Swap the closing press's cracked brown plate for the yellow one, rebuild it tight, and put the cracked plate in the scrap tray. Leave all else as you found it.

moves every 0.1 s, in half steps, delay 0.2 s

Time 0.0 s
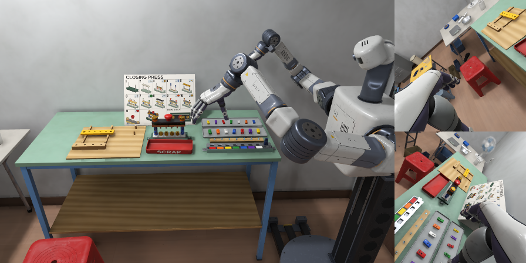C529 R560626613500600500400500495096t515488623i521606624m504606625r487607622l472604602e641633638 L510621491500600500600500505096t515512623i521394624m504394625r487393622l472396602e571605424

hold
R500494500 L500494500
R500482500e500482500 L500482500e500482500
R500464500e500464500 L500464500e500464500
R500448500e500450500 L500448500e500450500
R502444499e498446501 L502444499e501448502
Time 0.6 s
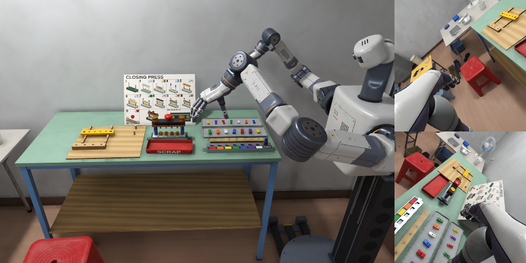C529 R560623613500600500400500495096t515488623i521606624m504606625r487607622l472604602e640632638 L510618491500600500600500505096t515512623i521394624m504394625r487393622l472396602e571604424

R500450500e498450501 L500450500e501452502
R500456500e500458500 L500458500e500458500
R498464501e502464499 L498464501e499462498
R500476500e503474500 L500476500e499470496
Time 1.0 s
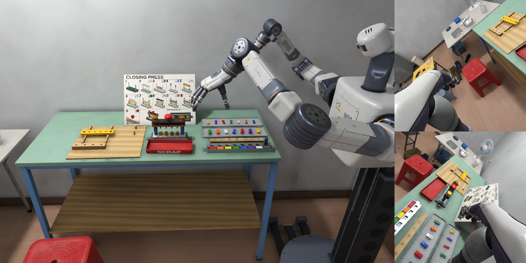C529 R561613613500600500400500495096t515488623i521606624m504606625r487607622l472604602e640621638 L510608491500600500600500505096t515512623i521394624m504394625r487393622l472396602e571593424

hold
hold
hold
hold
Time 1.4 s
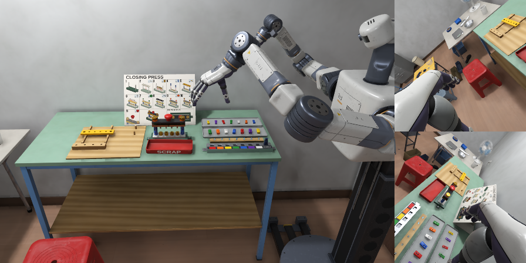C529 R561609613500600500400500495096t515488623i521606624m504606625r487607622l472604602e641616638 L510604491500600500600500505096t515512623i521394624m504394625r487393622l472396602e571588424

hold
hold
Rr500499500
Ri501500500m501500500r500480501l501492504
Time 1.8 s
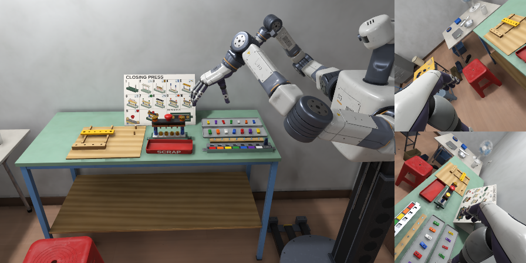C529 R561609613500600500400500495096t515488623i521606624m504606625r487607622l472604602e640616638 L510604491500600500600500505096t515512623i521394624m504394625r487393622l472396602e571588424

Ri502500500m502500500r501448487l503463506
Ri502500500r502438457l507439486
Rr502460447l506448460
Rl504475456
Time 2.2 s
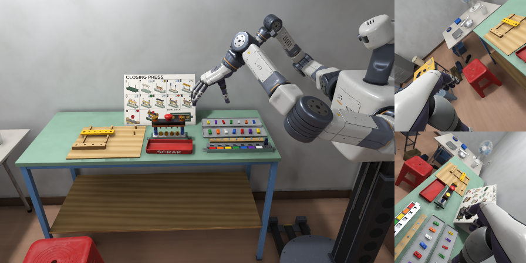C529 R560609613500600500400500495096t515488623i523605624m506606625r488553606l475564607e640616638 L510604491500600500600500505096t515512623i521394624m504394625r487393622l472396602e571588424

Rr501499488l500497475
Rr500500498l500500492
Rr500500498l501500498
Rr500500498l501500496 B500498504
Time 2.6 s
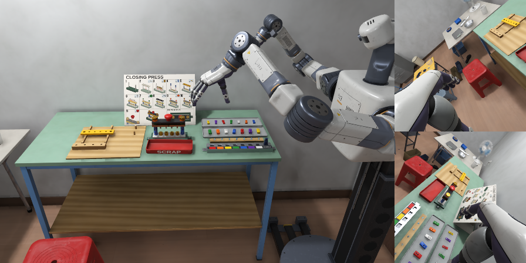C529 R561609613500600500400500495096t515488623i523606624m506606625r490540570l478539564e640616638 L510604491500600500600500505096t515512623i521394624m504394625r487393622l472396602e571588424

Rr500500498l500501497 B500495512
Rr500500498l500500498 B500490522
Rl500500499 B500486531
L498500501 B499481539
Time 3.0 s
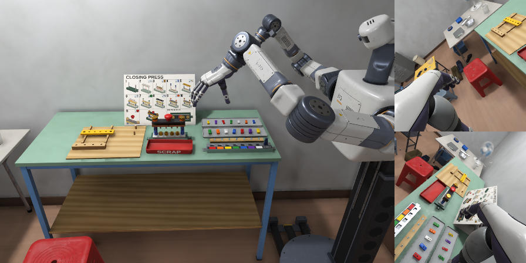C529 R558609612500600500400500493096t515488623i523606624m506606625r490540567l479539560e639616638 L510604489500600500600500507096t515512623i521394624m504394625r487393622l472396602e572588424

B498477546
B498473554
B497470562
B494467568
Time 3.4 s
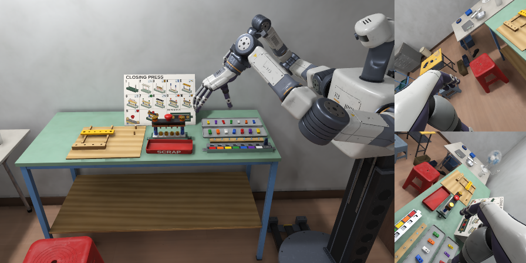C529 R545609607500600500402500482096t515488623i523606624m506606625r490540566l479539560e624616642 L512604479500600500598500518096t515512623i521394624m504394625r487393622l472396602e580588421

B492463573
B490461577
B487460580
B484459583
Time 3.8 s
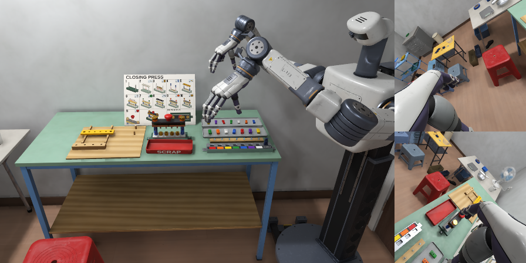C529 R527609595500600500407500462096t515488623i523606624m506606625r490540566l479539560e598616645 L520604463500600500593500538096t515512623i521394624m504394625r487393622l472396602e597588420

B481458585
B478459586
B475461586
B474463584
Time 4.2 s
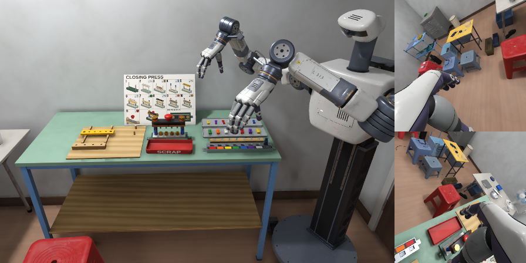C529 R512609578500600500419500441096t515488623i523606624m506606625r490540566l479539560e569616644 L537604449500600500581500559096t515512623i521394624m504394625r487393622l472396602e622588425

B473465582
B472469580
B471473576
B472476571
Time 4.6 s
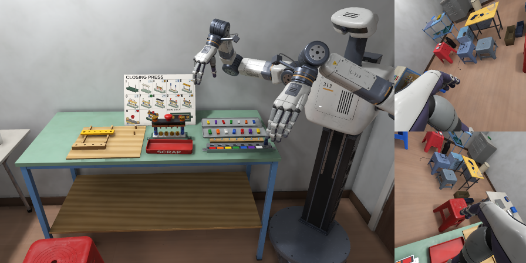C529 R507609560500600500436500423096t515488623i523606624m506606625r490540566l479539560e545616637 L562604440500600500564500577096t515512623i521394624m504394625r487393622l472396602e650588437

B475480564
B477484558
B479487551
B482490543
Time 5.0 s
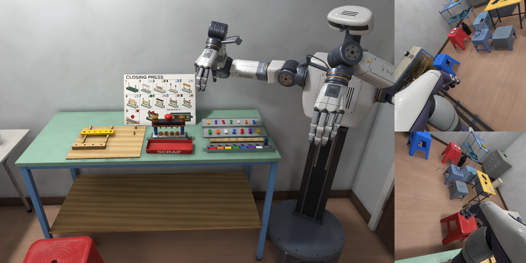C529 R510608543500600500452500412096t515488623i523606624m506606625r490540566l479539560e530616626 L588604437500600500548500588096t515512623i521394624m504394625r487393622l472396602e674588453

B486493535
B489494527
B493496518
B496499509
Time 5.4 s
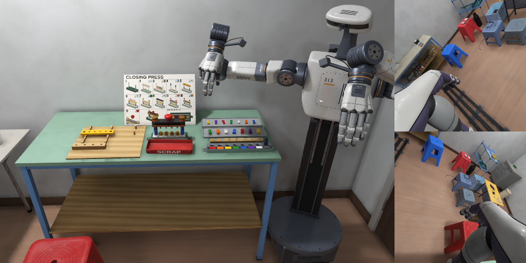C529 R514608533500600500463500407096t515488623i523606624m506606625r490540566l479539560e524616617 L605604437500600500537500593096t515512623i521394624m504394625r487393622l472396602e690588464

hold
hold
hold
hold
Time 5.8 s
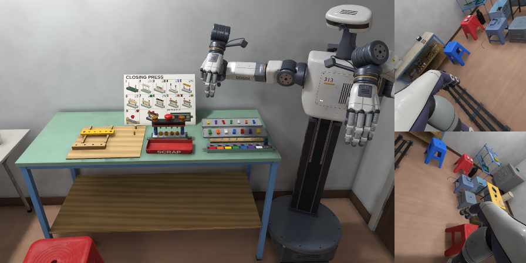C529 R515609531500600500465500406096t515488623i523606624m506606625r490540566l479539560e523616614 L608604437500600500534500594096t515512623i521394624m504394625r487393622l472396602e693588467

hold
hold
hold
hold
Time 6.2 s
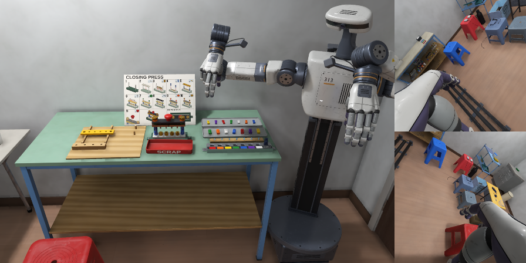C529 R515609531500600500465500406096t515488623i523606624m506606625r490540566l479539560e523616614 L608604437500600500535500594096t515512623i521394624m504394625r487393622l472396602e693588467

R494504502499502498500
R482512510497508497500
R465524521496518495500e509530514
R448536535495526494500e515546524
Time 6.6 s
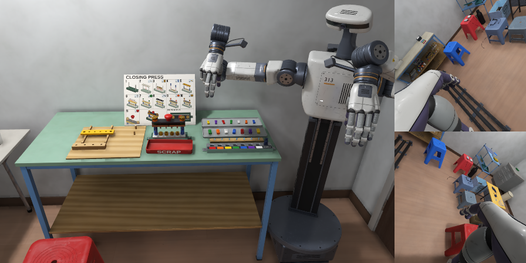C529 R514609531501600499465500406096t515488623i523606624m506606625r490540566l479539560e523616615 L608604437500600500535500594096t515512623i521394624m504394625r487393622l472396602e693588467

R434548552495536494500e522558533
R422558575495544494500e533564546
R415562598496552493500e543560558
R414566625499558496500e553554568
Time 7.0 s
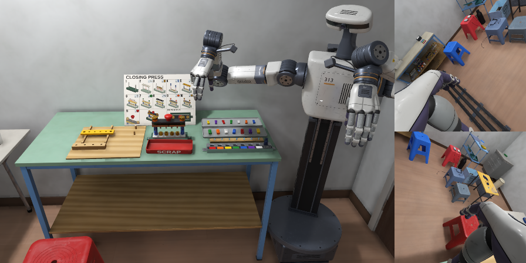C529 R504617539504600495447498416096t515488623i523606624m506606625r490540566l479539560e526625619 L608604437500600500535500594096t515512623i521394624m504394625r487393622l472396602e693588467

R422562647503562497500e560546572
R434552661507560502500e564532574
R448538660510556502500e562520568
R463524650511550504500e558510561
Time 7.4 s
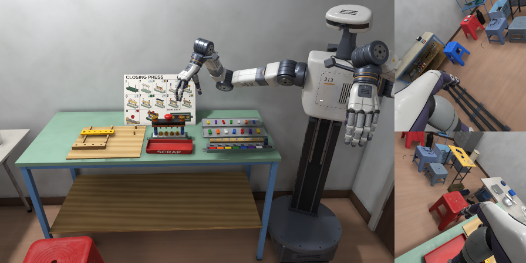C529 R487629565505600493418500443096t515488623i523606624m506606625r490540566l479539560e536636632 L608604437500600500535500594096t515512623i521394624m504394625r487393622l472396602e693588467

R478514627509542505500e550500552
R488506595509532505500e537496539
R495502556505518503500e521496522
R498500523504508502500
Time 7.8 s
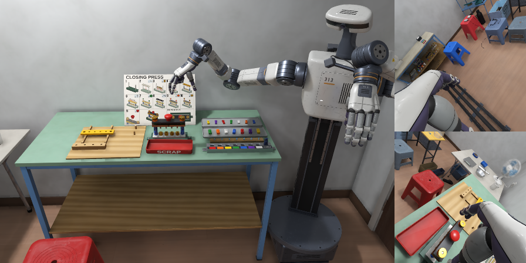C529 R480634593501600498404500473096t515488623i523606624m506606625r490540566l479539560e547639644 L608604437500600500535500594096t515512623i521394624m504394625r487393622l472396602e693588467

hold
hold
hold
R500502500t500501500i500499500m500499500
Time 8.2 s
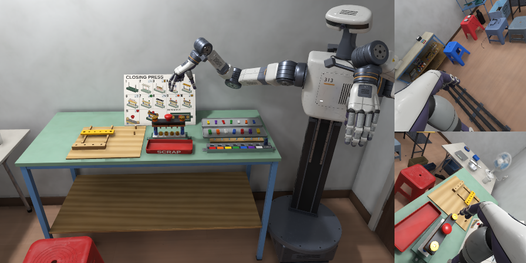C529 R480634598500600500402500479096t515488623i523606624m506606625r490540566l479539560e550638647 L608604437500600500535500594096t515512623i521394624m504394625r487393622l472396602e693588467

R498520501500506500500t500512501i500485501m500488500
R497538503500514500500e510524497
R497550503500518500500t500514501i501487500m500488500e514538491
R497550503500520500500t500511500i501489500m500488500
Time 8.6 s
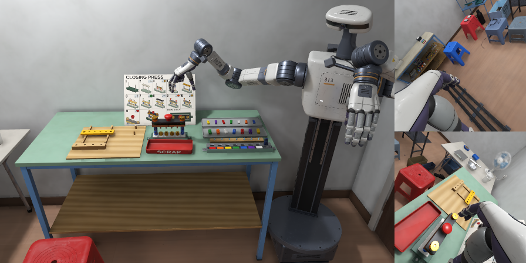C529 R480636599500600500402500481088t515495624i523596626m506599625r490540566l479539560e551639647 L608604437500600500535500594096t515512623i521394624m504394625r487393622l472396602e693588467

R497552503500520500500t500512500i500488500m500488500
R497552503500520500500t500512500i500488500m500488500
R498552501500518500500t500511500i500495500m500488500
R497552503500518500500t500509500i500495500m501495500
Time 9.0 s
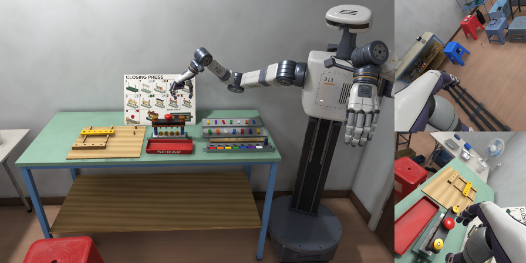C529 R479647599500600500400500494058t515510624i524580625m506584625r490540566l479539560e554645646 L608604437500600500535500594096t515512623i521394624m504394625r487393622l472396602e693588467

R497552503500518500500t500502500m501495500
R497550503500520500500t500502500i500497500
R498550504500520500500t500509498i499495499m500494498r500500499l500500499
R498552504500520500500t500502500i500499500m500499500r500501500l501500500
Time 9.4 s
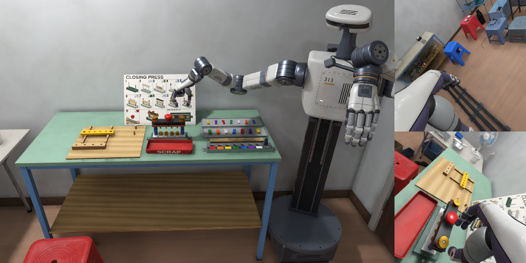C529 R478657600500600500400500507041t515519625i524574625m507575625r490540566l479539560e557648647 L608604437500600500535500594096t515512623i521394624m504394625r487393622l472396602e693588467

R498556504500516500500i500501500r500500501e514510504
R498556501500510500500r500500501
R498552501
R500542500500502500500
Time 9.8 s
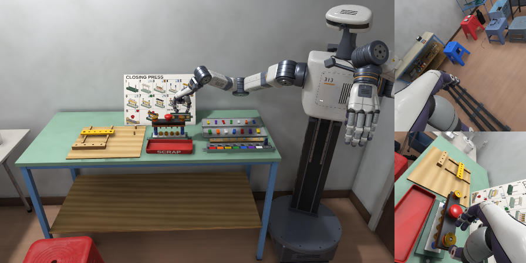C529 R478668600500600500402500520037t515521624i524573625m507573625r490540566l479539560e559651647 L608604437500600500534500594096t515512623i521394624m504394625r487393622l472396602e693588467

R500524500
hold
hold
R500500500
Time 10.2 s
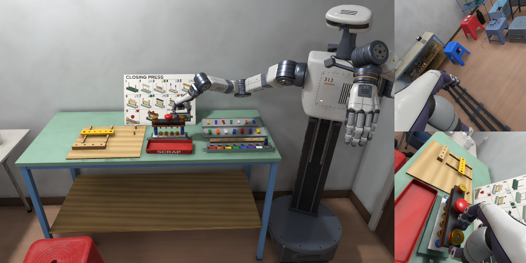C529 R478675600500600500402500521038t515521625i524573625m507573625r490540566l479539560e562653647 L608604437500600500535500594096t515512623i521394624m504394625r487393622l472396602e693588467

hold
Rt500506500i500490500m500495500
hold
Rt500506500i500495500m500495500
Rt500505500i500498500m500495500
Rt501513497i499494498m499494498r500500498l500500499
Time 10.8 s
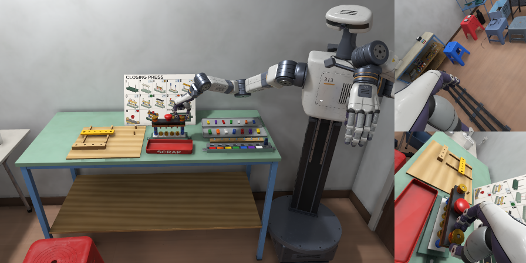C529 R478675600500600500402500521027t515526625i524565625m507569625r490540566l479539560e562653647 L608604437500600500535500594096t515512623i521394624m504394625r487393622l472396602e693588467

Rt502521493i498489497m499491496r500500497l500500497
Rt502522492i498488496m499490495r500500497
Rt502523491i498488496r500500497l501500497
Rt502524491i499487496m500490496r500500497
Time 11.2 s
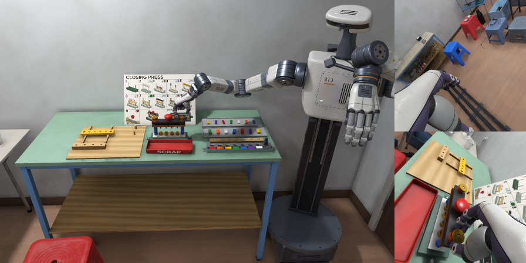C529 R478675600500600500402500521022t515528624i523564625m506566625r490540564l479539558e562653647 L608604437500600500535500594096t515512623i521394624m504394625r487393622l472396602e693588467

Rt502525491r500500497l501500498
R500500500500476500500t502526491i498487496m500489496r500500497l500500498
R500500500500434500500t502525491m500490496l500500498
R500500500500402500500r500501497l500500498
R500500500500388500500
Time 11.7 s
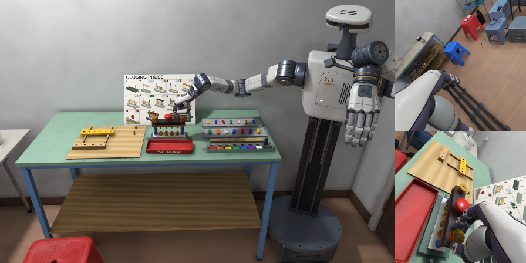C529 R478675600500600500401500511021t515529624i524564625m506565624r490540560l479539554e564653649 L608604437500600500535500594096t515512623i521394624m504394625r487393622l472396602e693588467

R498500501499386498500t502526490l500501498
R498498501499384498500e476482496
R498498501498386501500t502524491i498488496r499501499e456496474
R499500498498386501500
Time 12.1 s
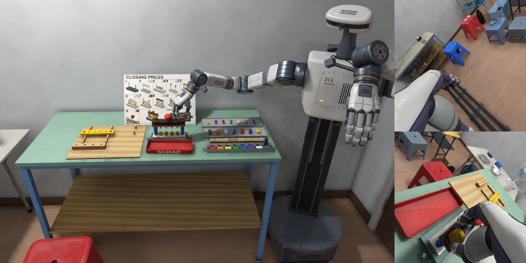C529 R478675600501600501415501447021t515529624i524564625m506566624r490540558l479540552e566649652 L608604437500600500535500594096t515512623i521394624m504394625r487393622l472396602e693588467

R499498498498408501500t501523492m500491496r500501499l500501499
R499498498500450500500
R499498498500484500500
Rt500522492m500492497r499502499l500501500
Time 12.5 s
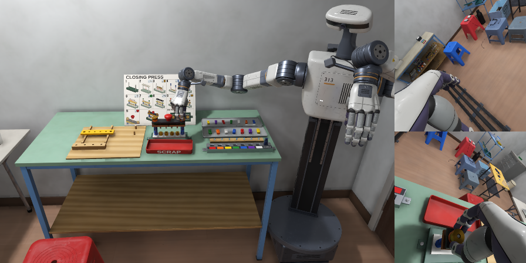C529 R478675601500600500472500404022t516528624i523564625m506565624r490541557l478541551e556647647 L608604437500600500535500594096t515512623i521394624m504394625r487393622l472396602e693588467

hold
Rt500517495i499491497m500494498r500501500
Rt500506499i500497499m500498499r501499500l500499500
Rt500499500i500501500m500501500
Rt500497500i500503500m500503500r500499500
Rt500496500i499505500m500505500
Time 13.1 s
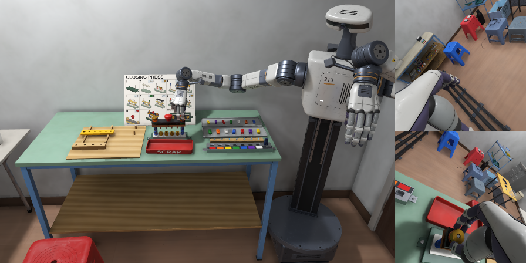C529 R478675600500600500479499402023t516528624i524564625m506566625r490543556l478542551e555646647 L608604437500600500535500594096t515512623i521394624m504394625r487393622l472396602e693588467

Rt499493500i500508500m500507500r500498503l501499503
Ri500506500m500504500r500499506
Rt499497500r500499505l501499506
R497502497
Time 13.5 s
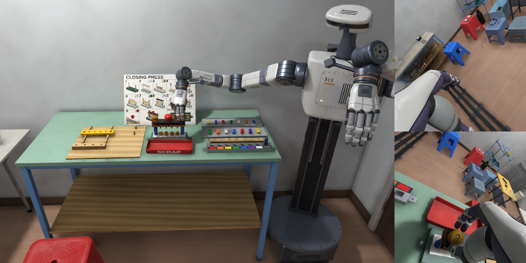C529 R478675600500600500479500402033t516523624i523570625m506571625r490541557l478541551e555646646 L608604437500600500535500594096t515512623i521394624m504394625r487393622l472396602e693588467

R480502485t500501500r500500502l500500502
R466502471t500501500r500500502l500500502
R467500460
R481500456m500501501r500500502l500499502
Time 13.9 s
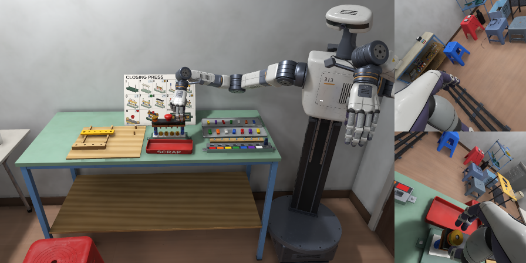C529 R476675599500600500479500402040t515518624i524573625m506573625r490540562l478540557e551645644 L608604437500600500535500594096t515512623i521394624m504394625r487393622l472396602e693588467

R506498456t501507500r500500502l500500501
R526498463t503508499
R540498482t506508500r500500501l501500501
R545500504t509504500
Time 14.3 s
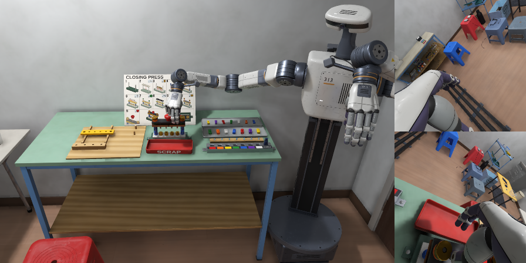C529 R472675592500600500479500402043t510516624i524573625m506574625r490540565l478539559e549644642 L607604437500600500535500594096t515512623i521394624m504394625r487393622l472396602e693588467

R536502528t508500501
R520502540t506496501
R496502542t502494501
R475502536t498491501
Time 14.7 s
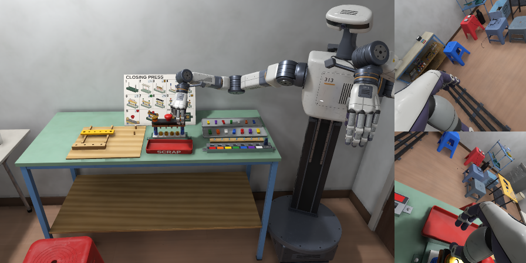C529 R479675591500600500479500402032t517527623i524573625m506574626r491540566l479539560e553647645 L608604437500600500534500594096t515512623i521394624m504394625r487393622l472396602e693588467

R461502519t494491501
R455502499t491493501
R463502474t490499500
R478502458t490505499e476486486
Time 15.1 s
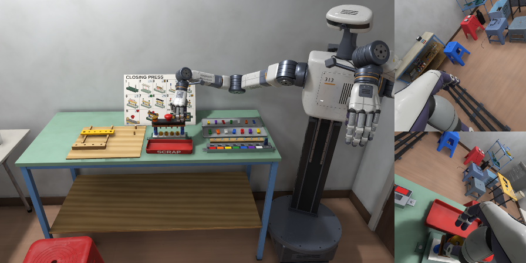C529 R477674598500600500478500402041t525518625i524573625m506574626r491540566l479539560e553646645 L608604437500600500535500594096t515512623i521394624m504394625r487393622l472396602e693588467

R504500455t494509499
R526498463t499511499
R541496484t503510500
R545498504t508507500
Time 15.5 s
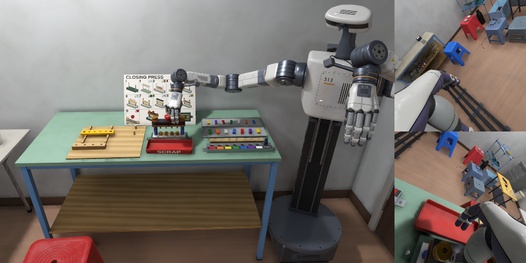C529 R472675592500600500479500402046t509513624i524573625m506574626r491540566l479539560e549644642 L607604437500600500535500594096t515512623i521394624m504394625r487393622l472396602e693588467

R536502528t509501501
R520504540t508496501
R497504544t506492502
R475504539t501488502
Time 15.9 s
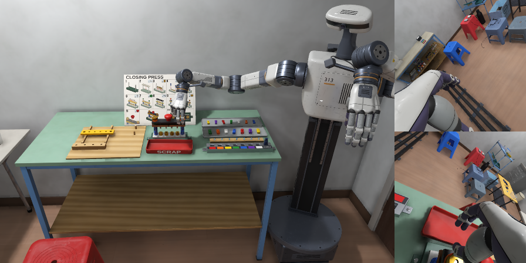C529 R479674591499600500479500402029t512530623i524573625m506574626r491540566l479539560e553647645 L608604437500600500534500594096t515512623i521394624m504394625r487393622l472396602e693588467

R460504520t496486502
R453502500t491487502
R460502476t487495501
R477502459t489503500
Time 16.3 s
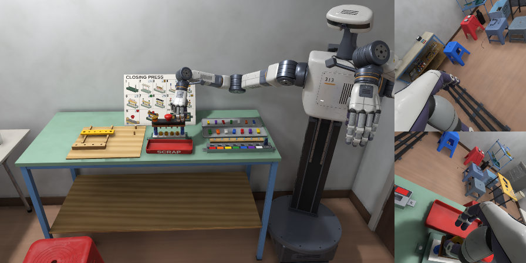C529 R477674597500600500478500402039t527520624i524573625m506574626r491540566l479539560e553646645 L608604437500600500535500594096t515512623i521394624m504394625r487393622l472396602e693588467

R503500456t492508499
R526498463t497511499
R540496482t502511499e524510516
R547498503t508509500e533510524
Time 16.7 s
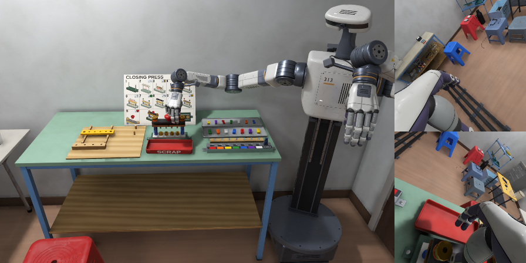C529 R472675592500600500479500402048t509510625i524573625m506574626r491540566l479539560e548645642 L607604437500600500535500594096t515512623i521394624m504394625r487393622l472396602e693588467

R537500526t511503501
R523504541t511497502
R496504545t508491502
R479506541t503487502
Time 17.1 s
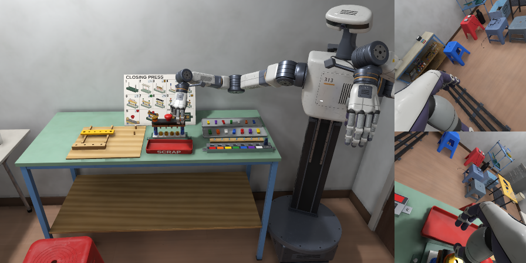C529 R479674590500600500479500402028t510530622i524573625m506574626r491540566l479539560e553646645 L608604437500600500534500594096t515512623i521394624m504394625r487393622l472396602e693588467

R476504528t497485502
Rt492486502
Rt491492501
Rt491498500
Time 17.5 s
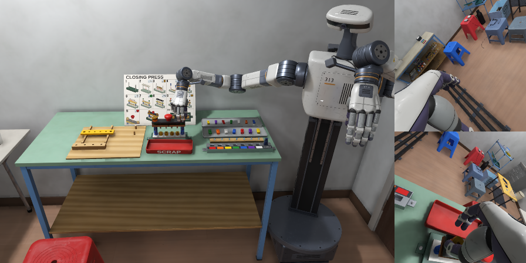C529 R478674597500600500478500402037t526521624i524573625m506574626r491540566l479539560e554646646 L608604437500600500535500594096t515512623i521394624m504394625r487393622l472396602e693588467

Rt496503500
Rt499505499
R497500500t500506499
R482502494t501506499
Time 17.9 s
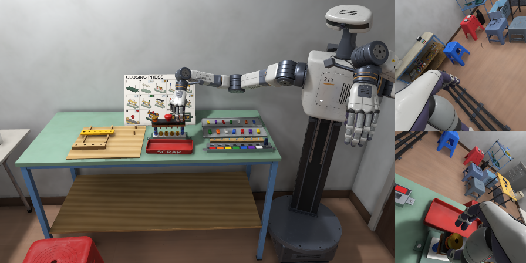C529 R477674598500600500479500402044t514515625i524573625m506574626r491540566l479539560e554646646 L608604437500600500535500594096t515512623i521394624m504394625r487393622l472396602e693588467

R469500487t500506499
R469498471t499507499
R481498458t499509499
R504498455t501510499
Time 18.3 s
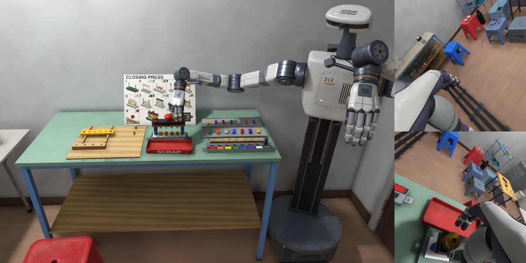C529 R475675598500600500478500402044t516515624i524573625m506574626r491540566l479539560e551645644 L608604438500600500535500594096t515512623i521394624m504394625r487393622l472396602e693588467

R526498463t504510500
R540498482t505507500
R545500504t506502501
R532500526t504498501
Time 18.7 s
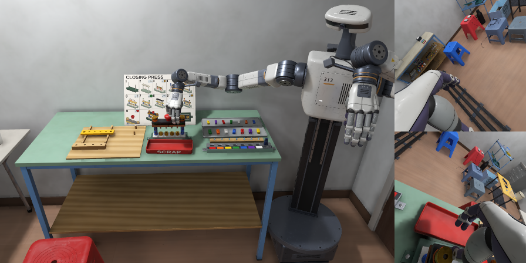C529 R474674590500600500479500402035t511524623i524573625m506574626r491540566l479539560e549645642 L607604437500600500534500594096t515512623i521394624m504394625r487393622l472396602e693588467

R516502538t502496501e522502518
R493502542t500493501e506492511
R475502536t497490501
R460502518t494490501
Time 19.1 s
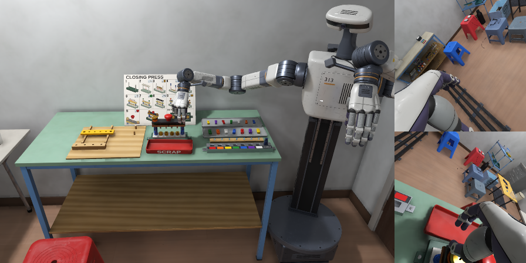C529 R480674593500600500479500402029t520530624i524573625m506574626r491540566l479539560e555647646 L608604437500600500534500594096t515512623i521394624m504394625r487393622l472396602e693588467

R452502498t490491500
R460502473t489498500
R477500459t490504499
R503498456t494508499
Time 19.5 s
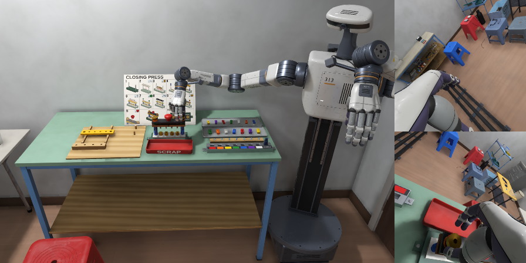C529 R475674598500600500478500402045t520513625i524573625m506574626r491540566l479539560e551645645 L608604438500600500535500594096t515512623i521394624m504394625r487393622l472396602e693588467

R523496462t499510499
R539498481t504510500
R544500503t508505500
R533500527t507500501
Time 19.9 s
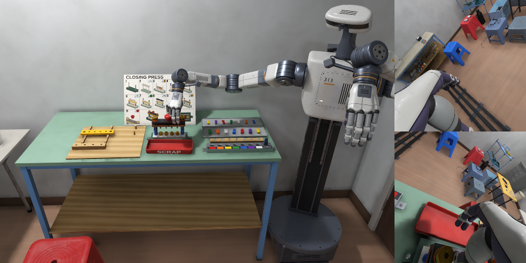C529 R474674590500600500479500402041t506518623i524573625m506574626r491540566l479539560e549645642 L608604437500600500534500594096t515512623i521394624m504394625r487393622l472396602e693588467

R518502540t506495501
R493502542t502493502
R472504536t498492501e490486500
R459502516t496493501
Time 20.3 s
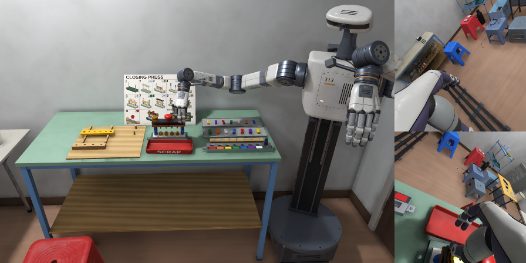C529 R481674593500600500479500402031t518528623i524573625m506574626r491540566l479539560e555647646 L608604437500600500534500594096t515512623i521394624m504394625r487393622l472396602e693588467

R454502494t494498500
R464500472t495502500
R481498458t497505500
R506498456t500505500
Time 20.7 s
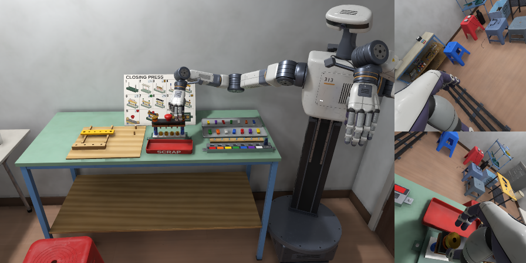C529 R475674597500600500478500402045t516514625i524573625m506574626r491540566l479539560e551645644 L608604438500600500535500594096t515512623i521394624m504394625r487393622l472396602e693588467

R525498464t503506500
R540500485t505503500
R542500507t505500500
R533502527t504497500
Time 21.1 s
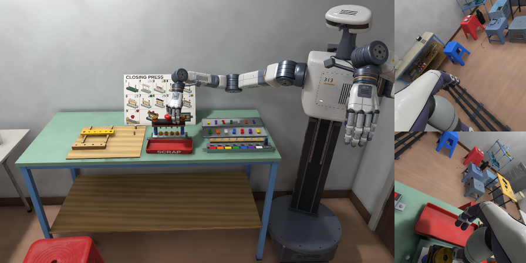C529 R474674590500600500479500402037t511522624i524573625m506574626r491540566l479539560e549644642 L608604437500600500534500594096t515512623i521394624m504394625r487393622l472396602e693588467

R521502537t502496500
R517502533t499494500
R516500523t497494500e518512506
R495500525t498498500e500514490
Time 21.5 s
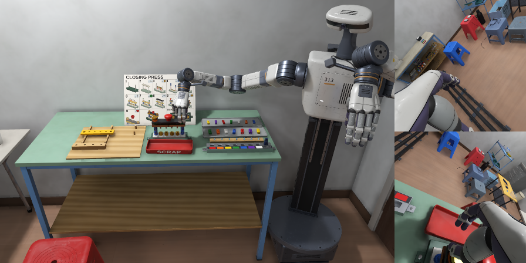C529 R481674593500600500479500402035t518524624i524573625m506574626r491540566l479539560e555647646 L608604437500600500535500594096t515512623i521394624m504394625r487393622l472396602e693588467

R467500532
R466500525
R482500512
hold
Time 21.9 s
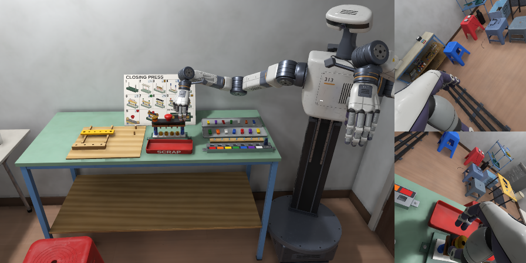C529 R480674599500600500479500402039t516519624i524573625m506574626r491540566l479539560e556649645 L608604437500600500535500594096t515512623i521394624m504394625r487393622l472396602e693588467

hold
hold
Rt500505500i500496500m500494499
hold
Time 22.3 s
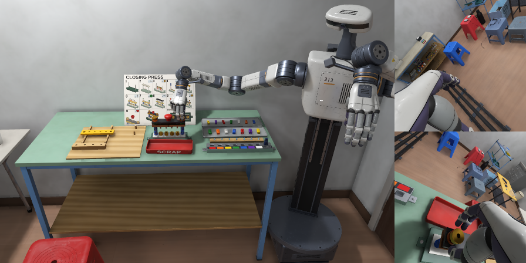C529 R478674601500600500479500402039t515520624i524573625m506574626r491540566l479539560e554648645 L608604437500600500535500594096t515512623i521394624m504394625r487393622l472396602e693588467

R500500500i500496500m500495500
Rt499503500i500496500m500496500
Rt499503500i500496500m500496500
Rt500503500i500496500m500495500
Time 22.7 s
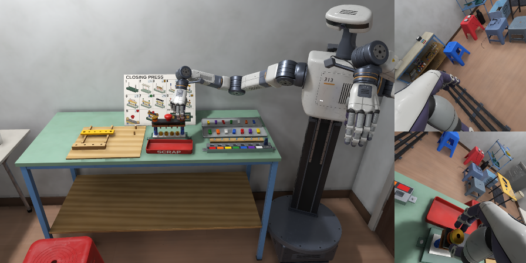C529 R478674601500600500479500402030t516524624i524569625m506568625r491540566l479539560e554648645 L608604437500600500535500594096t515512623i521394624m504394625r487393622l472396602e693588467

Rt500499500i500496500m500501500
Ri500496500m500501500
R500500500t500507498i499498499m500496498l500500499
Rt501514497i499495498m500492497r500500497l500500497
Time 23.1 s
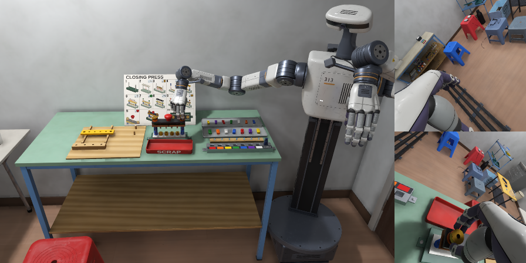C529 R478674600500600500479500402026t515525624i524565625m506566626r491540566l479539560e554648645 L608604437500600500535500594096t515512623i521394624m504394625r487393622l472396602e693588467

Rt501510498i499497498m500494498
Rt501511498i499495499r500500497l501500497
Rt501512497i499494498m499493498r500500497l501500497
Rt501513497
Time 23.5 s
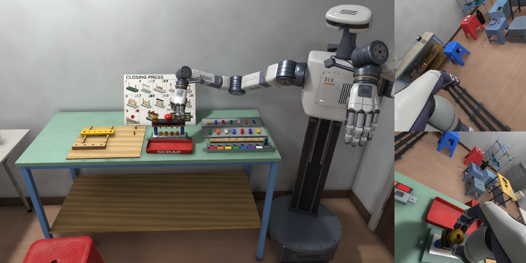C529 R478674600500600500479500402023t515527624i524565625m507565625r491540563l479539557e554648645 L608604437500600500535500594096t515512623i521394624m504394625r487393622l472396602e693588467

Rt501514497i499493499m500492498r499500497l500500498
Ri499494499r499500497l500500498
R500500500500478500500i499493498l500500498
R500500500500442500500
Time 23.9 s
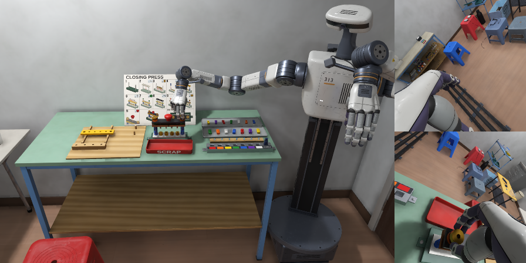C529 R478674600500600500479500402023t515527624i523564625m506565625r491540560l479539554e554648645 L608604437500600500535500594096t515512623i521394624m504394625r487393622l472396602e693588467

R500498500500426500500r500501499l500501499
R498494501500440500500
R500490500500462500500i499494498l500501499
R500484500500482500500r500501499l500501499
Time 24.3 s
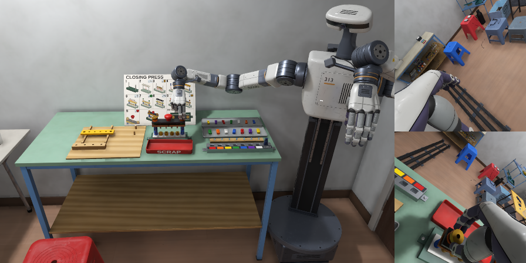C529 R478674600500600500515500401023t515527624i524564625m507565626r490540558l479540552e546643640 L608604437500600500535500594096t515512623i521394624m504394625r487393622l472396602e693588467

R500480500500492500500
R500476500t500514496r500501499l500501499
R500478500i499493498m499492496r500502499
Rt501517495i499492498m499491496
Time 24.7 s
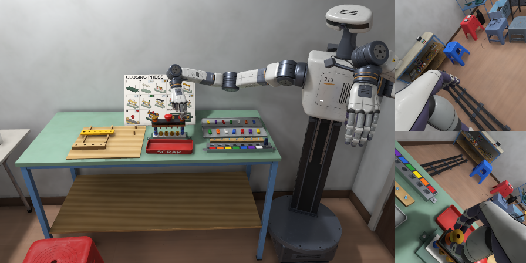C529 R478671600500600500527500404023t515527624i524564625m507565626r490541557l478541551e544640639 L608604437500600500535500594096t515512623i521394624m504394625r487393622l472396602e693588467

R500496500502500499500t502519494i499491498m499490496
R500500500t502520494m500490496
Ri498491497
R503500500500502500500
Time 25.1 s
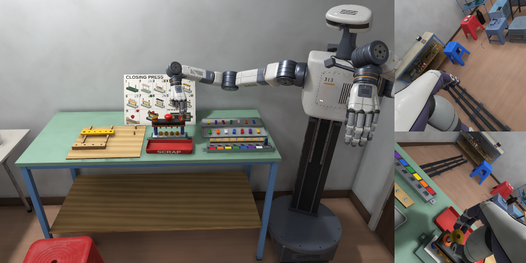C529 R478668600500600500527500404022t515528624i524564625m506564625r490543556l478542551e543640639 L608604437500600500535500594096t515512623i521394624m504394625r487393622l472396602e693588467

R515500506500514500500
R530500511500530500500
R540500517500538500500e559536537
R541498515498538501500e561532536
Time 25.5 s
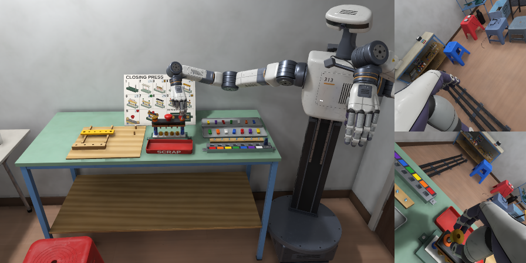C529 R479668601500600500524500403022t515528624i524564625m506564625r490543556l478542551e544640640 L608604437500600500535500594096t515512623i521394624m504394625r487393622l472396602e693588467

R538498515500538500500
R537500513499538498500
R537504513499540498500
R536506512500540500500
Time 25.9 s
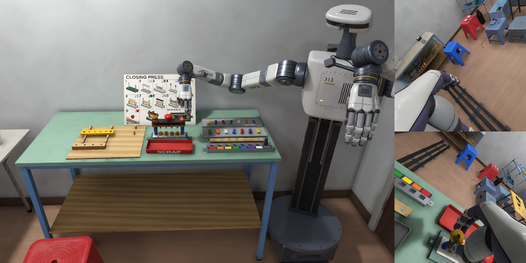C529 R486668604500600500498500400022t515528624i524564625m506564625r490543556l478542551e556647647 L608604437500600500535500594096t515512623i521394624m504394625r487393622l472396602e693588467

R533512512500538500500
R529522510500534500500
R522544508500520500500
R515562506500508500500
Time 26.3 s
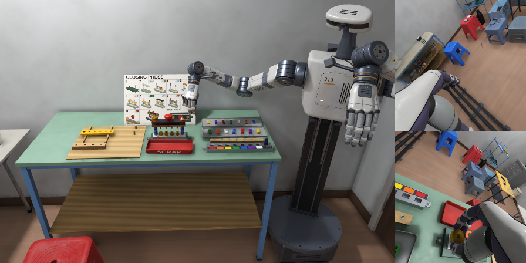C529 R493669606500600500471500404022t515528624i524564625m506564625r490543556l478542551e568653651 L608604437500600500535500594096t515512623i521394624m504394625r487393622l472396602e693588467

R508580504
R503590500
R500594500
R500590500
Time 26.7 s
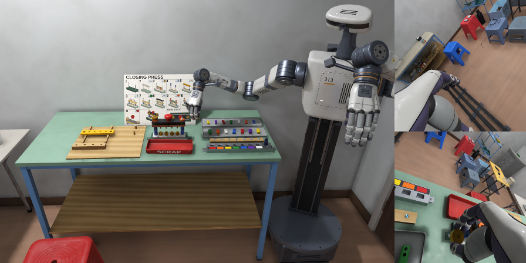C529 R497681608500600500462500408022t515528624i524564625m506564625r490543556l478542551e576660650 L608604437500600500535500594096t515512623i521394624m504394625r487393622l472396602e693588467

R500578500
R500562500
R500542500
R500526500
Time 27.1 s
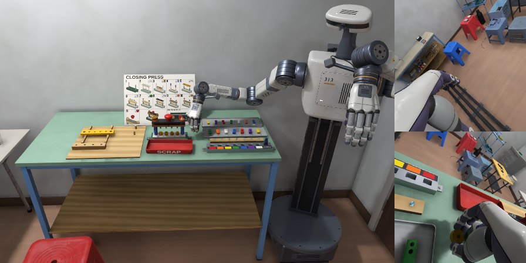C529 R497699608500600500462500407022t515528624i524564625m506564625r490543556l478542551e580665647 L608604437500600500535500594096t515512623i521394624m504394625r487393622l472396602e693588467

hold
hold
Rt501517495i499493498m500491497
R500500500t501513496i499495498m500493497
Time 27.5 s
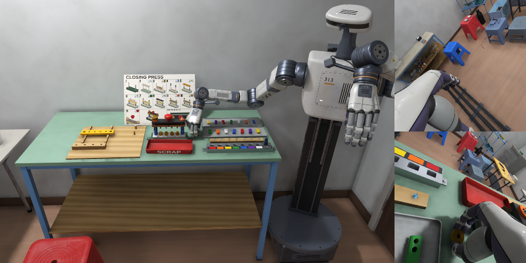C529 R497705608500600500462500407022t515528624i524564625m506564625r490543556l478542551e581667646 L608604437500600500535500594096t515512623i521394624m504394625r487393622l472396602e693588467

hold
Rt500507498i500497499m500496498
Rt500501500i500499500m500499500
Rt500498500i500502500m500502500
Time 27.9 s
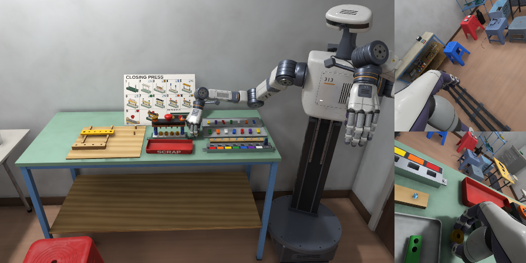C529 R497705608500600500462500407023t515527624i524564625m506565625r490543556l478542551e582667646 L608604437500600500535500594096t515512623i521394624m504394625r487393622l472396602e693588467

Rt500496500i500504500m500504500
Rt500491500i500510500m500510500r500499502l500499501
Rm500509500r500497503l501497503
Rt501496500r500498506l501498505
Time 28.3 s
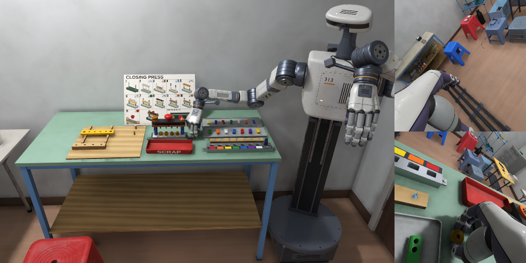C529 R497705608500600500462500407028t514525624i524567625m506567625r490543556l478542551e582667646 L608604437500600500535500594096t515512623i521394624m504394625r487393622l472396602e693588467

Rm500501500r500499504
Rl500500502
Rr500500502l500501503
R500492500
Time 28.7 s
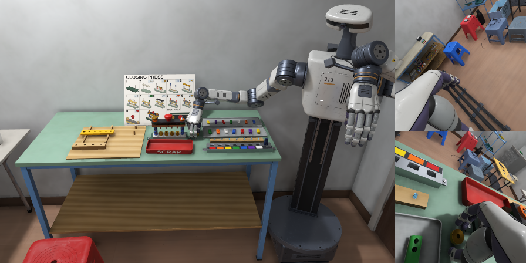C529 R497705608500600500462500407043t515518624i524575625m506576625r490540561l479539555e582667646 L608604437500600500535500594096t515512623i521394624m504394625r487393622l472396602e693588467

R500476500r500500502l500500502
R500456500500506500500r500500502l500500501
R500440500500516500500r500500502
R500424500500526500500r500500502l501500501
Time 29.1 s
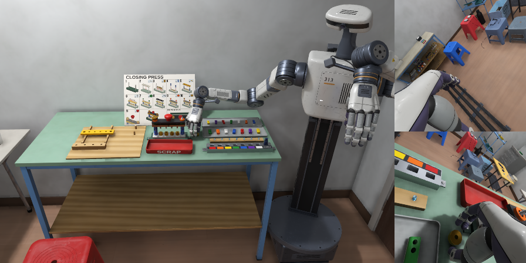C529 R497702608500600500462500408042t515518624i524575625m506575625r490540564l478540558e581667646 L608604437500600500535500594096t515512623i521394624m504394625r487393622l472396602e693588467

R500412500500532500500
R500406500500536500500
R500402500500538500500
R494406499500538500500l500499500
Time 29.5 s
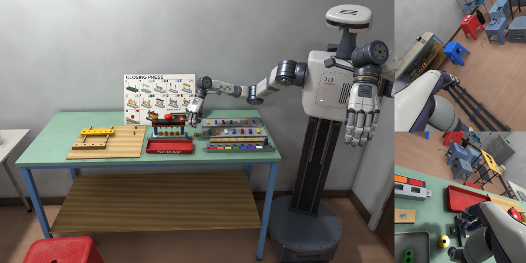C529 R497684608500600500443500418042t515518624i524575625m506575625r490540566l479540559e582663649 L608604437500600500535500594096t515512623i521394624m504394625r487393622l472396602e693588467

R485414497500538500500
R469428494500538500500t500504500i500499500m500498500
R454446491500538500500t501515497i499494499m500493498r500500498l500500499
R434468489502538499500t500506499i499498500m500497499r499500500l500501500
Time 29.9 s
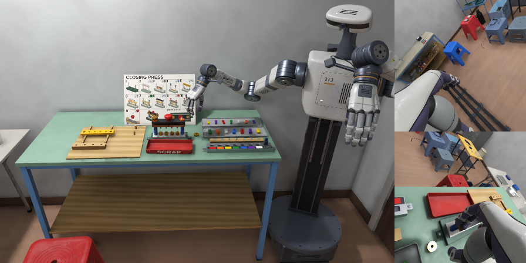C529 R495668607500600500425500433042t515518624i524575625m506575625r490540566l479539559e579660651 L608604437500600500535500594096t515512623i521394624m504394625r487393622l472396602e693588467

R416486486500540500500t501515497i499492499m500492498r500500498l500501498
R402496485500540500500t499492502i500502501m500503501r500500501l500500501
R395502483500538500500t499491502
R394502481500538500500i501504501
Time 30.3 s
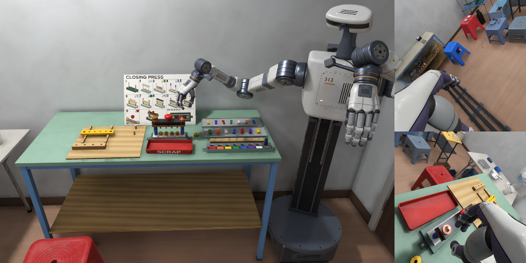C529 R481662605500600500410500456022t516532622i523569624m506568624r490540564l479540558e567655649 L608604437500600500535500594096t515512623i521394624m504394625r487393622l472396602e693588467

R395502483501538502500
R396502484501538502500
R399502485501536502500e431454461
R410506486501534502500
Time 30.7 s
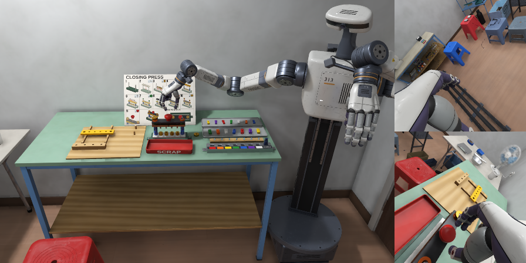C529 R460662602501600500402501480038t515521624i524573626m506573625r490540566l479539560e552649642 L608604437500600500535500594096t515512623i521394624m504394625r487393622l472396602e693588467

R431512489501530502500
R455528493501528502500
R475552498501528502500
R489560499500524500500
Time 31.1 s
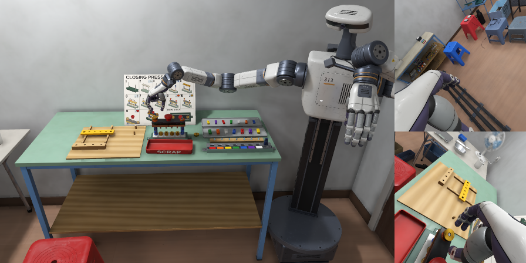C529 R444664599501600500400501503038t515520624i524573626m506573625r490540566l479539560e540641634 L608604437500600500535500594096t515512623i521394624m504394625r487393622l472396602e693588467

R497554500498516501500
R500534500
hold
R500502500500500500500
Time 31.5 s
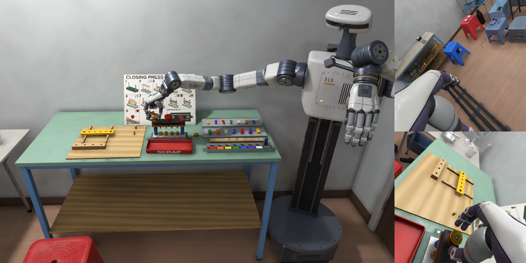C529 R442674599500600500402500517038t515520624i524573626m506573625r490540566l479539560e538641632 L608604437500600500535500594096t515512623i521394624m504394625r487393622l472396602e693588467

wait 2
Rt500501500i500499500m500499500
hold
R500500500500508500500
R500500500500546500500e483484486
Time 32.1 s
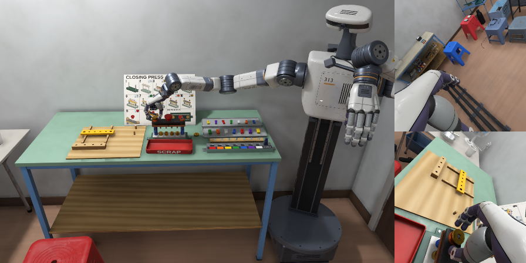C529 R442675599500600500402500518037t515521624i524572626m506573625r490540566l479539560e539642632 L608604437500600500535500594096t515512623i521394624m504394625r487393622l472396602e693588467

R502500499502588499500
R500500497502612499500
R499500498502612499500e442440433
R498498501501576502500
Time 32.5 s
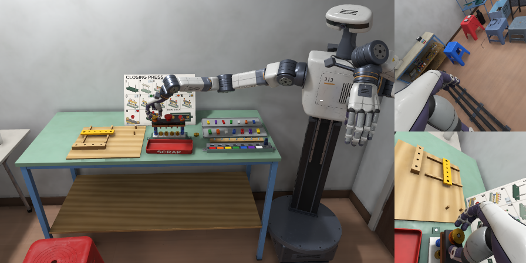C529 R442675599501600500415501553036t515521624i524572625m506572625r490540566l479539560e536640629 L608604437500600500534500594096t515512623i521394624m504394625r487393622l472396602e693588467

R499496506
R501498504500506500500
Rt500505500i500495500m500496500
hold
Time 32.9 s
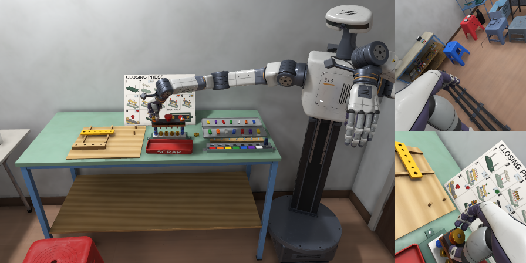C529 R442675599500600500446500584036t515521624i524572625m506572625r490540566l479539560e528632620 L608604437500600500535500594096t515512623i521394624m504394625r487393622l472396602e693588467

R500502497t500505500i500494500m500496500
Rt500502500i500495500m500496500
Rt500499500m500496500
Rt501508498i499496499m500498499
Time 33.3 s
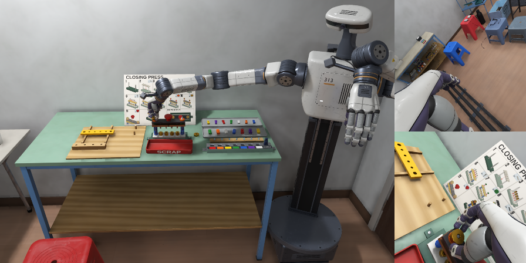C529 R442675599500600500446500584027t515526625i524566626m506568625r490540566l479539560e528631620 L608604437500600500535500594096t515512623i521394624m504394625r487393622l472396602e693588467

Rt502521494i498490497m500492497r500500497l500500498
Rt503531488i497485494m499488494l501500497
Rt503529489m499488495r500500497
Rt504527490i498484495m499487495r500500497l501501497
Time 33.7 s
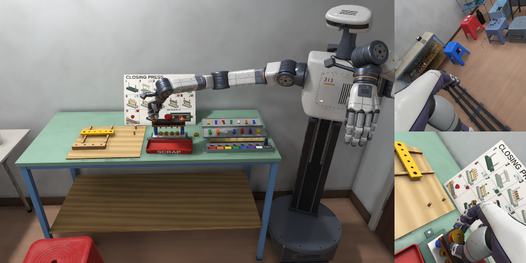C529 R442675599500600500446500584022t515528624i524565626m506565624r490540564l478539559e528631620 L608604437500600500535500594096t515512623i521394624m504394625r487393622l472396602e693588467

R501498502500494500500t504528490i498484495r500500497
R500500500500458500500t504531488i498483494m500486494r500500497l500500498
R500500500500420500500t503524492i498487496m500490496r500500497l500500498
R501500502500396500500t502519494i498489497m501492497l500500498e553550560
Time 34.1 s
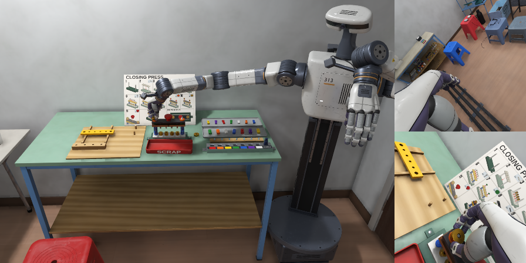C529 R442675599500600500443500582021t515529624i524564625m505565624r490540561l479540555e528632620 L608604437500600500535500594096t515512623i521394624m504394625r487393622l472396602e693588467

R498500501500392500500r500501498l500501498
R500500500498392501500l500501498
R500500500498392501500t500521493r499501498e530514533
R500500500498394501500t500519494m500493497r499501499l500501499
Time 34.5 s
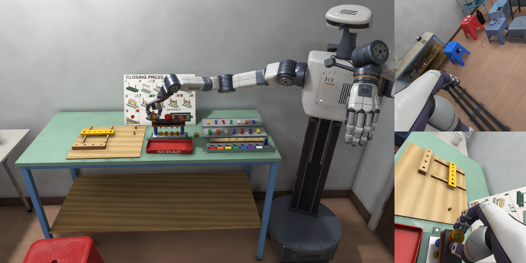C529 R442675599501600500404501527022t516528624i524564625m506565624r491541558l479540552e537640630 L608604437500600500535500594096t515512623i521394624m504394625r487393622l472396602e693588467

R500500500500402500500t500517495i498490497m500493498
R499500498500432503500r500502499
hold
Rm500494498
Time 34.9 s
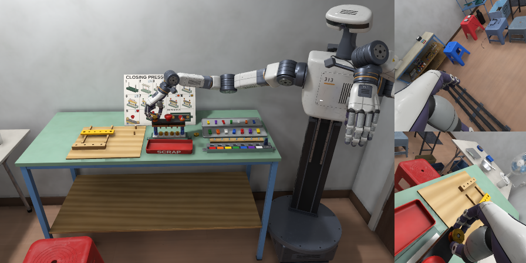C529 R442675599501600500409501459022t515528624i524564626m506565625r490542557l478542551e540642634 L608604437500600500535500594096t515512623i521394624m504394625r487393622l472396602e693588467

Rt500517495i499491497
hold
Rt500509498i499495499m500497499
Rt500501500i499500500m500499500
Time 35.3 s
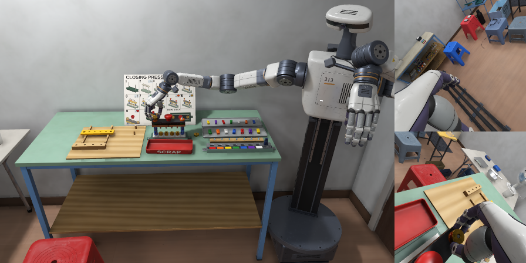C529 R442675599500600500411500454022t515528624i524564625m506565625r490543556l478542551e540642633 L608604437500600500535500594096t515512623i521394624m504394625r487393622l472396602e693588467

Rt500498500i499502500m500502500
R500500500t500497500i500504500m500504500
Rt500493500i500509500m500509500r500499502l500499501
Rm500507500r500498504
Rt500497500m500504500r500499503l501498505
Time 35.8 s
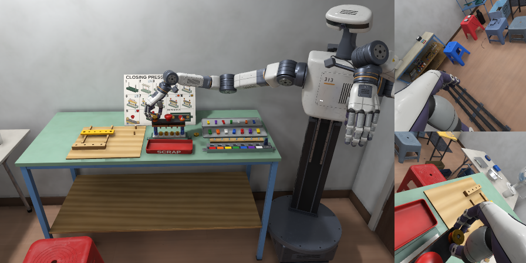C529 R442675599500600500411500454027t515525625i524566626m506567625r490543556l478542551e540642633 L608604437500600500535500594096t515512623i521394624m504394625r487393622l472396602e693588467

Ri500501500r500499506l501499504
R490500503
R467500507r500500503l500500502
R449500504r500500502
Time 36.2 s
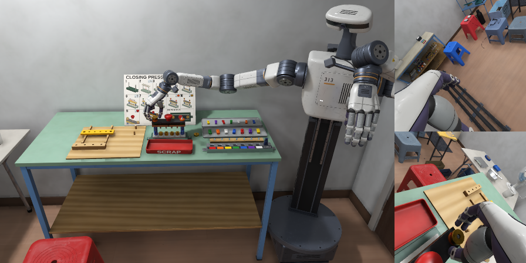C529 R442675599500600500411500454039t515520625i524574626m506573625r490541561l479540555e540642633 L608604437500600500535500594096t515512623i521394624m504394625r487393622l472396602e693588467

R447502492r500500502l500500502
R460500476500500500500t501505499
R478498464t503508499l500500502
R498498457t505508499r500499501
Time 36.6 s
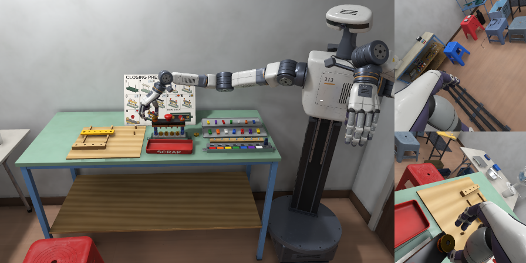C529 R434675599500600500411500454045t512514625i524573626m506573625r490541565l478540557e534637628 L608604437500600500535500594096t515512623i521394624m504394625r487393622l472396602e693588467

R521498459500500500500t508506500
R538500474t509501501
R546502499t507497501
R536502522t502496501e531522534
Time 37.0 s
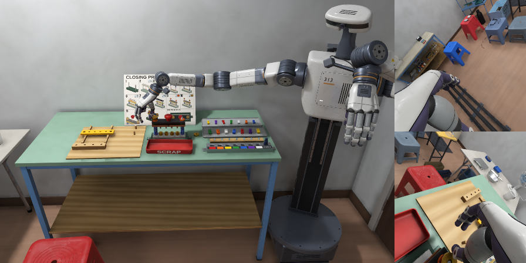C529 R432675592500600500412500453033t512526623i524573626m506573625r490540566l478540559e532635625 L607604437500600500535500594096t515512623i521394624m504394625r487393622l472396602e693588467

R521500537t498496501
R500500541t495495501
R479502538t492495500
R462502523t489499500
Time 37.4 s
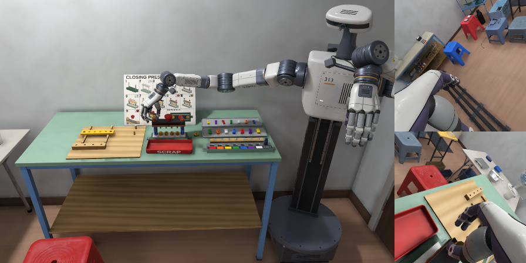C529 R440675595500600500412500453036t523522625i524573626m506573625r490540566l478540559e537639631 L608604437500600500534500594096t515512623i521394624m504394625r487393622l472396602e693588467

R453502503t489504499
R459500479t493508499
R477498462t498510499
R498496457t501507499
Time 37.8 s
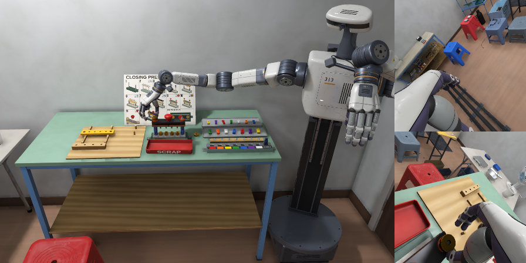C529 R434675600501600500411501454046t513513625i524573626m506573625r490540566l478540559e534636628 L608604438500600500535500594096t515512623i521394624m504394625r487393622l472396602e693588467

R521496462t505505500
R535500476t508501501
R543502498t509497501
R538504521t507493501
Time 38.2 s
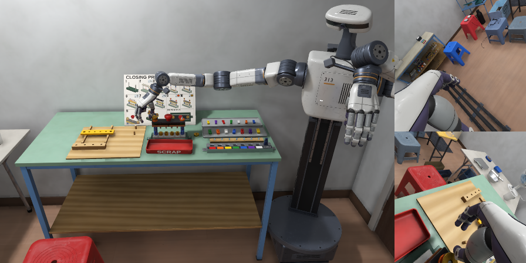C529 R433674592500600500412500453033t507526623i524573626m506573625r490540566l478540559e532635625 L608604437500600500535500594096t515512623i521394624m504394625r487393622l472396602e693588467

R525504539t504490502
R504504546t500488502
R480504542t496489502
R463504528t491493501
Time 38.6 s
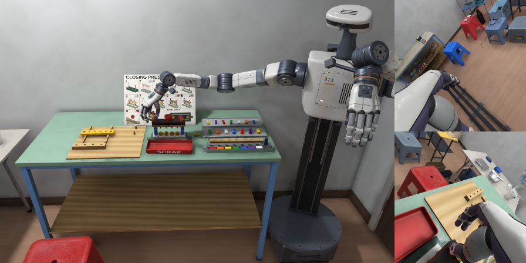C529 R439674594500600500412500453032t521527623i524573626m506573625r490540566l478540559e537640630 L608604437500600500534500594096t515512623i521394624m504394625r487393622l472396602e693588467

R454504504t490501500
R459502482t491507499
R475498464t495511499e479472481
R497496456t500513499e493490495
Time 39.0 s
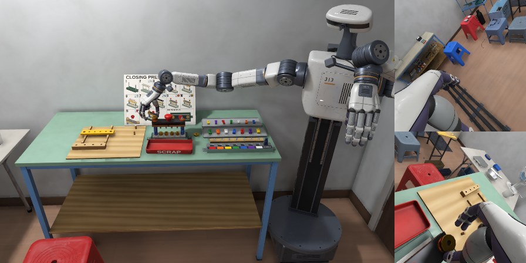C529 R435675599501600500411501454050t517508625i524573626m506573625r490540566l478540559e534637628 L608604438500600500535500594096t515512623i521394624m504394625r487393622l472396602e693588467

R518496459t506512499e509508511
R535498474t511508500
R544502497t512500501
R539502519t509495502
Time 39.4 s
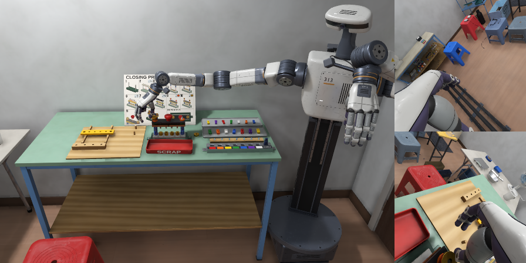C529 R432674593500600500412500453034t505525622i524573626m506573625r490540566l478540559e531634625 L607604437500600500535500594096t515512623i521394624m504394625r487393622l472396602e693588467

R523502538t505492502
R509504542t501490502
Rt496490502
R499506514t492492501
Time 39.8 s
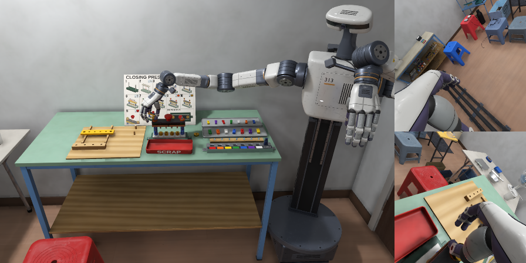C529 R439674594500600500412500453031t522528623i524573626m506573625r490540566l478540559e536639631 L608604437500600500534500594096t515512623i521394624m504394625r487393622l472396602e693588467

Rt491496500
Rt490499500
R498500501t492502500
R486498509t495503499
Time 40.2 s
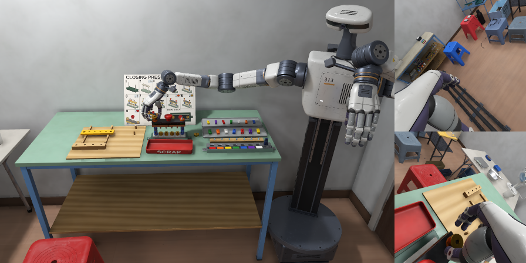C529 R440674597500600500411500454043t519516625i524573626m506573625r490540566l478540559e537640632 L608604437500600500535500594096t515512623i521394624m504394625r487393622l472396602e693588467

R472498516t498504499
R460500508t499506499
R460502489t501506500
R470500470t502506500
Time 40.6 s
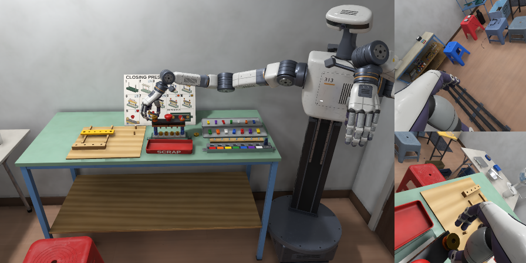C529 R436674600500600500412500453043t511516624i524573626m506573625r490540566l478540559e534637629 L608604437500600500535500594096t515512623i521394624m504394625r487393622l472396602e693588467

R490498459t504506500
R511498460t504503500
R530500470t505500500
R541502490t505497501e528524531
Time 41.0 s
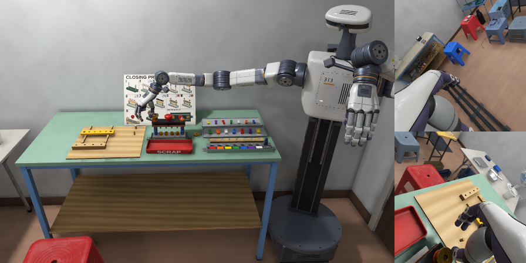C529 R431674595500600500412500453036t510523624i524573626m506573625r490540566l478540559e531634625 L608604437500600500535500594096t515512623i521394624m504394625r487393622l472396602e693588467

R543502511t504495501e532524536
R531502531t502494501
R513502544t499492501
R489502543t496491501
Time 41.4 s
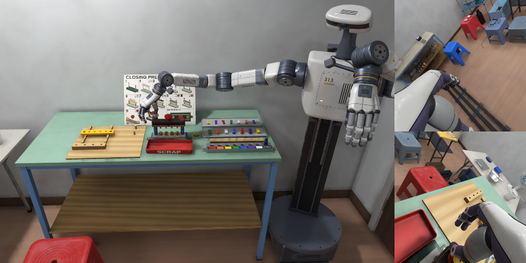C529 R438674591500600500412500453032t518527624i524573626m506573625r490540566l478540559e535637629 L608604437500600500534500594096t515512623i521394624m504394625r487393622l472396602e693588467

R470504535t492494500
R457504514t490500499
R455502493t491506499
R467498470t495509499
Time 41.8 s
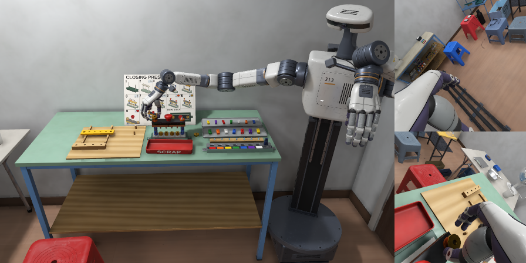C529 R438674599501600500411500454047t521512625i524573626m506573625r490540566l478540559e536638630 L608604437500600500535500594096t515512623i521394624m504394625r487393622l472396602e693588467

R486498457t499510499
R508496457t504510500
R529496466t508507501
R541500487t510502501
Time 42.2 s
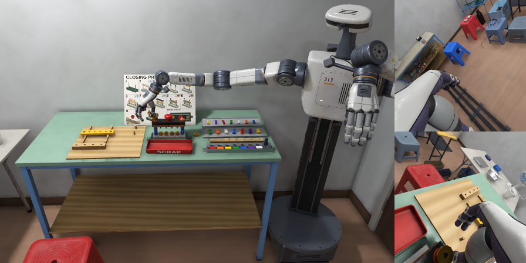C529 R431675596501600500412501453042t506517623i524573626m506573625r490540566l478540559e531634625 L607604437500600500535500594096t515512623i521394624m504394625r487393622l472396602e693588467

R545502510t509496501
R531504531t506493502
R513504544t502490502e518508522
R489504543t498489502
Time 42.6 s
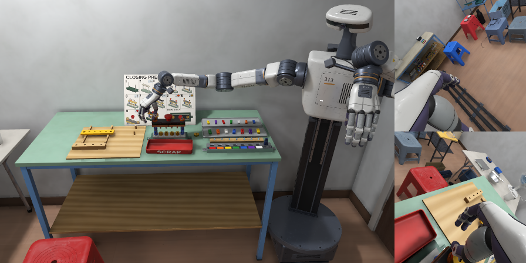C529 R438674591500600500412500453029t516530623i524573626m506573625r490540566l478540559e535638629 L608604437500600500534500594096t515512623i521394624m504394625r487393622l472396602e693588467

R471504537t493491501
R457504517t492496500
R454504494t490504499
R464502472t491511499
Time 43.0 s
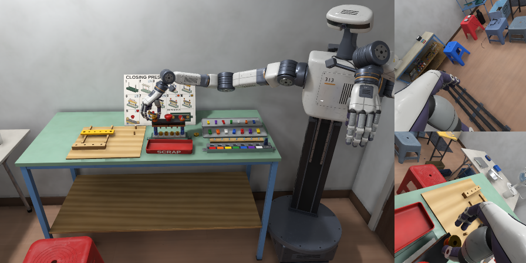C529 R438673598501600500411501454046t525513625i524573626m506573625r490540566l478540559e536638630 L608604437500600500534500594096t515512623i521394624m504394625r487393622l472396602e693588467

R486498457t496513499
R511498457t501510500
R530498467t505505500
R541500490t506500501
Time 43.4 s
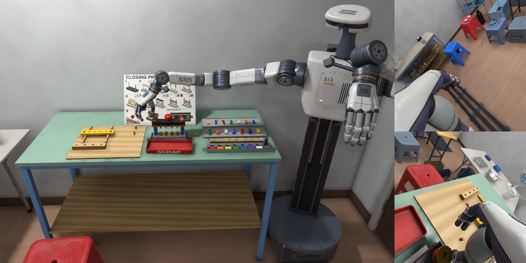C529 R431674596501600500412501453040t508519624i524573626m506573625r490540566l478540559e531633625 L607604437500600500535500594096t515512623i521394624m504394625r487393622l472396602e693588467

R542502510t505497501
R536502509t502495501
R531504503t499493501
R518502519
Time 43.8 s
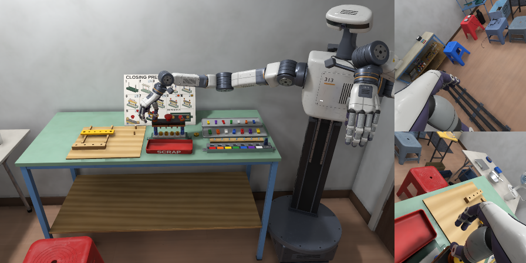C529 R438673591500600500412500453032t517527624i524573626m506573625r490540566l478540559e535638629 L608604437500600500534500594096t515512623i521394624m504394625r487393622l472396602e693588467

R507500546t499498500e514504517
R500498544e509498514
R498500523
hold
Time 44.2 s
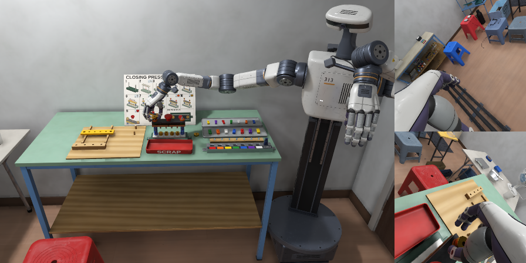C529 R442674596500600500411500453038t516521625i524573626m506573625r490540566l478540559e539641633 L608604437500600500535500594096t515512623i521394624m504394625r487393622l472396602e693588467

R499500498
hold
Rt500505500i500494500m500496500
hold
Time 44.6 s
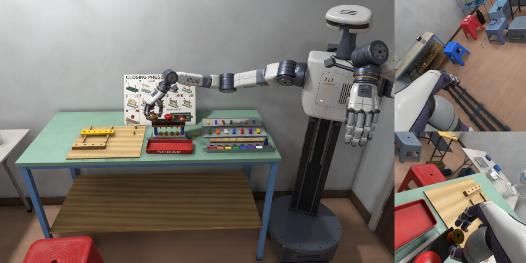C529 R442674599500600500412500453038t515521624i524573626m506573625r490540566l478540559e539641634 L608604437500600500535500594096t515512623i521394624m504394625r487393622l472396602e693588467

R500498500t500505500i500494500m500496500
Rt500504500i500494500m500496500
Rt500504500i500494500m500496500
Rt499500500i500494500m500496501
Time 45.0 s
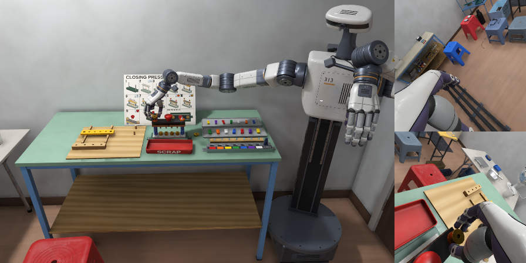C529 R442674599500600500412500453029t515525624i524568626m506570625r490540566l478540559e539641634 L608604437500600500535500594096t515512623i521394624m504394625r487393622l472396602e693588467

Ri500499499m500495500
Rt500503499i499497499m500499500
Rt501512497i499494498m500498498r500501499l501500499
Rt502519495i498490497m500494497r500500497l501500497
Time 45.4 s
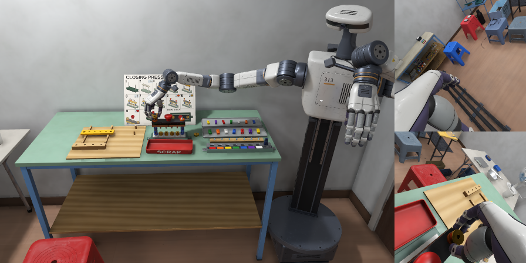C529 R442673599500600500412500453025t515525625i524564626m506565626r490540566l478540559e539640634 L608604437500600500535500594096t515512623i521394624m504394625r487393622l472396602e693588467

hold
Rr500500497
Rr500500497l501500498
Rr500500497l501501498
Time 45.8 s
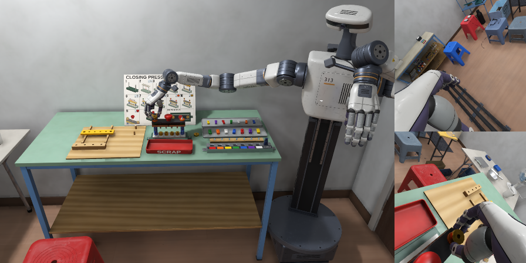C529 R442674599500600500412500453022t515527624i524563626m507565625r490540564l479540557e539641634 L608604437500600500535500594096t515512623i521394624m504394625r487393622l472396602e693588467

Rr500500497l500501498
Rr500500497l500500498
R500500500500482500500
R500500500500446500500r500501498l500501498
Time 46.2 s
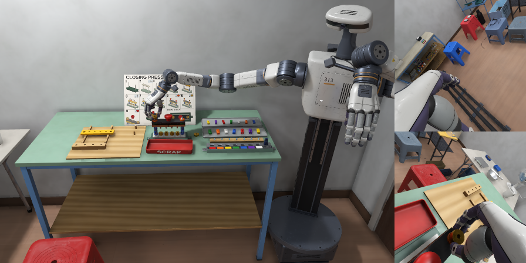C529 R442674599500600500412500453022t515527624i524563626m507565625r490540560l479540554e539641634 L608604437500600500535500594096t515512623i521394624m504394625r487393622l472396602e693588467

R500498500500426500500
R498494501498438501500t502517495i499490497m499492497r499501498l500501498
R500490500498460501500t502519495i499489497r499501499
R500484500500478500500t502522493i498488496m499491496
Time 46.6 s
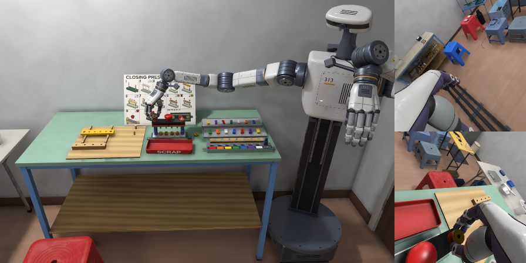C529 R442674599501600500429501430022t515527624i524563626m507565625r491541558l479541552e536638630 L608604437500600500535500594096t515512623i521394624m504394625r487393622l472396602e693588467

R500480500i498488496r500502499
R500476500
R500478500t503520494i498489497m500492497
Rt503522493i497488496m500491496
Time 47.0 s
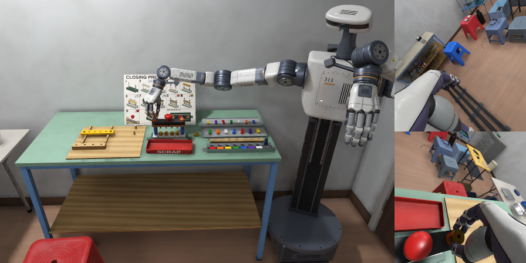C529 R442671599500600500444500417022t515528624i524563626m506565625r490542556l478541551e532634627 L608604437500600500535500594096t515512623i521394624m504394625r487393622l472396602e693588467

hold
hold
R497500521500514500500m500491497
R492500540500528500500
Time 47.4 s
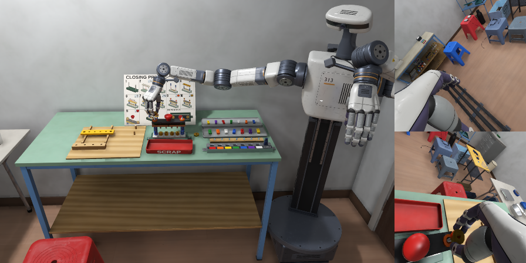C529 R442668599500600500443500418022t515528624i524563626m506565625r490543556l478541551e532633627 L608604437500600500535500594096t515512623i521394624m504394625r487393622l472396602e693588467

R491500552500538500500
R490498550500540500500
R490500550501538502500e516504523
R490500550501538502500
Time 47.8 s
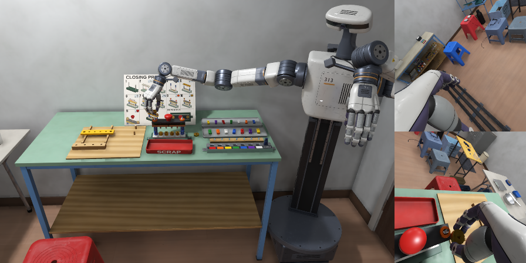C529 R441668605501600500431500427022t515528624i524563626m506565625r490543556l478541551e534635630 L608604437500600500535500594096t515512623i521394624m504394625r487393622l472396602e693588467

R490502550501538502500
R491504546500538500500
R492510540500538500500
R492522535500534500500
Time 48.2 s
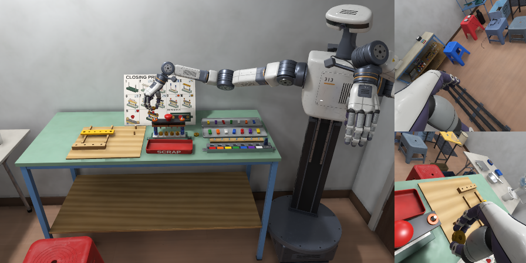C529 R438668615500600500414500448020t516528624i523561625m506565625r490543556l478541551e537636634 L608604437500600500535500594096t515512623i521394624m504394625r487393622l472396602e693588467

R495544528502522499500t501521494i499490497m500489496
R495564519
R498580510
R498590504
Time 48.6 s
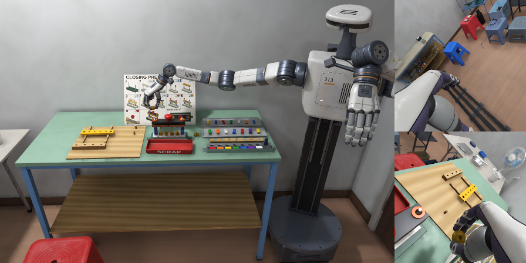C529 R437673622500600500405500469020t516528624i524561625m506565625r490543556l478541551e539638635 L608604437500600500535500594096t515512623i521394624m504394625r487393622l472396602e693588467

R500592500
R500592500
R500578500
R500564500
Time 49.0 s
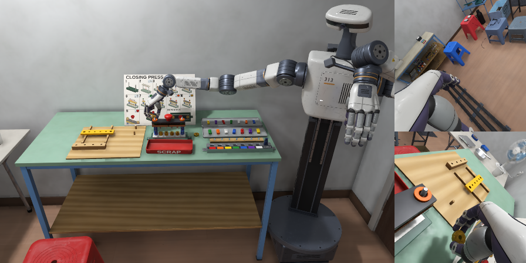C529 R437690624501600500405501469020t516529624i524561625m506566625r490543556l478541551e540643632 L608604437500600500535500594096t515512623i521394624m504394625r487393622l472396602e693588467

R500542500
R502526499
R500510500
Rt500520493i498494498m500488494
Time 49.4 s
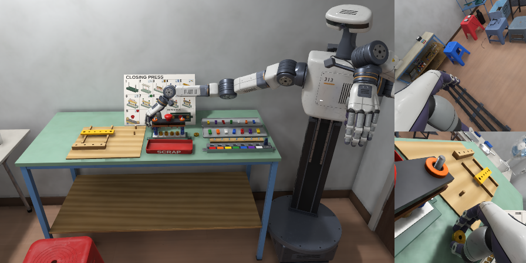C529 R437704624501600500405501469019t516529624i524559625m506566625r490543556l478541551e539647628 L608604437500600500535500594096t515512623i521394624m504394625r487393622l472396602e693588467

hold
hold
Rt500510497i500497499m500493498
R500500500t501500500i501500500m500499500
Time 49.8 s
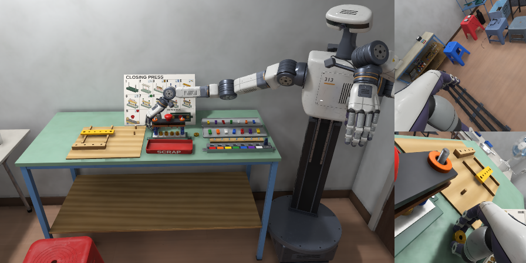C529 R437705623501600500405501469019t515529624i524559625m506566625r490543556l478541551e539648628 L608604437500600500535500594096t515512623i521394624m504394625r487393622l472396602e693588467

Rt501498500i500502500m500502500
Rt501496500i500504500m500504500
Rt500491500i501514500m500510500r500499502l500499501
Rt500490500i500515500m500510500r500497503l500498505
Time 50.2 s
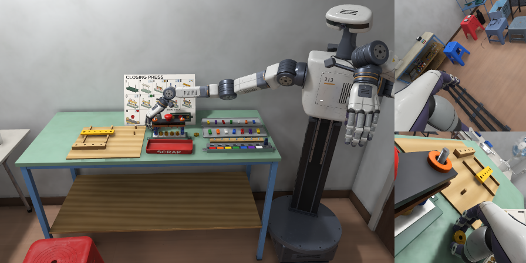C529 R437705624501600500405501469022t515527624i525560625m506567625r490543556l478541551e539648628 L608604437500600500535500594096t515512623i521394624m504394625r487393622l472396602e693588467

Rt500494500i499510500m500504500r500498506
Rt500498500r500499504
Rl501500502
Rr500500502l501500502
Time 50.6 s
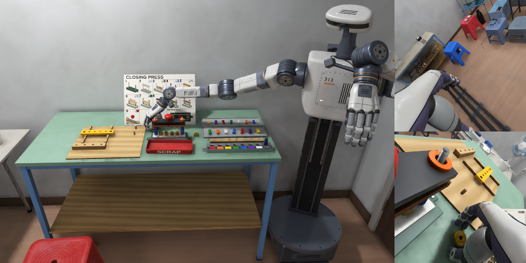C529 R437705624501600500405501469043t515518624i524575625m506577625r490540560l478539555e539648628 L608604437500600500535500594096t515512623i521394624m504394625r487393622l472396602e693588467

Rr500500502
Rr500500502l500500502
R500492500r500500502l500500502
R500476500r500500502
R500456500t500495500i500505500m500505500r500500502e505482522
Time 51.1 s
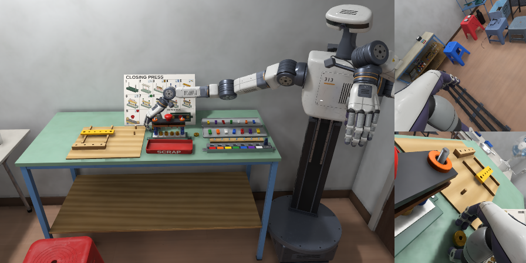C529 R437705624501600500405501469043t515518624i524575625m506576625r490540564l479539558e539648628 L608604437500600500535500594096t515512623i521394624m504394625r487393622l472396602e693588467

R502438499500496500500
R502418499500490500500
R500402500498486501500
R500392500500486500500
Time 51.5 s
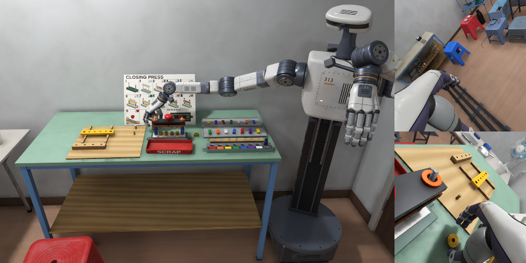C529 R437695623501600500405501467051t515514624i524579625m506580625r490540566l479539559e540645631 L608604437500600500535500594096t515512623i521394624m504394625r487393622l472396602e693588467

R503388497500486500500
R513394484500486500500
R530408467500486500500
R550432448
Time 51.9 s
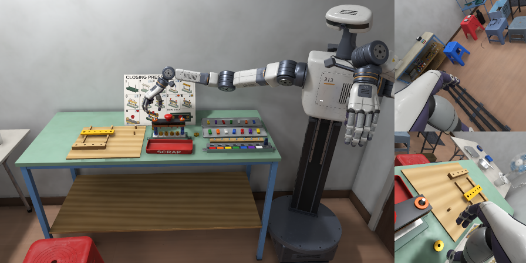C529 R437674623500600500409500458053t515513624i524580625m506581625r490540566l479539559e539638634 L608604437500600500535500594096t515512623i521394624m504394625r487393622l472396602e693588467

R566462432e537522532
R577486423
R579500419499498498500
R566520430
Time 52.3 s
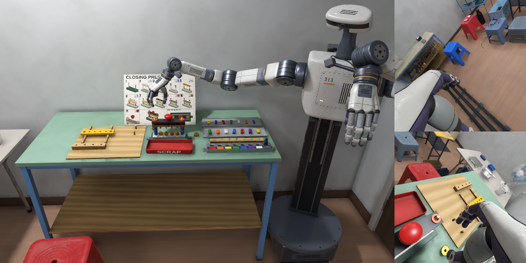C529 R447661612499600501411500454053t515513624i524580625m506581625r490540566l479539559e543639639 L608604437500600500535500594096t515512623i521394624m504394625r487393622l472396602e693588467

R545546450
R524560475
R508556491
R502536499
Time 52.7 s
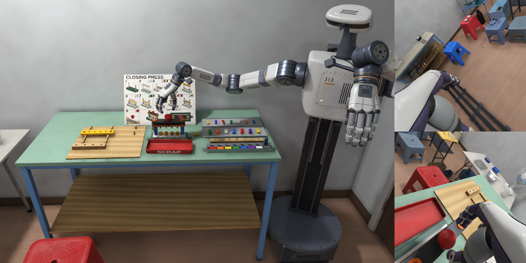C529 R459667600499600501412500453053t515513624i524580625m506581625r490540566l479539559e550645643 L608604437500600500534500594096t515512623i521394624m504394625r487393622l472396602e693588467

R500516500
R500504500
hold
Rt500506500i500495500m500495500
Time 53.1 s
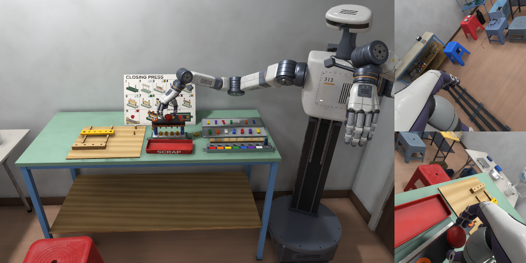C529 R460673600500600500412500453053t515513624i524580625m506581625r490540566l479539559e552649643 L608604437500600500535500594096t515512623i521394624m504394625r487393622l472396602e693588467

hold
Rt500506500i500495500m500495500
Rt500504500i500496500m500495500
Rt500504500i500496500m500495500
Rt499500500i500496500m500495500
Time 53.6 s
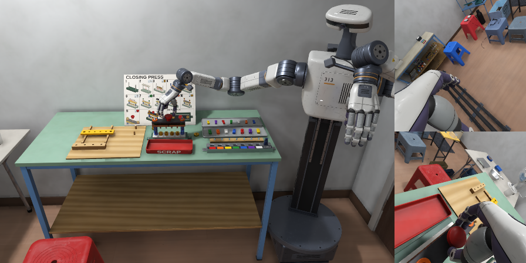C529 R460673600500600500412500453042t515519624i524575625m506576625r490540566l479539559e552649643 L608604437500600500535500594096t515512623i521394624m504394625r487393622l472396602e693588467

Rt500499500i500496500m500495500
Rt500501500i500501500m500499500
Rt501511498i500498499m500497498r500500499l500500499
Rt501520496i499494499m500494498r500500497l501500497
Rt502523494i499490498m500491497
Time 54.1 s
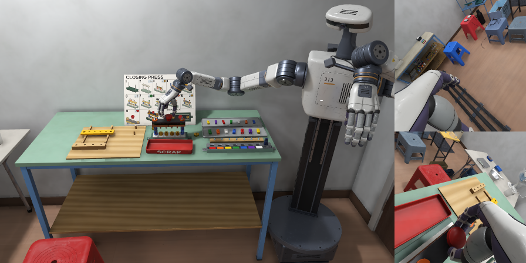C529 R460673599500600500412500453038t515519625i524571625m506571626r490540566l479539559e552649643 L608604437500600500535500594096t515512623i521394624m504394625r487393622l472396602e693588467

Rm500490497r500500497l501501497
Ri499489498m500488497r500500497
Rm500488496r500500497l500500498
Rt501521495r500500497l500500498
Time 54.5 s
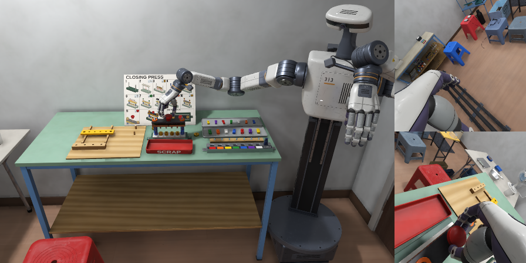C529 R460673600500600500412500453034t515522624i524571625m506571625r490540562l479540556e552649643 L608604437500600500535500594096t515512623i521394624m504394625r487393622l472396602e693588467

hold
Rr500501497l500501498
hold
hold
Rr499501499l500501499
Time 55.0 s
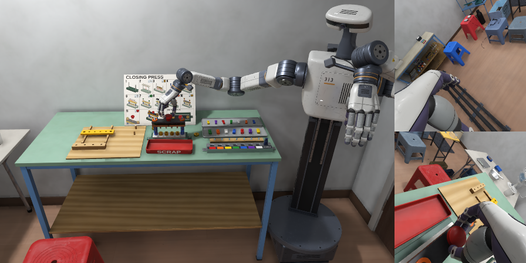C529 R460673600500600500412500453034t515522624i524570625m506571625r490540559l479540553e552649643 L608604437500600500535500594096t515512623i521394624m504394625r487393622l472396602e693588467

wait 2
R500490500r500501499l500500499
R500480500
R500472500
R500468500e491482505
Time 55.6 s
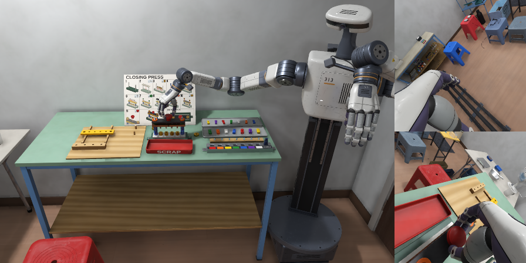C529 R460672600500600500412500453034t515522624i524570625m506570625r490542556l478542551e552649643 L608604437500600500535500594096t515512623i521394624m504394625r487393622l472396602e693588467

R501460502
R504456507
R516470538
R529486572
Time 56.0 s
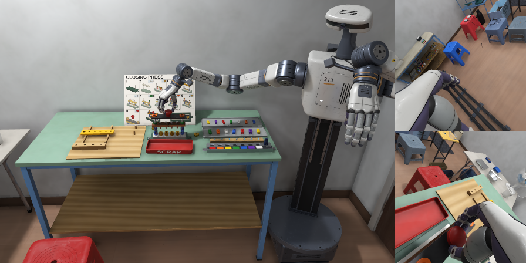C529 R460665600500600500412500453034t515522624i524570625m506570625r490542556l478542551e551646643 L608604437500600500535500594096t515512623i521394624m504394625r487393622l472396602e693588467

R540502599
R541510603e552528522
R534536586e546542506
R524564561e541546497
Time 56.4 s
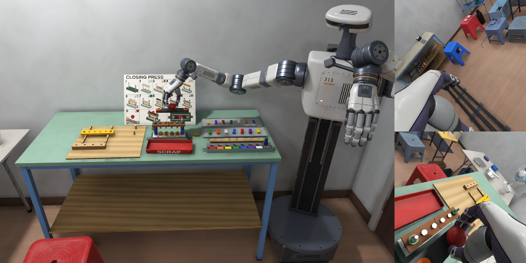C529 R466663614500600500412500453034t515522624i524570625m506570625r490542556l478542551e556647647 L608604437500600500535500594096t515512623i521394624m504394625r487393622l472396602e693588467

R511586529
R503594510
R500594500
R500592500
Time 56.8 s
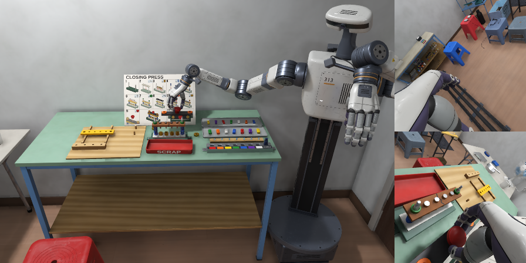C529 R470679625500600500412500453034t515522624i524570625m506570625r490542556l478542551e566657647 L608604437500600500535500594096t515512623i521394624m504394625r487393622l472396602e693588467

R502580499
R502566499
R500544500
R501528502
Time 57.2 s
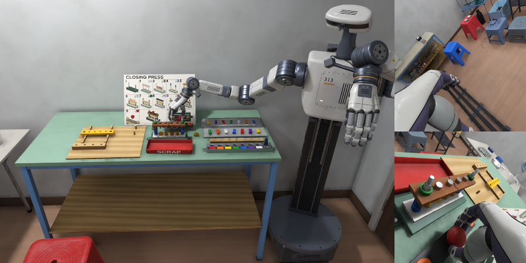C529 R470694625500600500412500453034t515522624i524570625m506570625r490542556l478542551e569662644 L608604437500600500535500594096t515512623i521394624m504394625r487393622l472396602e693588467

hold
hold
hold
hold
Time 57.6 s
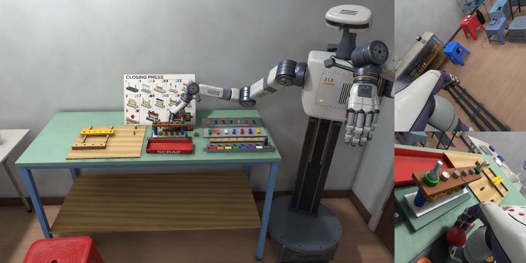C529 R470699625500600500412500453034t515522624i524570625m506570625r490542556l478542551e570664643 L608604437500600500535500594096t515512623i521394624m504394625r487393622l472396602e693588467

R500500500t501511498i499495499m500495499
Rt500501500i500500501m500499500
Rt500498500i500502500m500502500
Rt500496500i500504500m500504500
Rt500492499i500510499m500509499r500499502l500499501
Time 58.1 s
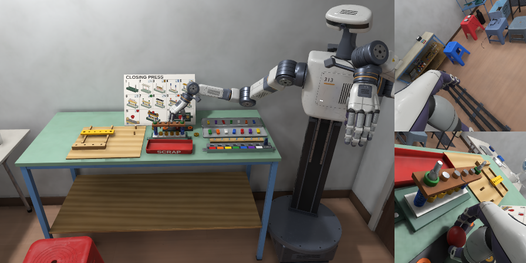C529 R470699625500600500412500453036t515520625i524571626m506571626r490542556l478542551e570664643 L608604437500600500535500594096t515512623i521394624m504394625r487393622l472396602e693588467

Rt500493500r500497503l501497503
Rt500496500i500505500m500505500r500499506l501498505
Rr500499504
Rr500500503
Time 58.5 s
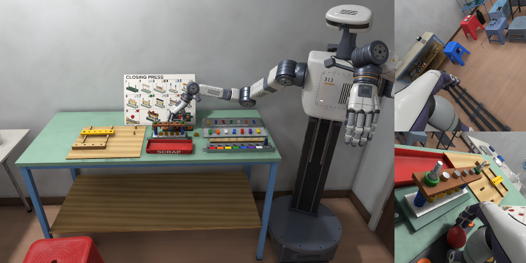C529 R470699625500600500412500453053t515513624i524581625m506580625r490540559l478539553e570664643 L608604437500600500535500594096t515512623i521394624m504394625r487393622l472396602e693588467

Rr500500502l500500502
Rr500500502
Rr500500502l500500502
R500492500r500500502
R500476500r500500502l501500502
R499456498500496500500t500504500i499498500m500498500
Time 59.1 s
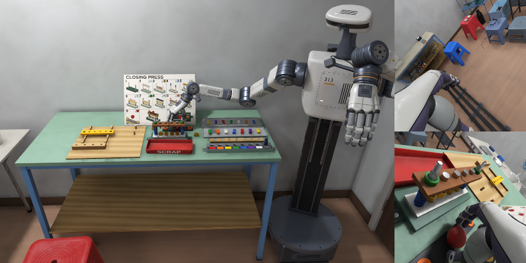C529 R470699625500600500412500453053t515513624i524581626m506581625r490540564l478539557e570664643 L608604437500600500535500594096t515512623i521394624m504394625r487393622l472396602e693588467

R500444500500490500500t501510499i499495499m500495499r500501499l501500499
R500432500500480500500t500505500i500497500m500498500r500501500l500500501
R500416500500470500500t500498500i500501500m500501500r500500501l500500501
R498408494500464500500
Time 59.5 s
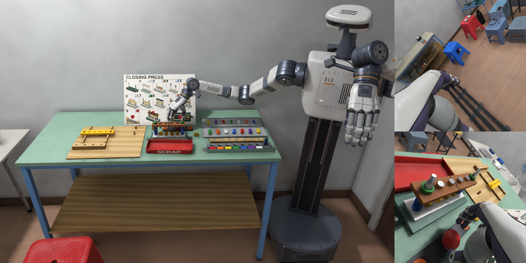C529 R470692625500600500413500451047t515517624i523578625m506579625r490540565l479539559e569662645 L608604437500600500535500594096t515512623i521394624m504394625r487393622l472396602e693588467

R494412487500462500500
R492430478499462498500t500498500
R488454473500462497500
R486476467502462499500
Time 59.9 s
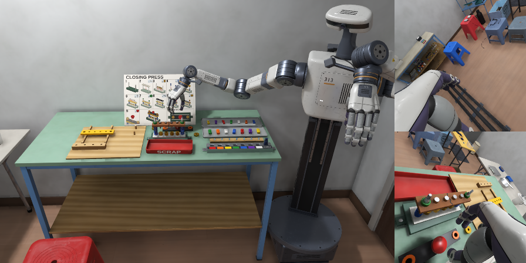C529 R469675624499600500426500432049t515515624i523579625m506579625r490540566l479539560e562653647 L608604437500600500535500594096t515512623i521394624m504394625r487393622l472396602e693588467

R484486464500462500500
R484494459498462501500
R483500454500462500500
R480504451500460500500
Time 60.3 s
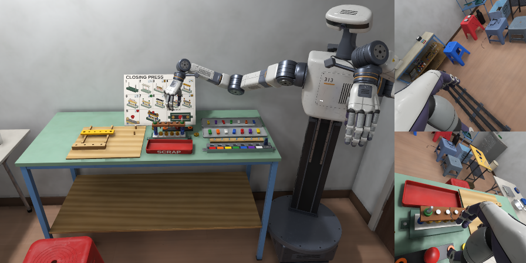C529 R467668618500600500447500415050t515515624i523579625m506579625r490540566l479539560e553647645 L608604437500600500535500594096t515512623i521394624m504394625r487393622l472396602e693588467

R478504448500460500500
R480506451500462500500
R483506454500462500500
R486514465500466500500
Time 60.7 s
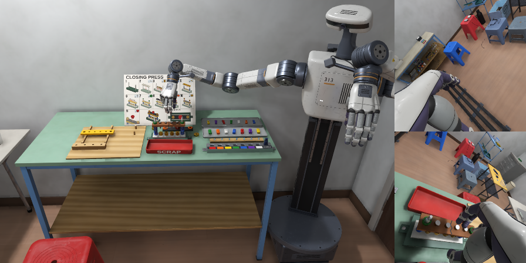C529 R463668608500600500472500404050t515515624i523579625m506579625r490540566l479539560e544642639 L608604437500600500534500594096t515512623i521394624m504394625r487393622l472396602e693588467

R488524473500470500500
R492544484500478500500
R496560493500482500500
R500564500500488500500
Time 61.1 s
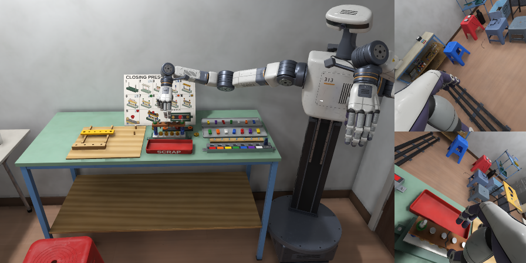C529 R460671601500600500496500400050t515515624i523579625m506579625r490540566l479539560e536637632 L608604437500600500535500594096t515512623i521394624m504394625r487393622l472396602e693588467

R500550500
R500530500
hold
R500504500
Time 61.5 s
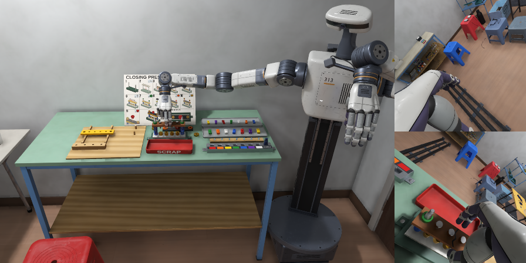C529 R460683600500600500505500400050t515515624i523579625m506579625r490540566l479539560e535638628 L608604437500600500535500594096t515512623i521394624m504394625r487393622l472396602e693588467

hold
R500500500t500505500i500495500m500495500
hold
Rt500505500i500495500m500495500
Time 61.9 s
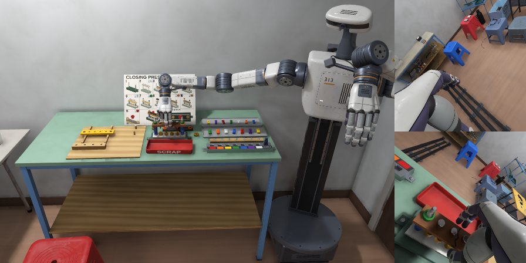C529 R460684600500600500505500400050t515515624i523579625m506579625r490540566l479539560e535638628 L608604437500600500535500594096t515512623i521394624m504394625r487393622l472396602e693588467

Rt500504500i500495500m500495500
Rt500503500i500495500m500495500
Rt500499500i500499500m501500500
Rt501517496i499493498m500493497r500500498l500500499
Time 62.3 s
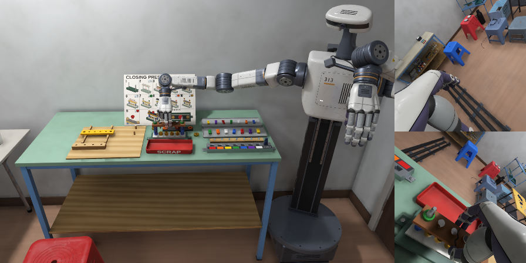C529 R460684600500600500505500400038t515520624i524573626m506573625r490540566l479539560e535639628 L608604437500600500535500594096t515512623i521394624m504394625r487393622l472396602e693588467

Rt503535488i498484495m499485494r500500497l500500497
Rt505545481i498477493m499478491r500500497l501500497
Rt505542482m499479492r500500497l501501497
Ri498477493m499478492r500500497l501501497
Rt504538485i498480494m499481493r500500497
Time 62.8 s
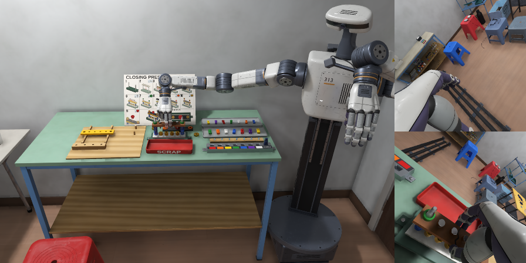C529 R460684600500600500505500400034t515523624i523571625m506572625r490540564l479539557e535639628 L608604437500600500535500594096t515512623i521394624m504394625r487393622l472396602e693588467

Rt503532489i498483495m499484494r500500497l500500498
Rt502525493i498487497m499487496r500500497l500500498
Rt502519495i498490498m499490497l500500498
Rt501515497i499492499m500492498r500501498l500501498
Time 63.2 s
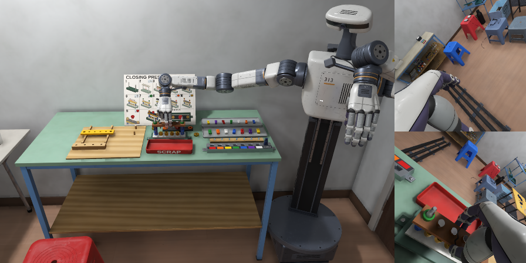C529 R460684600500600500505500400034t515523624i524571625m507571625r490540560l479540554e535639628 L608604437500600500535500594096t515512623i521394624m504394625r487393622l472396602e693588467

Rt501512498i500493499m500494499
Rt501514497m500493498l500501499
Rt502517496i499491498m499492497r499501499l500501499
Rt502520495i499490498m499490497
Rt502524493i499488497m499488496r499501499
Rt502527492i498486497m500487496r500502499
hold
R500490500e499490506
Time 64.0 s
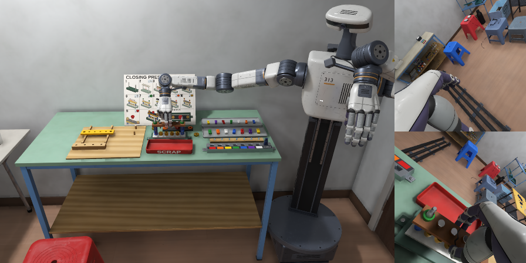C529 R460684600500600500505500400035t515522624i524571625m506571625r490542556l478542551e535639628 L608604437500600500535500594096t515512623i521394624m504394625r487393622l472396602e693588467

R500480500t502526493
R500472500t502524494i499488497m499488496
R502470499t502521495i499489498m499490497
R500466500t502518496i500490498m499491498
R500460500t502516496i500492498m500492498
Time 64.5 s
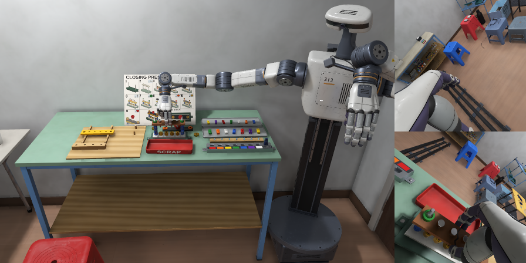C529 R460681600500600500505500400035t515522624i523571626m506571625r490543556l478542551e535637629 L608604437500600500535500594096t515512623i521394624m504394625r487393622l472396602e693588467

R500456500t501515497m500493498
R502456496t501513497i499493498
R504460476t501514497i499492498
R505466452500502500500t501517496m500492497
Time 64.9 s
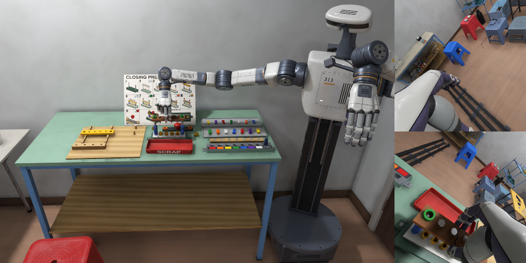C529 R460674600500600500505500400035t516522624i524572626m506572626r490543556l478542551e534635630 L608604437500600500535500594096t515512623i521394624m504394625r487393622l472396602e693588467

R509480423500504500500t501521495i499490498m500490497
R511498403500506500500t502523494i499489497m499489496e501508494
R512528405499508498500
R509556420
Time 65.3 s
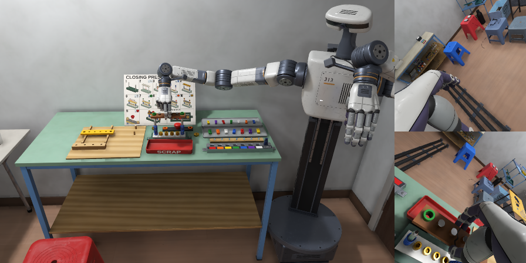C529 R461668591500600501503501400035t515521624i524571625m507571625r490543556l478542551e534635629 L608604437500600500535500594096t515512623i521394624m504394625r487393622l472396602e693588467

R505582452
R502592480498502501500t502524493i499488497
R500582497
R501558502
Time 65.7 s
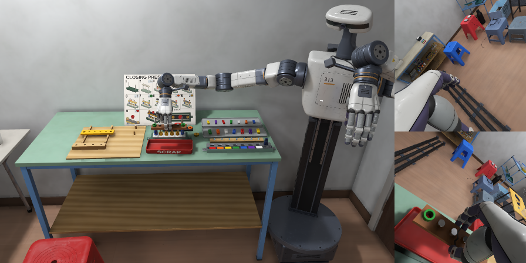C529 R462677575501600501500501400035t515521624i524571625m506571625r490543556l478542551e534638627 L608604437500600500534500594096t515512623i521394624m504394625r487393622l472396602e693588467

R500528500
hold
hold
hold
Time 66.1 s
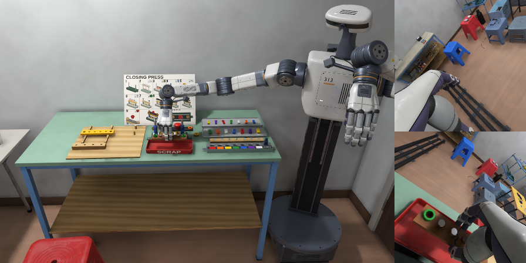C529 R463691575500600500499500400035t516522624i524571625m506571625r490543556l478542551e535643626 L608604437500600500535500594096t515512623i521394624m504394625r487393622l472396602e693588467

hold
R501520502500502500500t501523494i498489498e501502502
R503540500e504508499
R503548503500502500500e503512497
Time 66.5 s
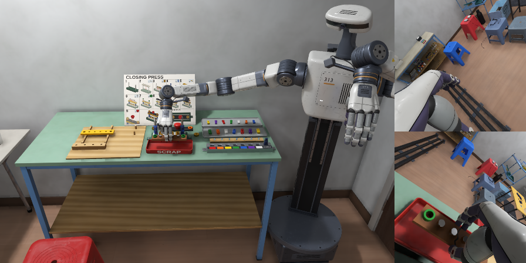C529 R462691575500600500499500400035t515522624i524571625m506571625r490543556l478542551e535643626 L608604437500600500535500594096t515512623i521394624m504394625r487393622l472396602e693588467

R500536500t501521495m500490497
R500526500
R502520499t501520495i500490498m500491497
R500518500t501519495
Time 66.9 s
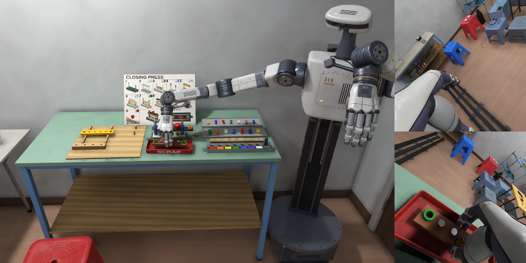C529 R463700575500600500498500400035t515521624i523571625m506571625r490543556l478542551e536645625 L608604437500600500535500594096t515512623i521394624m504394625r487393622l472396602e693588467

R501520502i499491498
R500512500t501518496i499491498
Rt501520495i499490498
Rt501522495m500490497
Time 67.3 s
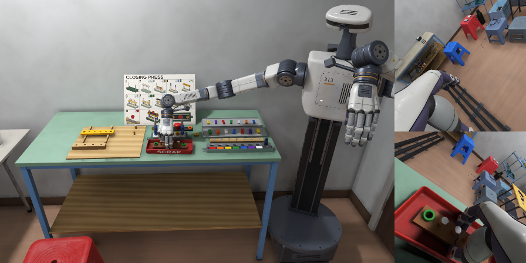C529 R463704575500600500498500400035t515521624i523571625m506571625r490543556l478542551e536646624 L608604437500600500535500594096t515512623i521394624m504394625r487393622l472396602e693588467

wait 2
R500500500t501511498i499494499m500495499
Rt500499500i500499500m500499500
Rt500498500i500502500m500502500
Rt500496500i500504500m500504500
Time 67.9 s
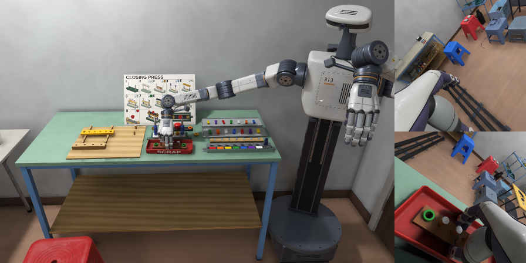C529 R463704575500600500498500400036t515521624i524571626m506571625r490543556l478542551e536646624 L608604437500600500535500594096t515512623i521394624m504394625r487393622l472396602e693588467

Rt500496500i500506500m500506500r500499502l500499501
Ri500504500m500504500r500496504l501497503
Rt500499500r500499505l500499504
Rm500503500r500499503l500499503
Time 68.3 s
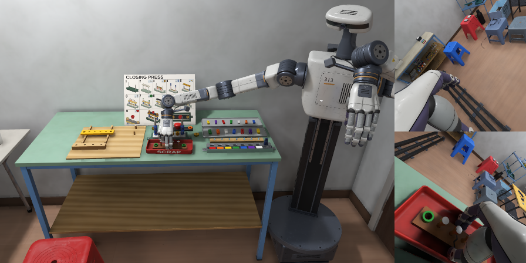C529 R463704575500600500498500400044t515517625i524576626m506575626r490543556l478542551e536646624 L608604437500600500535500594096t515512623i521394624m504394625r487393622l472396602e693588467

Rr500500502l500501504
Rm500504500r500500502l501499504
Rr500500502l501499504
Rm500504500r500500502
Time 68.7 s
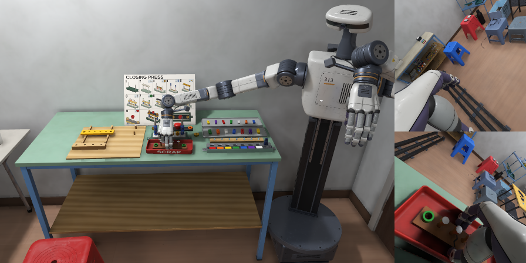C529 R463704575500600500498500400045t515517624i524577626m506575625r490541561l478540556e536646624 L608604437500600500535500594096t515512623i521394624m504394625r487393622l472396602e693588467

Rt500498500r500500502
Rm500505500r500500502
R500490500r500500502
R500472500t500497500
R499454498m500504501
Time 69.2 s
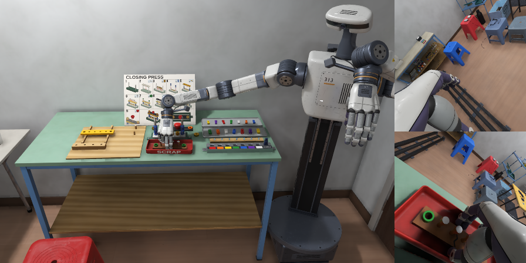C529 R463704575500600500498500400045t515517624i524577626m506576625r490541564l479539560e536646624 L608604437500600500535500594096t515512623i521394624m504394625r487393622l472396602e693588467

R500446500t500500499m500500501
R500434500t500501500m500497500
R500422500
R500420500
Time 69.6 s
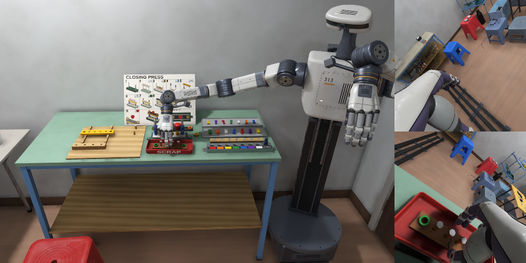C529 R463696575500600500498500400049t515515624i524577626m506581626r490541566l479539560e536644626 L608604437500600500535500594096t515512623i521394624m504394625r487393622l472396602e693588467

R500432500
R500456500
R500480500
hold
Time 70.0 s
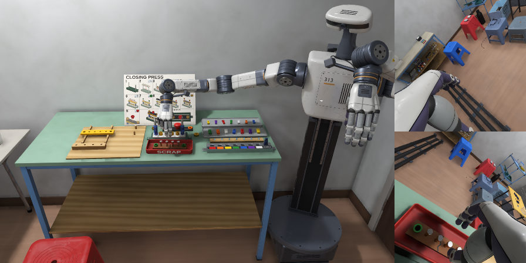C529 R463681575500600500498500400047t515516624i524577626m506578625r490541566l479539560e535640627 L608604437500600500535500594096t515512623i521394624m504394625r487393622l472396602e693588467

hold
hold
hold
Rt510506501i502512500m500505501r500499502
Rt535523496i505534494m500525503r500500518l500499506
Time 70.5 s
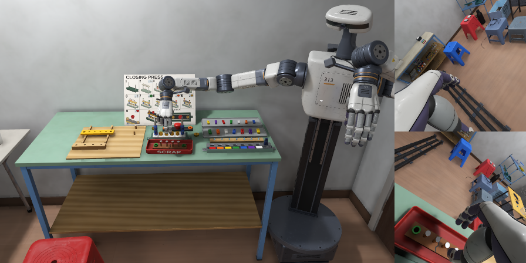C529 R463679575500600500498500400047t515516624i524577626m506578625r490541566l479539560e535639628 L608604437500600500535500594096t515512623i521394624m504394625r487393622l472396602e693588467

Rt550544482i508552482m500552495r496526549l496509531
Rt540561464i507547476m499564478r490578546l483545544
Rt520548468i505533475m499546475r488604507l470578518
Rt502529479i503517483m499524480r491579477l475572491
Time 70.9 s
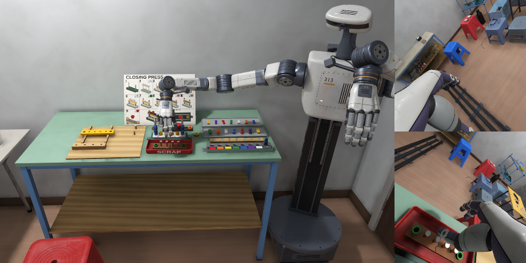C529 R463679575500600500498500400059t560547615i530622615m506618626r488551605l479542582e535639628 L608604437500600500535500594096t515512623i521394624m504394625r487393622l472396602e693588467

Rt499510492m500511488l488540478
Rt497504497r499508490l499513487
Rt498502499l501504495
R496500501500502500500i499495506m500493509r501497503l502499502
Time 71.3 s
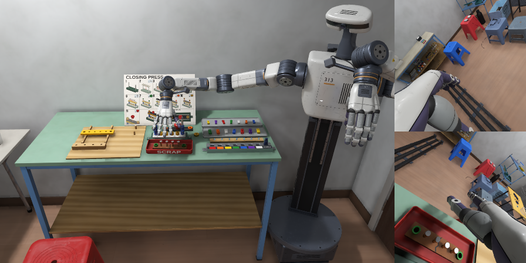C529 R463679575500600500498500400050t571586587i534646594m506655599r477645597l449621585e535639628 L608604437500600500535500594096t515512623i521394624m504394625r487393622l472396602e693588467

R484500506500514503500i499489512m500487514r501491509l502493507e504496507
R469500513498528507500i499490510m500488512
R463500518498536510500i500496504m500496504r501494505l502493506
R461500519496538511500i499495504m500496503r500503497
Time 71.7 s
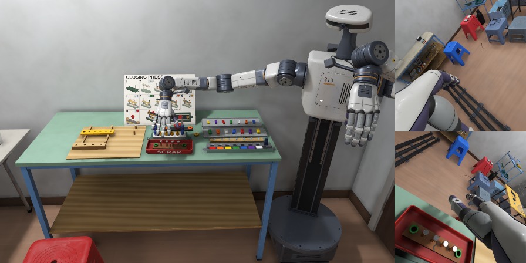C529 R461679576499600500492500400040t569587587i533638602m506647609r478637606l452617590e535639628 L608604437500600500535500594096t515512623i521394624m504394625r487393622l472396602e693588467

R458500519497538513500r500503496
R458502519496538511500r500504496
R459500516496538511500r500503496
R460500518496538511500r499503496
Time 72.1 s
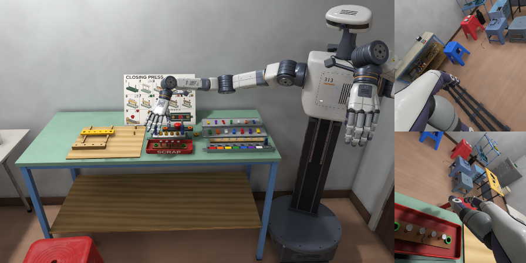C529 R452679579491600499466496406035t569588587i532632608m506641614r479633609l454612594e537641630 L608604437500600500535500594096t515512623i521394624m504394625r487393622l472396602e693588467

R460502518497536513500r499503496
R460502518497536513500
R459502516498538510500r499508491l500499501e504498505
R459500516498538510500i500498502m500498502r499507493e500494503
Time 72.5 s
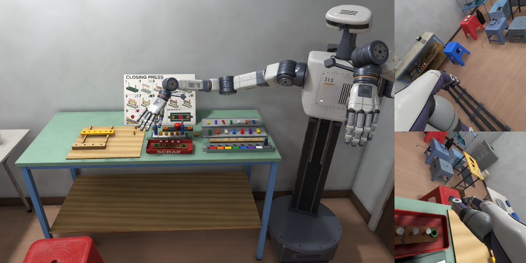C529 R444679583483599499444490418034t569588587i532632608m506641614r479633610l454612594e539643631 L608604437500600500535500594096t515512623i521394624m504394625r487393622l472396602e693588467

R457500517497538513500t498502499i500496503m500496503r500504495l501497502
R459500516497538513500t496503499i499495504m500494504r500500499l501496503
R460502518498538510500t496503499i499494504m500492505r500499501l502495504
R459502516498538510500t502499500i500504497m500504497r500498501l499503498
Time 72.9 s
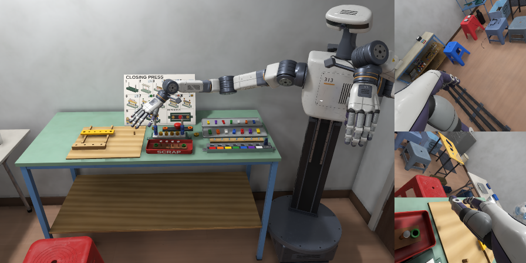C529 R435679586477597503425484436030t568588586i532629610m506638616r478636607l454610596e539643631 L608604437500600500535500594096t515512623i521394624m504394625r487393622l472396602e693588467

R459502516496538511500r500499500
R457502517497538513500t503498501
R457500517497538513500
R457500517499538511500r500503497
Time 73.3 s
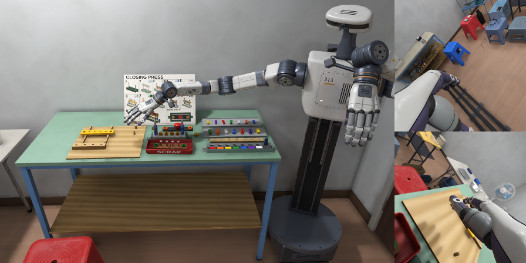C529 R427679590471596507412477458032t568588586i532631609m506640615r479631612l454611595e537643629 L608604437500600500535500594096t515512623i521394624m504394625r487393622l472396602e693588467

R459502516496538511500
R459502516496538511500
R459502516496538511500
R457500514499538511500
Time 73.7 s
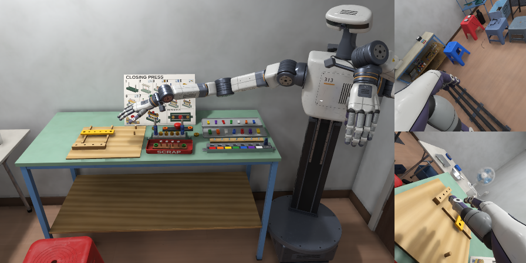C529 R418680593467593513406470482034t569588587i532632608m506641614r479630612l454612595e534643623 L608604437500600500535500594096t515512623i521394624m504394625r487393622l472396602e693588467

R460500515498538510500
R462496513496536511500
R467492514498534510500
R472484510499526508500
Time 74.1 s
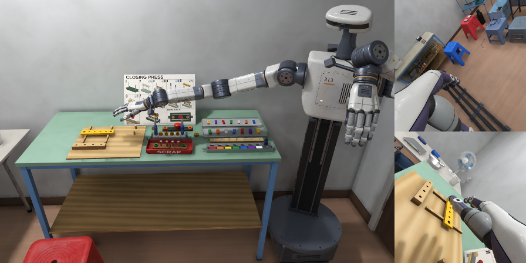C529 R410680597465591520407463508034t569588587i532632608m506641614r479630612l454612595e529642613 L608604437500600500535500594096t515512623i521394624m504394625r487393622l472396602e693588467

R471460506499516506500
R471438503
R471420503
R474416500
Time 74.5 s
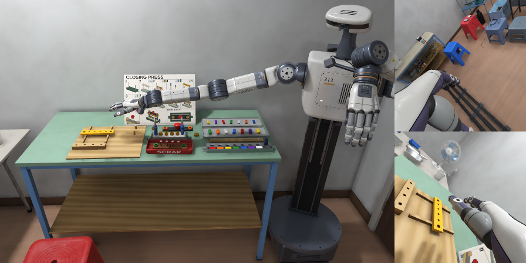C529 R403674599464590525412459523034t569588587i532632608m506641614r479630612l454612595e524638601 L608604437500600500535500594096t515512623i521394624m504394625r487393622l472396602e693588467

R482426500
R486444499
R492470499
hold
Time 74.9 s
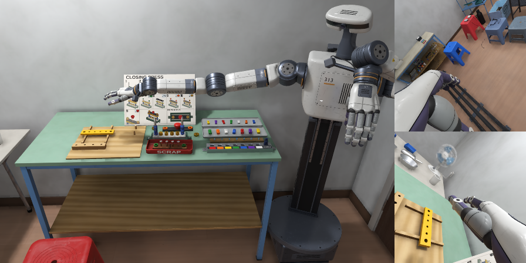C529 R399659599464590525412459522034t569588587i532632608m506641614r479630612l454612595e520628594 L608604437500600500535500594096t515512623i521394624m504394625r487393622l472396602e693588467

hold
hold
hold
hold
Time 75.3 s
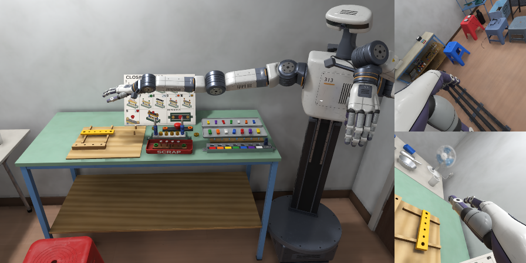C529 R398657599464590525412459522034t569588587i532632608m506641614r479630612l454612595e520625592 L608604437500600500535500594096t515512623i521394624m504394625r487393622l472396602e693588467

R500506500 L500506500
R500516500e500514500 L500516500e500516500
R500530500e498528501 L500530500e500530500
R500542500e500540500 L500542500e500542500
R500550500e499542498 L499550498e502546499
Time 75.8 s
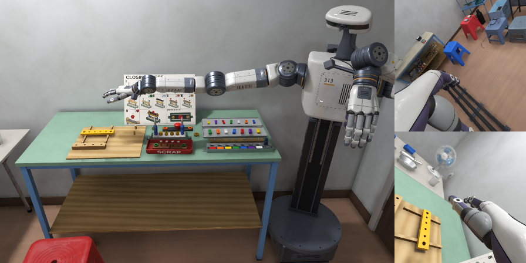C529 R398659599464590525412458522034t569588587i532632608m506641614r479630612l454612595e520626592 L608606437500600500535500594096t515512623i521394624m504394625r487393622l472396602e693589467

R500548500e500542497 L500548500e502544499
R500542500e500540500 L500542500e500540500
R500540500e500540500 L500540500e500540500
R500540500e500540500 L500540500e500540500
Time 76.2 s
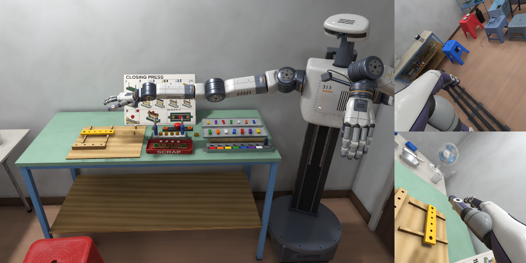C529 R398668599464590525412458522034t569588587i532632608m506641614r479630612l454612595e520634592 L608615437500600500534500594096t515512623i521394624m504394625r487393622l472396602e694598467

R500542500e500542500 L500542500e500542500
R500542500e500542500 L500540500e500542500
R500540500e500540500 L500540500e500540500
R500538500e500540500 L500538500e500540500
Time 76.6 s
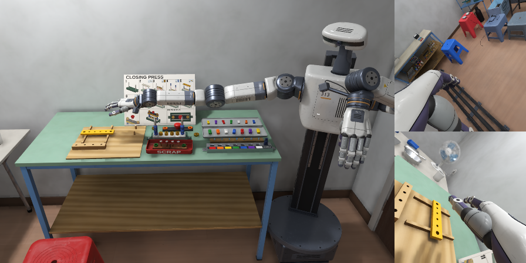C529 R398677599464590525412459522034t569588587i532632608m506641614r479630612l454612595e520642592 L608624437500600500535500594096t515512623i521394624m504394625r487393622l472396602e694606467

R500538500e500540500 L500540500e500540500
R500538500e500540500 L500538500e500540500
R500538500e500538500 L500538500e500538500
R500538500e500538500 L500538500e500538500
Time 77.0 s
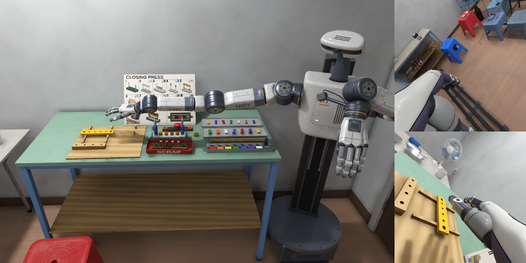C529 R398684599464590525412458522034t569588587i532632608m506641614r479630612l454612595e520651592 L608632437500600500535500594096t515512623i521394624m504394625r487393622l472396602e694614467

R500540500e500538500 L500538500e500538500
R500540500e500538500 L500540500e500538500
R500538500e500538500 L500538500e500538500
R500538500e500538500 L500538500e500538500
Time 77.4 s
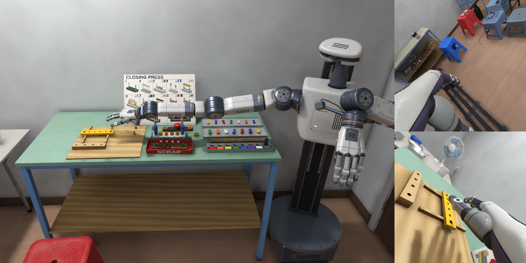C529 R398692599464590525412459522034t569588587i532632608m506641614r479630612l454612595e520658592 L608639437500600500535500594096t515512623i521394624m504394625r487393622l472396602e694622467

R500536500e500538500 L500536500e500538500
R500538500e500538500 L500538500e500538500
R500532500e498538501 L500534500e498536501
R500524500e500534503 L500524500e497530503
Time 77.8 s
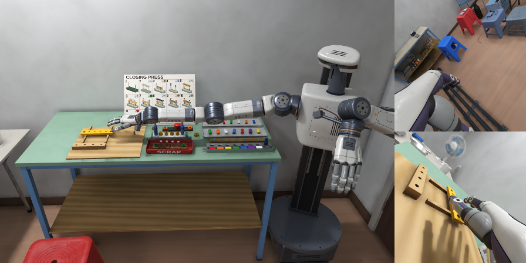C529 R398700599464590525412458522034t569588587i532632608m506641614r479630612l454612595e520666592 L608647437500600500535500594096t515512623i521394624m504394625r487393622l472396602e694629467

Re500520503 L500510500
R500502500
hold
hold
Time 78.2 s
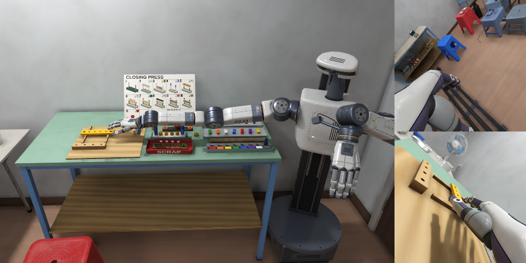C529 R398704599464590525412459522034t569588587i532632608m506641614r479630612l454612595e520672592 L608651437500600500535500594096t515512623i521394624m504394625r487393622l472396602e693635467

hold
hold
R500514500
R502528499
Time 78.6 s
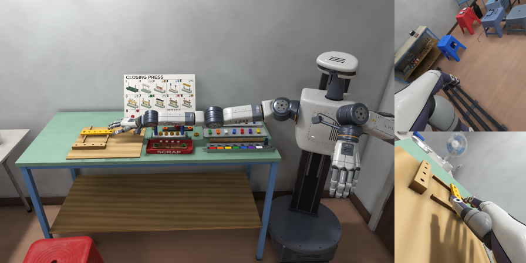C529 R398704599464590525412459522034t569588587i532632608m506641614r479630612l454612595e520672592 L608651437500600500535500594096t515512623i521394624m504394625r487393622l472396602e693635467

R502534499501498502500
R500530500
R500520500
R500516500501500502500
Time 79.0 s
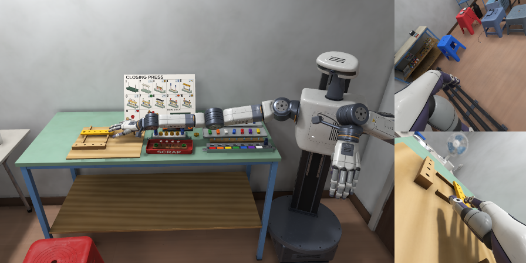C529 R398709599463589525412458521034t569588587i532632608m506641614r479630612l454612595e520675592 L608651437500600500535500594096t515512623i521394624m504394625r487393622l472396602e693635467

R500512500
R502510499500500500500
R509496495492504491500
R519482492485506479500
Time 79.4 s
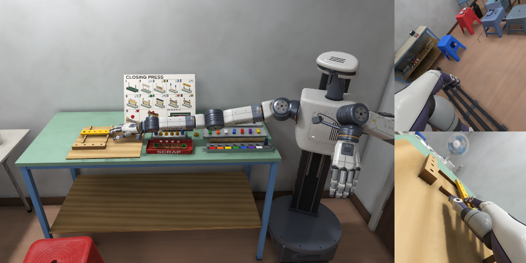C529 R398712599462589525412457521034t569588587i532632608m506641614r479630612l454612595e520675592 L608651437500600500535500594096t515512623i521394624m504394625r487393622l472396602e693635467

R528476490478508474500
R533478486480508475500
R534482485481510477500
R533484486481512477500m500499501
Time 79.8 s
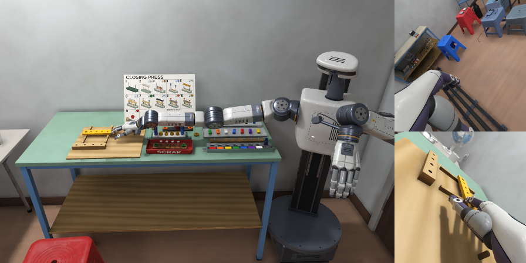C529 R403709597476595517409471529034t569588587i532632608m506642613r479630612l454612595e520672591 L608651437500600500535500594096t515512623i521394624m504394625r487393622l472396602e693635467

R535486486481510477500
R535490486484508477500
R535490486488506476500m500497503
R537488485490504475500m500497503
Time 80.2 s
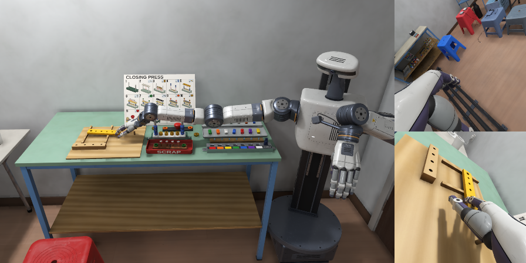C529 R410706593491599506408490537035t569588587i532632608m506643612r479630612l454612595e519669591 L608651437500600500535500594096t515512623i521394624m504394625r487393622l472396602e693635467

R543482477490500472500m500497502
R551478471489496471500
R553478461487488469500
R551480455489482471500
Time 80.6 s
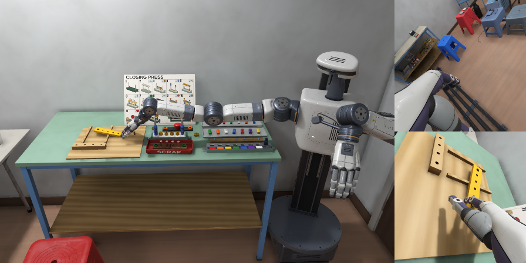C529 R419703589509600498408509539034t569588587i532632608m506641614r479630612l454612595e519665589 L608651437500600500535500594096t515512623i521394624m504394625r487393622l472396602e693635467

R547480453490476472500
R543482454492470475500m500499501
R539486460495466478500
R536488465498466481500
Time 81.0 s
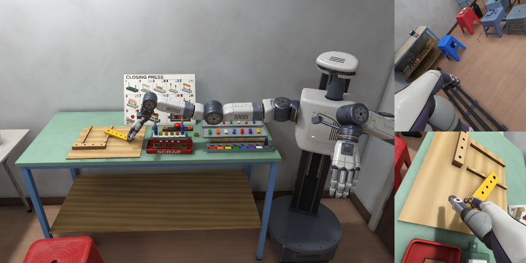C529 R429698581529596494408529526033t569588587i532632608m505640615r479630612l454612595e518662587 L608651437500600500535500594096t515512623i521394624m504394625r487393622l472396602e693635467

R533490470500464484500
R530492473500462487500m501500500
R525494477500462490500
R520494481500462490500m501500499
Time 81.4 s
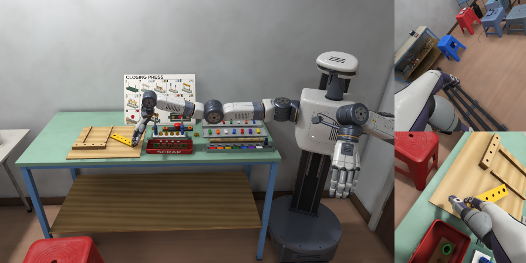C529 R437696574541591502409541503033t569588587i532632608m505640615r479630612l454612595e518660584 L608651437500600500535500594096t515512623i521394624m504394625r487393622l472396602e693635467

R517496483501462492500
R516496484501462494500m501500500
R514498486502462496500
R513500487500460497500
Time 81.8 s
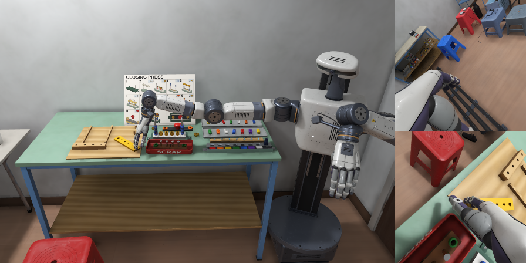C529 R441694571544589513414546479034t569588587i532632608m505641614r479630612l454612595e518658582 L608651437500600500535500594096t515512623i521394624m504394625r487393622l472396602e693635467

R510500487500460497500
R508500488502464499500
R505500491500476500500m502500500
Rm502500500
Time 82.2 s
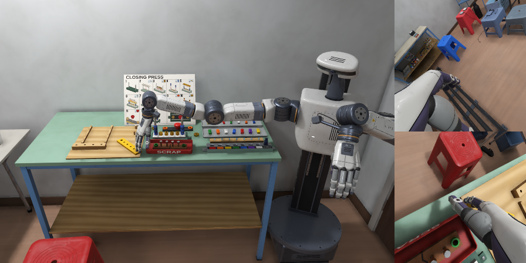C529 R443694569541588525423548457034t569588587i532632608m505641614r479631612l454612595e518659581 L608651437500600500535500594096t515512623i521394624m504394625r487393622l472396602e693635467

R500502500499498498500
hold
R500500500
hold
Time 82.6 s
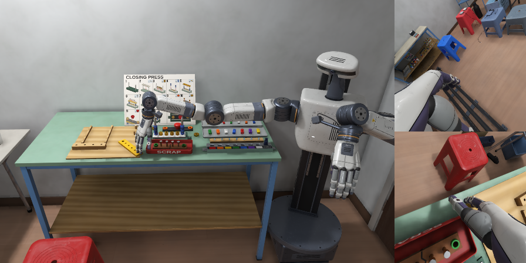C529 R443694568539588528427548452034t569588587i532632608m506641614r479631612l454612595e518660580 L608651437500600500535500594096t515512623i521394624m504394625r487393622l472396602e693635467

hold
R500498500 L500498500
R500488500e500488503 L500488500e500486500
R500472500e500472503 L500472500e500470500
R501456502e500458500 L501454502e500454500
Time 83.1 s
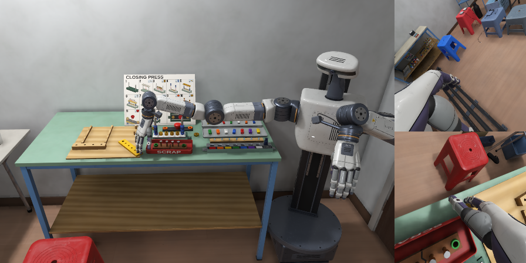C529 R443694568539588528427548452034t569588587i532632608m506641614r479631612l454612595e518659580 L608651437500600500534500594096t515512623i521394624m504394625r487393622l472396602e693635467

R501444502m499500500e500446497 L501444502e498448501
R500440500e500440497 L500440500e497444503
R500446500e500444500 L499448498e498450501
R500450500e500450500 L500452500e500452500
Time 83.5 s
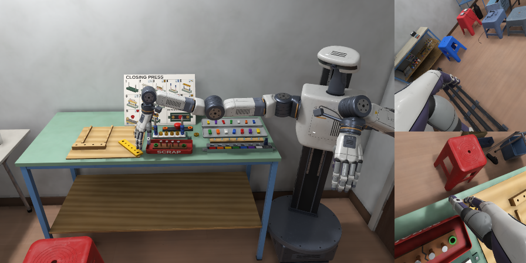C529 R443684568539588528427548452034t569588587i532632608m506641614r479631612l454612595e518648580 L608641437500600500534500594096t515512623i521394624m504394625r487393622l472396602e693624468

R500454500e500454500 L500456500e500454500
R499456498e500456500 L500456500e500456500
R500458500e500458500 L500458500e500458500
R500460500e500460500 L500460500e500460500
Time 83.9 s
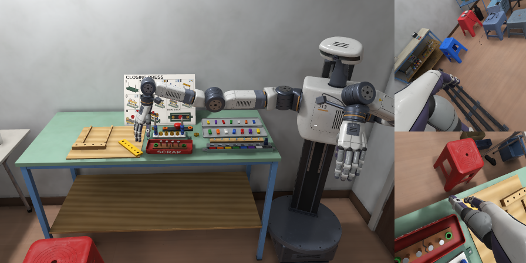C529 R443675568539588528427548452034t569588587i532632608m506641614r479631612l454612595e518640580 L608632437500600500535500594096t515512623i521394624m504394625r487393622l472396602e693617468

R500460500e500460500 L500460500e500460500
R500462500e500462500 L500462500e502462499
R500470500e500468503 L500470500e503464497
R500484500 L500484500e503478497
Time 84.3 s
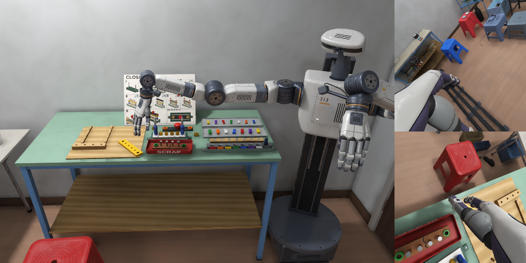C529 R443667568539588528427548452034t569588587i532632608m506641614r479631612l454612595e518632580 L608624437500600500535500594096t515512623i521394624m504394625r487393622l472396602e693609468

hold
hold
hold
hold
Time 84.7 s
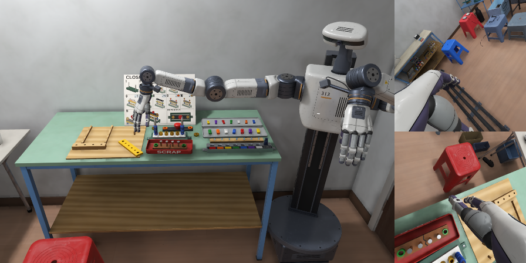C529 R443663568539588528427548452034t569588587i532632608m506641614r479631611l454612595e518628580 L608620437500600500535500594096t515512623i521394624m504394625r487393622l472396602e693604467

hold
Rt501499501i500499501r500498501
Rt506484510i496495505m499484509r500494503
Rt498451529i489486511m498441512r503465510l504486508
Rt470422536i487479513m500411482r508426490l515450507
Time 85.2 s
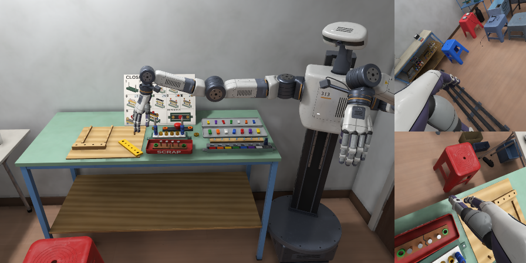C529 R443663568539588528427548452034t569588587i532632608m506641614r479630612l454612595e518628580 L608620437500600500535500594096t515512623i521394624m504394625r487393622l472396602e693604467

Rt447425526i489479511m502426456r510422456l523431479
Rt453451509i494487505m504465455r507454444l519447458
Rt475472498i497495502m502492477
Rt489487496m500499491l504500483
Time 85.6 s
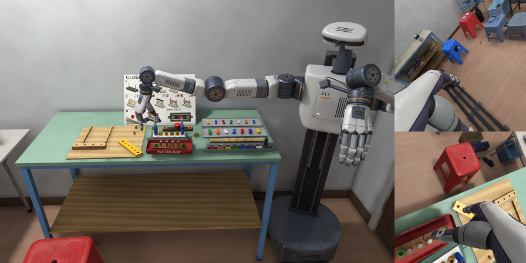C529 R443663568539588528427548452051t545515626i518611622m505551601r488552604l467558600e518628580 L608620437500600500535500594096t515512623i521394624m504394625r487393622l472396602e693604467

Rt493493498m500500495r500500496l501501494
hold
hold
R486514501502496509500t500515502i500491502
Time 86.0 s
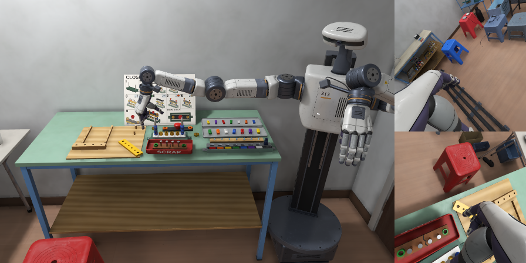C529 R443663568539588528427548452072t517488623i515606624m506543576r490540567l479540561e518628580 L608620437500600500535500594096t515512623i521394624m504394625r487393622l472396602e693604467

R473530504504494520500t500512502i500488502
R461544506506492529500t500512500i500485499
R457548507506490532500t500508496i500488493
R455550506506488532500t500510490i500488485
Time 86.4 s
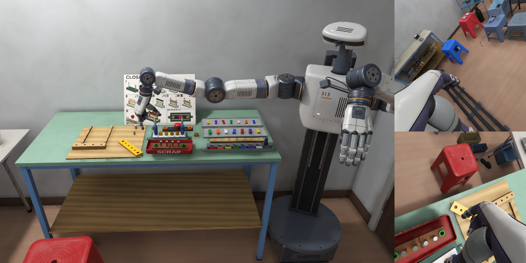C529 R441666568533590530425544451058t515498625i515598625m506543575r490540566l479539560e519632581 L608620437500600500535500594096t515512623i521394624m504394625r487393622l472396602e693604467

R457550507507488533500t501512484i500491486
R455552509507488533500t501515495i500493502m500500498r500500499l500500499
R455554509505488535500t499500497i500499496m500500499r500500501
R454554507505488535500t499502497i500497497r500501500
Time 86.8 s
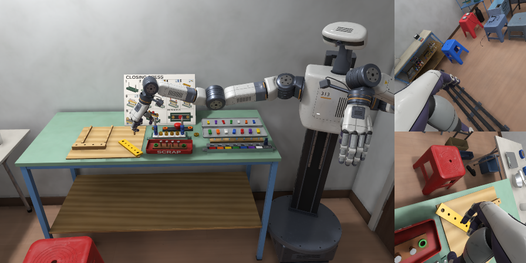C529 R431676570510593536421529446035t516512615i516580612m506543575r490540566l479539560e520643587 L608620437500600500535500594096t515512623i521394624m504394625r487393622l472396602e693604467

R455554506507488533500t500512493i502486492m500500498r500501498l500500498
R457552507507490533500t500499496i500501497m500500501r499500500l500500501
R460550508506490532500t501504498i501496496m501500500r500499500l500499500
R467540507505492525500t500492499i499508500m500500502r500500501l500500501
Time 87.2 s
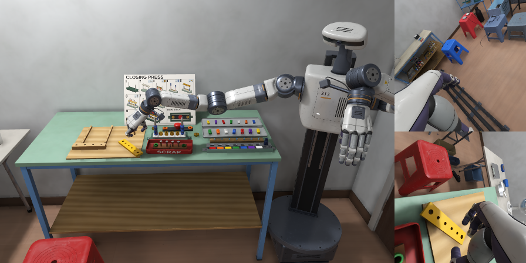C529 R421686572486591539421513441024t515520610i516573609m506543573r490541565l479539559e522652592 L608620437500600500535500594096t515512623i521394624m504394625r487393622l472396602e693604467

R475528505504494517500
R488514502t500495499i499506501
R497506500501498504500
hold
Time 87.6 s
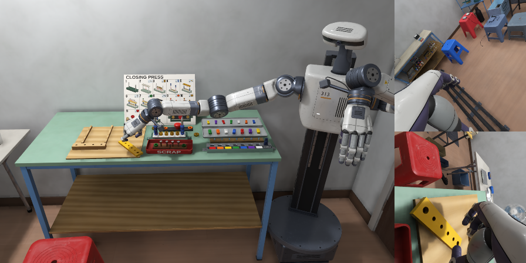C529 R414694573468585541423502437028t516517608i516576608m506543574r490540566l478539559e524657593 L608620437500600500535500594096t515512623i521394624m504394625r487393622l472396602e693604467

hold
R493524498501496502500
R486546499501490502500
R487556497501490502500
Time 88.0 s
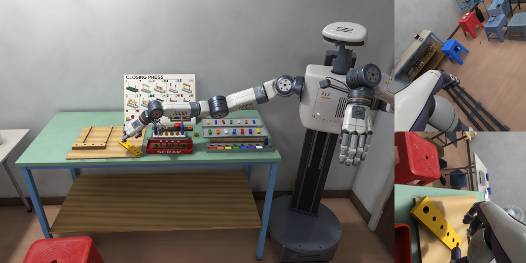C529 R413695573466585541423500436031t516515607i516579608m506543574r490540566l478539559e525658594 L608620437500600500535500594096t515512623i521394624m504394625r487393622l472396602e693604467

R493546501
R498532501
R500520500
hold
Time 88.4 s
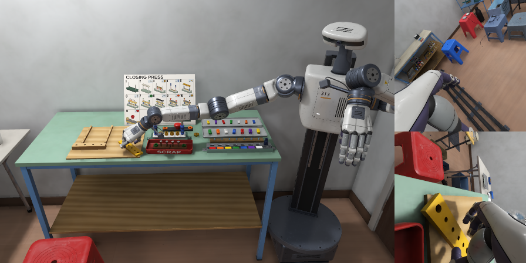C529 R411704573463584540427500432031t516515607i516579608m506543574r490540566l478539559e524658590 L608620437500600500535500594096t515512623i521394624m504394625r487393622l472396602e693604467

hold
R500502500
Rt501505499i501495500
hold
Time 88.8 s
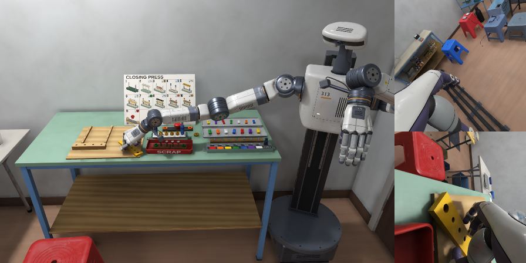C529 R411707573463584540427500432031t516515607i516579608m506543574r490540566l478539559e524658589 L608620437500600500535500594096t515512623i521394624m504394625r487393622l472396602e693604467

Rt501505500i501495500
Rt500504500i500495500
Rt499498500i500495500
Rt500498500i500499500
Rt500505499i501495498m500500498r500500499l501500499
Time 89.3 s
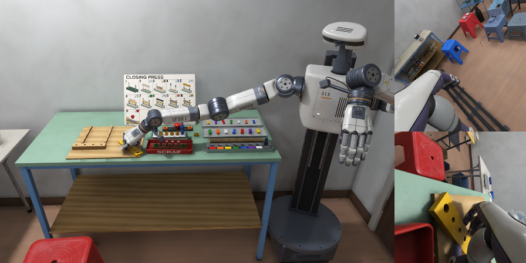C529 R411707573463584540427500432023t516521607i516573608m506543574r490540566l478539559e524658589 L608620437500600500535500594096t515512623i521394624m504394625r487393622l472396602e693604467

Rt501512497i502489495m500500497r500500497l501500497
Rt501513497i502488495m500500497
Rt501511497i502488496m500500497r500500497l501500497
Rt501507498i501493498m500500497r500500497l501500498
Rm500500497l500500498
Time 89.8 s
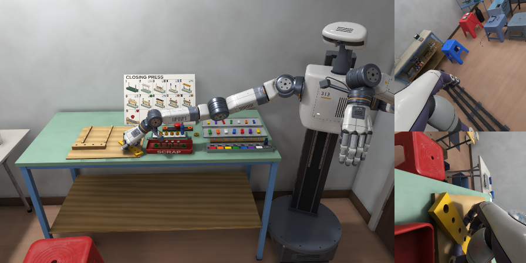C529 R411707573463584540427500432022t516521606i517571607m506544571r490540563l479539557e524658589 L608620437500600500535500594096t515512623i521394624m504394625r487393622l472396602e693604467

Rm500500497r500500497l500500498
Rm500500497l500500498
Rm500500497r500501497l500501498
hold
Rm500500497l500501498
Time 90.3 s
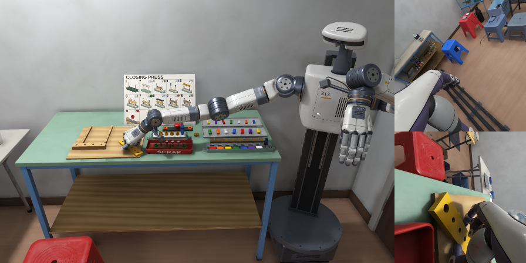C529 R411707573463584540427500432022t517521606i517571607m506544566r490540559l479540553e524658589 L608620437500600500535500594096t515512623i521394624m504394625r487393622l472396602e693604467

Rm500501498r499501498
R500496500
R500488500
R498484501m500501499r500502499l500501500
R498486501t500507498i501492498
hold
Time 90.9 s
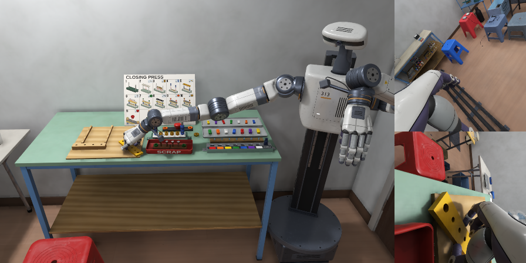C529 R411707573463584540427500432022t517521607i517571607m506544563r490542556l478541551e524659589 L608620437500600500535500594096t515512623i521394624m504394625r487393622l472396602e693604467

hold
Rt500509497i502490496
R502498499t500512496i502488495
R502488499t500513496i502486495e502492499 L502490499e500490500
R502474499t500515495i502485494e500476497 L502474499e500474500
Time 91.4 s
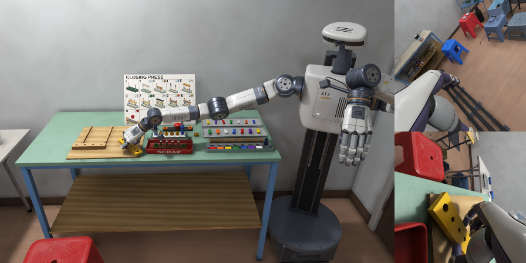C529 R411705573463584540427500432023t517521607i517571608m506545562r490543556l478542551e524658590 L608620437500600500535500594096t515512623i521394624m504394625r487393622l472396602e693604467

R500456500e500458500 L500458500e500458500
R501444502t501516494i503484493e500452503 L501448502e498450501
R500438500e498450504 L501442502e498446501
R500446500e500452503 L501446502e498450501
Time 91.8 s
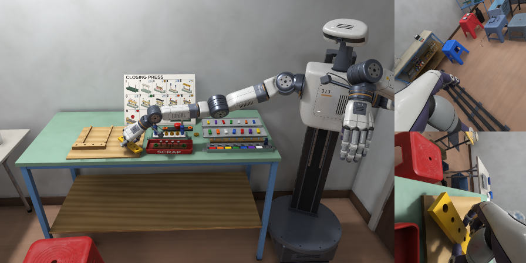C529 R411701572463584540427500432023t517521607i517571608m506545562r490543556l478542551e524654589 L608616437500600500535500594096t515512623i521394624m504394625r487393622l472396602e693600467

R500454500e500456500 L500454500e500456500
R500458500e500458500 L500460497e500458500
R502462499e500460497 L502464499e502462499
R503476500e502464496 L502476499e503470497
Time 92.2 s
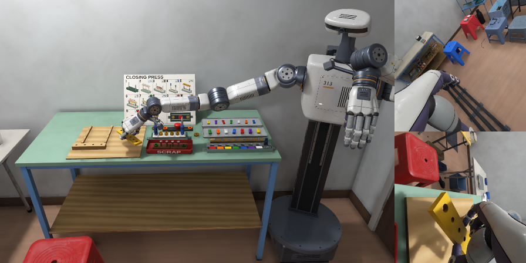C529 R411690573463584540427500432023t517521607i517571608m506545562r490543556l478542551e524645590 L608605437500600500535500594096t515512623i521394624m504394625r487393622l472396602e693589468

R500488500
L500500500
hold
R500498500
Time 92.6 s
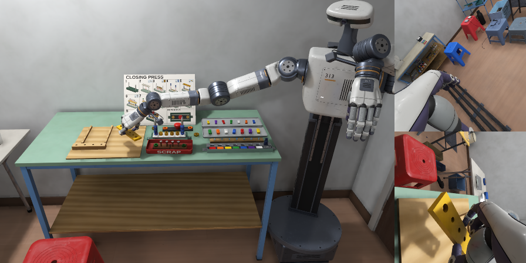C529 R411684573463584540427500432023t517521607i517571608m506545562r490543556l478542551e524637589 L608599437500600500534500594096t515512623i521394624m504394625r487393622l472396602e693583467

hold
R503494500500498500500
R511476504500488500500
R520454509500476500500
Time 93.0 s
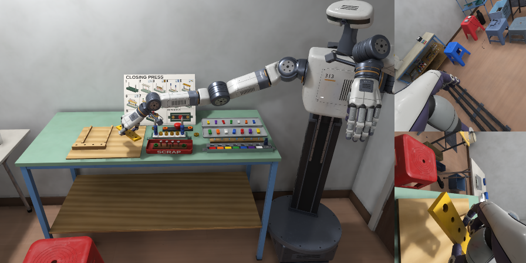C529 R411685573463584540427500432023t517521607i517571608m506545562r490543556l478542551e524638589 L608600437500600500535500594096t515512623i521394624m504394625r487393622l472396602e693584467

R531448516500470500500
R541454521500468500500
R554470528500466500500
R565482535499464498500
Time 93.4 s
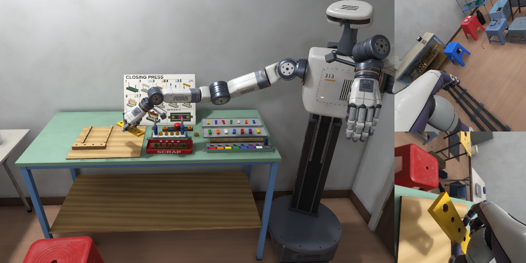C529 R414678574458584535436500423023t517521607i517571608m506545562r490543556l478542551e526640599 L607600437500600500535500594096t515512623i521394624m504394625r487393622l472396602e693583467

R573490541499462498500
R578490544499460498500
R579490546500460500500
R578490547500460500500
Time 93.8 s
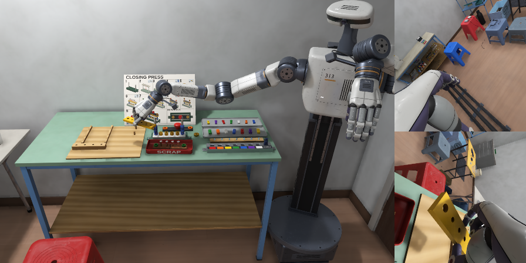C529 R426674580451584524456500410023t517521607i517571608m506545562r490543556l478542551e534647614 L608600437500600500535500594096t515512623i521394624m504394625r487393622l472396602e693584467

R573490544500462500500
R567492540500464500500
R570496544500470497500
R574500548500474497500
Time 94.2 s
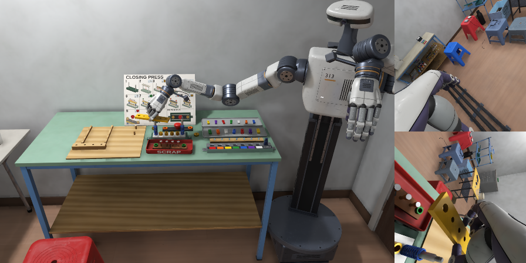C529 R441672588446583510482500402023t517521607i517571608m506545562r490543556l478542551e544654624 L608600437500600500535500594096t515512623i521394624m504394625r487393622l472396602e693584467

R568502545500480497500
R553502536500484500500
R531502521
R512500508
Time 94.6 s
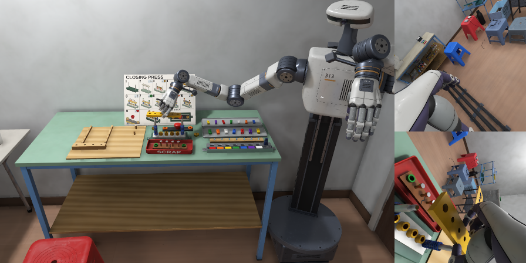C529 R454671597445584500500500400023t517521607i517571608m506545562r490543556l478542551e552658630 L608600437500600500535500594096t515512623i521394624m504394625r487393622l472396602e693584467

hold
hold
hold
R502510499500498497500
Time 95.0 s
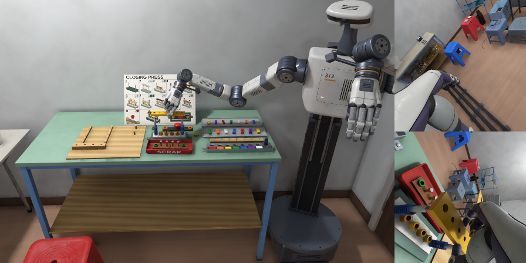C529 R458672600445584498504500400023t517521607i517571608m506545562r490543556l478542551e555659632 L608600437500600500535500594096t515512623i521394624m504394625r487393622l472396602e693583467

R502520499499498496500
R499524498499498496500
R499520498
R500520500
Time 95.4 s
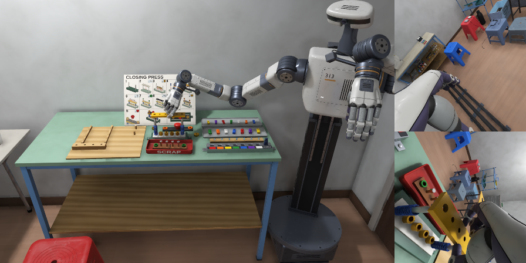C529 R458674599447585497505500400023t517521607i517571608m506545562r490543556l478542551e555659632 L608600437500600500535500594096t515512623i521394624m504394625r487393622l472396602e693583467

R503520500
R503524500
R500524500
R500530500
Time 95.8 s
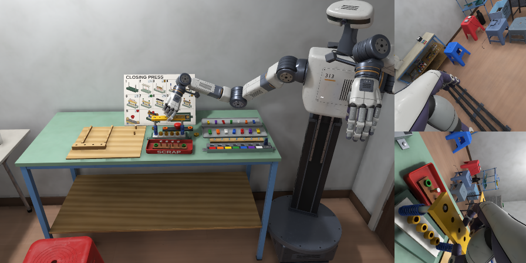C529 R458679599447585497506500400023t517521607i517571608m506545562r490543556l478542551e555660631 L608600437500600500535500594096t515512623i521394624m504394625r487393622l472396602e693583467

R500534500
R502532499
R500522500t500516494
R500510500
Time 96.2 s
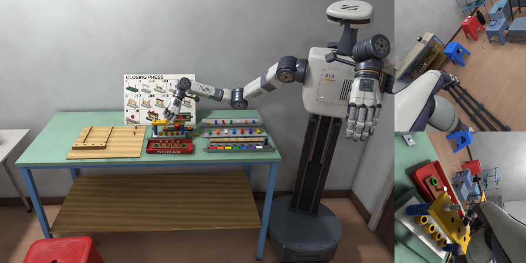C529 R458685599447585497506500400023t517521607i517571608m506545562r490543556l478542551e557662630 L608600437500600500535500594096t515512623i521394624m504394625r487393622l472396602e693583467

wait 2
R500500500t500512496i502488495
Rt500504499i501496499
Rt500499500i500501500
Rt499497500i500503500
Rt499495501i499505500
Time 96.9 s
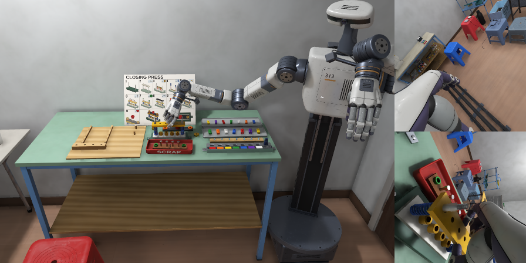C529 R458687599447585497505500400023t517521607i517571608m506545562r490543556l478542551e557663630 L608600437500600500535500594096t515512623i521394624m504394625r487393622l472396602e693583467

Rt498494502i499507500m500499505r500498504l501498502
Rt500497500i499504499m500498507l501497503
Rm500498507r500498507l501498506
Rm500500506r500500504
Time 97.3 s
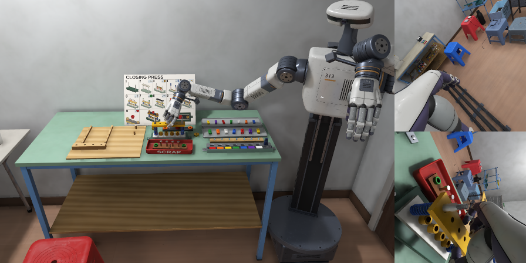C529 R458687599447585497506500400032t515515608i516578608m506544565r490542558l478540552e557663630 L608600437500600500535500594096t515512623i521394624m504394625r487393622l472396602e693583467

Rm500500505r500500502l500500503
Rr500500502l500500502
Rr500500502
Rr500500502l500500502
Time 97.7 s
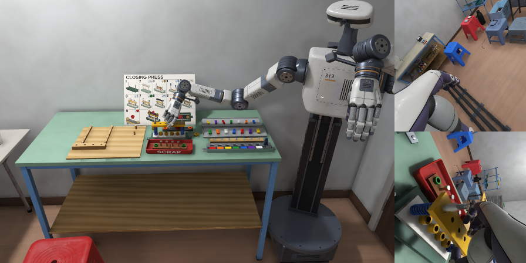C529 R458687599447585497506500400031t516515607i516578607m506543574r490541563l478539558e557663630 L608600437500600500535500594096t515512623i521394624m504394625r487393622l472396602e693583467

Rr500500502
R500498500
R500486500r500499501
R500468500
R502450499
R500440497
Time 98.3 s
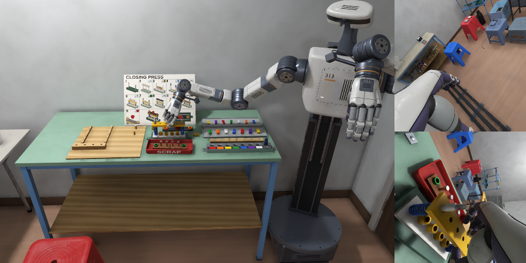C529 R458686599447585497506500400031t516515607i516578607m506543574r490540566l478539560e557663630 L608600437500600500535500594096t515512623i521394624m504394625r487393622l472396602e693583467

R500446487500506490500
R498460478499512480500
R497472471497516471500
R496480470499516470500
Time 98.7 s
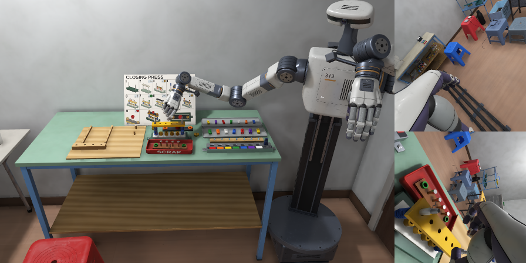C529 R458675598450587498503499400031t516515607i516578607m506543574r490540566l478539560e554659631 L608600437500600500535500594096t515512623i521394624m504394625r487393622l472396602e693583467

R498488478499510480500
hold
R502500499499502498500
hold
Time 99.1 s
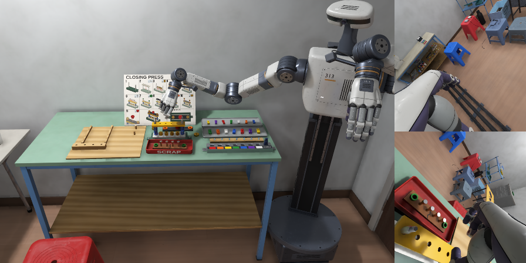C529 R458672593465594501494499400031t516515607i516578607m506543574r490540566l478539560e548654629 L608600437500600500535500594096t515512623i521394624m504394625r487393622l472396602e693583467

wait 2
Rt500500501i500501503m500500501
Rt501496508i500507511m499501512
Rt502488514i502517516m499515535
Rt498478514i504522513m499537546
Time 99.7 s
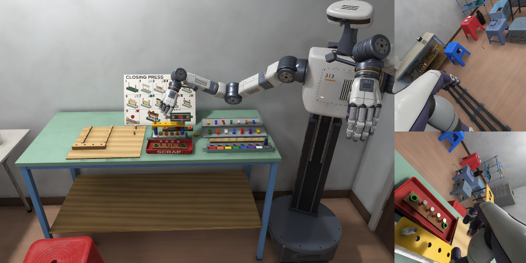C529 R458672593465594501494499400031t516515607i516579608m506543574r490540566l478539560e548654629 L608600437500600500535500594096t515512623i521394624m504394625r487393622l472396602e693583467

Rt499479508i507517506m501557536
Rm501546516
Rt499494499i504502500m501528502
hold
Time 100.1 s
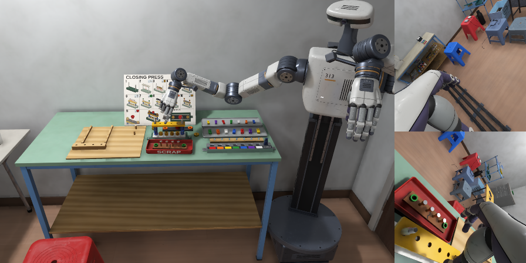C529 R458672593465594501494498400083t516494624i520604625m505579623r490540566l478539560e548654629 L608600437500600500535500594096t515512623i521394624m504394625r487393622l472396602e693583467

hold
hold
hold
R489502480500504487500t500514501i500487501m500491500
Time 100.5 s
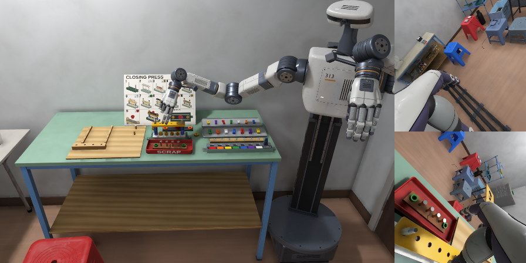C529 R459672593465594501494498400096t515488623i524605624m506606626r490540566l478539560e548654629 L608600437500600500535500594096t515512623i521394624m504394625r487393622l472396602e693583467

R478502458497510474500t500517501i500485501m500488500
R471502446496514467500t500514501i500487500m500489500
R473504445496514467500t500513500i500489500m500489500
R475508451498514466500t500514500i500488500m500488500
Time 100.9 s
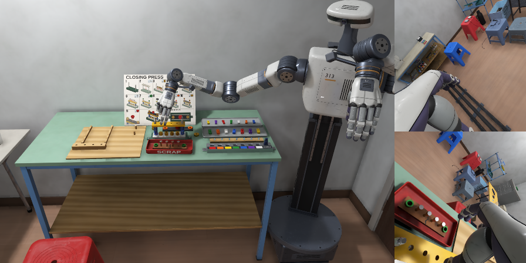C529 R456672588476597501489498401078t515502624i524592625m506597626r490540566l478539560e544651627 L608600437500600500534500594096t515512623i521394624m504394625r487393622l472396602e693583467

R478512458497514468500t500513500i500488500m500488500
R484518472499510480500t500511500i500488500m500488500
R491522479t500509500i500488500m500488500
R495524488499502498500t500509500i500493500m500487500
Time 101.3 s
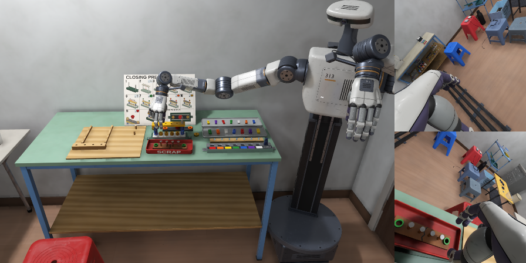C529 R453675579499600501480500402048t515517624i524578625m506582626r490540566l478539560e533642619 L608600437500600500534500594096t515512623i521394624m504394625r487393622l472396602e693583467

R498526491t500502500i500494500m500492500
R499528496t500503500m500494500
R500528497t500504499i500497499m500497499
R499528498t501517496i499491498m500492497r500500498l501501498
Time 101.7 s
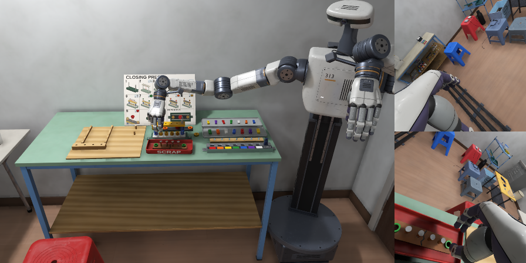C529 R452680576500600500478500402028t515525625i524567626m506568626r490540566l478539560e532642616 L608600437500600500535500594096t515512623i521394624m504394625r487393622l472396602e693583467

R499528498t500505499i499497500m500497499r500500499l501500500
R499528498t501511497i499495499m500494498r500500498l501500498
R502524499t499492502i501505501m500503502r500500501l500500501
R502516499l500500501
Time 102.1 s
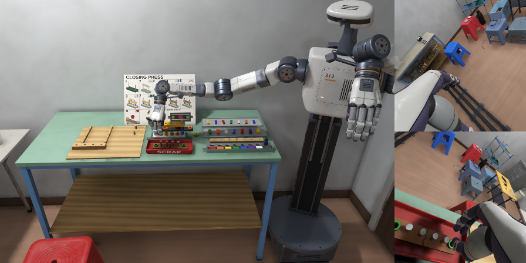C529 R451685576500600500478500402012t515535623i523561625m506563624r490540565l479539559e532643615 L608600437500600500535500594096t515512623i521394624m504394625r487393622l472396602e693583467

hold
hold
hold
hold
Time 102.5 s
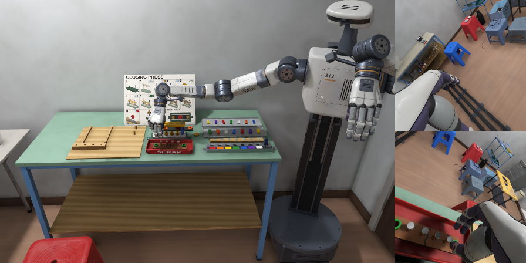C529 R452688575500600500478500402023t514528624i524566625m506565626r490540566l479539559e533644614 L608600437500600500535500594096t515512623i521394624m504394625r487393622l472396602e693583467

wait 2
R498524501
R498546501
R500552500
R500536500
R500520500
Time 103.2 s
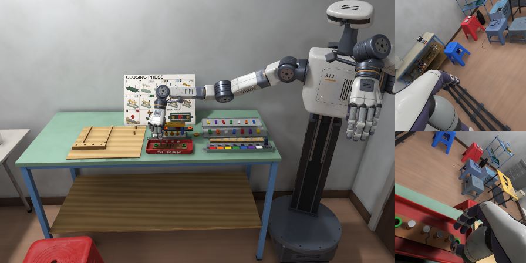C529 R452692576500600500478500402023t514528624i524566625m506565626r490540566l479539559e533645613 L608600437500600500535500594096t515512623i521394624m504394625r487393622l472396602e693583467

hold
R500500500
Rt501506500i500495500m500494500
hold
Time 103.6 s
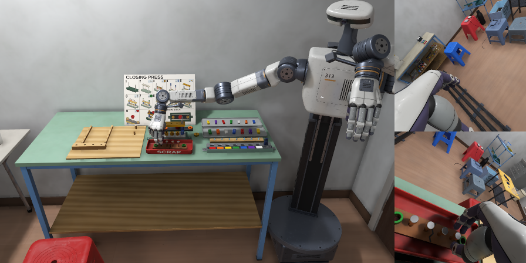C529 R452697576500600500478500402023t514528624i524566625m506565626r490540566l479539559e533646612 L608600437500600500535500594096t515512623i521394624m504394625r487393622l472396602e693583467

Ri500495500m500494500
Rt500504500i500495500m500494500
Rt500504500i500495500m500494500
Rt500504500i499494500m500494499
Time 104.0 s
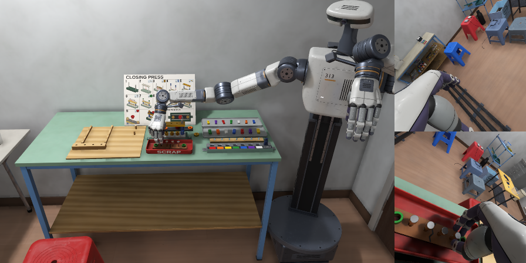C529 R451697576500600500478500402012t515533624i524561625m506559626r490540566l479539559e533646612 L608600437500600500535500594096t515512623i521394624m504394625r487393622l472396602e693583467

Rt500499500m500500499
Rt500506498i499498499m500497498
Rt501511496i499497498m500496497r500500498l500500498
Ri499498498m500496498r500500497l501500497
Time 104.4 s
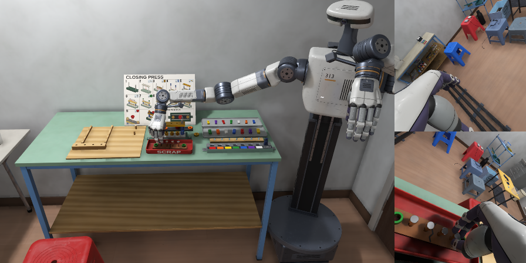C529 R452697576500600500478500402008t515534625i524556626m506556626r490540566l479539559e533646612 L608600437500600500535500594096t515512623i521394624m504394625r487393622l472396602e693583467

Rt500509497r500500497
Rt500508498i499496499r500500497l501501497
Rr500500497
Rr500500497l500500498
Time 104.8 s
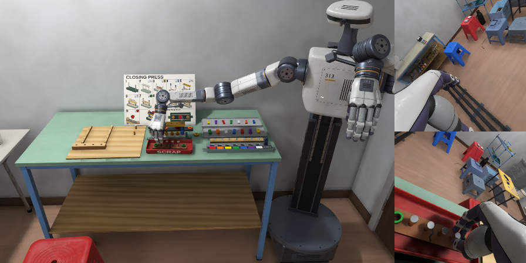C529 R451697576500600500478500402006t516536624i524558625m506556625r490540563l479539557e533646612 L608600437500600500535500594096t515512623i521394624m504394625r487393622l472396602e693583467

Rr500500497l500500498
hold
hold
Rr500501498l500501498
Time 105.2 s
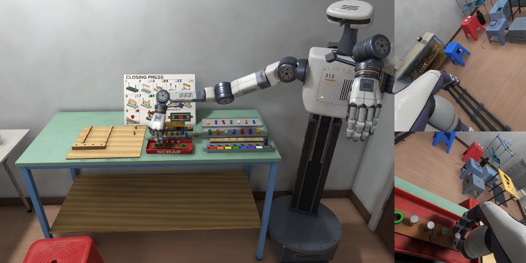C529 R452697576500600500478500402006t515536624i524557626m506556625r490540559l479540554e533646612 L608600437500600500535500594096t515512623i521394624m504394625r487393622l472396602e693583467

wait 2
R500488500r499502499l500501499
R500476500
R500458503
R501444504
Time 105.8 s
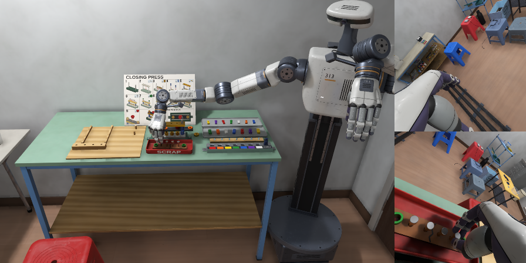C529 R451696576500600500478500402006t515536624i524557626m506556625r490542557l478541551e533646612 L608600437500600500535500594096t515512623i521394624m504394625r487393622l472396602e693583467

R499420508
R498404517
R494408544
R492430572
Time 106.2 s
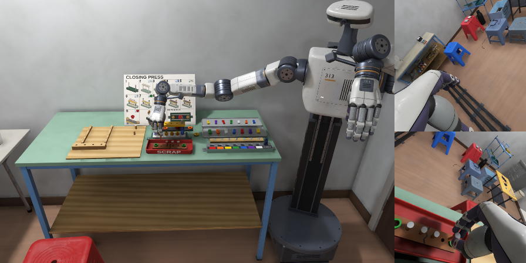C529 R451683577500600500478500402006t515536624i524557626m506556625r490542556l478542551e532644615 L608600437500600500535500594096t515512623i521394624m504394625r487393622l472396602e693583467

R490462591
R488486593t500509497i499495498
R490506573t500510497i499494498m500495499
R493514542t500512496m500495498
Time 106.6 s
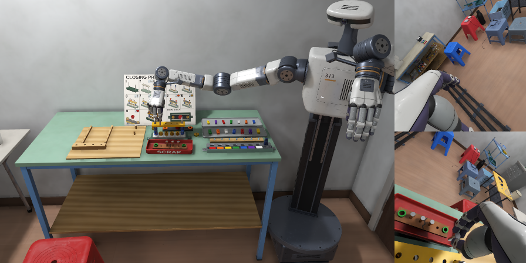C529 R450671591500600500478500402006t515536624i524557626m506556625r490542556l478542551e531636619 L608600437500600500535500594096t515512623i521394624m504394625r487393622l472396602e693583467

R497514518m500494498r500501499
Rt500508497i499496498m500496498
hold
Rt500508498
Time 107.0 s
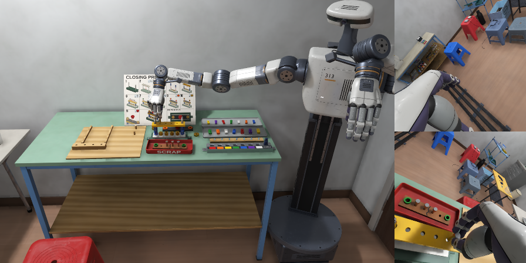C529 R448673599500600500478500402006t515536624i524557626m507556626r490543556l478542551e530633620 L608600437500600500535500594096t515512623i521394624m504394625r487393622l472396602e693583467

hold
R500502500
R497506497
R497512497
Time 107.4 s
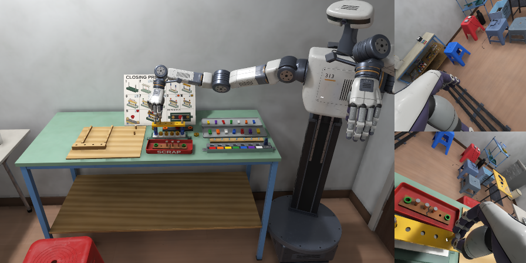C529 R448673599500600500478500402006t515535624i524557625m507556626r490543556l478542551e530633620 L608600437500600500535500594096t515512623i521394624m504394625r487393622l472396602e693583467

R497514497
R500512500
hold
hold
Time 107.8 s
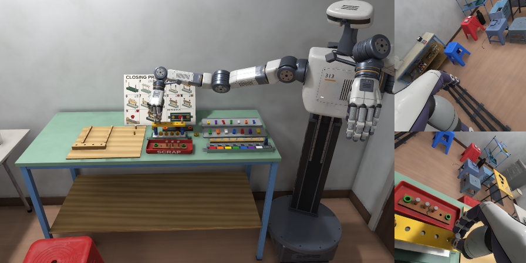C529 R448675599500600500478500402006t515535624i524557625m507556626r490543556l478542551e530633619 L608600437500600500535500594096t515512623i521394624m504394625r487393622l472396602e693583467

hold
R500512500
R501524502
R503530503
R501522502
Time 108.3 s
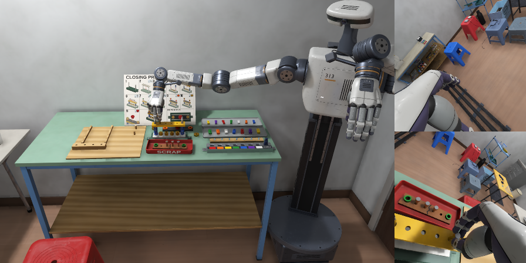C529 R448676599500600500478500402006t515535624i524557625m507556626r490543556l478542551e530634619 L608600437500600500535500594096t515512623i521394624m504394625r487393622l472396602e693583467

hold
hold
hold
Rt500506498i500498500
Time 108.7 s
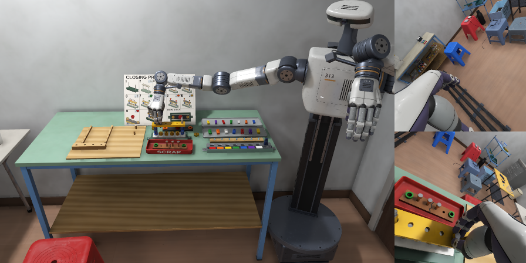C529 R448681599500600500478500402006t515535624i524557625m507556626r490543556l478542551e530635618 L608600437500600500535500594096t515512623i521394624m504394625r487393622l472396602e693583467

Rt500502500i500499500m500499500
Rt500499500i500501500m500501500
Rt500497500i500503500m500503500
Rt500495500i500505500m500505500
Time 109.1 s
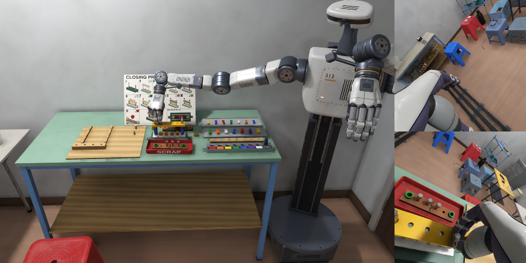C529 R448681599500600500478500402007t515535625i524557626m507556626r490543556l478542551e530635619 L608600437500600500535500594096t515512623i521394624m504394625r487393622l472396602e693583467

Rt500492499i500509499m500510499r500498504l500498504
Rt500495500i500505500m500507500r500499503l500499503
Rt500498500i500503500m500504500r500498507l501498506
Rr500500504l501500503
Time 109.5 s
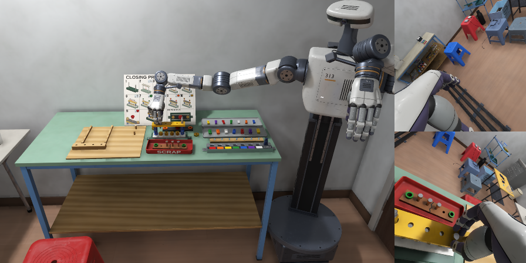C529 R448681599500600500478500402018t515530625i524563625m507562626r490542557l478541552e530635619 L608600437500600500535500594096t515512623i521394624m504394625r487393622l472396602e693583467

Rr500500504l500500503
Rr500500502l500500502
Rr500500502
R500498500
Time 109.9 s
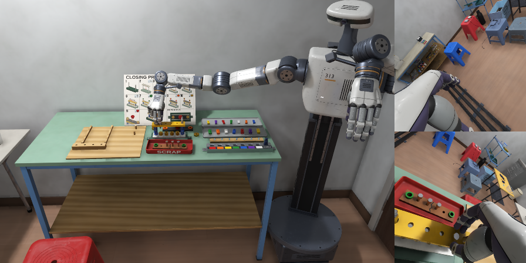C529 R448681599500600500478500402024t515527625i524566625m507566626r490541564l478540558e530635619 L608600437500600500535500594096t515512623i521394624m504394625r487393622l472396602e693583467

R500482500r500499501l501500501
R505464496r500499501
R522456479e519516526
R543464462r500500501
R568478444
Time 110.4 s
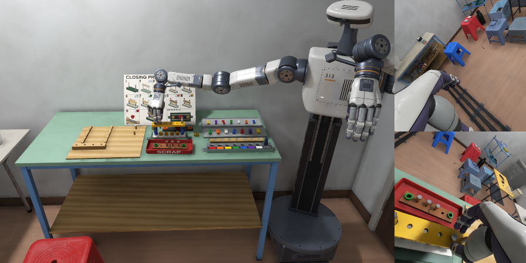C529 R448677599500600500478500402024t515528625i524566625m507566626r490540565l479539559e530635619 L608600437500600500535500594096t515512623i521394624m504394625r487393622l472396602e693583467

R580492431
R588504425
R584514423
R561544439
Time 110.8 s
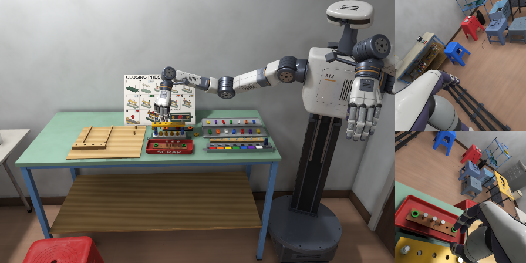C529 R460672589500600500478500402024t515528625i524566625m507566626r490540566l479540559e539646625 L608600437500600500535500594096t515512623i521394624m504394625r487393622l472396602e693584467

R538572455
R516578476
R504562486
R501534494
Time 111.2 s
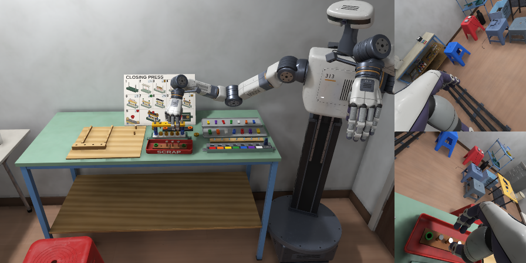C529 R473680577500600500478500402024t515528625i524566625m507566626r490540566l479540559e548657626 L608600437500600500534500594096t515512623i521394624m504394625r487393622l472396602e693584467

R500512497
hold
hold
hold
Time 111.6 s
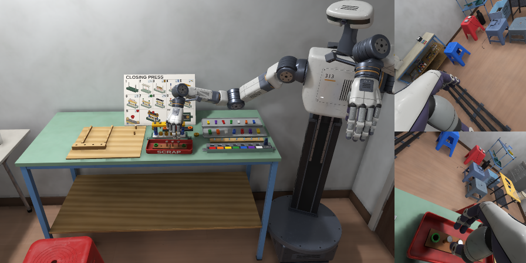C529 R474688575500600500478500402024t515528625i524566625m507566626r490540566l479540559e550660625 L608600437500600500535500594096t515512623i521394624m504394625r487393622l472396602e693584467

R500524503
R500544503
R501550502
R500536500
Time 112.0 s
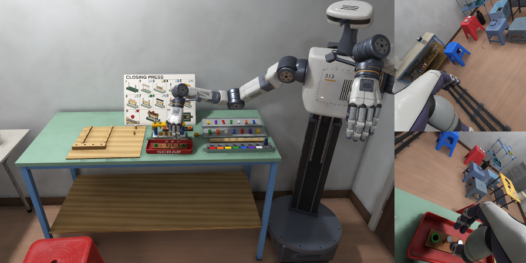C529 R474689575500600500478500402024t515528625i524566625m507566626r490540566l479540559e550660624 L608600437500600500535500594096t515512623i521394624m504394625r487393622l472396602e693584467

R500520500
hold
hold
Rt500506500i500496500m500494500
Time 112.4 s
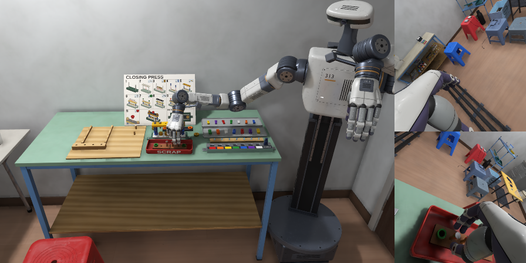C529 R474697575500600500478500402024t515528625i524566625m507566626r490540566l479540559e552663624 L608600437500600500535500594096t515512623i521394624m504394625r487393622l472396602e693584467

hold
Rt500506499i500495500m500494499
Rt500505499i500495500m500494499
Rt500504500i500495500m500494500
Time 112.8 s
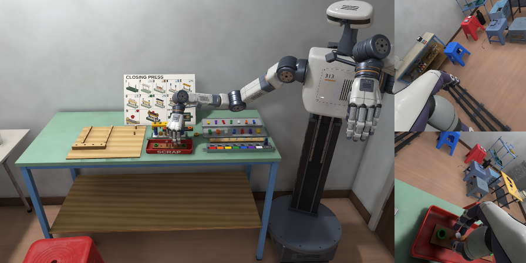C529 R474697575500600500478500402014t515532625i524562625m507561626r490540566l479540559e552663624 L608600437500600500535500594096t515512623i521394624m504394625r487393622l472396602e693584467

Ri500495500
Rt500498500i500495500m500501500
Rt500503499i499499500m499498499
Rt501509497i499498499m499496498r500500498l500500499
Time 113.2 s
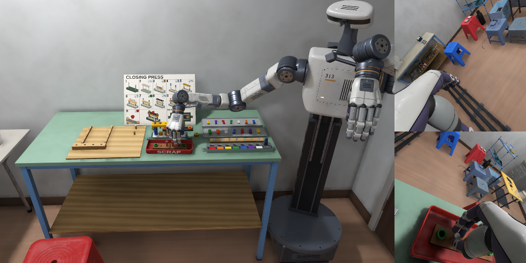C529 R474697575500600500478500402008t515534625i524557626m507556626r490540566l479540559e552663624 L608600437500600500535500594096t515512623i521394624m504394625r487393622l472396602e693584467

Rt501511497m500495498r500500497l500500497
Ri499497498
Rt500508498i499496498m500495498r500500497l501500498
Rr500500497l501501498
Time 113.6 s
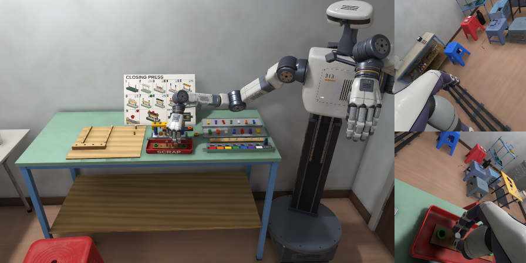C529 R474697575500600500478500402007t515536624i524557626m506556626r490540564l479540557e552663624 L608600437500600500535500594096t515512623i521394624m504394625r487393622l472396602e693584467

Rl501501498
Rr500500497l500500498
Rl500500498
Rr500501497l500500498
hold
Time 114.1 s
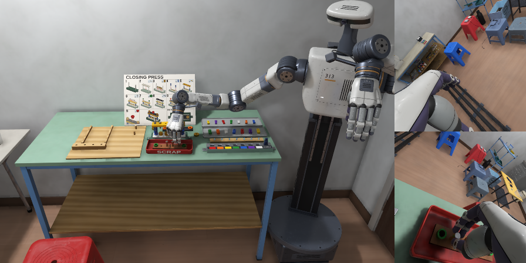C529 R474697575500600500478500402007t515535624i524557625m507556625r490540560l479540554e552663624 L608600437500600500535500594096t515512623i521394624m504394625r487393622l472396602e693584467

hold
R500488500r499501499l500501499
R500474500
R500456503
R499444506
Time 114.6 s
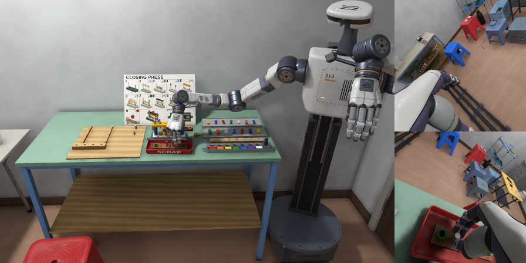C529 R474697575500600500478500402007t515535624i524557625m507556625r490541558l479541552e552662624 L608600437500600500535500594096t515512623i521394624m504394625r487393622l472396602e693584467

R499420511
R498402520
R495408548
R491432577
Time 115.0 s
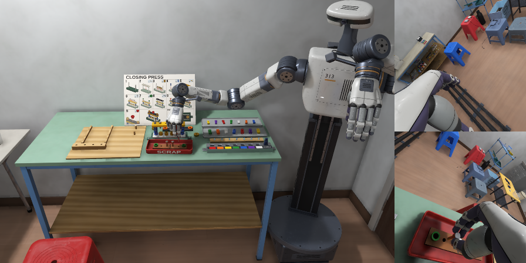C529 R474685576500600500478500402007t515535624i524557625m507556626r490542557l478541552e549659625 L608600437500600500535500594096t515512623i521394624m504394625r487393622l472396602e693584467

R488464595t500509497r500501499
R487488597t500508497
R490508573t500509497
R494514546t500510497m499494498l500500499
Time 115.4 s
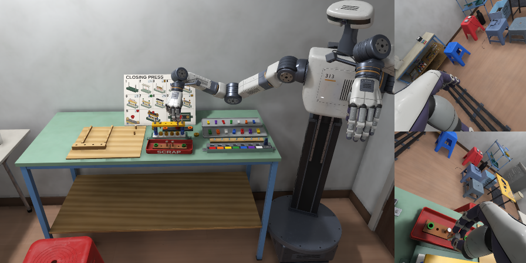C529 R472671589500600500478500402006t515535624i524557625m507556626r490542557l478541552e547653629 L608600437500600500535500594096t515512623i521394624m504394625r487393622l472396602e693584467

R498512520t500511497i499495499m499494497
Rt500508498i499497499m500495498
Ri499496499
hold
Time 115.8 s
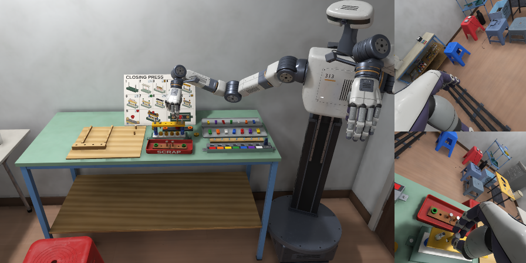C529 R471673600500600500478500402006t515536624i524557625m506556626r490543556l478541551e548652632 L608600437500600500535500594096t515512623i521394624m504394625r487393622l472396602e693584467

hold
R499504498
R499510498
R499514498
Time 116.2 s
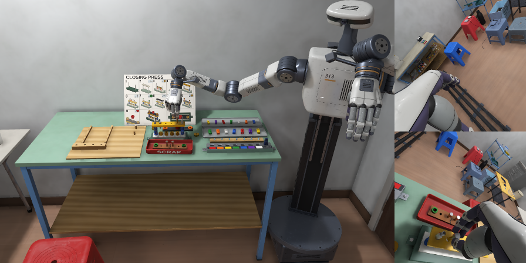C529 R471673600500600500478500402006t515535624i524557625m507556626r490543556l478541551e548652632 L608600437500600500535500594096t515512623i521394624m504394625r487393622l472396602e693584467

R500512500
R500508500
hold
hold
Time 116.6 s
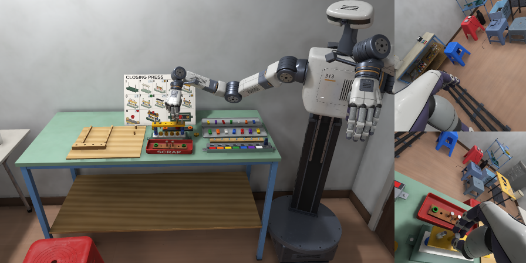C529 R471675600500600500478500402006t515535624i524557625m507556626r490543556l478541551e548653631 L608600437500600500535500594096t515512623i521394624m504394625r487393622l472396602e693584467

hold
R500512500
R501524502
R501530502
R500522500
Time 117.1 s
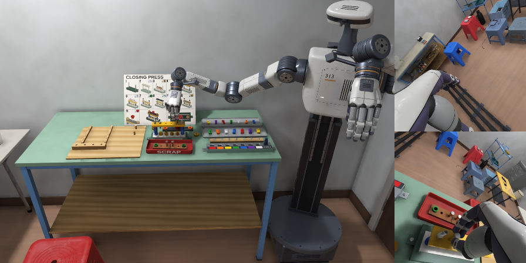C529 R471676600500600500478500402006t515535624i524557625m507556626r490543556l478541551e548653631 L608600437500600500535500594096t515512623i521394624m504394625r487393622l472396602e693584467

R500512500
hold
hold
hold
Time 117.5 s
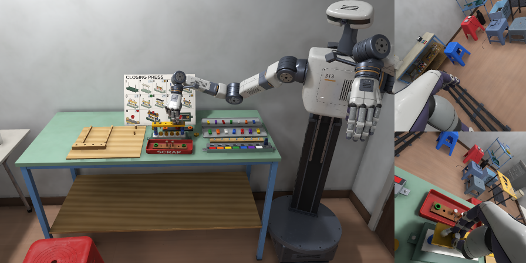C529 R471681600500600500478500402006t515535624i524557625m507556626r490543556l478541551e549655631 L608600437500600500535500594096t515512623i521394624m504394625r487393622l472396602e693584467

Rt500504499i500498500m500498499
Rt501500500i500499500m500499500
Rt500498500i500502500m500502500
Rt500496500i500504500m500504500
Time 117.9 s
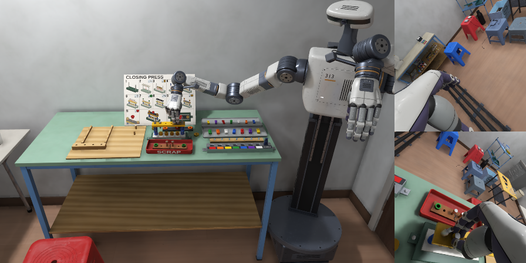C529 R471681600500600500478500402007t515535624i524557626m507556626r490543556l478541551e550655631 L608600437500600500535500594096t515512623i521394624m504394625r487393622l472396602e693584467

Rt499492499i500509499m500511499r500499502l500499501
Rt500494500r500499504l501498505
Rt500497500i500504500m500505500l501498505
Rr500499506l501498504
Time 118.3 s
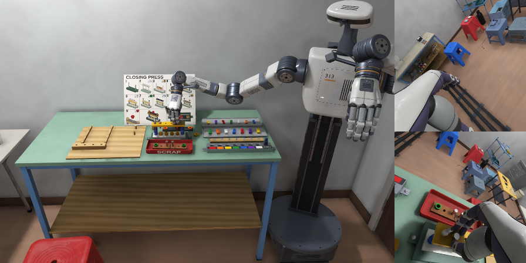C529 R471681600500600500478500402020t515529624i524564625m507563625r490542557l478541551e550655631 L608600437500600500535500594096t515512623i521394624m504394625r487393622l472396602e693584467

Rl500500504
Rr500499505
Rr500500502l500501503
Rr500500502
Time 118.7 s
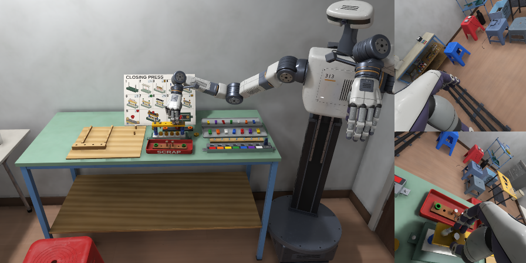C529 R471681600500600500478500402024t515527624i524566626m507566626r490541564l478539558e550655631 L608600437500600500535500594096t515512623i521394624m504394625r487393622l472396602e693584467

R500490500l501500501
R500474500
R495462491
R487458475
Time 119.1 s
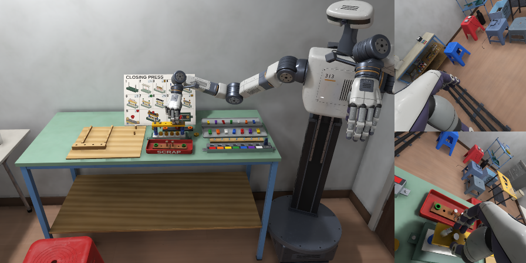C529 R471680600500600500478500402024t515527624i524566626m507566626r490541566l479539560e549655631 L608600437500600500535500594096t515512623i521394624m504394625r487393622l472396602e693584467

R476466452
R463482430e461472475
R456502415
R453516412
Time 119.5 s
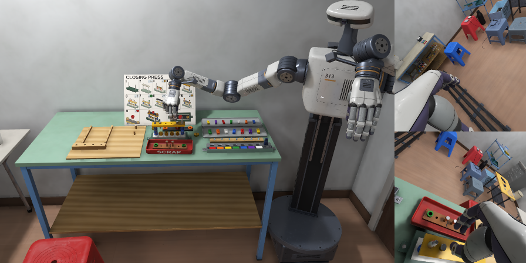C529 R468672594500600500478500402024t515527624i524566626m507566626r490541566l479539560e545651630 L608600437500600500535500594096t515512623i521394624m504394625r487393622l472396602e693584467

R463538424
R478562451
R491574474
R498564488
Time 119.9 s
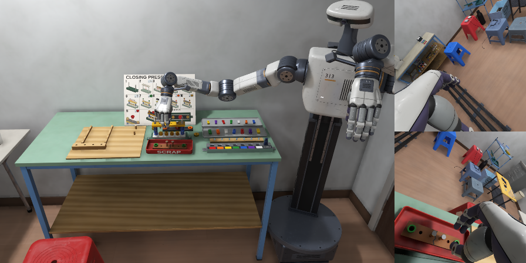C529 R460677578501600500478501402024t515527624i524566626m507566626r490541566l479539560e538647622 L608600437500600500535500594096t515512623i521394624m504394625r487393622l472396602e693583467

R501542494
R500520497
hold
hold
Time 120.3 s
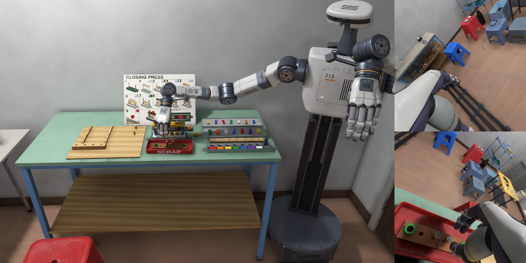C529 R459688575500600500478500402024t515527624i524566626m507566626r490541566l479539560e538650619 L608600437500600500535500594096t515512623i521394624m504394625r487393622l472396602e693583467

hold
R498522501
R500544500
R501550502
R500536500
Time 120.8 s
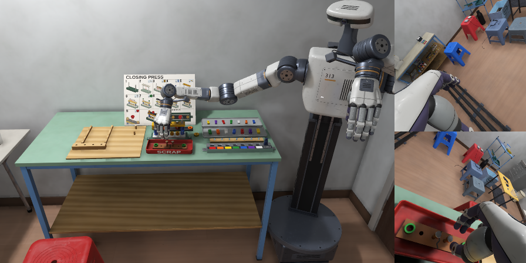C529 R459691575500600500478500402024t515527624i524566626m507566626r490541566l479539560e538650619 L608600437500600500535500594096t515512623i521394624m504394625r487393622l472396602e693583467

R500518500
hold
hold
R500500500t500505500i500494500m500494500
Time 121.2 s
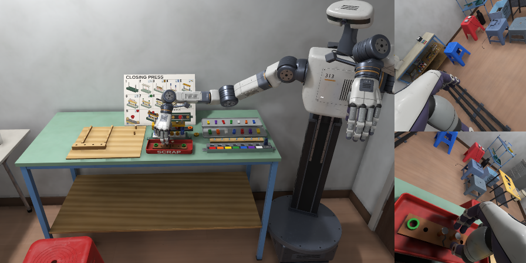C529 R459697575500600500478500402024t515527624i524566626m507566626r490541566l479539560e539653617 L608600437500600500535500594096t515512623i521394624m504394625r487393622l472396602e693583467

hold
Rt500505500i500494500m500494500
Rt500504500i500494500m500494500
Rt500504500i500494500m500494500
Rt500504500i500494500m500494500
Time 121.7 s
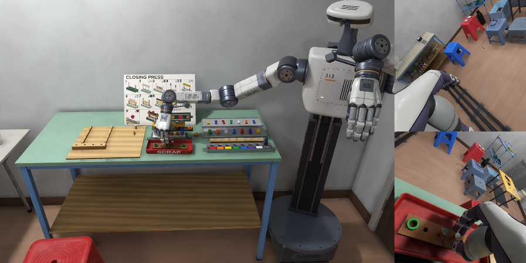C529 R459697575500600500478500402013t515532624i524560626m507560626r490541566l479539560e539653617 L608600437500600500535500594096t515512623i521394624m504394625r487393622l472396602e693583467

Rt500502499i499498499m500498499
Rt500507498i499497499m499497498r500500499l500500499
Rt501512496i499496498m499496497r500500497l500500497
Rt501513496i499494498m499494497
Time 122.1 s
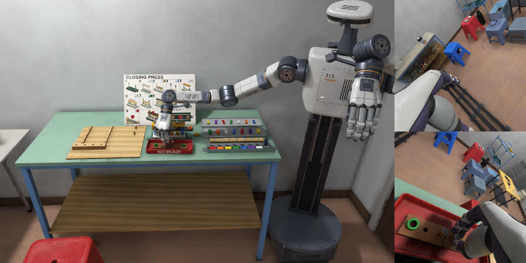C529 R459697575500600500478500402008t515533625i524555626m507556626r490541566l479539560e539653617 L608600437500600500535500594096t515512623i521394624m504394625r487393622l472396602e693583467

Rr500500497l501500497
Ri498493497m500494497r500500497
Rl501501498
Rr500500497l500500498
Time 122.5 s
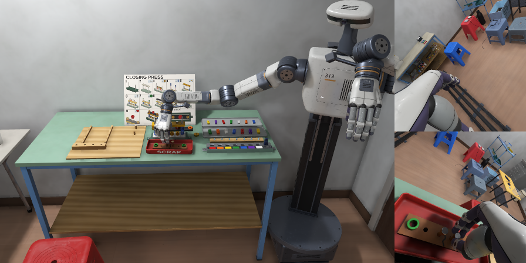C529 R459697575500600500478500402006t515535624i524555626m506555625r490540563l479539557e539653617 L608600437500600500535500594096t515512623i521394624m504394625r487393622l472396602e693583467

hold
Rr500501497l500500498
hold
hold
R500488500r500501498l500501498
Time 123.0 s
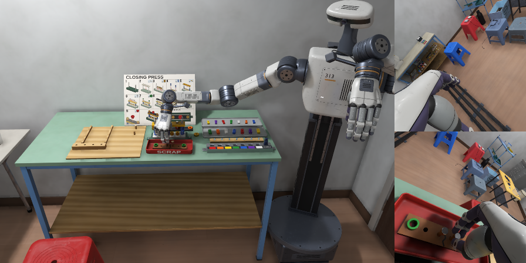C529 R459697575500600500478500402006t515535624i524555625m506555625r490541559l479540553e539653617 L608600437500600500535500594096t515512623i521394624m504394625r487393622l472396602e693583467

R500474500
R500456503
R501444504m500495498r499501499l500501499
R499420508
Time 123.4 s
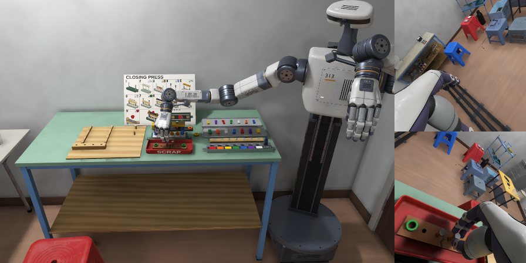C529 R459694575500600500478500402006t515535624i524555625m506555625r490542557l478541551e539652618 L608600437500600500535500594096t515512623i521394624m504394625r487393622l472396602e693583467

R498404520
R494408546
R493432573
R488462593
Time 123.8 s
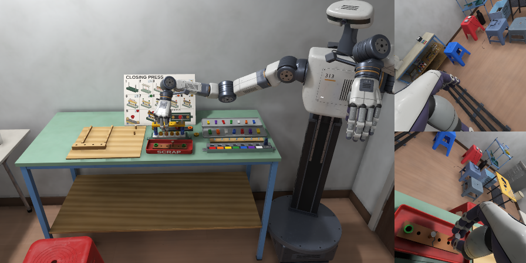C529 R459677578500600500478500402006t515535624i524555625m507555625r489543556l478542551e537648620 L608600437500600500535500594096t515512623i521394624m504394625r487393622l472396602e693583467

R487486594
R490506573
R494514544
R497512518
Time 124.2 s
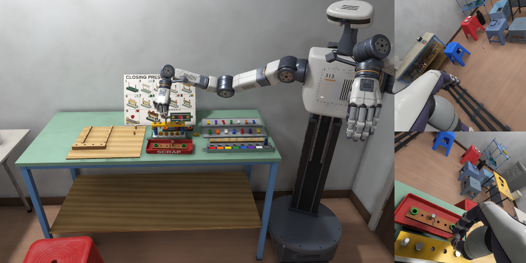C529 R457671596500600499478499402006t515535624i524555625m507555625r489543556l478542551e536642624 L608600437500600500535500594096t515512623i521394624m504394625r487393622l472396602e693584467

R499506506
hold
hold
hold
R499506498
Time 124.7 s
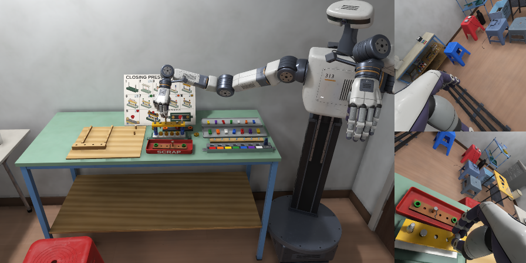C529 R456672600500600500478500402006t515535624i524555625m507555625r489543556l478542551e536641625 L608600437500600500535500594096t515512623i521394624m504394625r487393622l472396602e693583467

R499512498
R500514500
R500512500
R500508500
hold
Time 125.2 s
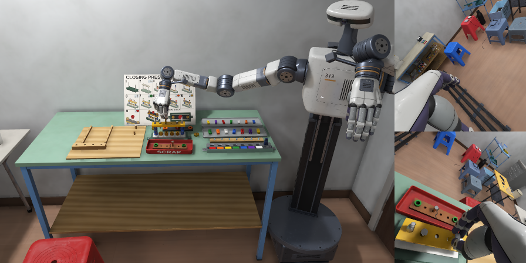C529 R456674600500600500478500402006t515535624i524555625m507555625r489543556l478542551e536642625 L608600437500600500535500594096t515512623i521394624m504394625r487393622l472396602e693583467

hold
hold
R500512500
R501524502
R501528502
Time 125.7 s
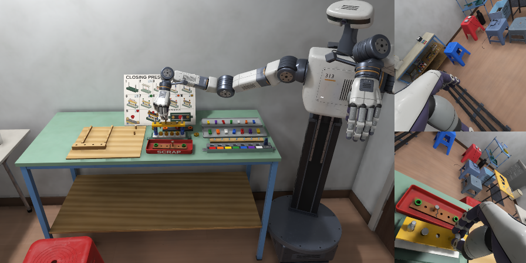C529 R456675600500600500478500402006t515535624i524555625m507555625r489543556l478542551e537642625 L608600437500600500535500594096t515512623i521394624m504394625r487393622l472396602e693583467

R500522500
R500512500
hold
hold
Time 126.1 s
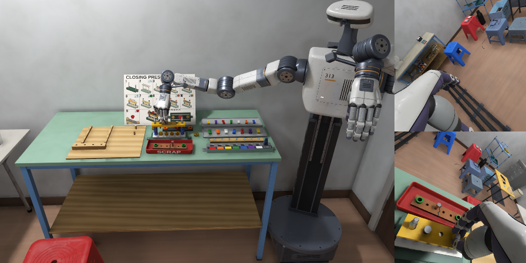C529 R456680600500600500478500402006t515535624i524555625m507555625r489543556l478542551e537644624 L608600437500600500535500594096t515512623i521394624m504394625r487393622l472396602e693583467

Rt501509497i499495498m499496498
Rt500503499i500498499m500499499
Rt500499500i500501500m500501500
Rt500497500i500503500m500503500
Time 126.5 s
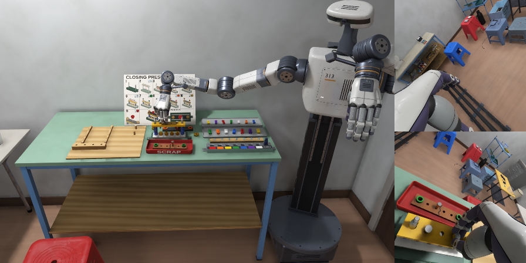C529 R456680600500600500478500402006t515535624i524556625m506556625r489543556l478542551e537644624 L608600437500600500535500594096t515512623i521394624m504394625r487393622l472396602e693583467

Rt500495500i500505500m500505500
Rt500492500i500510500m500511500r500500503l501498504
Rt500495500i499508500m500508500r500499504l500499503
Rt500498500i499504500m500504500r500498507l501498506
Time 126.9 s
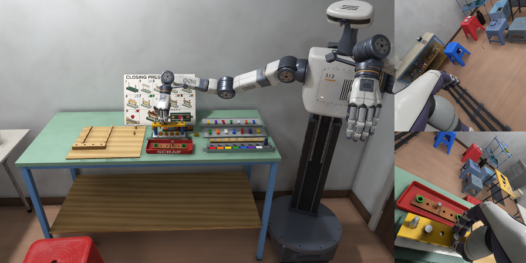C529 R456680600500600500478500402015t515531624i524560625m507560625r489543556l478542551e537644624 L608600437500600500535500594096t515512623i521394624m504394625r487393622l472396602e693583467

Rt500501500r500499504
Rr500501503l500500503
Rr500500502l500500502
Rr500500502
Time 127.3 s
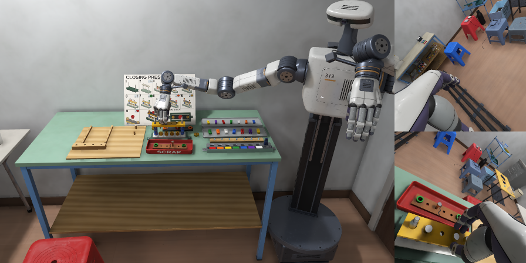C529 R456680600500600500478500402024t515528624i523566625m507566625r490541563l478539557e537644624 L608600437500600500535500594096t515512623i521394624m504394625r487393622l472396602e693583467

R500498500
R500484500r500499501l501500501
R502468499r500499501e499488511
R507458484
R516460466
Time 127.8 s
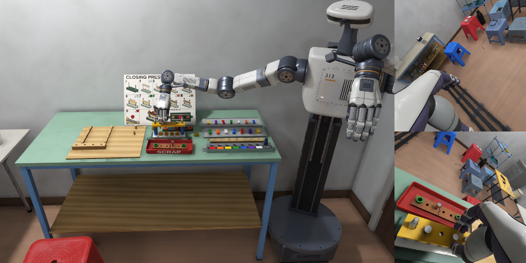C529 R456678600500600500478500402024t515528624i523566625m507566625r490541565l479539559e537643625 L608600437500600500535500594096t515512623i521394624m504394625r487393622l472396602e693583467

R527474439
R537492420
R540512413
R536526418
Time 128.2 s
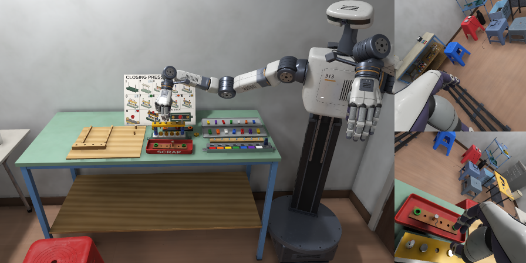C529 R460672591500600500478500402023t515528624i523566625m507566625r490540566l479539559e538644626 L608600437500600500535500594096t515512623i521394624m504394625r487393622l472396602e693584467

R524552438
R513570463
R504570483
R499552493
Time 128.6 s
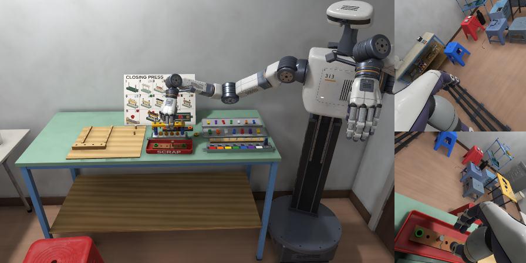C529 R466679577500600500478501402023t515528624i523566625m507566625r490540566l479539559e542651624 L608600437500600500534500594096t515512623i521394624m504394625r487393622l472396602e693584467

R499528496
hold
hold
hold
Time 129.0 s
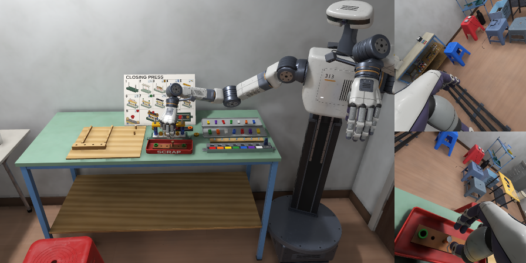C529 R466688575500600500478500402023t515528624i523566625m507566625r490540566l479539559e544655622 L608600437500600500535500594096t515512623i521394624m504394625r487393622l472396602e693584467

hold
R500524503
R500546503
R500552503
R498536501
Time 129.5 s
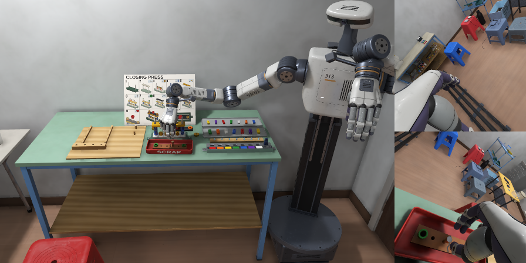C529 R466689575500600500478500402023t515528624i523566625m507566625r490540566l479539559e544656622 L608600437500600500535500594096t515512623i521394624m504394625r487393622l472396602e693584467

R500520500
hold
hold
Rt500505500i500495500m500495500
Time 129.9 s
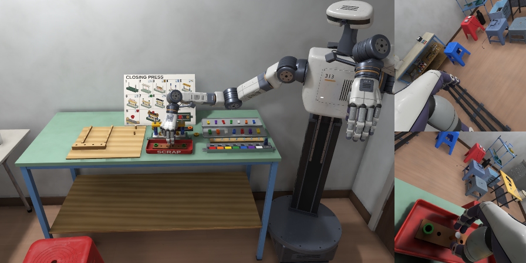C529 R466697576500600500478500402023t515528624i523566625m507566625r490540566l479539559e545658621 L608600437500600500535500594096t515512623i521394624m504394625r487393622l472396602e693584467

hold
Ri500495500m500494500
Rt500504500i500495500m500494500
Rt500504500i500495500m500494500
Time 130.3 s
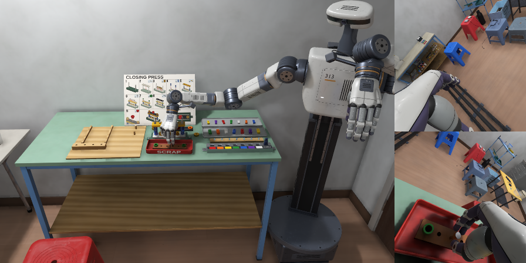C529 R466697575500600500478500402015t515532624i523561625m507562625r490540566l479539559e545658621 L608600437500600500535500594096t515512623i521394624m504394625r487393622l472396602e693584467

Rt500504500i500494500m500494500
Rt500501499i500499499m500499499
Rt500506498i500498499m499498498
Rt501511496i499497498m499496497r500500497l500500498
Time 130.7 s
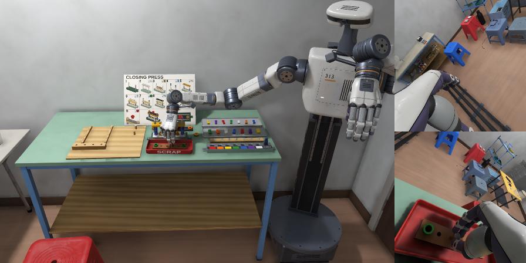C529 R466697575500600500478500402008t515534625i524557626m507556626r490540566l479539559e545658621 L608600437500600500535500594096t515512623i521394624m504394625r487393622l472396602e693584467

Rt501512496i499495498m499495497l501500497
Ri499494498m500495498r500500497
Rt501509497r500500497l501501497
hold
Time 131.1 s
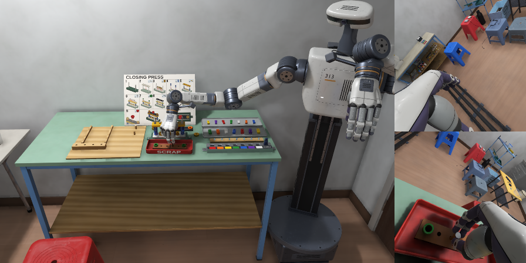C529 R466697575500600500478500402006t515536624i524557625m506556625r490540563l479539557e545658621 L608600437500600500535500594096t515512623i521394624m504394625r487393622l472396602e693584467

Rr500500497l500500498
Rr500501497l500500498
hold
Rr500501498l500501498
hold
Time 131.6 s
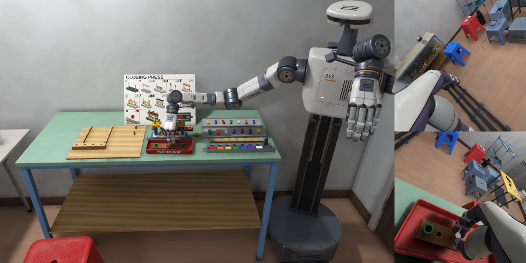C529 R466697575500600500478500402006t515536624i524557625m506556625r490540559l479540554e545658621 L608600437500600500535500594096t515512623i521394624m504394625r487393622l472396602e693584467

hold
R500488500i498494498r500501499l500501499
R501476502
R500456503
R501442504r500501499
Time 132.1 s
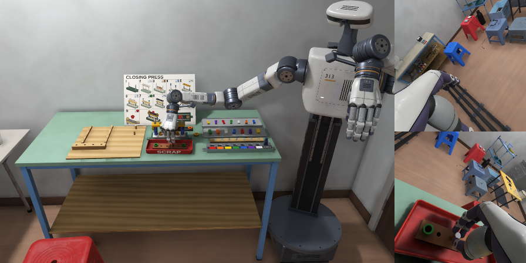C529 R466696575500600500478500402006t515536624i524557625m506556625r490542557l478541552e545658621 L608600437500600500535500594096t515512623i521394624m504394625r487393622l472396602e693584467

R499418508
R498404520
R495410548
R493434576
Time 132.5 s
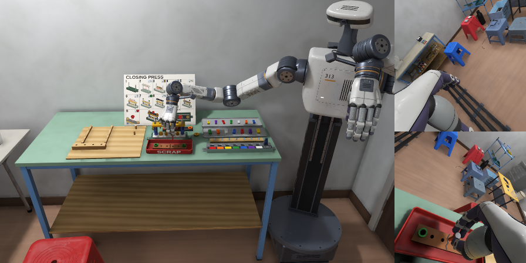C529 R466683577500600500478500402006t515536624i524557625m506556625r490543556l478542551e544655623 L608600437500600500535500594096t515512623i521394624m504394625r487393622l472396602e693584467

R490464594
R488486595
R491508574
R494516544
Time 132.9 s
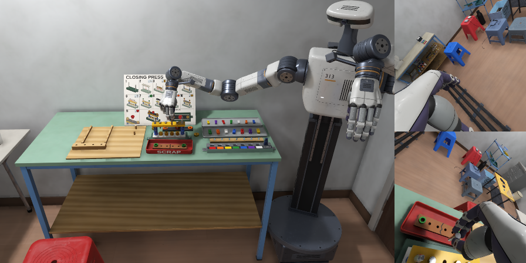C529 R465671592500600500478500402006t515536624i524557625m506556625r490543556l478542551e542649627 L608600437500600500535500594096t515512623i521394624m504394625r487393622l472396602e693584467

R497512518
hold
R500500500
hold
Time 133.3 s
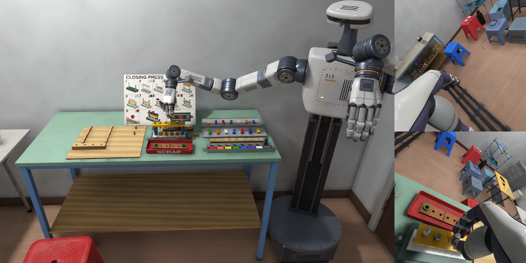C529 R464673600500600500478500402006t515536624i524557625m506556625r490543556l478542551e542647629 L608600437500600500535500594096t515512623i521394624m504394625r487393622l472396602e693584467

hold
R499506498
R499510498
R499514498
R500512500
R500508500
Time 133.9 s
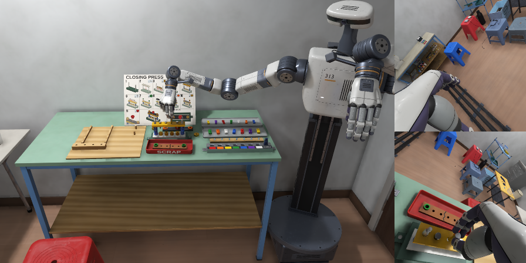C529 R464674600500600500478500402006t515536624i524557625m506556625r490543556l478542551e542648629 L608600437500600500535500594096t515512623i521394624m504394625r487393622l472396602e693584467

hold
hold
hold
R500514500
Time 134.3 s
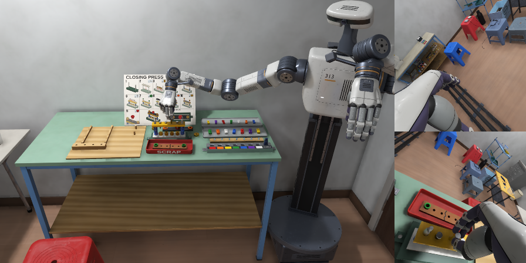C529 R464676600500600500478500402006t515536624i524557625m506556625r490543556l478542551e543648629 L608600437500600500535500594096t515512623i521394624m504394625r487393622l472396602e693584467

R501526502t500509498m500496499
R501528502
R500520500
R500510500
hold
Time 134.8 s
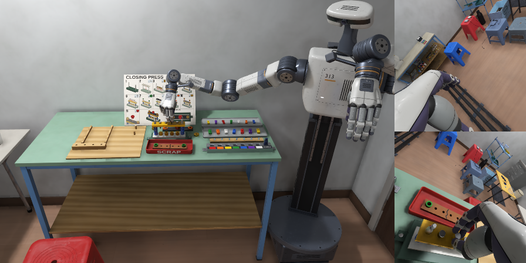C529 R464679600500600500478500402006t515535624i523557625m506556625r490543556l478542551e543650629 L608600437500600500535500594096t515512623i521394624m504394625r487393622l472396602e693584467

R500500500
hold
hold
Rt500505499i499497499m500498499
Rt499500500i500499500m500499500
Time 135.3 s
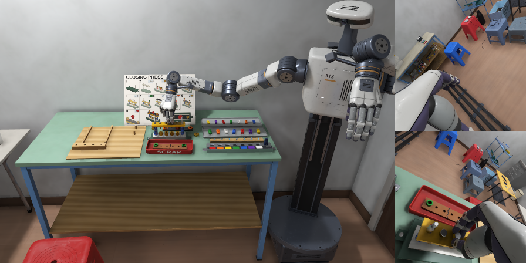C529 R464681600500600500478500402006t515535624i524557625m506556626r490543556l478542551e544650628 L608600437500600500535500594096t515512623i521394624m504394625r487393622l472396602e693584467

Rt500498500i500502500m500502500
Rt500496500i500504500m500505500
Rt500493500i500509500m500511500r500499502l500499501
Rm500509500r500497503l500499504
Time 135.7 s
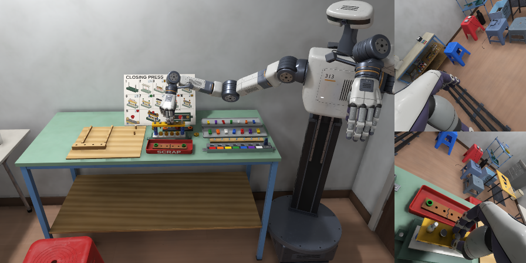C529 R464681600500600500478500402010t515533625i524558626m506557626r490543556l478542551e544650628 L608600437500600500535500594096t515512623i521394624m504394625r487393622l472396602e693584467

Rt500497500m500505500r500498506l500499503
Ri500501500r500499504l501499505
Rm500499500
Rr500500502l501499504
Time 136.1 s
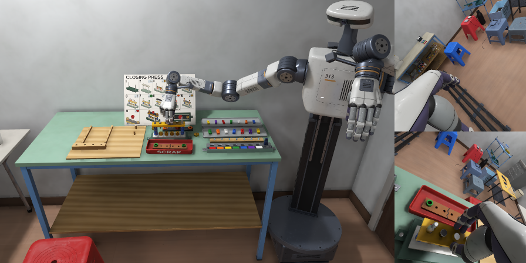C529 R464681600500600500478500402024t515527625i524566626m506567626r490540561l478540555e544650628 L608600437500600500535500594096t515512623i521394624m504394625r487393622l472396602e693584467

Rr500500502
Rr500500502
Rr500500502l500500501
Rr500500502
R500490500
R500470500
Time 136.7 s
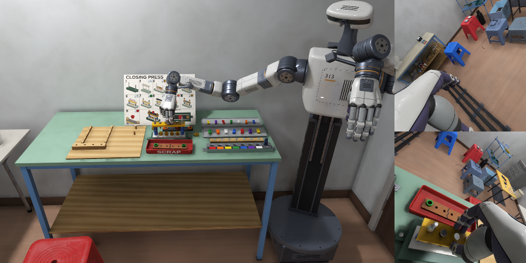C529 R464681600500600500478500402024t515527625i524566626m506566626r490540565l479539559e544650628 L608600437500600500535500594096t515512623i521394624m504394625r487393622l472396602e693584467

R494456492500502500500t500496500i500504500m500505500e489478506
R481458477500506500500
R462472454500512500500
R441486432500518500500
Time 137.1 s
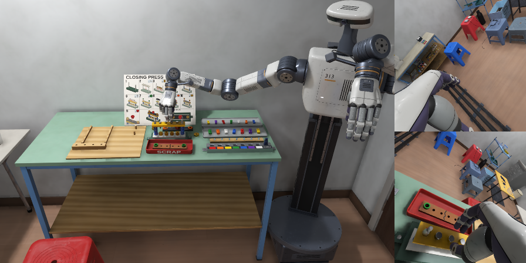C529 R463675599500600500477500403028t514526625i524568626m506568626r490540566l479539560e543648629 L608600437500600500535500594096t515512623i521394624m504394625r487393622l472396602e693584467

R430502418500522500500
R427516415501524502500
R443542428501520502500
R465572451500512503500
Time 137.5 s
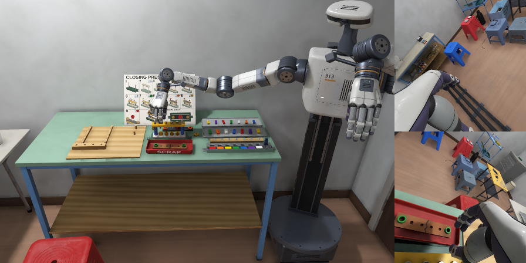C529 R451673585501600500465500406032t514524625i524570626m506571626r490540566l479539560e535642623 L608600437500600500534500594096t515512623i521394624m504394625r487393622l472396602e693584467

R484588472
R494578487
R499552493
hold
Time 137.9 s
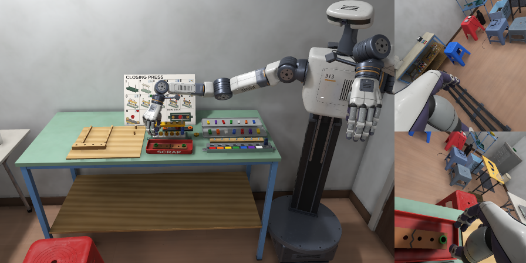C529 R445686576500600500459500409032t514524625i524570626m506571626r490540566l479539560e531642614 L608600437500600500535500594096t515512623i521394624m504394625r487393622l472396602e693584467

R502504499500500500500
hold
hold
R500522500
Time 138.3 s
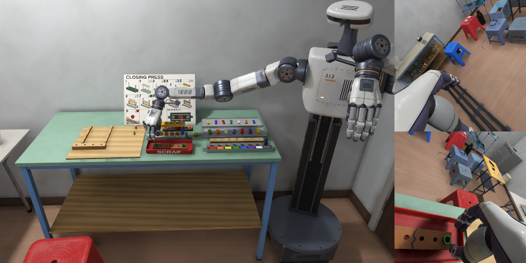C529 R445691576500600500459500409032t514524625i524570626m506571626r490540566l479539560e532644613 L608600437500600500535500594096t515512623i521394624m504394625r487393622l472396602e693584467

R502540499
R503550497
R500540497
R499530498
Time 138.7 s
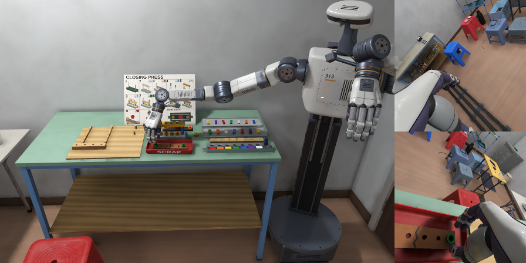C529 R445696576500600500459500409032t514524625i524570626m506571626r490540566l479539560e532645612 L608600437500600500535500594096t515512623i521394624m504394625r487393622l472396602e693584467

R500520500
hold
hold
hold
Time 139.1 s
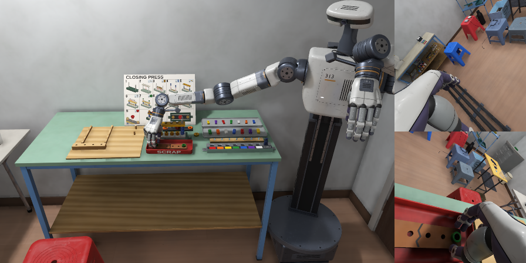C529 R445701575500600500459500409032t514524625i524570626m506571626r490540566l479539560e532646609 L608600437500600500535500594096t515512623i521394624m504394625r487393622l472396602e693584467

Rt501507500i500494500m500494500
hold
Rt500507500i500494500m500494500
Rt500505500i500494500m500494500
Rt500505500i500494500m500494500
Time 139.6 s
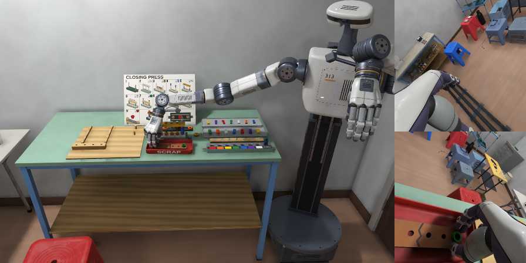C529 R445701575500600500459500409021t515529625i524565626m506565626r490540566l479539560e532647609 L608600437500600500535500594096t515512623i521394624m504394625r487393622l472396602e693584467

Rt500500499i500494500m500499500
Rt500503499i500498499m500498499
Rt501509498i499498499m500496498r500500499l500500499
Rt501512497i499497499m500495498r500500497l501500497
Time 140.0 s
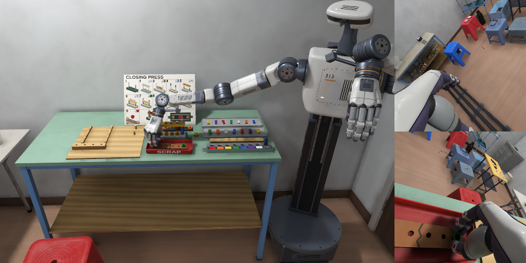C529 R445701575500600500459500409016t515531625i524560626m507562626r490540566l479539560e532647609 L608600437500600500535500594096t515512623i521394624m504394625r487393622l472396602e693584467

Rt501509498i499497499
Rr500500497l501500497
Rr500500497l500500498
Rl500500498
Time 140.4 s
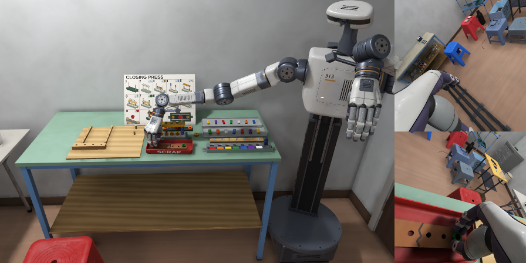C529 R445701575500600500459500409014t515532625i524560626m507562626r490540563l479539557e532647609 L608600437500600500535500594096t515512623i521394624m504394625r487393622l472396602e693584467

Rr500500497l500500498
hold
hold
Rt500508498r499501499l500501499
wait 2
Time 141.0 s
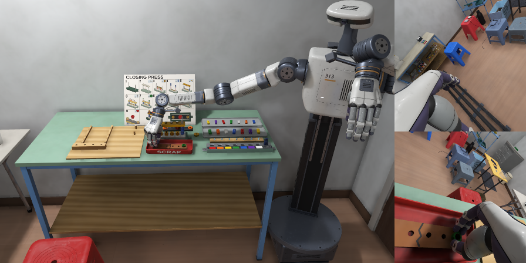C529 R445701575500600500459500409014t515532625i524560626m507562626r490540559l479540553e532647609 L608600437500600500535500594096t515512623i521394624m504394625r487393622l472396602e693584467

Rr500502499l500501499
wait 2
R500492500
R500480500
R498462501
R500444503
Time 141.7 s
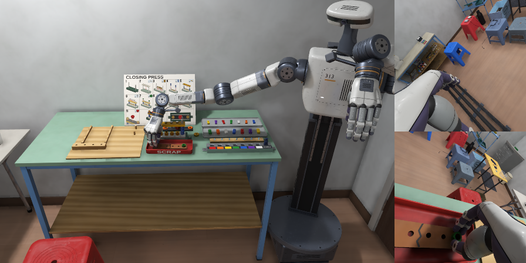C529 R445700575500600500459500409014t515532625i524560626m507562626r490542557l478541552e532647610 L608600437500600500535500594096t515512623i521394624m504394625r487393622l472396602e693584467

R499422506
R501406507
R499398511
R498400520
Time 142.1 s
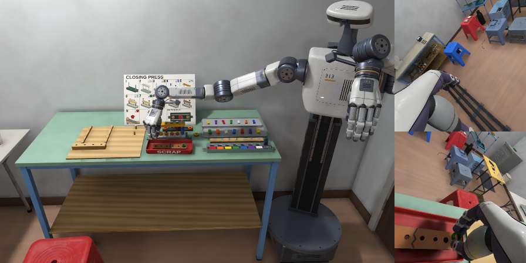C529 R445688576500600500459500409014t515532625i524560626m507562626r490542557l478541552e532644613 L608600437500600500535500594096t515512623i521394624m504394625r487393622l472396602e693584467

R494418546
R492444572
R487472588
R488492585
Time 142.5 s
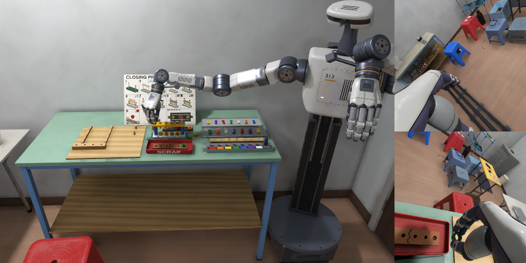C529 R444670582500600500459500409014t515532625i524559625m507562626r490542557l478541552e530637617 L608600437500600500535500594096t515512623i521394624m504394625r487393622l472396602e693584467

R489506566t500509497i500497499m499494498r500501499l500500499
R495512541t500510497i500496499
R497508518m499494497l500501499
Rm500493497
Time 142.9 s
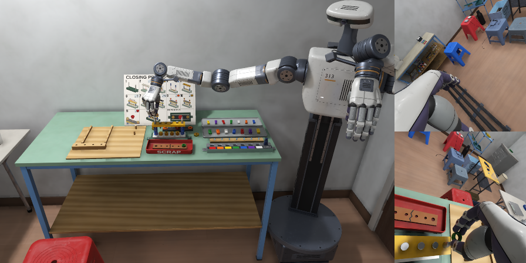C529 R442668598500600500459500409013t515533624i524559625m506562626r490543557l478541552e529632619 L608600437500600500535500594096t515512623i521394624m504394625r487393622l472396602e693584467

Rt500510497r500500499
hold
hold
R502508499
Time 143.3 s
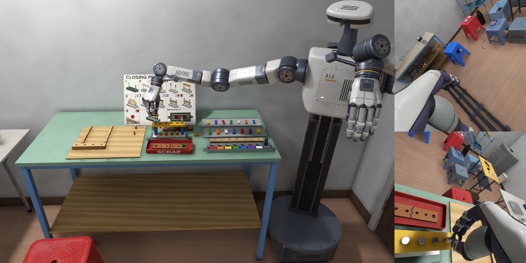C529 R442669599500600500459500409012t515533624i524558625m506562626r490543556l478542551e529631619 L608600437500600500535500594096t515512623i521394624m504394625r487393622l472396602e693584467

R502516499
R502522499
R500520500
R500524500
R500526500
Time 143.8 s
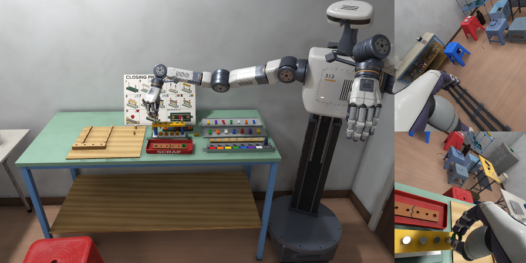C529 R442672599500600500459500409012t515533624i524558625m506562626r490543556l478542551e529632619 L608600437500600500535500594096t515512623i521394624m504394625r487393622l472396602e693584467

R500530500
R500530500e501504502
R500528500
R498522501
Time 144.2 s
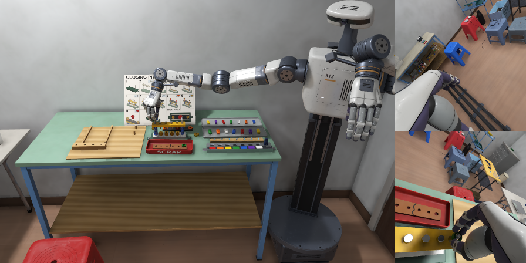C529 R442677599500600500459500409012t515533624i524558625m506562626r490543556l478542551e529634618 L608600437500600500535500594096t515512623i521394624m504394625r487393622l472396602e693584467

Rt499507498i499499499m500495498
Rt499508498i499498499m500494498
Rt499509497
Rt499510497i499497499
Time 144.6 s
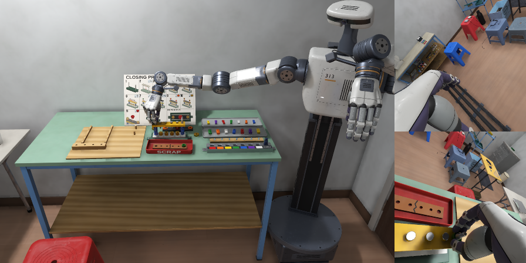C529 R442681599500600500459500409013t516533624i524558625m506562626r490543556l478542551e529634618 L608600437500600500535500594096t515512623i521394624m504394625r487393622l472396602e693584467

Rm499493497
Rt499505499i500498500m500497499
Rt500499500i501500500m501500500
Rt500498500i500502500m500502500
Rt500496500i500505500m500504500
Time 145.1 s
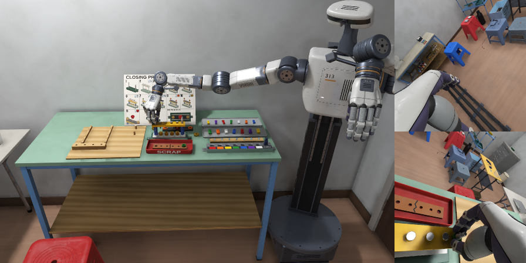C529 R442681599500600500459500409013t516533624i524559625m506562626r490543556l478542551e530634618 L608600437500600500535500594096t515512623i521394624m504394625r487393622l472396602e693584467

Rt499491500i500511500m500509500r500499502l500499501
Ri499511500r500500504l501498505
Rt499495500i499506500m500504499r500499503l500499503
Rt500499500r500498506l501499505
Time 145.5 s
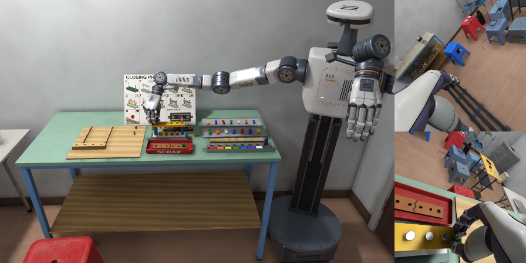C529 R442681599500600500459500409023t516528625i524564625m507567626r490543556l478542551e529634618 L608600437500600500535500594096t515512623i521394624m504394625r487393622l472396602e693584467

Rr500498505l501499504
Rr500499505
Rl500500502
Rl500500501
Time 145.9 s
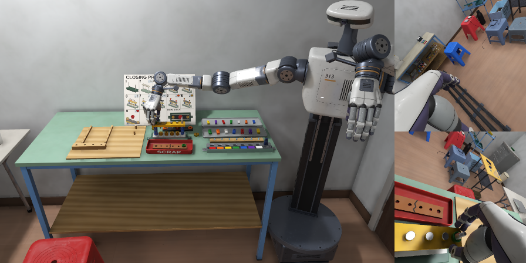C529 R442681599500600500459500409033t515523625i523570625m507571625r490540563l479540557e529634618 L608600437500600500535500594096t515512623i521394624m504394625r487393622l472396602e693584467

Rr500500501
hold
R500492500
R500474500
R503452497
R511434494
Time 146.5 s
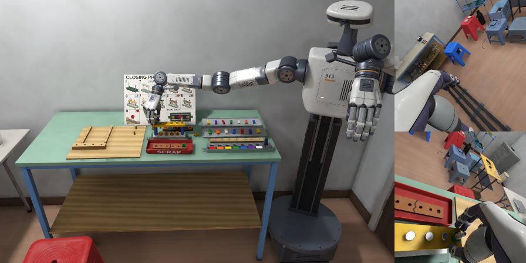C529 R442680599500600500459500409033t515523625i523570625m507571625r490540566l479539559e529634618 L608600437500600500535500594096t515512623i521394624m504394625r487393622l472396602e693584467

R533444480500496500500
R563472463500492500500
R587502451499490498500
R594510448499488498500
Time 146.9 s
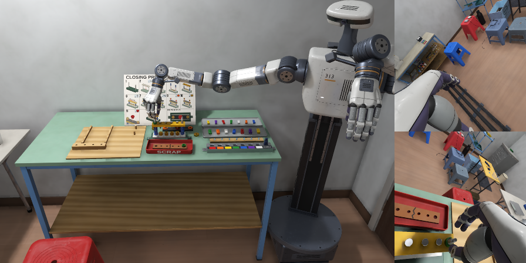C529 R445669597499600500459500409033t515523625i523570625m507571625r490540566l479539559e531634621 L608600437500600500535500594096t515512623i521394624m504394625r487393622l472396602e693584467

R598512445499488498500
R595512445499488498500e553554521
R593522446499490498500
R584536448499490498500
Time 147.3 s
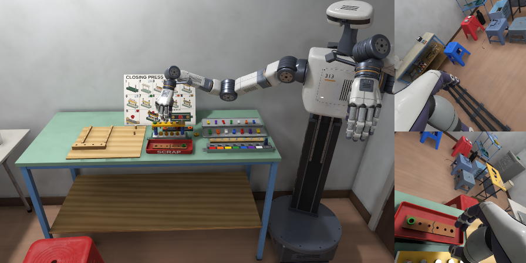C529 R465670586499600500467500406033t515523625i523570625m507571625r490540566l479539559e545652627 L608600437500600500535500594096t515512623i521394624m504394625r487393622l472396602e693584467

R565560456499492498500
R537580469
R514584483
R502570490
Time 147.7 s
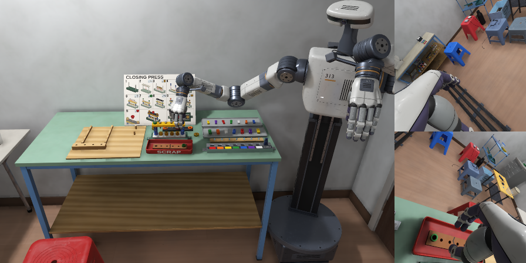C529 R480679577499600500473500404033t515523625i523570625m507571625r490540566l479539559e554661629 L608600437500600500535500594096t515512623i521394624m504394625r487393622l472396602e693584467

R501544494
R500520497
R500504500500498500500
hold
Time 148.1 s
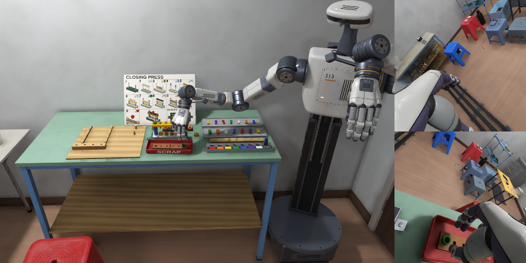C529 R481690575500600500473500404033t515523625i523570625m507571625r490540566l479539559e557664628 L608600437500600500535500594096t515512623i521394624m504394625r487393622l472396602e693584467

hold
R500520500
R500538500
R502546499
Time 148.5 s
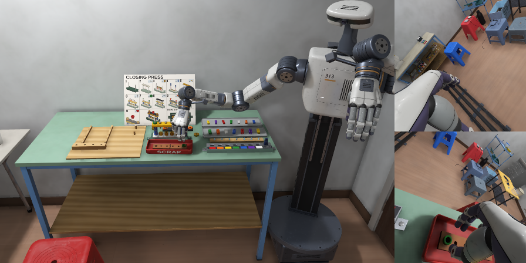C529 R481691575500600500474500404033t515523625i523570625m507571625r490540566l479539559e557664627 L608600437500600500535500594096t515512623i521394624m504394625r487393622l472396602e693584467

R500540500
R500530500
R500520500
hold
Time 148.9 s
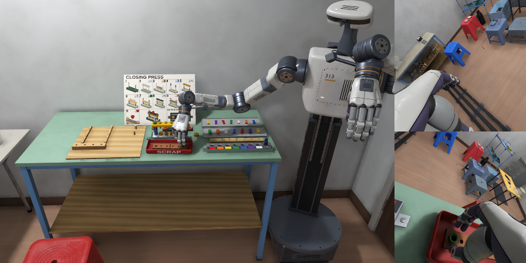C529 R481699575500600500474500404033t515523625i523570625m507571625r490540566l479539559e558666627 L608600437500600500535500594096t515512623i521394624m504394625r487393622l472396602e693584467

hold
R500500500
Rt500506500i500496500m500496500
hold
Rt500505500i500495500m500496500
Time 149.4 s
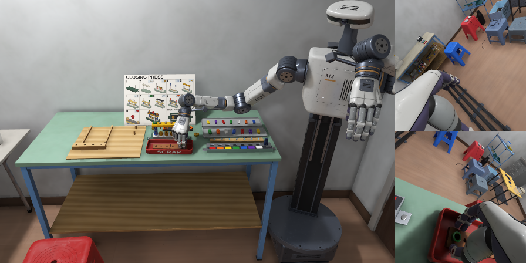C529 R481701575500600500474500404033t515523625i523570625m507571625r490540566l479539559e559667626 L608600437500600500535500594096t515512623i521394624m504394625r487393622l472396602e693584467

Rt500505500i500495500m500495500
Rt500504500i500495500
Rt500504500i500495500m500495500
Ri500495500m500495500
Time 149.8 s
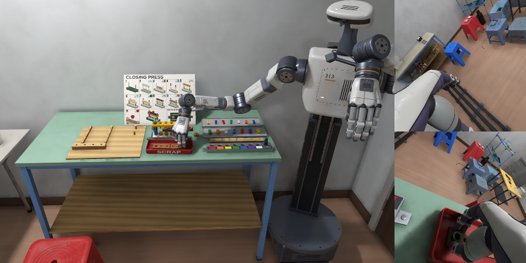C529 R481701575500600500474500404021t515529625i523565625m507566625r490540566l479539559e559667626 L608600437500600500535500594096t515512623i521394624m504394625r487393622l472396602e693584467

Rt500502499i500499500m499500500
Rt500507498i500498499m499499499r500500499
Rt501512496i499497498m500497498r500500497l500500497
Ri499496498l501500497
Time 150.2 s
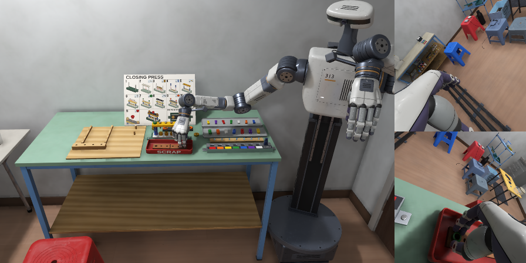C529 R481701575500600500474500404016t515530625i524561626m507562626r490540566l479539559e559667626 L608600437500600500535500594096t515512623i521394624m504394625r487393622l472396602e693584467

Ri499495498m500495498r500500497
Rt500508498r500500497l501501498
Ri499495499l500500498
Rr500500497l500500498
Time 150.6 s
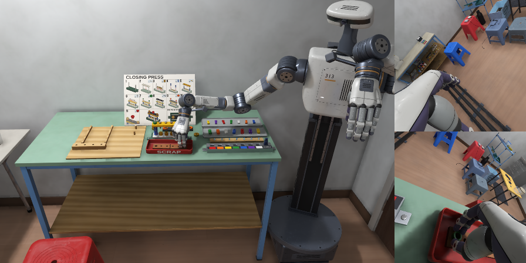C529 R481701575500600500474500404014t516534624i524561625m506563625r490540563l479539556e559667626 L608600437500600500535500594096t515512623i521394624m504394625r487393622l472396602e693584467

Rr500500497l500500498
hold
Rr499501498l500501498
hold
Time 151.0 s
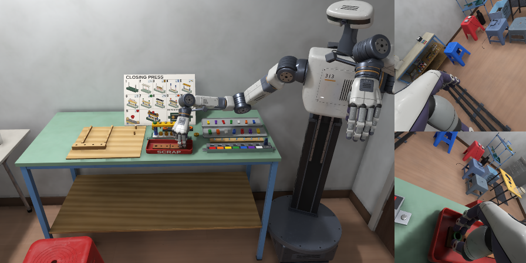C529 R481701575500600500474500404014t515533624i523561625m506562625r491540559l479540554e559667626 L608600437500600500535500594096t515512623i521394624m504394625r487393622l472396602e693584467

hold
R500490500r500501499l500501499
R500478500
R501460502
R500442503r500501499
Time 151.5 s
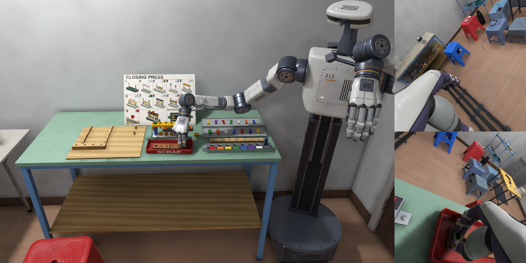C529 R481699575500600500474500404014t515533624i523561625m506562625r490542557l478541551e559666626 L608600437500600500535500594096t515512623i521394624m504394625r487393622l472396602e693584467

R499420506
R498404507
R499398514
R498400525
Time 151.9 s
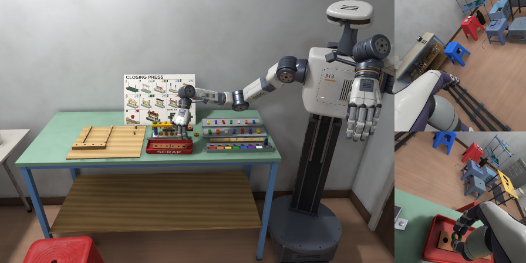C529 R481687576500600500474500404014t515533624i523561625m506562625r490542556l478542551e557664628 L608600437500600500535500594096t515512623i521394624m504394625r487393622l472396602e693584467

R495420553
R491448580
R488476593
R487492591
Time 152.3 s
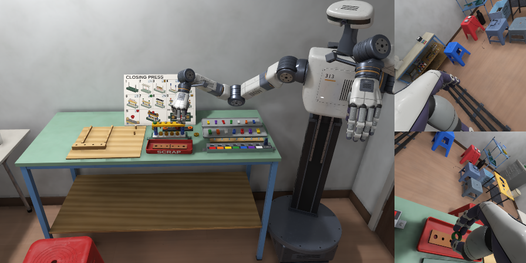C529 R480669583499600500474500404014t515533624i523561625m506562625r490542556l478542551e552657631 L608600437500600500535500594096t515512623i521394624m504394625r487393622l472396602e693584467

R491506567
R494512544
R498510520
hold
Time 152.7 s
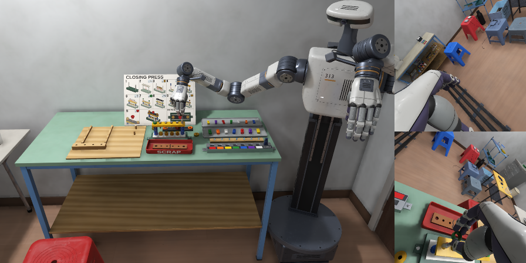C529 R478668599500600499474499404014t515533624i523561625m506562625r490542556l478542551e553655634 L608600437500600500535500594096t515512623i521394624m504394625r487393622l472396602e693584467

hold
R500508500
R501516502
R501522502
R500522500
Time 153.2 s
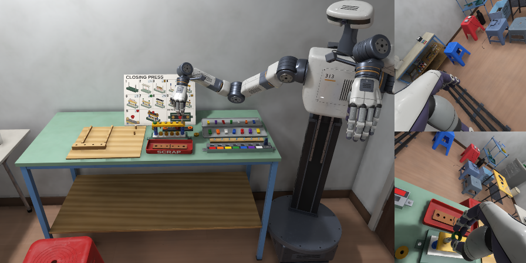C529 R478669600500600500474500404014t515533624i523561625m506562625r490542556l478542551e553655635 L608600437500600500535500594096t515512623i521394624m504394625r487393622l472396602e693584467

R500522500
R500526500
R500530500
R500530500
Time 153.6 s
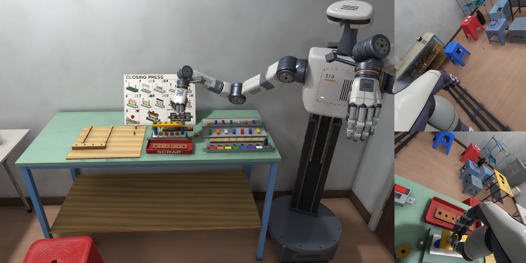C529 R478674601500600500474500404014t515533624i523561625m506562625r490542556l478542551e555656635 L608600437500600500535500594096t515512623i521394624m504394625r487393622l472396602e693584467

R500526500
R499520498
R499512498
hold
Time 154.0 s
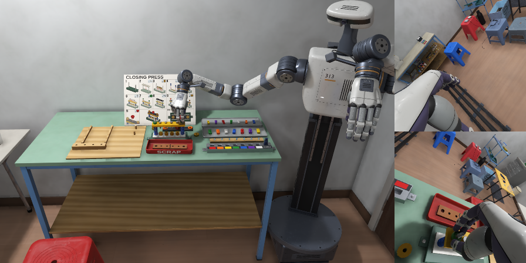C529 R478679601500600500474500404014t515533624i523561625m506562625r490542556l478542551e556658634 L608600437500600500535500594096t515512623i521394624m504394625r487393622l472396602e693584467

hold
Rt499507498i500497499m500497499
Rt500502500i500499500m500499500
Rt500499500i500501500m500501500
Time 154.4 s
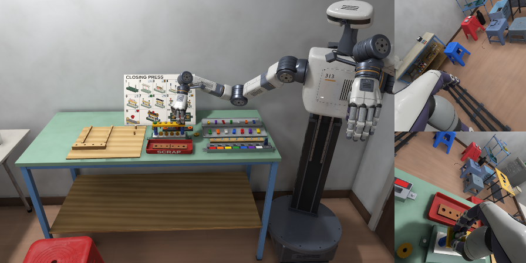C529 R478681601500600500474500404014t515533624i523561625m506562625r490542556l478542551e556659634 L608600437500600500535500594096t515512623i521394624m504394625r487393622l472396602e693584467

Rt500497500i500504500m500503500
Rt500495500i500506500m500505500
Rt500492500i500508500m500508500r500500503l500499501
Rt500494500m500505500r500499504l501498505
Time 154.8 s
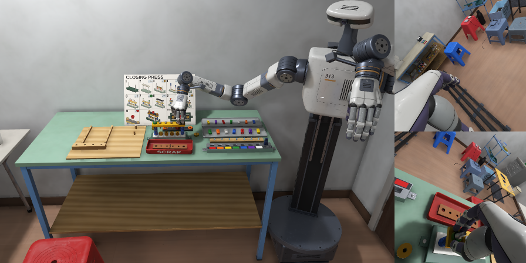C529 R478681601500600500474500404018t515530625i524562625m506563625r490542556l478542551e556659634 L608600437500600500535500594096t515512623i521394624m504394625r487393622l472396602e693584467

Rm500503500r500500505l500499504
Rr500499504l500499503
Rr500500503l500500502
hold
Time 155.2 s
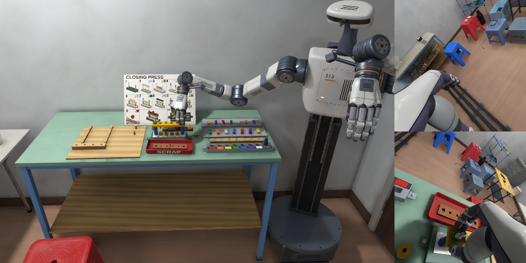C529 R478681600500600500474500404032t515523625i524570625m506570625r490542560l478540555e556659634 L608600437500600500535500594096t515512623i521394624m504394625r487393622l472396602e693584467

Rr500500502l500500502
Rr500500502
Rl500500502
R500496500r500499501l501500501
R500482500r500499501l501500501
R500464500
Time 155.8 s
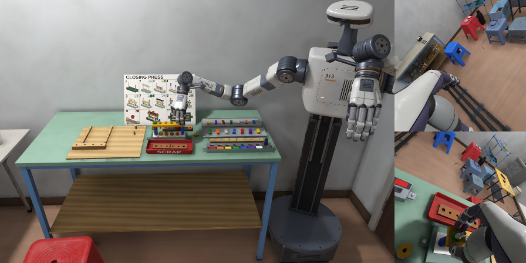C529 R478681601500600500474500404033t515523625i524570625m506570625r490541565l478540559e556659634 L608600437500600500535500594096t515512623i521394624m504394625r487393622l472396602e693584467

R500446503
R499440506500502500500t500494500i500506500m500506500
R497452513500510500500t500490500i500510500m500510500
R494472518500518500500
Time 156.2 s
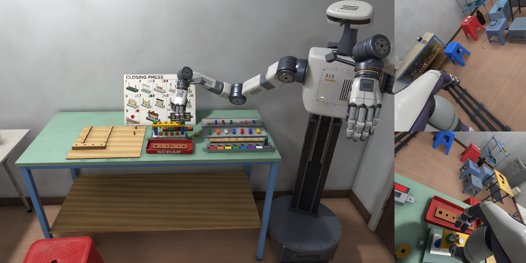C529 R478673601500600500474500404033t515523625i524570625m506570625r490540566l479540559e555657635 L608600437500600500535500594096t515512623i521394624m504394625r487393622l472396602e693584467

R492490528500528500500
R488496533500534500500
R488498536500536500500
R487498537500536500500
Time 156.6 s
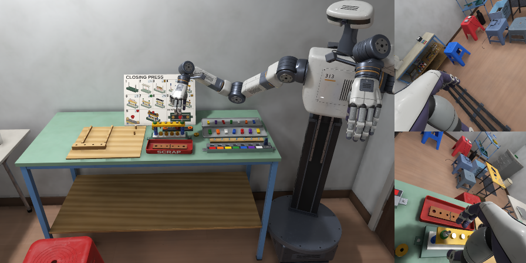C529 R477668605500600500460500408052t515514625i524580625m506580625r490540566l479540559e554655636 L608600437500600500535500594096t515512623i521394624m504394625r487393622l472396602e693584467

R488498539500538500500
R488498539500538500500
R488498539500536500500
R488500539500538500500
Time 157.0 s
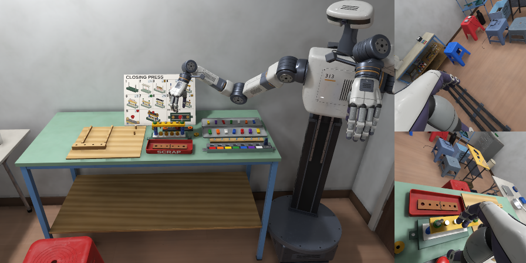C529 R474667612500600500438500422052t515513625i524580625m506580625r490540566l479540559e557657637 L608600437500600500535500594096t515512623i521394624m504394625r487393622l472396602e693584467

R489500537502538499500
R490502535503538500500
R492506528501532502500
R492514522500526500500
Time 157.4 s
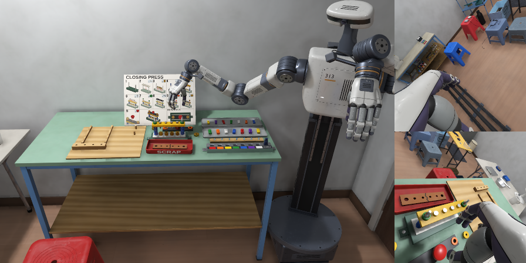C529 R472667620500600500420500440052t515513625i524580625m506580625r490540566l479540559e560658638 L608600437500600500535500594096t515512623i521394624m504394625r487393622l472396602e693584467

R494534518500516500500
R496552514
R496558508
R497550503
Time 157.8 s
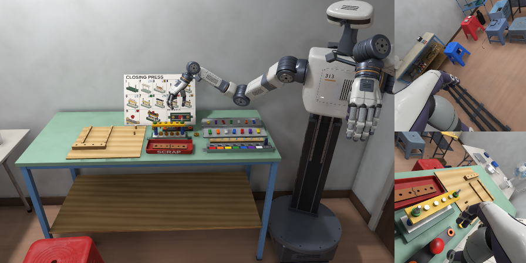C529 R470672624500600500411500454052t515513625i524580625m506580625r490540566l479540559e562660637 L608600437500600500535500594096t515512623i521394624m504394625r487393622l472396602e693584467

R500530500
hold
hold
hold
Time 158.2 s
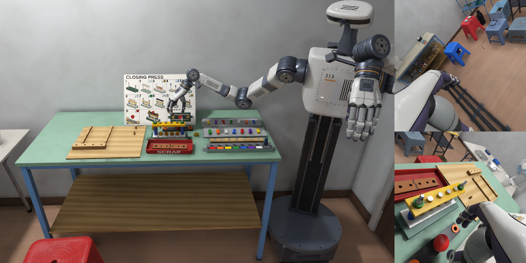C529 R470680625500600500411500454052t515513625i524580625m506580625r490540566l479540559e565663636 L608600437500600500535500594096t515512623i521394624m504394625r487393622l472396602e693584467

hold
R499528498
R499556498
R500580500
R498580501
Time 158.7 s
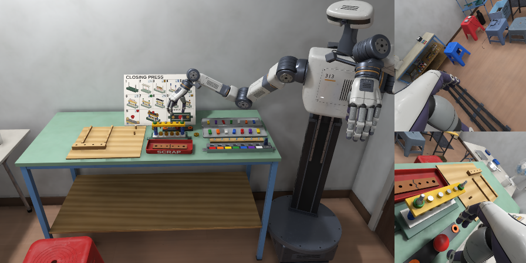C529 R470681625500600500411500454052t515513625i524580625m506580625r490540566l479540559e565664636 L608600437500600500535500594096t515512623i521394624m504394625r487393622l472396602e693584467

R498568501
R500546500
R500524500
hold
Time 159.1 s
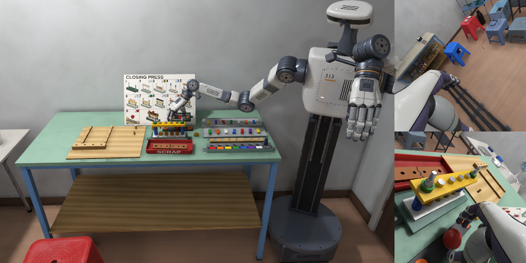C529 R470696625500600500411500454052t515513625i524580625m506580625r490540566l479540559e568668633 L608600437500600500535500594096t515512623i521394624m504394625r487393622l472396602e693584467

hold
Rt500507500i500495500m500495500
hold
Rt500506500i500495500m500495500
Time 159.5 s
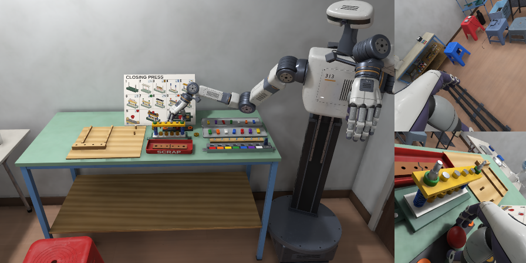C529 R470699625500600500411500454052t515513625i524580625m506580625r490540566l479540559e569669633 L608600437500600500535500594096t515512623i521394624m504394625r487393622l472396602e693584467

Rt500505500i500495500m500495500
Rt500499500i500495500m500495500
Ri500495500m500495500
Rt500502500i500499500m501500500
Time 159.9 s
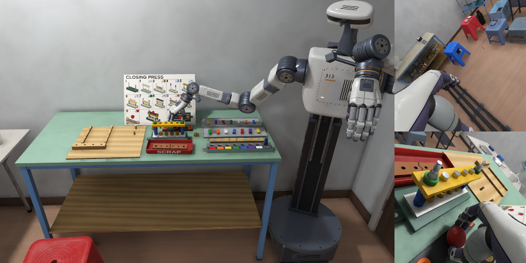C529 R470699625500600500411500454038t515520625i524573625m506573625r490540566l479540559e569669633 L608600437500600500535500594096t515512623i521394624m504394625r487393622l472396602e693584467

Rt501511498i499497499m500497499r500500499l500500499
Rt501520496i499494499m500494498r500500497l500500497
Rt502523494i499490498m499491497
Rt502521495r500500497l501500498
Rt502521495i499488497m500489497r500500497l501501498
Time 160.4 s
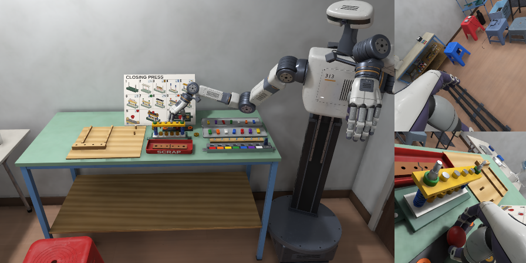C529 R470699625500600500411500454035t515521624i523571625m506571625r490540564l479540558e569669633 L608600437500600500535500594096t515512623i521394624m504394625r487393622l472396602e693584467

Rl501501498
Rr500500497l500500498
Rl500500498
Rr500501497l500500498
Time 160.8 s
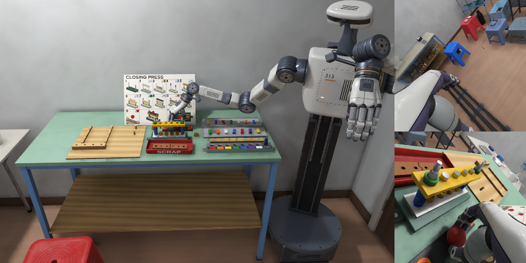C529 R470699625500600500411500454034t515522624i524570625m507571625r490540560l479540555e569669633 L608600437500600500535500594096t515512623i521394624m504394625r487393622l472396602e693584467

hold
Rl500501498
Rr499501499
hold
hold
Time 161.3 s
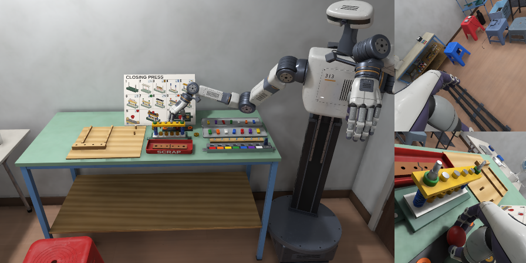C529 R470699625500600500411500454034t515522624i524570625m507571625r490541557l478541551e569669633 L608600437500600500535500594096t515512623i521394624m504394625r487393622l472396602e693584467

R500490500t501522494r500501499
R502478499
R500454500
R500436500
R500418500
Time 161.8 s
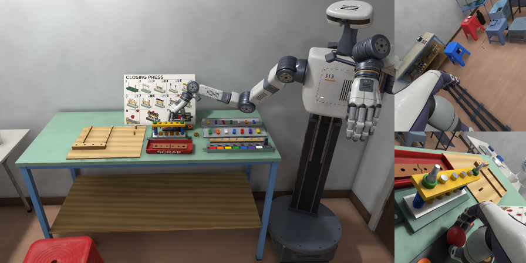C529 R470697625500600500411500454034t515522624i524570625m507571625r490543556l478541551e569668633 L608600437500600500535500594096t515512623i521394624m504394625r487393622l472396602e693584467

R502410499
R502406499
R499408496
R493412482
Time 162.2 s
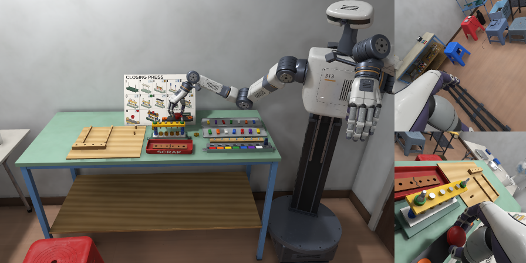C529 R470681625500600500411500454034t515522624i524570625m507571625r490543556l478541551e566664636 L608600437500600500535500594096t515512623i521394624m504394625r487393622l472396602e693584467

R485422463
R476448442
R470474426
R467492416
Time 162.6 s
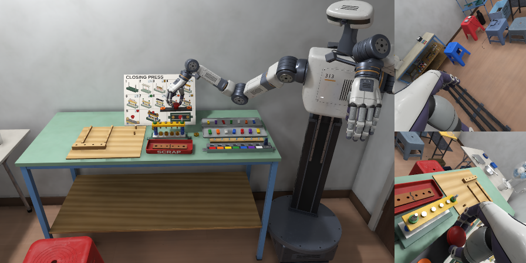C529 R468665620500600500411500454034t515522624i524570625m507571625r490543556l478541551e559658638 L608600437500600500535500594096t515512623i521394624m504394625r487393622l472396602e693584467

R468500417
R472500432
R480500451t503521494m499489496
R490498472
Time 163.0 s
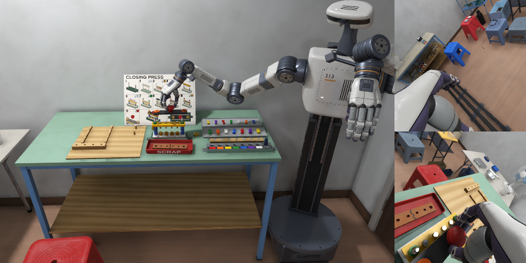C529 R462663604500600500411500454034t515522624i524570625m507571625r490543556l478541551e552655633 L608600437500600500535500594096t515512623i521394624m504394625r487393622l472396602e693584467

hold
hold
hold
hold
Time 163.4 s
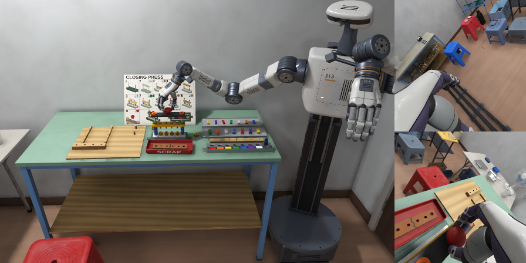C529 R460663599500600500411500454034t516522624i524570625m506570625r490543556l478541551e549654631 L608600437500600500535500594096t515512623i521394624m504394625r487393622l472396602e693584467

R501508502
R501518502500498500500
R501524502
R500520500
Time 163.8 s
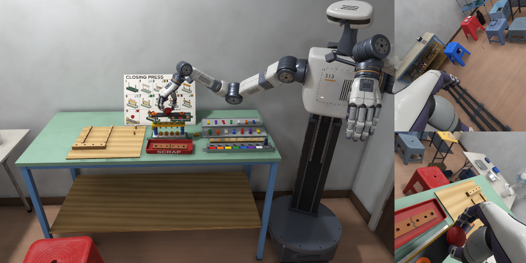C529 R460664600500600500411500454034t516522624i524570625m506570625r490543556l478541551e549654631 L608600437500600500535500594096t515512623i521394624m504394625r487393622l472396602e693584467

R500522500t501521494
R502524499
R502524499
R500522500
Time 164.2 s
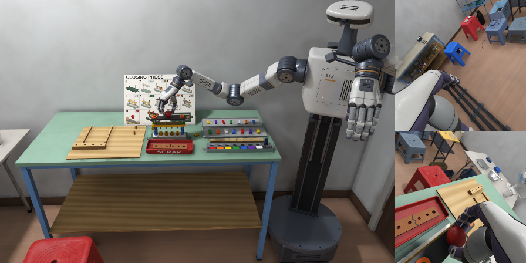C529 R460669600500600500412500453034t516522624i524570625m506570625r490543556l478541551e551656631 L608600437500600500535500594096t515512623i521394624m504394625r487393622l472396602e693584467

hold
R500506500
hold
hold
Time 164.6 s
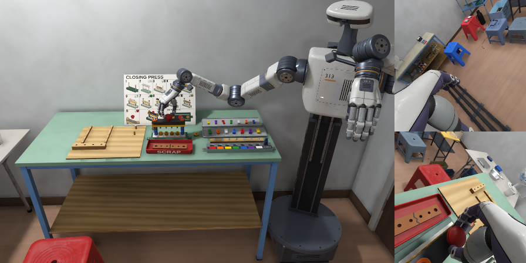C529 R460673600500600500412500453034t515522624i524570625m506570625r490543556l478541551e552658630 L608600437500600500535500594096t515512623i521394624m504394625r487393622l472396602e693584467

hold
Rt500511498i499494499m500495498
Rt500501500i500500501m500499500
Rt500498500i500502500m500502500
Rt500496500i500504500m500504500
Rt500492500i500509499m500509500r500499502l500499501
Rr500497503l501497503
Rt500496500r500498506l500498505
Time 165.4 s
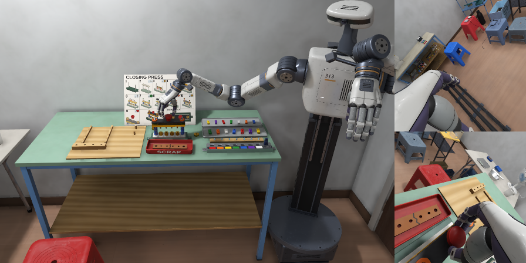C529 R460673600500600500412500453039t515519624i524573626m506573625r490543556l478541551e552658630 L608600437500600500535500594096t515512623i521394624m504394625r487393622l472396602e693584467

Ri500501500r500499504
Rr500500503l500500502
Rr500500502l501500502
Rr500500502
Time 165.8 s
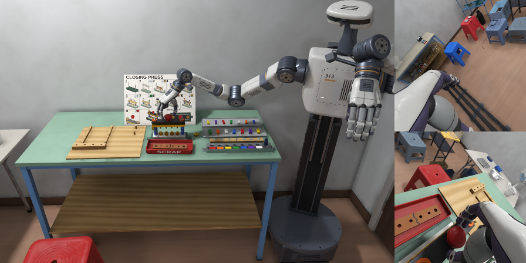C529 R460673600500600500412500453053t515513624i524581625m506580625r490540561l478539555e552658630 L608600437500600500535500594096t515512623i521394624m504394625r487393622l472396602e693584467

Rr500500502l501500502
R500490500r500500502l500500502
R500472500r500500502
R504456502500498500500t500505500i500495500m500495500l500500501
R513452503500496500500
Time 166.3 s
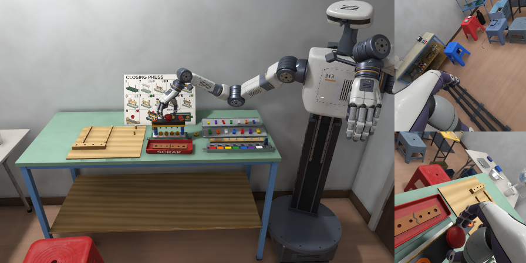C529 R460671600500600500412500453053t515513624i524580625m506581625r490540565l479539559e552658630 L608600437500600500535500594096t515512623i521394624m504394625r487393622l472396602e693584467

R525462505500488500500t500505500i500495500m500495500
R543482508500476500500t500505500i499498500
R561496514500466500500t501518497i499492499m500492498r500500498l500501498
R572500515500462500500t500505499i500497500m500497499r500501500l501500500
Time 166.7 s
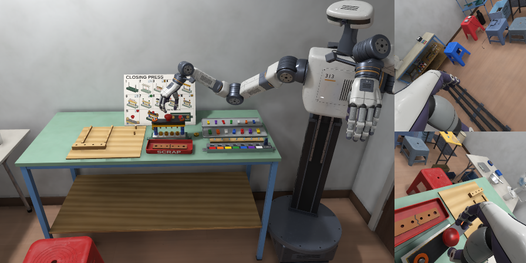C529 R463663600499600500415500448043t515518624i524575625m506575625r490540566l479539559e550655631 L608600437500600500535500594096t515512623i521394624m504394625r487393622l472396602e693584467

R575500516499460498500t500496500i500501500m500501500r500500501
R578502516500458497500l500500501
R575502516502458499500m500503501l500500501
R575504516500458500500e540504527
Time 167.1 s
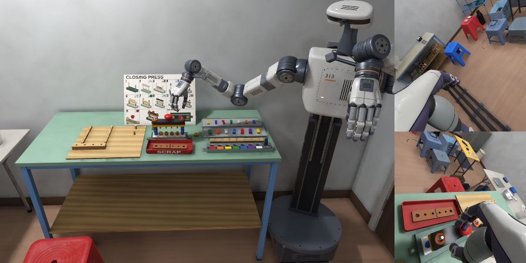C529 R477663603499600500431499428035t515523624i523572625m506573624r490540566l479539559e558659635 L608600437500600500535500594096t515512623i521394624m504394625r487393622l472396602e693584467

R568510514499460498500e543494537
R560520513499464498500e542492538
R545542510500474497500
R529572507
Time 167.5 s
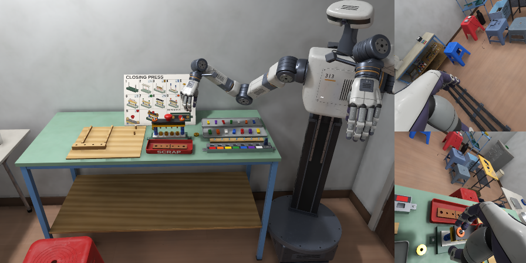C529 R492664606499600500454500411040t515520624i523574625m506574625r490540566l479539560e566660641 L608600437500600500535500594096t515512623i521394624m504394625r487393622l472396602e693583467

R515596503499496498500
R506606501
R500596500500500500500
R499574498
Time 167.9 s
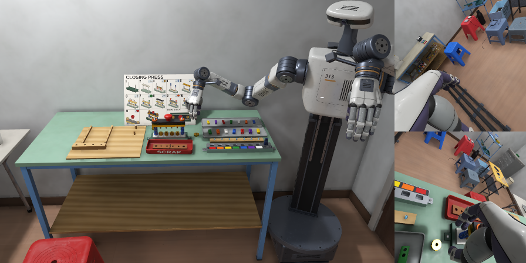C529 R497679607500600500462500408040t515520624i523574625m506574625r490540566l479539560e574663643 L608600437500600500535500594096t515512623i521394624m504394625r487393622l472396602e693584467

R500544500
R500520500
hold
R500500500
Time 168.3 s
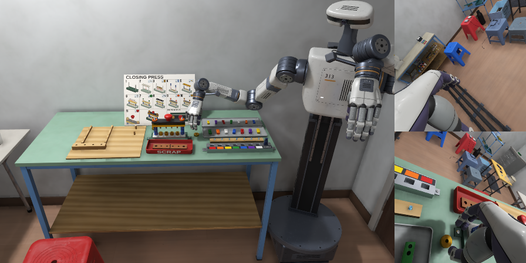C529 R497692607500600500462500408040t515520624i523574625m506574625r490540566l479539560e579668640 L608600437500600500535500594096t515512623i521394624m504394625r487393622l472396602e693584467

hold
R500504500
R501522502
R501544502
R503552503
R500546503
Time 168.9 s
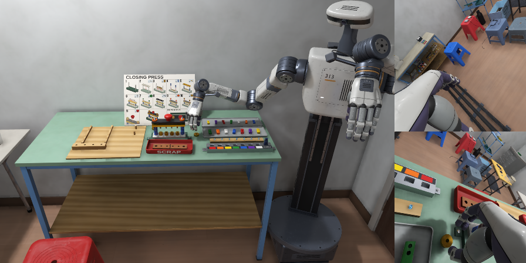C529 R497694607500600500462500408040t515520624i523574625m506574625r490540566l479539560e580668640 L608600437500600500535500594096t515512623i521394624m504394625r487393622l472396602e693584467

R500536500
R500524500
R500512500
hold
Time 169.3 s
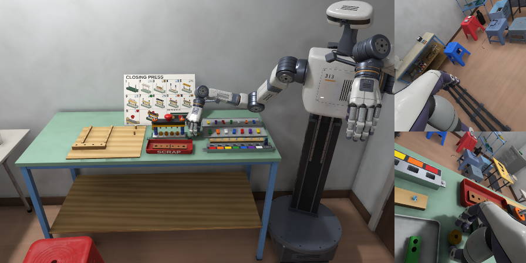C529 R497703608500600500462500408040t515520624i523574625m506574625r490540566l479539560e582671638 L608600437500600500535500594096t515512623i521394624m504394625r487393622l472396602e693584467

hold
Rt500504500i500496500m500495500
hold
Rt500504500m500495500
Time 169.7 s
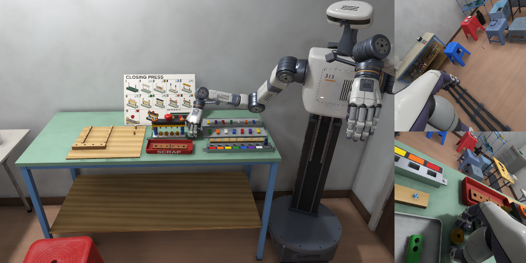C529 R497705608500600500462500408038t515520624i523573625m506573625r490540566l479539560e582671638 L608600437500600500535500594096t515512623i521394624m504394625r487393622l472396602e693584467

Rt500503500i500496500m500495500
Rt500503500m500495500
Ri500497500m500495500
Rt499503500i500497500m500495500
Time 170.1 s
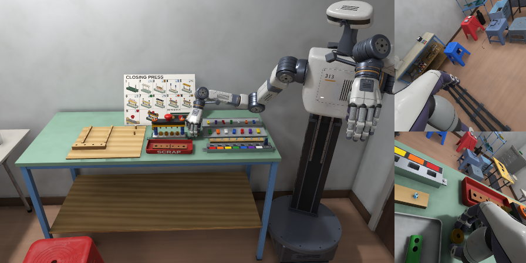C529 R497705608500600500462500408029t515524624i523568625m506567625r490540566l479539560e582671638 L608600437500600500535500594096t515512623i521394624m504394625r487393622l472396602e693584467

Rt499498501i500497501m500500499
Ri500497500m500501499
Rt500499500i500495500m500501500
Ri500494500
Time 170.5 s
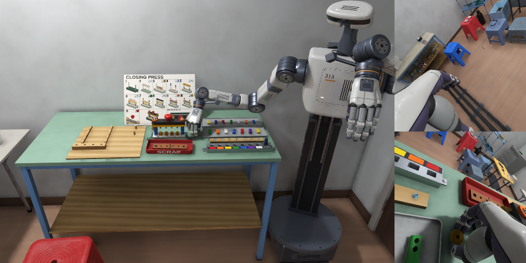C529 R497705608500600500462500408027t515524625i523565626m506565625r490540566l479539560e582671638 L608600437500600500535500594096t515512623i521394624m504394625r487393622l472396602e693584467

Rt500506499i500499500m500499500
Rt501513498i500498499m500497499r500500498l500501498
Rt501514497i499498498m500496498r500500497l501500497
Ri499494498m500495499r500500497l501500497
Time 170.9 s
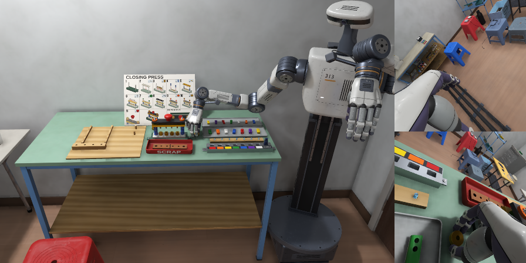C529 R497705608500600500462500408025t514524625i524563626m506565625r490540566l479539560e582671638 L608600437500600500535500594096t515512623i521394624m504394625r487393622l472396602e693584467

Rt501512497i499491497m500494498r500500497l501500497
Rt502514496i499490497m500493497r500500497
Rt502515496r500500497l500500498
Rr500500497l500500498
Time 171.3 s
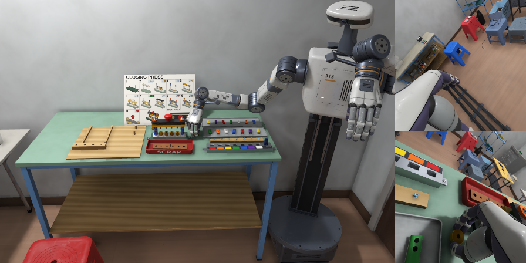C529 R497705608500600500462500408023t515527624i524563625m506565625r490540562l479539556e582671638 L608600437500600500535500594096t515512623i521394624m504394625r487393622l472396602e693584467

Rl500501498
Rr500501497l500501498
hold
hold
R500486500500498500500r499501499l500501499
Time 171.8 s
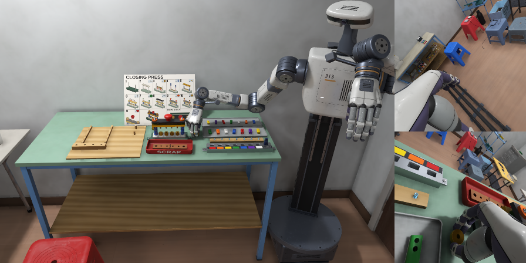C529 R497705608500600500462500408022t515527624i524563625m506564625r490540559l479540553e582671638 L608600437500600500535500594096t515512623i521394624m504394625r487393622l472396602e693584467

R500470500500494500500
R500448500500482500500
R500434500500472500500i498491497r500501499l500501499
R500422500500464500500t502517496i498490497m499493498
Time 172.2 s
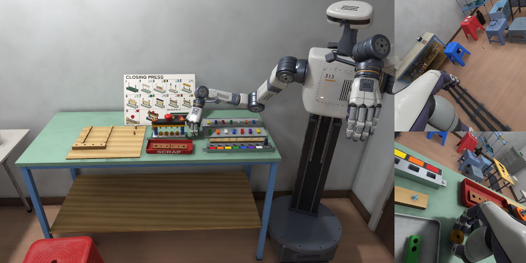C529 R497702608500600500463500407022t515527624i524563625m506564625r490541557l478541552e581670638 L608600437500600500535500594096t515512623i521394624m504394625r487393622l472396602e693584467

R500420500500462500500t503520494i498489496m499492497r500502499
R500418500500460500500t503522494i497488496m500491497
R500420500500460500500e453440528
R496428498500462500500e452434527
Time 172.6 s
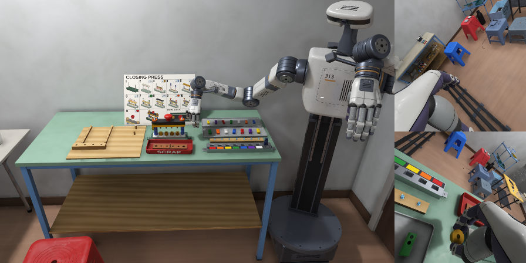C529 R497688608500600500485500401022t515527624i524563625m506564625r490542556l478542551e574663643 L608600437500600500535500594096t515512623i521394624m504394625r487393622l472396602e693584467

R489438496502464499500e451432522
R471452490499474498500e445438509
R452462483499484498500e441446494
R431478474
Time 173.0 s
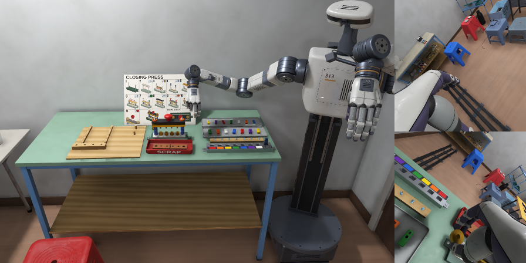C529 R496673608499600500511500401022t515527624i523563625m506564625r490543556l478542551e564651647 L608600437500600500535500594096t515512623i521394624m504394625r487393622l472396602e693584467

R419492468
R431506474
R452510483
R478508492
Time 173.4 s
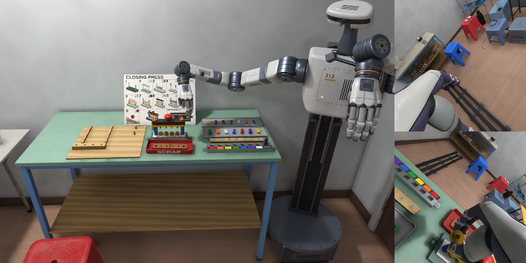C529 R484668603500600499519499402022t516527625i523563625m506564625r490543556l478542551e551642643 L608600437500600500535500594096t515512623i521394624m504394625r487393622l472396602e693583467

R493502498t501515496i499491497m500494497
R501500502501500502500
hold
hold
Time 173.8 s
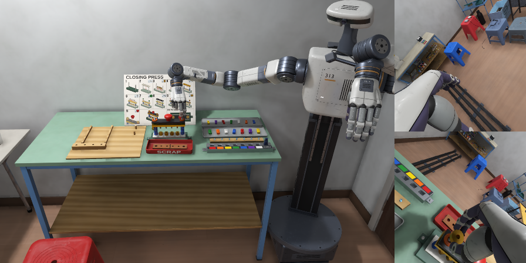C529 R478670600500600500518500402022t516527625i523563625m506564625r490543556l478542551e546639640 L608600437500600500535500594096t515512623i521394624m504394625r487393622l472396602e693583467

R500504497
R500510497
R500512497
R500510500
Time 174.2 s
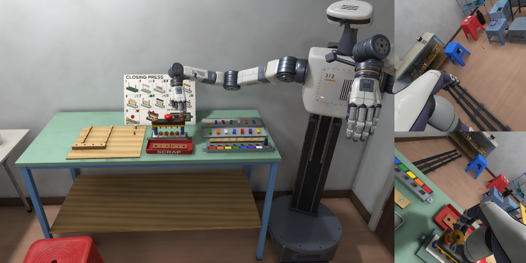C529 R478670600500600500518500402022t515527625i524563625m507564625r490543556l478542551e546639640 L608600437500600500535500594096t515512623i521394624m504394625r487393622l472396602e693583467

R500510500
R498510501
hold
hold
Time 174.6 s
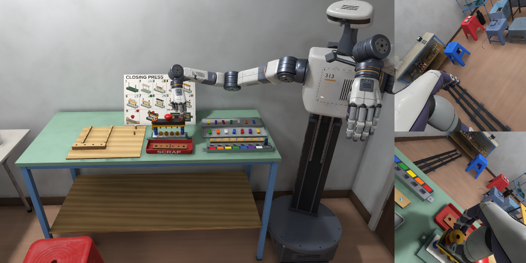C529 R478673600500600500518500402022t515527625i524563625m507564625r490543556l478542551e546640640 L608600437500600500535500594096t515512623i521394624m504394625r487393622l472396602e693583467

Rt500516495i498490497m499493498
Rt500518495i498489497m499492498
Rt500520494i498488497m500491497
R499502498t500521493i498487496
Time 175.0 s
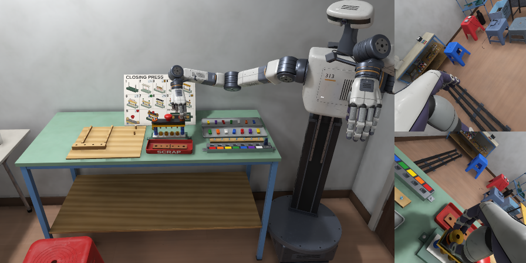C529 R478673600500600500518500402022t516527625i524563625m506564625r490543556l478542551e546640640 L608600437500600500535500594096t515512623i521394624m504394625r487393622l472396602e693583467

R499506498
R499506498500524500500
R497504500500566500500
R498502501500578500500t501511497i499494498m499496498e558538530
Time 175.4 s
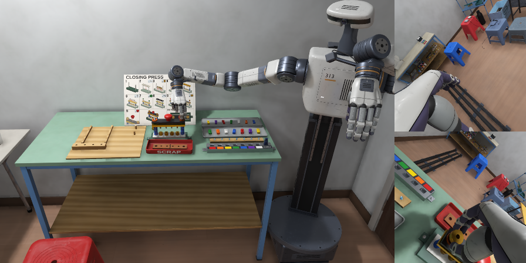C529 R478673600500600500518500402021t515527624i524563625m507564625r490543556l478542551e547641640 L608600437500600500535500594096t515512623i521394624m504394625r487393622l472396602e693583467

R498502501498550501500t501500500i500501500m500500501
Rt501498500i500503500m500502500
R497502500500502500500t501496500i500504500m500504500
Rt501493500i500510500m500509500r500499502l500499501
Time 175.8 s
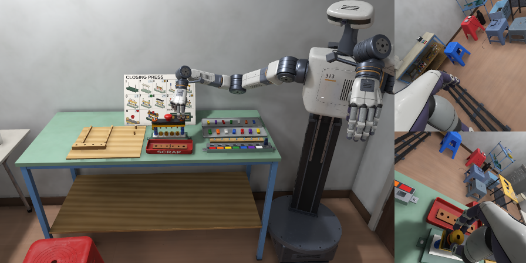C529 R478673600500600500479500402023t514526624i525563625m506565625r490543556l478542551e555646644 L608600437500600500534500594096t515512623i521394624m504394625r487393622l472396602e693584467

Rt500494500i499510500m500507500r500496504l501497503
Rt500498500i499506500r500499505l500499504
Ri499501500r500499503l500499503
Rr500501504l501499505
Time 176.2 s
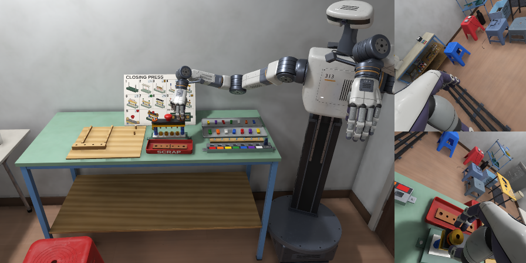C529 R478674600500600500479500402038t515520624i525572625m507572625r490542558l478541552e555646644 L608600437500600500535500594096t515512623i521394624m504394625r487393622l472396602e693584467

hold
R507502489r500501503l501500504
R519502469r500500502l500500502
R519502453
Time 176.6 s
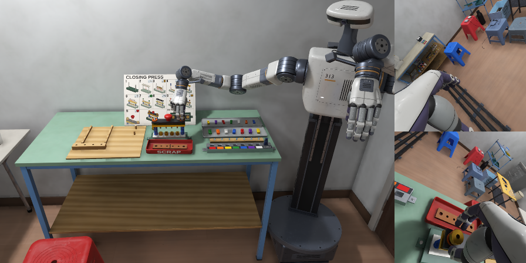C529 R478674600500600500479500402039t515520624i524573625m507573625r490541563l479539558e555646644 L608600437500600500535500594096t515512623i521394624m504394625r487393622l472396602e693584467

R506498448r500499501
R486498457t500505499r500499501
R466500468t498508499
R457502489t495508499
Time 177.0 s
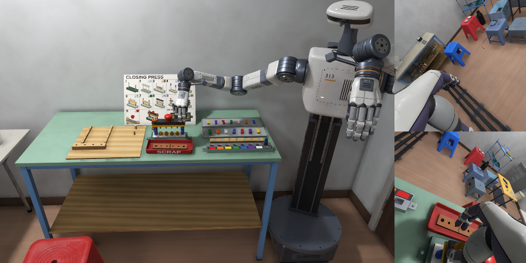C529 R481674593500600500478500402044t517514625i524573625m507573625r490541565l479539559e555648643 L608599437500600500535500594096t515512623i521394624m504394625r487393622l472396602e693584467

R455502511t491506499
R467504532t492501500
R487502544t494497501
R512500542t497495501
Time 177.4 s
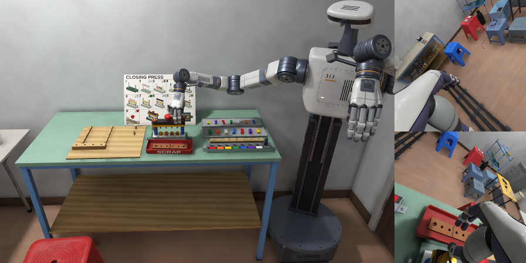C529 R474674590500600500478500402033t518526623i524573625m507573625r490540566l479539560e550646640 L608600437500600500534500594096t515512623i521394624m504394625r487393622l472396602e693584467

R533500530t499494501
R542500510t502494501
R542500488t506494501
R531500469t510499501e515506509
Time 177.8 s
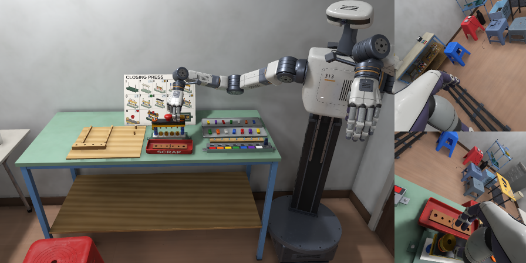C529 R474674597500600500479500402035t507524623i524573625m507573625r490540566l479539560e552646641 L607600437500600500535500594096t515512623i521394624m504394625r487393622l472396602e693584467

R513500456t511504500
R490500456t508508500
R468500467t503511499
R456500487t499511499
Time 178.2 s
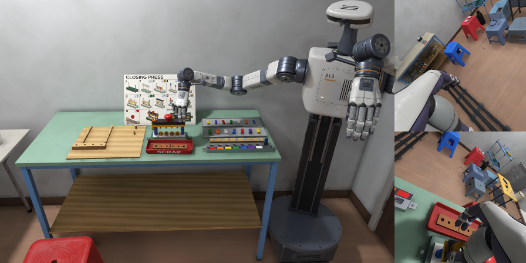C529 R481674594500600500479500402047t515511625i524573625m507573625r490540566l479539560e556648643 L608599438500600500535500594096t515512623i521394624m504394625r487393622l472396602e693584467

R455500509t494508499
R467502530t492502500
R487502544t491498500
R510504544t492493501
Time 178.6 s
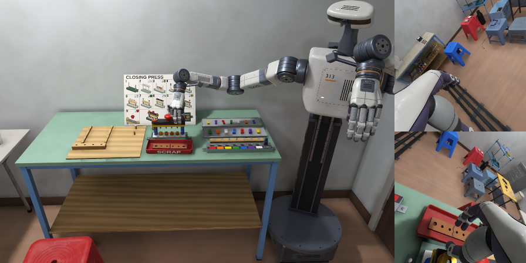C529 R473674590500600500478500402031t521528623i524573625m507573625r490540566l479539560e549645639 L608600437500600500534500594096t515512623i521394624m504394625r487393622l472396602e693584467

R532504533t496489502
R541504512t500487503
R545502491t506488502
R533500470t511494501
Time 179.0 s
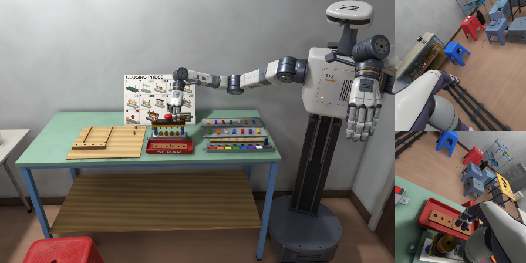C529 R474674597499600500479500402030t507528622i524573625m507573625r490540566l479539560e552646641 L607600437500600500535500594096t515512623i521394624m504394625r487393622l472396602e693584467

R513500456t511500501
R487500456t509506500
R468500467t505510500
R459500488t500512499
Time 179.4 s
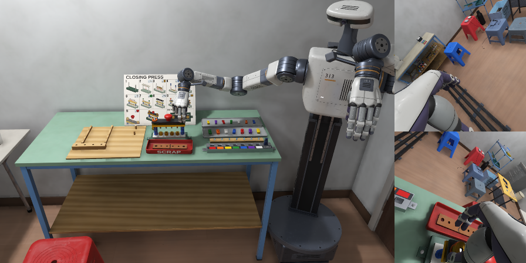C529 R480675594500600500479500402049t514510625i524573625m507573625r490540566l479539560e556649643 L608599437500600500535500594096t515512623i521394624m504394625r487393622l472396602e693584467

R456500510t495511499
R466500528t492508500
R483502542t490500501
R509506545t488494501e517498517
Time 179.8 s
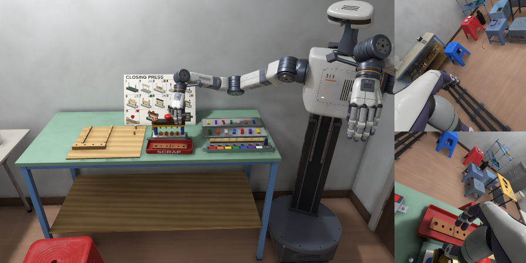C529 R475674590500600500478500402034t527524623i524573625m507573625r490540566l479539560e550646639 L608600437500600500534500594096t515512623i521394624m504394625r487393622l472396602e693584467

R531506537t489487502
R542506517t494481503
R546504496t502479504
R536502475t509483503
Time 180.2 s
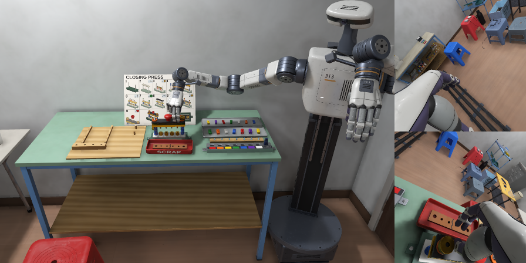C529 R474674596499600500479500402023t509536621i524573625m507573625r490540566l479539560e552646641 L607600437500600500534500594096t515512623i521394624m504394625r487393622l472396602e693583467

R517500458t514494502
R490498456t513502501
R468500464t510509500
R457500486t504515500
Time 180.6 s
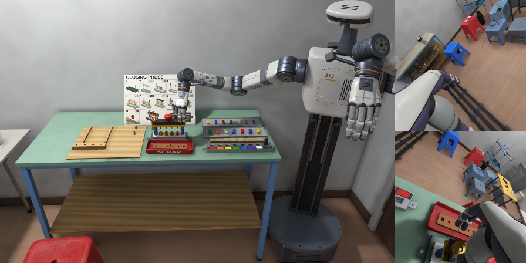C529 R480675594500600500479500402052t509506624i524573625m507573625r490540566l479539560e556648643 L608599438500600500535500594096t515512623i521394624m504394625r487393622l472396602e693584467

R457500507t497518499
R465500526t492517499
R479500538t486516500
R496500539t479512500
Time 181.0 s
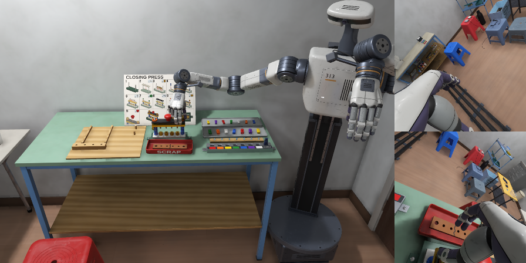C529 R475675591501600500478500402048t535511624i524573625m507573625r490540566l479539560e551646640 L608600437500600500535500594096t515512623i521394624m504394625r487393622l472396602e693583467

R513502531t475506501
R525502511t474504500
R528504490t476502500
R520504471t478503498
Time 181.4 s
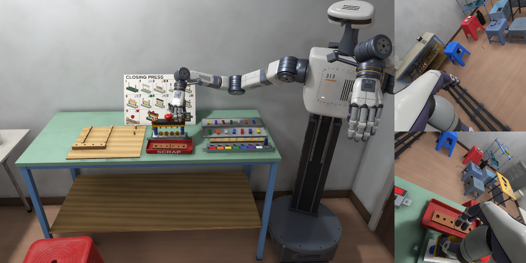C529 R476674597500600500477500403034t533525623i524573625m507573625r490540566l479539560e553647641 L608600437500600500535500594096t515512623i521394624m504394625r487393622l472396602e693583467

R504502458t481503498
R483502457e478490489
R462502467t488509497
R447504486t487512497
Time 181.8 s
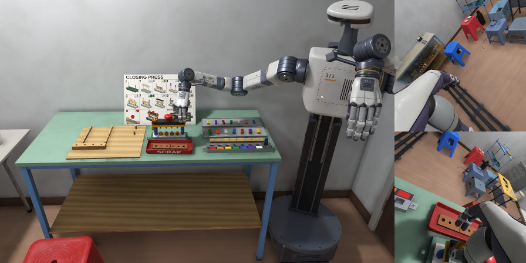C529 R481675594500600500478500402041t513517624i524573625m507573625r490540566l479539560e556649643 L608599438500600500535500594096t515512623i521394624m504394625r487393622l472396602e693584467

R445504509t482511497
R463504531
R490498542t508495502
R516496538t513493502
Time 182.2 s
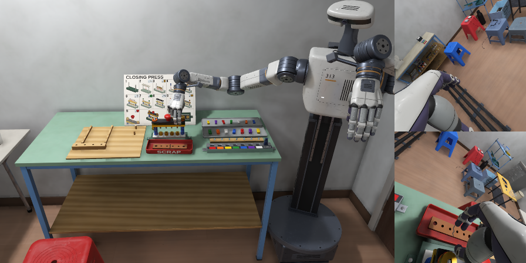C529 R474675590500600500478500402031t503527622i524573625m507573625r490540566l479539560e550646640 L608600437500600500534500594096t515512623i521394624m504394625r487393622l472396602e693584467

R533498527t512494502
R532502517
R524502519t508498501
R514500517t508500501
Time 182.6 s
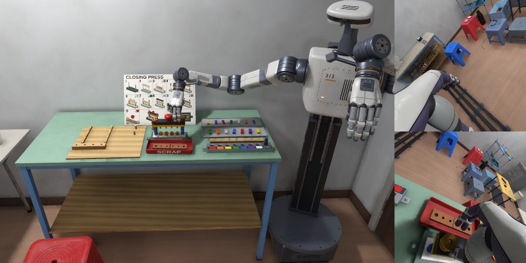C529 R475675597499600500479500402037t508521623i524573625m507573625r490540566l479539560e552646641 L608600437500600500534500594096t515512623i521394624m504394625r487393622l472396602e693584467

Rt504501500
Rt500501500
hold
hold
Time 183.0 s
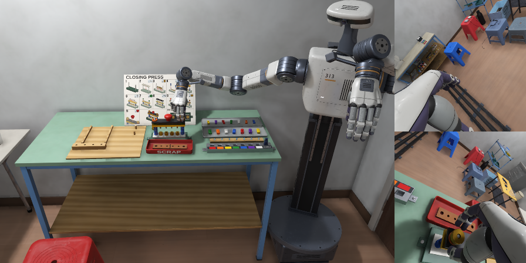C529 R478675600500600500479500402039t517519625i524573625m507573625r490540566l479539560e555648643 L608600437500600500535500594096t515512623i521394624m504394625r487393622l472396602e693584467

Rt499505500i500494500m500494500
Ri500490500m500490500
Rt499505500i500495500m500495500
Rt500505500i500495500m500495500
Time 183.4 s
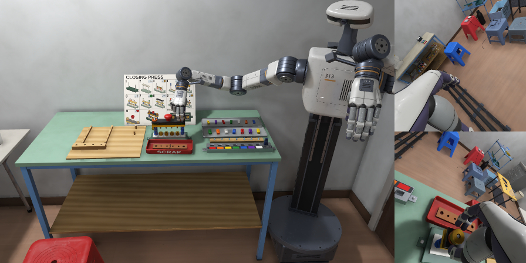C529 R478675600500600500479500402036t516521625i524572625m507572625r490540566l479539560e555647643 L608600437500600500535500594096t515512623i521394624m504394625r487393622l472396602e693584467

R498500501t500505500m499500500
Rt500507498i500496499m500496499
Rt502522492i498489496m499489495r500500498l500501498
Rt503530488i497485494m499485493r500500497l501500497
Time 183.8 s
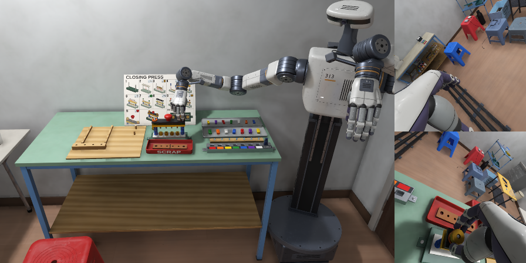C529 R478675600500600500479500402025t515526625i524565626m506566626r490540566l479539560e555647643 L608600437500600500535500594096t515512623i521394624m504394625r487393622l472396602e693584467

Rt502522492i498488496m500489495r500500497l501501497
Rt502525491i498486496m500488495r500500497l501501497
Rt502528489i498485495m500487494r500500497
Rm500487495r500500497l500500498
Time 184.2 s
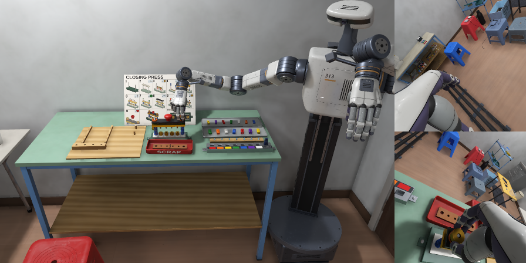C529 R478675601500600500479500402021t515529624i524565625m506564624r490540563l479540556e555647643 L608600437500600500535500594096t515512623i521394624m504394625r487393622l472396602e693584467

R500498500500508500500t502526490i498486495m500488495r500500497l500500498
R500500500500546500500t502524491i498487495m500489495l500500498
R500500500502588499500t501523492i498488496m500489496r500501497l500501498
R500500500500614500500t501522493m500490497l500501498
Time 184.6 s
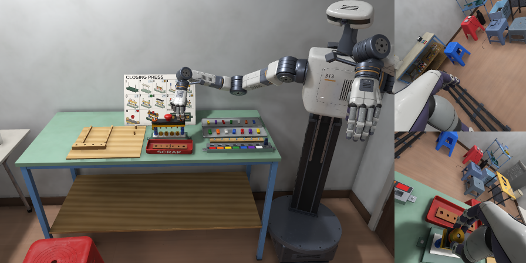C529 R478675601500600500474500403021t515529624i524564625m506564625r490540559l479540554e556648643 L608600437500600500535500594096t515512623i521394624m504394625r487393622l472396602e693584467

R500500500500618500500m499490496
R500500500500618500500t502522493r499501499l500501499
R500500500500618500500t503521494i498489497
R500500500500622500500
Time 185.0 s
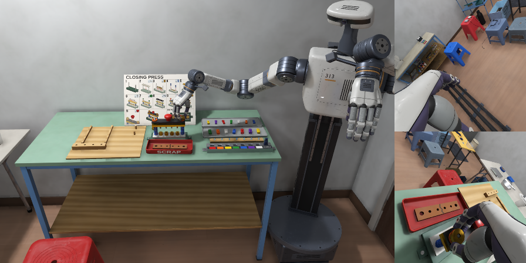C529 R478675600500600500415500447021t514528624i524564625m506564625r490541557l478541551e566654646 L608600437500600500534500594096t515512623i521394624m504394625r487393622l472396602e693584467

R498500501501612502500
R498498501501574502500t503519494i498490497m500491497r500501499
R498498501500534500500t503518494
Ri498491497
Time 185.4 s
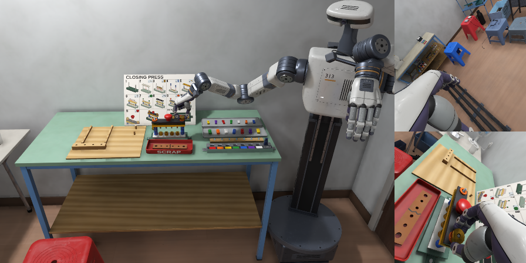C529 R478675600500600500402500521021t514528624i524564625m505564625r490542556l478542551e565659641 L608600437500600500534500594096t515512623i521394624m504394625r487393622l472396602e693584467

Rt503517494m500492496
Rt503519494
Rt501510498i499495499m500496499
Rt499500500i501500500m500500501
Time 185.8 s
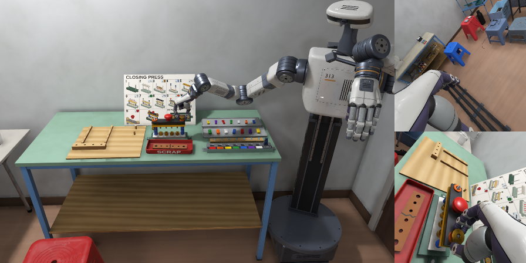C529 R478675600500600500404500529022t515528624i524564625m506564625r490543556l478542551e563660639 L608600437500600500535500594096t515512623i521394624m504394625r487393622l472396602e693584467

Rt500498500i500502500m500502500
Rt500497500i500504500m500504500
Rt500495500i499507500m500507500r500499502l500499501
Rt500495500r500498506l501498505
Rt500497500r500499504l500499503
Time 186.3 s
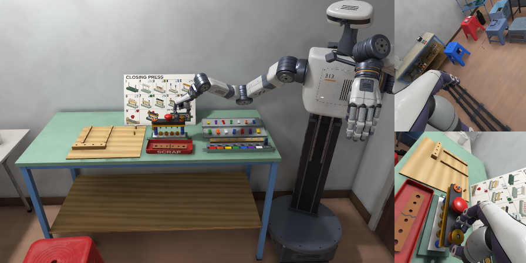C529 R478675601500600500404500529028t514524624i524567625m506567625r490543556l478542551e563660639 L608600437500600500535500594096t515512623i521394624m504394625r487393622l472396602e693584467

Rt501500500m501501500l501498504
R500502500500474500500r500499505l501498503
R502502499500432500500r500499505
R501502502500396500500r500500504l500500502
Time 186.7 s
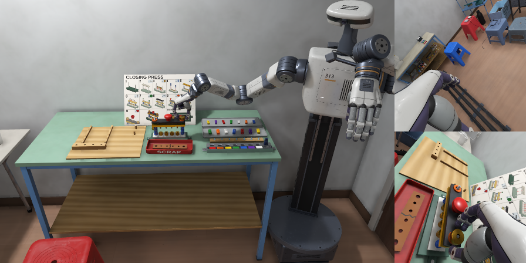C529 R478675600500600500404500528036t515521624i524572625m506572625r490541560l478539556e563660639 L608600437500600500535500594096t515512623i521394624m504394625r487393622l472396602e693584467

R501498502500384500500r500500502
R500498503498380501500l500500501
R499498498498380501500l500500501
R499500498498382501500
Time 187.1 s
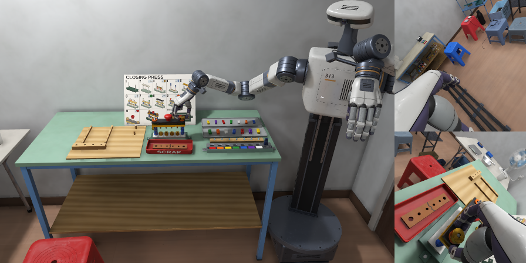C529 R478675601501600501408501460036t515521624i524572625m507572625r490540566l478539558e568656645 L608600437500600500535500594096t515512623i521394624m504394625r487393622l472396602e693584467

R499500498498380501500
R498498501498404501500
R499498498498448501500
hold
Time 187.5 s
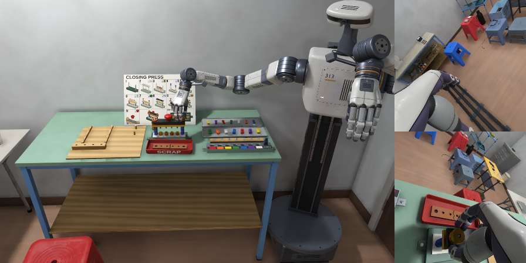C529 R478675601500600500466500406036t515521624i524572625m507572625r490540566l478539559e560648647 L608600437500600500535500594096t515512623i521394624m504394625r487393622l472396602e693584467

hold
R501498502t500505500i500495500m500495500
hold
Ri500495500m500495500
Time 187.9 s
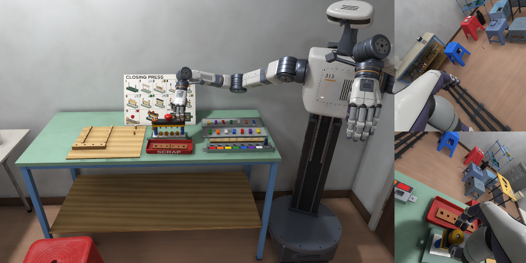C529 R478675600499600500479500402036t515522624i524572625m507572625r490540566l478539559e556645645 L608600437500600500535500594096t515512623i521394624m504394625r487393622l472396602e693584467

Rt500504500i500495500m500495500
Rt500504499i500498499m500498499
Rt501519494i499492497m499492496r500501498l501501499
Rt503533487i498485495m499485493r500500497l501501497
Rt505538482i497482493m499482491r500500497
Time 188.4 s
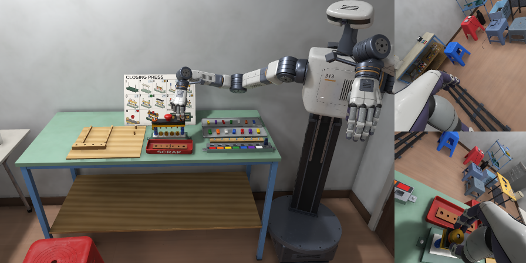C529 R478675601499600500478500402025t515526624i524566625m507566625r490540566l478539559e556645645 L608600437500600500535500594096t515512623i521394624m504394625r487393622l472396602e693584467

Rt505537483r500500497l501500498
Rt505535485i497481494m499483493r500500497l501500498
R500500497500524500500t504527490i498485496m500486495r500500497l500500498
R499500498502568499500t504525491i498487496m500488496r500500497l500500498
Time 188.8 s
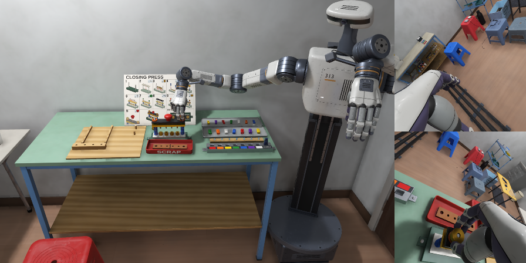C529 R478675601500600500478500402021t514529624i524565625m506565624r490540562l479540556e556645645 L608600437500600500535500594096t515512623i521394624m504394625r487393622l472396602e693584467

R500500500502604499500t504525491i498488496m500489496r500501497l500500498
R502502499500620500500l500501498e560538513
R502502499498620501500t503524492r500501498l500501498
R499502498498620501500r500501498
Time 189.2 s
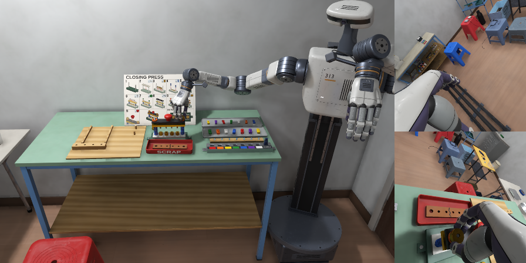C529 R478675601501600501435501424022t515528624i524565625m506564625r490541559l479540553e562649647 L608600437500600500535500594096t515512623i521394624m504394625r487393622l472396602e693584467

R499502498500618500500
R499502498502620499500t503523493i498489497m500490496r499501499l500501499
R499500498501596502500r499501499
R499500498501552502500t503522493m500491496
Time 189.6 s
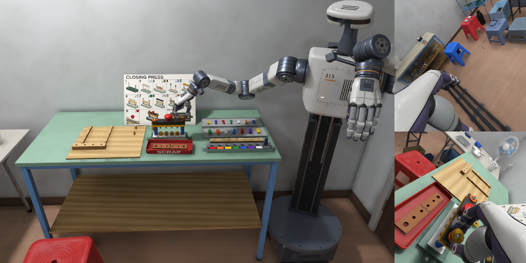C529 R478675601500600499400500495022t515528624i524565625m506564625r490542557l478541551e567655646 L608600437500600500534500594096t515512623i521394624m504394625r487393622l472396602e693584467

R500500500i499490497
hold
R498500501502500499500
Rt504517495i499493498m499492497
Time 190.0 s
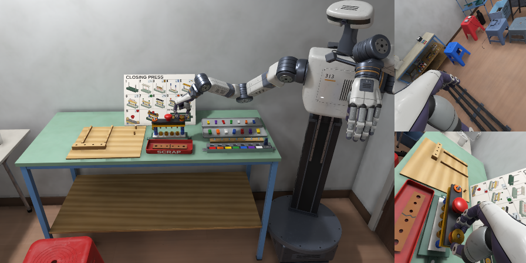C529 R478675600499600500404499528022t514528624i524564625m506565625r490542556l478542551e563658641 L608600437500600500535500594096t515512623i521394624m504394625r487393622l472396602e693584467

Rt501506499i499498499m500497499
Rt500499500i500501500m500501500
Rt500497500i500503500m500503500
Rt500496500i500505500m500505500
Rt501495500i500507500m500507500r500500503l500499504
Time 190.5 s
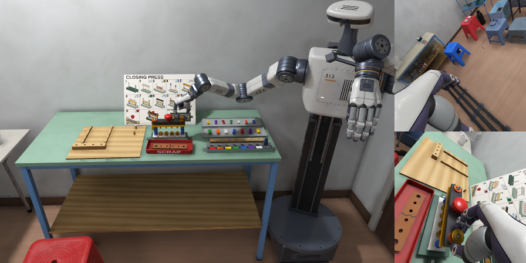C529 R478675600499600500404499528025t514526624i524565625m506565625r490542556l478542551e563658641 L608600437500600500535500594096t515512623i521394624m504394625r487393622l472396602e693584467

Ri500505500m500505500r500499504l500499503
Rt501499500m500502500r500498507l501498506
R500500500500494500500r500499504l501499503
R502502499499454498500r500500503l500500503
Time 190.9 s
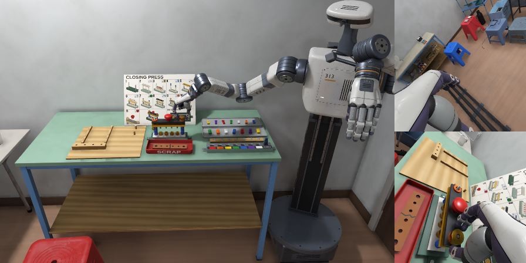C529 R478675601500600500404499528037t514521624i524572625m506572625r490542559l478541553e563658641 L608600437500600500535500594096t515512623i521394624m504394625r487393622l472396602e693584467

R503502500500412497500r500500502l500500502
R503502503500386500500r500500502
R500498503498380501500r500500502
R498498501498380501500l501500501
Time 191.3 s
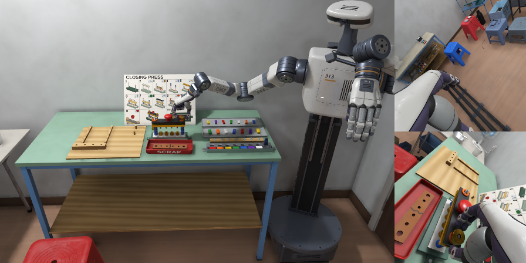C529 R478675600501600500400501500037t515521624i524572625m506572625r490541563l478540558e566656644 L608600437500600500535500594096t515512623i521394624m504394625r487393622l472396602e693584467

R499498498498380501500r500499501
R499500498497380500500r500499501
R499498498497388500500
R497496500498426501500
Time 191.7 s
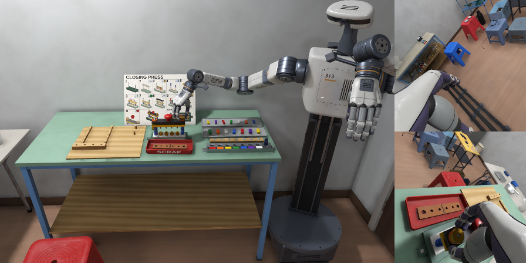C529 R478675601500600501432501427037t515521624i524573625m506572625r490541565l479539559e565649649 L608600437500600500535500594096t515512623i521394624m504394625r487393622l472396602e693584467

R500498500498468501500
hold
Rt500505500i500495500m500495500
Ri500491500
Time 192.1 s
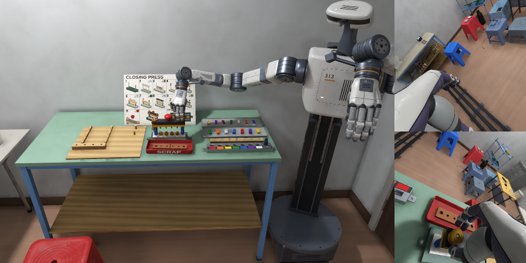C529 R478675600500600500478500402037t515521624i524573625m506572625r490540566l479539559e556644646 L607600437500600500535500594096t515512623i521394624m504394625r487393622l472396602e693584467

Rt500505500i500496500m500495500
Rt500504500i500496500m500495500
Rt500501500i500501500
Rt501514496i499493498m500494497r500500499l500500499
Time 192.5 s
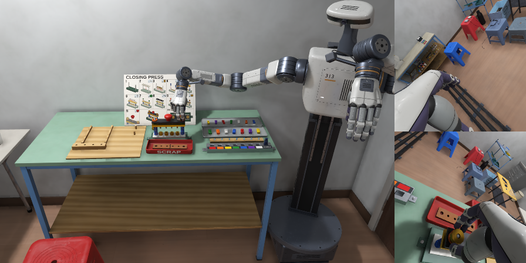C529 R478675601500600500478500402027t515526624i524566625m506567625r490540566l479539559e556644646 L608600437500600500535500594096t515512623i521394624m504394625r487393622l472396602e693584467

Rt503529489i498486495m499488494r500500497l500500497
Rt504534486i498483495m499485493
Rt504533486i497483494m499484493r500500497
Rt503529488i497484495m500486494r500500497l501501498
R499500498500506500500t502525491i498487496m500488496l501501498
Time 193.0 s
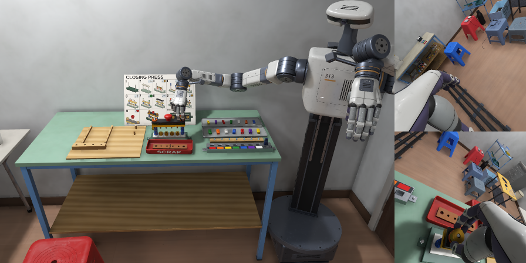C529 R478675601500600500478500402021t515529624i524565625m505565624r490540563l478540557e556644646 L608600437500600500535500594096t515512623i521394624m504394625r487393622l472396602e693584467

R499500498500544500500t502523492i498488496m501489496r500500497l501501498
R499500498502588499500r500501497l500500498
R500500500501614502500t503524491l500500498e564542515
R500502500501620502500t503524492i498489497r500501498l500500498e551548499
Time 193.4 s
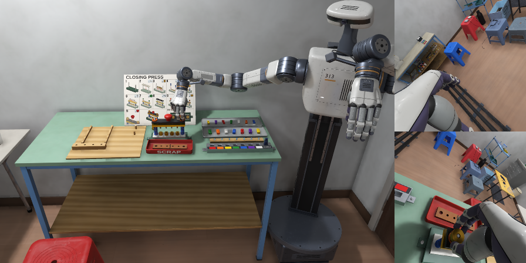C529 R478675601500600500469500405021t515529624i524564625m506565625r490540560l479541554e558645647 L608600437500600500535500594096t515512623i521394624m504394625r487393622l472396602e693584467

R500502500498620501500t504522493m499490496r500501498l500501498
R497502500500620500500t505521493i498490497
R498502501500620500500m499489496r500501499
R497500503500614500500t507522493i498490497r500501499
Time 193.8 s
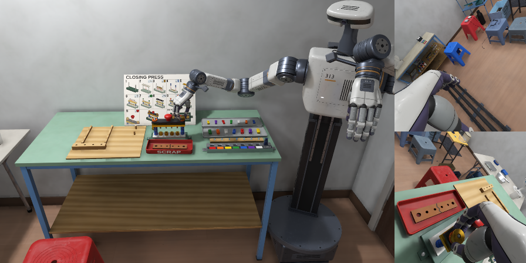C529 R478675600500600500410500456021t512529624i524564625m507566625r490541557l478541552e568653648 L608600437500600500534500594096t515512623i521394624m504394625r487393622l472396602e693584467

R498500504500576500500
R498500504t510521493m500488495r499501499
hold
hold
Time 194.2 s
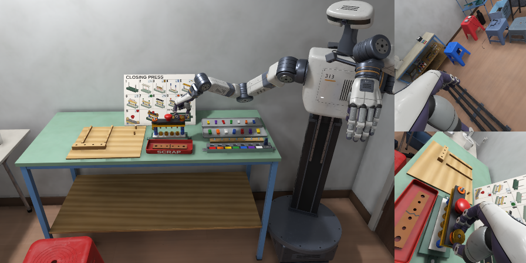C529 R478675600500600499403500525021t510529624i524563625m506566625r490542556l478542551e564658641 L608600437500600500534500594096t515512623i521394624m504394625r487393622l472396602e693584467

Rt506511498i499495499m499494498
Rt499500500i500499500m499500500r501500500
Rt500498500i500502500m500502500
Rt500496500i499504500m500504500
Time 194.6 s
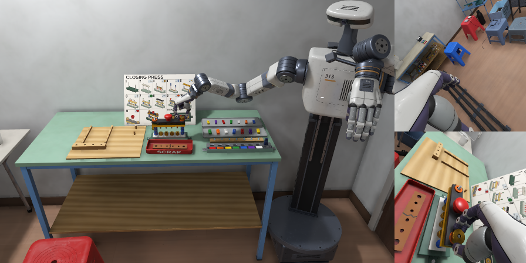C529 R478675600500600500404500528022t510528624i525564625m506566625r490543556l478542551e563658641 L608600437500600500535500594096t515512623i521394624m504394625r487393622l472396602e693584467

Rt502493500i499507500m500507500r500499502l500499501
Rt504494500i499507500m500504500r500497503l501497503
Rt504497500i500504500m500502500r500498506l501498505
Rt503500500l500499503
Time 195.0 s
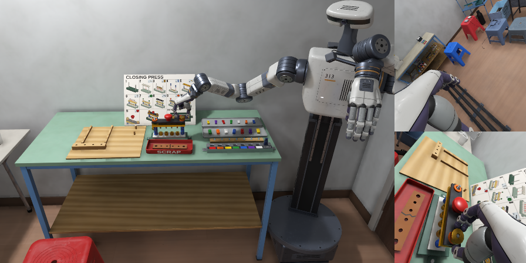C529 R478675601500600500404500528034t510523624i524570625m506572625r491542557l478541552e563658641 L608600437500600500535500594096t515512623i521394624m504394625r487393622l472396602e693584467

R500500500500476500500t502501500l500500502
R500500500500432500500r500500502l500500502
R501500502500398500500r500500502
R501500502500384500500
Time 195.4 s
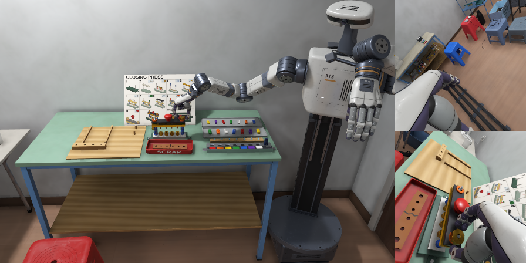C529 R478675600500600500402500518036t514521624i524572625m506572625r491540562l478539556e564658641 L608600437500600500535500594096t515512623i521394624m504394625r487393622l472396602e693584467

R500500500498380501500r499500502l500500502
R497500500498380501500
R497498500497380500500r500500502
R500498500497380500500l501500501
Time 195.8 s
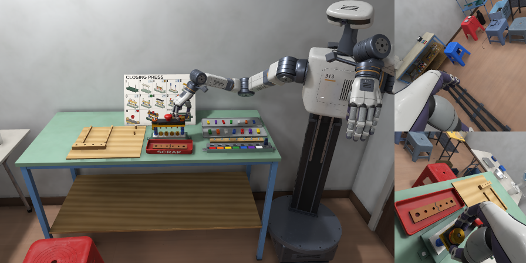C529 R478675601500600501418501443036t514522624i524572625m506572625r490540565l478539558e567652648 L608600437500600500535500594096t515512623i521394624m504394625r487393622l472396602e693584467

R500498500498404501500
R499498498498448501500
hold
hold
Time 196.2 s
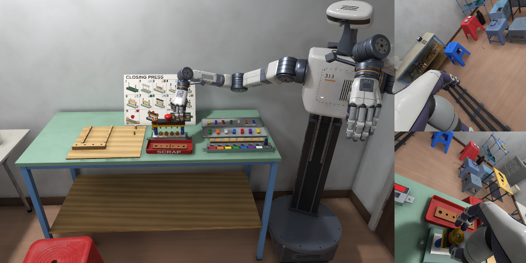C529 R478675601500600500476500403036t514522624i524572625m506572625r490540566l479539559e557645647 L608600437500600500535500594096t515512623i521394624m504394625r487393622l472396602e693584467

Rt501504501i500495500m500495500
hold
Rt500504500i500495500m500495500
Rt500505500i500495500m500495500
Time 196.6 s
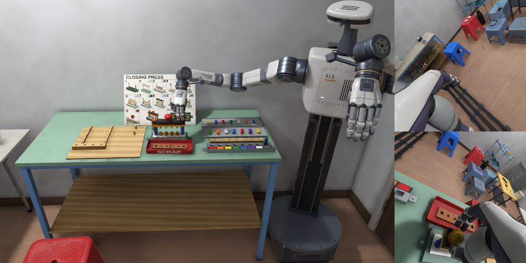C529 R478675600500600500478500402032t515523624i524570625m506570625r490540566l479539559e555644646 L608600437500600500535500594096t515512623i521394624m504394625r487393622l472396602e693584467

Rt500502500i499500500m500499500
Rt501512497i499495499m500495498r500500499l500500499
Rt503528490i498488496m499488495r500500497l500500498
Rt505539482i498481493m499482491l501500497
Rt504537483r500500497
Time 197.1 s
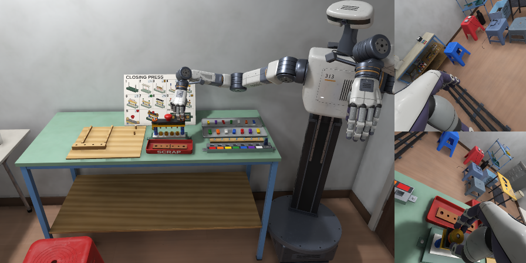C529 R478675601500600500478500402023t515528624i523566625m506566625r490540566l479539559e555644646 L608600437500600500535500594096t515512623i521394624m504394625r487393622l472396602e693584467

Ri497481493m500482492r500500497l501501497
R500498497500524500500t503535485m500483493r500500497
R502500499500568500500t503532486i497483494m500485494r500500497l500500498
R502500499501604502500t503529489i498486496m499487495r500500497l500500498
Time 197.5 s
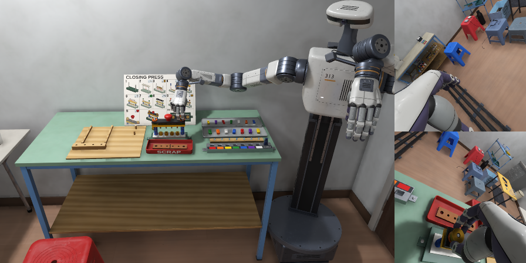C529 R478675601500600500477500403021t515529624i524565625m506564624r491540562l480540555e556644646 L608600437500600500535500594096t515512623i521394624m504394625r487393622l472396602e693584467

R500500500501616502500t506524492i498490497m499489496l500500498e558550501
R496500501500620500500t511518495i497493498m499491497r499501498l500501498e539558481
R494500502498620501500t514513497i497496499m500492497r499501498
R500500500500622500500t515509498i498496499m500495498l500501499
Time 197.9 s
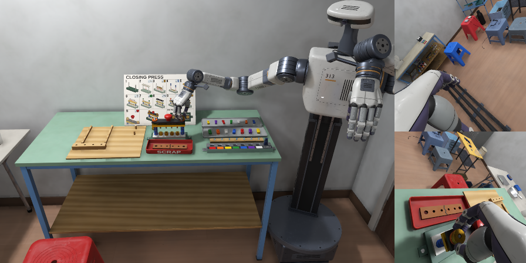C529 R478675600500600501422500438020t506530623i525563625m506566626r491540559l479540553e565650649 L608599437500600500534500594096t515512623i521394624m504394625r487393622l472396602e693584467

R503500497500622500500t514507499i498496499m500498499r500501499l500501499
R504498492500598500500t514507499i498492498
R501496489501552502500t515511497i498490497m500498499r500502499
Rt515514496i499489496m500495498
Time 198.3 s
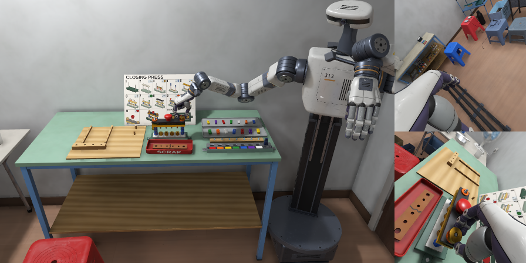C529 R478675602500600499401500515018t509531623i524566626m506561624r490541557l478541551e566658643 L608599438500600500535500594096t515512623i521394624m504394625r487393622l472396602e693584467

Rt516515496
Rt516516496
Rt512512497i498492498m500497499
Rt504504500i499497500m500499500
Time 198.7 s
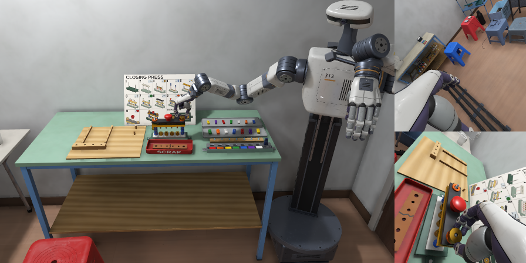C529 R478675602499600500404499528017t509531623i524565625m506560623r490543556l478541551e564660640 L608599438500600500535500594096t515512623i521394624m504394625r487393622l472396602e693584467

Rt500498500i500501500m500502500
Rt501496500i500503500m500504500
Rt502495500i500505500m500505500
Rt506491501i500508500m500511501r500499502l500500503
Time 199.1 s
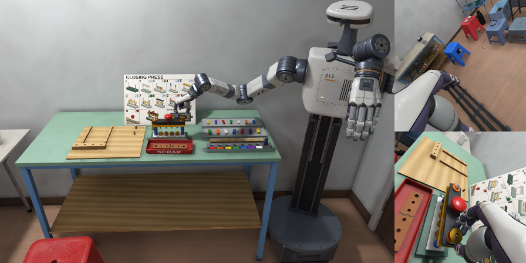C529 R478675601499600500404499528020t506529623i524566625m506562624r490543556l478541551e564660640 L608599438500600500535500594096t515512623i521394624m504394625r487393622l472396602e693584467

Rt508491501i500506500m501512501r500498506l500499503
Rt506494501m501508501r500500505l501498506
Rt503499500m500502500r500499503
Rm500499500r500500502l500500503
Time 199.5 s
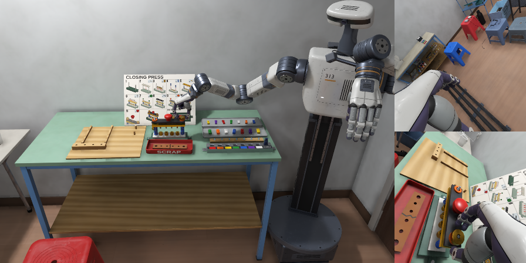C529 R478675600499600500404499528040t513519624i524574625m506575625r490541560l478541554e563659639 L608600437500600500534500594096t515512623i521394624m504394625r487393622l472396602e693584467

Rr500500502l500500502
Rr500500502l500500502
R500498500r500500502
R500484500r500500502
R500466500
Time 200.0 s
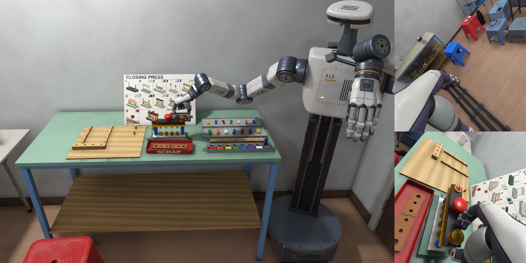C529 R478675600499600500404499528040t515519624i524574625m506574625r490541564l479539559e563659639 L608600437500600500535500594096t515512623i521394624m504394625r487393622l472396602e693584467

R498450501r500499501
R493444504
R479456512500492500500
R461476522500484500500
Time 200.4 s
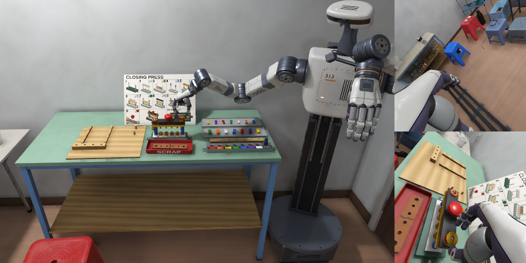C529 R478668601499600500404499528040t515519624i524574625m506574625r490540566l479539559e561658639 L608600437500600500535500594096t515512623i521394624m504394625r487393622l472396602e693584467

R438494535500474500500
R419498546500466500500
R408500552500462500500
R404500556500460500500e460456499
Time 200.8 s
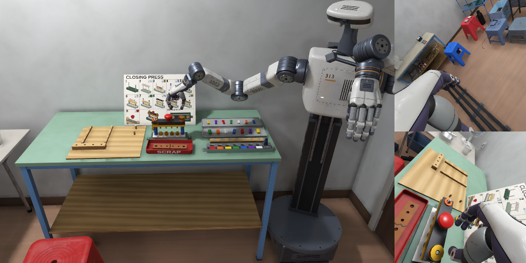C529 R468663606500600500401500515040t515519624i524574625m506574625r490540566l479539559e557654639 L608600437500600500535500594096t515512623i521394624m504394625r487393622l472396602e693584467

R404502556501460502500
R405504555500460503500
R416512549500464503500
R431526539500468503500
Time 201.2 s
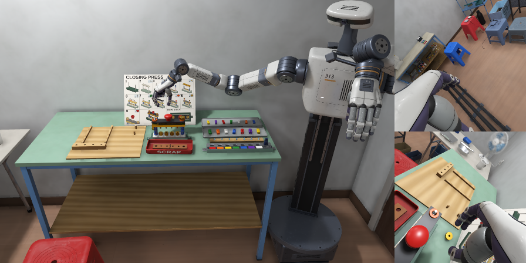C529 R450663616501600500401501488040t515519624i524574625m506574625r490540566l479539559e549646638 L608600437500600500535500594096t515512623i521394624m504394625r487393622l472396602e693584467

R455558524501480502500
R476588515
R491608508
R497606503
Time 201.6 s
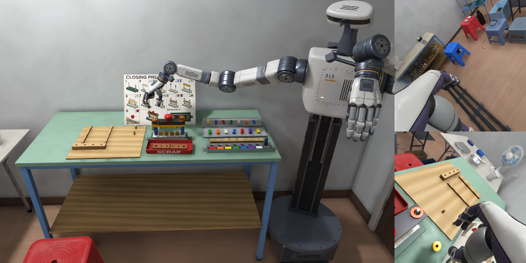C529 R437671623500600500405500470040t515519624i524574625m506574625r490540566l479539559e540638633 L608600437500600500535500594096t515512623i521394624m504394625r487393622l472396602e693584467

R500586500
R500560500
R500530500
hold
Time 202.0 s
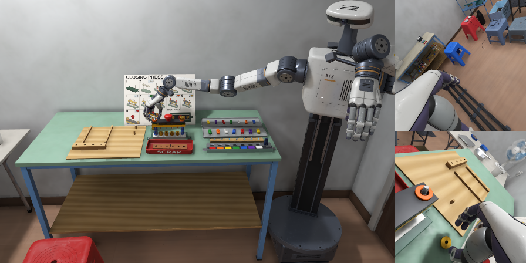C529 R437690624500600500405500470040t515519624i524574625m506574625r490540566l479539559e540644629 L608600437500600500535500594096t515512623i521394624m504394625r487393622l472396602e693584467

hold
hold
R498522504
R496544508
R496556508
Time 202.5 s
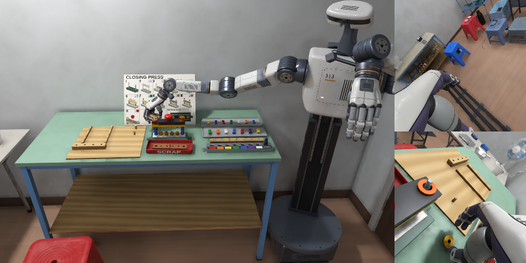C529 R437692624500600500405500470040t515519624i524574625m506574625r490540566l479539559e540645629 L608600437500600500535500594096t515512623i521394624m504394625r487393622l472396602e693584467

R498548504
R500536500
R500522500
R500510500
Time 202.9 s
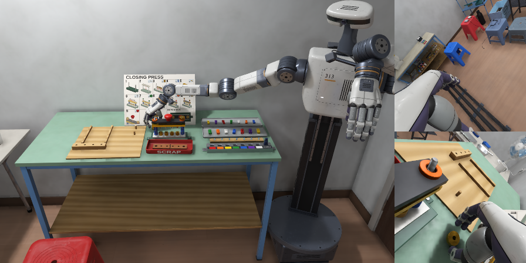C529 R436702625500600500405500470040t515519624i524574625m506574625r490540566l479539559e539646625 L608600437500600500535500594096t515512623i521394624m504394625r487393622l472396602e693584467

hold
hold
Rt500504500i500495500m500496500
hold
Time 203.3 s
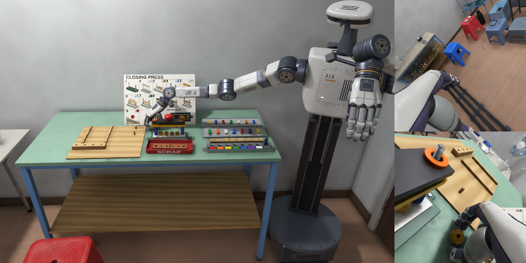C529 R436705625500600500405500470040t515519624i524574625m506574625r490540566l479539559e539647624 L608600437500600500535500594096t515512623i521394624m504394625r487393622l472396602e693584467

Rt500504500i500495500m500496500
Rt500503500i500495500m500496500
Rt500503500i500495500m500496500
Rt500503500i500494500m500496500
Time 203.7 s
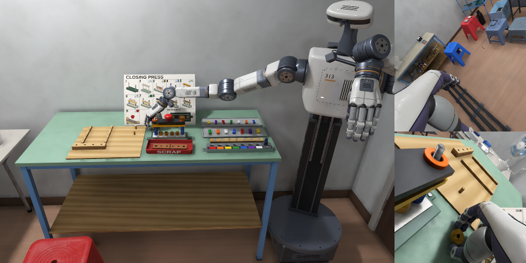C529 R436705625500600500405500470031t515524624i524569625m506570625r490540566l479539559e539647624 L608600437500600500535500594096t515512623i521394624m504394625r487393622l472396602e693584467

Rt500503500i500494500m500496500
Rt500499500i500500499m500496500
Rm500498500
Rt501509498i499494498m500498499r500500499
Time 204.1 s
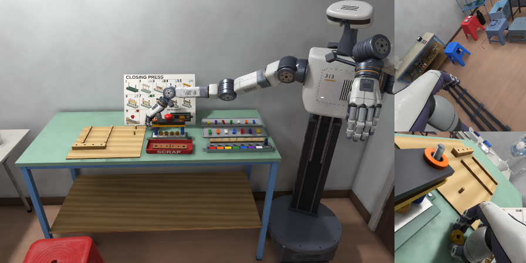C529 R436705625500600500405500470025t515525624i524563626m506565625r490540566l479539559e539647624 L608600437500600500535500594096t515512623i521394624m504394625r487393622l472396602e693584467

Rt502517496i498490498m500495498r500500497l500500497
Rt501513497i499492499m500496498l501500497
Rt501514497i499492498m499495498r500500497
Rt502515497m499494498r500500497l501501498
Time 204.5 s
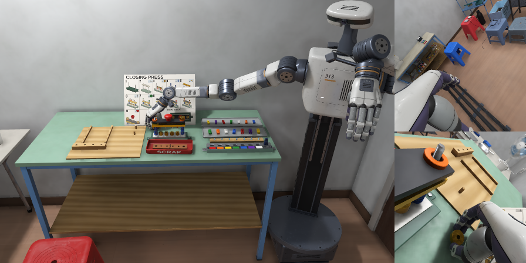C529 R436705625500600500405500470023t515526624i524562625m507565625r490540564l479540558e539647624 L608600437500600500535500594096t515512623i521394624m504394625r487393622l472396602e693584467

Rt502516496i498491497l500500498
Rm500493498r500500497l500500498
Rt502516495m500493497l500500498
Rt502517495i499490497r500501497l500501498
Rl500501498
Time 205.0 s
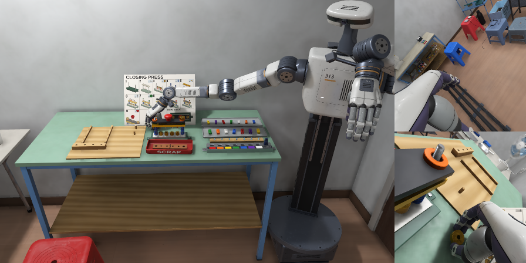C529 R436705625500600500405500470022t514526624i524562625m506564625r490540560l479540555e539647624 L608600437500600500535500594096t515512623i521394624m504394625r487393622l472396602e693584467

Rt502518495l500501498
Rm500493497r499501499
Rt503518495i498490497m500492497l500501499
Rt503519495r500501499
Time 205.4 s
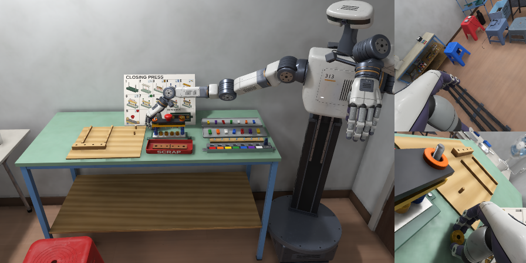C529 R436705625500600500405500470022t514527624i524562625m506564625r490541557l479541552e539647624 L608600437500600500535500594096t515512623i521394624m504394625r487393622l472396602e693584467

Rr500501499
R500494500
R500480500500496500500
R500458500500486500500
R500436500500474500500
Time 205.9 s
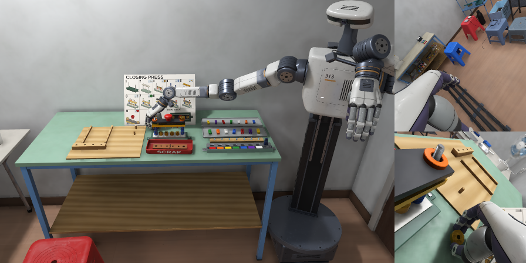C529 R436704625500600500405500470022t514527624i524562625m507564625r490542556l478542551e539647624 L608600437500600500535500594096t515512623i521394624m504394625r487393622l472396602e693584467

R499420498500464500500i498489496r500501499
R500416500500462500500t504521494i497488496m499491497
R500414500500460500500
R501416502500460500500i498488496
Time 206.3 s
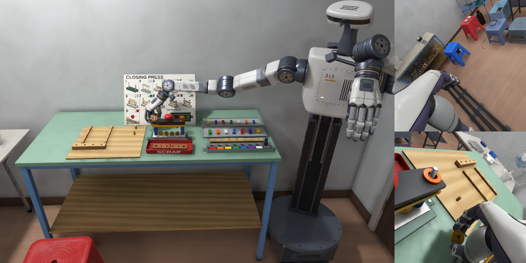C529 R436693625500600500410500455022t514527624i524562625m507564625r490542556l478542551e537642626 L608600437500600500535500594096t515512623i521394624m504394625r487393622l472396602e693584467

R501420494500460500500
R503430485500460500500
R506446469500468500500
R510466453
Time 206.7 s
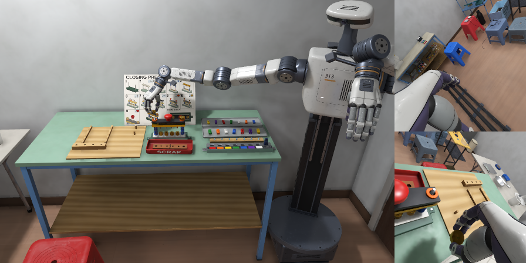C529 R436677625499600500426500433022t515527624i524562625m506564625r490543556l478542551e531629625 L608600437500600500535500594096t515512623i521394624m504394625r487393622l472396602e693584467

R514482442500496497500
R518490425e525546518
R519496407e526544512
R520506414
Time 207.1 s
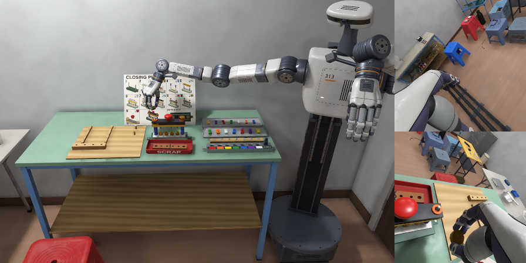C529 R438669617500600500436500423022t515527624i524562625m506564625r490543556l478542551e530628624 L608600437500600500534500594096t515512623i521394624m504394625r487393622l472396602e693584467

R515510436t502521494
R508510465
R503506485
hold
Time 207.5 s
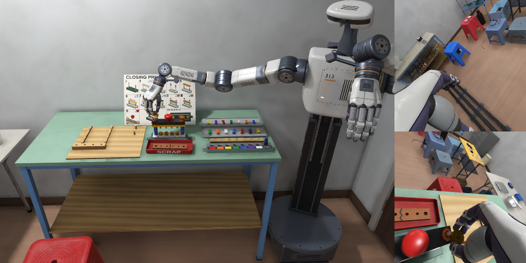C529 R442669601500600501436501423022t515527624i524562625m506564625r490543556l478542551e534635626 L608600437500600500534500594096t515512623i521394624m504394625r487393622l472396602e693584467

R500498500
hold
hold
R498506501
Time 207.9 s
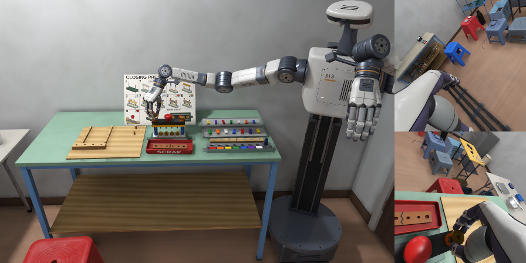C529 R442670599500600500436500423022t515527624i524562625m506564625r490543556l478542551e534636626 L608600437500600500535500594096t515512623i521394624m504394625r487393622l472396602e693584467

R498512501
R500516500
R500514500
R500510500
hold
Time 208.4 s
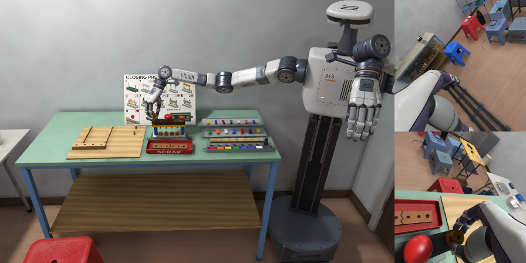C529 R442672599500600500436500423022t515527624i524562625m506564625r490543556l478542551e534637625 L608600437500600500535500594096t515512623i521394624m504394625r487393622l472396602e693584467

hold
R498502501
R500496500
R500492500
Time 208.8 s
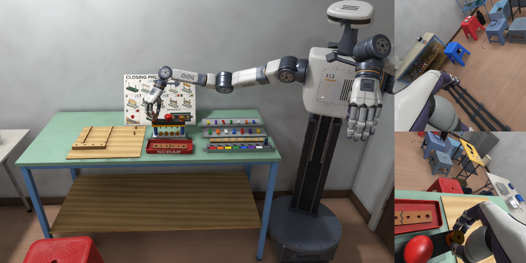C529 R442672599500600500436500423022t514527624i524561625m506564625r490543556l478542551e534637625 L608600437500600500535500594096t515512623i521394624m504394625r487393622l472396602e693584467

R500488500
R500488500
hold
hold
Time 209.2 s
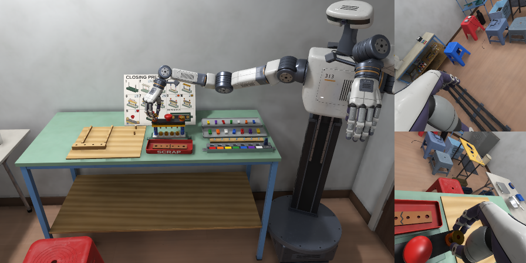C529 R442671599500600500436500423022t514527624i524561625m506564625r490543556l478542551e534637625 L608600437500600500535500594096t515512623i521394624m504394625r487393622l472396602e693584467

hold
R498506501
R498512501i497487496m500492497
R500516500
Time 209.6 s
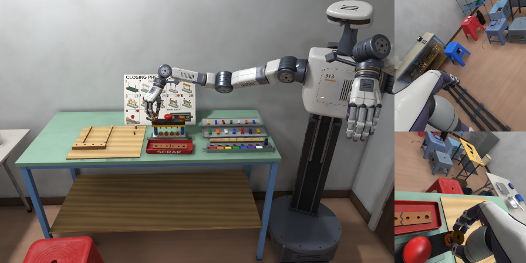C529 R442670599500600500436500423022t514527624i524561625m506564625r490543556l478542551e534636625 L608600437500600500535500594096t515512623i521394624m504394625r487393622l472396602e693584467

R500516500
hold
R500510500
hold
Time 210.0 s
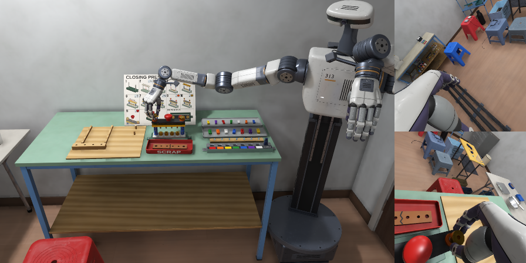C529 R442672599500600500436500423022t514526624i523561626m506564625r490543556l478542551e534637625 L608600437500600500535500594096t515512623i521394624m504394625r487393622l472396602e693584467

hold
hold
R500504500
R500498500
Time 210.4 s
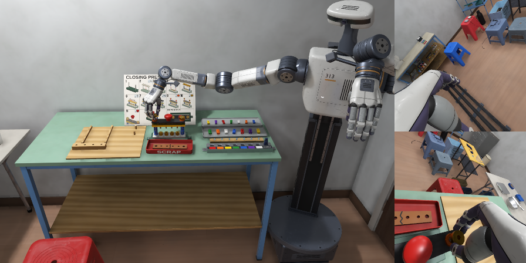C529 R442672599500600500436500423022t514526624i523561625m506564625r490543556l478542551e534637625 L608600437500600500535500594096t515512623i521394624m504394625r487393622l472396602e693584467

R498492501
R498488501
hold
R503494500
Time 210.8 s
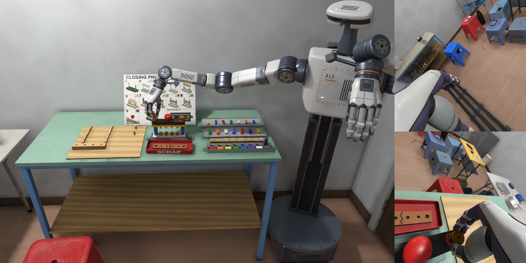C529 R441671599500600500436500423022t514526624i523561626m506564625r490543556l478542551e534637625 L608600437500600500534500594096t515512623i521394624m504394625r487393622l472396602e693584467

hold
hold
hold
R502504499
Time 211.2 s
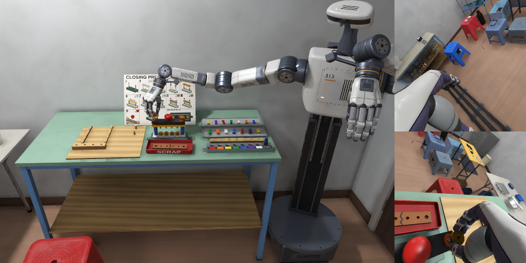C529 R442670599500600500436500423022t514526624i523561626m506564625r490543556l478542551e534636625 L608600437500600500535500594096t515512623i521394624m504394625r487393622l472396602e693584467

R503508497
R503512497
R502510499
R500510500
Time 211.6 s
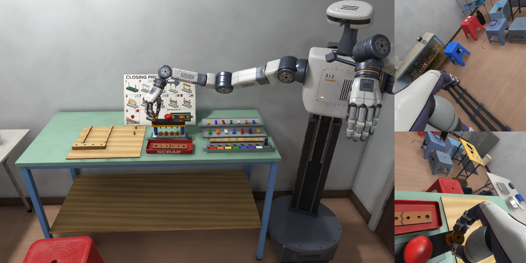C529 R442671598500600500436500423022t514526624i523561626m506564625r490543556l478542551e534637625 L608600437500600500535500594096t515512623i521394624m504394625r487393622l472396602e693584467

R500510500
hold
hold
hold
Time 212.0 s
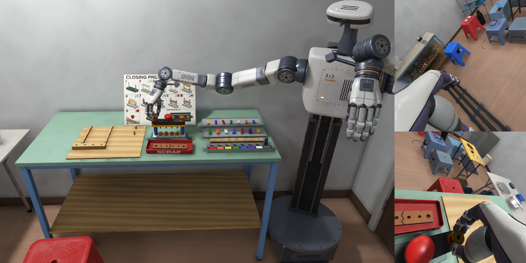C529 R442673598500600500436500423022t514526624i523561626m506564625r490543556l478542551e534638625 L608600437500600500535500594096t515512623i521394624m504394625r487393622l472396602e693584467

R500504500
R500506500500506500500
R500506500500542500500e524538506
R501504502500578500500t503517495i499489496m500494498e535558508
R501502502500568500500t501506499i499496499m500498499
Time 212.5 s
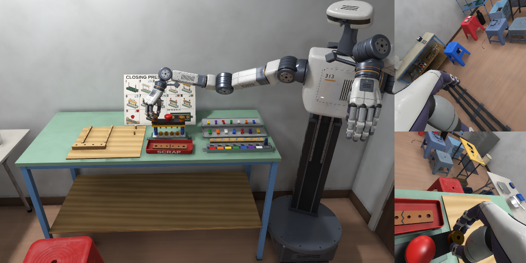C529 R442673598500600500435500424022t514526624i523561626m506564625r490543556l478542551e535638625 L608600437500600500535500594096t515512623i521394624m504394625r487393622l472396602e693584467

R500502500500532500500t501499500i500501500m500501500
R500502500500508500500t501497500i499503500m500502500
Rt501495500i500505500m500504500
Rt501492500i500512500m500508500r500499502l500500502
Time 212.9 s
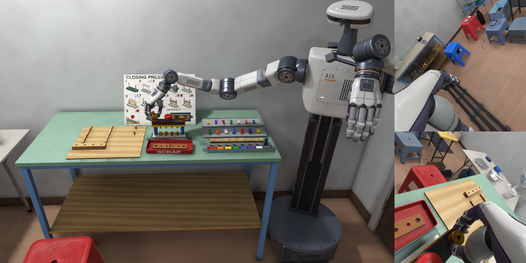C529 R442673598500600500412500453024t513525624i524562626m506566625r490543556l478542551e540646626 L608600437500600500535500594096t515512623i521394624m504394625r487393622l472396602e693583467

Rt501496500r500498506l501498505
Rt501499500i500506500m500504500r500499504l500499503
R500500500i500501500r500499506l501498505
Ri500499500r500499505
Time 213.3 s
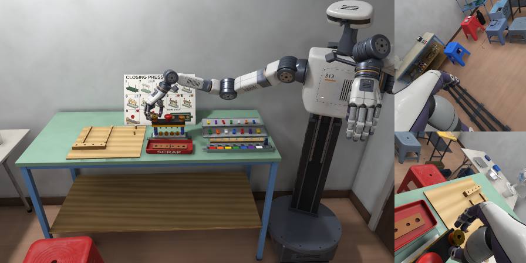C529 R442674598500600500411500454040t514519624i524573626m506573625r490542558l478541553e540646626 L608600437500600500535500594096t515512623i521394624m504394625r487393622l472396602e693584467

R499500498r500499505l501499504
R490500482r500500502l500500502
R479500463r500500501
R468500459
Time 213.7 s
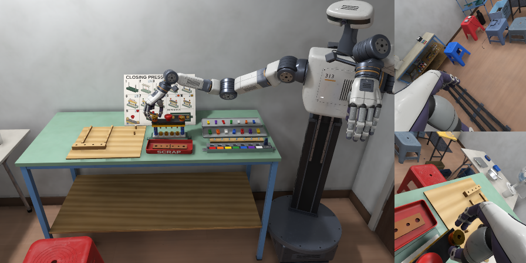C529 R442674598500600500411500454039t515520624i524574626m506574625r490540565l479539558e540646626 L608600437500600500535500594096t515512623i521394624m504394625r487393622l472396602e693584467

R462500469t501504500
R457500492t500508500
R457502514t497510499
R471502534t495508499
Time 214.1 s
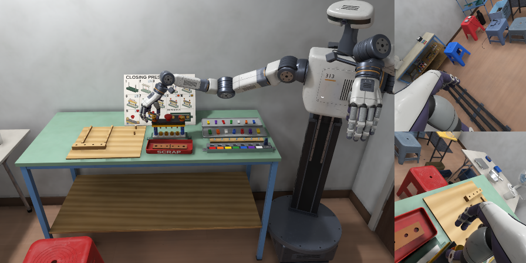C529 R437674591500600500411500454046t518514625i524573626m506574625r490540566l479539559e535642622 L608600437500600500534500594096t515512623i521394624m504394625r487393622l472396602e693584467

R490504545t493504499
R516504541t494499500
R533504530t496496501
R540502508t499493501
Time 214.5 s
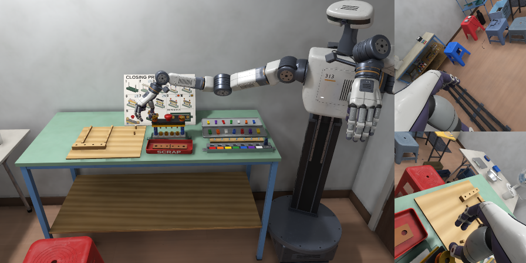C529 R431674596500600500411500454032t516527624i524573626m506574625r490540566l479539559e532638619 L608600437500600500535500594096t515512623i521394624m504394625r487393622l472396602e693584467

R541502487t501491501
R529500469t504491501
R513500456t508494501
R487498456t510499501
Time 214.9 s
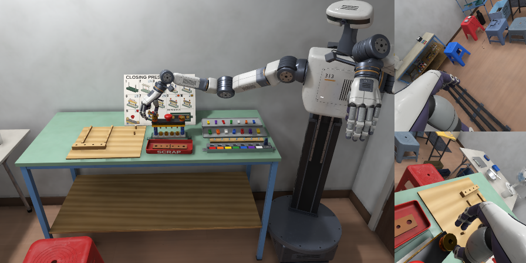C529 R438674599500600500411500454036t507523623i524573626m506574625r490540566l479539559e537643624 L607600437500600500535500594096t515512623i521394624m504394625r487393622l472396602e693584467

R468500464500500500500t509505501
R457498489t506509500
R458500512t501512499
R471500531t497511499
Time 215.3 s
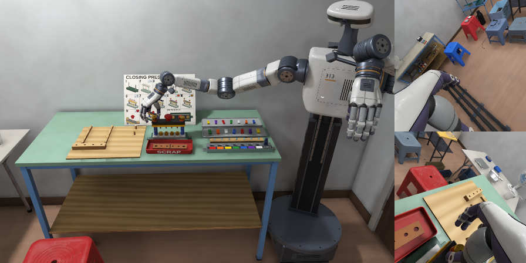C529 R437674592500600500411500454049t518510625i524573626m506574625r490540566l479539559e535643622 L608600437500600500534500594096t515512623i521394624m504394625r487393622l472396602e693584467

R489502543t494507499
R513502541t492501500
R531504531t492496501
R543504511t493491501
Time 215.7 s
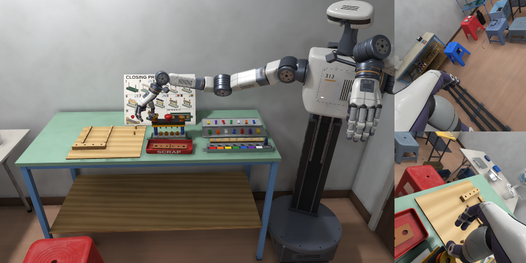C529 R431674595500600500411500454031t522528623i524573626m506574625r490540566l479539559e532638619 L608600437500600500534500594096t515512623i521394624m504394625r487393622l472396602e693584467

R545504491t497485502
R531502469t501483503
R513502456t508486503
R487500453t510494501
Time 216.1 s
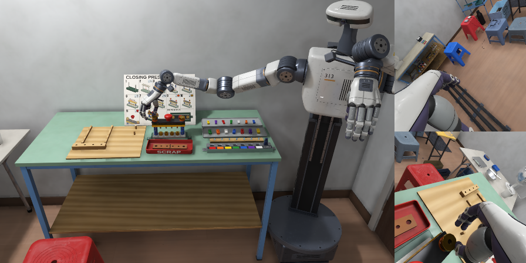C529 R439674599500600500411500454036t506523623i524573626m506574625r490540566l479539559e538645624 L607599438500600500535500594096t515512623i521394624m504394625r487393622l472396602e693584467

R468500464t510502501
R457500489t508508500
R459500513t503512500
R471500531t497513499
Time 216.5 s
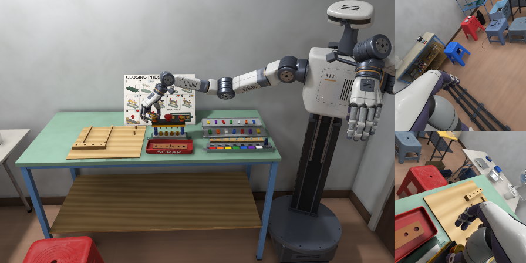C529 R437674592500600500411500454052t516507625i524573626m506574625r490540566l479539559e535643621 L608600437500600500534500594096t515512623i521394624m504394625r487393622l472396602e693584467

R489500543t494510499
R512502542t492503499
R531506534t489497500
R543506514t489490502
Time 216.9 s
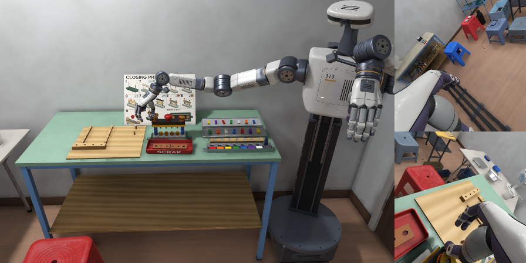C529 R431674595500600500411500454032t524527623i524573626m506574625r490540566l479539559e532638619 L608600437500600500534500594096t515512623i521394624m504394625r487393622l472396602e693584467

R545504491t492483503
R534504469t498480504
R514504454t506483503
R489500455t510492502
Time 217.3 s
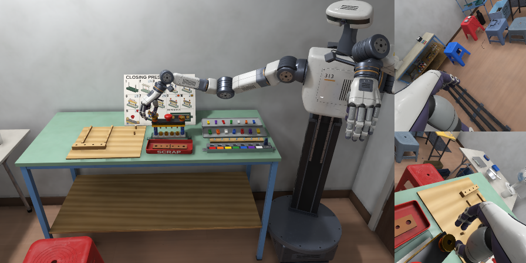C529 R437674599500600500411500454029t505530622i524573626m506574625r490540566l479539559e537644623 L607600438500600500535500594096t515512623i521394624m504394625r487393622l472396602e693584467

R469500466t511500501
R457500489t509507501
R458500512t505513500
R470500533t499516499
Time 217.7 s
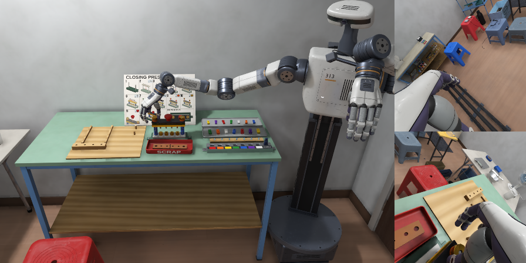C529 R437675592500600500411500454054t514505625i524573626m506574625r490540566l479539559e535644621 L608600437500600500534500594096t515512623i521394624m504394625r487393622l472396602e693584467

R486500543t495515499
R507502543t487511499e513504523
R529502535t485501500
R543504514t487494501
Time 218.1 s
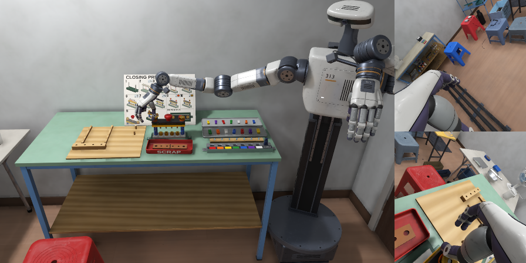C529 R432675595500600500411500454035t530524623i524573626m506574625r490540566l479539559e532639618 L608600436500600500534500594096t515512623i521394624m504394625r487393622l472396602e693584467

R546504493t489485503
R533504470t496480504
R517504458t503477505
R494506455t511480504
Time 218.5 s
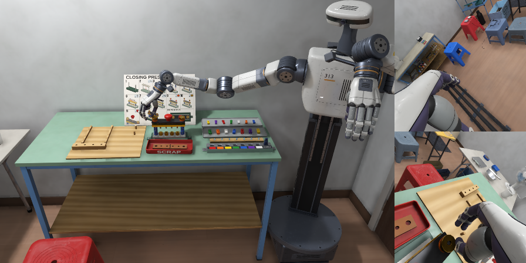C529 R438674599499600500411499454024t504535620i524573626m506574625r490540566l479539559e537644624 L607599438500600500535500594096t515512623i521394624m504394625r487393622l472396602e693584467

R474512465t518491503
R459514488t519501502
R455516506t518511502
R458516506t515517501
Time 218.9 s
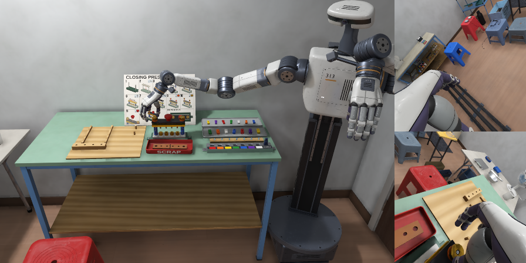C529 R437673592500600501412500453055t503504623i524573626m506574625r490540566l479539559e535642622 L609599437500600500535500594096t515512623i521394624m504394625r487393622l472396602e693584467

R462516492t510525500
R493516472t504532500
R524514460t502540499
R549514475t501545497
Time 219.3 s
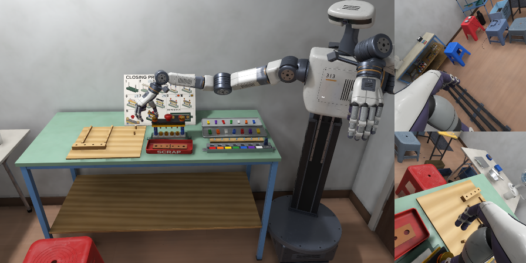C529 R432673593502600501412502453066t522493624i524573626m506574625r490540566l479539559e530636617 L609599438499600500535500594096t515512623i521394624m504394625r487393622l472396602e693584467

R559516508t501535495
R545500548t495499500
R524494566t494487503
R505496550t495486503
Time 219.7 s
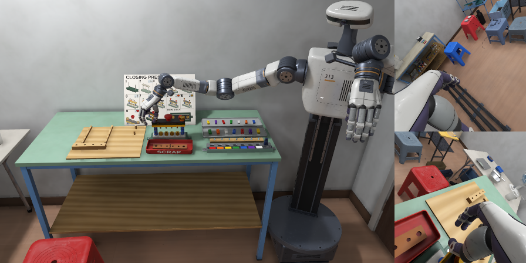C529 R439676589501600501411501454024t521535622i524573626m506574625r490540566l479539559e537645622 L607600437500600500534500594096t515512623i521394624m504394625r487393622l472396602e693584467

Rt496491501
R496504501t498496500
Rt499499500
hold
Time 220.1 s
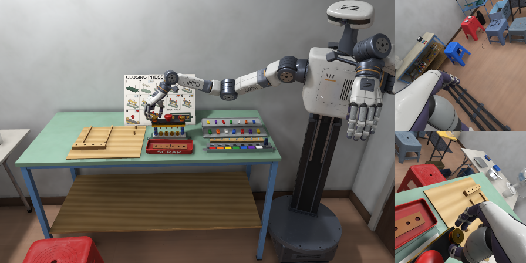C529 R442675599500600500411500454038t515521624i524573626m506574625r490540566l479539559e540647626 L608599437500600500534500594096t515512623i521394624m504394625r487393622l472396602e693584467

hold
Rt500505500i500494500m500495500
Rm500489500
Rt500505500i500493500m500495500
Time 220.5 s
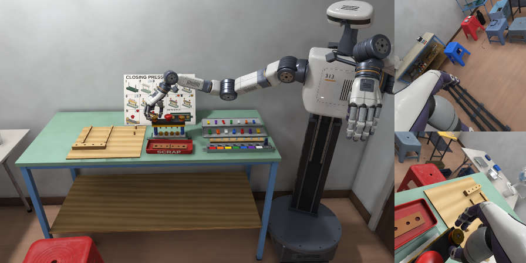C529 R442675599500600500411500454039t515520624i524573626m506574625r490540566l479539559e540647626 L608600437500600500535500594096t515512623i521394624m504394625r487393622l472396602e693584467

Rt500504500i500494500m500495500
Rt500504500
Rt501506499i499496499m500496499
Rt502521493i498488496m499490495r500500498l500500498
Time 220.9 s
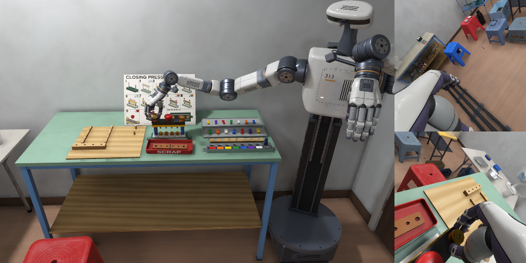C529 R442675599500600500411500454026t515525625i524566626m507566626r490540566l479539559e540647626 L608600437500600500535500594096t515512623i521394624m504394625r487393622l472396602e693584467

Rt504533487i497482493m499484492r500500497
Rt503529489i498484494m499486494l501500497
Rt504529489i498483494m499486494r500500497
Rt504528490i498484495m500486495r500500497l501501498
Rt504525491i498485495m500488495r500500497l501501498
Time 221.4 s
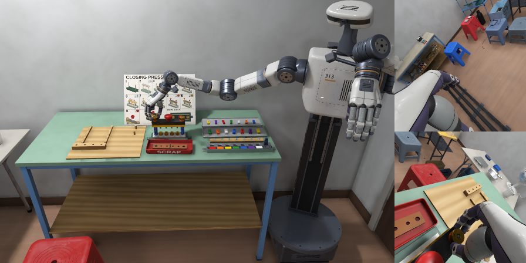C529 R442675599500600500411500454021t514528624i524564625m506564625r490540563l479539557e540647626 L608600437500600500535500594096t515512623i521394624m504394625r487393622l472396602e693584467

R500500500500504500500t503522493i498487496m500489496r500500497l500500498
R500500500500540500500t503518495i498489497m500491497l500500498
R500500500500580500500t502515496i498491498m500493498r500501497l500500498
R500500500500608500500t503513497i498492498m500493498l500501498
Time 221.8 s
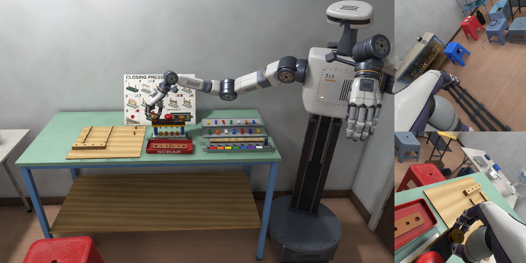C529 R442675599500600500410500456022t514528624i525564626m506564625r490540559l479540554e540647626 L608600437500600500535500594096t515512623i521394624m504394625r487393622l472396602e693584467

R500500500500618500500t506510498i498494498m499494498e487502475
R500502500500622500500t507508499i498496499m499494498r499501499l500501499
R500502503502622499500t507506499m499494498
R500500503502620499500t506508498m500492497r499502500
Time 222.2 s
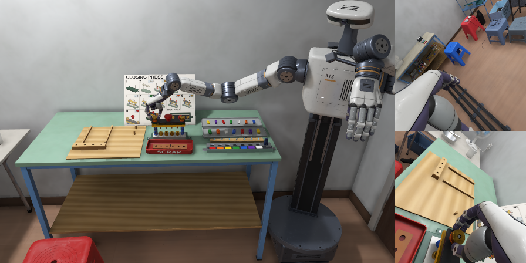C529 R442675598500600500404500526022t512528624i524562625m507566626r491541557l479541552e540650623 L608600437500600500534500594096t515512623i521394624m504394625r487393622l472396602e693584467

R501500504502618499500r500501500e443448425
R504498505500584500500t501509498i499495499m499491497
R504498505500542500500t503513497i499494498m499489496
Rt504517495i498492497m499489495r500501499
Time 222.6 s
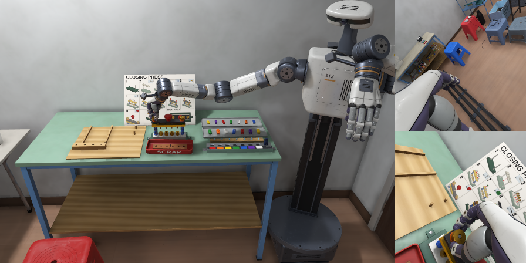C529 R441675598500600500451500587023t515527624i524563626m507566626r490542557l478541551e531644610 L607600437500600500535500594096t515512623i521394624m504394625r487393622l472396602e693583467

Rt505515496i498493498m499490496
Ri498494498
Rt503509498i499496499m500494498
Rt500502500i500499500m501499500
Rt500498500i500502500m500502500
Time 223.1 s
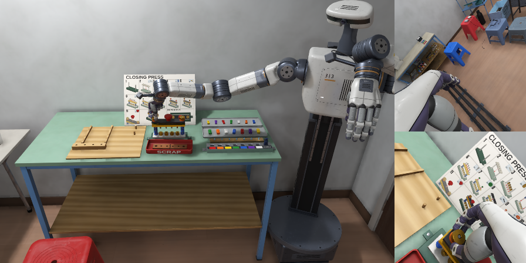C529 R441675598499600500460500592022t514527624i525562626m506565626r490543556l478541551e528641607 L607600437500600500535500594096t515512623i521394624m504394625r487393622l472396602e693583467

Rt500496500i500504500m500504500
Rt501494499i500509499m500507499r500499501l500499501
Rt501495500i499509500r500498504l500499504
Rt501498500i499505500m500503500r500497506l500499503
Rt501501500r500499504l501499506
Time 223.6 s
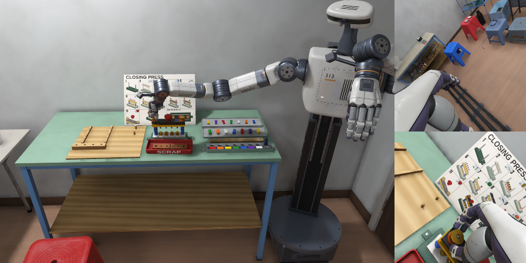C529 R442675599500600500460500592032t514523624i525567625m506570626r490543556l478541551e529641607 L608600437500600500535500594096t515512623i521394624m504394625r487393622l472396602e693583467

R500500500500482500500
R502502499500440500500r500500502
R502502499500402500500r500500502l500500502e548548564
R501500502500384500500r500500502
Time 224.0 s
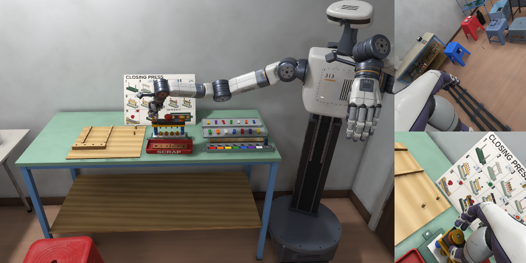C529 R442675599500600500457500590037t515521624i524573626m507573626r490541562l479539558e529642608 L608600437500600500535500594096t515512623i521394624m504394625r487393622l472396602e693583467

R500498503500382500500r500500502
R500498503500380500500r500500502
R500498500498380501500
R500500500498384501500
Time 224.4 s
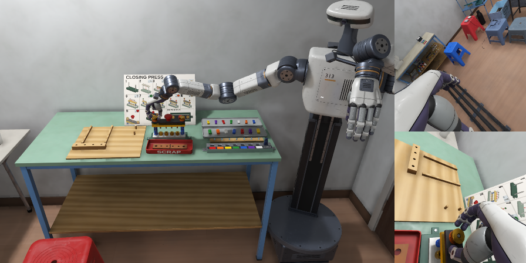C529 R442675599501600500408501539037t515521624i524573626m506573626r490541564l479539560e538649620 L608600437500600500535500594096t515512623i521394624m504394625r487393622l472396602e693584467

R500500500498400501500
R497500500498438501500
hold
hold
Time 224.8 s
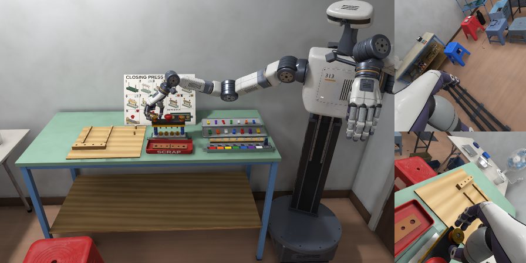C529 R442675599500600500407501463037t515521624i524573626m506573626r490541566l479539560e541648626 L608600437500600500535500594096t515512623i521394624m504394625r487393622l472396602e693583467

R502500499500500500500t500504501i500494500m500494500
hold
Rt500504500i500494500m500494500
Rt500506500i500495500m500495500
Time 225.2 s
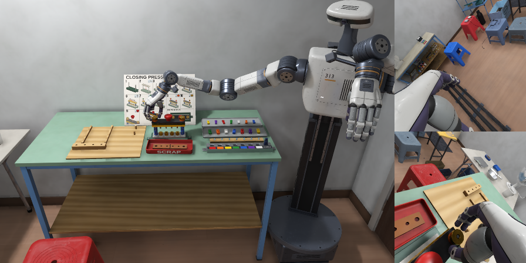C529 R442675599500600500411500454035t515522624i524571626m506571626r490541566l479539560e540647626 L608600437500600500535500594096t515512623i521394624m504394625r487393622l472396602e693583467

Rt500508498i499496499m500496498
Rt502523493i498490497m499490496r500500498l500500498
Rt504536485i497484494m499483492r500500497
Rt504534486l501500497
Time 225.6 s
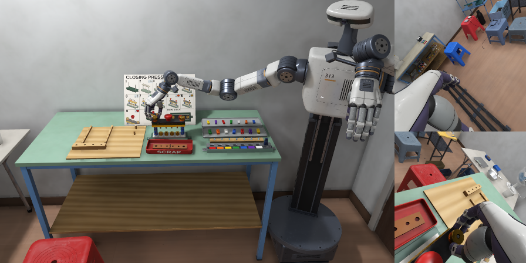C529 R442675599500600500411500454024t515527625i524565625m506566625r490541566l479539560e540647626 L608600437500600500535500594096t515512623i521394624m504394625r487393622l472396602e693583467

R500500500500512500500i498483494r500500497
R500500500500552500500t503531488i498484495m500485494r500500497l501501498
R500500500500590500500t502527490i498486496m500487495l501500498
R500500500500612500500t504524492i498489497m499488496r500500497l500500498
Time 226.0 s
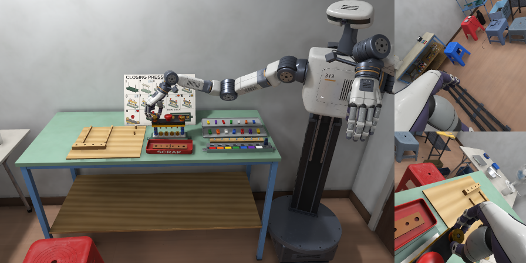C529 R442675599500600500409500459021t515529624i524564625m506565625r490541562l479539556e540647626 L608600437500600500535500594096t515512623i521394624m504394625r487393622l472396602e693583467

R498500501500620500500t508519494i498492497m499490496l500500498
R498500504500622500500t511513497i498495498m499492497r500501497l500500498e463484455
R498500504502620499500t513509498i498497499m499493497l500501498
R499500506502622499500t513508499i498498500m499494498l500501498
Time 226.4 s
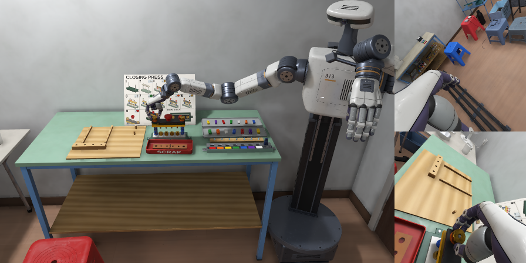C529 R442675598500600499405500532020t507530623i525562625m507567626r490540559l479540554e540650622 L608600437500600500534500594096t515512623i521394624m504394625r487393622l472396602e693583467

R499498498500612500500t513510498i498494498m500494498r499501499e443448425
R497498497501572502500t514515496i498490497m500495498l500501499
R496498498500530500500m500494498r499501499
R497498500t512518495m500493498r500501499
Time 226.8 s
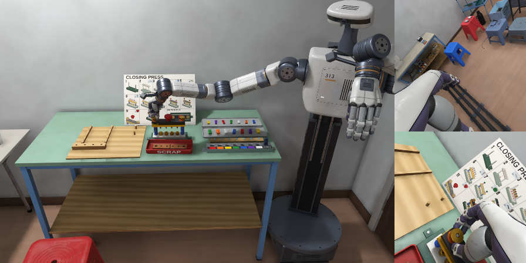C529 R442675599500600500455500589021t511528624i524565625m506564625r490542557l479541552e531644610 L608599437500600500535500594096t515512623i521394624m504394625r487393622l472396602e693583467

Rt513518495i497490497
hold
Rt506509499i499495499m500497499
Rt500499500i501500500m500501500
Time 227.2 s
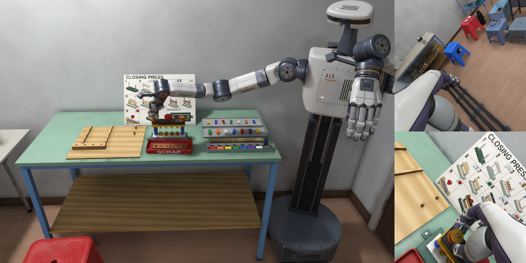C529 R442675599500600500460500592021t510528624i524564625m506563625r490543556l478542551e529641607 L608599437500600500535500594096t515512623i521394624m504394625r487393622l472396602e693584467

Rt500498500i501502500m500503500
Rt501496500i500505500m500505500
Rt503494500i499508500m500508500r500498502l500499502
R499500498500500500500t505494500i499506500r500499504l501497503
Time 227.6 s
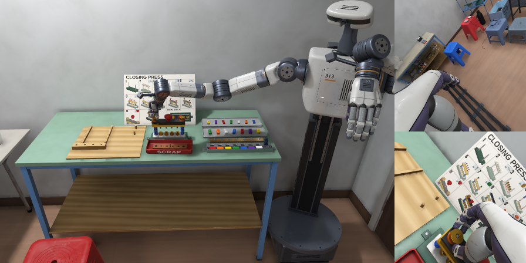C529 R442675599500600500460500592025t509526624i525566626m506565625r490543556l478542551e529641607 L608600437500600500535500594096t515512623i521394624m504394625r487393622l472396602e693584467

Rt504497500i499503500r500499503l501498505
Rr500499506l500500504
R500502500499472498500t501501500l500500503
R500502497499428498500r500500504e538540549
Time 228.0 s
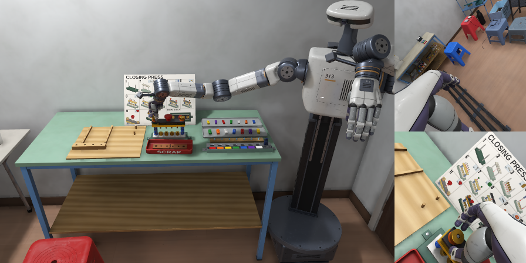C529 R442675599500600500460500592038t514520624i524573626m506572625r490541560l479539555e528641607 L608600437500600500535500594096t515512623i521394624m504394625r487393622l472396602e693584467

R501502502500394500500r500500502l500500502
R501500504501382502500r500500502
R500498503500382503500
R500500500498380501500l501500501
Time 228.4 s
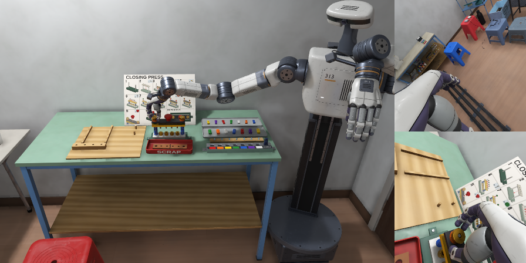C529 R442675599501600500420500560037t514521624i524573626m506573625r490540565l478539558e534647615 L608600437500600500535500594096t515512623i521394624m504394625r487393622l472396602e693584467

R500500500500382500500
R500500500500386500500
R499500498498408501500
R499498498497450503500
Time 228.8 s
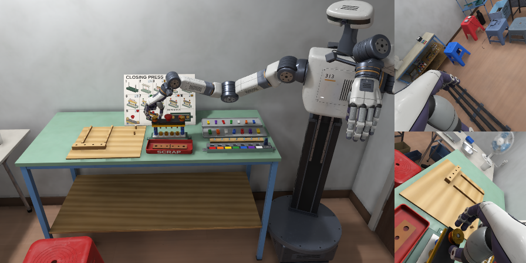C529 R442675599500600501401500483037t514521624i524573626m506573625r490540566l479539559e541650625 L608600437500600500535500594096t515512623i521394624m504394625r487393622l472396602e693584467

hold
hold
Rt501505500i500494500m500495500
hold
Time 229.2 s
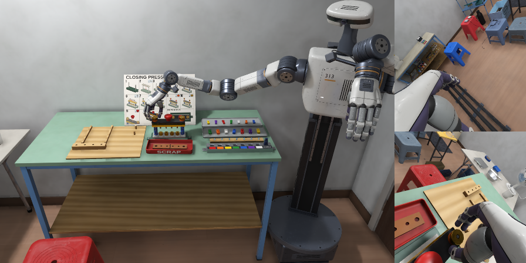C529 R442675599499600500412499453037t514521624i524573626m506573625r490540566l479540559e540647626 L608600437500600500535500594096t515512623i521394624m504394625r487393622l472396602e693584467

Ri500494500m500495500
Rt500504500i500495500m500495500
Ri500498499m500499499
Rt501518495i499491497m500493497r500500498l500500499
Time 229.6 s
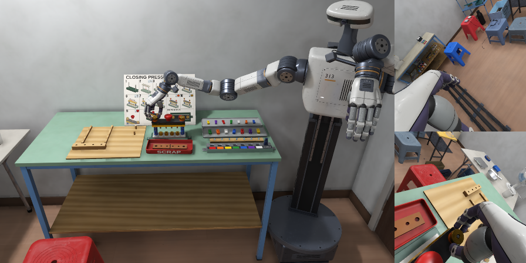C529 R442675599499600500411499454027t515525624i524566626m506567625r490540566l479540559e540647626 L608600437500600500535500594096t515512623i521394624m504394625r487393622l472396602e693584467

Rt504532487i498484494m499486493r500500497l500500497
Rt505538482i497481493m499483492
Ri497481493r500500497l501500498
Rt505537483i496479493m500482493r500500497l501501498
R497500500502524499500m500483493l501501498
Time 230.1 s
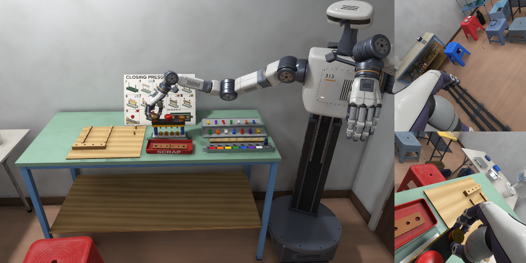C529 R442675599500600500411499454021t515529624i524565625m505564624r490540563l479540557e540647626 L608600437500600500535500594096t515512623i521394624m504394625r487393622l472396602e693584467

R497500500502566499500t506534485i497481493m500484493r500500497l500500498
R500502500502600499500t505528489i499485495m500488495l500500498
R498502501500614500500t508522492i499488496m500490496r500501497l500500498
R498502501500620500500t512517495i498492497m499491497l500501498
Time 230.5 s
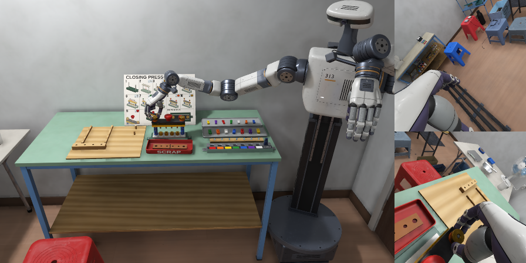C529 R442675599500600500404500470021t511529624i523564625m506565624r490540560l479540554e541648626 L608600437500600500534500594096t515512623i521394624m504394625r487393622l472396602e693584467

R498502504500622500500t512514496i498496498m499491497
R499502506500622500500t513514496m499489496r499501498l500501499
R499502506502620499500t514519494i497492498m499486495l500501499e444456427
R504500507502602499500t508525491i497489497m499482493r500501499
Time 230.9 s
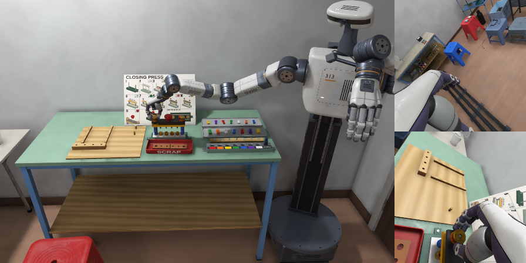C529 R442675598500600499412500547021t508529623i525562624m507567625r490541557l479541552e538650619 L608600437500600500534500594096t515512623i521394624m504394625r487393622l472396602e693584467

R504498507502562499500t508534486i497484495m499479491r500502499
Rt504531487i497487495
Ri497489496m498479491
Rt504527490i497491497m498483494
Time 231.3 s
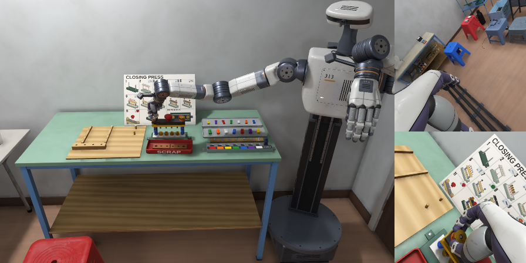C529 R441675598499600500458500591018t517531623i524559624m507567625r490542556l478542551e529642606 L607600437500600500534500594096t515512623i521394624m504394625r487393622l472396602e693584467

Rt503521493i498494498m498487495
Rt502509498i499497499m500494498
Rt500499500i500500499m501500500
Rt500498500i500503500m501503500
Rt500496500i500504500m500505500
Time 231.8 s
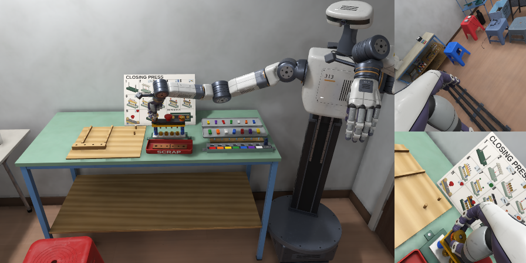C529 R441675598499600500459500591019t517529624i525559625m507567626r490543556l478542551e528642606 L607600437500600500535500594096t515512623i521394624m504394625r487393622l472396602e693584467

Rt499492499i499512500m500508499r500498504l501498502
Rt498492499i500513500m499505499l500499503
Rt498494500i499510501m499502500r500498507l501498506
Rt498498501i499503501l500499504
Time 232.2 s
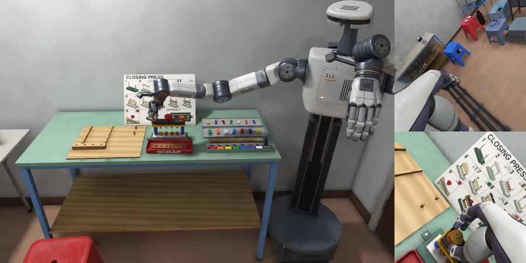C529 R442675599500600500460500592035t517522624i525569625m507574625r490542558l479541552e529642606 L608600437500600500535500594096t515512623i521394624m504394625r487393622l472396602e693584467

Rt499501501i499499500r500500504
R500498500r500500502l500500502
R500486500r500500502
R500472500r500500502l500500502
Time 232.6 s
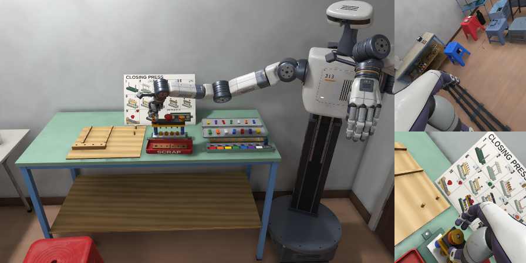C529 R442675599500600500460500592041t515519624i524575625m506575626r490541564l478540557e529642606 L608600437500600500535500594096t515512623i521394624m504394625r487393622l472396602e693584467

R500454500
R500442500t500497500i500504500m500503500
R510430500500498500500t500485500i500516500m500515500
R522428498500496500500t500480500i500519500m500519500
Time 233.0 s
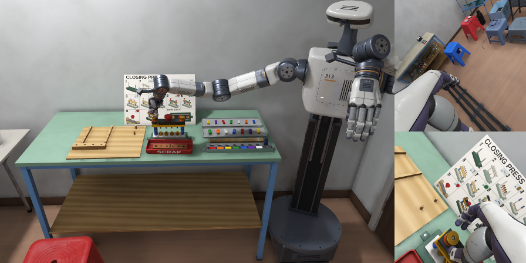C529 R442667599500600500460500592042t515519625i524575625m506575626r490541566l478540559e527639606 L608600437500600500535500594096t515512623i521394624m504394625r487393622l472396602e693584467

R540436498500486500500
R558446498500476500500i500506500e523524541
R562460500500474500500e528510562
R554470502502478499500e524476579
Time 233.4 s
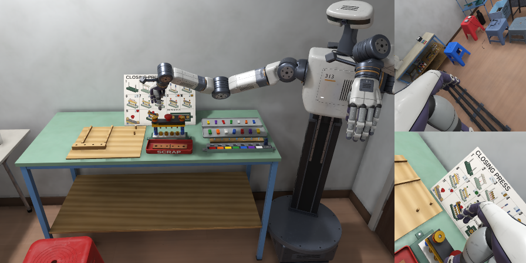C529 R447655598499600500454500589078t515500625i524593625m506593626r490541566l478540559e528638609 L608600437500600500535500594096t515512623i521394624m504394625r487393622l472396602e693584467

R544474500502482499500e517452580
R543476498500484497500e518456568
R549474496499482498500e521460563
R560466497499478498500e529460567
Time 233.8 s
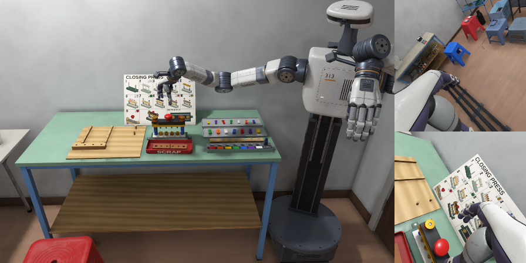C529 R458649599499600501441499581081t515499624i524594625m506594626r490541566l478540559e533636623 L608600437500600500535500594096t515512623i521394624m504394625r487393622l472396602e693584467

R572460500500472500500e536458572
R578456500500472500500e537462563
R575460500500472497500e536470553
R558468498500478497500e528478537
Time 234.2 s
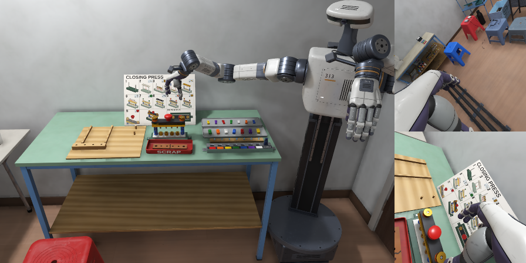C529 R471642598499600500429499570081t515499624i524594625m506594626r490541566l478540559e538628636 L608600437500600500535500594096t515512623i521394624m504394625r487393622l472396602e693584467

R538478499500484497500e520484527
R520490499499492498500e510494512
Re504498505
hold
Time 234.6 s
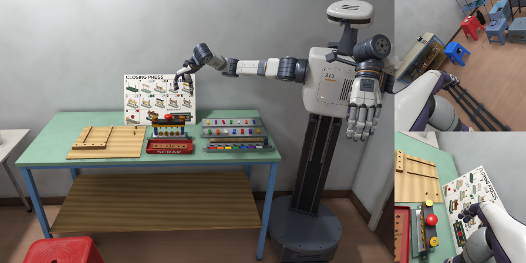C529 R481636598500600500420500560081t515499624i524594625m506594626r490541566l478540559e544623645 L608600437500600500534500594096t515512623i521394624m504394625r487393622l472396602e693583467

hold
hold
hold
hold
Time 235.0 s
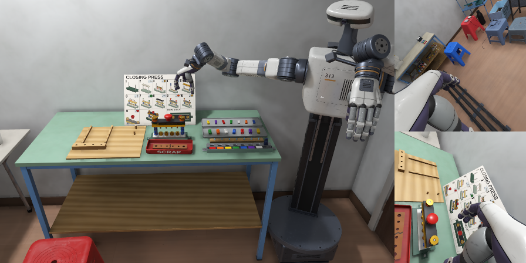C529 R482636598500600500420500559081t515499624i524594625m506594626r490541566l478540559e544623646 L608600437500600500535500594096t515512623i521394624m504394625r487393622l472396602e693583467

hold
hold
hold
hold
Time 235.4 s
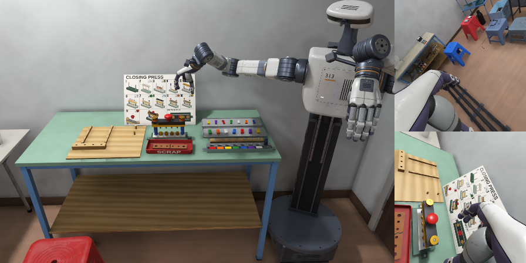C529 R482636598500600500420500559081t515499624i524594625m506594626r490541566l478540559e544623645 L608600437500600500535500594096t515512623i521394624m504394625r487393622l472396602e693583467

hold
hold
hold
hold
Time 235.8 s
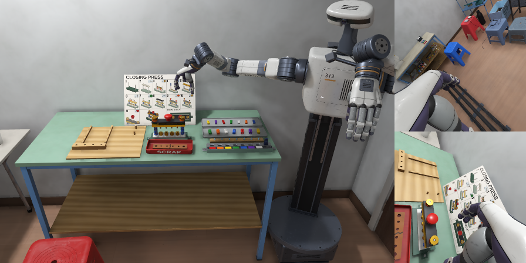C529 R482636598500600500420500559081t515499624i524594625m506594626r490541566l478540559e544623645 L608600437500600500535500594096t515512623i521394624m504394625r487393622l472396602e693583467

done
